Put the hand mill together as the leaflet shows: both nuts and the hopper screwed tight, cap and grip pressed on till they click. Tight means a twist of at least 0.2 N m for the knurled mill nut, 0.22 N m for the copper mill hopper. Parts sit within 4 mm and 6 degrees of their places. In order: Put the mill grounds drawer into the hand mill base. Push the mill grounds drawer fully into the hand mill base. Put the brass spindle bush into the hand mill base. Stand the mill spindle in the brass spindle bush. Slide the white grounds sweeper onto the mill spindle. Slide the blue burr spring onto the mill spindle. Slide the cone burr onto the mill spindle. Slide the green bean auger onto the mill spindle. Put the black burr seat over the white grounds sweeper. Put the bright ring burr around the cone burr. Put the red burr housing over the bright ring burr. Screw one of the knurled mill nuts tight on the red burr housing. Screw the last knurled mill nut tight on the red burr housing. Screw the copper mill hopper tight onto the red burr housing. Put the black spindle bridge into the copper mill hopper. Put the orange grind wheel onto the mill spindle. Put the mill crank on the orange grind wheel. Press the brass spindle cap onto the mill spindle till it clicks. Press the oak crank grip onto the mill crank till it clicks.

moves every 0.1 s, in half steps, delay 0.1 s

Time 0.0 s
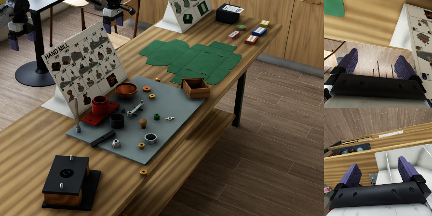C534 R360747739500600500549500587094e301735693 L449763819500600500451500413094e421748889

hold
R500496500 L500496500
R500488500e500488500 L500488500e500488500
R500478500e500478500 L500478500e500476500
R500468500e498466500 L500468500e500466500
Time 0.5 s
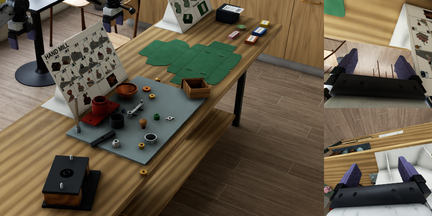C534 R359745739500600500549500587094e301734693 L449761819500600500451500413094e421747889

R500460500e500460500 L500460500e500460500
R500450500e504454499 L500450500e502454498
R500448500e504454499 L500448500e502454498
R502454500e502456500 L500454500e502456498
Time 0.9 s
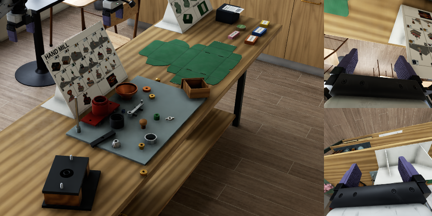C534 R359736739500600500549500587094e301725693 L449752819500600500451500413094e421738889

R500460500e500458500 L500458500e500458500
R500460500e500460500 L500460500e500458500
R500458500e500458500 L500458500e500458500
R500456500e500458500 L500458500e500458500
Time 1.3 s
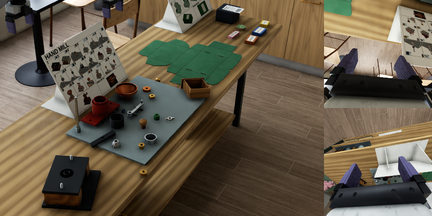C534 R360726739500600500549500587094e301716693 L449742819500600500451500413094e422729889

R500458500e498458500 L500460500e500460500
R500460500e500458500 L500460500e500458500
R500460500e500458500 L500458500e500458500
R500458500e500458500 L500456500e500458500
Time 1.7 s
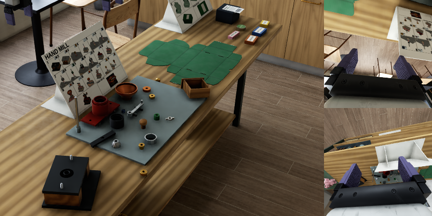C534 R360717739500600500549500587094e302707693 L449733819500600500451500413094e421720889

R500458500e500458500 L500458500e500458500
R500460500e498460500 L500460500e500460500
R500460500e500460500 L500460500e500460500
R500460500e500460500 L500460500e500460500
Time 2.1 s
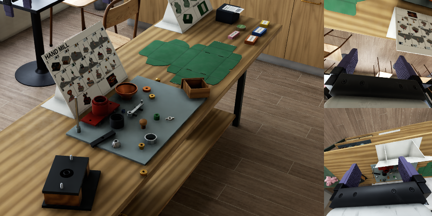C534 R360708739500600500549500587094e302698693 L449724819500600500451500413094e422711889

R500460500e500460500 L500460500e500460500
R500462500e498460500 L500462500e500460500
R500464500e498462500 L500466500e498462502
R500472500e494466501 L500472500e496464503
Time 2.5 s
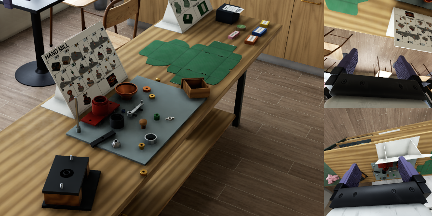C534 R360700739500600500549500587094e301689693 L449715819500600500451500413094e422702889

R500482500e496476501 L500482500e498476502
hold
hold
hold
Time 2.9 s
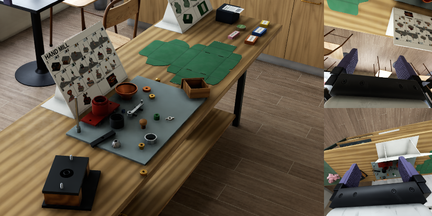C534 R360697739500600500549500587094e301684693 L449713819500600500451500413094e421697889

hold
hold
hold
B502500499
B505500496
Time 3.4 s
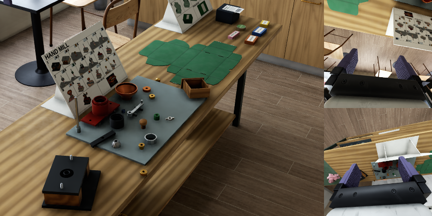C534 R360697739500600500549500587094e301684693 L449712819500600500451500413094e421697889

B509500493
B512500491
B516500489
B519500486
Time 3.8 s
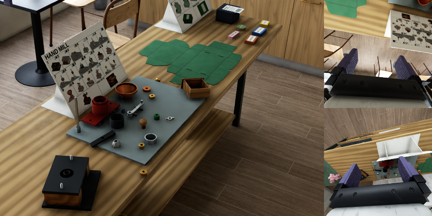C534 R361697736500600500551500586094e301684692 L453712814500600500449500414094e425697886

B523501483
B526501481
B529501478
B533502476
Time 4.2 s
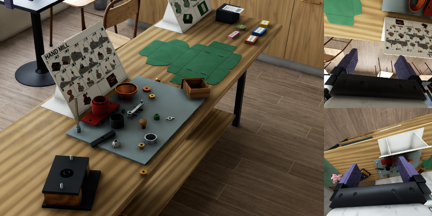C534 R365697728500600500555500583094e303684687 L460712801500600500445500417094e436697875

B537503474
B540504472
B543506470
B546507468
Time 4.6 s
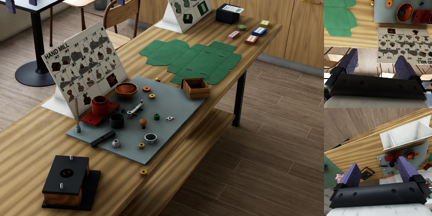C534 R371697716500600500562500579094e305684681 L472712781500600500438500422094e453697858

B549508466
B552510464
B555512463
B558514461
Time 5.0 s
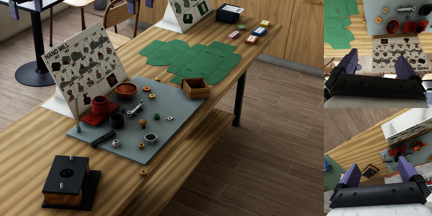C534 R379697702500600500570500572094e310684673 L486713756500600500430500428094e474697834

B560517460
B562520458
B564522457
B565524456
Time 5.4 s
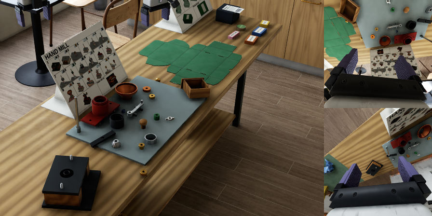C534 R389697686500600500578500563094e317684665 L503712726500600500422500438094e499697805

B565527456
B566531455
B566534454
B566536453
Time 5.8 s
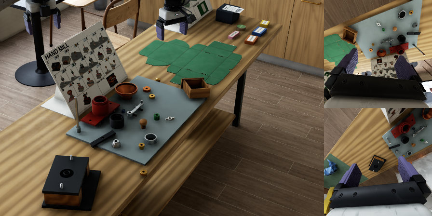C534 R401697669500600500586500552094e326684658 L519713694500600500414500449094e526697773

B565538453
B564541453
B563544453
B561546453
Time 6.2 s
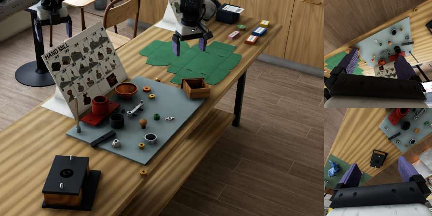C534 R414697653500600500592500539094e338684653 L534712661500600500408500461094e552697738

B559547454
B557548454
B554550454
B551551455
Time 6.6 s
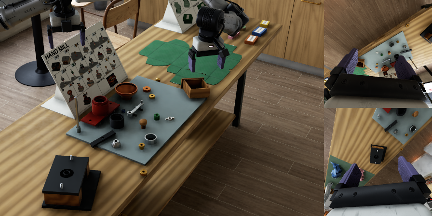C534 R427696640500600500597500526094e351684650 L547712631500600500403500475094e575697704

B547551456
B544550457
B542550458
B538550459
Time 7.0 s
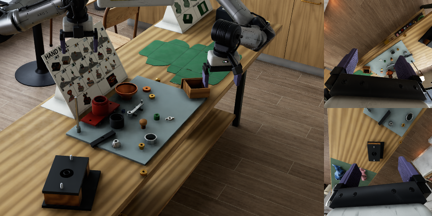C534 R439697630500600500599500513094e365684650 L556712605500600500401500488094e594697673

B535549460
B532547462
B529546464
B526544465
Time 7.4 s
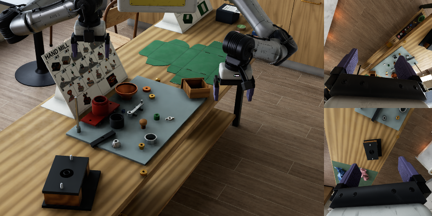C534 R449696623500600500600500501094e379684651 L563712585500600500400500499094e609697647

B523542467
B520539469
B518537471
B516534473
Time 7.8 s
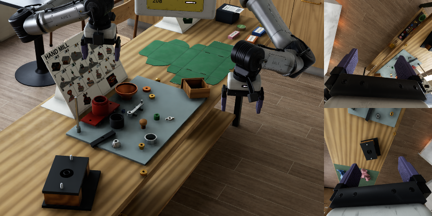C534 R458697619500600500600500491094e390684654 L567712570500600500400500509094e619697626

B514531476
B512528478
B510525480
B508522482
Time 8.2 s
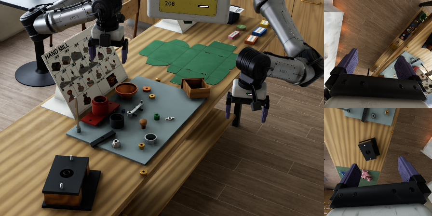C534 R464696617500600500599500484094e399684656 L569712560500600500401500516094e625697611

B506519485
B505516487
B505513490
B504510492
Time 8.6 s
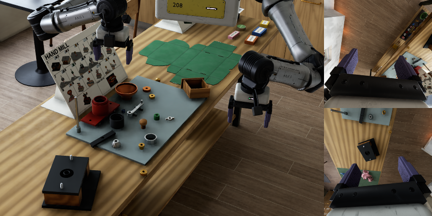C534 R467697616500600500598500480094e405684658 L570712554500600500402500521094e628697603

B502506495
hold
hold
hold
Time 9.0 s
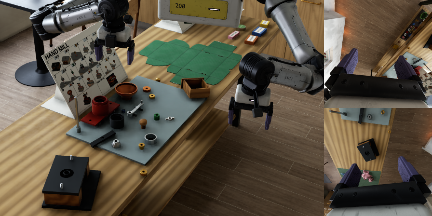C534 R468697616500600500598500478094e407684659 L570712553500600500402500522094e629697600

hold
R507520505500494500500e493496507
R512544510500488500494e488492514
R519568517500480500500e487490517
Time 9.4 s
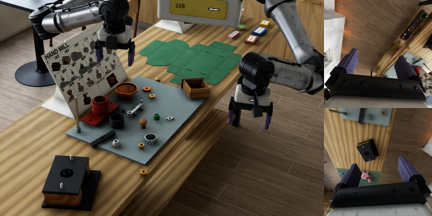C534 R469699616500600500598500481094e407683659 L570712553500600500402500522094e629697600

R524588522500474500490e489492516
R527598524500470500500e497512515
R527600526500470498486e509534515
R530600531500470498500
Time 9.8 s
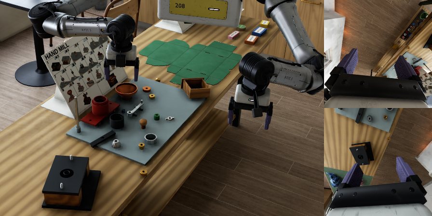C534 R474719621500600500600500501081e405683662 L570712553500600500402500522094e629697600

R529598537500470500495
R531594545500470500500
R532588553500468500496
R531582561500468500500
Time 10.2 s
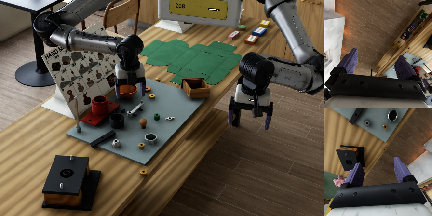C534 R481740629500600500597500523071e408694666 L570712553500600500402500522094e629697600

R529578568500470500496
R528572574500470500500
R531566580500470500497
R534560585500472500500e516534523
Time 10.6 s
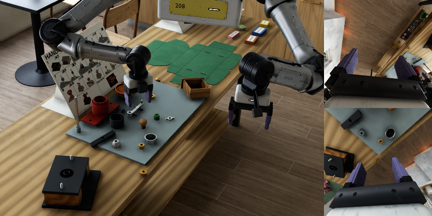C534 R487756645500600500589500545064e411702672 L570712553500600500402500522094e629697600

R534554589500472502496
R534548589500470502500
R537542591500470500500
R541538594500468500500
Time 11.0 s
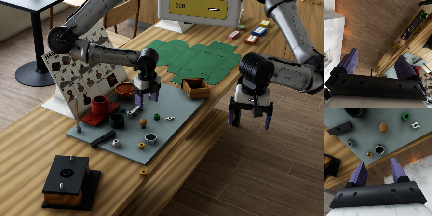C534 R495768664499600500577501564060e415711677 L570712553500600500402500522094e629697600

R543534594500468502495e538544520
R543530594500470502500e542546517
R545528593500470502500e546546520
R546526595500470502500e551548523
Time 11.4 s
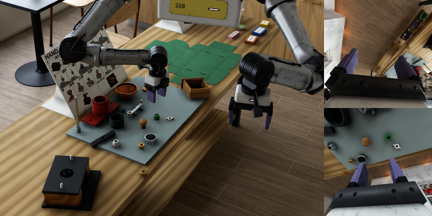C534 R504775684498600499560502580055e423720682 L570712553500600500402500522094e629697600

R548522597500468502496e555546525
R548520595500468502500e559546524
R550518595500470502500e564544527
R550518595498470502500e568544530
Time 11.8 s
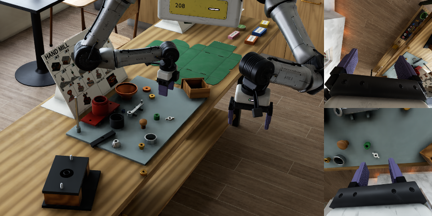C534 R515780705496600498539503592051e435730687 L570712553500600500402500522094e629697600

R550518597498470502496e568540539
R550516595500468502500e561534566
R550516595500468502500e550524595
R548516597500470502500e548514605
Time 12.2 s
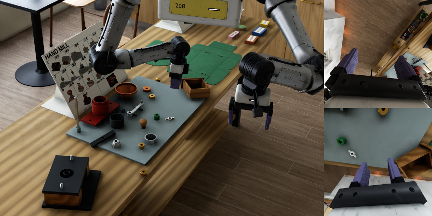C534 R526784725495600496517504598047e449739697 L570712553500600500402500522094e629697600

R548516597498470502496e548508599
R550516595498468502500e552502594
R550516595498468502500e554498586
R547516593500470500500e553492580
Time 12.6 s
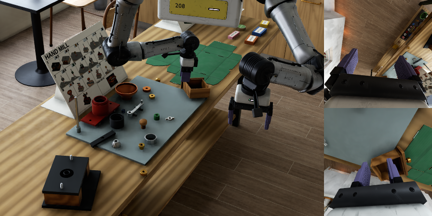C534 R536787746494600494493505600043e460741719 L570712553500600500402500522094e629697600

R544516588500472500497e551490570
R534512567500478502500
R524506544500486500500
R512504520500494500500
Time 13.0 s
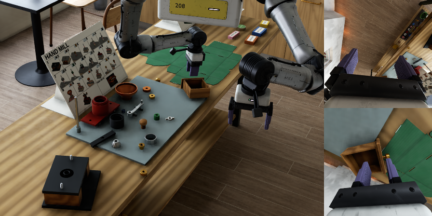C534 R545790763494600493475506597040e472739733 L570712553500600500402500522094e629697600

R504502509500498500500
hold
hold
R500500498500500500500
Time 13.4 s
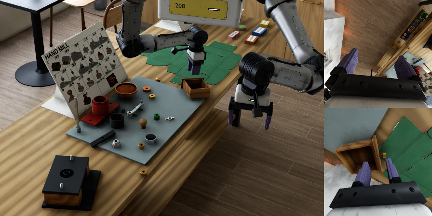C534 R546791765495600492473506596040e474739735 L570712553500600500402500522094e629697600

hold
hold
R501512496498500500490
R502526489496500501487
R503532491
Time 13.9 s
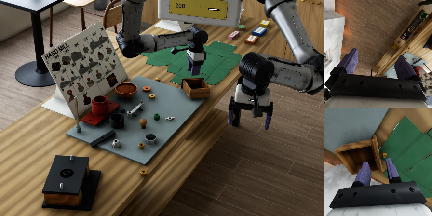C534 R546792764494600492473506596040e474739735 L570712553500600500402500522094e629697600

R499530496500500498485
R498530500
R498526500
R500516500
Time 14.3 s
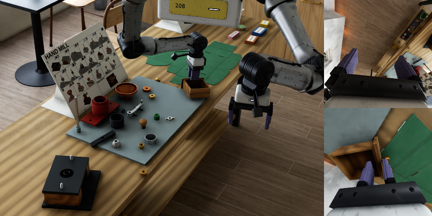C534 R546799763495599491473508596025e475740733 L570712553500600500402500522094e629697600

hold
hold
R500500500500500502481
hold
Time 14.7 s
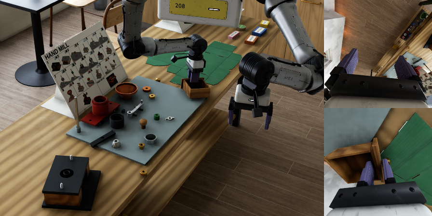C534 R546801763495599491473508596025e476740733 L570712553500600500402500522094e629697600

hold
hold
hold
hold
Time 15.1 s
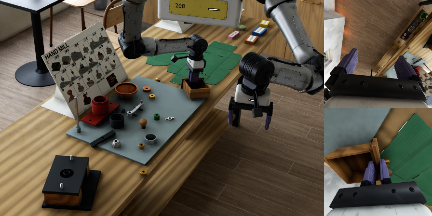C534 R546801763494599491473507596014e476740733 L570712553500600500402500522094e629697600

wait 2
R500478500
R499460496
R493458481500506498500
R483468460500512498500e468502481
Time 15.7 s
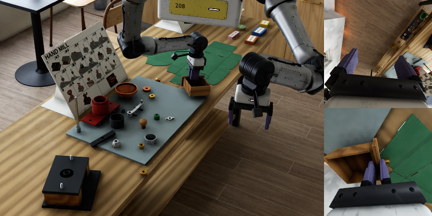C534 R546796763494599491473507596013e475740734 L570712553500600500402500522094e629697600

R471476432500520498500e455504467
R464482411500526498500e445502463
R460482404502530498500e440498462
R460482402502530498500e441494464
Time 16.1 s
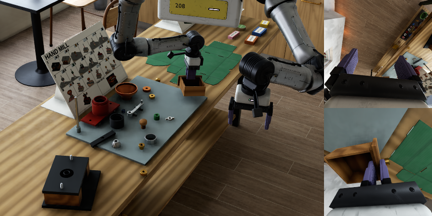C534 R541791750495600492487507599013e465740728 L570712553500600500402500522094e629697600

R460482402502530498500e445492465
R460484402500530498500e447490465
R460484402500530498500e451490466
R459486400500530498500e453488466
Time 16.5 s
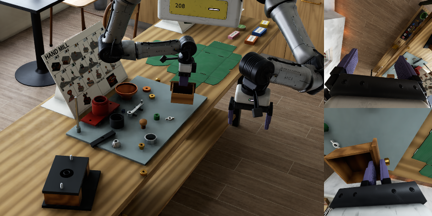C534 R532787728495600495510505599013e453738720 L570712553500600500402500522094e629697600

R459488400500530498500e455486467
R460488402500530498500e459486467
R460492402500530498500
R459494400500530498500
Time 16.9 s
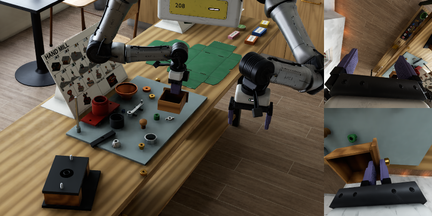C534 R523784707496600497532504595013e443735713 L570712553500600500402500522094e629697600

R459494400502532498500
R459496400500532498500
R459498400500530498500
R459500400500530498500e476486460
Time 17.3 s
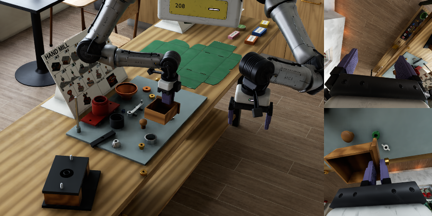C534 R514783685497600498553503585013e436733707 L570712553500600500402500522094e629697600

R459502398500530498500
R459504398500530500500
R458504402500530500500
R460504402498530498500
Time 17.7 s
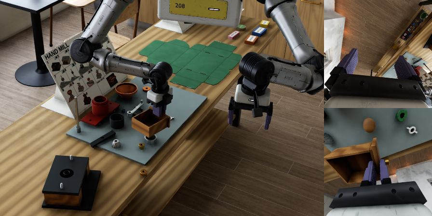C534 R505783663498600500571501570013e432730698 L570712553500600500402500522094e629697600

R457506400498530498500
R459506400500530500500
R459506400500530500500
R459506400500530500500
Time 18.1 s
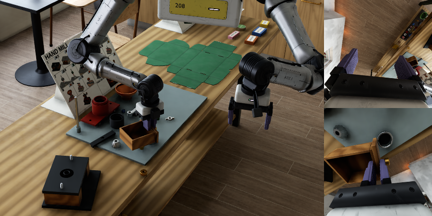C534 R496785642499600500585501552013e431729691 L570712553500600500402500522094e629697600

R457506400500530500500
R459506398498530500500e511496449
R459506400498530500500
R459506400498530500500
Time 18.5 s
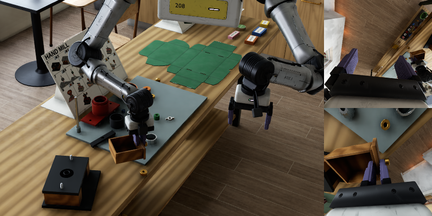C534 R487786620500600500595500532013e434728681 L570712553500600500402500522094e629697600

R459506400500530500500
R459506400500530500500
R460506404498530500500
R464508411498528500500
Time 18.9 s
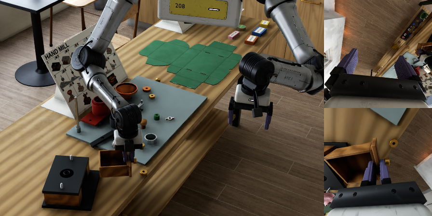C534 R478788598500600501600500510013e439728669 L570712553500600500402500522094e629697600

R472516436498520502500
R480526459498512502500
R489534482
R493534495
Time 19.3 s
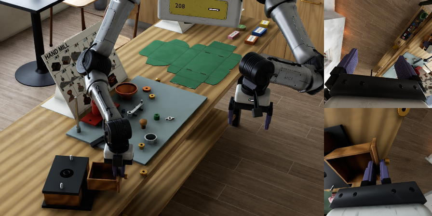C534 R472792584500600500600500494013e445726659 L570712553500600500402500522094e629697600

R496522501
R500510502500500500500
hold
R500500500
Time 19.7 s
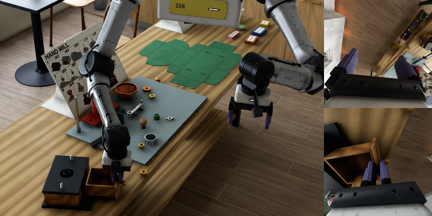C534 R471797583500600500600500493013e448726658 L570712553500600500402500522094e629697600

hold
hold
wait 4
R498504500502500500500
R496506501
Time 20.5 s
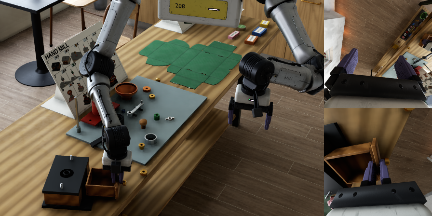C534 R471797583500600500600500493013e448726658 L570712553500600500402500522094e629697600

R496506499
R494506499
R494506501
R494504501
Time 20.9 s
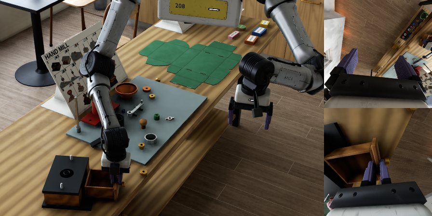C534 R470799583500600501600500493013e448726657 L570712553500600500402500522094e629697600

R490502502
R488500500
R488500500
R490500500502500500500
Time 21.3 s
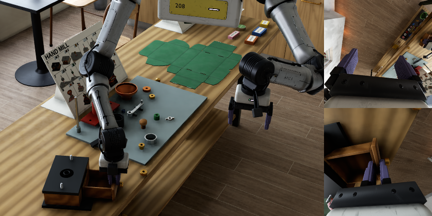C534 R468799583500600501600500493013e447726658 L570712553500600500402500522094e629697600

R490498500
R490498500
R490498500
R492500499
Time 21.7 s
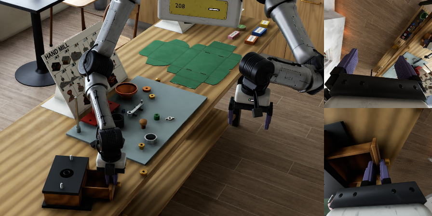C534 R466799583501600501600499493013e447726658 L570712553500600500402500522094e629697600

hold
hold
hold
R484498501
R468498502
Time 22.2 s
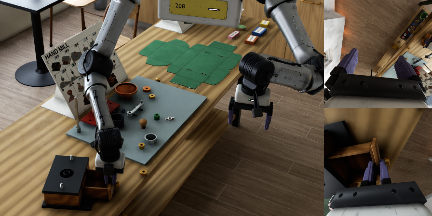C534 R465799583501600501600499493013e446726658 L570712553500600500402500522094e629697600

R458498504
R458500504
R456500504498500500500
R456498502
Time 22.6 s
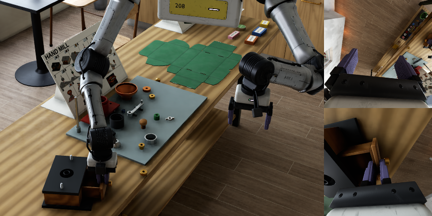C534 R457799584501600501600499493013e443725659 L570712553500600500402500522094e629697600

R460498501
R465500500500500502515
R480500502500500502509
hold
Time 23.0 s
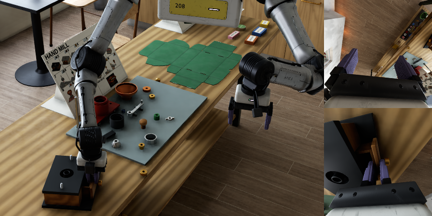C534 R448799584500600501600500493013e439723660 L570712553500600500402500522094e629697600

hold
hold
hold
R500498500
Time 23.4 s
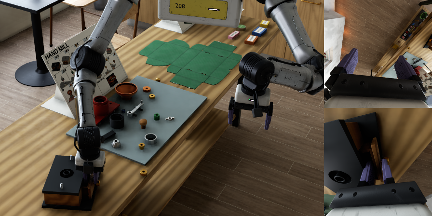C534 R448799585500600501600500493022e439723660 L570712553500600500402500522094e629697600

R502484500e488492500
R504472499
R516478497
R530492499
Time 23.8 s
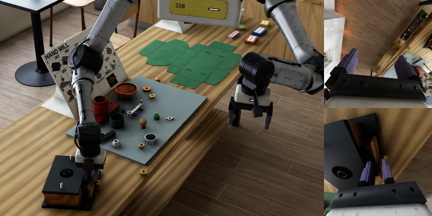C534 R448795584500600500600500493022e437722660 L570712553500600500402500522094e629697600

R540500499
R536504498
R520514498
R506524501
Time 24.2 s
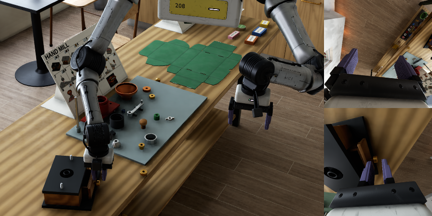C534 R456795584500600501600500493022e440723660 L570712553500600500402500522094e629697600

R492518501
R482508501
R476500500
R476500500
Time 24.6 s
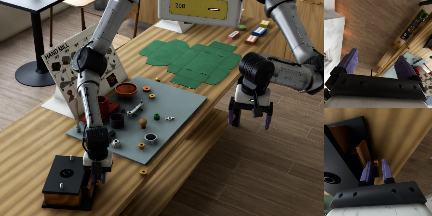C534 R454799584500600501600500494022e441724659 L570712553500600500402500522094e629697600

R478500500
R480500502
R486500502
R492500501
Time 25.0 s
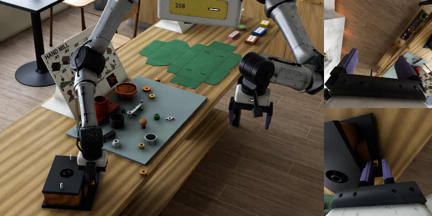C534 R449799584500600501600500493022e439723660 L570712553500600500402500522094e629697600

R494500499
R494500499
R494500501
hold
R494500501500500500500
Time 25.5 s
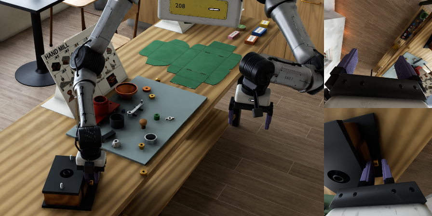C534 R449799584500600501600500493022e439723660 L571712553500600500402500522094e629697600

hold
R496500501
R502496500
R506490499
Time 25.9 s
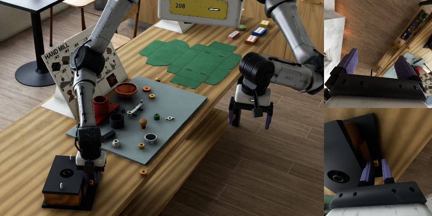C534 R449799584501600501600499493022e439723660 L570712553500600500402500522094e629697600

R508472501
R508456501
R509448506500502500500
R515450516500504500504
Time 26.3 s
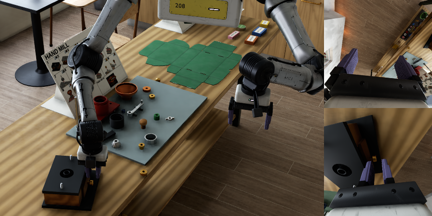C534 R450791585500600500600500493022e437722661 L570712553500600500402500522094e629697600

R527472538500504500500
R539496556500506500508
R548512575502510500500
R555516581502512500505
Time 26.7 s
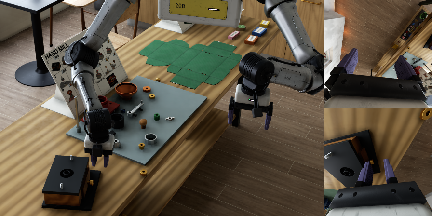C534 R457787594500600500599500489030e433723669 L570712553500600500402500522094e629697600

R558518585500512500500e495518562
R556518587500510500504
R556516585500510500500
R556516585500512500505
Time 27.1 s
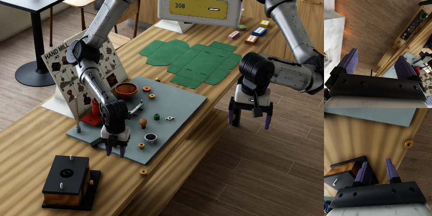C534 R469790612500600500598500481039e432727682 L570712553500600500402500522094e629697600

R558518585500512500500
R556518585500510500504
R556516583500510500500
R553516578500510500500
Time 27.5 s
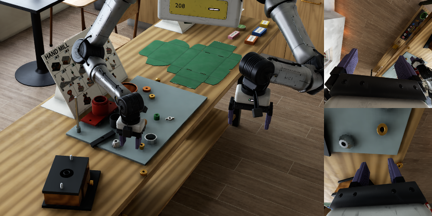C534 R481794630499600500596501472048e435732695 L570712553500600500402500522094e629697600

R542512562500508500500
R528508540500506500500
R514504520
R505502507500502500505
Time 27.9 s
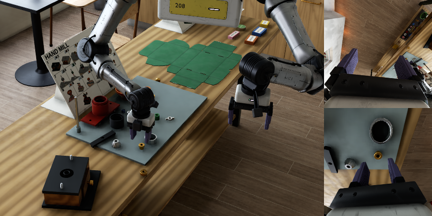C534 R489796642499600500594501467048e439734704 L570712553500600500402500522094e629697600

hold
R500500500
R500500500502500500497
hold
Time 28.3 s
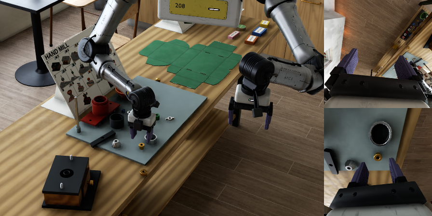C534 R490796643499600500594501466053e439734705 L570712553500600500402500522094e629697600

hold
R500500500500500500507
hold
hold
R500516500498500498494
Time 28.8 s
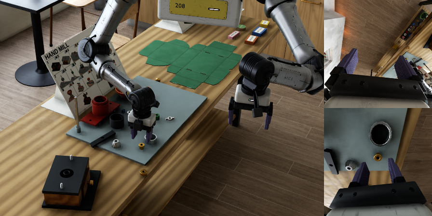C534 R490796643499600500594501466050e439734705 L570712553500600500402500522094e629697600

R500530500498500498489
R500534502
R500532500500500500485
R498530500
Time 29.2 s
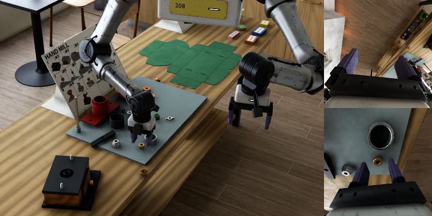C534 R490802643500600499594500466045e440735705 L570712553500600500402500522094e629697600

R500524500
R500514502
hold
hold
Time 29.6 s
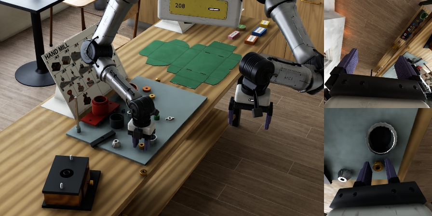C534 R490806643500600500594500466035e442736705 L570712553500600500402500522094e629697600

R500500500500500500477
hold
hold
hold
hold
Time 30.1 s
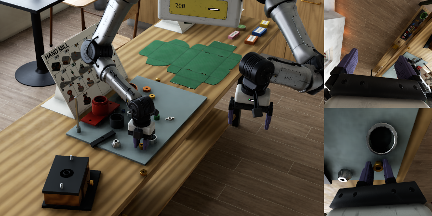C534 R490806643500600500594500466024e442736705 L570712553500600500402500522094e629697600

hold
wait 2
R500480498e487494496
R497460496
R483456485
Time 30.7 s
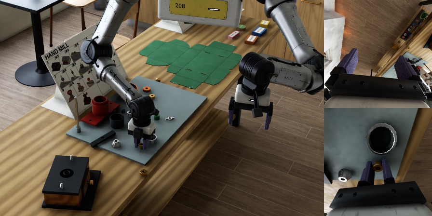C534 R490805643500600499594500466023e441735705 L570712553500600500402500522094e629697600

R468464469
R446470451
R432472437
R424472430
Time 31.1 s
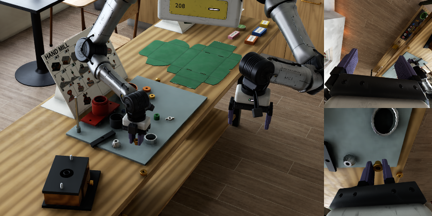C534 R483797637500600499594500466023e436732701 L570712553500600500402500522094e629697600

R424472428
R424474428500498500500
R424474430
R422474431
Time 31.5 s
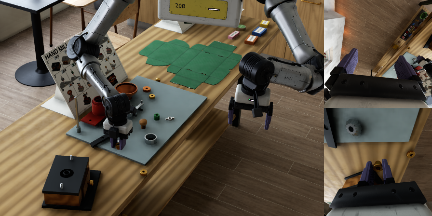C534 R467791622500600500594500467023e430728693 L570712553500600500402500522094e629697600

R422476431
R424476428
R424478428
R424482428
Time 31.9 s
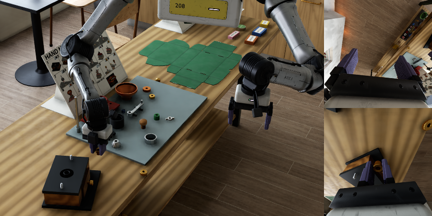C534 R450786607500600500594500467023e426723683 L570712553500600500402500522094e629697600

R424488428
R427500432
R434510439
R451516454
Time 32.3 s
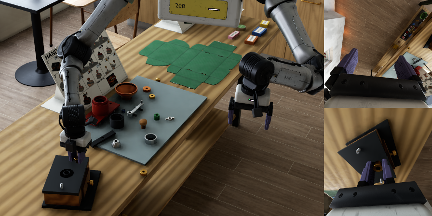C534 R433783591500600500594500467023e426719671 L570712553500600500402500522094e629697600

R466516470
R481512483
hold
R500500498
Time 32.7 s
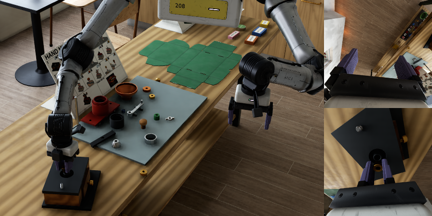C534 R425787584500600500594500467023e429717662 L570712553500600500402500522094e629697600

hold
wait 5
R500502502
R501504504
R503506508
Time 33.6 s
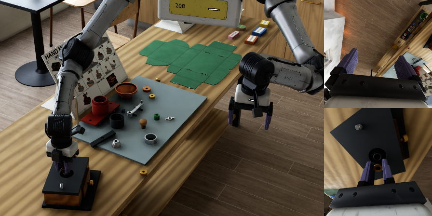C534 R425787584500600500594500467023e429717662 L570712553500600500402500522094e629697600

R503506508
R503506508
R503506508
R503508506
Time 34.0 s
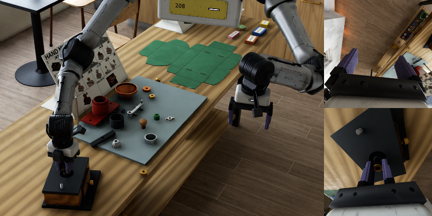C534 R426788585500600500594500467023e429718664 L570712553500600500402500522094e629697600

R503510504
R502510500
R500510500
R500510500
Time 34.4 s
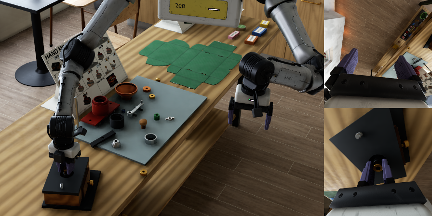C534 R426790586500600500594500467023e430718664 L570712553500600500402500522094e629697600

R500510500
R500508500
R500508500
R500508500
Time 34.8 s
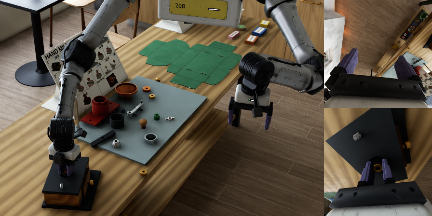C534 R426792586500600500594500467023e430719663 L570712553500600500402500522094e629697600

hold
R500500500
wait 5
R500500500500500500514
R500500500500500500511
hold
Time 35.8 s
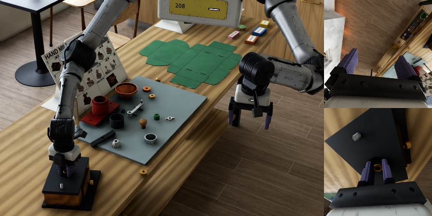C534 R426792586500600500594500467023e431719663 L570712553500600500402500522094e629697600

hold
hold
hold
R500494500
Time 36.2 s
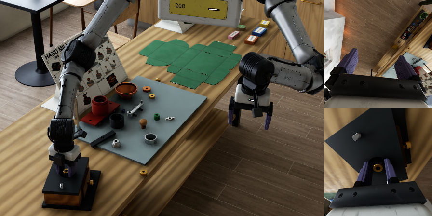C534 R426792586500600500594500467034e431719663 L570712553500600500402500522094e629697600

R500474502
R499456508
R497448527500498500500
R497450549500496500500
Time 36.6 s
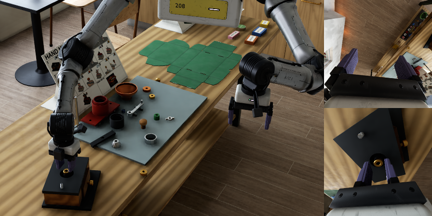C534 R426786587500600499595500467034e428718665 L570712553500600500402500522094e629697600

R498452578500496500500
R497452594500494500500
R496452602502494500500
R495454605502494498505
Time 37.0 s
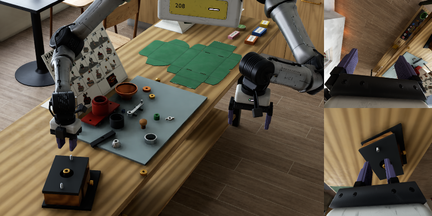C534 R426775604499600499596500471034e417715682 L570712553500600500402500522094e629697600

R497460606502492498500
R496468611502492500500
R496474613500494500500
R496480613500494498497
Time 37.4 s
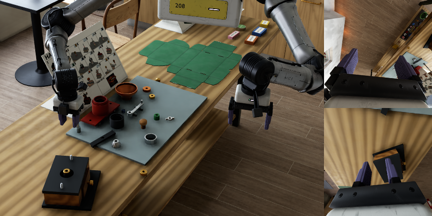C534 R425767627500600499597500476039e407705703 L570712553500600500402500522094e629697600

R494486613502494500500
R494490613502494500497
R496492613500494500500
R497492606500494498500
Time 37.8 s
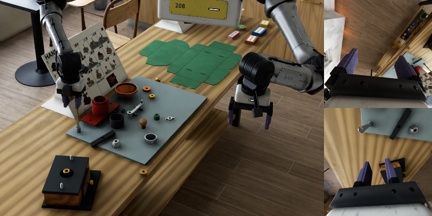C534 R424764652499600499598500480035e398685719 L570712553500600500402500522094e629697600

R499494582502494498500
R499496553
R501498528
R498500513
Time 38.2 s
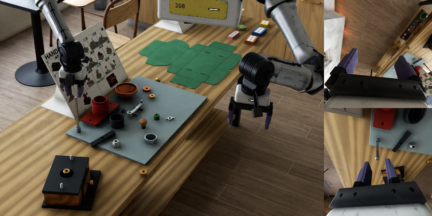C534 R424763667500600500599500484036e392662719 L570712553500600500402500522094e629697600

hold
hold
R500500500
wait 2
R502514502500498500490
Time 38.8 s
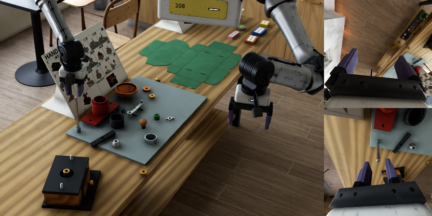C534 R424763668500600500599500483036e392660719 L570712553500600500402500522094e629697600

R503528504500498500488
R505534505
R502534502
R500534500500502502490
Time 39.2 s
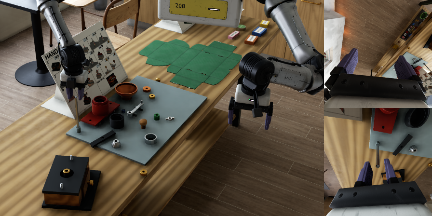C534 R424768669500600500599500484028e393666721 L570712553500600500402500522094e629697600

R500534500500502502497
R500534500500500500500
R500530500
R500518500
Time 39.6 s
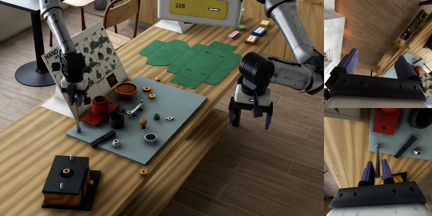C534 R424776669500600500599500484021e396676724 L570712553500600500402500522094e629697600

hold
hold
R500498500500500500479
hold
hold
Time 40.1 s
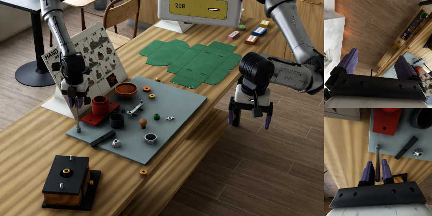C534 R424777669500600500599500484021e397678725 L570712553500600500402500522094e629697600

hold
hold
hold
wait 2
R500490500
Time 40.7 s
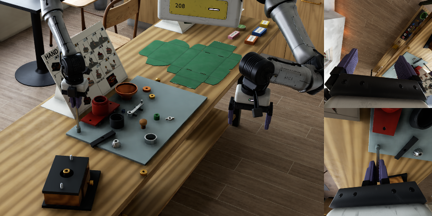C534 R424777669500600500599500484009e397678725 L570712553500600500402500522094e629697600

R500478500
R498464500
R500454498
R499450494
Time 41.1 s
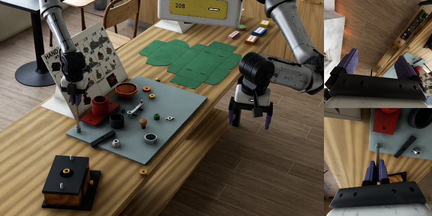C534 R424773669500600500599500484009e395673724 L570712553500600500402500522094e629697600

R501450484
R502458455
R501466425
R504470408
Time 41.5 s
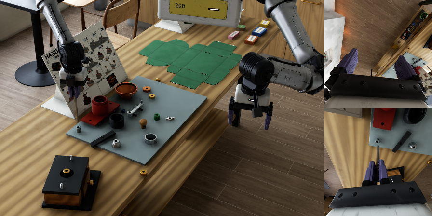C534 R424762664500600500599500484009e393666720 L570712553500600500402500522094e629697600

R504468398
R503470394
R501472394
R501476394
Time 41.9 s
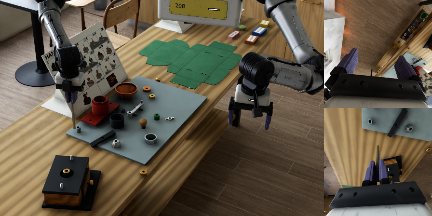C534 R425756643500600501599500484009e398686716 L570712553500600500402500522094e629697600

R503480394
R503488392
R503494392
R503502394
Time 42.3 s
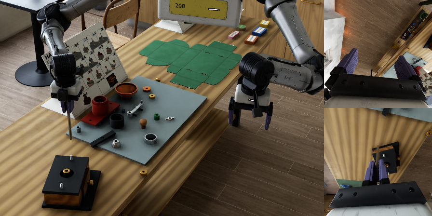C534 R425752620500600501599500484009e404701699 L570712553500600500402500522094e629697600

R503508394
R503514394
R502516400
R500514423
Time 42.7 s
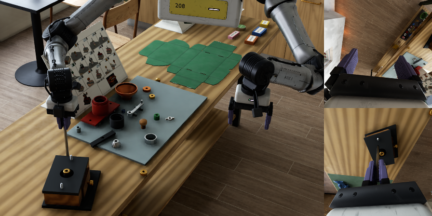C534 R426753597500600501599500484009e413708677 L570712553500600500402500522094e629697600

R501510447
R499506474
R498502490
R498502498
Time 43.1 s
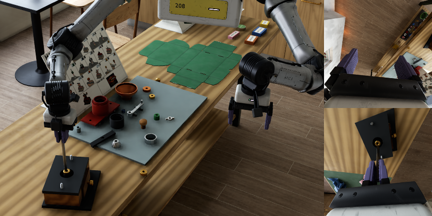C534 R426755584500600500599500484009e419709665 L570712553500600500402500522094e629697600

hold
R500500500
hold
hold
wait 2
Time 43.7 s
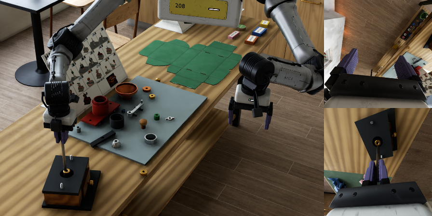C534 R426755584500600500599500484009e419709665 L570712553500600500402500522094e629697600

R500500502
R501502504
R501504508
R501506508
R501506508
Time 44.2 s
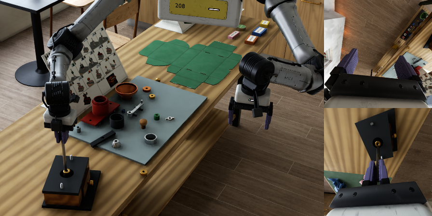C534 R426756585500600500599500484009e419709666 L570712553500600500402500522094e629697600

R501506508
R501506506
R501508504
R500508502
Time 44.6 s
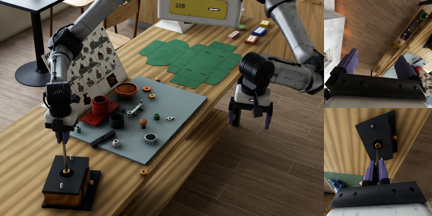C534 R426758586500600500599500484009e418710668 L570712553500600500402500522094e629697600

R500510500
R500510500
R500510500
R500508500
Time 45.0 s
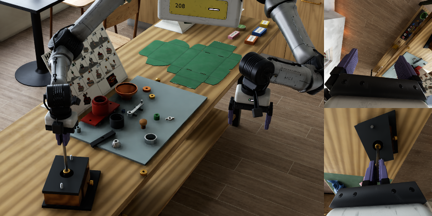C534 R426760586500600500599500484009e419710668 L570712553500600500402500522094e629697600

R500508500
R500508500
R500508500
R500510500
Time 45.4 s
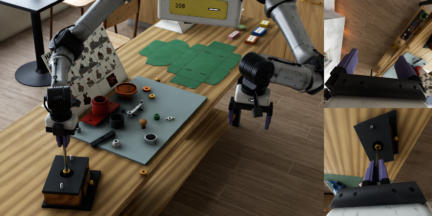C534 R426762586500600500599500484009e420711668 L570712553500600500402500522094e629697600

R500510500
R500506500
R500504500
hold
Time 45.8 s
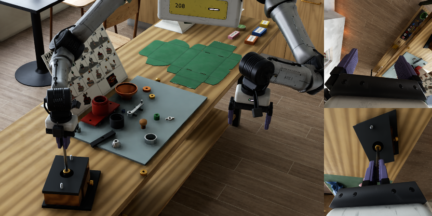C534 R426763586500600500599500484009e420711668 L570712553500600500402500522094e629697600

hold
R500500500500500500500
hold
hold
hold
R500500500500500500514
R500500500500500500511
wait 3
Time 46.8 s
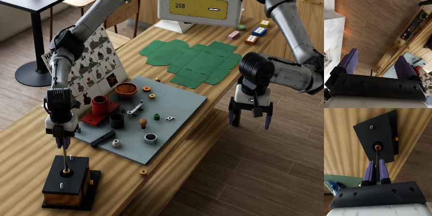C534 R426763586500600501599500484017e420711668 L570712553500600500402500522094e629697600

hold
R500492500
R500474500498500500500
R500452500
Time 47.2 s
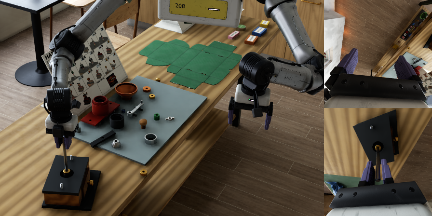C534 R426762586500600501599500484020e420711668 L570712553500600500402500522094e629697600

R503434504
R510430510502504500504
R521444529506508499500
R536464544510512498500
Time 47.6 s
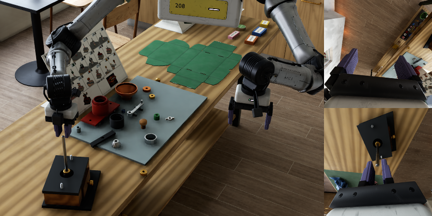C534 R427750587500600500598500483020e417708669 L570712553500600500402500522094e629697600

R549486558512518498500
R557504569513520496500e488502533
R565520578513522496500e480492536
R566528582515524495504e484496537
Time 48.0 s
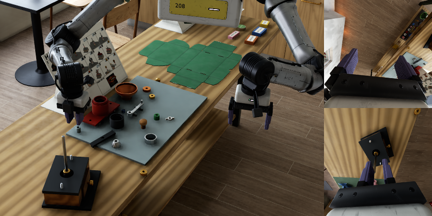C534 R437745599502600507596500471024e415709674 L570712553500600500402500522094e629697600

R570536583515524493500e497514541
R570540583515524491500e508526543
R570542583515524491500
R567542579515524491504
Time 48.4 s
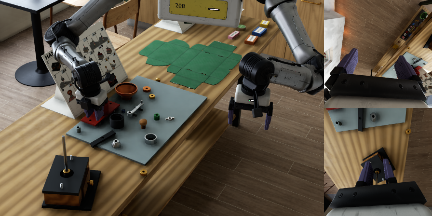C534 R452752617508598517589500455028e413711683 L570712553500600500402500522094e629697600

R567542577513524492500
R569544579513524492500
R567544579513524492500
R567544577512524490503
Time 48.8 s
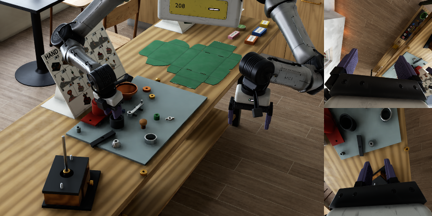C534 R466761634518596524580500439032e417717694 L570712553500600500402500522094e629697600

R569542577510522488500
R569542577510522488500
R567542577510524490500
R566542575510524488504
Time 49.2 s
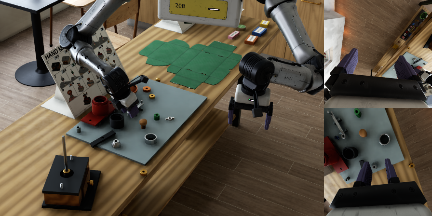C534 R481771650530592527568500427035e423723706 L570712553500600500402500522094e629697600

R568542575508522488500
R566542575508522488500
R567542577508524486500
R567542577506524487504
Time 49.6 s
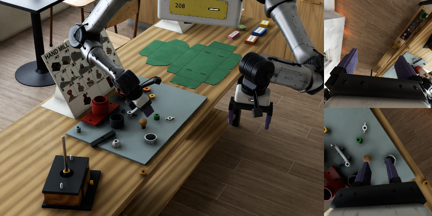C534 R496780667542587527554500416039e430726720 L570712553500600500402500522094e629697600

R568542575506524487500
R568542573506522487500
R566540571506522487500
R556536565504520489500
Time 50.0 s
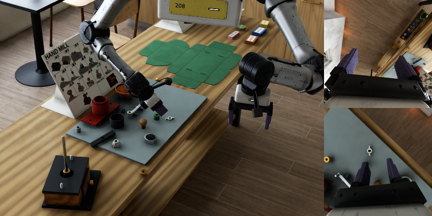C534 R511789683555580523538500408043e438727735 L570712553500600500402500522094e629697600

R541526549503516491500
R526516530501510494506
R512508512
R505504503
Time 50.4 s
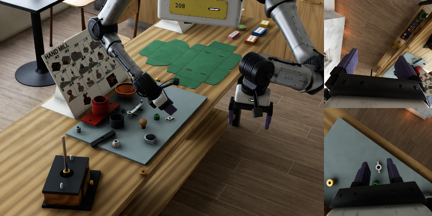C534 R520795694563576518527500404043e445726744 L570712553500600500402500522094e629697600

R500502500500500500500
R500500500500500500506
R498500500500500500497
hold
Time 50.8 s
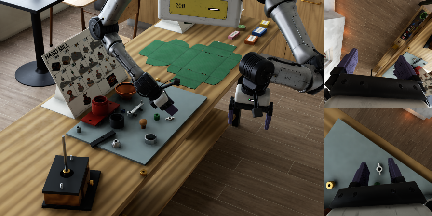C534 R521796694563576517527500404049e446726744 L570712553500600500402500522094e629697600

R500500500
hold
hold
hold
R498514502500500500494
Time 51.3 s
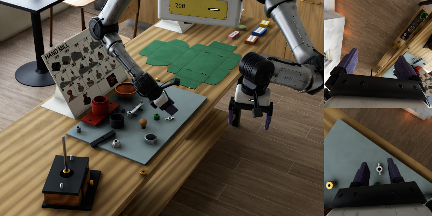C534 R521796694563576517527500404047e446726744 L570712553500600500402500522094e629697600

R498528502500500500488
R500534502
R500534500502502500497
R500530500
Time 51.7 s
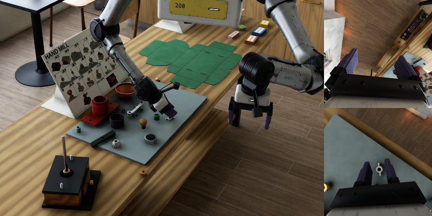C534 R521802695563576517527500404032e447727743 L570712553500600500402500522094e629697600

R498524500500500500500
R498514502
hold
hold
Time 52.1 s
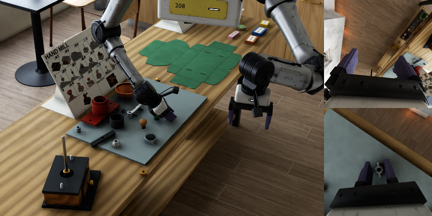C534 R521806695563575517526500404031e448729742 L570712553500600500402500522094e629697600

R500498500500500500478
hold
R500500500
hold
hold
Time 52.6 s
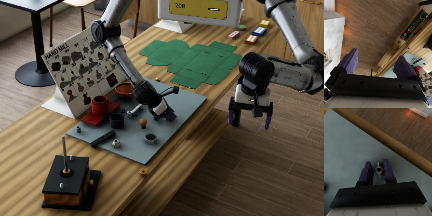C534 R521806695563575518526500404024e448729742 L570712553500600500402500522094e629697600

hold
hold
hold
R500478500
R497458496500496500500
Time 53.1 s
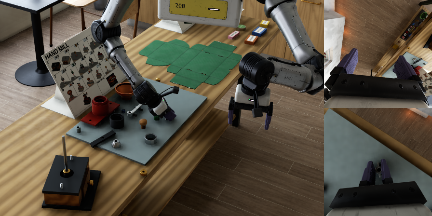C534 R521805695563575518526500404018e448729742 L570712553500600500402500522094e629697600

R486456490500484500500
R476464478500468500500
R461468464500448500500
R449470452500432500500
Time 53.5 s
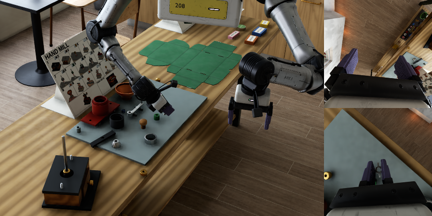C534 R517796692559576528542500409018e443728739 L570712553500600500402500522094e629697600

R439470446502424500500
R437468444502420500500
R435468443502420500500
R434468441502420500500
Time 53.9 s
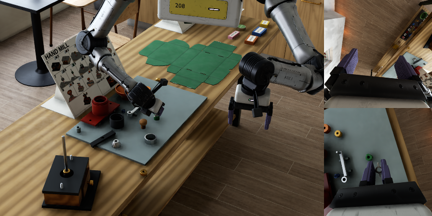C534 R504790681535576555584500446018e436731716 L570712553500600500402500522094e629697600

R434468439502418500500e476486378
R434468439500418500500e462464358
R431466435500420500500e459444353
R431466433500420500500e466432358
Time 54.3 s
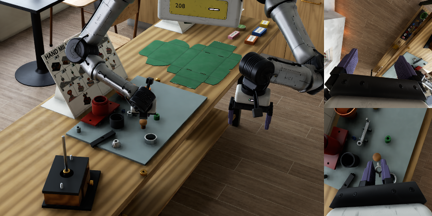C534 R490783668498576565600500503018e430728690 L570712553500600500402500522094e629697600

R433468433500420500500e475422364
R435468433500420500500e483414373
R435466431502420500500e490406380
R437468430502420500500e498400389
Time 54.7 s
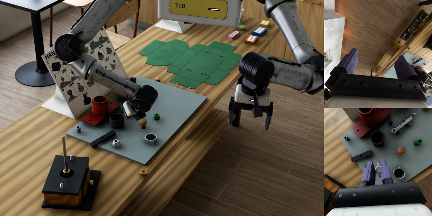C534 R475776654462576553581500559018e424711661 L570712553500600500402500522094e629697600

R436468428500420500500e500406413
R438466428498420500500e494422446
R440466429500420500500
R442468429500420500500e476444492
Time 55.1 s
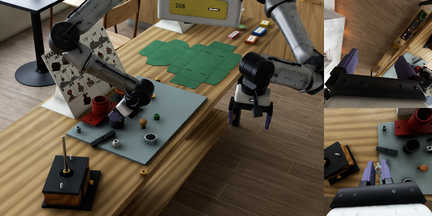C534 R462768638439576522533500594018e423692643 L570712553500600500402500522094e629697600

R442468427498420500500
R444468427498420500500
R446468428500422500500e448450538
R448468428500422500500e434468571
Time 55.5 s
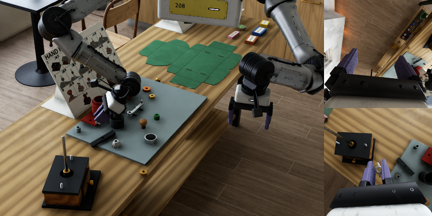C534 R449762622437576483473500596018e416678642 L570712553500600500402500522094e629697600

R449468432500420500500e428480596
R451468430498418500500e433480604
R451468430498420500500e444466594
R451466432498420498500e455460585
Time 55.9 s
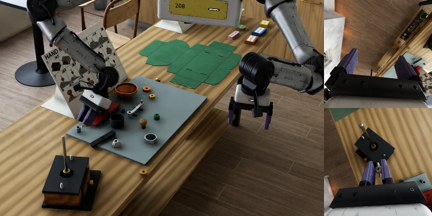C534 R438755607457576451424499565018e402672660 L570712553500600500402500522094e629697600

R454468435498424498500e466460569
R459472444498432498500
R471478461500450498500
R481486475500468498500e493492519
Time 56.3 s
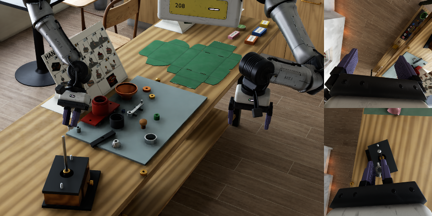C534 R429748594488575435402500518018e395664674 L570712553500600500402500522094e629697600

R490494488500484500500
R495500497500494500500
R499498496
hold
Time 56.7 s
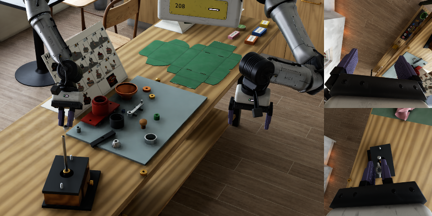C534 R427747592496575434400500506018e394662677 L570712553500600500402500522094e629697600

hold
hold
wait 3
R497500484
R494502469
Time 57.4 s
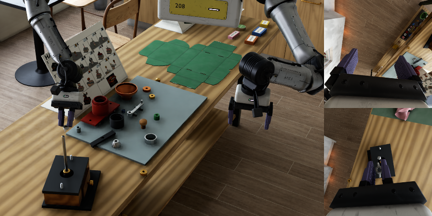C534 R427747592496575434400500507018e394662677 L570712553500600500402500522094e629697600

R495502460
R496504466
R496508480
R497510492
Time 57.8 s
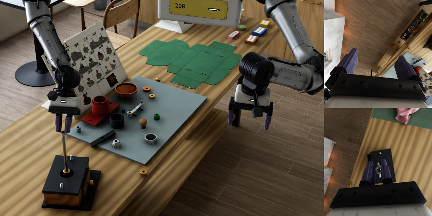C534 R426748584496575434400500507018e396662671 L570712553500600500402500522094e629697600

R500510498
R500508500
R500506500
hold
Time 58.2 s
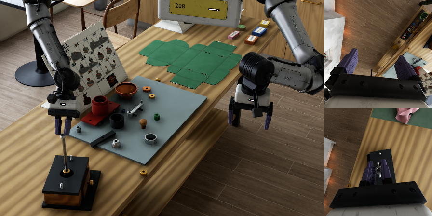C534 R426750584496575434400500507018e397663669 L570712553500600500402500522094e629697600

hold
hold
R500520500
R500544500
R500560502
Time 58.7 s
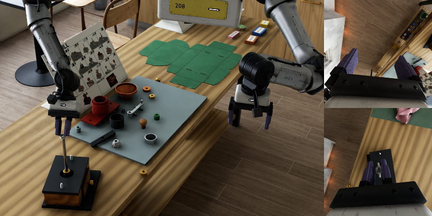C534 R426752584496575434400500507018e397665669 L570712553500600500402500522094e629697600

R502566500
R500570500
R500572500
R500572502
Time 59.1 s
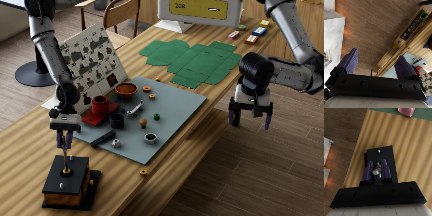C534 R426766584496575435400500507018e400674666 L570712553500600500402500522094e629697600

R500570500
R500560500
R500550500
R500534500
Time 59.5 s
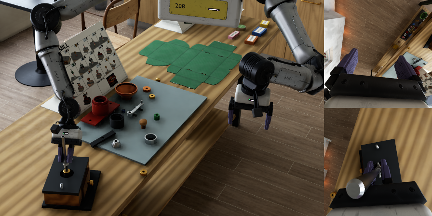C534 R426781584496575434400500507018e405685664 L570712553500600500402500522094e629697600

R500520500
R500508500
hold
hold
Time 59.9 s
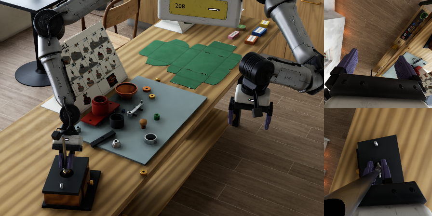C534 R426786584496575434400500507018e407690664 L570712553500600500402500522094e629697600

hold
R500498500500500498514
R500500500500498498512
hold
R500500500
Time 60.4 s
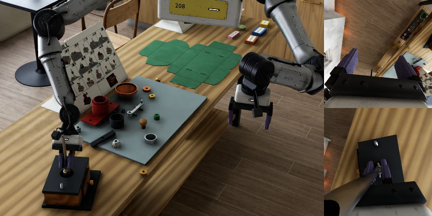C534 R426786584497575434400501506018e407690664 L570712553500600500402500522094e629697600

hold
hold
R500494512
R502486532
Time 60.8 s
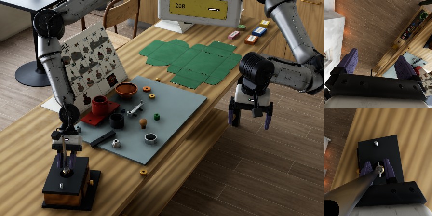C534 R426786584497575434400501506030e407690664 L570712553500600500402500522094e629697600

R505480560500504500500
R509476586500512500500
R516480599500526500505
R524492601500542500500
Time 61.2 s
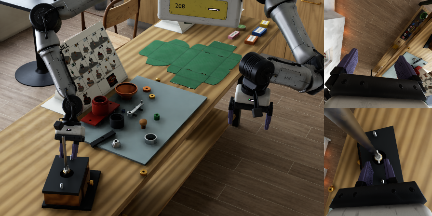C534 R427782596494575434401501510030e401687673 L570712553500600500402500522094e629697600

R533502604500556500503
R537506605500562500500e509532525
R536506607500562500500e513534518
R534504608500562500500e517540517
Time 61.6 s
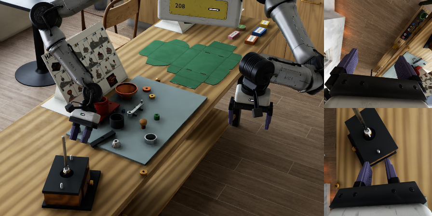C534 R434781618471575441411501546035e400690683 L570712553500600500402500522094e629697600

R536506611502562502503
R539506613502562502500
R538506611500562500505
R538506611500564500500
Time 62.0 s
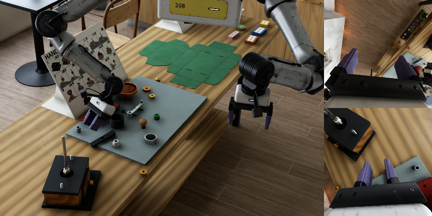C534 R441781642448576461440500580033e404699688 L570712553500600500402500522094e629697600

R539506613500564502507
R541508613500562502500e532548529
R541510613502564500500e530544533
R541512613502564500500e530540543
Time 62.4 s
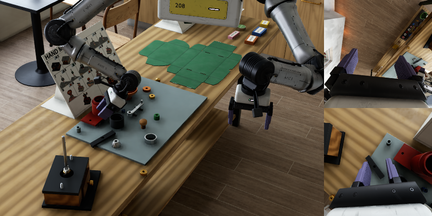C534 R450783666436576488483501598040e411710694 L570712553500600500402500522094e629697600

R543516612500564500500e532536551
R545522612500564500500
R541532602502560500505
R534544587502556500500
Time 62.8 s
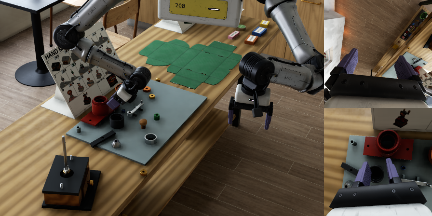C534 R459786690438576519530501595040e417717705 L570712553500600500402500522094e629697600

R526544566500546500500
R520534545500532500500
R511520526500518500497
R506510511500508500500
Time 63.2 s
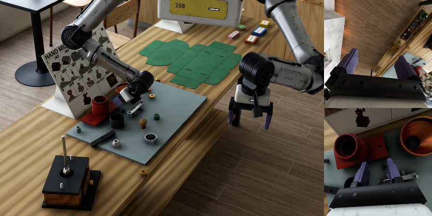C534 R465794705447575539560500580045e422721714 L570712553500600500402500522094e629697600

hold
R500500500500502500507
R498500500500500500515
hold
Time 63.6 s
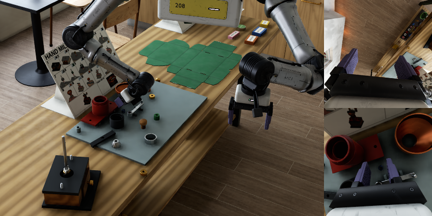C534 R466796706449575542563500577042e423722714 L570712553500600500402500522094e629697600

R500500500500500500497
hold
hold
hold
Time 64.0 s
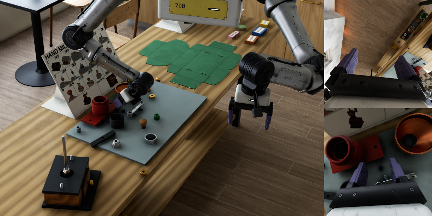C534 R466796706449575542563500577055e423722714 L570712553500600500402500522094e629697600

hold
hold
R500516502500500500492
R501530504500500498487
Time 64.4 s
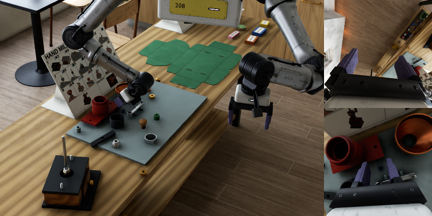C534 R466796706449575542563500577042e423722715 L570712553500600500402500522094e629697600

R501534504
R500530502
R500528500
R502524500
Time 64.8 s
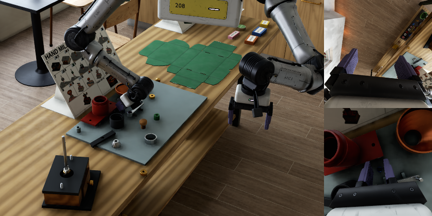C534 R466802707450576541563500577029e425724714 L570712553500600500402500522094e629697600

R500514500
R500506500500500500503
R500500500
R500500500500500500478
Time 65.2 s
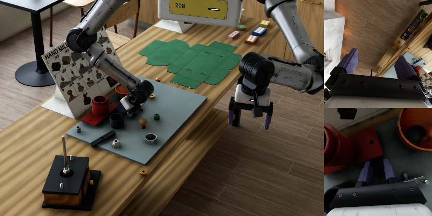C534 R466806707450576542563500577029e427725714 L570712553500600500402500522094e629697600

hold
R500500500
hold
hold
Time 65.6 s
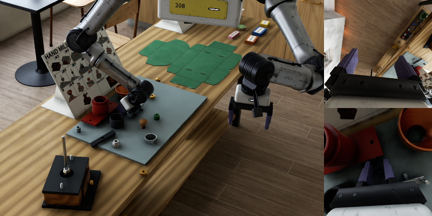C534 R466806707450576542563500577024e427725714 L570712553500600500402500522094e629697600

hold
hold
hold
R500478500
R499456494500498500500
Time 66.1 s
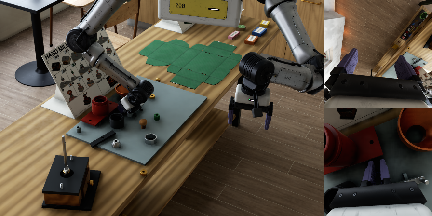C534 R466806707450576542563500577015e427725714 L570712553500600500402500522094e629697600

R492442477500492500500
R484438454500484500500
R477440431500478502500
R473444416500472502500e475482450
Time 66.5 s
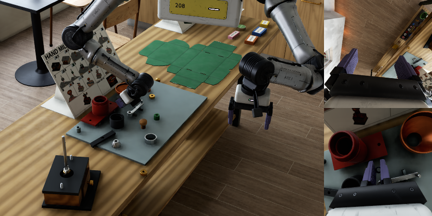C534 R464794702448576538559500581015e422721713 L570712553500600500402500522094e629697600

R471448406500470500500
R470452402500470500500
R470456402500470502500
R470458400500470502500
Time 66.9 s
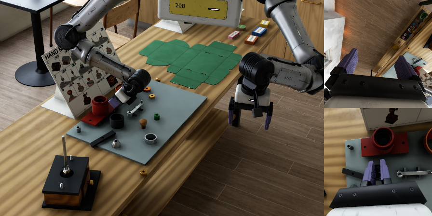C534 R458783683441576526540500592015e417717702 L570712553500600500402500522094e629697600

R469460398500470500500e479472443
R470460400500470500500e481470442
R472462399498472500500
R472462399500472500500
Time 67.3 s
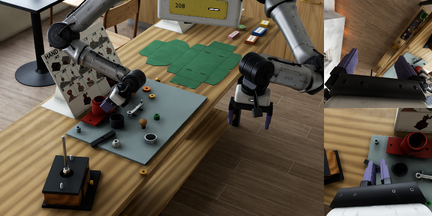C534 R452774661436576513519500598015e413712690 L570712553500600500402500522094e629697600

R472462399500470500500
R471462397498470500500
R472462399498470500500
R472462399500470500500
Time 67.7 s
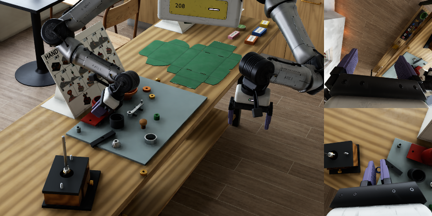C534 R445766639435576498497500600015e410705681 L570712553500600500402500522094e629697600

R472462399500470500500
R472462399500472500500
R472462399500472500500
R474462399498470500500e492462467
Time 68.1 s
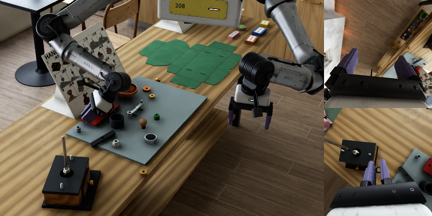C534 R439758617436576484475499597015e407698673 L570712553500600500402500522094e629697600

R474462401498470500500
R475466409500472498500
R481474430500480498500
R488482453498486500500
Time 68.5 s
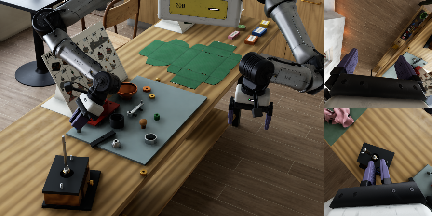C534 R433750596441576471455499589015e406691666 L570712553500600500402500522094e629697600

R496490476498492500500
R498496490500496500500
hold
hold
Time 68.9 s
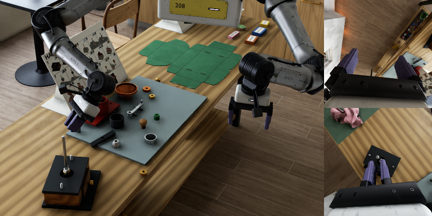C534 R432747590444576467449500586015e406689664 L570712553500600500402500522094e629697600

hold
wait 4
R486502492
R472504483
R465504478
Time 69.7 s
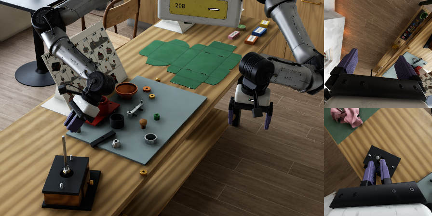C534 R431747589444576467449500586015e406689664 L570712553500600500402500522094e629697600

R468506481
R480508489
R493508495
R500510498
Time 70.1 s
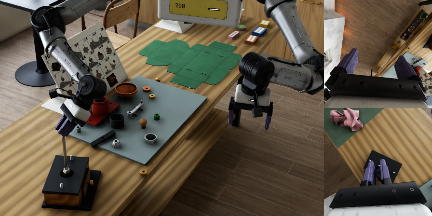C534 R424749585444576467449500586015e406688664 L570712553500600500402500522094e629697600

R500510500
R500506500
hold
hold
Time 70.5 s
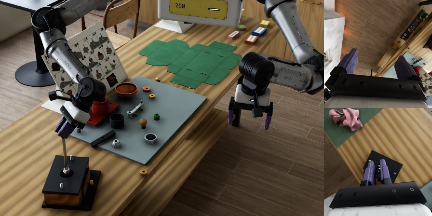C534 R424751585444576467449500586015e406689664 L570712553500600500402500522094e629697600

R500520500
R500542502
R502558502
R500564500
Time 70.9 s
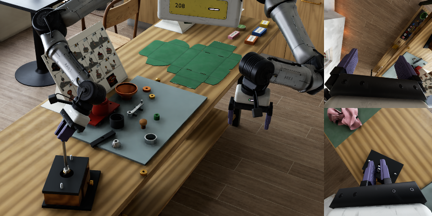C534 R424755585444576467449500586015e407691664 L570712553500600500402500522094e629697600

R500568500
R500570502
R500570502
R500566500
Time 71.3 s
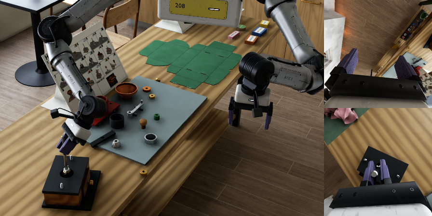C534 R424770585444576467449500586015e412697663 L570712553500600500402500522094e629697600

R500558500
R500548500
R500534500
R500518500e507504493
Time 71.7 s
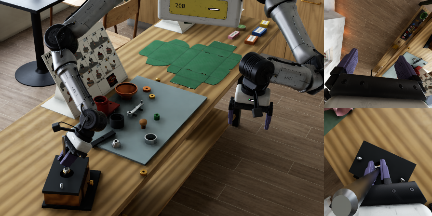C534 R424782585444576467449500586015e417704661 L570712553500600500402500522094e629697600

R500508502
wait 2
R500502500500500500515
R500502500500500500512
hold
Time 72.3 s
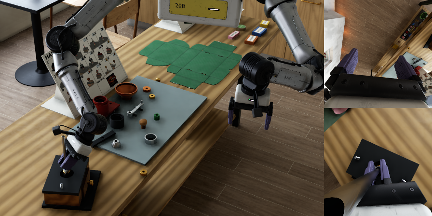C534 R424785585444576467449500586015e418704660 L570712553500600500402500522094e629697600

hold
hold
hold
R502498502
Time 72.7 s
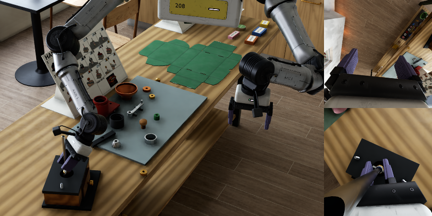C534 R424785585444576467449500586027e418704660 L570712553500600500402500522094e629697600

R516492509
R535484522
R553480537500500500504
R562482550500498500507
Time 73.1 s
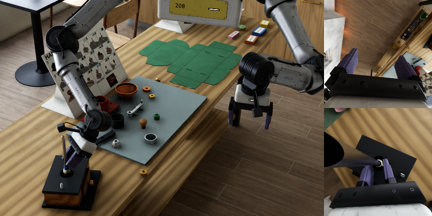C534 R429783588444576466449500586027e417704661 L570712553500600500402500522094e629697600

R558496565500496500500
R549514579500494500514
R544524588500494500500
R545528589500492500507
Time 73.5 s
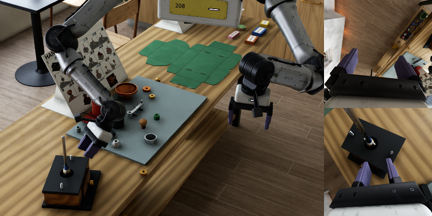C534 R441783603445576464446500584041e416706667 L570712553500600500402500522094e629697600

R544528588500492500500
R542528588500492500507e501518530
R543528590502492500500e505518530
R542528588502492500507e508522531
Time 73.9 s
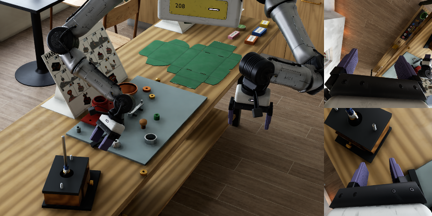C534 R451789622447575461441500581054e415710675 L570712553500600500402500522094e629697600

R542528588500492500500e512524532
R541526582500492500500
R532522565500494500500
R522514543500496500500
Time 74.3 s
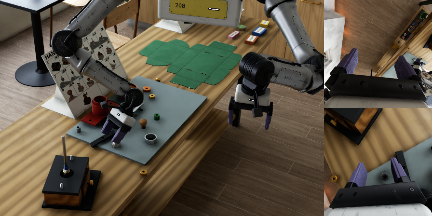C534 R460794640450576458436500577061e417715682 L570712553500600500402500522094e629697600

R510506521
R503504508500498500505
R500502502
hold
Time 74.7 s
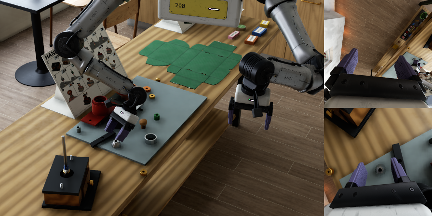C534 R462796645451576457435500576061e419717685 L570712553500600500402500522094e629697600

hold
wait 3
R500512500500500500488
R502526502500500502485
R502532502
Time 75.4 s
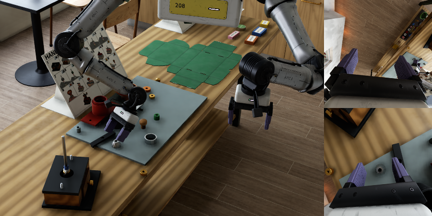C534 R462797645450576457435500576066e419717685 L570712553500600500402500522094e629697600

R502532502500500500483
R500530500
R500526502
R500516500
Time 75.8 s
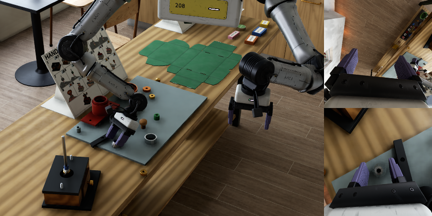C534 R462804645450575457435500576049e422720684 L570712553500600500402500522094e629697600

hold
hold
R500500500500500500477
hold
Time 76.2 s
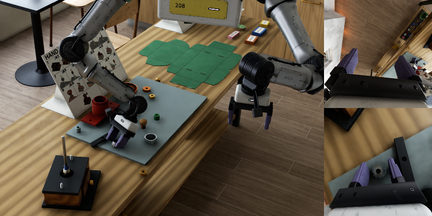C534 R462806645450575457435500576049e423721684 L570712553500600500402500522094e629697600

hold
hold
hold
hold
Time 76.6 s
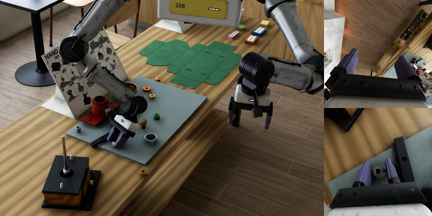C534 R462806645450575457435500576037e423721684 L570712553500600500402500522094e629697600

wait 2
R500478500
R497456496
R486442476500498500500
R476438456
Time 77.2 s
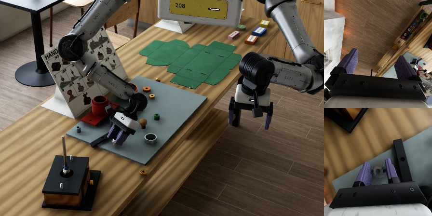C534 R462801645450575457435500576037e421719685 L570712553500600500402500522094e629697600

R466434437500496500500e463454474
R461434428500494500500
R458434424500494500500
R458434424500494500500
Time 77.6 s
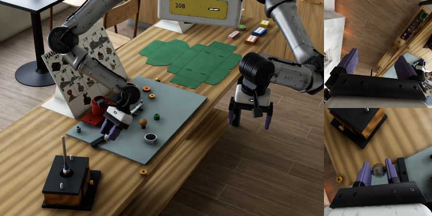C534 R455787633452576456432500574037e413710680 L570712553500600500402500522094e629697600

R459432422500492500500
R459432422500492500500
R460434424498494500500
R458434424498494500500
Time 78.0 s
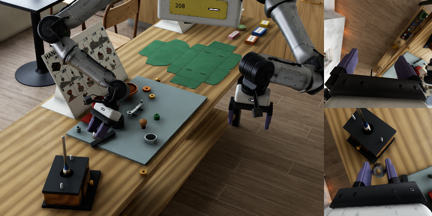C534 R446773616454576454429500570037e407699677 L570712553500600500402500522094e629697600

R457434422500494500500
R457432422500494500500e486454476
R460434424500494500500e487454476
R461438430500494500500
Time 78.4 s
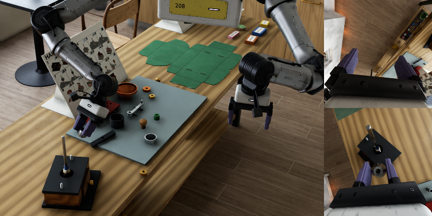C534 R437759600456576451426500567037e403690673 L570712553500600500402500522094e629697600

R470450445500494500500
R479466463
R491482481
R497492492
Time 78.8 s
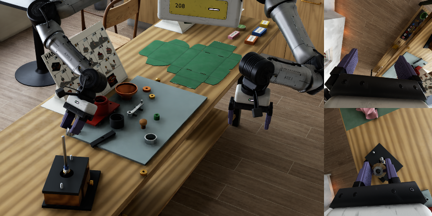C534 R430748587458576450423500564037e402683670 L570712553500600500402500522094e629697600

hold
R500500498
hold
hold
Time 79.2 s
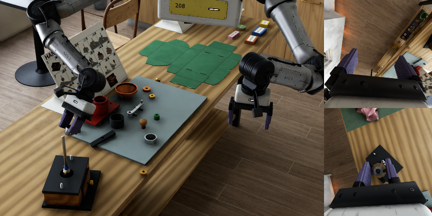C534 R430747586458576450423500564037e402683669 L570712553500600500402500522094e629697600

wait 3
R489500496
R478502492
R472502491498500500500
R476504492
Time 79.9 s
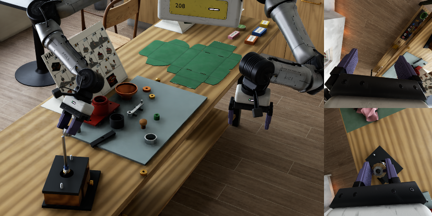C534 R428748585458576450423500564037e401683669 L570712553500600500402500522094e629697600

R485506497
R493508497
R498510500
R500510500
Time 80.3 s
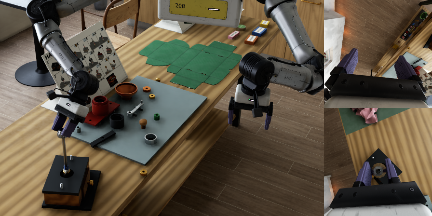C534 R424749584458575449423500564037e401683670 L570712553500600500402500522094e629697600

hold
hold
hold
R500516500
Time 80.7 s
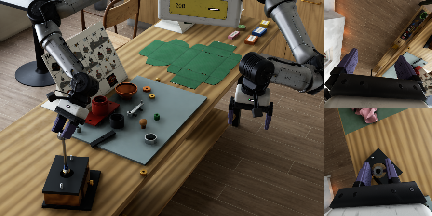C534 R424750584458575449423500564037e401683670 L570712553500600500402500522094e629697600

R500536500
R502552502
R502558502
R500560500
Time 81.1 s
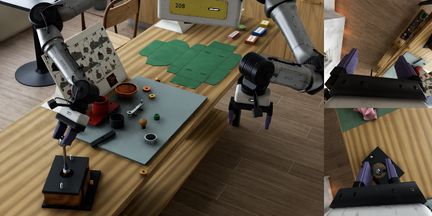C534 R424759584458575449423500564037e403687669 L570712553500600500402500522094e629697600

R500562500
R500562500
R502560502
R500550500
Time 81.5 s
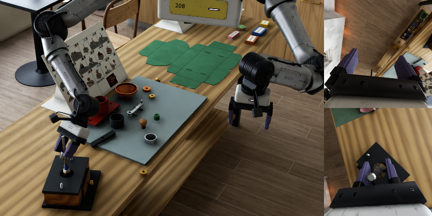C534 R424772584458575449423500564037e407693667 L570712553500600500402500522094e629697600

R500542500
R500528500
R500518502
hold
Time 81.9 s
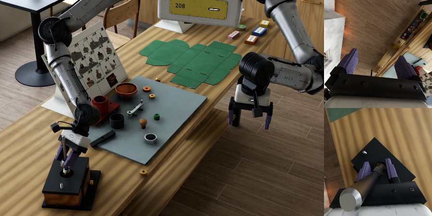C534 R425781584458575449423500564037e411698666 L570712553500600500402500522094e629697600

hold
hold
R500500500500500500514
R500500498500500500511
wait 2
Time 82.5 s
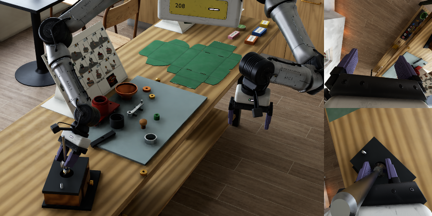C534 R424781584458575449423500564039e411699666 L570712553500600500402500522094e629697600

hold
R508492511
R521482525
R534474545500498502500
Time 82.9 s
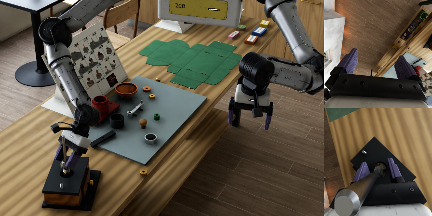C534 R425781585458575449423500564048e411699666 L570712553500600500402500522094e629697600

R548468562500496502500e479484528
R558476575500490500500e479486532
R562494582500482500504
R562512586502476500500
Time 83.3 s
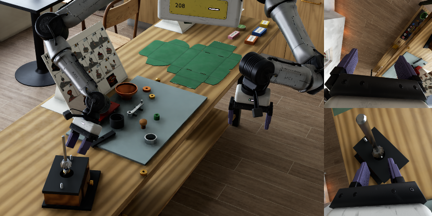C534 R435774597460575447421500561048e407696672 L570712553500600500402500522094e629697600

R563518588502474500500
R562516584500474500500
R562516586500474500500
R562516586500472500500
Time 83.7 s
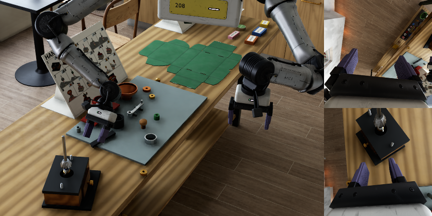C534 R448777616470575441411499545052e405698680 L570712553500600500402500522094e629697600

R562516586500472498500
R562518586500474498500e504518524
R562518586500474500503
R564516586500474500500
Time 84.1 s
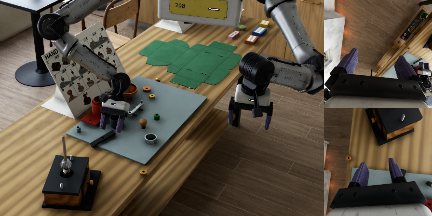C534 R462781634483575436404500526052e406701687 L570712553500600500402500522094e629697600

R565516588500474500500
R563516588500472500500
R562516586500472500503
R562518586502474500496e521530516
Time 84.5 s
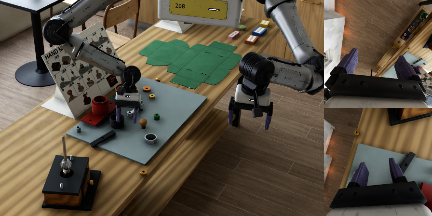C534 R476784653496575434400500506055e408707693 L570712553500600500402500522094e629697600

R562520586502474500500e525532514
R562520586500474500500e528534517
R563520588500474500507e532536521
R562524586500474500500e534536520
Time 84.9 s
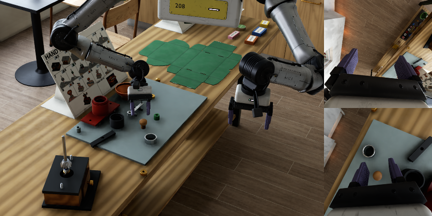C534 R490788672508575435401500487051e414714697 L570712553500600500402500522094e629697600

R558528583500474500500e536536518
R547526569502478500500
R533520549502484500500
R519514525500490500500
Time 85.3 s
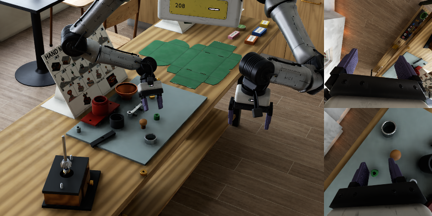C534 R502793689520575438405500469051e421722701 L570712553500600500402500522094e629697600

R508506513
R503502504
hold
hold
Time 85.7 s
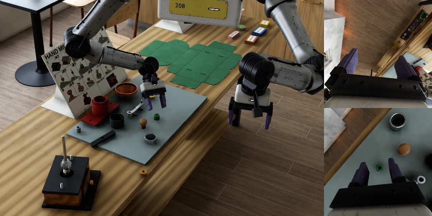C534 R505795693523575438407500464051e424724702 L570712553500600500402500522094e629697600

hold
R500502500500500500491
R500514502
R500526502502500498487
R500532502
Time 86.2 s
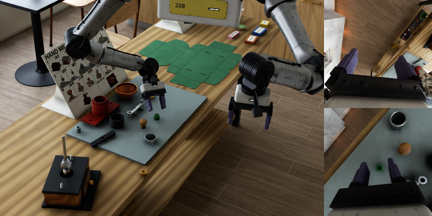C534 R505797693523575439407500464044e424724702 L570712553500600500402500522094e629697600

R498532500500500500497
R498530502
R500526500
R500514500
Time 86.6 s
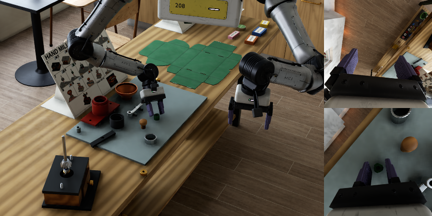C534 R504804694524575439407500465037e427726702 L570712553500600500402500522094e629697600

R500504500
hold
R500500500500500500477
hold
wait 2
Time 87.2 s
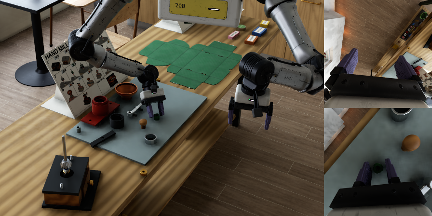C534 R505805693524575439407500465037e427727702 L570712553500600500402500522094e629697600

hold
hold
hold
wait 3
R500480500
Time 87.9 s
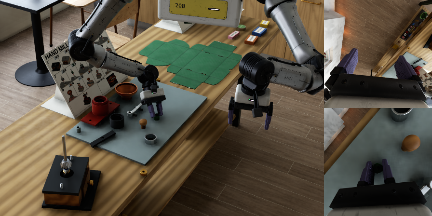C534 R505805693524575439407500465024e427727702 L570712553500600500402500522094e629697600

R497460496e481486493
R485452482500502500500e472478489
R473452462500506500500e463470486
R457452443500510500500e454458484
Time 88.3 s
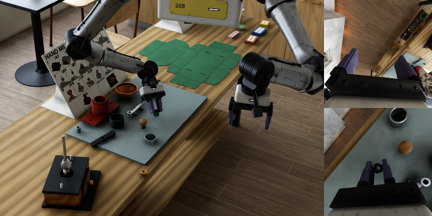C534 R503798692523575439406500465024e424724701 L570712553500600500402500522094e629697600

R448452428500510500500e452450480
R443454423500510500500e450444481
R441454421498512500500e454444482
R441456421498512500500e456444484
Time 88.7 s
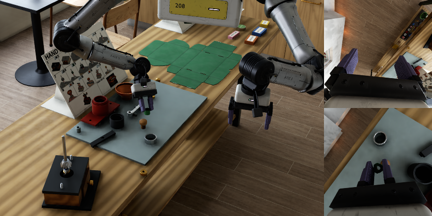C534 R493788678519576438404501472024e413713697 L570712553500600500402500522094e629697600

R441458419500512500500e461444485
R441460419500512500500e463442486
R441460421500512500500
R441460421498512500500
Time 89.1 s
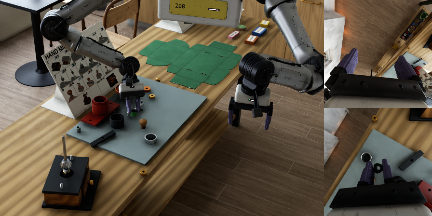C534 R480779661513576436402500481024e404701694 L570712553500600500402500522094e629697600

R441462419498512500500
R441462419500512500500
R441462419500512500500
R441464419500512500500
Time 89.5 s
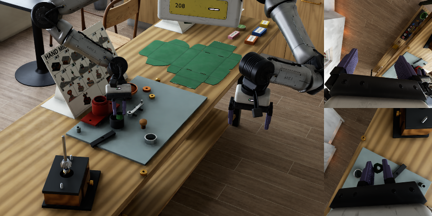C534 R467770643507575435401500490024e399690692 L570712553500600500402500522094e629697600

R441464419500512500500
R438464418500512500500e487458484
R439464420500512500500e490460479
R439464420500512500500
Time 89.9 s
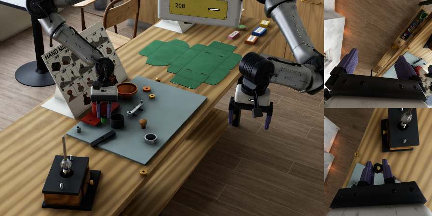C534 R454763626501576435400501499024e395681690 L570712553500600500402500522094e629697600

R441464419500512500500
R441464419498512500500
R441464419498512502500
R441464421500510502500
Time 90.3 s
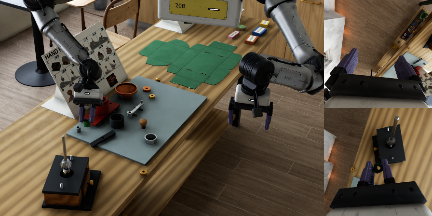C534 R441755608496575434400501508024e394674686 L570712553500600500402500522094e629697600

R444466425500510500500
R455474441500508500500
R471482461500506500500
R486490480
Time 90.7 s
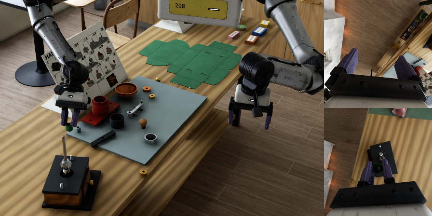C534 R429748593491575435401500515024e394670681 L570712553500600500402500522094e629697600

R494496491
hold
hold
hold
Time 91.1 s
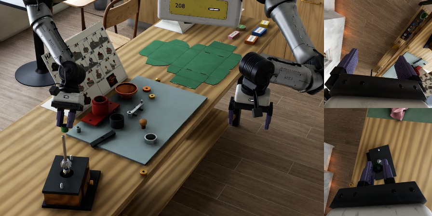C534 R427747590490575435401500516024e394669679 L570712553500600500402500522094e629697600

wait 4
R497500492
R495502483
R494504477
R496504480
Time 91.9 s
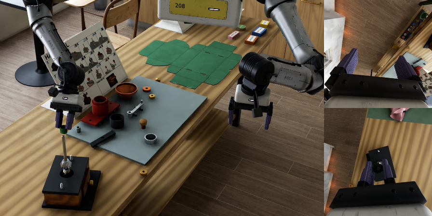C534 R426747588490575435401500516024e395669678 L570712553500600500402500522094e629697600

R498506488
R499508496
R500510500
R500510500
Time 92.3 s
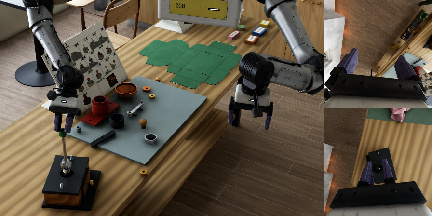C534 R426749586490575435401500516024e396670676 L570712553500600500402500522094e629697600

hold
R500502500
hold
hold
R500518500
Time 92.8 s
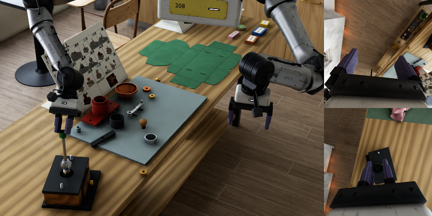C534 R426750586490575435401500516024e396671675 L570712553500600500402500522094e629697600

R500538500
R502552500
R500560500
R500564500
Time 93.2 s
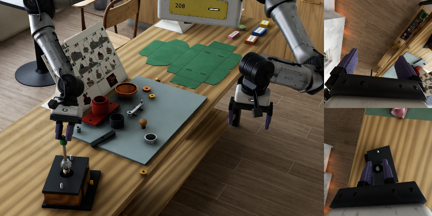C534 R426758585490575435401500516024e397675674 L570712553500600500402500522094e629697600

R500562500
R500554500
R500544502
R500530502
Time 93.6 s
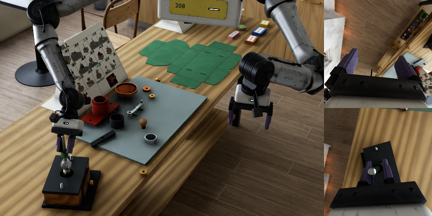C534 R426771585490575435401500516024e401683671 L570712553500600500402500522094e629697600

R498518500
R500508500
R500502500
hold
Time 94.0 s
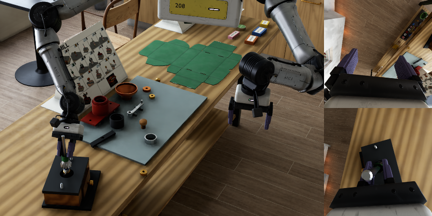C534 R426774585490575435401500516024e402686670 L570712553500600500402500522094e629697600

hold
R500500500500500500514
R500500500500500500511
hold
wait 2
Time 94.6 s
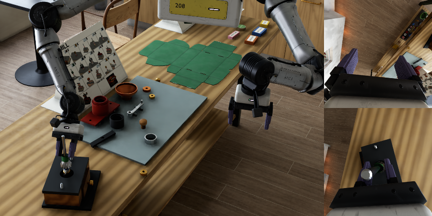C534 R426774585490575435401500516037e402686670 L570712553500600500402500522094e629697600

hold
R502494512
R503486530
R508478555500502500500e480482536
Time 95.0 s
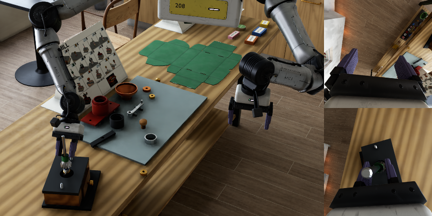C534 R426774586490575435401500516035e402686671 L570712553500600500402500522094e629697600

R514474579500504500500e475476553
R525484593500508500508
R534506598500512500500
R540520596500516500515
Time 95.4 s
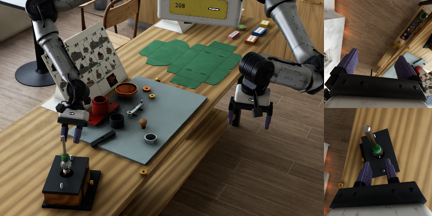C534 R429769602487575435402500519035e397682682 L570712553500600500402500522094e629697600

R540526596500518500500
R540526596500518500511
R540526596500518500500
R542526596500520500507e510532521
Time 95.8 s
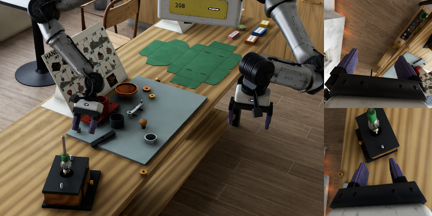C534 R438774623480575438405500531056e398687690 L570712553500600500402500522094e629697600

R542528596500520500500e513534516
R542528596500518500507
R540528598502518500500
R540528598502518500506
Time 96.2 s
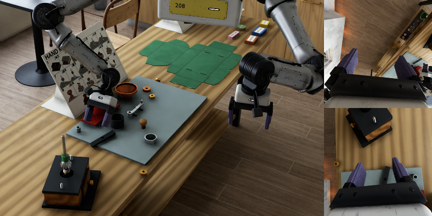C534 R447780644471575441410500545070e401694695 L570712553500600500402500522094e629697600

R540526598500518500500
R542526596500518500507
R539526594500518500500e533548523
R535522581500516500500
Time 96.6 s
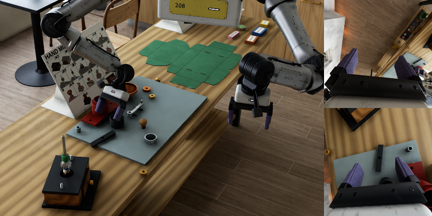C534 R456785665463576446417500556083e406704701 L570712553500600500402500522094e629697600

R525514559500512502500
R515510536
R505506515500502500500
R501502506500502500505
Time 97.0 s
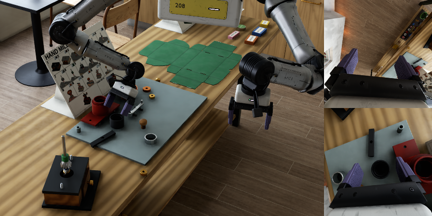C534 R462789678458575449423500563083e411711705 L570712553500600500402500522094e629697600

hold
hold
hold
hold
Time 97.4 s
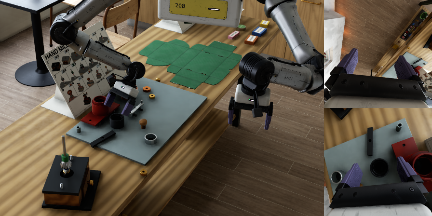C534 R462789679458575450423500564088e412711705 L570712553500600500402500522094e629697600

hold
R502514498502500498488
R502528498502500498485
R502532500500500500500
R500532502
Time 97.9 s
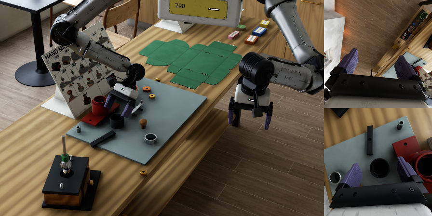C534 R462792679458576450423500564088e413713705 L570712553500600500402500522094e629697600

R500530500500500500485
R500526500
R500516500
hold
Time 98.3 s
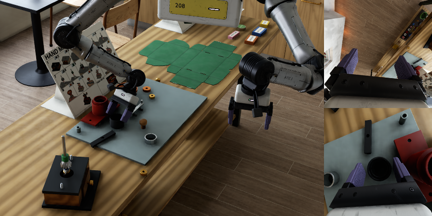C534 R462799679458576450423500564071e415715705 L570712553500600500402500522094e629697600

hold
R500498500500500500477
hold
hold
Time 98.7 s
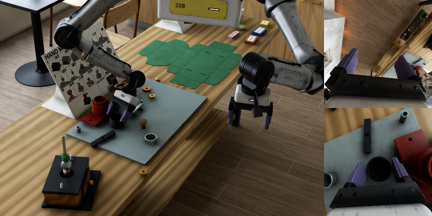C534 R462799679458576450423500564062e415716704 L570712553500600500402500522094e629697600

hold
hold
hold
R500478500
R497456496
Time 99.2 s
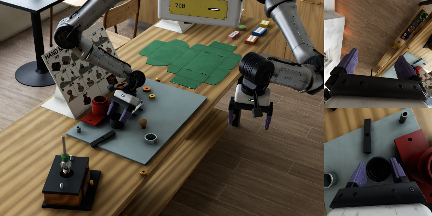C534 R462799679458576450423500564059e415716704 L570712553500600500402500522094e629697600

R489444475
R481442453e470464481
R473438432e467458474
R469436420
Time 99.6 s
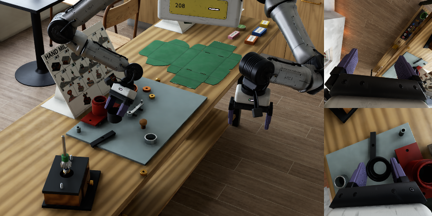C534 R459787672458576450423500564059e410710703 L570712553500600500402500522094e629697600

R467436417
R467436417
R467436417
R467436417
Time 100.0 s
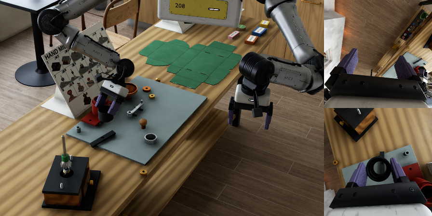C534 R452773654458576450423500564059e403700699 L570712553500600500402500522094e629697600

R469436416500498500500
R469438416
R466438415e485458472
R466436415498500500500
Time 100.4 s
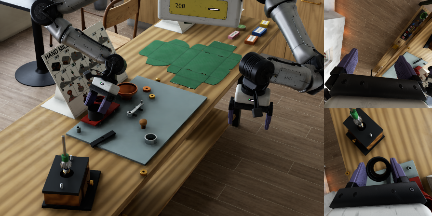C534 R445759636459576450423500563059e399690694 L570712553500600500402500522094e629697600

R466436415
R467440417
R466442415
R466444411
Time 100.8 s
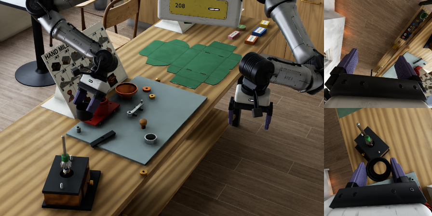C534 R438746618459576450423500563059e396683689 L570712553500600500402500522094e629697600

R465446409
R466454411
R469470418
R473490428
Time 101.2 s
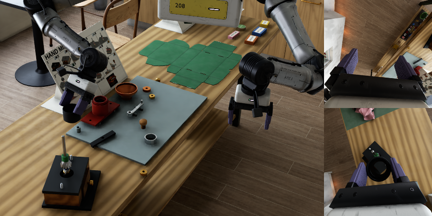C534 R430736599459576450423500563059e396679682 L570712553500600500402500522094e629697600

R477512439
R481532451e512508467
R488554470e514518475
R494572489
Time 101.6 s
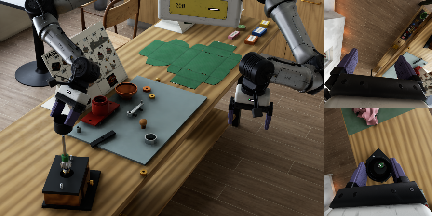C534 R425740586459576449423500563059e399680674 L570712553500600500402500522094e629697600

R500586502
R501588504
R502588502
R502588502
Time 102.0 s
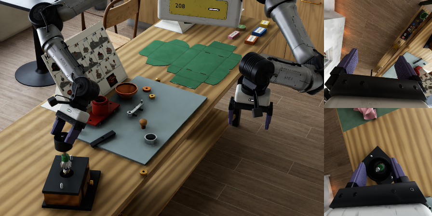C534 R425758585459576449423500563059e403687671 L570712553500600500402500522094e629697600

R501588504
R501584504
R500570502
R502550502
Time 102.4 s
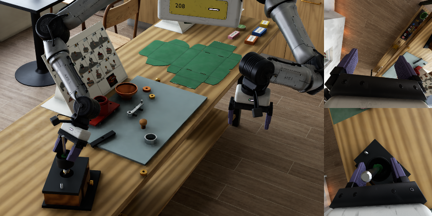C534 R425776585459576449423500563059e408697669 L570712553500600500402500522094e629697600

R500528500
R500512500
hold
hold
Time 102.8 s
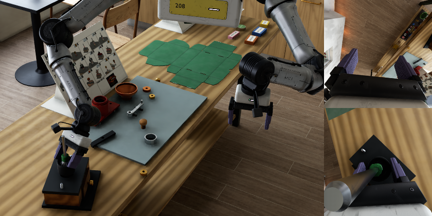C534 R425782585459576449423500563059e411701668 L570712553500600500402500522094e629697600

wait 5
R500500500
R500502498
R501506496
R501506496
R500508498
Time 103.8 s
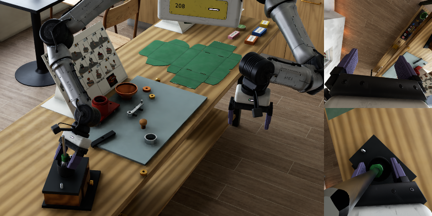C534 R425783585459576449423500563059e412701668 L570712553500600500402500522094e629697600

R500508500
R500500500
hold
hold
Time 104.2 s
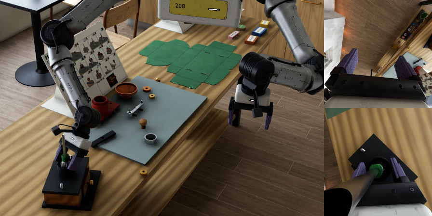C534 R425783585459576449423500563059e412702667 L570712553500600500402500522094e629697600

R500498500
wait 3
R500502500
R500504500
R500508500
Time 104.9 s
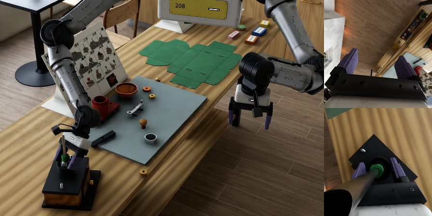C534 R425783585459576449423500563059e412702667 L570712553500600500402500522094e629697600

R500508500
R500506500
R500502500502500500500
hold
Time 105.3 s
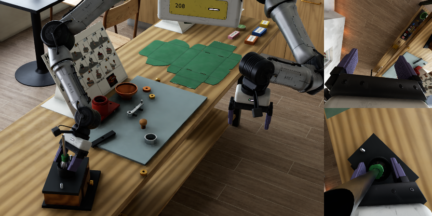C534 R425785585459576449423500563059e413702667 L570712553500600500402500522094e629697600

hold
R500500500
hold
hold
hold
R500500500500500500514
R500500500500500500511
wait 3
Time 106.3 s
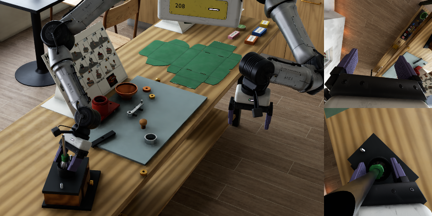C534 R425784585459576450423500563059e413702667 L570712553500600500402500522094e629697600

hold
R502500502
R511492514
R524484530
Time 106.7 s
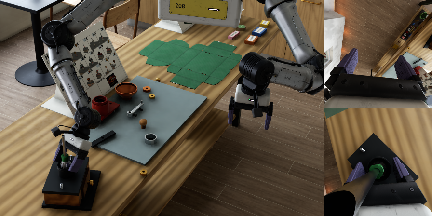C534 R425784585459576450423500563070e413702667 L570712553500600500402500522094e629697600

R539476550
R556474565500500500504
R568486573
R574504574
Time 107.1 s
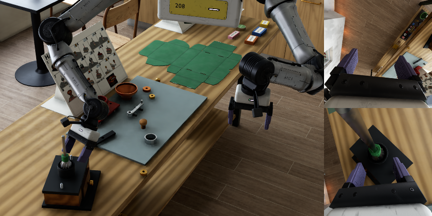C534 R433780595459576450423500563070e410701672 L570712553500600500402500522094e629697600

R578518571
R578522571
R578520571
R578520571
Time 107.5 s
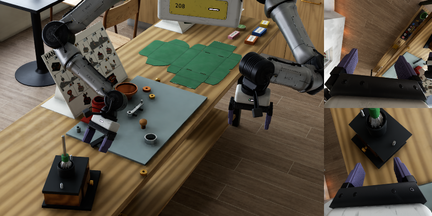C534 R450782610459576450423500563074e412707677 L570712553500600500402500522094e629697600

R576520572
R578520571e534540508
R576520570
R575520568500500500504
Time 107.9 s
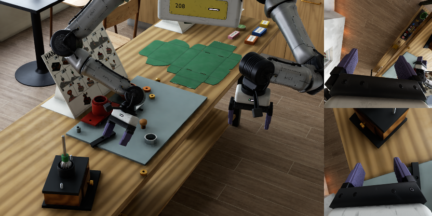C534 R467786626459576450423500563074e419716680 L570712553500600500402500522094e629697600

R578520571
R578520571
R576520570
R573520568
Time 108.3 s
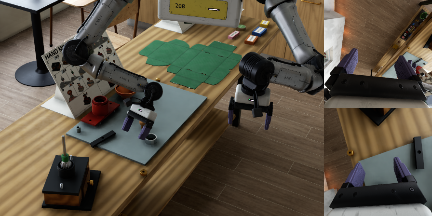C534 R483790641459576450423500563075e429725684 L570712553500600500402500522094e629697600

R559516554
R539510538
R520504519
R507502507
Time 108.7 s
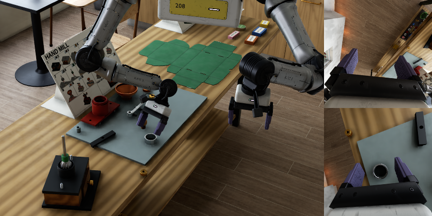C534 R496793653459576450423500563078e438733688 L570712553500600500402500522094e629697600

R502502502500498500503
hold
hold
hold
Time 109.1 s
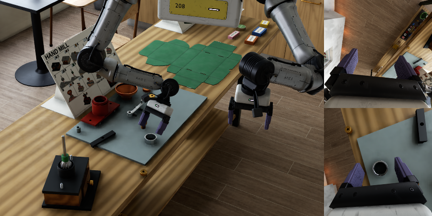C534 R497794654459576449422500563078e439733688 L570712553500600500402500522094e629697600

R500500500500500500497
hold
hold
R500514500500500500487
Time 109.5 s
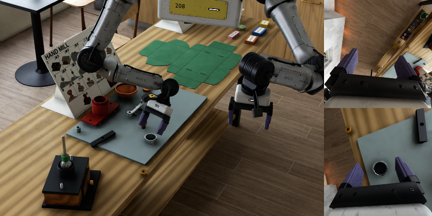C534 R497794654459576449422500563081e439733688 L570712553500600500402500522094e629697600

R500530502498500502488
R502534502
R502530502
R500528500e509502494
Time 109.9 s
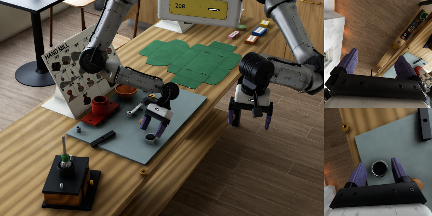C534 R497799654458575449422500563063e441734689 L570712553500600500402500522094e629697600

R498524500
R500514498
R500504502502500500503
hold
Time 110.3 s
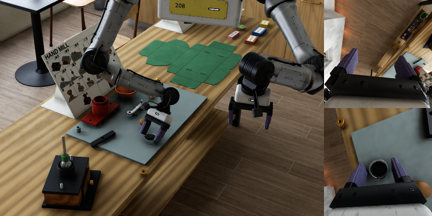C534 R497804654458575449422500563063e443735688 L570712553500600500402500522094e629697600

R498500500500500500475
hold
R500500500
hold
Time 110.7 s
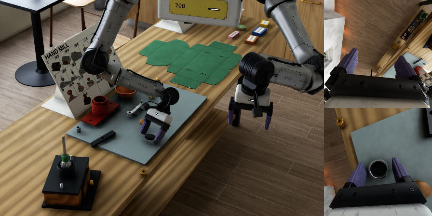C534 R497804654458575449422499563066e443735688 L570712553500600500402500522094e629697600

hold
hold
hold
hold
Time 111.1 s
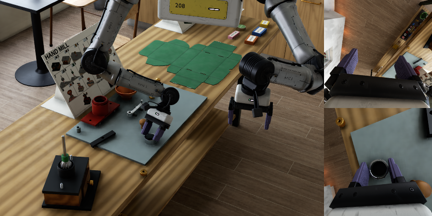C534 R497804654458575449422499563050e443735688 L570712553500600500402500522094e629697600

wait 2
R500478498
R495456495
R480444481
R465442466
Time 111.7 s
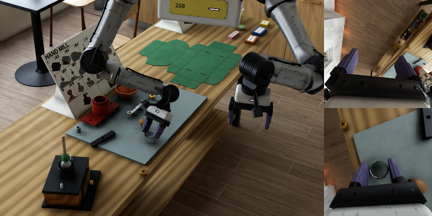C534 R497799654459575449422500563049e441734688 L570712553500600500402500522094e629697600

R450438450
R439438442
R434436439500502500500
R436436438
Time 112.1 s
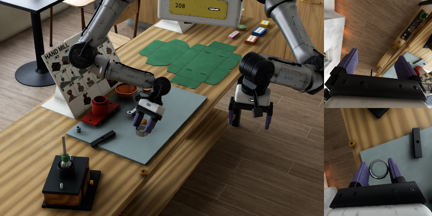C534 R487786644459575449422500563049e430726684 L570712553500600500402500522094e629697600

R438436436
R436438436e447444479
R436438436e450442481
R436436438e453442486
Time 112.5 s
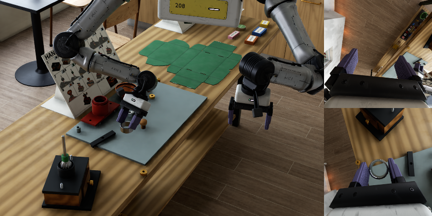C534 R473772631458576450423500563049e418715680 L570712553500600500402500522094e629697600

R436436438
R436438438
R434438437
R434440437498500500500
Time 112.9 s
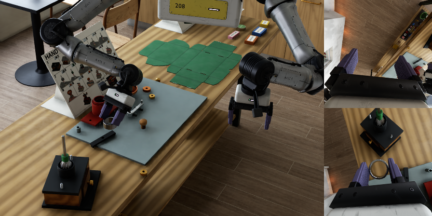C534 R459759617458576450423499563049e409703678 L570712553500600500402500522094e629697600

R433442435
R433444435
R433446433
R431452433
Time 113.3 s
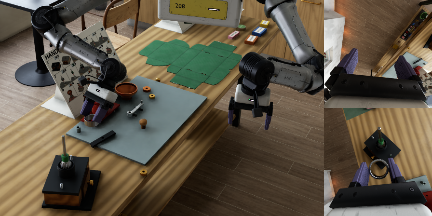C534 R445746603458575449423500563049e403692677 L570712553500600500402500522094e629697600

R436470438
R443490445
R453512454
R463530462
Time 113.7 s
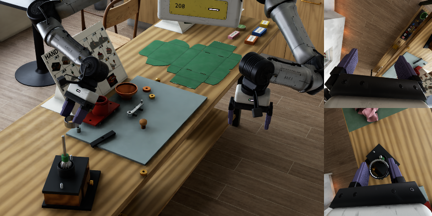C534 R431740590458575449423500563049e400686676 L570712553500600500402500522094e629697600

R478552478
R493572493
R500584502
R502588502
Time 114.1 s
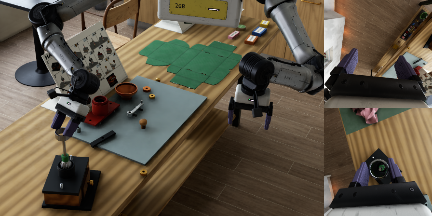C534 R425750584458575449423500563049e403689673 L570712553500600500402500522094e629697600

R500588502e522534488
R500584502
R500568502
R502552502
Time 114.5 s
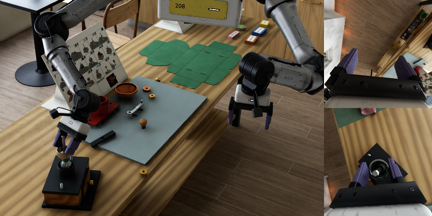C534 R425769584458575449423500563049e408697671 L570712553500600500402500522094e629697600

R502528500
R500512502
hold
hold
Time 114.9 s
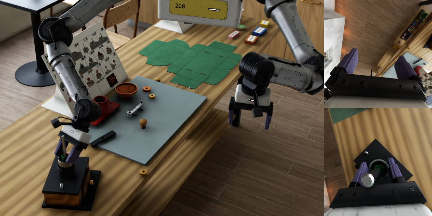C534 R425776585458575449423500563049e410701670 L570712553500600500402500522094e629697600

hold
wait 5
R500502498
R498506498502500500500
R500508500
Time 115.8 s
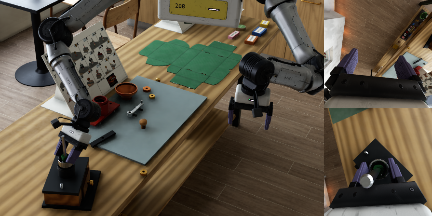C534 R425777585458575449423500563049e410701670 L570712553500600500402500522094e629697600

R500508500
R500510500
R500508500
R500508500
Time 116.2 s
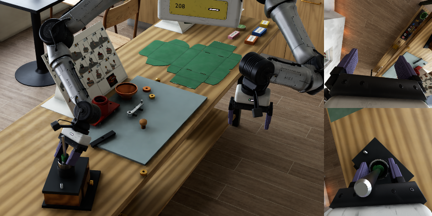C534 R425779584458576450423500563049e411702670 L570712553500600500402500522094e629697600

R500506500
hold
hold
R500500500
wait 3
R500500500500500500514
R500500500500500500511
hold
hold
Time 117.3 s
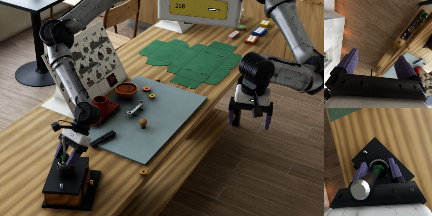C534 R425779584458576450423500563049e411702670 L570712553500600500402500522094e629697600

hold
hold
R505498507
R516490521
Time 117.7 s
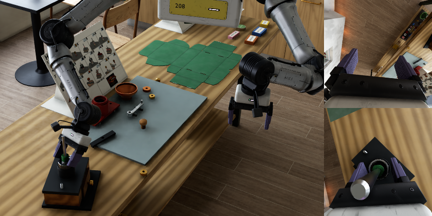C534 R425779585458576450423500563060e411702670 L570712553500600500402500522094e629697600

R530484543
R540478566
R540480584500500500505
R528490597
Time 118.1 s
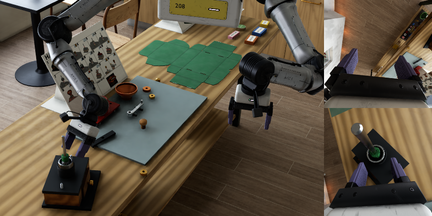C534 R432775595458576449423500563060e409701675 L570712553500600500402500522094e629697600

R517502605500500500509
R512508610
R510510610500500500504
R510508610
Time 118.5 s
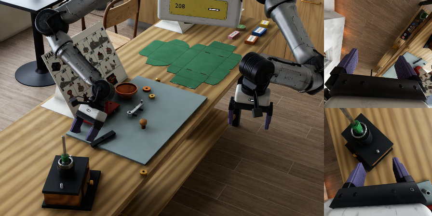C534 R436775618458575449423500563073e404699688 L570712553500600500402500522094e629697600

R507508608500502500504
R507510608
R509508608500500500503e490482545
R512508610
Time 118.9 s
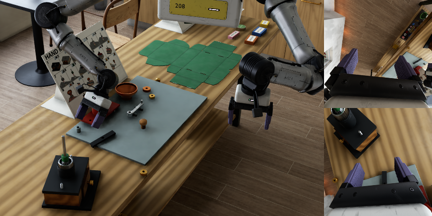C534 R438777642458575450423500564080e401696700 L570712553500600500402500522094e629697600

R509508608500500500504
R510508610
R509508608502500500504
R509508608
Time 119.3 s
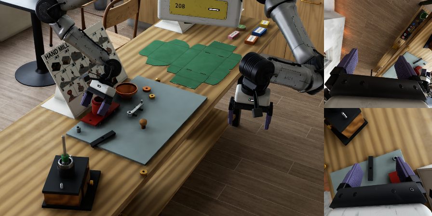C534 R440778666458575449423500564088e400693710 L570712553500600500402500522094e629697600

R509508608500500500504
R509508608
R509508596
R507506572
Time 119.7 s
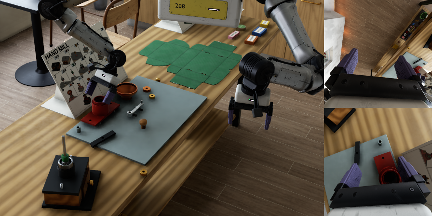C534 R443780689458576450423500564092e400691718 L570712553500600500402500522094e629697600

R504504546
R502502522
R499500508
R500500502
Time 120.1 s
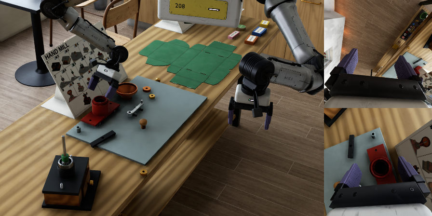C534 R443781698458576450423500564092e401692722 L570712553500600500402500522094e629697600

hold
hold
hold
R500514502500500500496e503510491
R501528504500500500494
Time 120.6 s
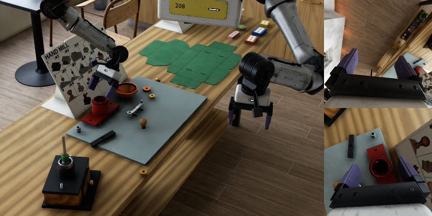C534 R443781698458576450423500564092e401692722 L570712553500600500402500522094e629697600

R501532504
R503532504500500500496
R500532500
R500530500
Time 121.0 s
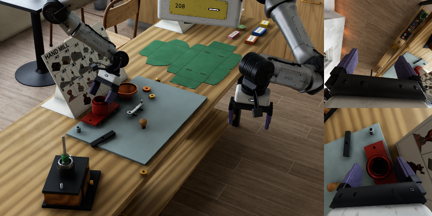C534 R444788698458575449423500564085e403696721 L570712553500600500402500522094e629697600

R500528500
R500526500
R500516500
R500506500500500500503
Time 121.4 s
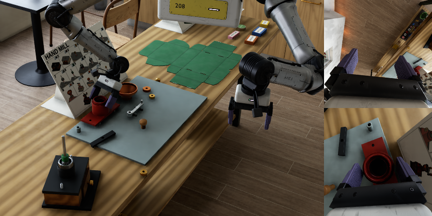C534 R444794698458575449423500564085e406700720 L570712553500600500402500522094e629697600

hold
R500500500500500500475
hold
hold
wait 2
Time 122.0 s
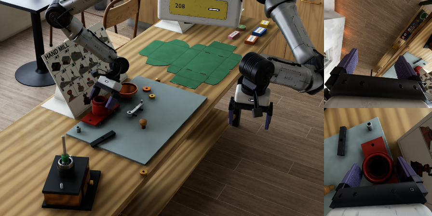C534 R444794698458575449423500564088e406701720 L570712553500600500402500522094e629697600

hold
hold
hold
hold
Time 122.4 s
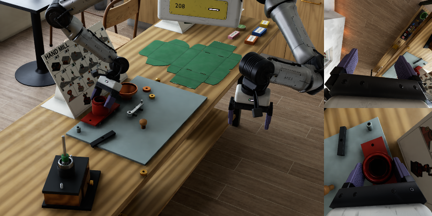C534 R444794698458575449423500564071e406701720 L570712553500600500402500522094e629697600

hold
R500478500
R499456494
R493444475500498500500
R491440451498494500500
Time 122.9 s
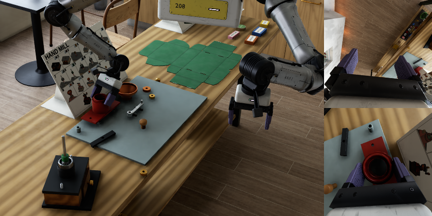C534 R444790698458576450423500564071e404698721 L570712553500600500402500522094e629697600

R489438427498492500500
R486438413500490500500
R485438407500490500500
R485438407498490500500
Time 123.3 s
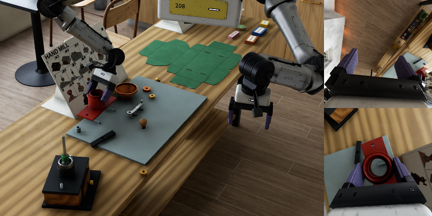C534 R441777684461576448419500559071e399688718 L570712553500600500402500522094e629697600

R487438407498490500500
R487438407498490500500
R485438407498490500500
R485438407498488500500
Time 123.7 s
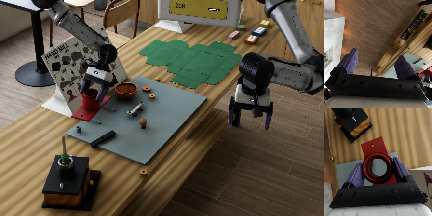C534 R438764664465576445415500553071e395679715 L570712553500600500402500522094e629697600

R485438407498488500500
R486438409498490500500
R486438409500490500500
R485438407500490500500
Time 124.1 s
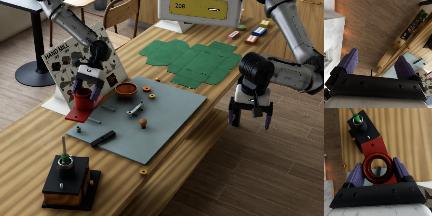C534 R435751644470576442411500546071e393673711 L570712553500600500402500522094e629697600

R485440405498490500500e496488468
R487442405496490501500
R485444403498490500500
R485448403500490500500
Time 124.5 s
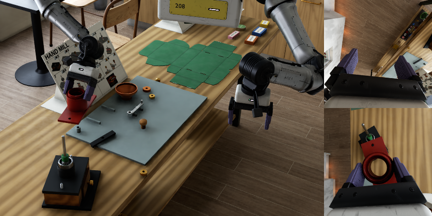C534 R432739623475576440408500539071e392670705 L570712553500600500402500522094e629697600

R486454399498488500500
R486462399498488500500
R486480411498490500500
R488502423498492500500
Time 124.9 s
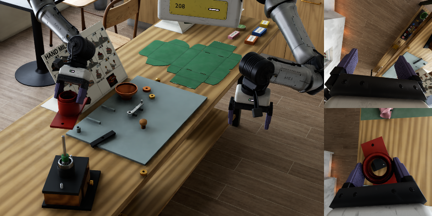C534 R429730602480576438405500531071e393672695 L570712553500600500402500522094e629697600

R488530435498492502500
R490548445498494502500
R494566467500496500500
R498576488
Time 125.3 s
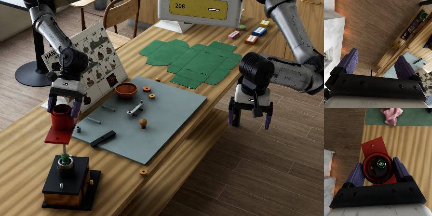C534 R426735587483575436403500525071e395678685 L570712553500600500402500522094e629697600

R500586502
R501588504
R501590504
R501586504
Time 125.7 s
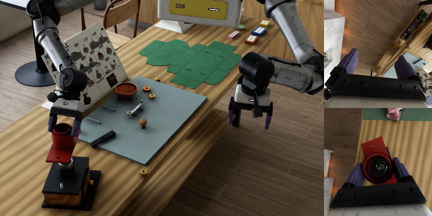C534 R426752585484576436403500524071e399686682 L570712553500600500402500522094e629697600

R501572504
R499552504
R499528504
R500512502
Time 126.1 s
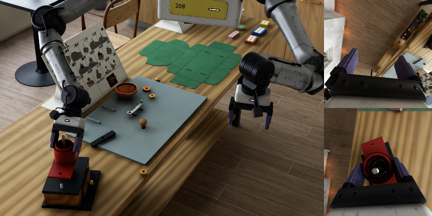C534 R426768585484576436403500525071e403694680 L570712553500600500402500522094e629697600

hold
R498498500
hold
hold
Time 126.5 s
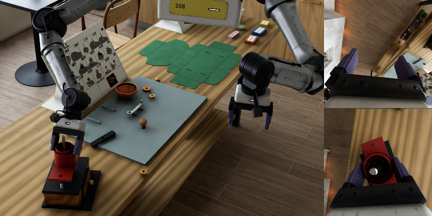C534 R426770585484576437403500525071e404695680 L570712553500600500402500522094e629697600

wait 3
R500498500
R500502500
R498506502498498502500
R498508502
R500508500
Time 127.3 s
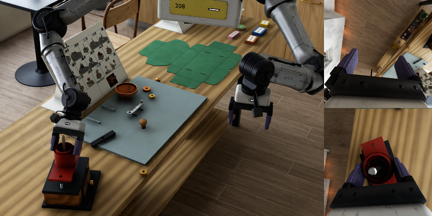C534 R426770585484575436403500524071e404696680 L570712553500600500402500522094e629697600

R502506500
R500508500
R500508500
R500508500
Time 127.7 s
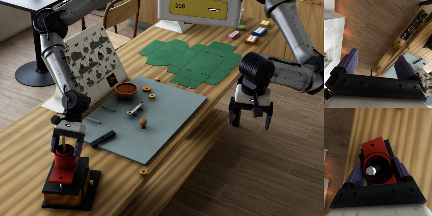C534 R426773586484575436403499524071e404697680 L570712553500600500402500522094e629697600

R500508500
R498508500
R498506500
R500506500
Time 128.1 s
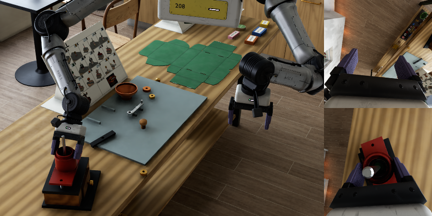C534 R426775586484575436403499524071e405698679 L570712553500600500402500522094e629697600

R500508500
R500508500
R500508500
R500508500
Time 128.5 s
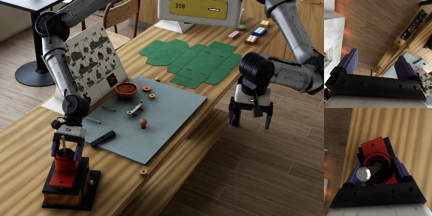C534 R426777586484575436403499524071e406699679 L570712553500600500402500522094e629697600

R500508500
R500508500
R498508500
R498508500
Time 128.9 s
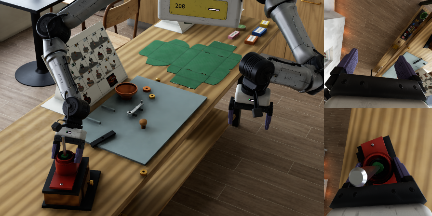C534 R426779586484575436403499524071e407701679 L570712553500600500402500522094e629697600

R500506500
R500504500
hold
hold
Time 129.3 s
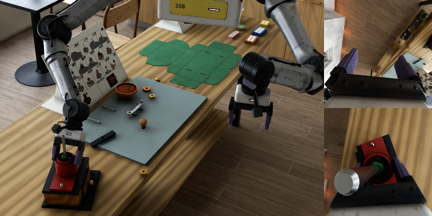C534 R426781586484575436403500524071e408701679 L570712553500600500402500522094e629697600

R500502500500500500514
R500502500500500500511
hold
hold
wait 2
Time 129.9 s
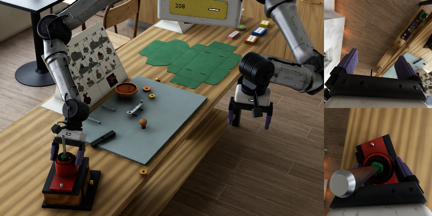C534 R426781586484575436403500524083e408702679 L570712553500600500402500522094e629697600

R501492508
R507478525
R510466543
R517456558502500500500
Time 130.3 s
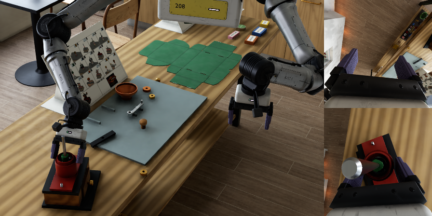C534 R427779588484575436403500524082e406700681 L570712553500600500402500522094e629697600

R528464554506500499503
R540486540512502498500
R561514523517502495493
R582534516525504493500
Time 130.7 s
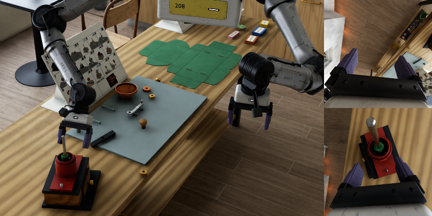C534 R432773599484578439403499524082e402696687 L570712553500600500402500522094e629697600

R594546513529504493485
R600548512531504492500
R600548512531504492491
R600546512531504490500
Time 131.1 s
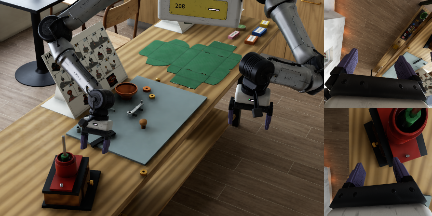C534 R451781602487589457404500527069e409704678 L570712553500600500402500522094e629697600

R600546514531506490495
R600546514533506490500
R600546514531504490495
R596542511529504491500
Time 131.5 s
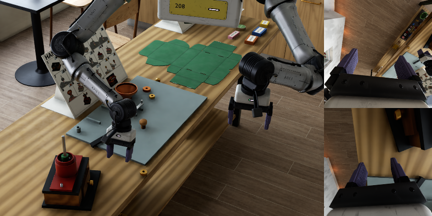C534 R473792605493598479405500531060e423714666 L570712553500600500402500522094e629697600

R581536512525504491500
R558526508519502493500
R532516506511502496500
R515506503
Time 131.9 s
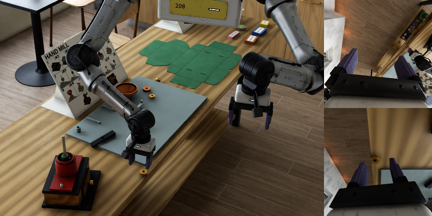C534 R491799607499600498406500533055e436720659 L570712553500600500402500522094e629697600

R504502501502500500503
hold
hold
hold
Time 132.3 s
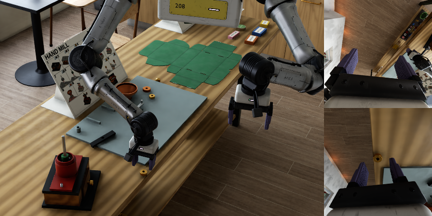C534 R493800607500600500406500533055e438721658 L570712553500600500402500522094e629697600

R500500500500500500495
hold
hold
hold
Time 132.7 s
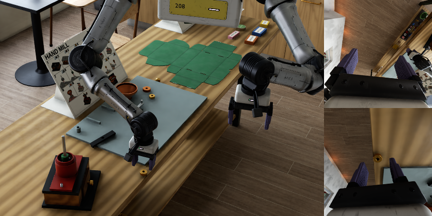C534 R493800607500600500406500533053e438721658 L570712553500600500402500522094e629697600

hold
hold
R502514500500500500493
R502530500498500498488
R502536502
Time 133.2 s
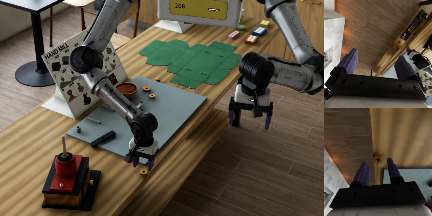C534 R493802607500600500406500533042e438721658 L570712553500600500402500522094e629697600

R500532502500500500497
R500528500
R500524500
R500514502
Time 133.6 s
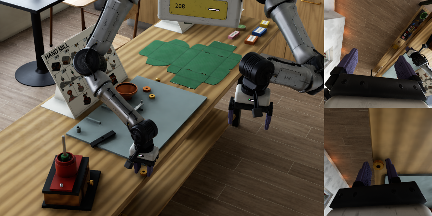C534 R493809607500600500406500533038e442724658 L570712553500600500402500522094e629697600

hold
hold
R500500500500500500477
hold
hold
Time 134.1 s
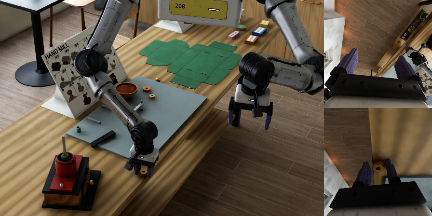C534 R493810607500600500406500533038e443724658 L570712553500600500402500522094e629697600

hold
hold
hold
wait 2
R498480500
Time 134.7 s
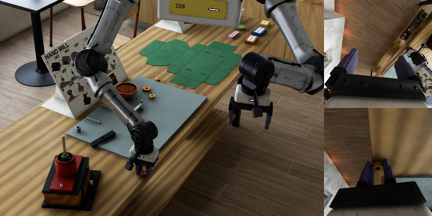C534 R493810607500600500406500533026e443724658 L570712553500600500402500522094e629697600

R496462501
R480456502
R461462507
R434466516
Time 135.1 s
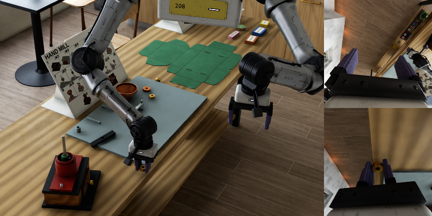C534 R492804608500600499406500533026e438722659 L570712553500600500402500522094e629697600

R414470522
R405470523
R403470524
R405470523
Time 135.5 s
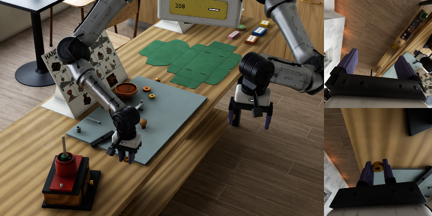C534 R475797612500600499406500533026e424715666 L570712553500600500402500522094e629697600

R404472521
R404472521
R402470520
R401470514
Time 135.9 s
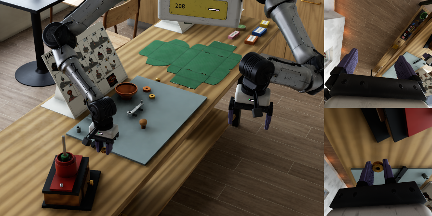C534 R454791617500600500406500533026e411705675 L570712553500600500402500522094e629697600

R404472507
R414476497
R430480484
R459488463
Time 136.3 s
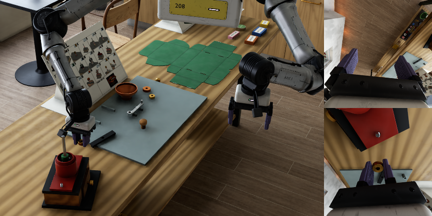C534 R433785619500600500406500533026e403696682 L570712553500600500402500522094e629697600

R483496450
R499502449
R500504457
R499502474
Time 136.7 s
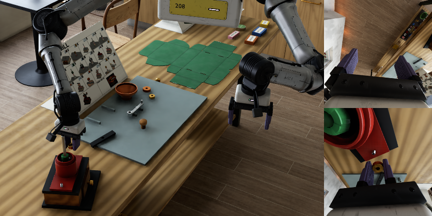C534 R428783610500600500406501533026e405696677 L570712553500600500402500522094e629697600

R500500490
R500500498
hold
hold
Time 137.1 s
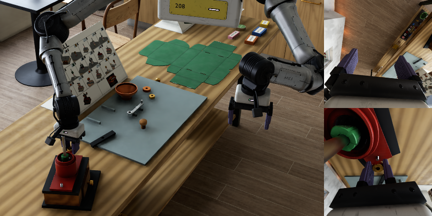C534 R428784606500600500406500533026e406697674 L570712553500600500402500522094e629697600

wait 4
R500502498
R499506496
R499508496
R499510496
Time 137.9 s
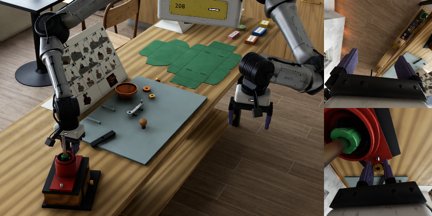C534 R428785606500600500406500533026e407698674 L570712553500600500402500522094e629697600

R499510496
R500510498
R498510500
R498510500
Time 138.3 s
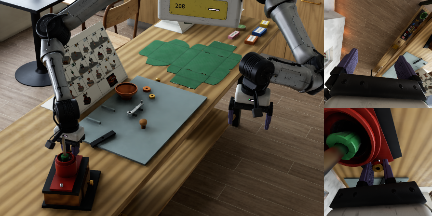C534 R428787605500600500406500533026e408699673 L570712553500600500402500522094e629697600

R500510500
R502510500
R500508500
hold
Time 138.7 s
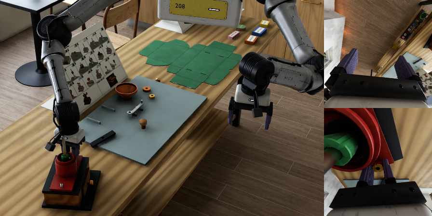C534 R428789605500600500406500533026e409700672 L570712553500600500402500522094e629697600

hold
R500504500500524500500
R500504500500552500500e502504500
R500504498500582500500
R500506500500604500500
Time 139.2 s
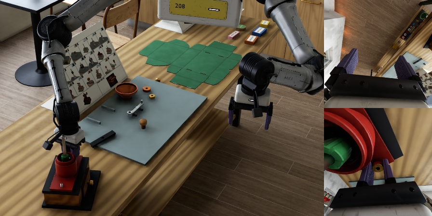C534 R428789605500600500413500550026e409700673 L570712553500600500402500522094e629697600

R498506500498616500500
R498506500500618500500
R498506500500618500500
R498506500500618500500
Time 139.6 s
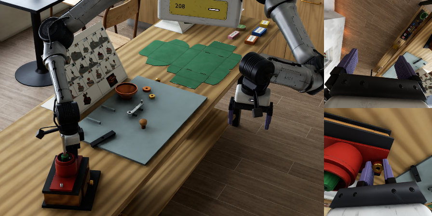C534 R428789605500600500476500597026e410703675 L570712553500600500402500522094e629697600

R498506502500618500500
R498506502500618502500
R498506502500618500500e510516508
R499506504500618500500
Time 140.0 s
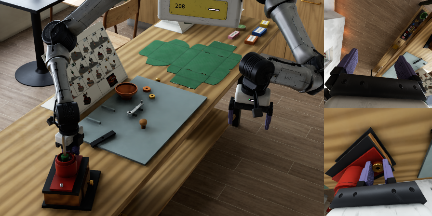C534 R428789605499600500559500581026e412708677 L570712553500600500402500522094e629697600

R499506504500618500500
R499506504500618500500
R501506504500618500500
R501506504500620500500
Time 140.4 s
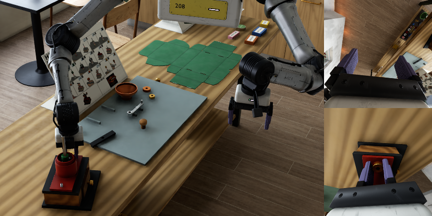C534 R427789604500600500600500507026e415711679 L570712553500600500402500522094e629697600

R501506504502618500500
R501506504500618500500
R503506504500618500500e518522511
R503506504500618500500
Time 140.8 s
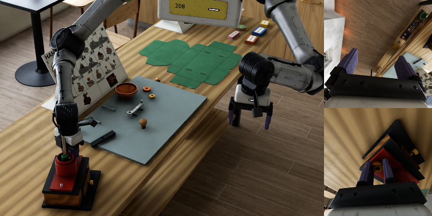C534 R427789605500600500569500428026e419717682 L570712553500600500402500522094e629697600

R503506504500618500500
R505506503500618500500
R504506501500618500500
R504506501500614498500
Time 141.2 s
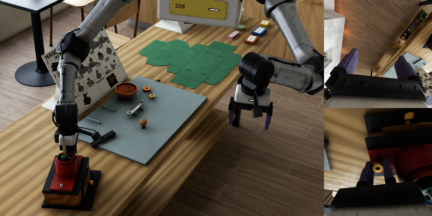C534 R427789605500600500489500401026e424722684 L570712553500600500402500522094e629697600

R504506501500594498500e526522508
R504506499500568500515
R504506499500538500506
hold
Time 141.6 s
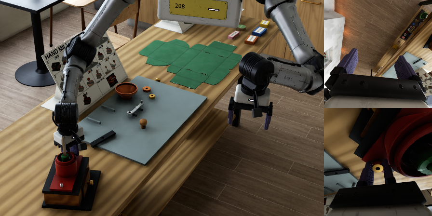C534 R427789605500600500429500430026e429727685 L570712553500600500402500522094e629697600

hold
R500500500500496500500
R498498500500476500500
R498498500500452500500
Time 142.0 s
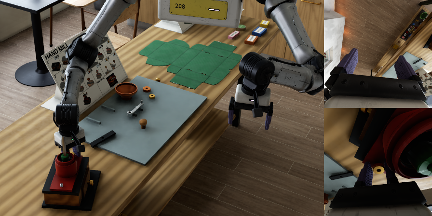C534 R428790605501600500425501433032e430727685 L570712553500600500402500522094e629697600

R500498500500422500500
R500500500500398500500
R498500500500388500500
R498500500500386498500e468468490
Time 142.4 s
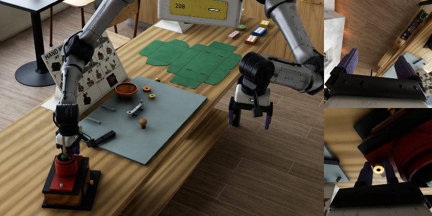C534 R428790605500600500471500404032e426724684 L570712553500600500402500522094e629697600

R500500500500386498500
R500500500500386500500
R500500500500386500500
R500500500500386500500
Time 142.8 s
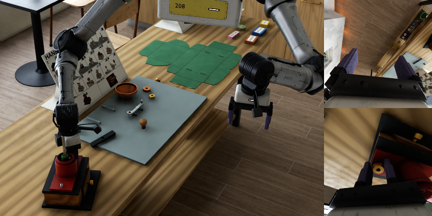C534 R427790605500600500553500415032e420718682 L570712553500600500402500522094e629697600

R498498500500386500500
R500500500502386500500
R500500500502386500500
R500500498500386500500
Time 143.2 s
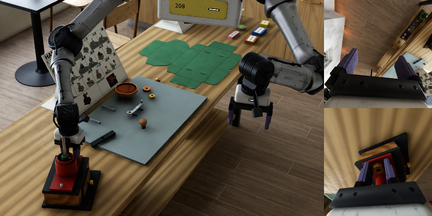C534 R427790605500600501599501484032e416713680 L570712553500600500402500522094e629697600

R500500500500386500500
R500500500500386500500e485476484
R500500500500386500500
R500498500500386500500
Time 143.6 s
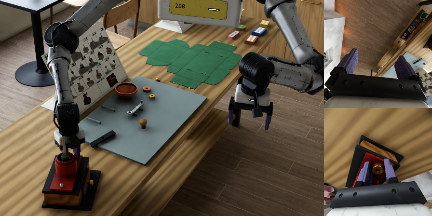C534 R427790605499600500577501564032e413708677 L570712553500600500402500522094e629697600

R500500500502386500500
R500500500500386500500
R500500500500386498500
R500500500500386500500
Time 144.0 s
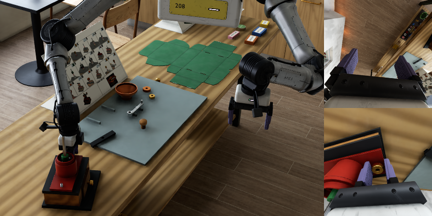C534 R427790605499600499503501600032e411704675 L570712553500600500402500522094e629697600

R500500500500386500500
R500500500500390500500
R500500500500410500500
R500500500500434500483
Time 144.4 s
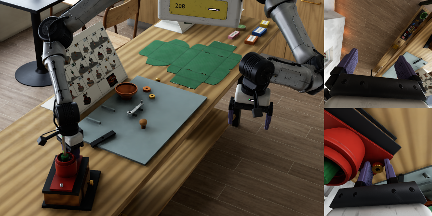C534 R427790605500600499427501568032e409701673 L570712553500600500402500522094e629697600

R500500500500464500500
hold
hold
hold
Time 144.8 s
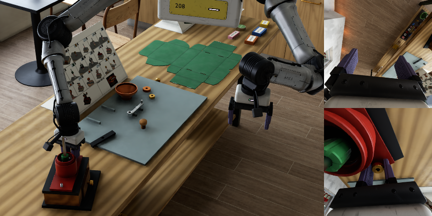C534 R428790605500600499410501543027e409700672 L570712553500600500402500522094e629697600

hold
hold
hold
R500500500500524500500
R500500500500550500500
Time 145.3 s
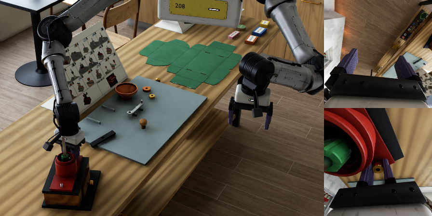C534 R428790605500600499411501545026e409700672 L570712553500600500402500522094e629697600

R500500500500580500500
R500500500500602500500e503508506
R500500500500612500500
R498500500500614500500
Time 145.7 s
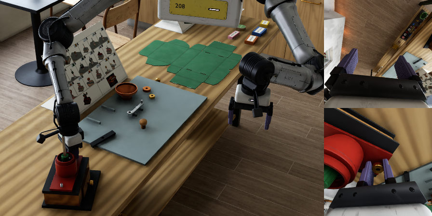C534 R428790605500600499455500589026e410702674 L570712553500600500402500522094e629697600

R498500500500614500500
R498500502500614500500
R498500502500614500500
R498500502500614500500
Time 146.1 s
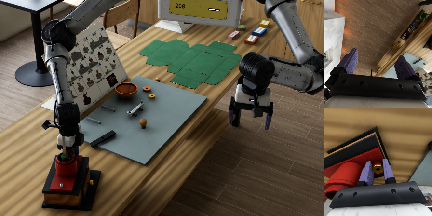C534 R428790605499600500537500593026e412706676 L570712553500600500402500522094e629697600

R498500502500616500500
R498500502500616500500
R501500504500614500500e508514509
R501500504500614500500
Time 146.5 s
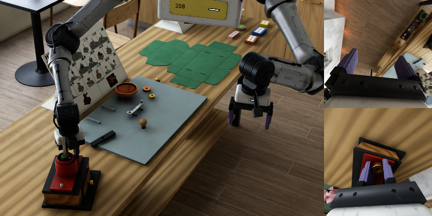C534 R427790605500600500595500532026e414710678 L570712553500600500402500522094e629697600

R501500504500614500500
R501500504500614500500
R501500504500614500500
R503500504500614500500
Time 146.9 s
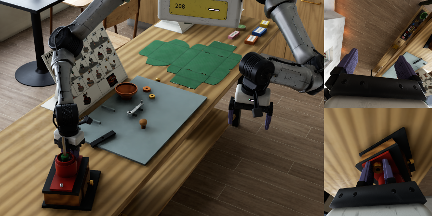C534 R427790605500600500587500450026e417714680 L570712553500600500402500522094e629697600

R503500504500614500500
R503500504500614500500
R503500504500614500500e520520511
R502500502500614500500
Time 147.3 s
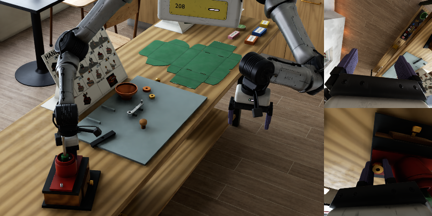C534 R427790605500600500519500402026e421720683 L570712553500600500402500522094e629697600

R502500502500614500500
R502500502500610500500
R502500502500590500500
R502500502500566500515
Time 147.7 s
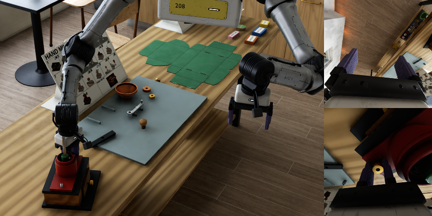C534 R427790605500600500441500419026e427725684 L570712553500600500402500522094e629697600

R502500500500536500506
hold
hold
R502498500500496500500
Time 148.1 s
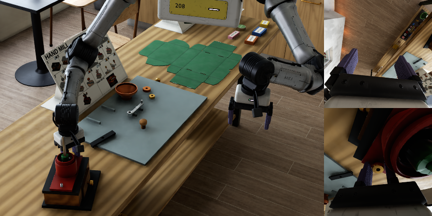C534 R427790605500600500424501435036e430727685 L570712553500600500402500522094e629697600

R500498500500476500500
R500500500500450500500e479484498
R500500498500420500500
R500500500500398498500
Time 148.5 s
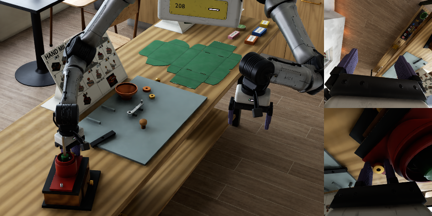C534 R428790605500600500444500417032e428726685 L570712553500600500402500522094e629697600

R500500500500388498500
R500500500500386500500
R500500500500386500500
R500500500500386500500e474470489
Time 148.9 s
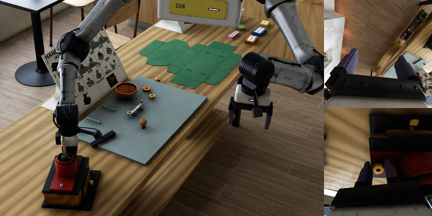C534 R428790605500600500523500403032e423720683 L570712553500600500402500522094e629697600

R500498500500386500500
R500498500502386500500
R500500500502386500500
R500500500500386498500
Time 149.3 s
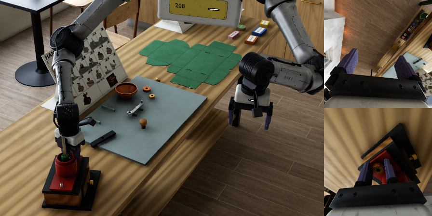C534 R428790605499600501589501454032e418715681 L570712553500600500402500522094e629697600

R498500500500386498500
R498500500500386500500
R500500500500386500500
R500500500500386500500
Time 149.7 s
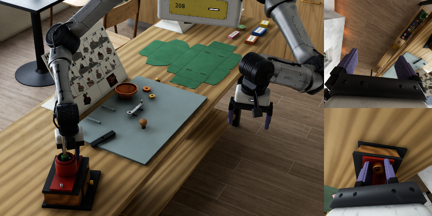C534 R427790605499600500593500536032e414710678 L570712553500600500402500522094e629697600

R500498500500386500500
R502500500500386500500
R502500500500386500500e487478486
R500500500500386500500
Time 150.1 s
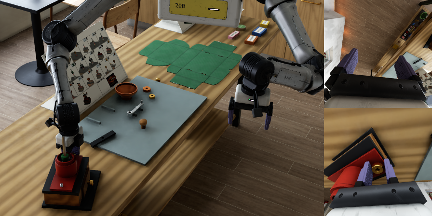C534 R428790605500600500534500594032e412707676 L570712553500600500402500522094e629697600

R498498498500386500500
R500500500500386500500
R500500500500386500500
R500500500500390500500
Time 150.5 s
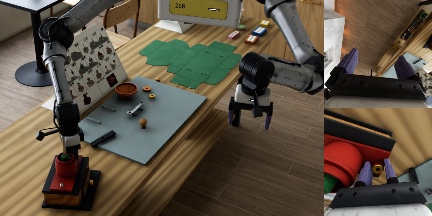C534 R428790605500600499451501587032e410703674 L570712553500600500402500522094e629697600

R500500500500410500500
R500500500500434500483
R500500500500464500500
hold
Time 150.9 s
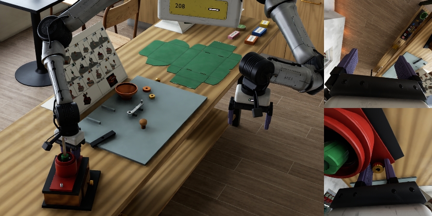C534 R427790605500600499410500544032e409700672 L570712553500600500402500522094e629697600

hold
hold
hold
hold
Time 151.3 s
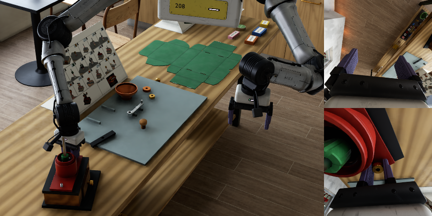C534 R427790605500600499410500543026e409700672 L570712553500600500402500522094e629697600

hold
R500500500500524500500
R500500500500552500500
R500500500500580500500
R500500500500600500500
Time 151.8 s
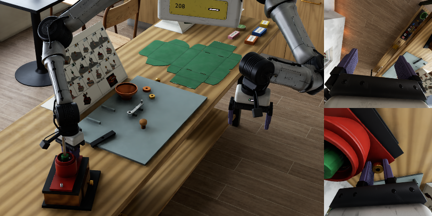C534 R428790605500600499424500565026e409701673 L570712553500600500402500522094e629697600

R500500500500612500500e503510508
R500500500500614500500
R500500502500614500500
R498500502500614500500
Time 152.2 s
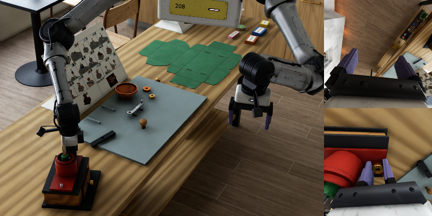C534 R428790605500600500496500600026e410704674 L570712553500600500402500522094e629697600

R498500502500614500500
R500500502500616500500
R500500502500614500500
R500500502500614500500
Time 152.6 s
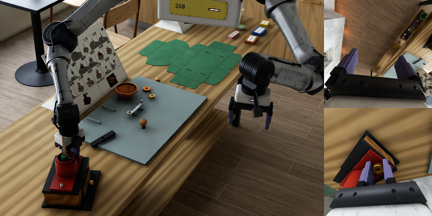C534 R428790605499600500573500569026e413708677 L570712553500600500402500522094e629697600

R500500502500614500500
R501500504500614500500e510514510
R501500504500614500500
R501500504500614500500
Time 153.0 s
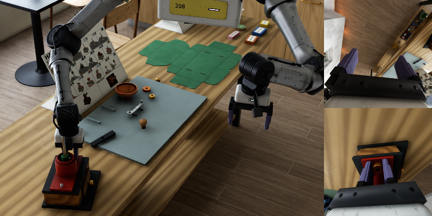C534 R427790605500600500600500491026e415712679 L570712552500600500402500522094e629697600

R501500504500616500500
R501500504500616500500
R503500504500614500500
R502500502500614500500
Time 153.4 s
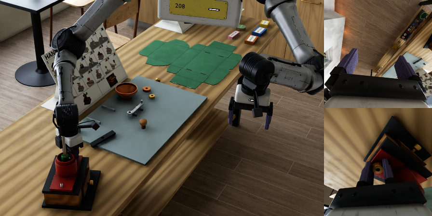C534 R427790605500600500558500418026e419716681 L570712553500600500402500522094e629697600

R502500502500614500500e520522509
R502500502500614500500
R502500502500614498500
R502500502500610498500
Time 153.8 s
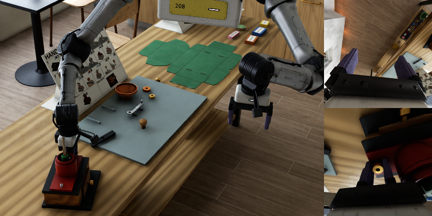C534 R427790605500600500477500403026e424722683 L570712553500600500402500522094e629697600

R502500502500590500500
R502500502500566500514
R502500502500536500507
hold
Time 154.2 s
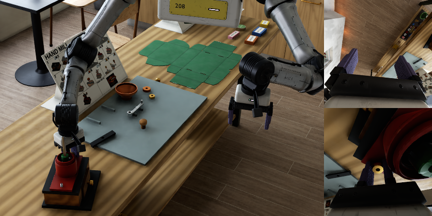C534 R427790605501600500426500433026e430727685 L570712553500600500402500522094e629697600

hold
R500498498500496500500
R500500498500476500500e487488496
R500500498500450500500
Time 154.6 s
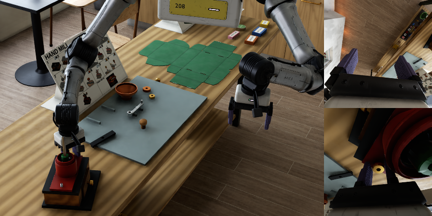C534 R428790605501600500426501432033e430727685 L570712553500600500402500522094e629697600

R498500500500420500500
R500500500500398500500
R500500500500388500500
R500498500500386498500
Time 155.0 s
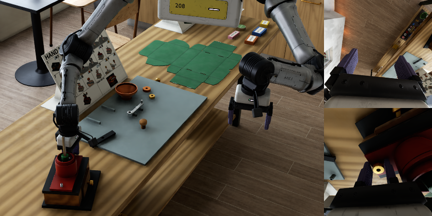C534 R428790605500600500481500402033e425723684 L570712553500600500402500522094e629697600

R500498500500386498500
R500500500500386500500
R500500500500386500500e475472486
R500500500502386500500
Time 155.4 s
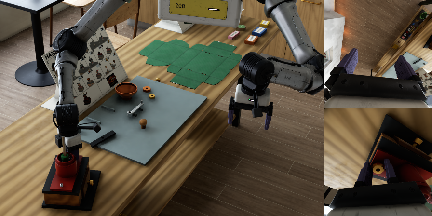C534 R428790605500600500562500421033e420718682 L570712553500600500402500522094e629697600

R498500500500386500500
R500500500500386500500
R500500500500386500500
R500498500500386500500
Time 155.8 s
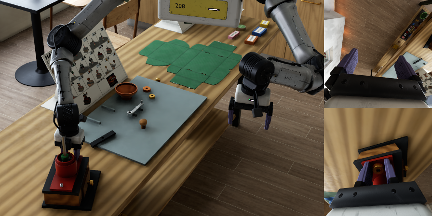C534 R427790605499600500600501495033e416712679 L570712553500600500402500522094e629697600

R500500500500386500500
R500500500502386500500
R500500500500386500500
R500500500500386500500
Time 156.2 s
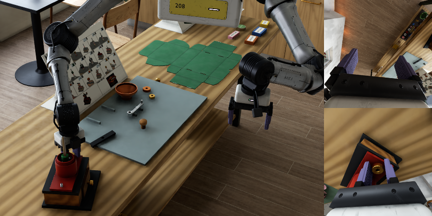C534 R427790605499600500569500572033e413708677 L570712553500600500402500522094e629697600

R500500500500386500500
R500498498500386500500e489478486
R500500500500386500500
R500500500500386500500
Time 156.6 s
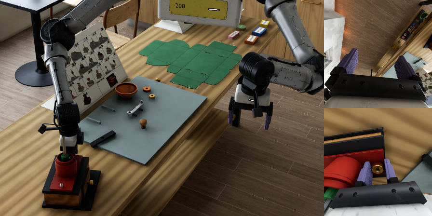C534 R427790605499600499491501600033e411704675 L570712553500600500402500522094e629697600

R502500502502386500500
R500500500500390500500
R500500498500410500500
R498500500500436500483
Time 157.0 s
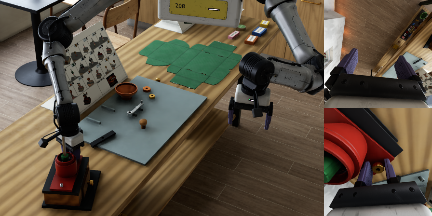C534 R428790605500600499421500562033e410701673 L570712553500600500402500522094e629697600

R500498500500466500500
R500500502500488500500
hold
R500500500500504500500
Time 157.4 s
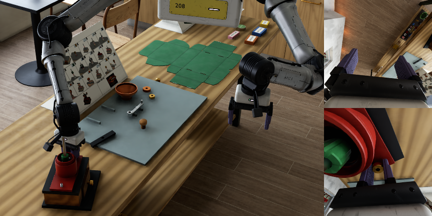C534 R427790605500600499409500542025e409700672 L570712553500600500402500522094e629697600

R500500500500526500500
R500500500500552500500
R500500500500582500500
R500500500500606500500
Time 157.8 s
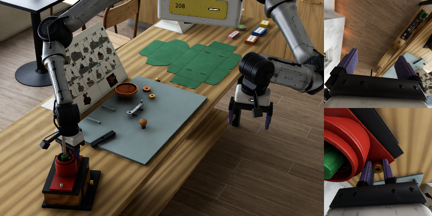C534 R428790605500600499424500565025e409701672 L570712553500600500402500522094e629697600

R500500500500618500500e504510509
R500500500500620500500
R500500502500618500500
R498500502500618500500
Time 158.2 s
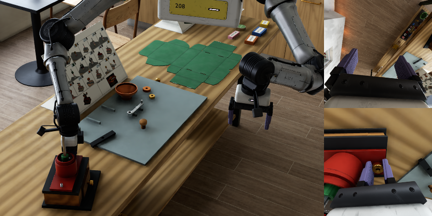C534 R428790605499600500501500600025e411704674 L570712553500600500402500522094e629697600

R498500502500620500500
R498500502500620500500
R500500502500618500500
R500500502500618500500
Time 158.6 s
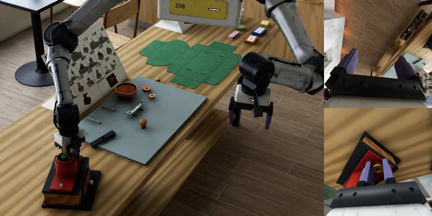C534 R428790605500600500578500562025e413708677 L570712553500600500402500522094e629697600

R500500502500620500500e510516510
R501500504500616500500
R501500504500594500500
R501500504500568500500
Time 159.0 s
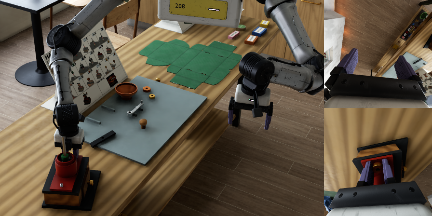C534 R427790605500600500598500482025e415712679 L570712552500600500402500522094e629697600

R501500504500538500500
hold
hold
R501500504500510500500
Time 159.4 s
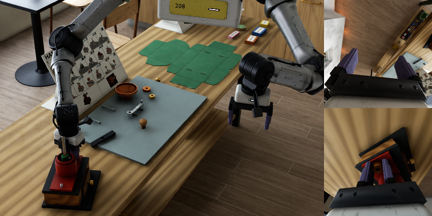C534 R427790605500600500591500459025e417714680 L570712553500600500402500522094e629697600

R501500504500522500500
R501500504500534500500
R501500504502544500500
R503500504502550500500
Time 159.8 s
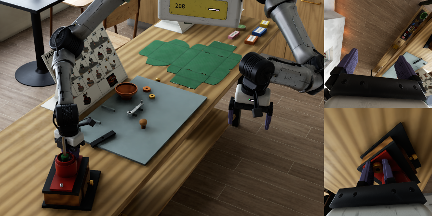C534 R427790605500600500581500442025e417715681 L570712553500600500402500522094e629697600

R503500504500552500500
R503500504500552500500
R503500504500550500500
R503500504500552500500e505506503
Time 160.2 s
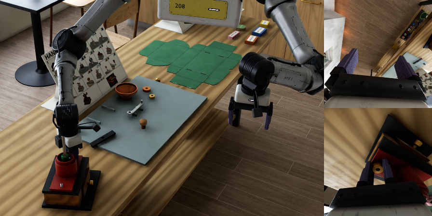C534 R427790605500600500554500416025e419717682 L570712553500600500402500522094e629697600

R502500502500550500500
R502500502502540500500
R500500500500486500500
R498500500
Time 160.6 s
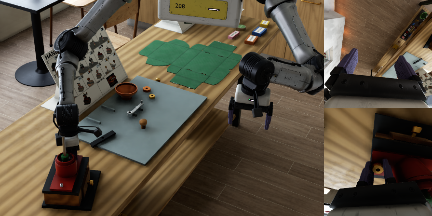C534 R428790605500600501529501404026e421719682 L570712553500600500402500522094e629697600

hold
hold
hold
R500500500500512500500
R500500502500530500500
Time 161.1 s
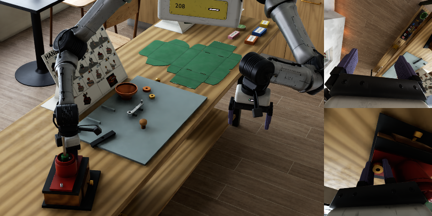C534 R427790605500600500540500408025e420718682 L570712553500600500402500522094e629697600

R498500502500552500500
R498500500500566500500
R496500501500572500500
R498500502500570500500
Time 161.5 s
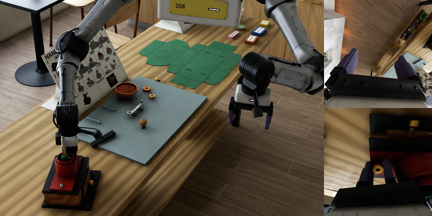C534 R427790605500600500509500400027e422720683 L570712553500600500402500522094e629697600

R500502502500558500500
R500502502500540500514
R500502502500524500506
hold
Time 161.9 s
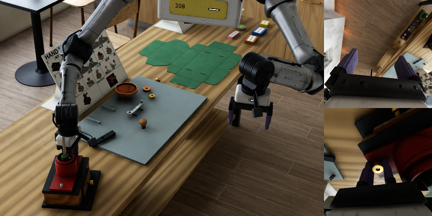C534 R427790605500600500468500405026e425723684 L570712553500600500402500522094e629697600

hold
R500496498
R500482498
R501468504
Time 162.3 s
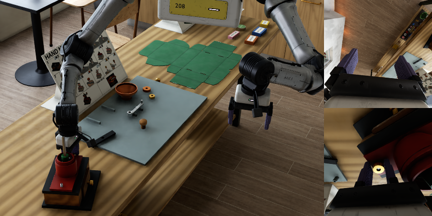C534 R427791605500600500464500407032e426724684 L570712553500600500402500522094e629697600

R501452518e473482521
R506446533502498500500
R513460550502490500505
R528482564500480500504
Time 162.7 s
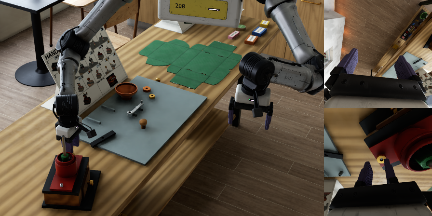C534 R428781609500600500464500407032e421720689 L570712553500600500402500522094e629697600

R543500580500470500500
R551510590500464500506
R554512596502462500500
R554512598502460500504e479474563
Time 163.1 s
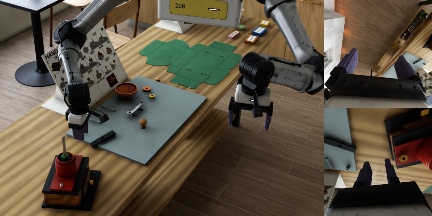C534 R436780625500600500484500401036e417717703 L570712553500600500402500522094e629697600

R554512598500460500500e480470557
R554514598500460498500
R556514598502460498500
R554512598502460500503
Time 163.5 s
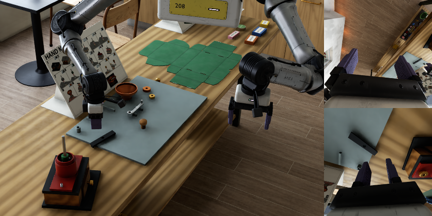C534 R448782646500600500514500401040e413711716 L570712553500600500402500522094e629697600

R554512596500462500500
R554512598500462500500
R556512598500460500500
R554512598502460500504
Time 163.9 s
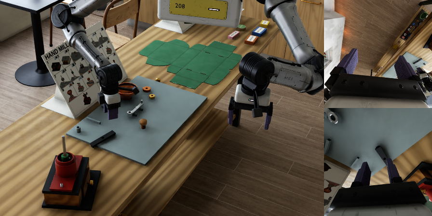C534 R460785667500600500542500409043e412707726 L570712553500600500402500522094e629697600

R554512598502462500500e506492531
R554512598500462500500
R554512596500460498500
R556514598502460498504
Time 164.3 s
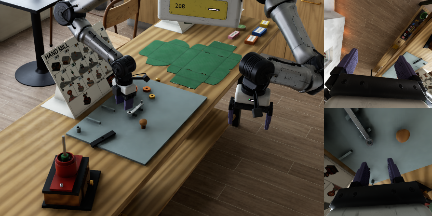C534 R472787688499600500567500426047e414706733 L570712553500600500402500522094e629697600

R554514596500460500500
R554514596500460500500
R556516598500462500500e528510532
R554518596500462500500
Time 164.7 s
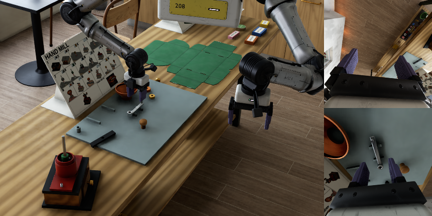C534 R484790709500600500586500449051e419706742 L570712553500600500402500522094e629697600

R553522592500462500500
R548526587502464500505
R536524567502472500500
R524518542500482500500
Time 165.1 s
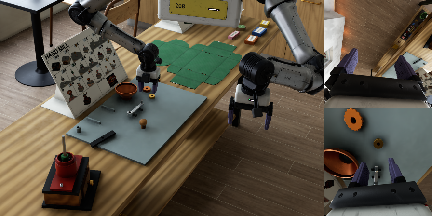C534 R495795729500600500597500475051e426709748 L570712553500600500402500522094e629697600

R512510520500490500500
R506504509
hold
hold
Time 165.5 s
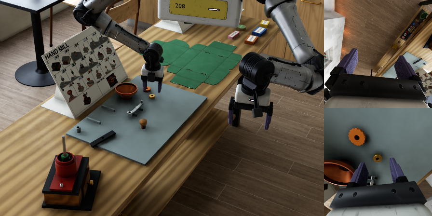C534 R499798735500600500599500485056e429711750 L570712553500600500402500522094e629697600

hold
R498516498500500500490
R498530498500500500485
R500534500
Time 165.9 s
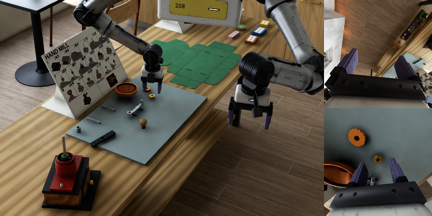C534 R498800735500600500599500484056e430711750 L570712553500600500402500522094e629697600

R500530502500500500483e508514490
R500528500
R498524498
R500514500
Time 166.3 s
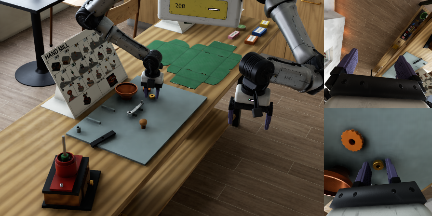C534 R498807735500600500599500484038e432714749 L570712553500600500402500522094e629697600

R500504502
hold
R500498500500500500477
hold
R500500500
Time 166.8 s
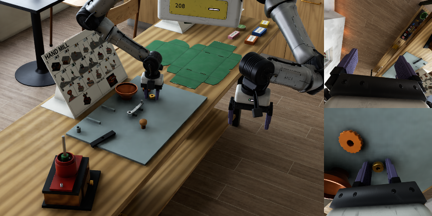C534 R498808735500600500599500484038e433715749 L570712553500600500402500522094e629697600

hold
hold
hold
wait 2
R500476500
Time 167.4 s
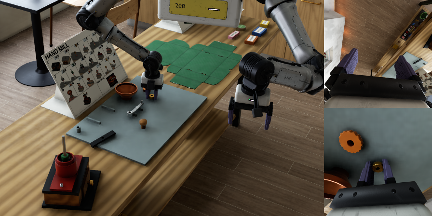C534 R498808735500600500599500484025e433715749 L570712553500600500402500522094e629697600

R500452498
R494446491
R489454475
R483466450500502500500
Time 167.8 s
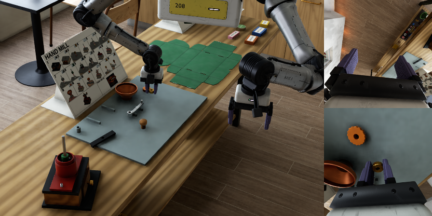C534 R498799734500600500599500484025e429712749 L570712553500600500402500522094e629697600

R476478425e471500465
R468484404500502500500e471506452
R467486394500504500500e473508450
R466488392e476508447
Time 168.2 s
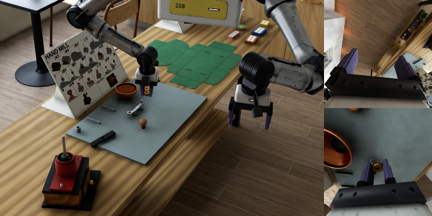C534 R492794717500600500599500483025e424711743 L570712553500600500402500522094e629697600

R464490393500502500500e478508447
R464492393500504500500e482510446
R466492392e486510446
R466492392498502500500e488510443
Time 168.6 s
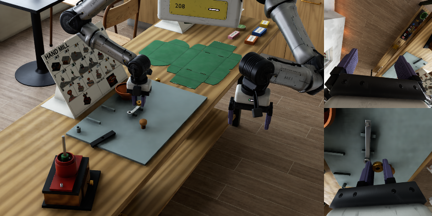C534 R484792694500600500598500480025e419713732 L570712553500600500402500522094e629697600

R466494392498502500500
R464494393500504500500
R466492392
R466492390500502500500
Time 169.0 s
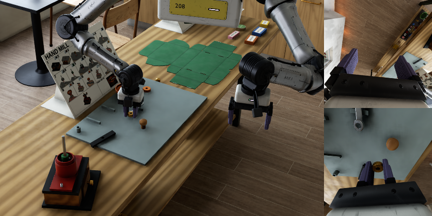C534 R477790670500600500598500478025e417715720 L570712553500600500402500522094e629697600

R464492393500504500500
R464492393
R466492392498502500500
R466492392498502500500e506506434
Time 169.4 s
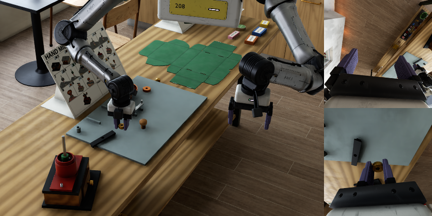C534 R469788647500600500597500476025e417718707 L570712553500600500402500522094e629697600

R466494392500504500500
R464492391
R464492393500502500500
R465492395498502502500
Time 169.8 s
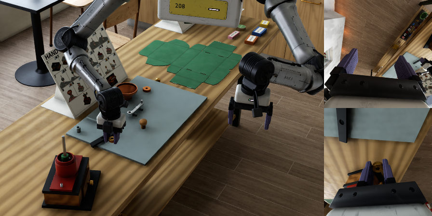C534 R462787623501600500597500474025e419719692 L570712553500600500402500522094e629697600

R464492393498504502500
R466492392
R464492393500504500500
R462492393
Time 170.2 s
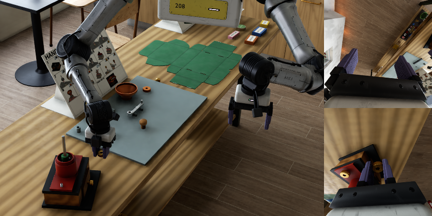C534 R454785600500600500596500472025e424720676 L570712553500600500402500522094e629697600

R460492393498502500500
R456492394498502500500
R453492399498504500500
R448494406498504502500
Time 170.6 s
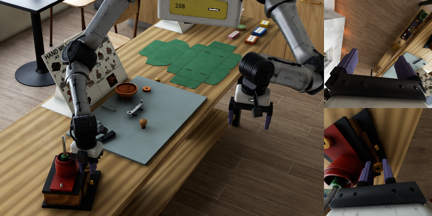C534 R445784577501600500595499470025e432717658 L570712553500600500402500522094e629697600

R443496419498504502500
R441498456
R441500490500502502500
R446506514500502502500
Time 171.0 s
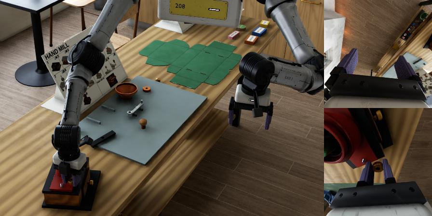C534 R433783564500600500595500468025e441709641 L570712552500600500402500522094e629697600

R454504516
R472502511
R487500506
hold
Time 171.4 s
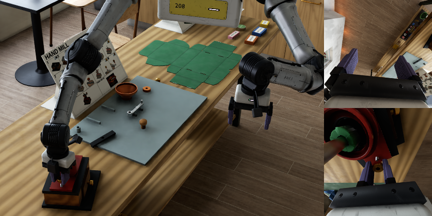C534 R425784567500600500594500467025e438708642 L570712553500600500402500522094e629697600

hold
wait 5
R500502500
R500506500
R500510502
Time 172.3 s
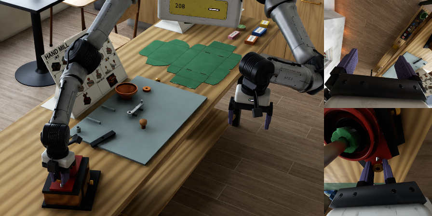C534 R425784567500600500594500467025e438708642 L570712553500600500402500522094e629697600

R500510502
R498510502
R498508502
R500508500
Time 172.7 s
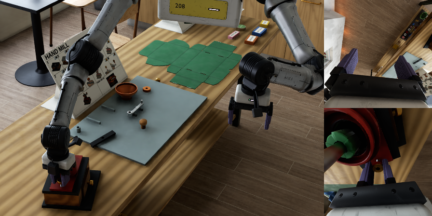C534 R425786567500600500594500467025e439708641 L570712553500600500402500522094e629697600

R500510500
R500510500
R500510500
R500508500
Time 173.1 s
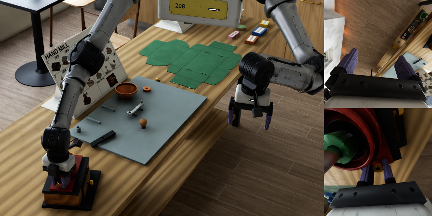C534 R425789567500600500594500467025e441708640 L570712553500600500402500522094e629697600

R500500500
hold
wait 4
R500500500500524500500
R500500500500554500500
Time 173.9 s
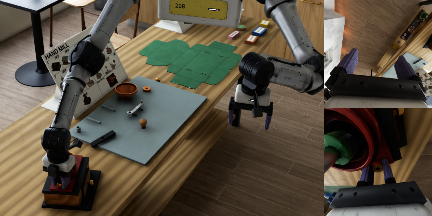C534 R425789567500600500594500467025e441708640 L570712553500600500402500522094e629697600

R500500500500584500500
R500500500500604500500
R500500500500614500500
R500500500500616500500
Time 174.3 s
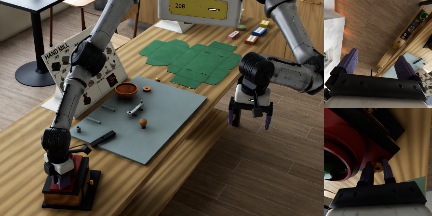C534 R425789567500600500561500421025e443709640 L570712553500600500402500522094e629697600

R500500500500618500500
R500500500500618500500
R500500500500618500500
R500500500500618500500e502502500
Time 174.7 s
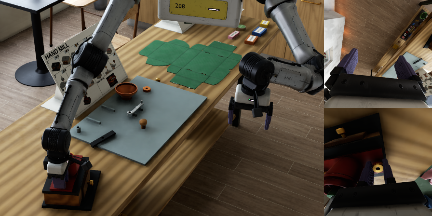C534 R425789567500600500479500402025e444710640 L570712553500600500402500522094e629697600

R500500500500618500500
R500500500500612500500
R500500498500592500500
R500500498500568500515
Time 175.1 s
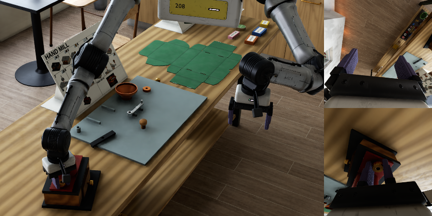C534 R425789568500600500412500453025e445711640 L570712553500600500402500522094e629697600

R500500498500538500507
hold
hold
hold
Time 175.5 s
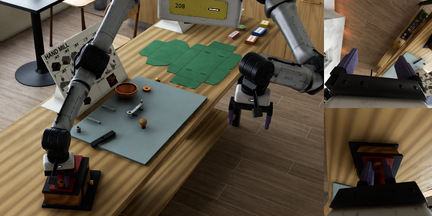C534 R425789567500600500401500483028e446711640 L570712553500600500402500522094e629697600

hold
R500500502498496500500
R500500500498476500500
R498502502500452500500
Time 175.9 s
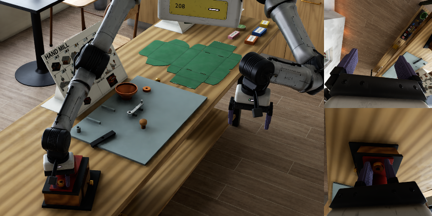C534 R425789567500600500402500482032e446712640 L570712553500600500402500522094e629697600

R500500498500422500500
R500500500500398500500
R500500500500388500500
R500500500500386500500
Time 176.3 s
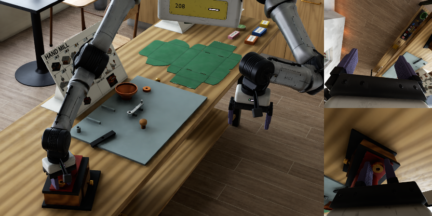C534 R425789567500600500425500434032e445711640 L570712553500600500402500522094e629697600

R500500500500386500500
R500500500500386500500e489490498
R500500500500384500500
R498498500500386500500
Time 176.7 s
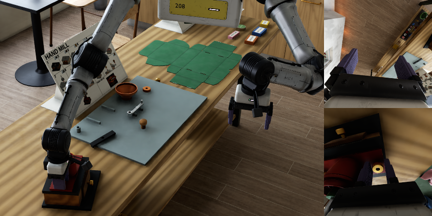C534 R425789567500600500501500400032e444710640 L570712553500600500402500522094e629697600

R500500500500386500500
R500500500500388500500
R500500500500408500500
R500500500500436500483
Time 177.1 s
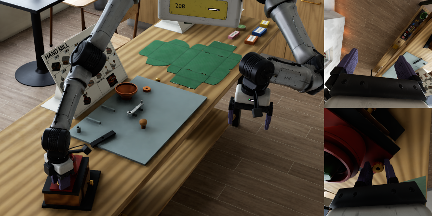C534 R425789567500600500576500435032e442709640 L570712553500600500402500522094e629697600

R500500500500466500500
R500500500
hold
hold
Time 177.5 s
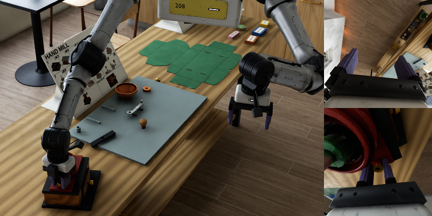C534 R425789567500600500592500461026e442709640 L570712553500600500402500522094e629697600

hold
R500500500500504500500
R500500500500524500500
R500500500500548500500
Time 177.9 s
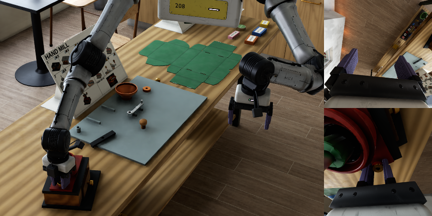C534 R425789567500600500590500457025e442709640 L570712553500600500402500522094e629697600

R500500500500578500500
R500500500500602500500
R500500500500612500500
R500500500500614500500e502500498
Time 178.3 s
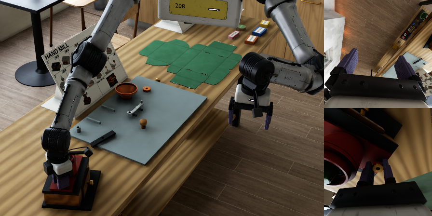C534 R425789567500600500548500412025e443710640 L570712553500600500402500522094e629697600

R500500500500614500500
R500500500500616500500
R500500500500616500500
R500500500500614500500
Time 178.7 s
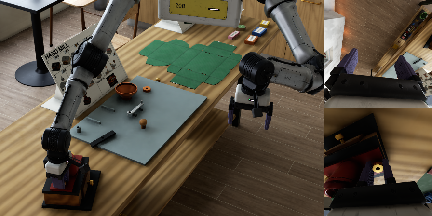C534 R425789567500600500465500406025e444710640 L570712553500600500402500522094e629697600

R500500500500614500500
R500500498500610500500
R500500498500592500500
R500500498500566500514
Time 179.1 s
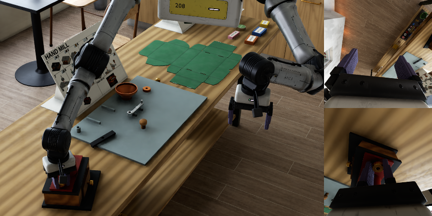C534 R425789568500600500408500461025e446711640 L570712553500600500402500522094e629697600

R500500498500536500507
hold
hold
hold
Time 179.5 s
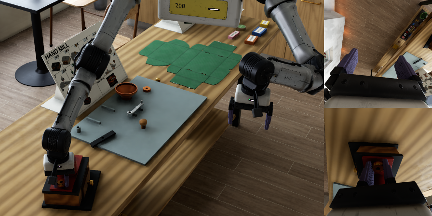C534 R425789568500600500401500484030e446711640 L570712553500600500402500522094e629697600

hold
R500500500500494500500
R500500500500476500500
R500500500500452500500
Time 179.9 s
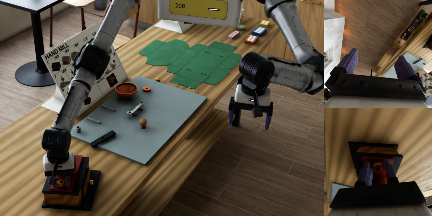C534 R425789567500600500402500480032e447711639 L570712553500600500402500522094e629697600

R500500500500420500500
R500500500500398498500e486494502
R500500500500388498500
R498500500500386500500
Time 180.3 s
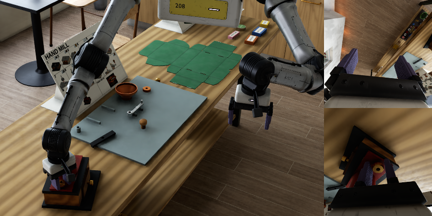C534 R425789567500600500433500426032e445711640 L570712553500600500402500522094e629697600

R502500500500386500500
R500500500500386500500
R498498500500386500500
R498500500500386500500
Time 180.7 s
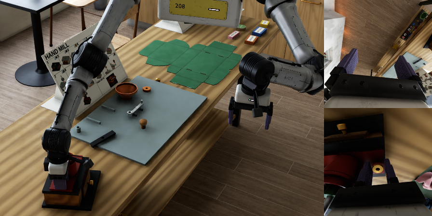C534 R425789567500600500511500401032e444710640 L570712553500600500402500522094e629697600

R500500500500384500500
R502500500500388500500
R500500500500410500500
R500500500502436500483
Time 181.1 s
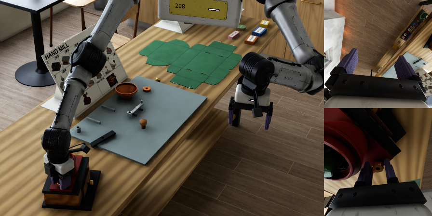C534 R425789567500600500581500441032e443709640 L570712553500600500402500522094e629697600

R500500500502464500500
hold
hold
hold
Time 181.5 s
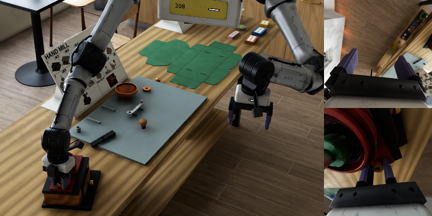C534 R425789567500600500592500461027e443709639 L570712553500600500402500522094e629697600

hold
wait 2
R500500500500524500500
R500500500500552500500
R500500500500580500500e498498502
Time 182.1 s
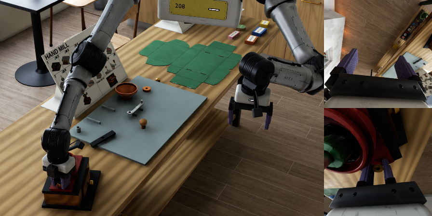C534 R425789567500600500589500454026e443709639 L570712553500600500402500522094e629697600

R500500500500602500500
R500500500500612500500
R500500500500614500500
R500500500500614500500
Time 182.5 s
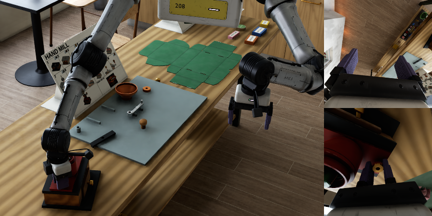C534 R425789567500600500539500408026e443709639 L570712553500600500402500522094e629697600

R500500500500614502500
R500500500500614502500
R500500500500616500500
R500500500500614500500
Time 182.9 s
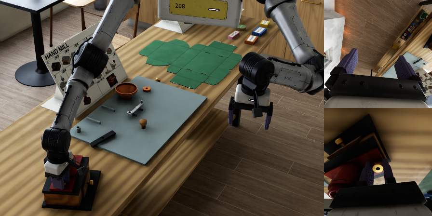C534 R425789568500600500456500410026e445710640 L570712553500600500402500522094e629697600

R500500498500610500500
R500500498500592500500
R500500498500566500515e500498500
R500500498500536500506
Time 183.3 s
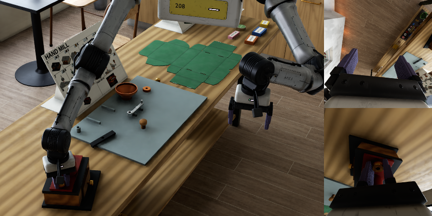C534 R425789568500600500405500468026e446711640 L570712553500600500402500522094e629697600

hold
hold
hold
hold
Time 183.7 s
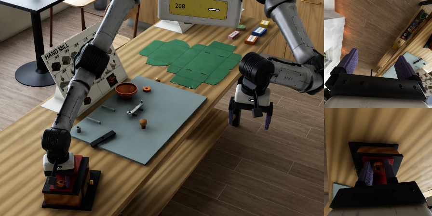C534 R425789567500600500401500484032e446711640 L570712553500600500402500522094e629697600

R500500502500496500500
R500500500500476500500
R500500500500450500500
R500500500500420500500
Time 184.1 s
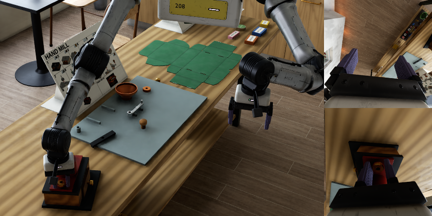C534 R425789567500600500403500476032e446711640 L570712553500600500402500522094e629697600

R500500500500398500500
R500500500500388500500
R500500500500386500500
R500500500500386500500
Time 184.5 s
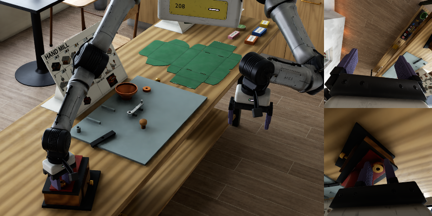C534 R425789567500600500441500419032e445711640 L570712553500600500402500522094e629697600

R500500500500386500500
R500500500500386500500
R498500500500386500500
R498500500500386500500e489490496
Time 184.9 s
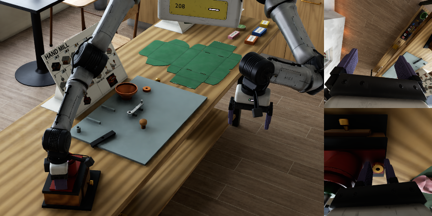C534 R425789567500600500522500402032e444710640 L570712553500600500402500522094e629697600

R500498500502390500500
R500498500502410500500
R502502500500434498483
R500502500500464500500
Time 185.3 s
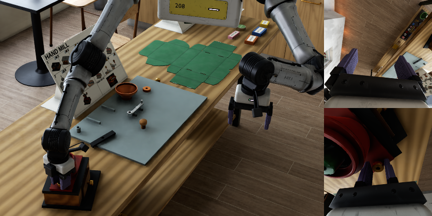C534 R425789567500600500584500446032e442708639 L570712553500600500402500522094e629697600

R500498500500488500500
hold
R500500500
R500502500
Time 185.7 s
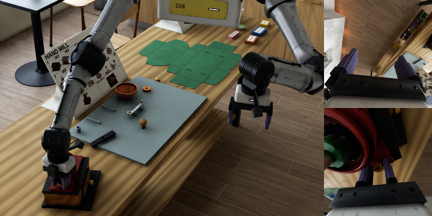C534 R425789567500600500592500461027e442708640 L570712553500600500402500522094e629697600

R500502500500504500500
R500502500500524500500
R500502500500550500500
R500502500500580500500
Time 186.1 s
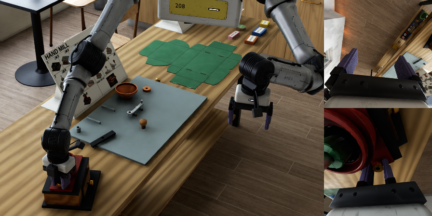C534 R425789567500600500589500454026e442708639 L570712553500600500402500522094e629697600

R500502500500602500500
R500502500500614500500
R500502500500616500500
R500502500500616500500
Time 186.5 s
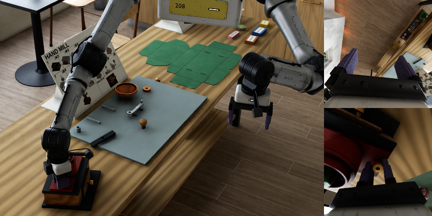C534 R425789567500600500539500408026e443709640 L570712553500600500402500522094e629697600

R500502500500616500500
R500502500500616500500
R500502500500616500500e502500500
R500502500500616500500
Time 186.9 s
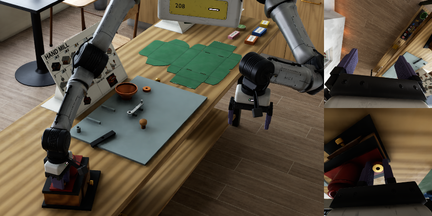C534 R425789567500600500456500410026e445711640 L570712553500600500402500522094e629697600

R500502500500612500500
R500502498500594500500
R500502498500568500515
R500502498500538500506
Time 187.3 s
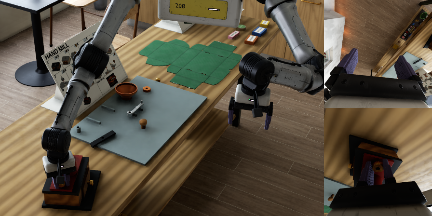C534 R425789568500600500406500467026e446711640 L570712553500600500402500522094e629697600

hold
hold
hold
hold
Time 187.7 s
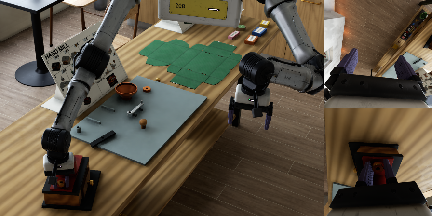C534 R425789567500600500401500483032e446711640 L570712553500600500402500522094e629697600

R500500502500496500500
R500500502500476500500
R500500502500452500500
R500500500500422500500
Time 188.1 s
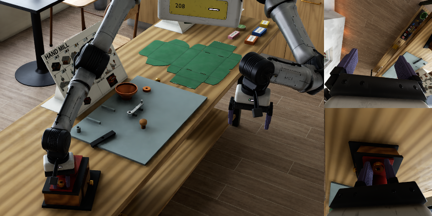C534 R425789567500600500403500476032e446711640 L570712553500600500402500522094e629697600

R500500500500398500500
R498500500500388500500
R500500500500386500500
R500500500500386500500
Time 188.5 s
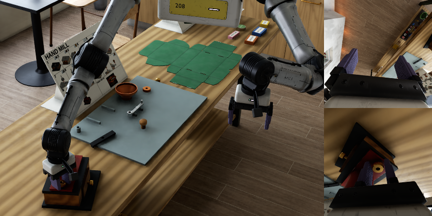C534 R425789567500600500441500419032e445711640 L570712553500600500402500522094e629697600

R502500498500386500500
R500500498500384500500
R500498500500384500500e487492498
R498498500500386500500
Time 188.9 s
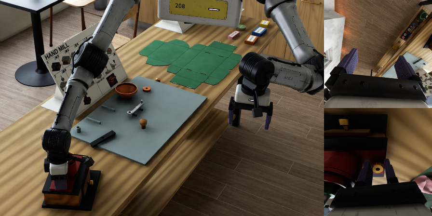C534 R425789567500600500522500403032e444710639 L570712553500600500402500522094e629697600

R498500500500390500500
R502502500500410500500
R502500500500434500483
R500500500500464500500
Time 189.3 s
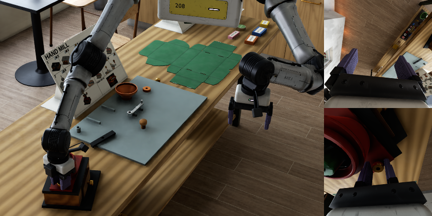C534 R425789567500600500584500447032e443709639 L570712553500600500402500522094e629697600

hold
hold
hold
hold
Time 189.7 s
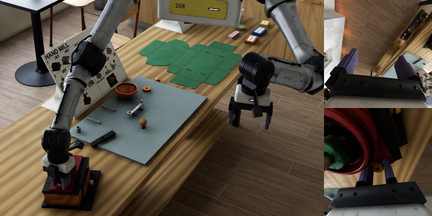C534 R425789567500600500592500461027e442708639 L570712553500600500402500522094e629697600

hold
hold
R500500500500524500500
R500500500500552500500
R500500500500580500500
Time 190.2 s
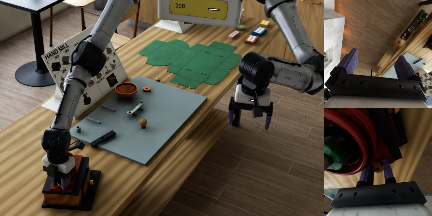C534 R425789567500600500589500454026e443709639 L570712553500600500402500522094e629697600

R500500500500602500500
R500500500500612500500
R500500500500614500500
R500500500500614500500
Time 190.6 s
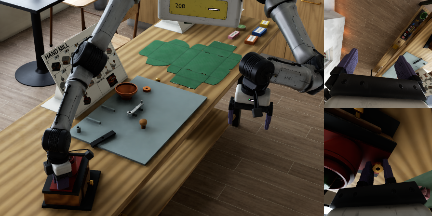C534 R425789567500600500538500408026e444709640 L570712553500600500402500522094e629697600

R500500500500614500500e500500500
R500500500500614500500
R500500500500614500500
R500500500500616500500
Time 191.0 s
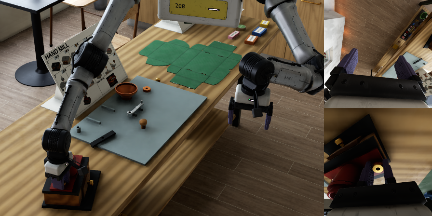C534 R425789567500600500456500410026e444710640 L570712553500600500402500522094e629697600

R500500500500612500500
R500500498500590500500
R500500498500564500514
R500500498500536500506
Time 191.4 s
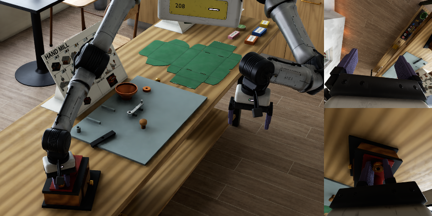C534 R425790567500600500405500468026e446711639 L570712553500600500402500522094e629697600

hold
hold
R500500500
R500500502
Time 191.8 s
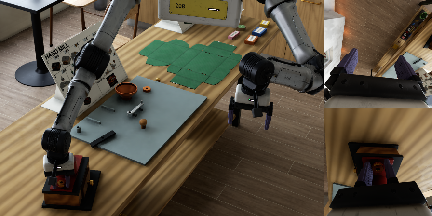C534 R425789567500600500401500483032e446711639 L570712553500600500402500522094e629697600

R500500502500496500500
R500500500500476500500
R500500500500450500500
R500500500500422500500
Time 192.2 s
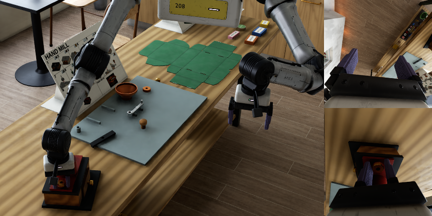C534 R425789567500600500403500476032e446711639 L570712553500600500402500522094e629697600

R500500500500398500500
R498500500500388500500
R498500500500386500500
R500500500500386500500
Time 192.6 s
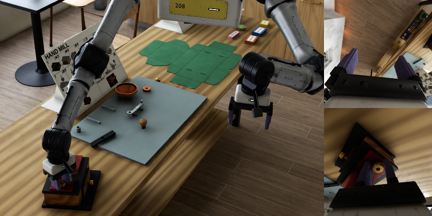C534 R425790567500600500441500419032e445711639 L570712553500600500402500522094e629697600

R502498500500386498500e489492498
R500498500500386498500
R498498498500386500500
R500500500500386500500
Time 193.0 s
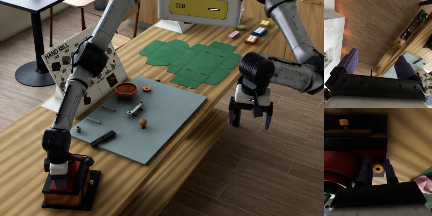C534 R425789567500600500522500402032e443709640 L570712553500600500402500522094e629697600

R502502500500388500500
R500502500500408500500
R500500500500434500483
R500500500500466500500
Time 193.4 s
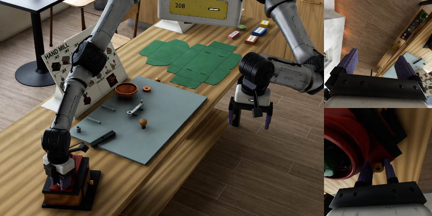C534 R425790567500600500585500447032e443709639 L570712553500600500402500522094e629697600

R500500500
hold
R500500500500504500500
R500500500500524500500
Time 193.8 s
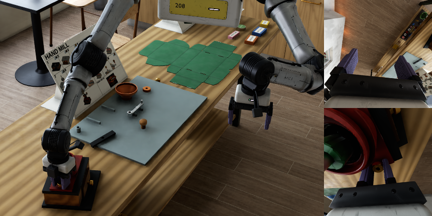C534 R425789567500600500592500460026e443708639 L570712553500600500402500522094e629697600

R500500500500548500500
R500500500500578500500
R500500500500602500500
R500500500500612500500e500502500
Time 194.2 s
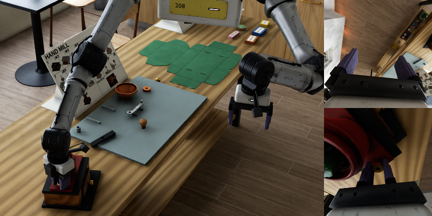C534 R425789567500600500573500432026e443709639 L570712553500600500402500522094e629697600

R500500500500614500500
R500500500500616500500
R500500500500616500500
R500500500500614500500
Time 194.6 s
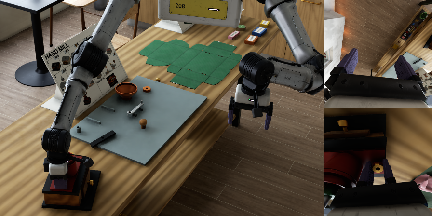C534 R425790567500600500497500400026e444710640 L570712553500600500402500522094e629697600

R500500500500614500500
R500500500500614500500
R500500500500610500500
R500500498500592500500
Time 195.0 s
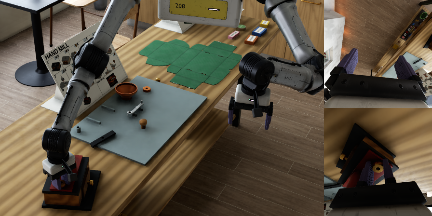C534 R425790567500600500423500437026e446711640 L570712553500600500402500522094e629697600

R500500498500566500515e498498498
R500500498500536500506
hold
hold
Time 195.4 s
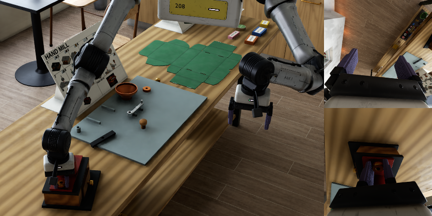C534 R425790568500600500401500483026e446711640 L570713553500600500402500522094e629697600

hold
hold
R500500502500496500500
R500500502500476500500
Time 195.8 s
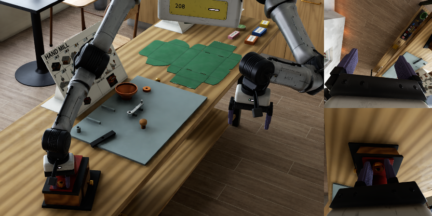C534 R425790567500600500401500483032e446711639 L570712553500600500402500522094e629697600

R498500500500450500500
R500500500500420500500
R500500500500398500500
R500500500500388500500
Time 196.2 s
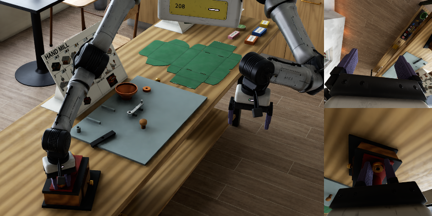C534 R425790567500600500413500450032e445711640 L570712553500600500402500522094e629697600

R500500500500386500500
R500500498500386500500
R500500500500386500500
R500498500500386500500
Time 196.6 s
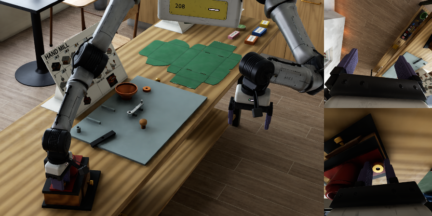C534 R425790567500600500480500402032e444710640 L570712553500600500402500522094e629697600

R500500500502384500500
R500500500502386500500
R502498500500390500500
R498500502500410500500
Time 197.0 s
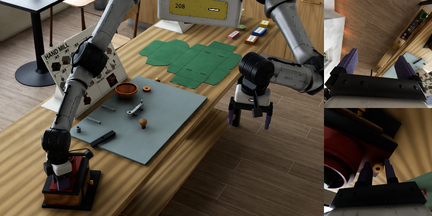C534 R425790567500600500561500420032e444709639 L570712553500600500402500522094e629697600

R498502502500434500483
R502500498500464500500
hold
hold
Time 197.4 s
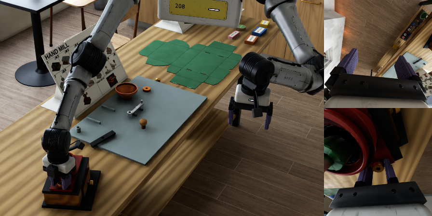C534 R425790567500600500592500460032e443709640 L570712553500600500402500522094e629697600

hold
hold
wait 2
R500500500500524500500e497494496
R500500500500550500500
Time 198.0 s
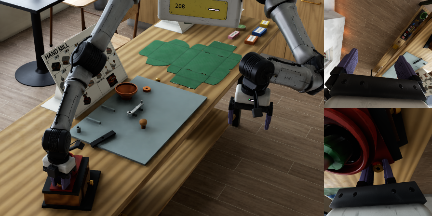C534 R425790567500600500592500460026e443709640 L570712553500600500402500522094e629697600

R500500500500580500500
R500500500500602500500
R500500500500612500500
R500500500500614500500
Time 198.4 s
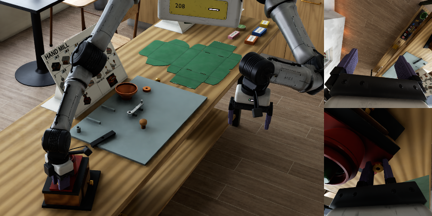C534 R425790567500600500557500418026e443709639 L570712553500600500402500522094e629697600

R500500500500616500500
R500500500500616500500
R500500500500614500500
R500500500500614500500
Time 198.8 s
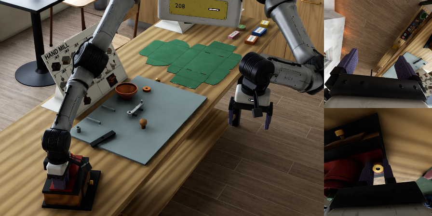C534 R425790567500600500475500403026e445710639 L570712553500600500402500522094e629697600

R500500500498614500500
R500500500498610500500e498504502
R500500500500592500500
R500500498500566500515
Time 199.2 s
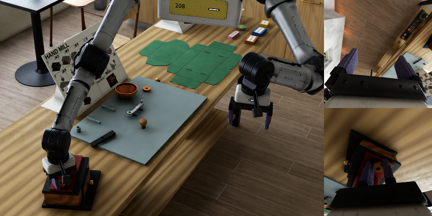C534 R425790567500600500411500454026e446711639 L570712553500600500402500522094e629697600

R500500498500536500506
hold
hold
hold
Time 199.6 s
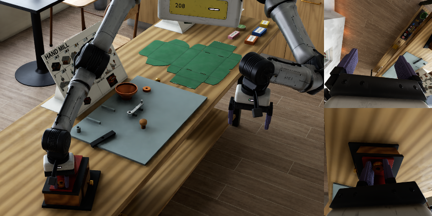C534 R425790567500600500401500484026e446711639 L570712553500600500402500522094e629697600

hold
hold
R500500500
R500500502500496500500
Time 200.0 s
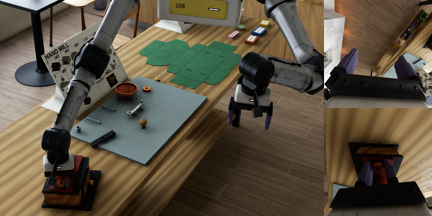C534 R425790567500600500401500483032e446711639 L570712553500600500402500522094e629697600

R500500502500476500500
R500500500500450500500
R500500498500420500500
R498500500500398500500
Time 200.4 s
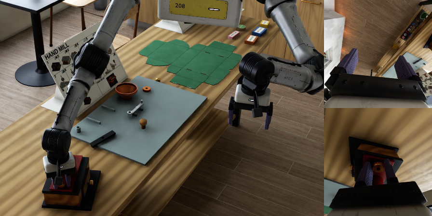C534 R425790567500600500409500458032e446711639 L570712553500600500402500522094e629697600

R500500500500388500500
R500500500500386500500
R500500500500386500500
R500500500500386500500
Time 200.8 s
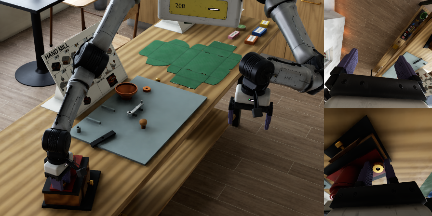C534 R425790567500600500469500405032e445710639 L570712553500600500402500522094e629697600

R500500500500386500500
R500500500500386500500e490492500
R500500500500384500500
R498498500500390500500
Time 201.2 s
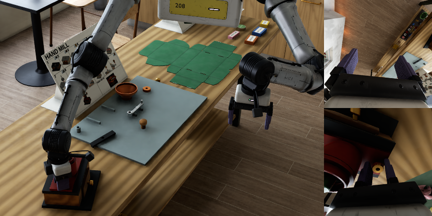C534 R425790567500600500552500414032e444709639 L570712553500600500402500522094e629697600

R500500500500410500500
R502500500500434500483
R502500500500464500500
R500500500
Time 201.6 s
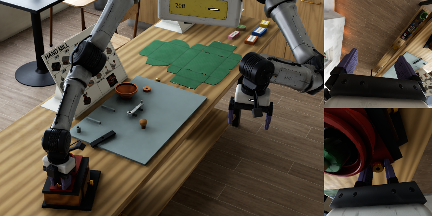C534 R425790567500600500591500459032e443708639 L570712553500600500402500522094e629697600

hold
R500500500502504500500
R500500500502516500500
R500500500500532500500
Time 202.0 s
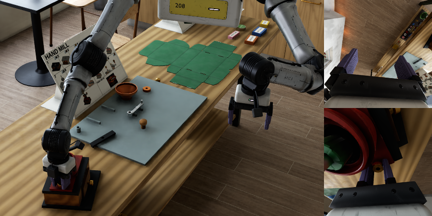C534 R425790567500600500591500458026e443708639 L570712553500600500402500522094e629697600

R500500500500552500500
R500500500500564500500
R500500500500558500500
R500500500500542500500
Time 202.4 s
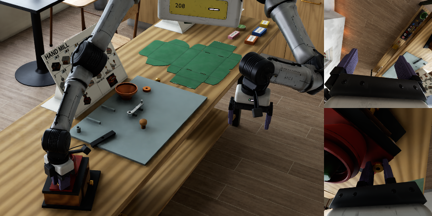C534 R425790567500600500568500427026e444709639 L570712553500600500402500522094e629697600

R500500500500522500500
hold
hold
R500500500500512500500
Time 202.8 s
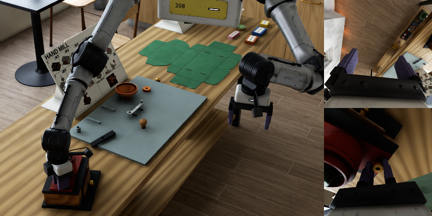C534 R425790567500600500557500418026e444709639 L570712553500600500402500522094e629697600

R500500500500524500500
R500500500500536500500
R500500500500544500500
R500500500500550500500
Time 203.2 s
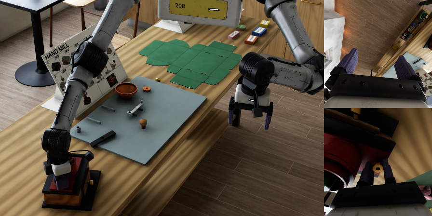C534 R425790567500600500539500408026e444709639 L570712553500600500402500522094e629697600

R500500500500552500500
R500500500500552500500
R500500500500552500500
R500500500500552500500
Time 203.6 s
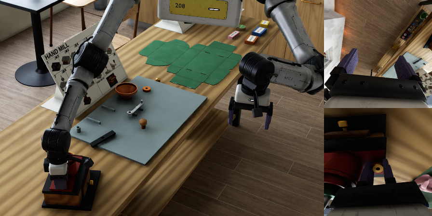C534 R425790567500600500502500400026e445709639 L570712553500600500402500522094e629697600

R500500500500550500500
R500500500500492500500
hold
hold
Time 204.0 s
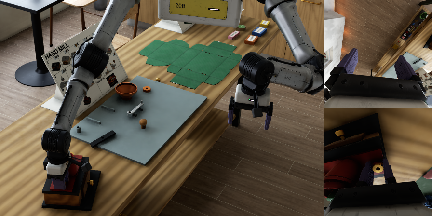C534 R425790567500600500490500400026e445710639 L570712553500600500402500522094e629697600

hold
hold
R500500500500514500500
R500500500500530500500
R500500500500552500500
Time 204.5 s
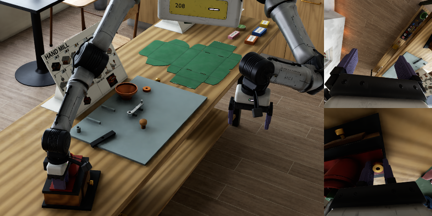C534 R425790567500600500485500401026e445710639 L570712553500600500402500522094e629697600

R500500500500568500500
R500500500500574500500
R500500500500572500500
R500500500500560500500
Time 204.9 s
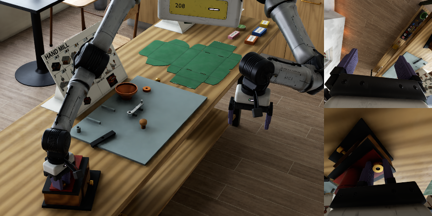C534 R425790567501600500442500419025e446710639 L570712553500600500402500522094e629697600

R500500500500546500514
R500500500500526500506
hold
R500500502500504500500
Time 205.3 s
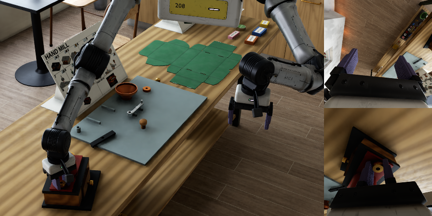C534 R425790567501600500422500437026e446711639 L570712553500600500402500522094e629697600

hold
hold
R500498498
R500484498
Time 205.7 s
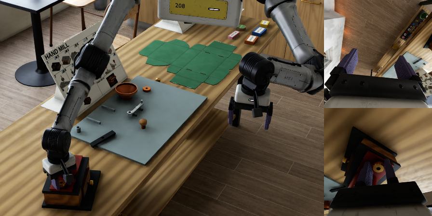C534 R425790568501600500422500438032e446711640 L570712553500600500402500522094e629697600

R499468496
R499454486
R504446477500498500500
R519454482500492500500e487496504
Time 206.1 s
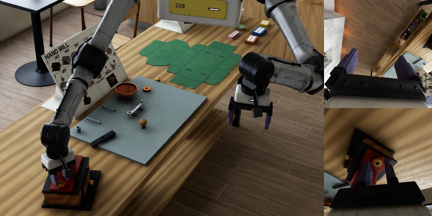C534 R425782566500600500422500438032e444712642 L570712553500600500402500522094e629697600

R535472504500486500500e486512523
R556488528502476500500e488534545
R573496546500468500500e489544561
R573502566500464500500e481548577
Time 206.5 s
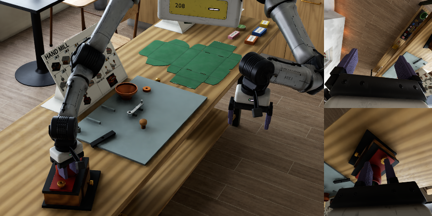C534 R434776568500600500431500428032e441714646 L570712553500600500402500522094e629697600

R564504584500460500500
R552506596502458498500
R543506602502458498500
R535508605502458500500
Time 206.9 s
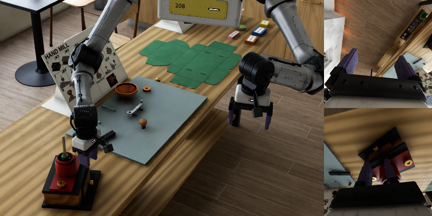C534 R447777586500600500455500411032e436724664 L570712553500600500402500522094e629697600

R531510606500458500500e461504588
R527510607500460498500e459496587
R526510607502460498500e460490582
R524510609502460500500
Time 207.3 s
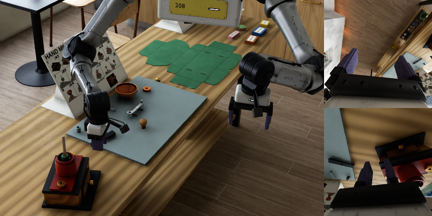C534 R454778609500600499484499401032e428725684 L570712553500600500402500522094e629697600

R524512609502460500500
R522512608502462500500
R522510608500462500500
R522508608500462500500
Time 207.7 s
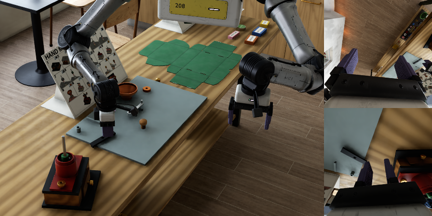C534 R459780632500600500513500401032e421721701 L570712553500600500402500522094e629697600

R524510609502462498500e468462559
R523510606502462498500
R521508606500460500500
R524508608500460500500
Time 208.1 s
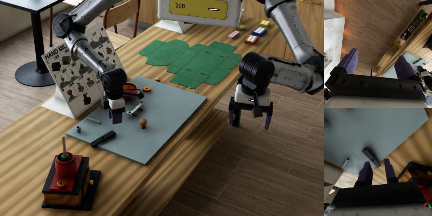C534 R464782655500600500541500409032e415714714 L570712553500600500402500522094e629697600

R524510608500462500500
R521510606500462500500
R522508608500462500500
R524508608502462500500e490470534
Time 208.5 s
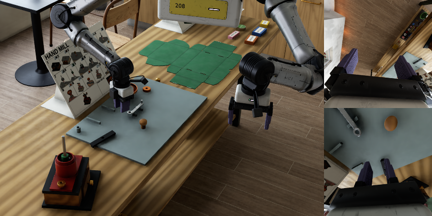C534 R469784679500600500566500425032e411706725 L570712553500600500402500522094e629697600

R524510608502462500500e493474530
R521510606500462500500
R522508608500462500500
R524508608500462500500
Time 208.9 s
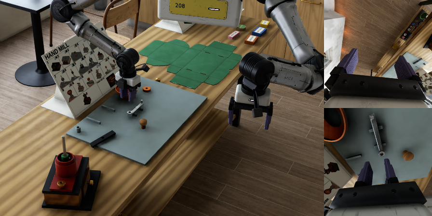C534 R474786702500600500585500447032e410701732 L570712553500600500402500522094e629697600

R524508608500462500504
R521508606500462500500
R520508598500464500500
R516506574500474500500
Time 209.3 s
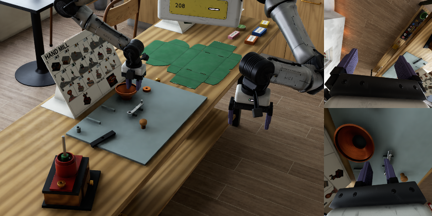C534 R479788725500600500596500473035e412698741 L570712553500600500402500522094e629697600

R511504549502482500497e506502509
R504502524e502504500
R501502508500496500500
hold
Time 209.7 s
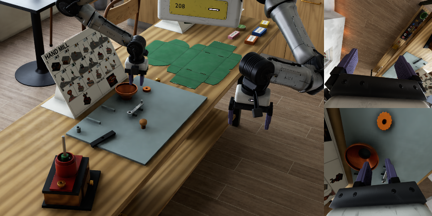C534 R481789734500600500599500484035e413698744 L570712553500600500402500522094e629697600

hold
hold
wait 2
R500514500500500500494
R498528500500500500488
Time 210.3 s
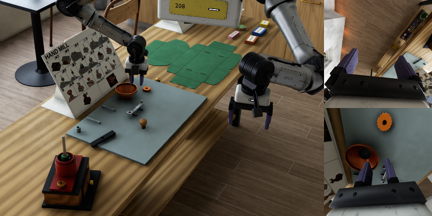C534 R481789734500600500599500485033e413698744 L570712553500600500402500522094e629697600

R498534498
R498532498500500500489
R500528500
R500522502
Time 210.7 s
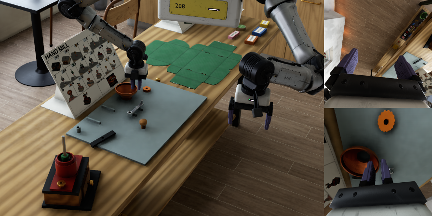C534 R481795734500600500599500485018e416701744 L570712553500600500402500522094e629697600

R500514500
hold
R500500500
R500498502500500500482
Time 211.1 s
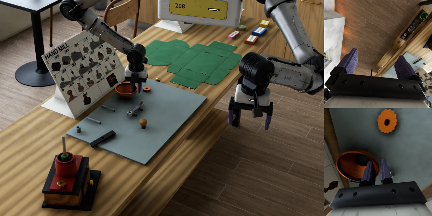C534 R481799734500600500599500485018e417702744 L570712553500600500402500522094e629697600

hold
R500500500
hold
hold
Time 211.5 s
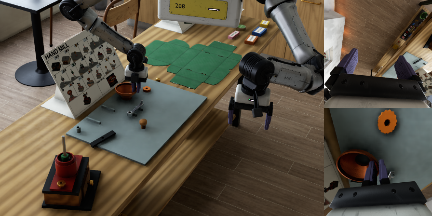C534 R481799734500600500599500485007e417702744 L570712553500600500402500522094e629697600

hold
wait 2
R500478498
R497458494500498500500
R489454482500488502500
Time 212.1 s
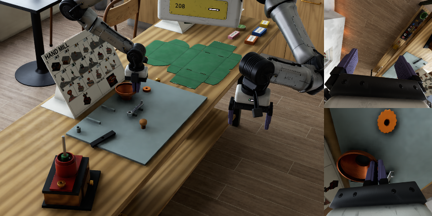C534 R481797734500600500599500485006e416701744 L570712553500600500402500522094e629697600

R481462461500474502500
R470466434500458500500
R460466414500448500500
R454464405500442500500
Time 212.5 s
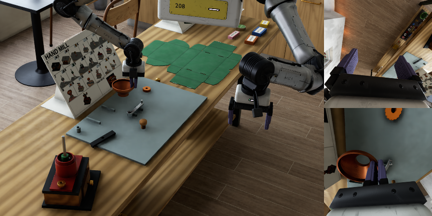C534 R477788726500600500600500503006e410697739 L570712553500600500402500522094e629697600

R454464403500438500500
R454464405500438500500e465466439
R454464405500438500500
R456462402498438500500
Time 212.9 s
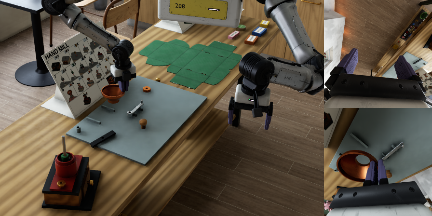C534 R467780705500600500588500547006e401690726 L570712553500600500402500522094e629697600

R456462404498438500500
R456460404500438500500
R456458402500438502500
R456456404498438500500
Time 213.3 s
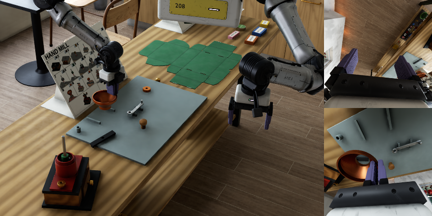C534 R457772685500600500558500581006e396682717 L570712553500600500402500522094e629697600

R457456406498438500500
R457454406500438500500
R458454404500438500500
R458452404498438500500
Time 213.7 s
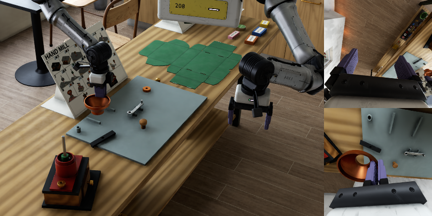C534 R448762664500600500516500599006e394676711 L570712553500600500402500522094e629697600

R459452406498438500500
R461452407500438500500
R461450406500438500500
R459450406498438500500
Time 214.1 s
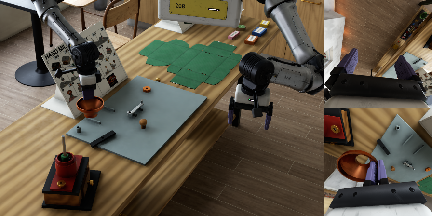C534 R439752644501600500470500595006e393675704 L570712553500600500402500522094e629697600

R459452406498438500500
R459454406498440502500
R461456406500440502500e507504440
R458460404500442500500
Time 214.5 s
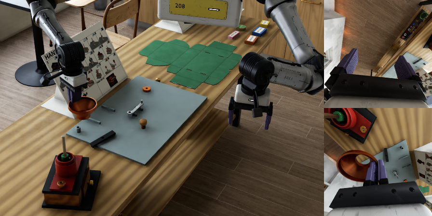C534 R430741623500600500431500572006e394677694 L570712553500600500402500522094e629697600

R456466402498446500500
R459478410498458500500
R465492417498470500500
R469514428500484500500
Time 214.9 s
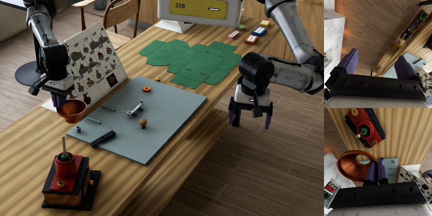C534 R421734603500600500409500541006e396678680 L570712553500600500402500522094e629697600

R476532443
R486556468
R494572487498500502500
R498586498
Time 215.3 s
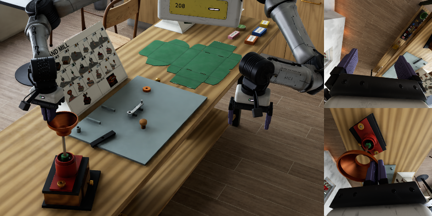C534 R416740591501600501406501534006e401683670 L570712553500600500402500522094e629697600

R500588502
R500574502
R500554502
R498530500
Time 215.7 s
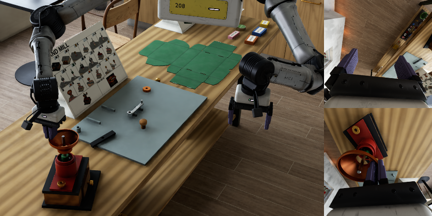C534 R415758590500600500406500534006e405690668 L570712553500600500402500522094e629697600

R500512500
R500504500
hold
hold
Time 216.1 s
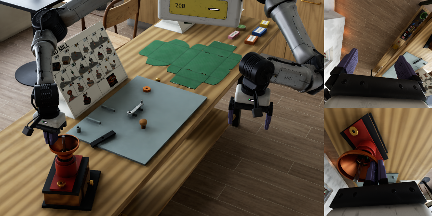C534 R415762590500600500406500534006e406692668 L570712553500600500402500522094e629697600

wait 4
R498500500
R498504500500500498500
R498506500
R500506498
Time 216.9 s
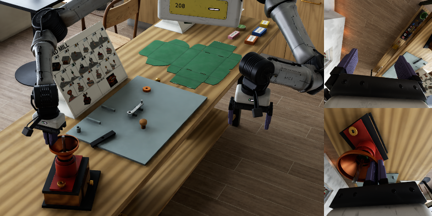C534 R415763590500600500406500534006e406692668 L570712553500600500402500522094e629697600

R500506498
R500508498
R500510500
R500510500
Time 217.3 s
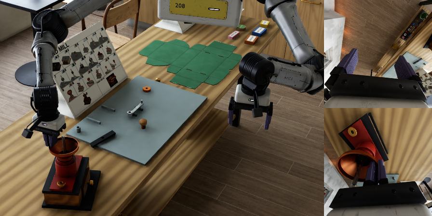C534 R415764590501600500406500534006e407693667 L570712553500600500402500522094e629697600

R500508500
hold
hold
R502504510500522500500
R507504519500548500500
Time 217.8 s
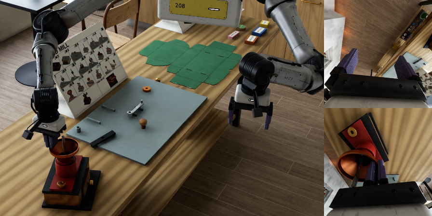C534 R415765590501600500406501534006e407693667 L570712553500600500402500522094e629697600

R515504526500576500500
R524504530500596500500e490502526
R531504527500606500500e496508521
R536504522500608500500e501516518
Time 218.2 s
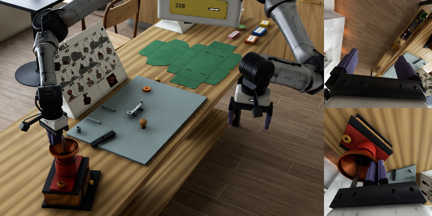C534 R418765595501600500435501576006e406694672 L570712553500600500402500522094e629697600

R541504513500608500500
R541504505500608500500
R542504496500608500500
R541504489500608500500
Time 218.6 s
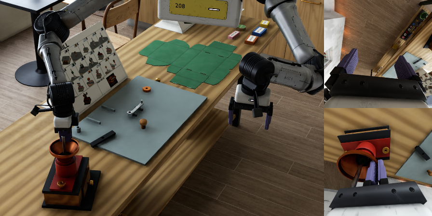C534 R427766598500600499509501600006e407698675 L570712553500600500402500522094e629697600

R535504481500608498500
R532504474500608498500
R525504467500608498500
R518504464500608500500
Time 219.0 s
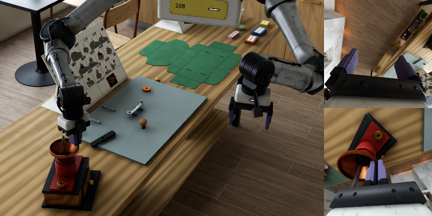C534 R435766594499600500577501563006e412704671 L570712553500600500402500522094e629697600

R509504462498608500500
R501504459498608500500
R493504461500608500500e535516469
R485504462498608500500e531512470
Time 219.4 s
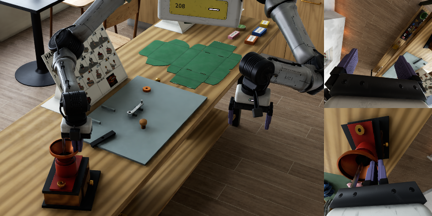C534 R438766585499600500599501489006e421710665 L570712553500600500402500522094e629697600

R477504465498608500500
R470504471498608500500
R465504478500608500500
R461504485500610502500
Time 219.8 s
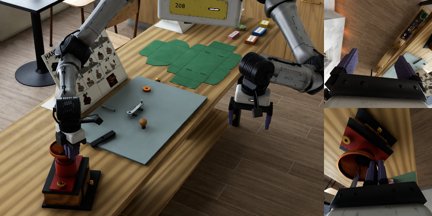C534 R433766577500600500562500421006e427713659 L570712553500600500402500522094e629697600

R458504493500608502500
R458504502500608500500
R457504510500608500500e505508503
R460504515500604500500e501508508
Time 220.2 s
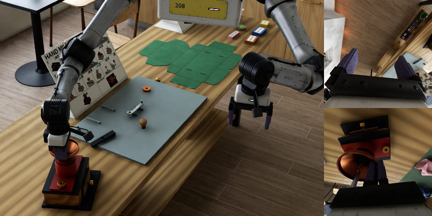C534 R425766575500600500486500401006e431715656 L570712553500600500402500522094e629697600

R471504518502586500500e502510512
R480506516502562500515
R490506510500534502513
hold
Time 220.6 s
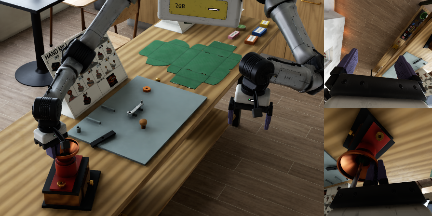C534 R418766578501600501430501428006e432716658 L570712553500600500402500522094e629697600

hold
hold
R500500500
R500498498500496500500
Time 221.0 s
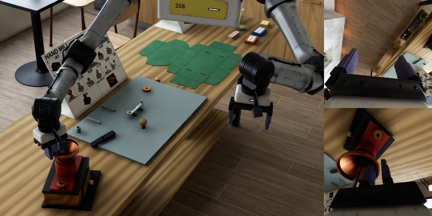C534 R418767578500600501427500432019e432717659 L570712553500600500402500522094e629697600

R507498495500478500500
R514500489500454500500
R526500485500426500500
R536500483500404500500
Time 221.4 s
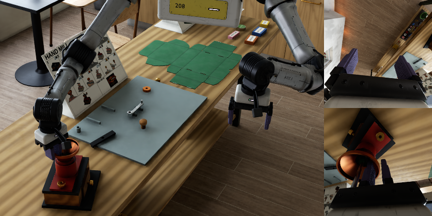C534 R419767577500600501440500420019e432716658 L570712553500600500402500522094e629697600

R541500491500394500500
R542500498502392500500
R542500507502392500500e483488507
R541500515500392498500
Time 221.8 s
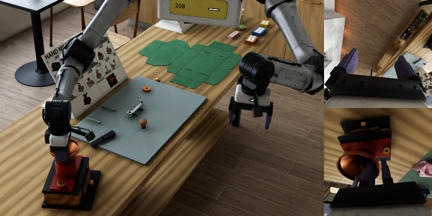C534 R428767575499600501511501401019e431714656 L570712553500600500402500522094e629697600

R535500524500392498500
R530500531500394500500
R523500535500394500500
R515500540502392500500
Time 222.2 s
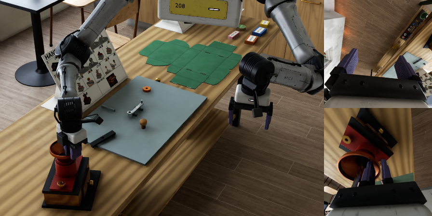C534 R435767580499600500579501439019e425713661 L570712553500600500402500522094e629697600

R506500544502392500500
R500500543502392500500
R491500540500392500500
R483500540500394498500
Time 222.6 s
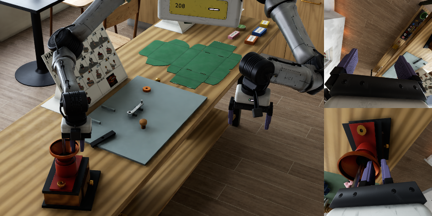C534 R437767589499600500599501516019e418709667 L570712553500600500402500522094e629697600

R474500535502394500500e462464525
R469500530502392500500e465462519
R463500521500392500500
R460500515500396500500
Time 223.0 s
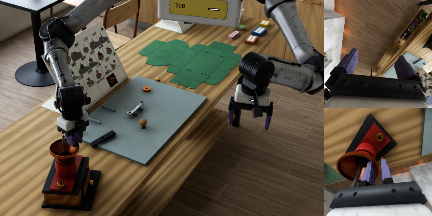C534 R433767596500600499557501582019e410702673 L570712553500600500402500522094e629697600

R467500508500414500500
R476498500500438500481
R487500498500468500500
R496500499500490500500
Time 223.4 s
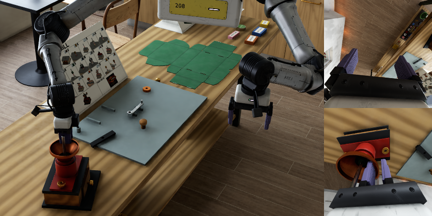C534 R425767598500600499497501600019e406697675 L570712553500600500402500522094e629697600

R500500500
hold
hold
hold
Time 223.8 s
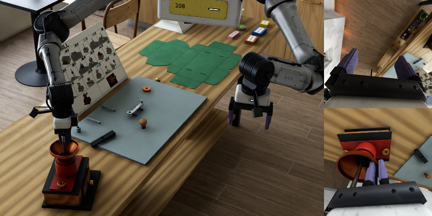C534 R425767598500600499493501600006e406697675 L570712553500600500402500522094e629697600

hold
hold
hold
R507500503502522500500
R516500501500548500500
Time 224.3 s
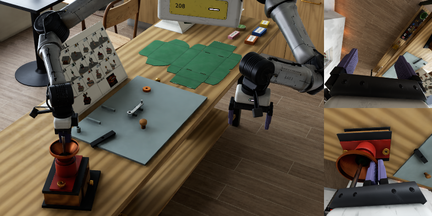C534 R426767598500600499494501600006e406697675 L570712553500600500402500522094e629697600

R528502497500578500500
R535502490500598500500
R535502481500606500500
R530502476500608500500
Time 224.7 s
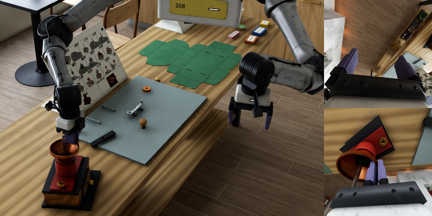C534 R432767596500600499552501585006e409701674 L570712553500600500402500522094e629697600

R525502469500610500500
R518502464500610500500
R509502462500608500500
R503502461500608498500e533518470
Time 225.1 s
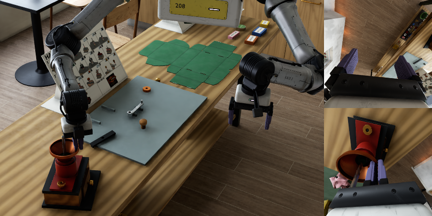C534 R438767589499600500598501521006e416708668 L570712553500600500402500522094e629697600

R493502461500608500500
R485502462500608500500
R478502467500608500500
R470502471500608500500
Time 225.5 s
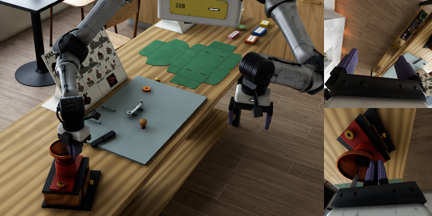C534 R436767580499600500583500444006e424712661 L570712552500600500402500522094e629697600

R465502478500610500500
R461502485500610500500
R458502493500608500500
R458502502500606500500
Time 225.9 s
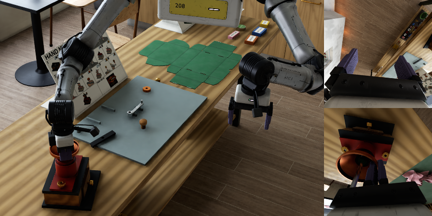C534 R428767575500600500516500401006e430714657 L570712553500600500402500522094e629697600

R459502509500608500500e503506504
R462502515500604500500
R471502518500586500500
R480500516500560500514
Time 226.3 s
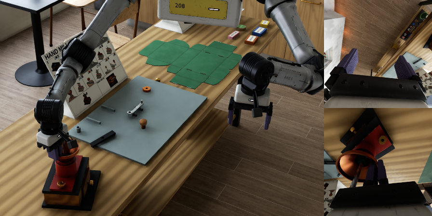C534 R419767577500600500442500418006e431715657 L570712553500600500402500522094e629697600

R491500508500532500500
hold
R500500500
hold
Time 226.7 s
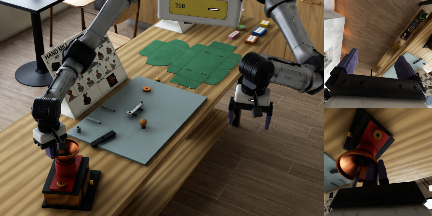C534 R418767578500600500427501432012e432717659 L570712553500600500402500522094e629697600

hold
R500500500500496500500
R507500495500478500500
R516500487500454500500
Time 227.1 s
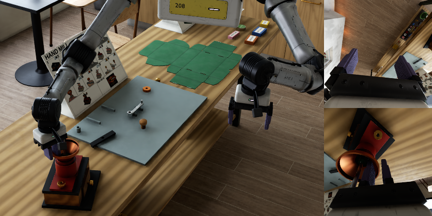C534 R418767578500600500429501430020e432717659 L570712553500600500402500522094e629697600

R527500483500426500500
R536500485500404500500
R541500493500394500500
R542500498500392500500e486488501
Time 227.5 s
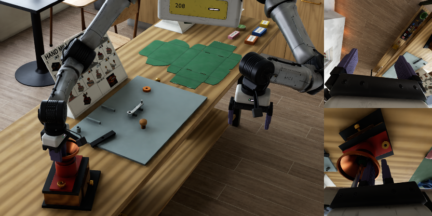C534 R424767575500600500481500402020e432715656 L570712553500600500402500522094e629697600

R542498507500392500500
R537498516500394500500
R535502524502394500500
R530502529502392500500
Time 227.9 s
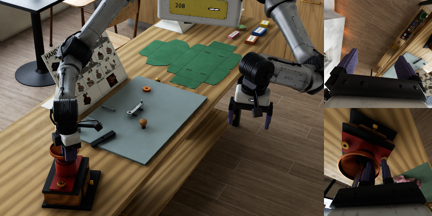C534 R433767577499600500557501418020e428713658 L570712553500600500402500522094e629697600

R524500534500392498500
R515500540500392498500
R506500544502392500500
R500500543500392500500e458472528
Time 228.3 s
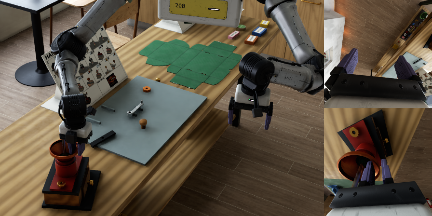C534 R437767585499600499599501485020e422711664 L570712553500600500402500522094e629697600

R491500540500394500500
R483500540500394500500
R476500535502392500500
R468500528502392500500
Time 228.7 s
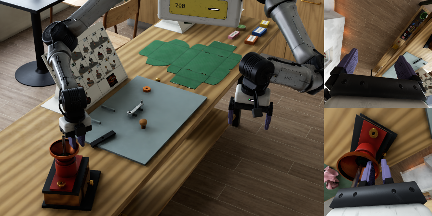C534 R435767594499600499579501561020e414705671 L570712553500600500402500522094e629697600

R463498519500392500500
R460498515500396500500
R467500508500414500500
R476500502500438500481
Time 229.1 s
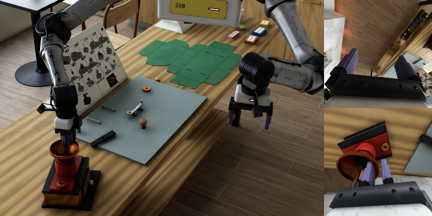C534 R427767598500600499514501599020e408699674 L570712553500600500402500522094e629697600

R488500500500468500500
R496500501502490500500
hold
hold
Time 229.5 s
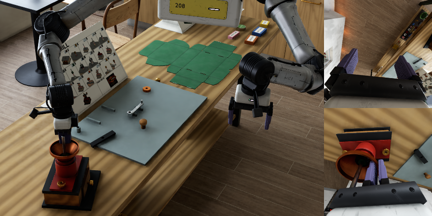C534 R425767598501600500492500600006e406697674 L570712553500600500402500522094e629697600

hold
R499500504500504500500
R507500503500522500500
R517500503500546500500
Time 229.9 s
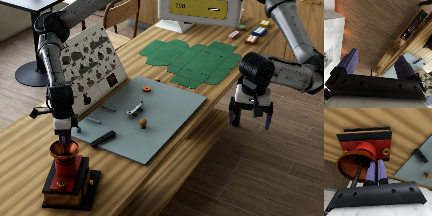C534 R426767598501600499495501600006e407697674 L570712553500600500402500522094e629697600

R526500497500574500500
R533500492500594500500
R534500484500602500500
R533500478500604500500
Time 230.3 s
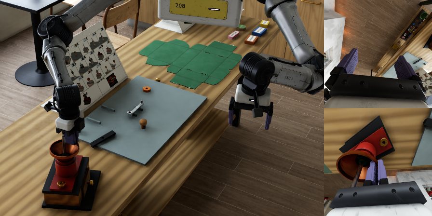C534 R432767596500600499550501587005e409701674 L570712553500600500402500522094e629697600

R525500471500606500500
R521500468500606500500e532524472
R512500463500604500500
R505500462500604500500
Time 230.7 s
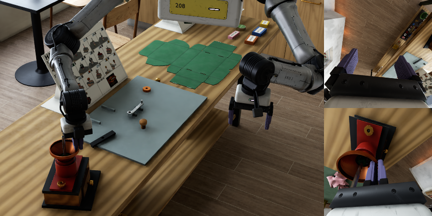C534 R437767589499600499597501526005e416707669 L570712552500600500402500522094e629697600

R497500462500604500500
R489500461500606500500
R481500465500606500500
R476500470500602500500
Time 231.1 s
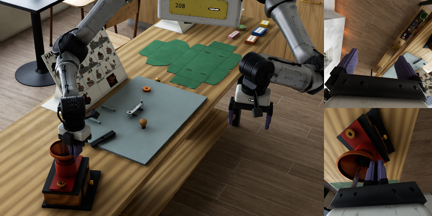C534 R436767581499600500587501450005e424712662 L570712553500600500402500522094e629697600

R478500478500582500500
R481500487500560500500
R491500494500532500500
hold
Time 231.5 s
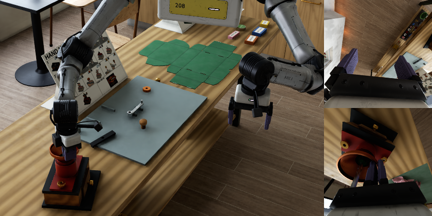C534 R432767576499600501548501412005e429714658 L570712553500600500402500522094e629697600

R500500502500502500500
hold
hold
R498500500500508500500
R496500499500516500500
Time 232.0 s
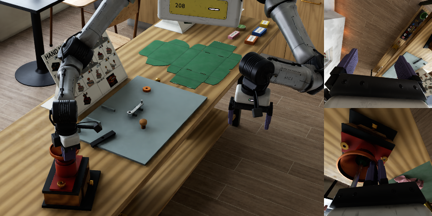C534 R432767576499600500546501411005e429714657 L570712553500600500402500522094e629697600

R491500497500526500500
R489500496500532500500e501498496
R487500496500536500500e499498496
R487500496500538500500
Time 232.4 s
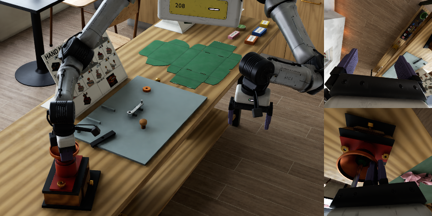C534 R429768575500600501528501404005e430714657 L570712553500600500402500522094e629697600

R486500499500538500500
R486500499500536500500
R486500499500538500500
R486500501500538500500
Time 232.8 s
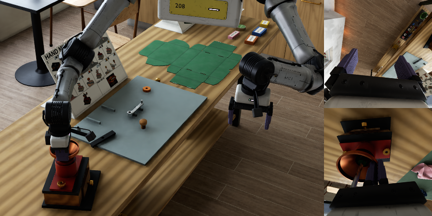C534 R426768575500600501502501400005e430714656 L570712553500600500402500522094e629697600

R484500501500538500500
R484500503500538500500
R500500500500494500500
hold
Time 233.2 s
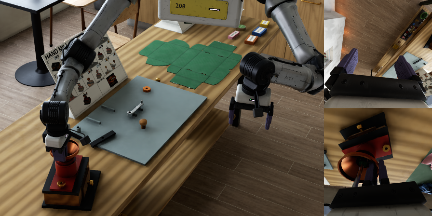C534 R425768575501600501481501402008e431715656 L571712553500600500402500522094e630697600

hold
hold
hold
R498500500500510500500
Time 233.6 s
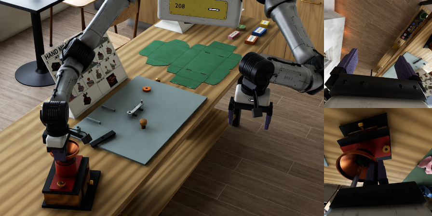C534 R425768575500600500490500401006e431714656 L570712553500600500402500522094e629697600

R494500501500518500500
R492500503500524500500
R491500504500526500514
R490500502500520502510
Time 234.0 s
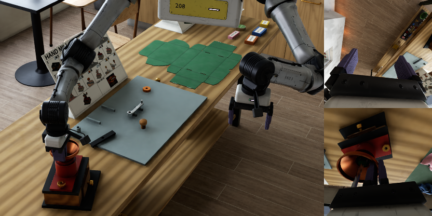C534 R425768575501600500480500402007e431715656 L571712553500600500402500522094e629697600

hold
hold
R500496500
R502478500
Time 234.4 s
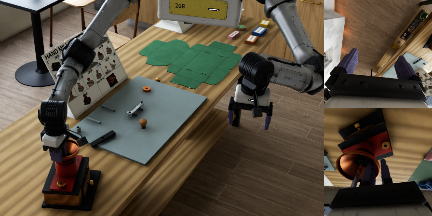C534 R423768575500600500474500403017e431715656 L570712553500600500402500522094e629697600

R500454500
R500430500
R502418500
R511432504502498498505
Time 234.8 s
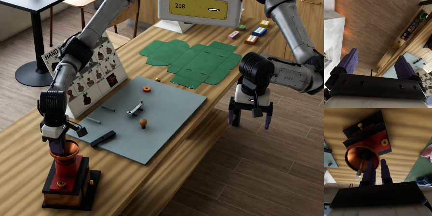C534 R423756575499600500474500403017e429714657 L570712553500600500402500522094e629697600

R524456512502494498500e487494506
R547478526500486498500
R566494537500480498505
R570508548502476498500
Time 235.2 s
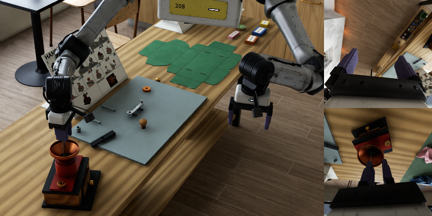C534 R431747579500600500481500402026e426713659 L570712553500600500402500522094e629697600

R562522560502472498503
R548536573502470498500
R537548583502468498504
R528556586501468496500
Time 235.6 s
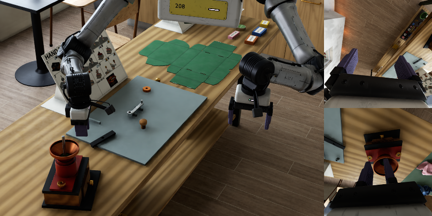C534 R443753593501600501502501400033e426718669 L570712553500600500402500522094e629697600

R520560588499470496503
R514560587500470498500e476500580
R512560587502470498500
R509562586502472498500
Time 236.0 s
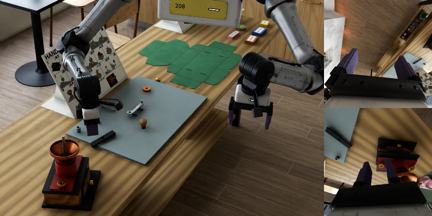C534 R447766612503600501525501403036e422721687 L570712553500600500402500522094e629697600

R507564586502472498505
R507562586502472498500
R505562584502472498503
R505562584502472498500
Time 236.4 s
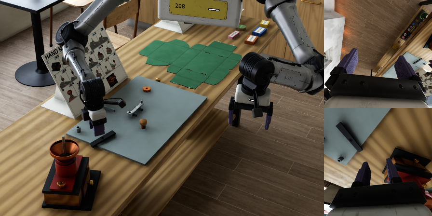C534 R449779630504600503545501411044e419719702 L570712553500600500402500522094e629697600

R505562586502472498503
R505560584502474498500
R506558578502476498500
R502544558502480500500
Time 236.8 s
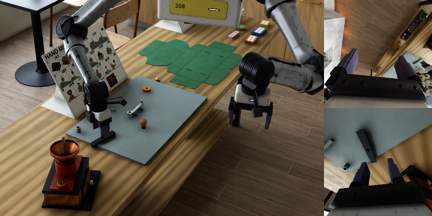C534 R450793648505600505562501421047e417716714 L570712553500600500402500522094e629697600

R503528540502486500500
R502514520
R499506508500498500500
hold
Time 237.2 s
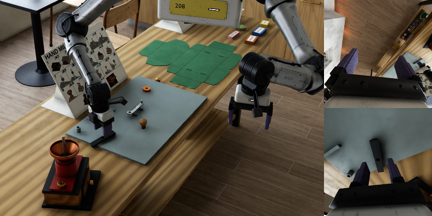C534 R451798656505600506568501427047e417715719 L570712553500600500402500522094e629697600

R500500500
hold
hold
R498514498502500502494
R497528496503500504489
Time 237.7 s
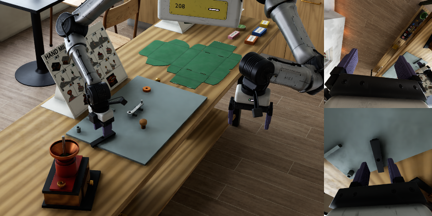C534 R451798656504600506569502427047e417715719 L570712553500600500402500522094e629697600

R499532496503500504500
R498530498502500502486
R498526498
R500522500
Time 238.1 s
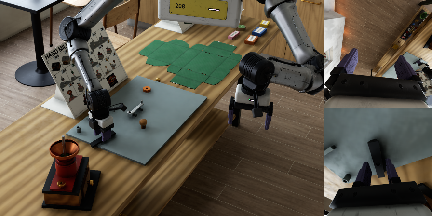C534 R450805656503600509569504427034e420719717 L570712553500600500402500522094e629697600

R500514500
hold
hold
R500500500500500500477
hold
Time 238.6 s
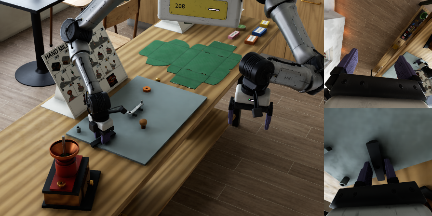C534 R450808656503600508569504427033e421720717 L570712553500600500402500522094e629697600

hold
hold
hold
hold
hold
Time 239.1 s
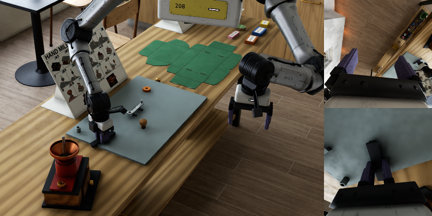C534 R450808656503600508569504427022e421720716 L570712553500600500402500522094e629697600

hold
R500478500
R497456496
R485444482500494500500e470470489
R471438465500488500500
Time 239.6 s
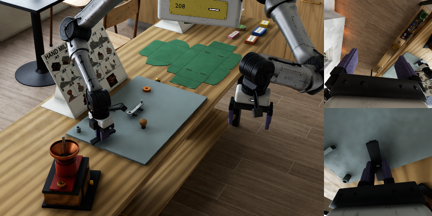C534 R450803655503600508569504427022e419718717 L570712553500600500402500522094e629697600

R458434447498484500500
R452434440498480500500
R450432436498478500500
R447432434498478500500
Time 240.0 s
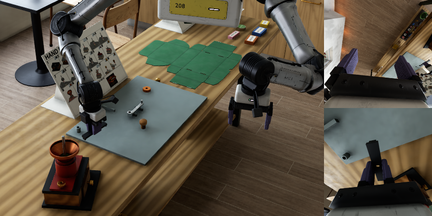C534 R442790646502600508577504436022e412711711 L570712553500600500402500522094e629697600

R447432434498478498500
R450432436498480498500
R449432434498480500500
R449434434498478500500
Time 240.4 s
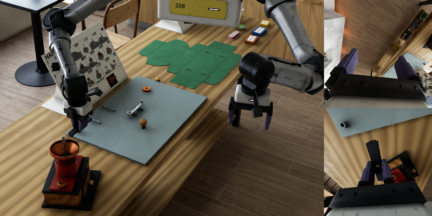C534 R431775632501600506586502449022e407705703 L570712553500600500402500522094e629697600

R453436431496478501500
R455436429496478501500
R460438424498476500500
R465442419498476498500
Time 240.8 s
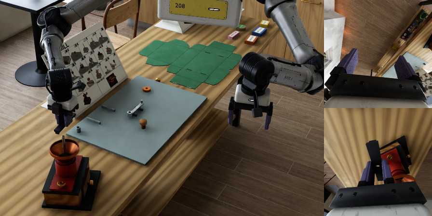C534 R420761617500600504593502464022e404701694 L570712553500600500402500522094e629697600

R476450415496476499500
R490462412496476501500
R509480413496478501500
R524494418496482501500
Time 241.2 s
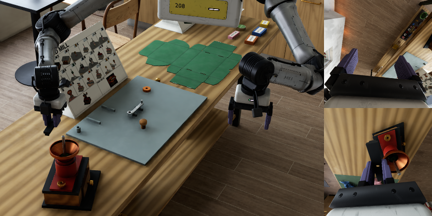C534 R415750599500600502598500482022e407700679 L570712553500600500402500522094e629697600

R525502437498486500500
R520502456498490500500
R510500476
R504500489
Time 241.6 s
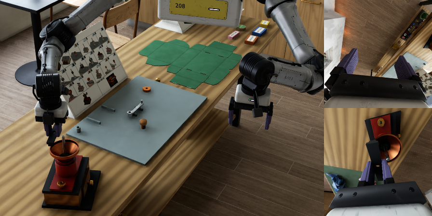C534 R420750585500600501600500493022e413702666 L570712553500600500402500522094e629697600

hold
hold
hold
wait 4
R511500506
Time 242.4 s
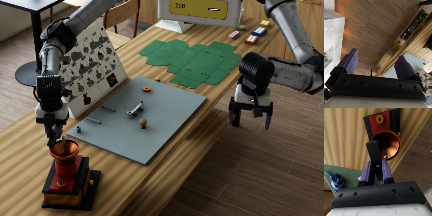C534 R420750583500600500600500493022e414702665 L570712553500600500402500522094e629697600

R522502510
R527504513500498502500
R524504512
R516506507
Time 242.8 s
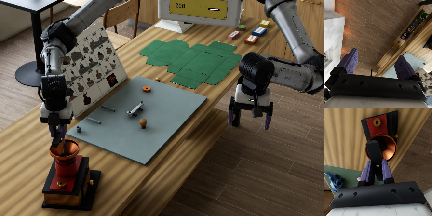C534 R424750585499600500600501494022e414703666 L570712553500600500402500522094e629697600

R507508503
R502508500
R500508498
R500506498
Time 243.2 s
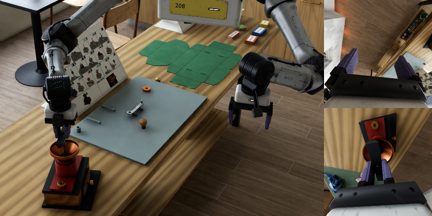C534 R426752586499600500600501494022e414704667 L570712553500600500402500522094e629697600

hold
hold
hold
R500516500
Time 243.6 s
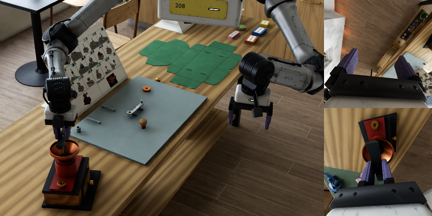C534 R426753586499600500600501494022e414704667 L570712553500600500402500522094e629697600

R500532500
R500540502
R500536500
R498526500
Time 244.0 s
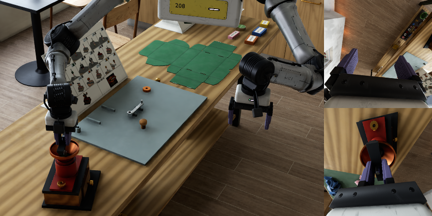C534 R426760586499600501600501494022e416706667 L570712553500600500402500522094e629697600

R500516498
R500512500
R500510500
hold
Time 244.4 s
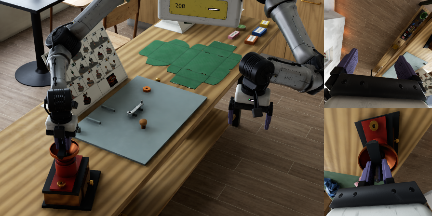C534 R426764586499600500600501494022e417708667 L570712553500600500402500522094e629697600

hold
hold
R500500500500500500515
R500500500500500500510
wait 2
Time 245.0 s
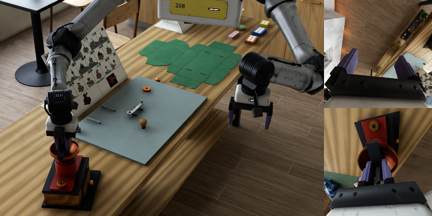C534 R426764586499600500600501494023e417708667 L570712553500600500402500522094e629697600

hold
hold
R500488500
R500466500
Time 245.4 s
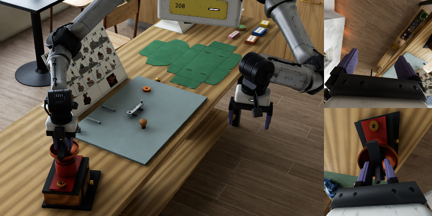C534 R426764586499600500600501494032e417708667 L570712553500600500402500522094e629697600

R500438500
R500416502
R502420510500502500505
R507446519e478478512
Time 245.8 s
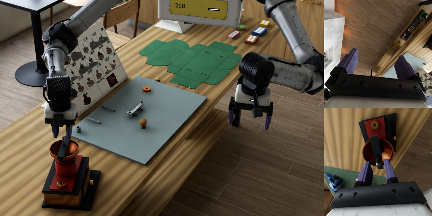C534 R426750586499600500600501494032e414704667 L570712553500600500402500522094e629697600

R515478538500500500503
R525500560500500500500
R533516581500502500504
R537524595
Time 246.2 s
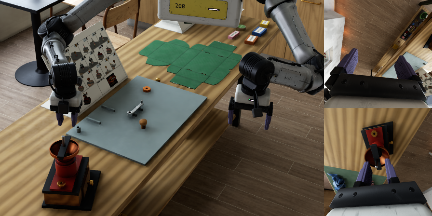C534 R430746596499600499600501493035e410702674 L570712553500600500402500522094e629697600

R538530599502502500505
R539532601
R538534599
R539534601500502498500
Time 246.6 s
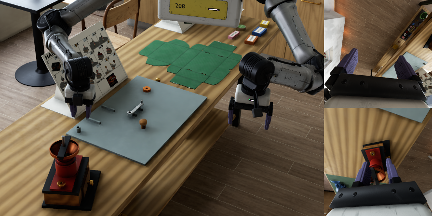C534 R439752618498600500600502492040e405702690 L570712553500600500402500522094e629697600

R538534599500502498504
R538534599
R540534598502502500500
R540534598
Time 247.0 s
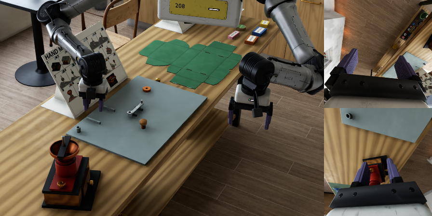C534 R447759639499600500600501491044e403699704 L570712553500600500402500522094e629697600

R538534597500502498504
R538534599
R538534599
R540534598500502500500
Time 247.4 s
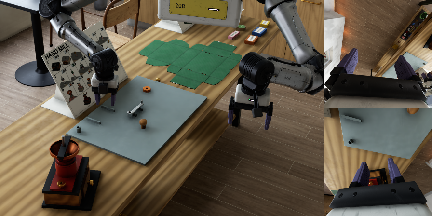C534 R456767660500600500599500489048e402696716 L570712553500600500402500522094e629697600

R538534597500502500504
R538534599
R538534599502502500500
R540534598
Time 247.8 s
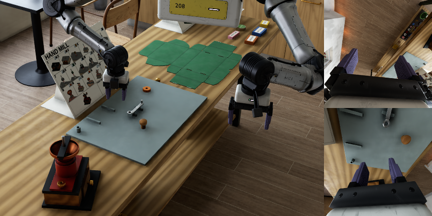C534 R464774682499600500599501488052e404695726 L570712553500600500402500522094e629697600

R538534599500502500503
R538534599e520504543
R538534599
R538534597500502500500
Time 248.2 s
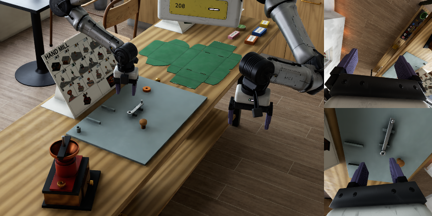C534 R473781703499600500599500487055e409696736 L570712553500600500402500522094e629697600

R540532598500502498504
R538532599
R538534599502502500500
R540534598
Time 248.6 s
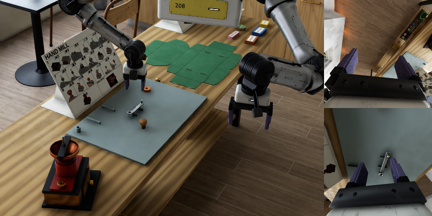C534 R481789724500600499599500486059e416698747 L570712553500600500402500522094e629697600

R540532596500502500504e540510543
R538532597
R531528584
R524520563
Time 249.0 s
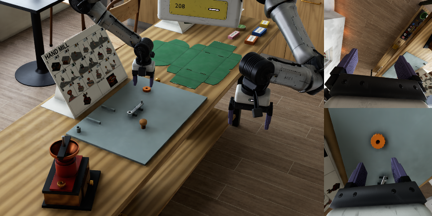C534 R490796745500600500599500485063e425700757 L570712553500600500402500522094e629697600

R513512536500502500500
R507506515
R501502506500500500504
hold
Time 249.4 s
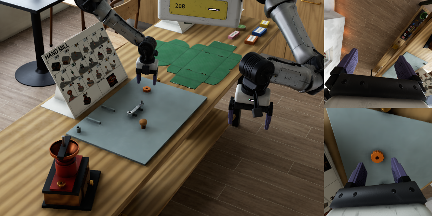C534 R492798752500600499599500484063e430700761 L570712553500600500402500522094e629697600

hold
R500500500
R500500500500500500497
hold
hold
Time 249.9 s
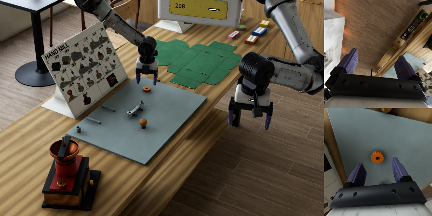C534 R492798752500600499599500484067e430700761 L570712553500600500402500522094e629697600

hold
hold
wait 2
R500516500502500500494
R500530500502500500488
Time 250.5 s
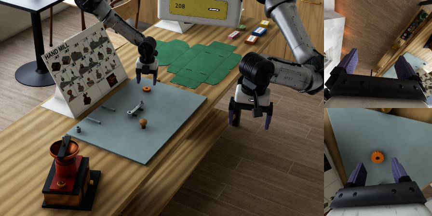C534 R492798752500600499599500484064e430700761 L570712553500600500402500522094e629697600

R502536500
R500532500500500500497
R498528500
R500524500
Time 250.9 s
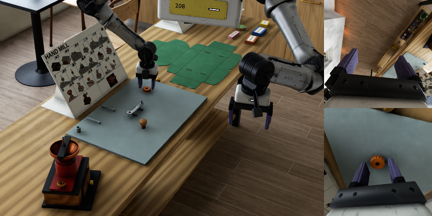C534 R492805752500600500599500484049e432704761 L570712553500600500402500522094e629697600

R500514500
R500504500
hold
R500500500500500500477
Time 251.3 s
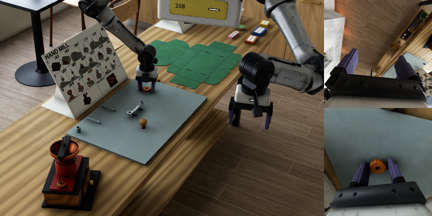C534 R492809752500600500599500484049e434705761 L570712553500600500402500522094e629697600

hold
hold
hold
hold
hold
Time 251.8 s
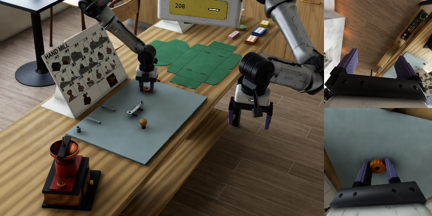C534 R492809752500600500599500484037e434705761 L570712553500600500402500522094e629697600

hold
hold
R500478500e487492496
R499458494
R487454476
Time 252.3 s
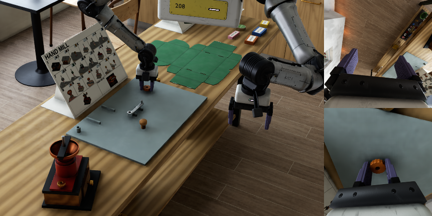C534 R492805752500600500599500484036e433705760 L570712553500600500402500522094e629697600

R481458453
R472462426
R465466409
R462466401
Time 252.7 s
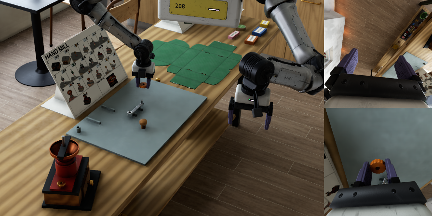C534 R487796740500600500599500484036e426701757 L570712553500600500402500522094e629697600

R461464399e456494447
R461464399
R461466399
R462466401
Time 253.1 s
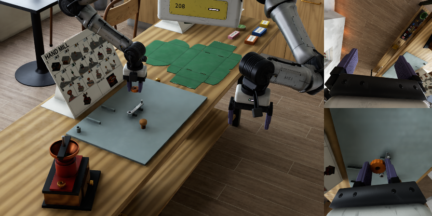C534 R479789718500600500599500484036e416699746 L570712553500600500402500522094e629697600

R462464401
R461464399
R462464401
R462464401
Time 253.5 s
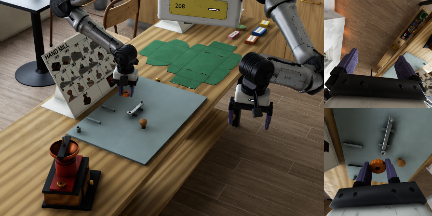C534 R471781697500600500599500484036e409697736 L570712553500600500402500522094e629697600

R461464399
R461464399
R464464401
R462466401e486500448
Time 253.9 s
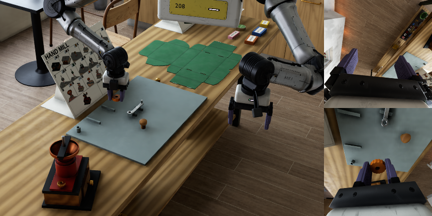C534 R462773675500600500599500484036e405696726 L570712553500600500402500522094e629697600

R462466401
R459464400
R462464401
R463464399
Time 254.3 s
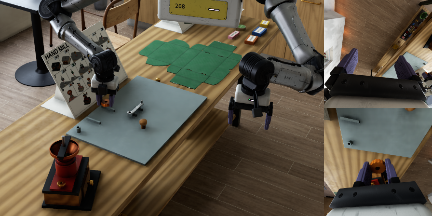C534 R454765654500600500599500484036e402697715 L570712553500600500402500522094e629697600

R463464399
R462464401
R462466401
R461466399
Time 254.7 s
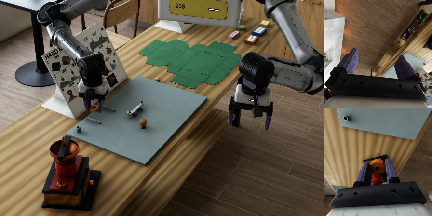C534 R445757632500600500599500484036e403700703 L570712553500600500402500522094e629697600

R461466399
R461468399
R461470399
R461474397
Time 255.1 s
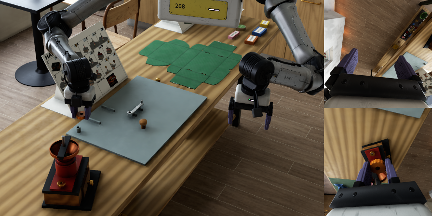C534 R437750611501600501599499484036e406703689 L570712553500600500402500522094e629697600

R461480399
R463492407
R467506419
R476516437
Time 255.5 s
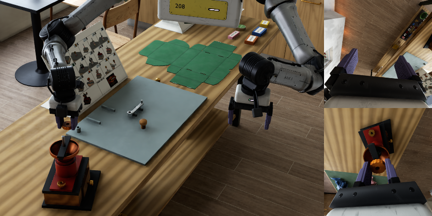C534 R429747590501600501599499484036e411703671 L570712553500600500402500522094e629697600

R484518454
R489514475
R494506489
hold
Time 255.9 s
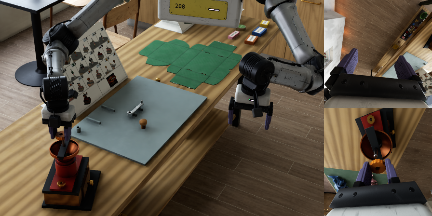C534 R426750581500600500599500484036e416703662 L570712553500600500402500522094e629697600

hold
hold
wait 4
R502502510
R502504520
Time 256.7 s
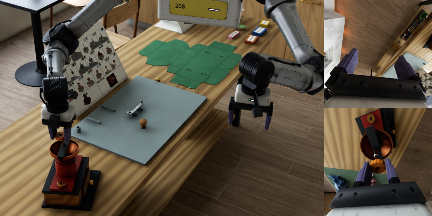C534 R425750581500600500599500484036e416703662 L570712553500600500402500522094e629697600

R503506526
R502506522
R500506512
R501508504
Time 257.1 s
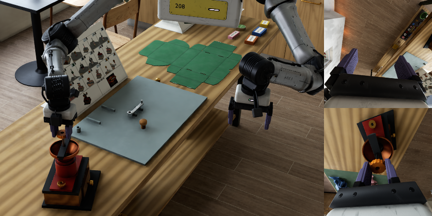C534 R426751586500600500599500484036e414704667 L570712553500600500402500522094e629697600

R500510500
R500510500
R500506500
hold
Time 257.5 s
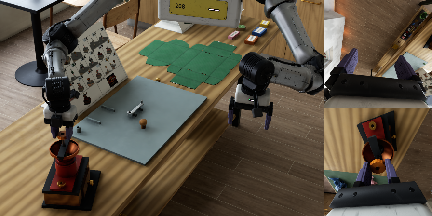C534 R426753586500600500599500484036e414705667 L570712553500600500402500522094e629697600

hold
R500516500
R500530500
R502536500
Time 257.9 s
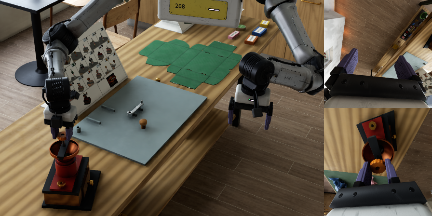C534 R426754586500600500599500484036e415705667 L570712553500600500402500522094e629697600

R502534500
R500526500
R498516500
R498508500
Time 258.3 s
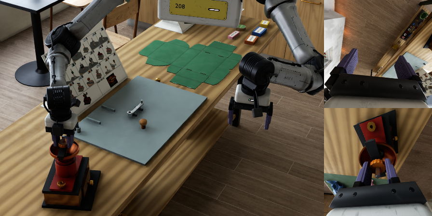C534 R426762586500600500599500484036e417708667 L570712553500600500402500522094e629697600

hold
hold
R502500500500502500515
R502500500500502500512
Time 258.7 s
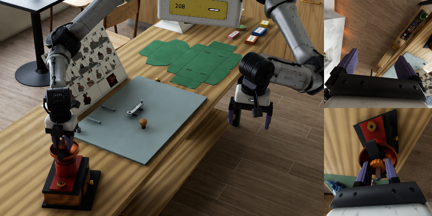C534 R426763586500600500599500484036e417708667 L570712553500600500402500522094e629697600

R500500500500500500500
hold
hold
hold
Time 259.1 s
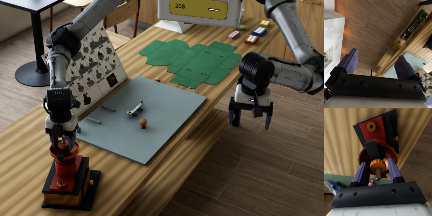C534 R426763586500600500599500484048e417708667 L570712553500600500402500522094e629697600

R500488500
R500468500
R500448500
R500438502
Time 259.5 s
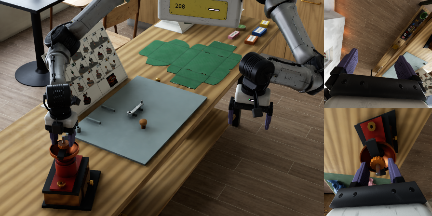C534 R426758586500600500599500484048e416707667 L570712553500600500402500522094e629697600

R506452513e481478509
R513480528500502500500
R521508551502506500500
R532530574502508500500
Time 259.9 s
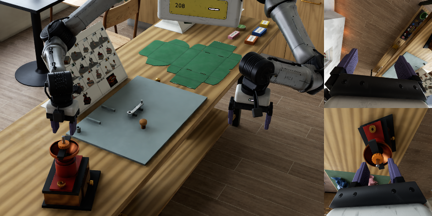C534 R428750590500600500598500482048e412703670 L570712553500600500402500522094e629697600

R538538585500508500500
R541540590500508500500
R539540591500508498500
R539540591500510498500
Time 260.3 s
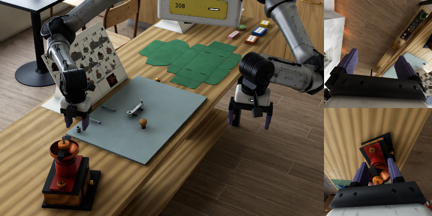C534 R436758609500600500597500476048e410706684 L570712553500600500402500522094e629697600

R539540591500510500500
R541540590502508500500
R541540590502508500500
R541540590500508500500
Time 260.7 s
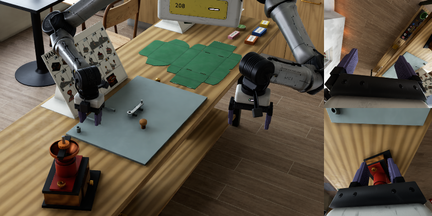C534 R445767628500600500595500470048e408707698 L570712553500600500402500522094e629697600

R539542593500508500500
R539540591500508500500
R541540590500510500500
R541540590500510498500
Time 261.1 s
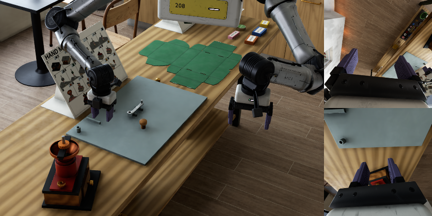C534 R453775648500600500593500464048e408707711 L570712553500600500402500522094e629697600

R541540590502508498500
R539540591500508500500
R541540590500508500500e514502546
R541540592500508500500
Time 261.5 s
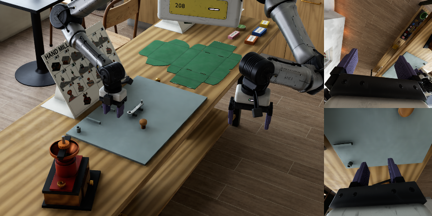C534 R462784668500600500590500457048e411707723 L570712553500600500402500522094e629697600

R538538589500510500500
R539538591500510500500
R534534577500506500500
R524526557500504500500
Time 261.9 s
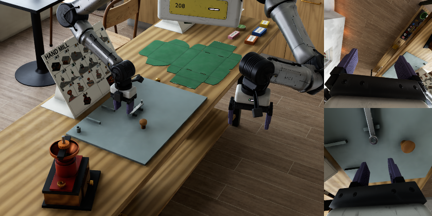C534 R471793687500600500587500451048e416708733 L570712553500600500402500522094e629697600

R514514532500504500500
R507506515
hold
hold
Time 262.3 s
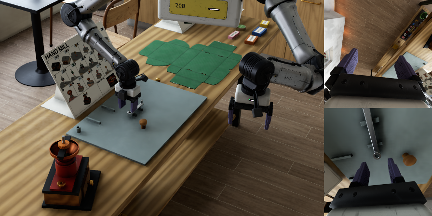C534 R474796693500600500586500450048e419709738 L570712553500600500402500522094e629697600

R500500500
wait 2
R503512508500498500491
R509524515500498500487
R509532515
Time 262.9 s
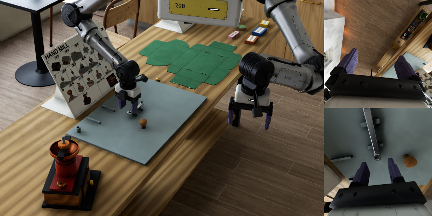C534 R474797694500600500587500450048e419709739 L570712553500600500402500522094e629697600

R503532508500500500486
R500530500
R500526498
R500516500
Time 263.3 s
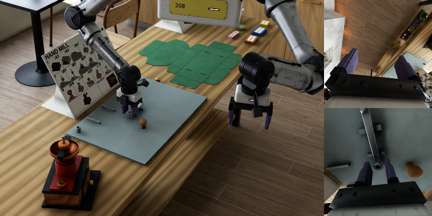C534 R475804695500600500587500450034e423712739 L570712553500600500402500522094e629697600

hold
hold
R500500500500500500477
hold
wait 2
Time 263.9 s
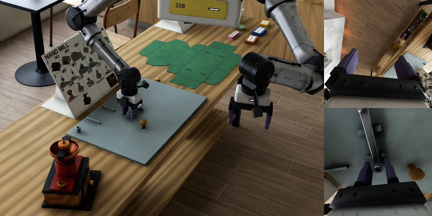C534 R475805696500600500587500450034e424713739 L570712553500600500402500522094e629697600

hold
hold
hold
hold
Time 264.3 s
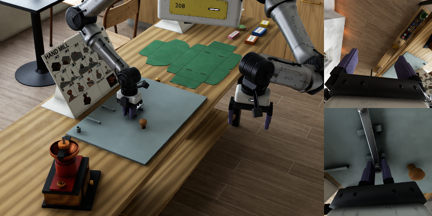C534 R475805696500600500587500450020e424713739 L570712553500600500402500522094e629697600

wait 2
R500480500
R497458494e479482494
R490450477500498500500
R480452457500494500500
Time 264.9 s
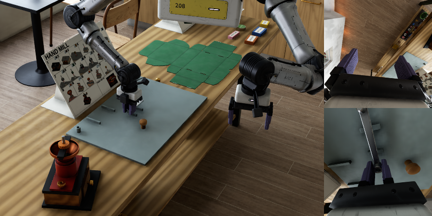C534 R475800695500600500587500451020e421711739 L570712553500600500402500522094e629697600

R472454434502492500500
R463454419502490500500
R460452412500490500500
R459452410500490500500
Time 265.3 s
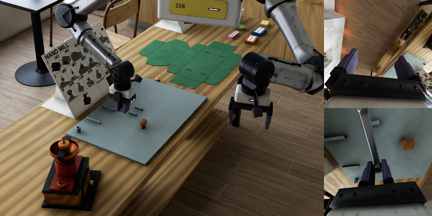C534 R468790680500600500590500456020e415708732 L570712553500600500402500522094e629697600

R460452412500490500500
R459452410500490500500
R460452412500490500500
R460454412500490500500
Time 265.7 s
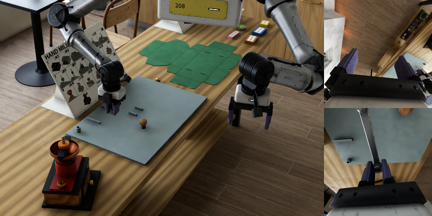C534 R459779661500600500593500463020e410706721 L570712553500600500402500522094e629697600

R460454412500490500500
R461452409500490500500
R462452411500490500500
R460454412498490502500
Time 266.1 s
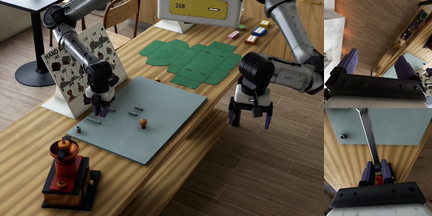C534 R450769641500600501596500470020e407705710 L570712553500600500402500522094e629697600

R460454412498490502500
R459454410500490500500
R459454410500490500500
R459456410500490500500
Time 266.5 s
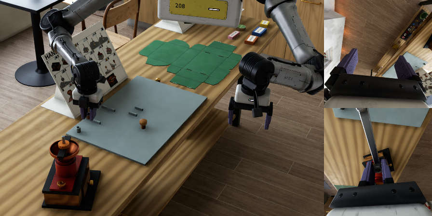C534 R441759622500600500598500478020e406705697 L570712553500600500402500522094e629697600

R459458410500490500500
R459460408500490500500
R459464408498490500500
R459470408498490502500
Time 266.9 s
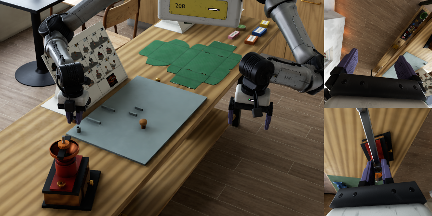C534 R433750603500600501599500486020e408704683 L570712553500600500402500522094e629697600

R463486417500492502500
R467504429500492500500
R474516446498494500500
R481516461498496502500
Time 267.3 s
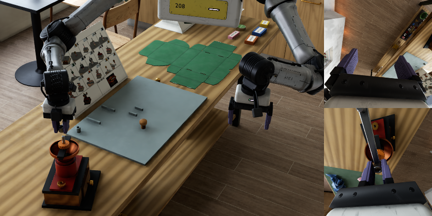C534 R425748586501600501600499492020e413702668 L570712553500600500402500522094e629697600

R490512477
R496506489
hold
hold
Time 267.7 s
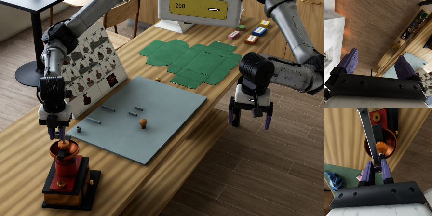C534 R423750581500600500600500493020e415702663 L570712553500600500402500522094e629697600

hold
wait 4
R506502509498498498500
R514504520496498499500
R514506524496500499500
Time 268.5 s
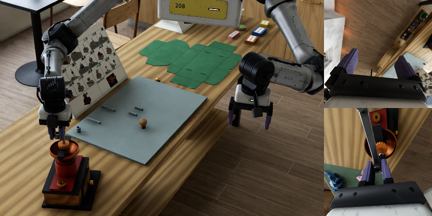C534 R423750582500600499600500494020e415703663 L570712553500600500402500522094e629697600

R514504520496500499500e488500524
R508506513
R503508506498498500500
R502510500
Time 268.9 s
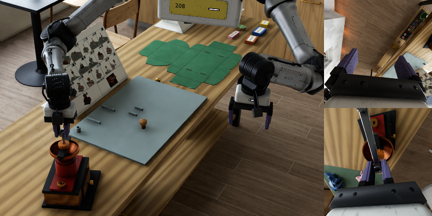C534 R426751586500600496600500494020e413703668 L570712553500600500402500522094e629697600

R502510500500500500500
hold
hold
hold
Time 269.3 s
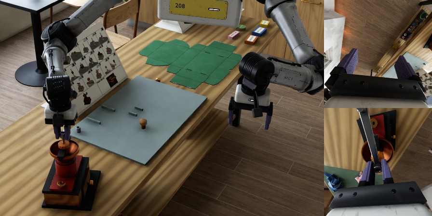C534 R426753586500600496600499494020e413704669 L570712553500600500402500522094e629697600

R498510500
R500518500
R500522500
R500520498
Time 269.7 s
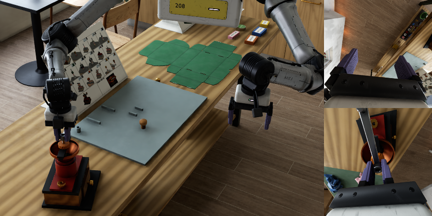C534 R426756586500600496600499494020e414705669 L570712553500600500402500522094e629697600

R500518498
R502518500
hold
hold
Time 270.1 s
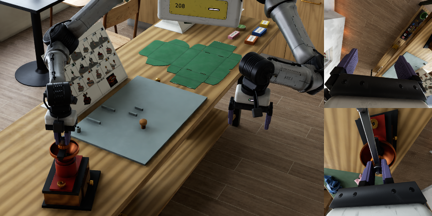C534 R426759586500600496600500494020e415706668 L570712553500600500402500522094e629697600

hold
R500502500498500500515
R500502500498500500512
hold
hold
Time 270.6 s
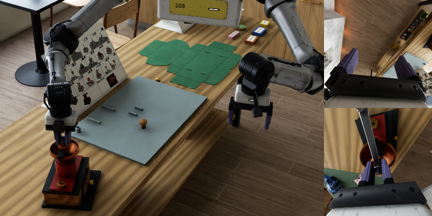C534 R426759586500600496600500494025e415706669 L570712553500600500402500522094e629697600

hold
hold
R500486500
R500464500
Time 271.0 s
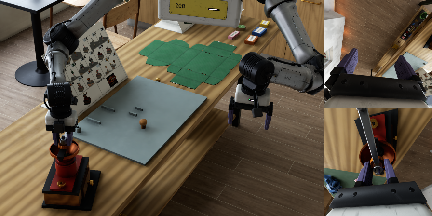C534 R426759586500600496600500495032e415706669 L570712553500600500402500522094e629697600

R501448504
R504442511
R512450530502502500504
R521464551502504500500
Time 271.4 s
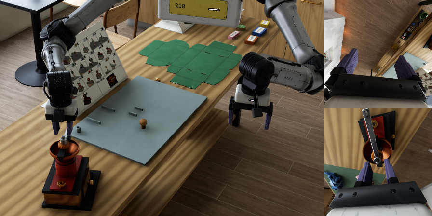C534 R427748588500600495600500494032e412703670 L570712553500600500402500522094e629697600

R529484572502506500500
R536504587502506500500
R539518594502506500500
R540526598500506498500
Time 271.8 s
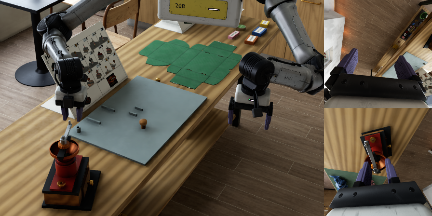C534 R434746604499600496600500490036e407702681 L570712553500600500402500522094e629697600

R540532598500506498500
R538536599502508500500
R540538596502508500505
R540538596502506500500
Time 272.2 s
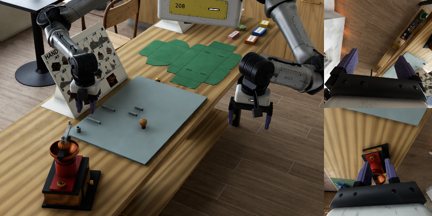C534 R442752625499600496599500485036e404701697 L570712553500600500402500522094e629697600

R540540596502506500503
R539540594502506498500e493484552
R539540594502506498500
R537538595502506500500
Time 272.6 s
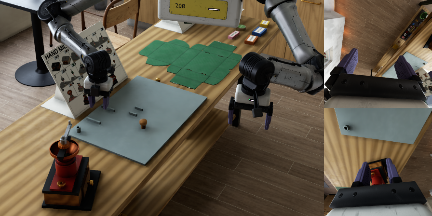C534 R451761645500600497598499480039e403698709 L570712553500600500402500522094e629697600

R540540596500506500503
R540540596500506500500
R539540594502506500504
R539538594502506500500
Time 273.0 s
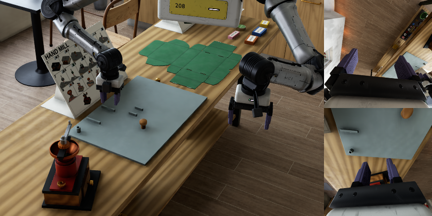C534 R460770666500600497597500476043e404697720 L570712553500600500402500522094e629697600

R539538594500508500500
R540538596500508500500
R540536596502506500500
R540534596502506500505
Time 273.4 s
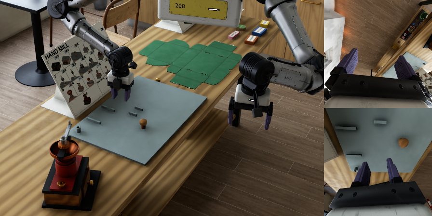C534 R468778687499600498596500470043e407698730 L570712553500600500402500522094e629697600

R540534596500506500503
R538532599500506500500
R540530598502506500500e527502546
R540528598502506500500e531504545
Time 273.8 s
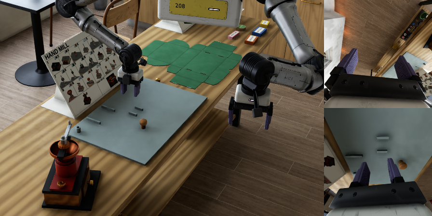C534 R477785708499600498594500466046e414699742 L570712553500600500402500522094e629697600

R540528596500506500500e533502549
R541526600500508498500
R541524600502506500500
R540522598502506500500
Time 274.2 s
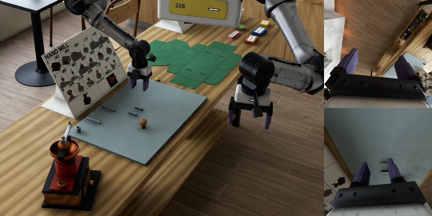C534 R486791729500600499592499461046e421700752 L570712553500600500402500522094e629697600

R542520598500506500504
R543518600500506500500e545496547
R541518602502508500500e544496543
R541518600502508500500e548496542
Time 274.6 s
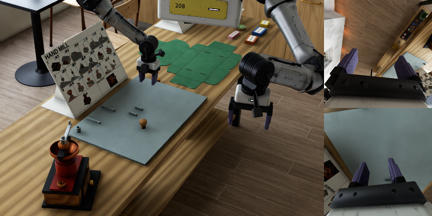C534 R495796751500600499590500457050e431699763 L570712553500600500402500522094e629697600

R541516600500506500500e544502531
R542516598500506500500e540510521
R533516583500506500500e538508520
R526512562502504500503e529506513
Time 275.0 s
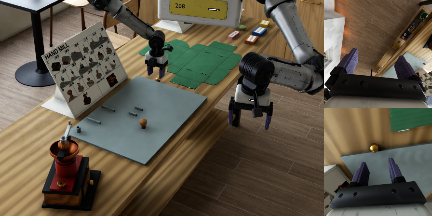C534 R504799772500600499588500453050e441699770 L570712553500600500402500522094e629697600

R515506538e514508501
R507504515e503510493
R501502504500500500495e497508492
R500500502
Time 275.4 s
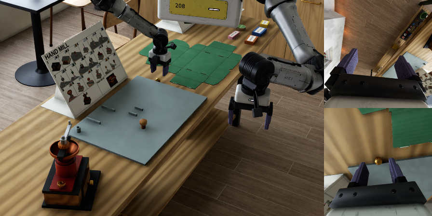C534 R507801779500600500587500451053e445701771 L570712553500600500402500522094e629697600

hold
R500500500500500500505
R500500500
hold
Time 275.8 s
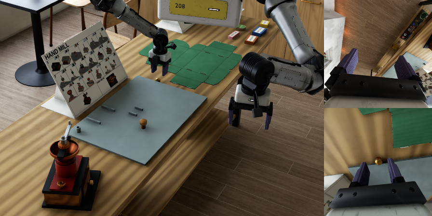C534 R507801779500600500588500452048e445702771 L570712553500600500402500522094e629697600

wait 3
R500514498500502500492
R497528496502504500487
R497534496
R497532496500500500485
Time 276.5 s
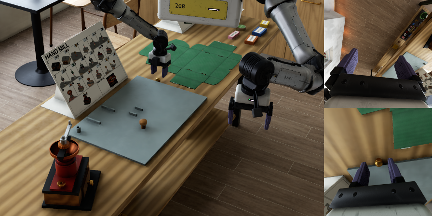C534 R507804779500600500587500450048e446703771 L570712553500600500402500522094e629697600

R500528500
R502524500
R500514500
hold
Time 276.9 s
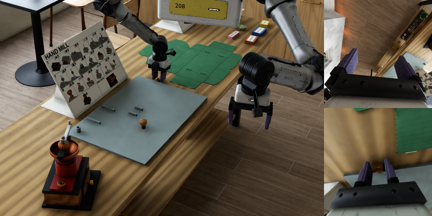C534 R506810779500600500587500450033e449706770 L570712553500600500402500522094e629697600

R500500500
R500500500500500500477
hold
hold
hold
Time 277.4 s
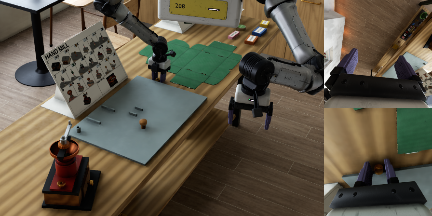C534 R506811779500600500587500450033e449707769 L570712553500600500402500522094e629697600

hold
hold
hold
hold
R500484500
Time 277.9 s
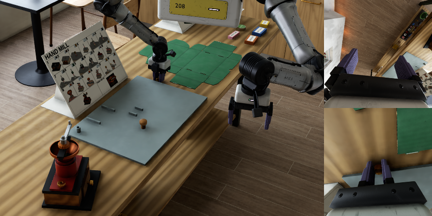C534 R506810779500600500587500450021e449707769 L570712553500600500402500522094e629697600

R500468500
R497458496e474480501
R493454485
R482460457500496500500
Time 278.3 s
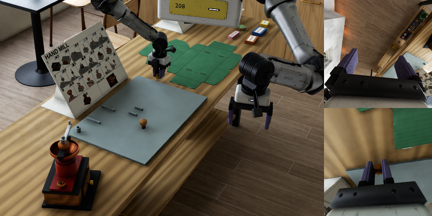C534 R506803778500600500587500450021e446704770 L570712553500600500402500522094e629697600

R471470430500494500500
R461476409498492500500
R460474404500492500500e444498457
R460474402500492500500e442500451
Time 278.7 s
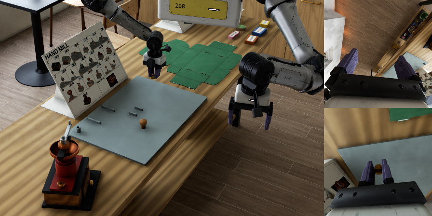C534 R500797762500600500589500455021e436701766 L570712553500600500402500522094e629697600

R458476402500492500500
R458476402500492500500
R460474402500492500500
R460474402498492500500
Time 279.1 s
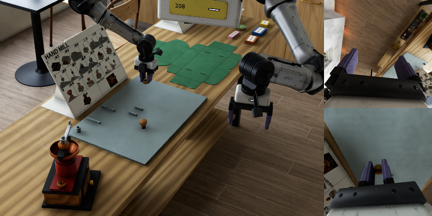C534 R490791741500600501592500460021e424700756 L570712553500600500402500522094e629697600

R460474402498492500500
R458474402500492500500e459494442
R458474402500492500500e459494440
R458472402500492500500
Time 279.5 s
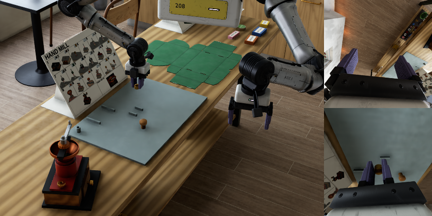C534 R481785720500600500594500466021e415699745 L570712553500600500402500522094e629697600

R460472404500492500500
R460470402500490500500
R460470402500490500500
R460470402500492500500
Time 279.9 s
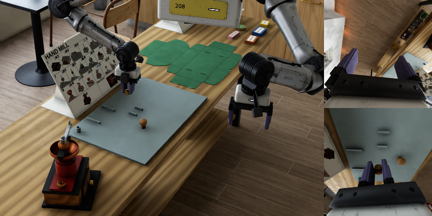C534 R473779699500600501596500472021e408697734 L570712553500600500402500522094e629697600

R460470402498492500500
R460468402498492500500
R460468404500492500500
R460468404500492500500
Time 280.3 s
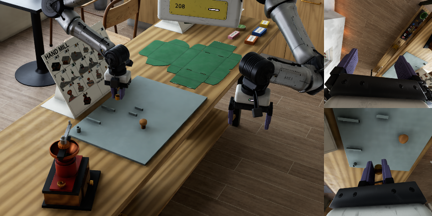C534 R464772678500600500598500478021e403695724 L570712553500600500402500522094e629697600

R460466404500492500500
R460466404498492500500
R460466404498492502500
R462466403500492500500
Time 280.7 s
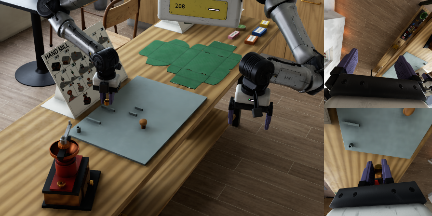C534 R455765657500600500599500484021e401694714 L570712553500600500402500522094e629697600

R462464403500492500500e499502447
R460464404500492500500
R460464404498492500500
R462466403498492500500
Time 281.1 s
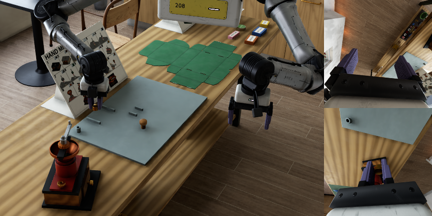C534 R446757636501600500600499490021e401695703 L570712553500600500402500522094e629697600

R460466404500492502500
R460468402500492502500
R460470402500494500500
R460474402498494500500
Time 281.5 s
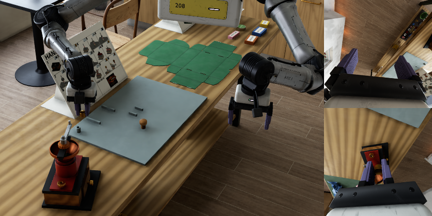C534 R438750615500600501600500496021e403697690 L570712553500600500402500522094e629697600

R460478404498494500500
R464492411498494502500
R467506421
R477516439
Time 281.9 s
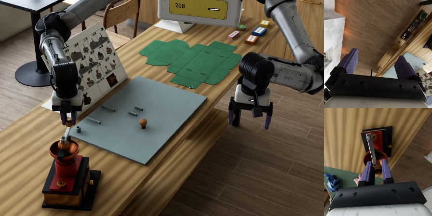C534 R430747595500600500600500501021e407699676 L570712553500600500402500522094e629697600

R482516457500500500500
R490512477
R494506491
R498504498
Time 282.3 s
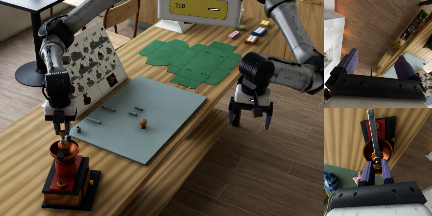C534 R426749587500600500600500501021e411700667 L570712553500600500402500522094e629697600

hold
R500500500
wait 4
R500500502
R499502506
R500504510
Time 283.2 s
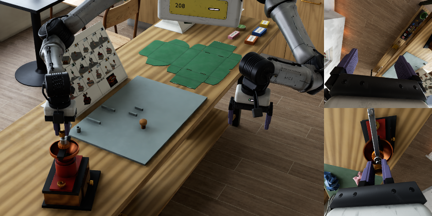C534 R426749587500600500600500501021e411700667 L570712553500600500402500522094e629697600

R500504510
R501506508
R501508504
R500510502
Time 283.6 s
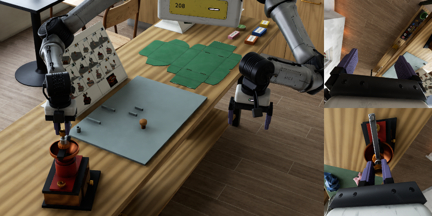C534 R426750589500600500600500501021e411700669 L570712553500600500402500522094e629697600

R500510500
R500510500
R500510500
R500510500
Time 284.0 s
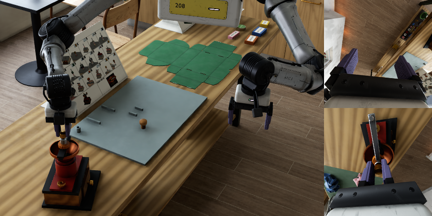C534 R426753589500600500600500501021e411701669 L570712553500600500402500522094e629697600

R500510500
R500510500
R500512502
R503514504
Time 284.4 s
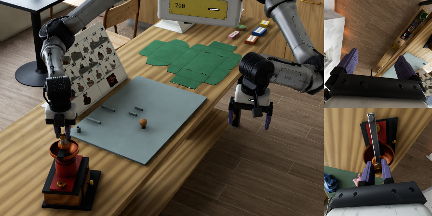C534 R426754589500600500600500501021e412702669 L570712553500600500402500522094e629697600

hold
R500500502500500500500
hold
hold
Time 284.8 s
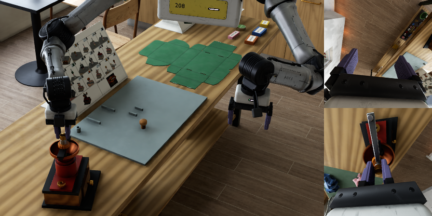C534 R426754589500600500600500501021e412702669 L570712553500600500402500522094e629697600

R500500500502500500500
hold
hold
hold
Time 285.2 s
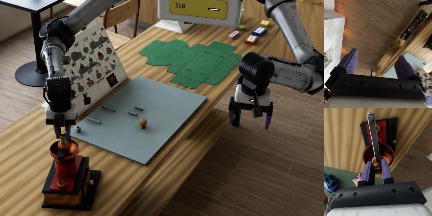C534 R426754589500600500600500501021e412702669 L570712553500600500402500522094e629697600

R502500500
hold
R502500500502500500514
R500500500500500500511
R500502500500500500500
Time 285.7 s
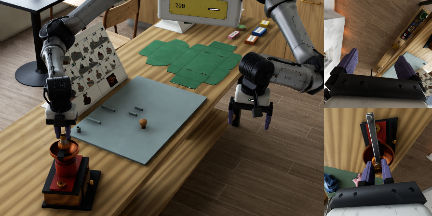C534 R426754589500600500600500501021e412702669 L570712553500600500402500522094e629697600

hold
hold
R500498500
R500496500
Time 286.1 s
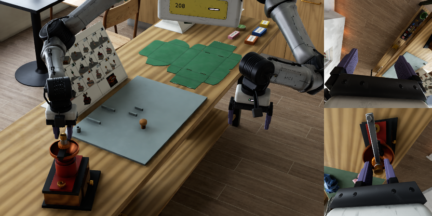C534 R426754589500600500600500501032e412702669 L570712553500600500402500522094e629697600

R500478500
R503458504
R511452514
R522458531500500500504
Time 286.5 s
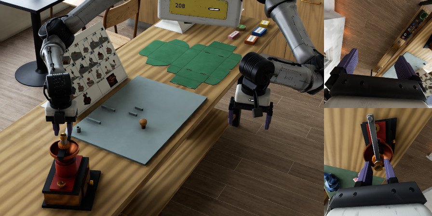C534 R426750589500600500600500501032e411700669 L570712553500600500402500522094e629697600

R533472547
R539488558502500500507
R549510568
R557528577500500500503
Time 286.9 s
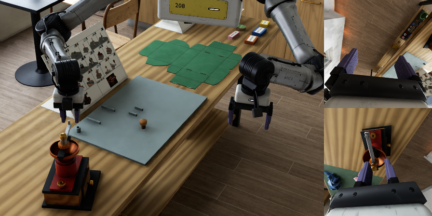C534 R433743598500600500600500501038e407699675 L570712553500600500402500522094e629697600

R558540583
R555544581
R555548579
R557550577502500498505
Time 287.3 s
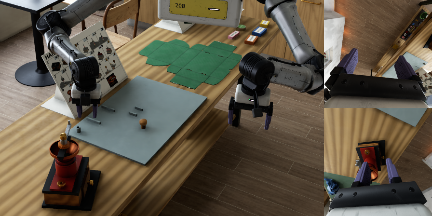C534 R445751615499600500600501501041e406702687 L570712553500600500402500522094e629697600

R557552577
R555552577
R555554577
R554554576500500500504
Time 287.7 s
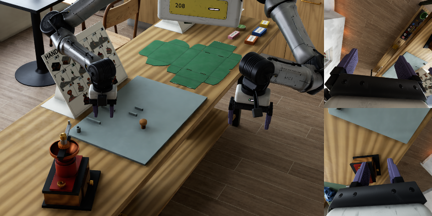C534 R457762632500600501600500501046e408706696 L570712553500600500402500522094e629697600

R554554576
R555554577500498500503
R555554577
R554554576500500500500
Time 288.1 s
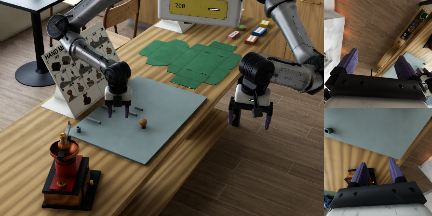C534 R469774648500600500600500501053e412712704 L570712553500600500402500522094e629697600

R554554576e527526536
R553554578500500500504
R552552576
R552550572
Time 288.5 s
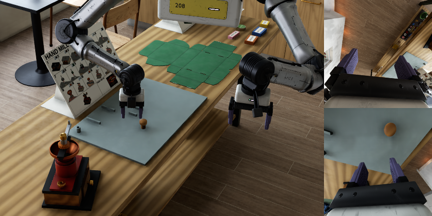C534 R481785665500600500600500501057e418718713 L570712553500600500402500522094e629697600

R541538556
R525526538
R514514520
R505506507500500500504
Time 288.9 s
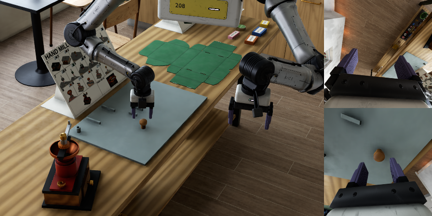C534 R490794677500600500600500501057e425722719 L570712553500600500402500522094e629697600

hold
R500500500
hold
R500500500500500500497
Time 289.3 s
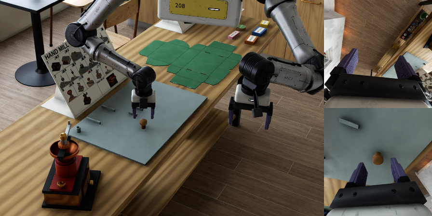C534 R490795678500600500600500501061e425723720 L570712553500600500402500522094e629697600

hold
hold
hold
hold
R500512498500500500490
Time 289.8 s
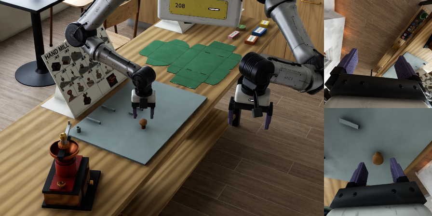C534 R490795678500600500600500501058e425723720 L570712553500600500402500522094e629697600

R499526496500500500487
R500532498
R500530500
R498530500
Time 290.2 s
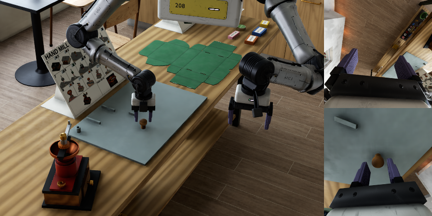C534 R490799678500600500600500501045e427724720 L570712553500600500402500522094e629697600

R500526500
R500516500
R500506500500500498503
hold
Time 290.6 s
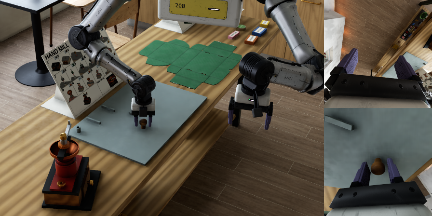C534 R490805678500600500600500501045e428725720 L570712553500600500402500522094e629697600

R500498500500500500475
hold
R500500500
hold
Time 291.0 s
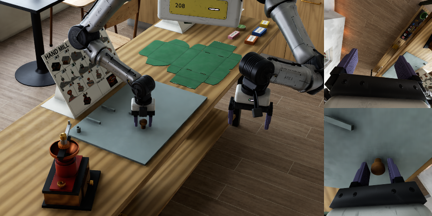C534 R490804678500600500600500501048e428725720 L570712553500600500402500522094e629697600

hold
hold
hold
hold
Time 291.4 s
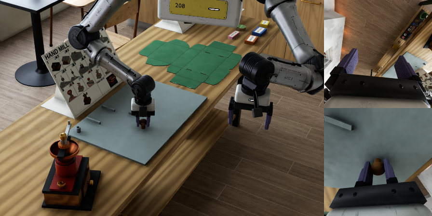C534 R490805678500600500600500501030e428725720 L570712553500600500402500522094e629697600

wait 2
R500480500
R497458496e483488495
R485448482e473480487
R470446467
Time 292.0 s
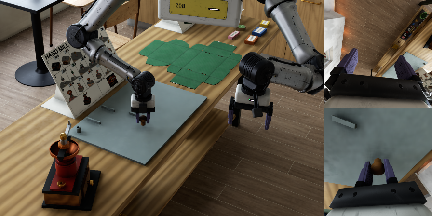C534 R490799677500600500600500501030e426724719 L570712553500600500402500522094e629697600

R457442451
R447440441
R440440436
R440442436498500500500
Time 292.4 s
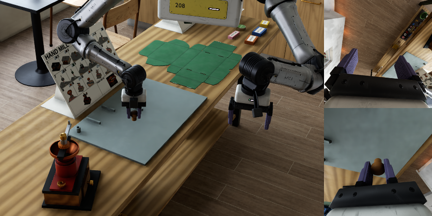C534 R480786666500600500600500501030e418717715 L570712553500600500402500522094e629697600

R442442435
R444440435
R441440433
R442442435498500500500
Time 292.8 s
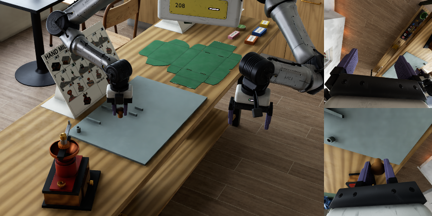C534 R467773652500600499600500501030e410709708 L570712553500600500402500522094e629697600

R442442435
R442442435
R440444436
R439446434498500500500
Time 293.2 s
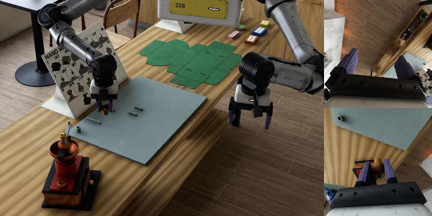C534 R454760638500600498600500501030e404701702 L570712553500600500402500522094e629697600

R439446434
R439448432
R437454430
R439464430498500500500
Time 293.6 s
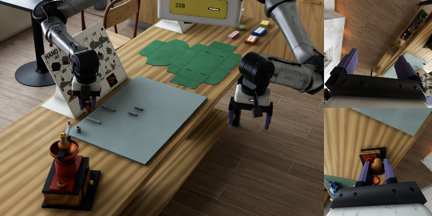C534 R441749624500600498600500501030e401695697 L570712553500600500402500522094e629697600

R444484439
R452502448
R464512460498500502500
R472514468
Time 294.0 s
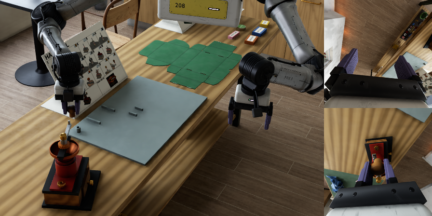C534 R429746611500600497600500501030e401694690 L570712553500600500402500522094e629697600

R485512482
R492504491
hold
R500500500
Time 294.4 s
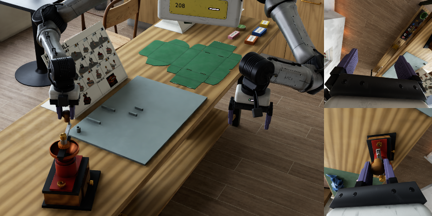C534 R426748608500600497600500501030e402695687 L570712553500600500402500522094e629697600

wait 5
R500500502
R501502506
R502504510
R502504512
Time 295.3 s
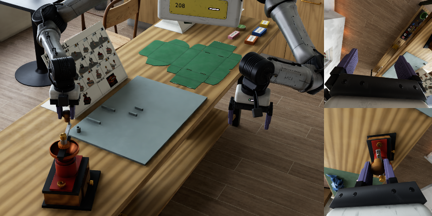C534 R426748608499600496600501501030e402695688 L570712553500600500402500522094e629697600

R502502510500500498500
R502504510
R503506508
R503508504
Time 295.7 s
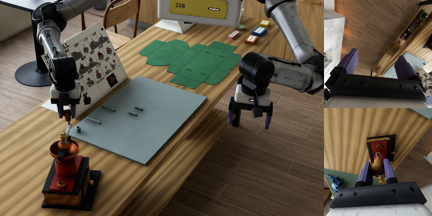C534 R427749611500600496600500501030e401695690 L570712553500600500402500522094e629697600

R500508502
R500510500
R500510500
R500510500
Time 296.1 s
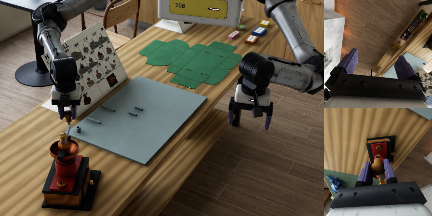C534 R427751611500600496600500501030e402695690 L570712553500600500402500522094e629697600

R500510500
R500510500
R500508500
R500506500
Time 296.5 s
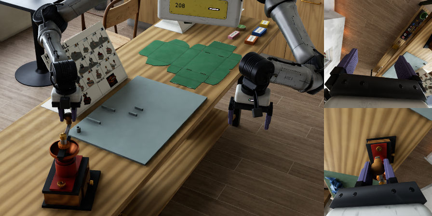C534 R427753611500600496600500501030e402696690 L570712553500600500402500522094e629697600

R500504500
hold
R500502500
R500504500
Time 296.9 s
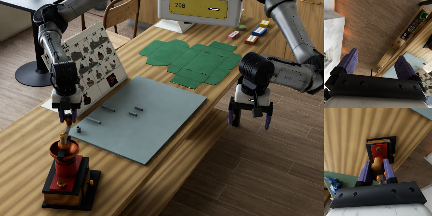C534 R427754611500600496600500501030e402696690 L570712553500600500402500522094e629697600

hold
R502504500
R502506500
hold
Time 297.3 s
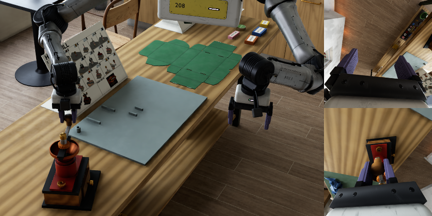C534 R427755611500600496600500501030e402697690 L570712553500600500402500522094e629697600

R500504500
R500504500
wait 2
R503502495
R504498491
R504498489
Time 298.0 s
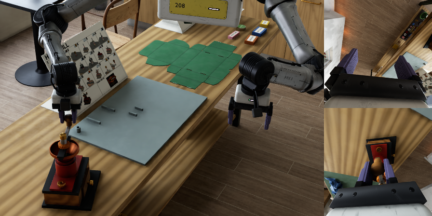C534 R427755611500600496600500501030e403697690 L570712553500600500402500522094e629697600

R504498489
R503498491
hold
hold
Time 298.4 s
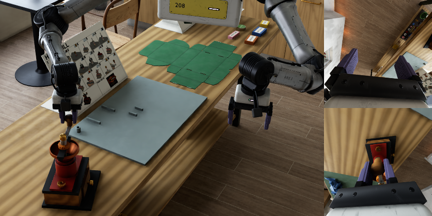C534 R427754610500600497600500501030e403697689 L570713553500600500402500522094e629697600

R501500494498500500514
R501500494498500500512
hold
hold
hold
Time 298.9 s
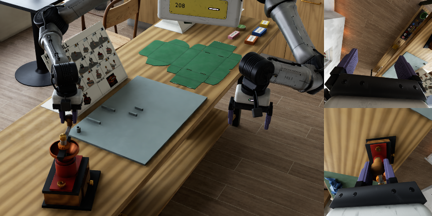C534 R428754610500600498600500501030e403697689 L570712553500600500402500522094e629697600

hold
R500496500
R500476500
R500450498498500500508
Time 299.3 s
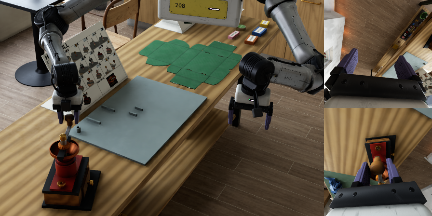C534 R428754609500600497600500501042e403698688 L570712553500600500402500522094e629697600

R497422496500500500500
R497404496502500500524e482460489
R499402492504500499500
R496410491506500499518
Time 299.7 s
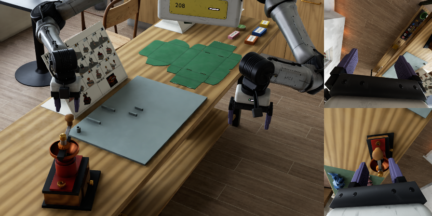C534 R427739609500600496600500501056e400691688 L570712553500600500402500522094e629697600

R499428492
R499448494504500499500
R498472498
R500488498
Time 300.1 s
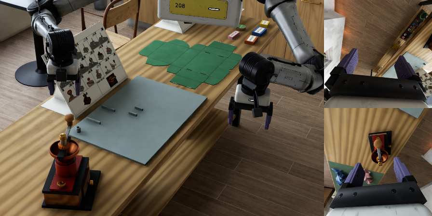C534 R427723607500600500600500501074e399687684 L570712553500600500402500522094e629697600

R500498500
hold
hold
hold
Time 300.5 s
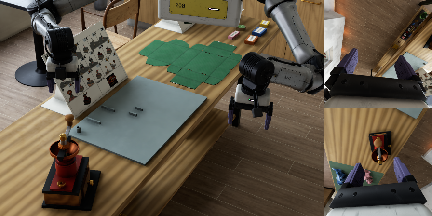C534 R427721607500600500600500501074e399686683 L570712553500600500402500522094e629697600

hold
hold
hold
hold
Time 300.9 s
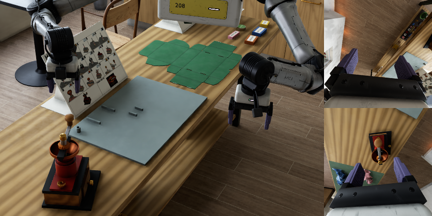C534 R427721607500600500600500501074e399686683 L570712553500600500402500522094e629697600

hold
hold
hold
hold
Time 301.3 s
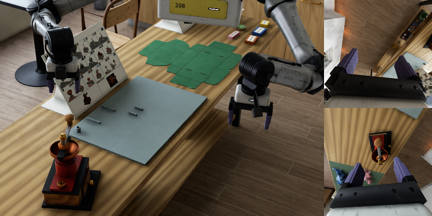C534 R427721607500600500600500501074e399686683 L570712553500600500402500522094e629697600

done
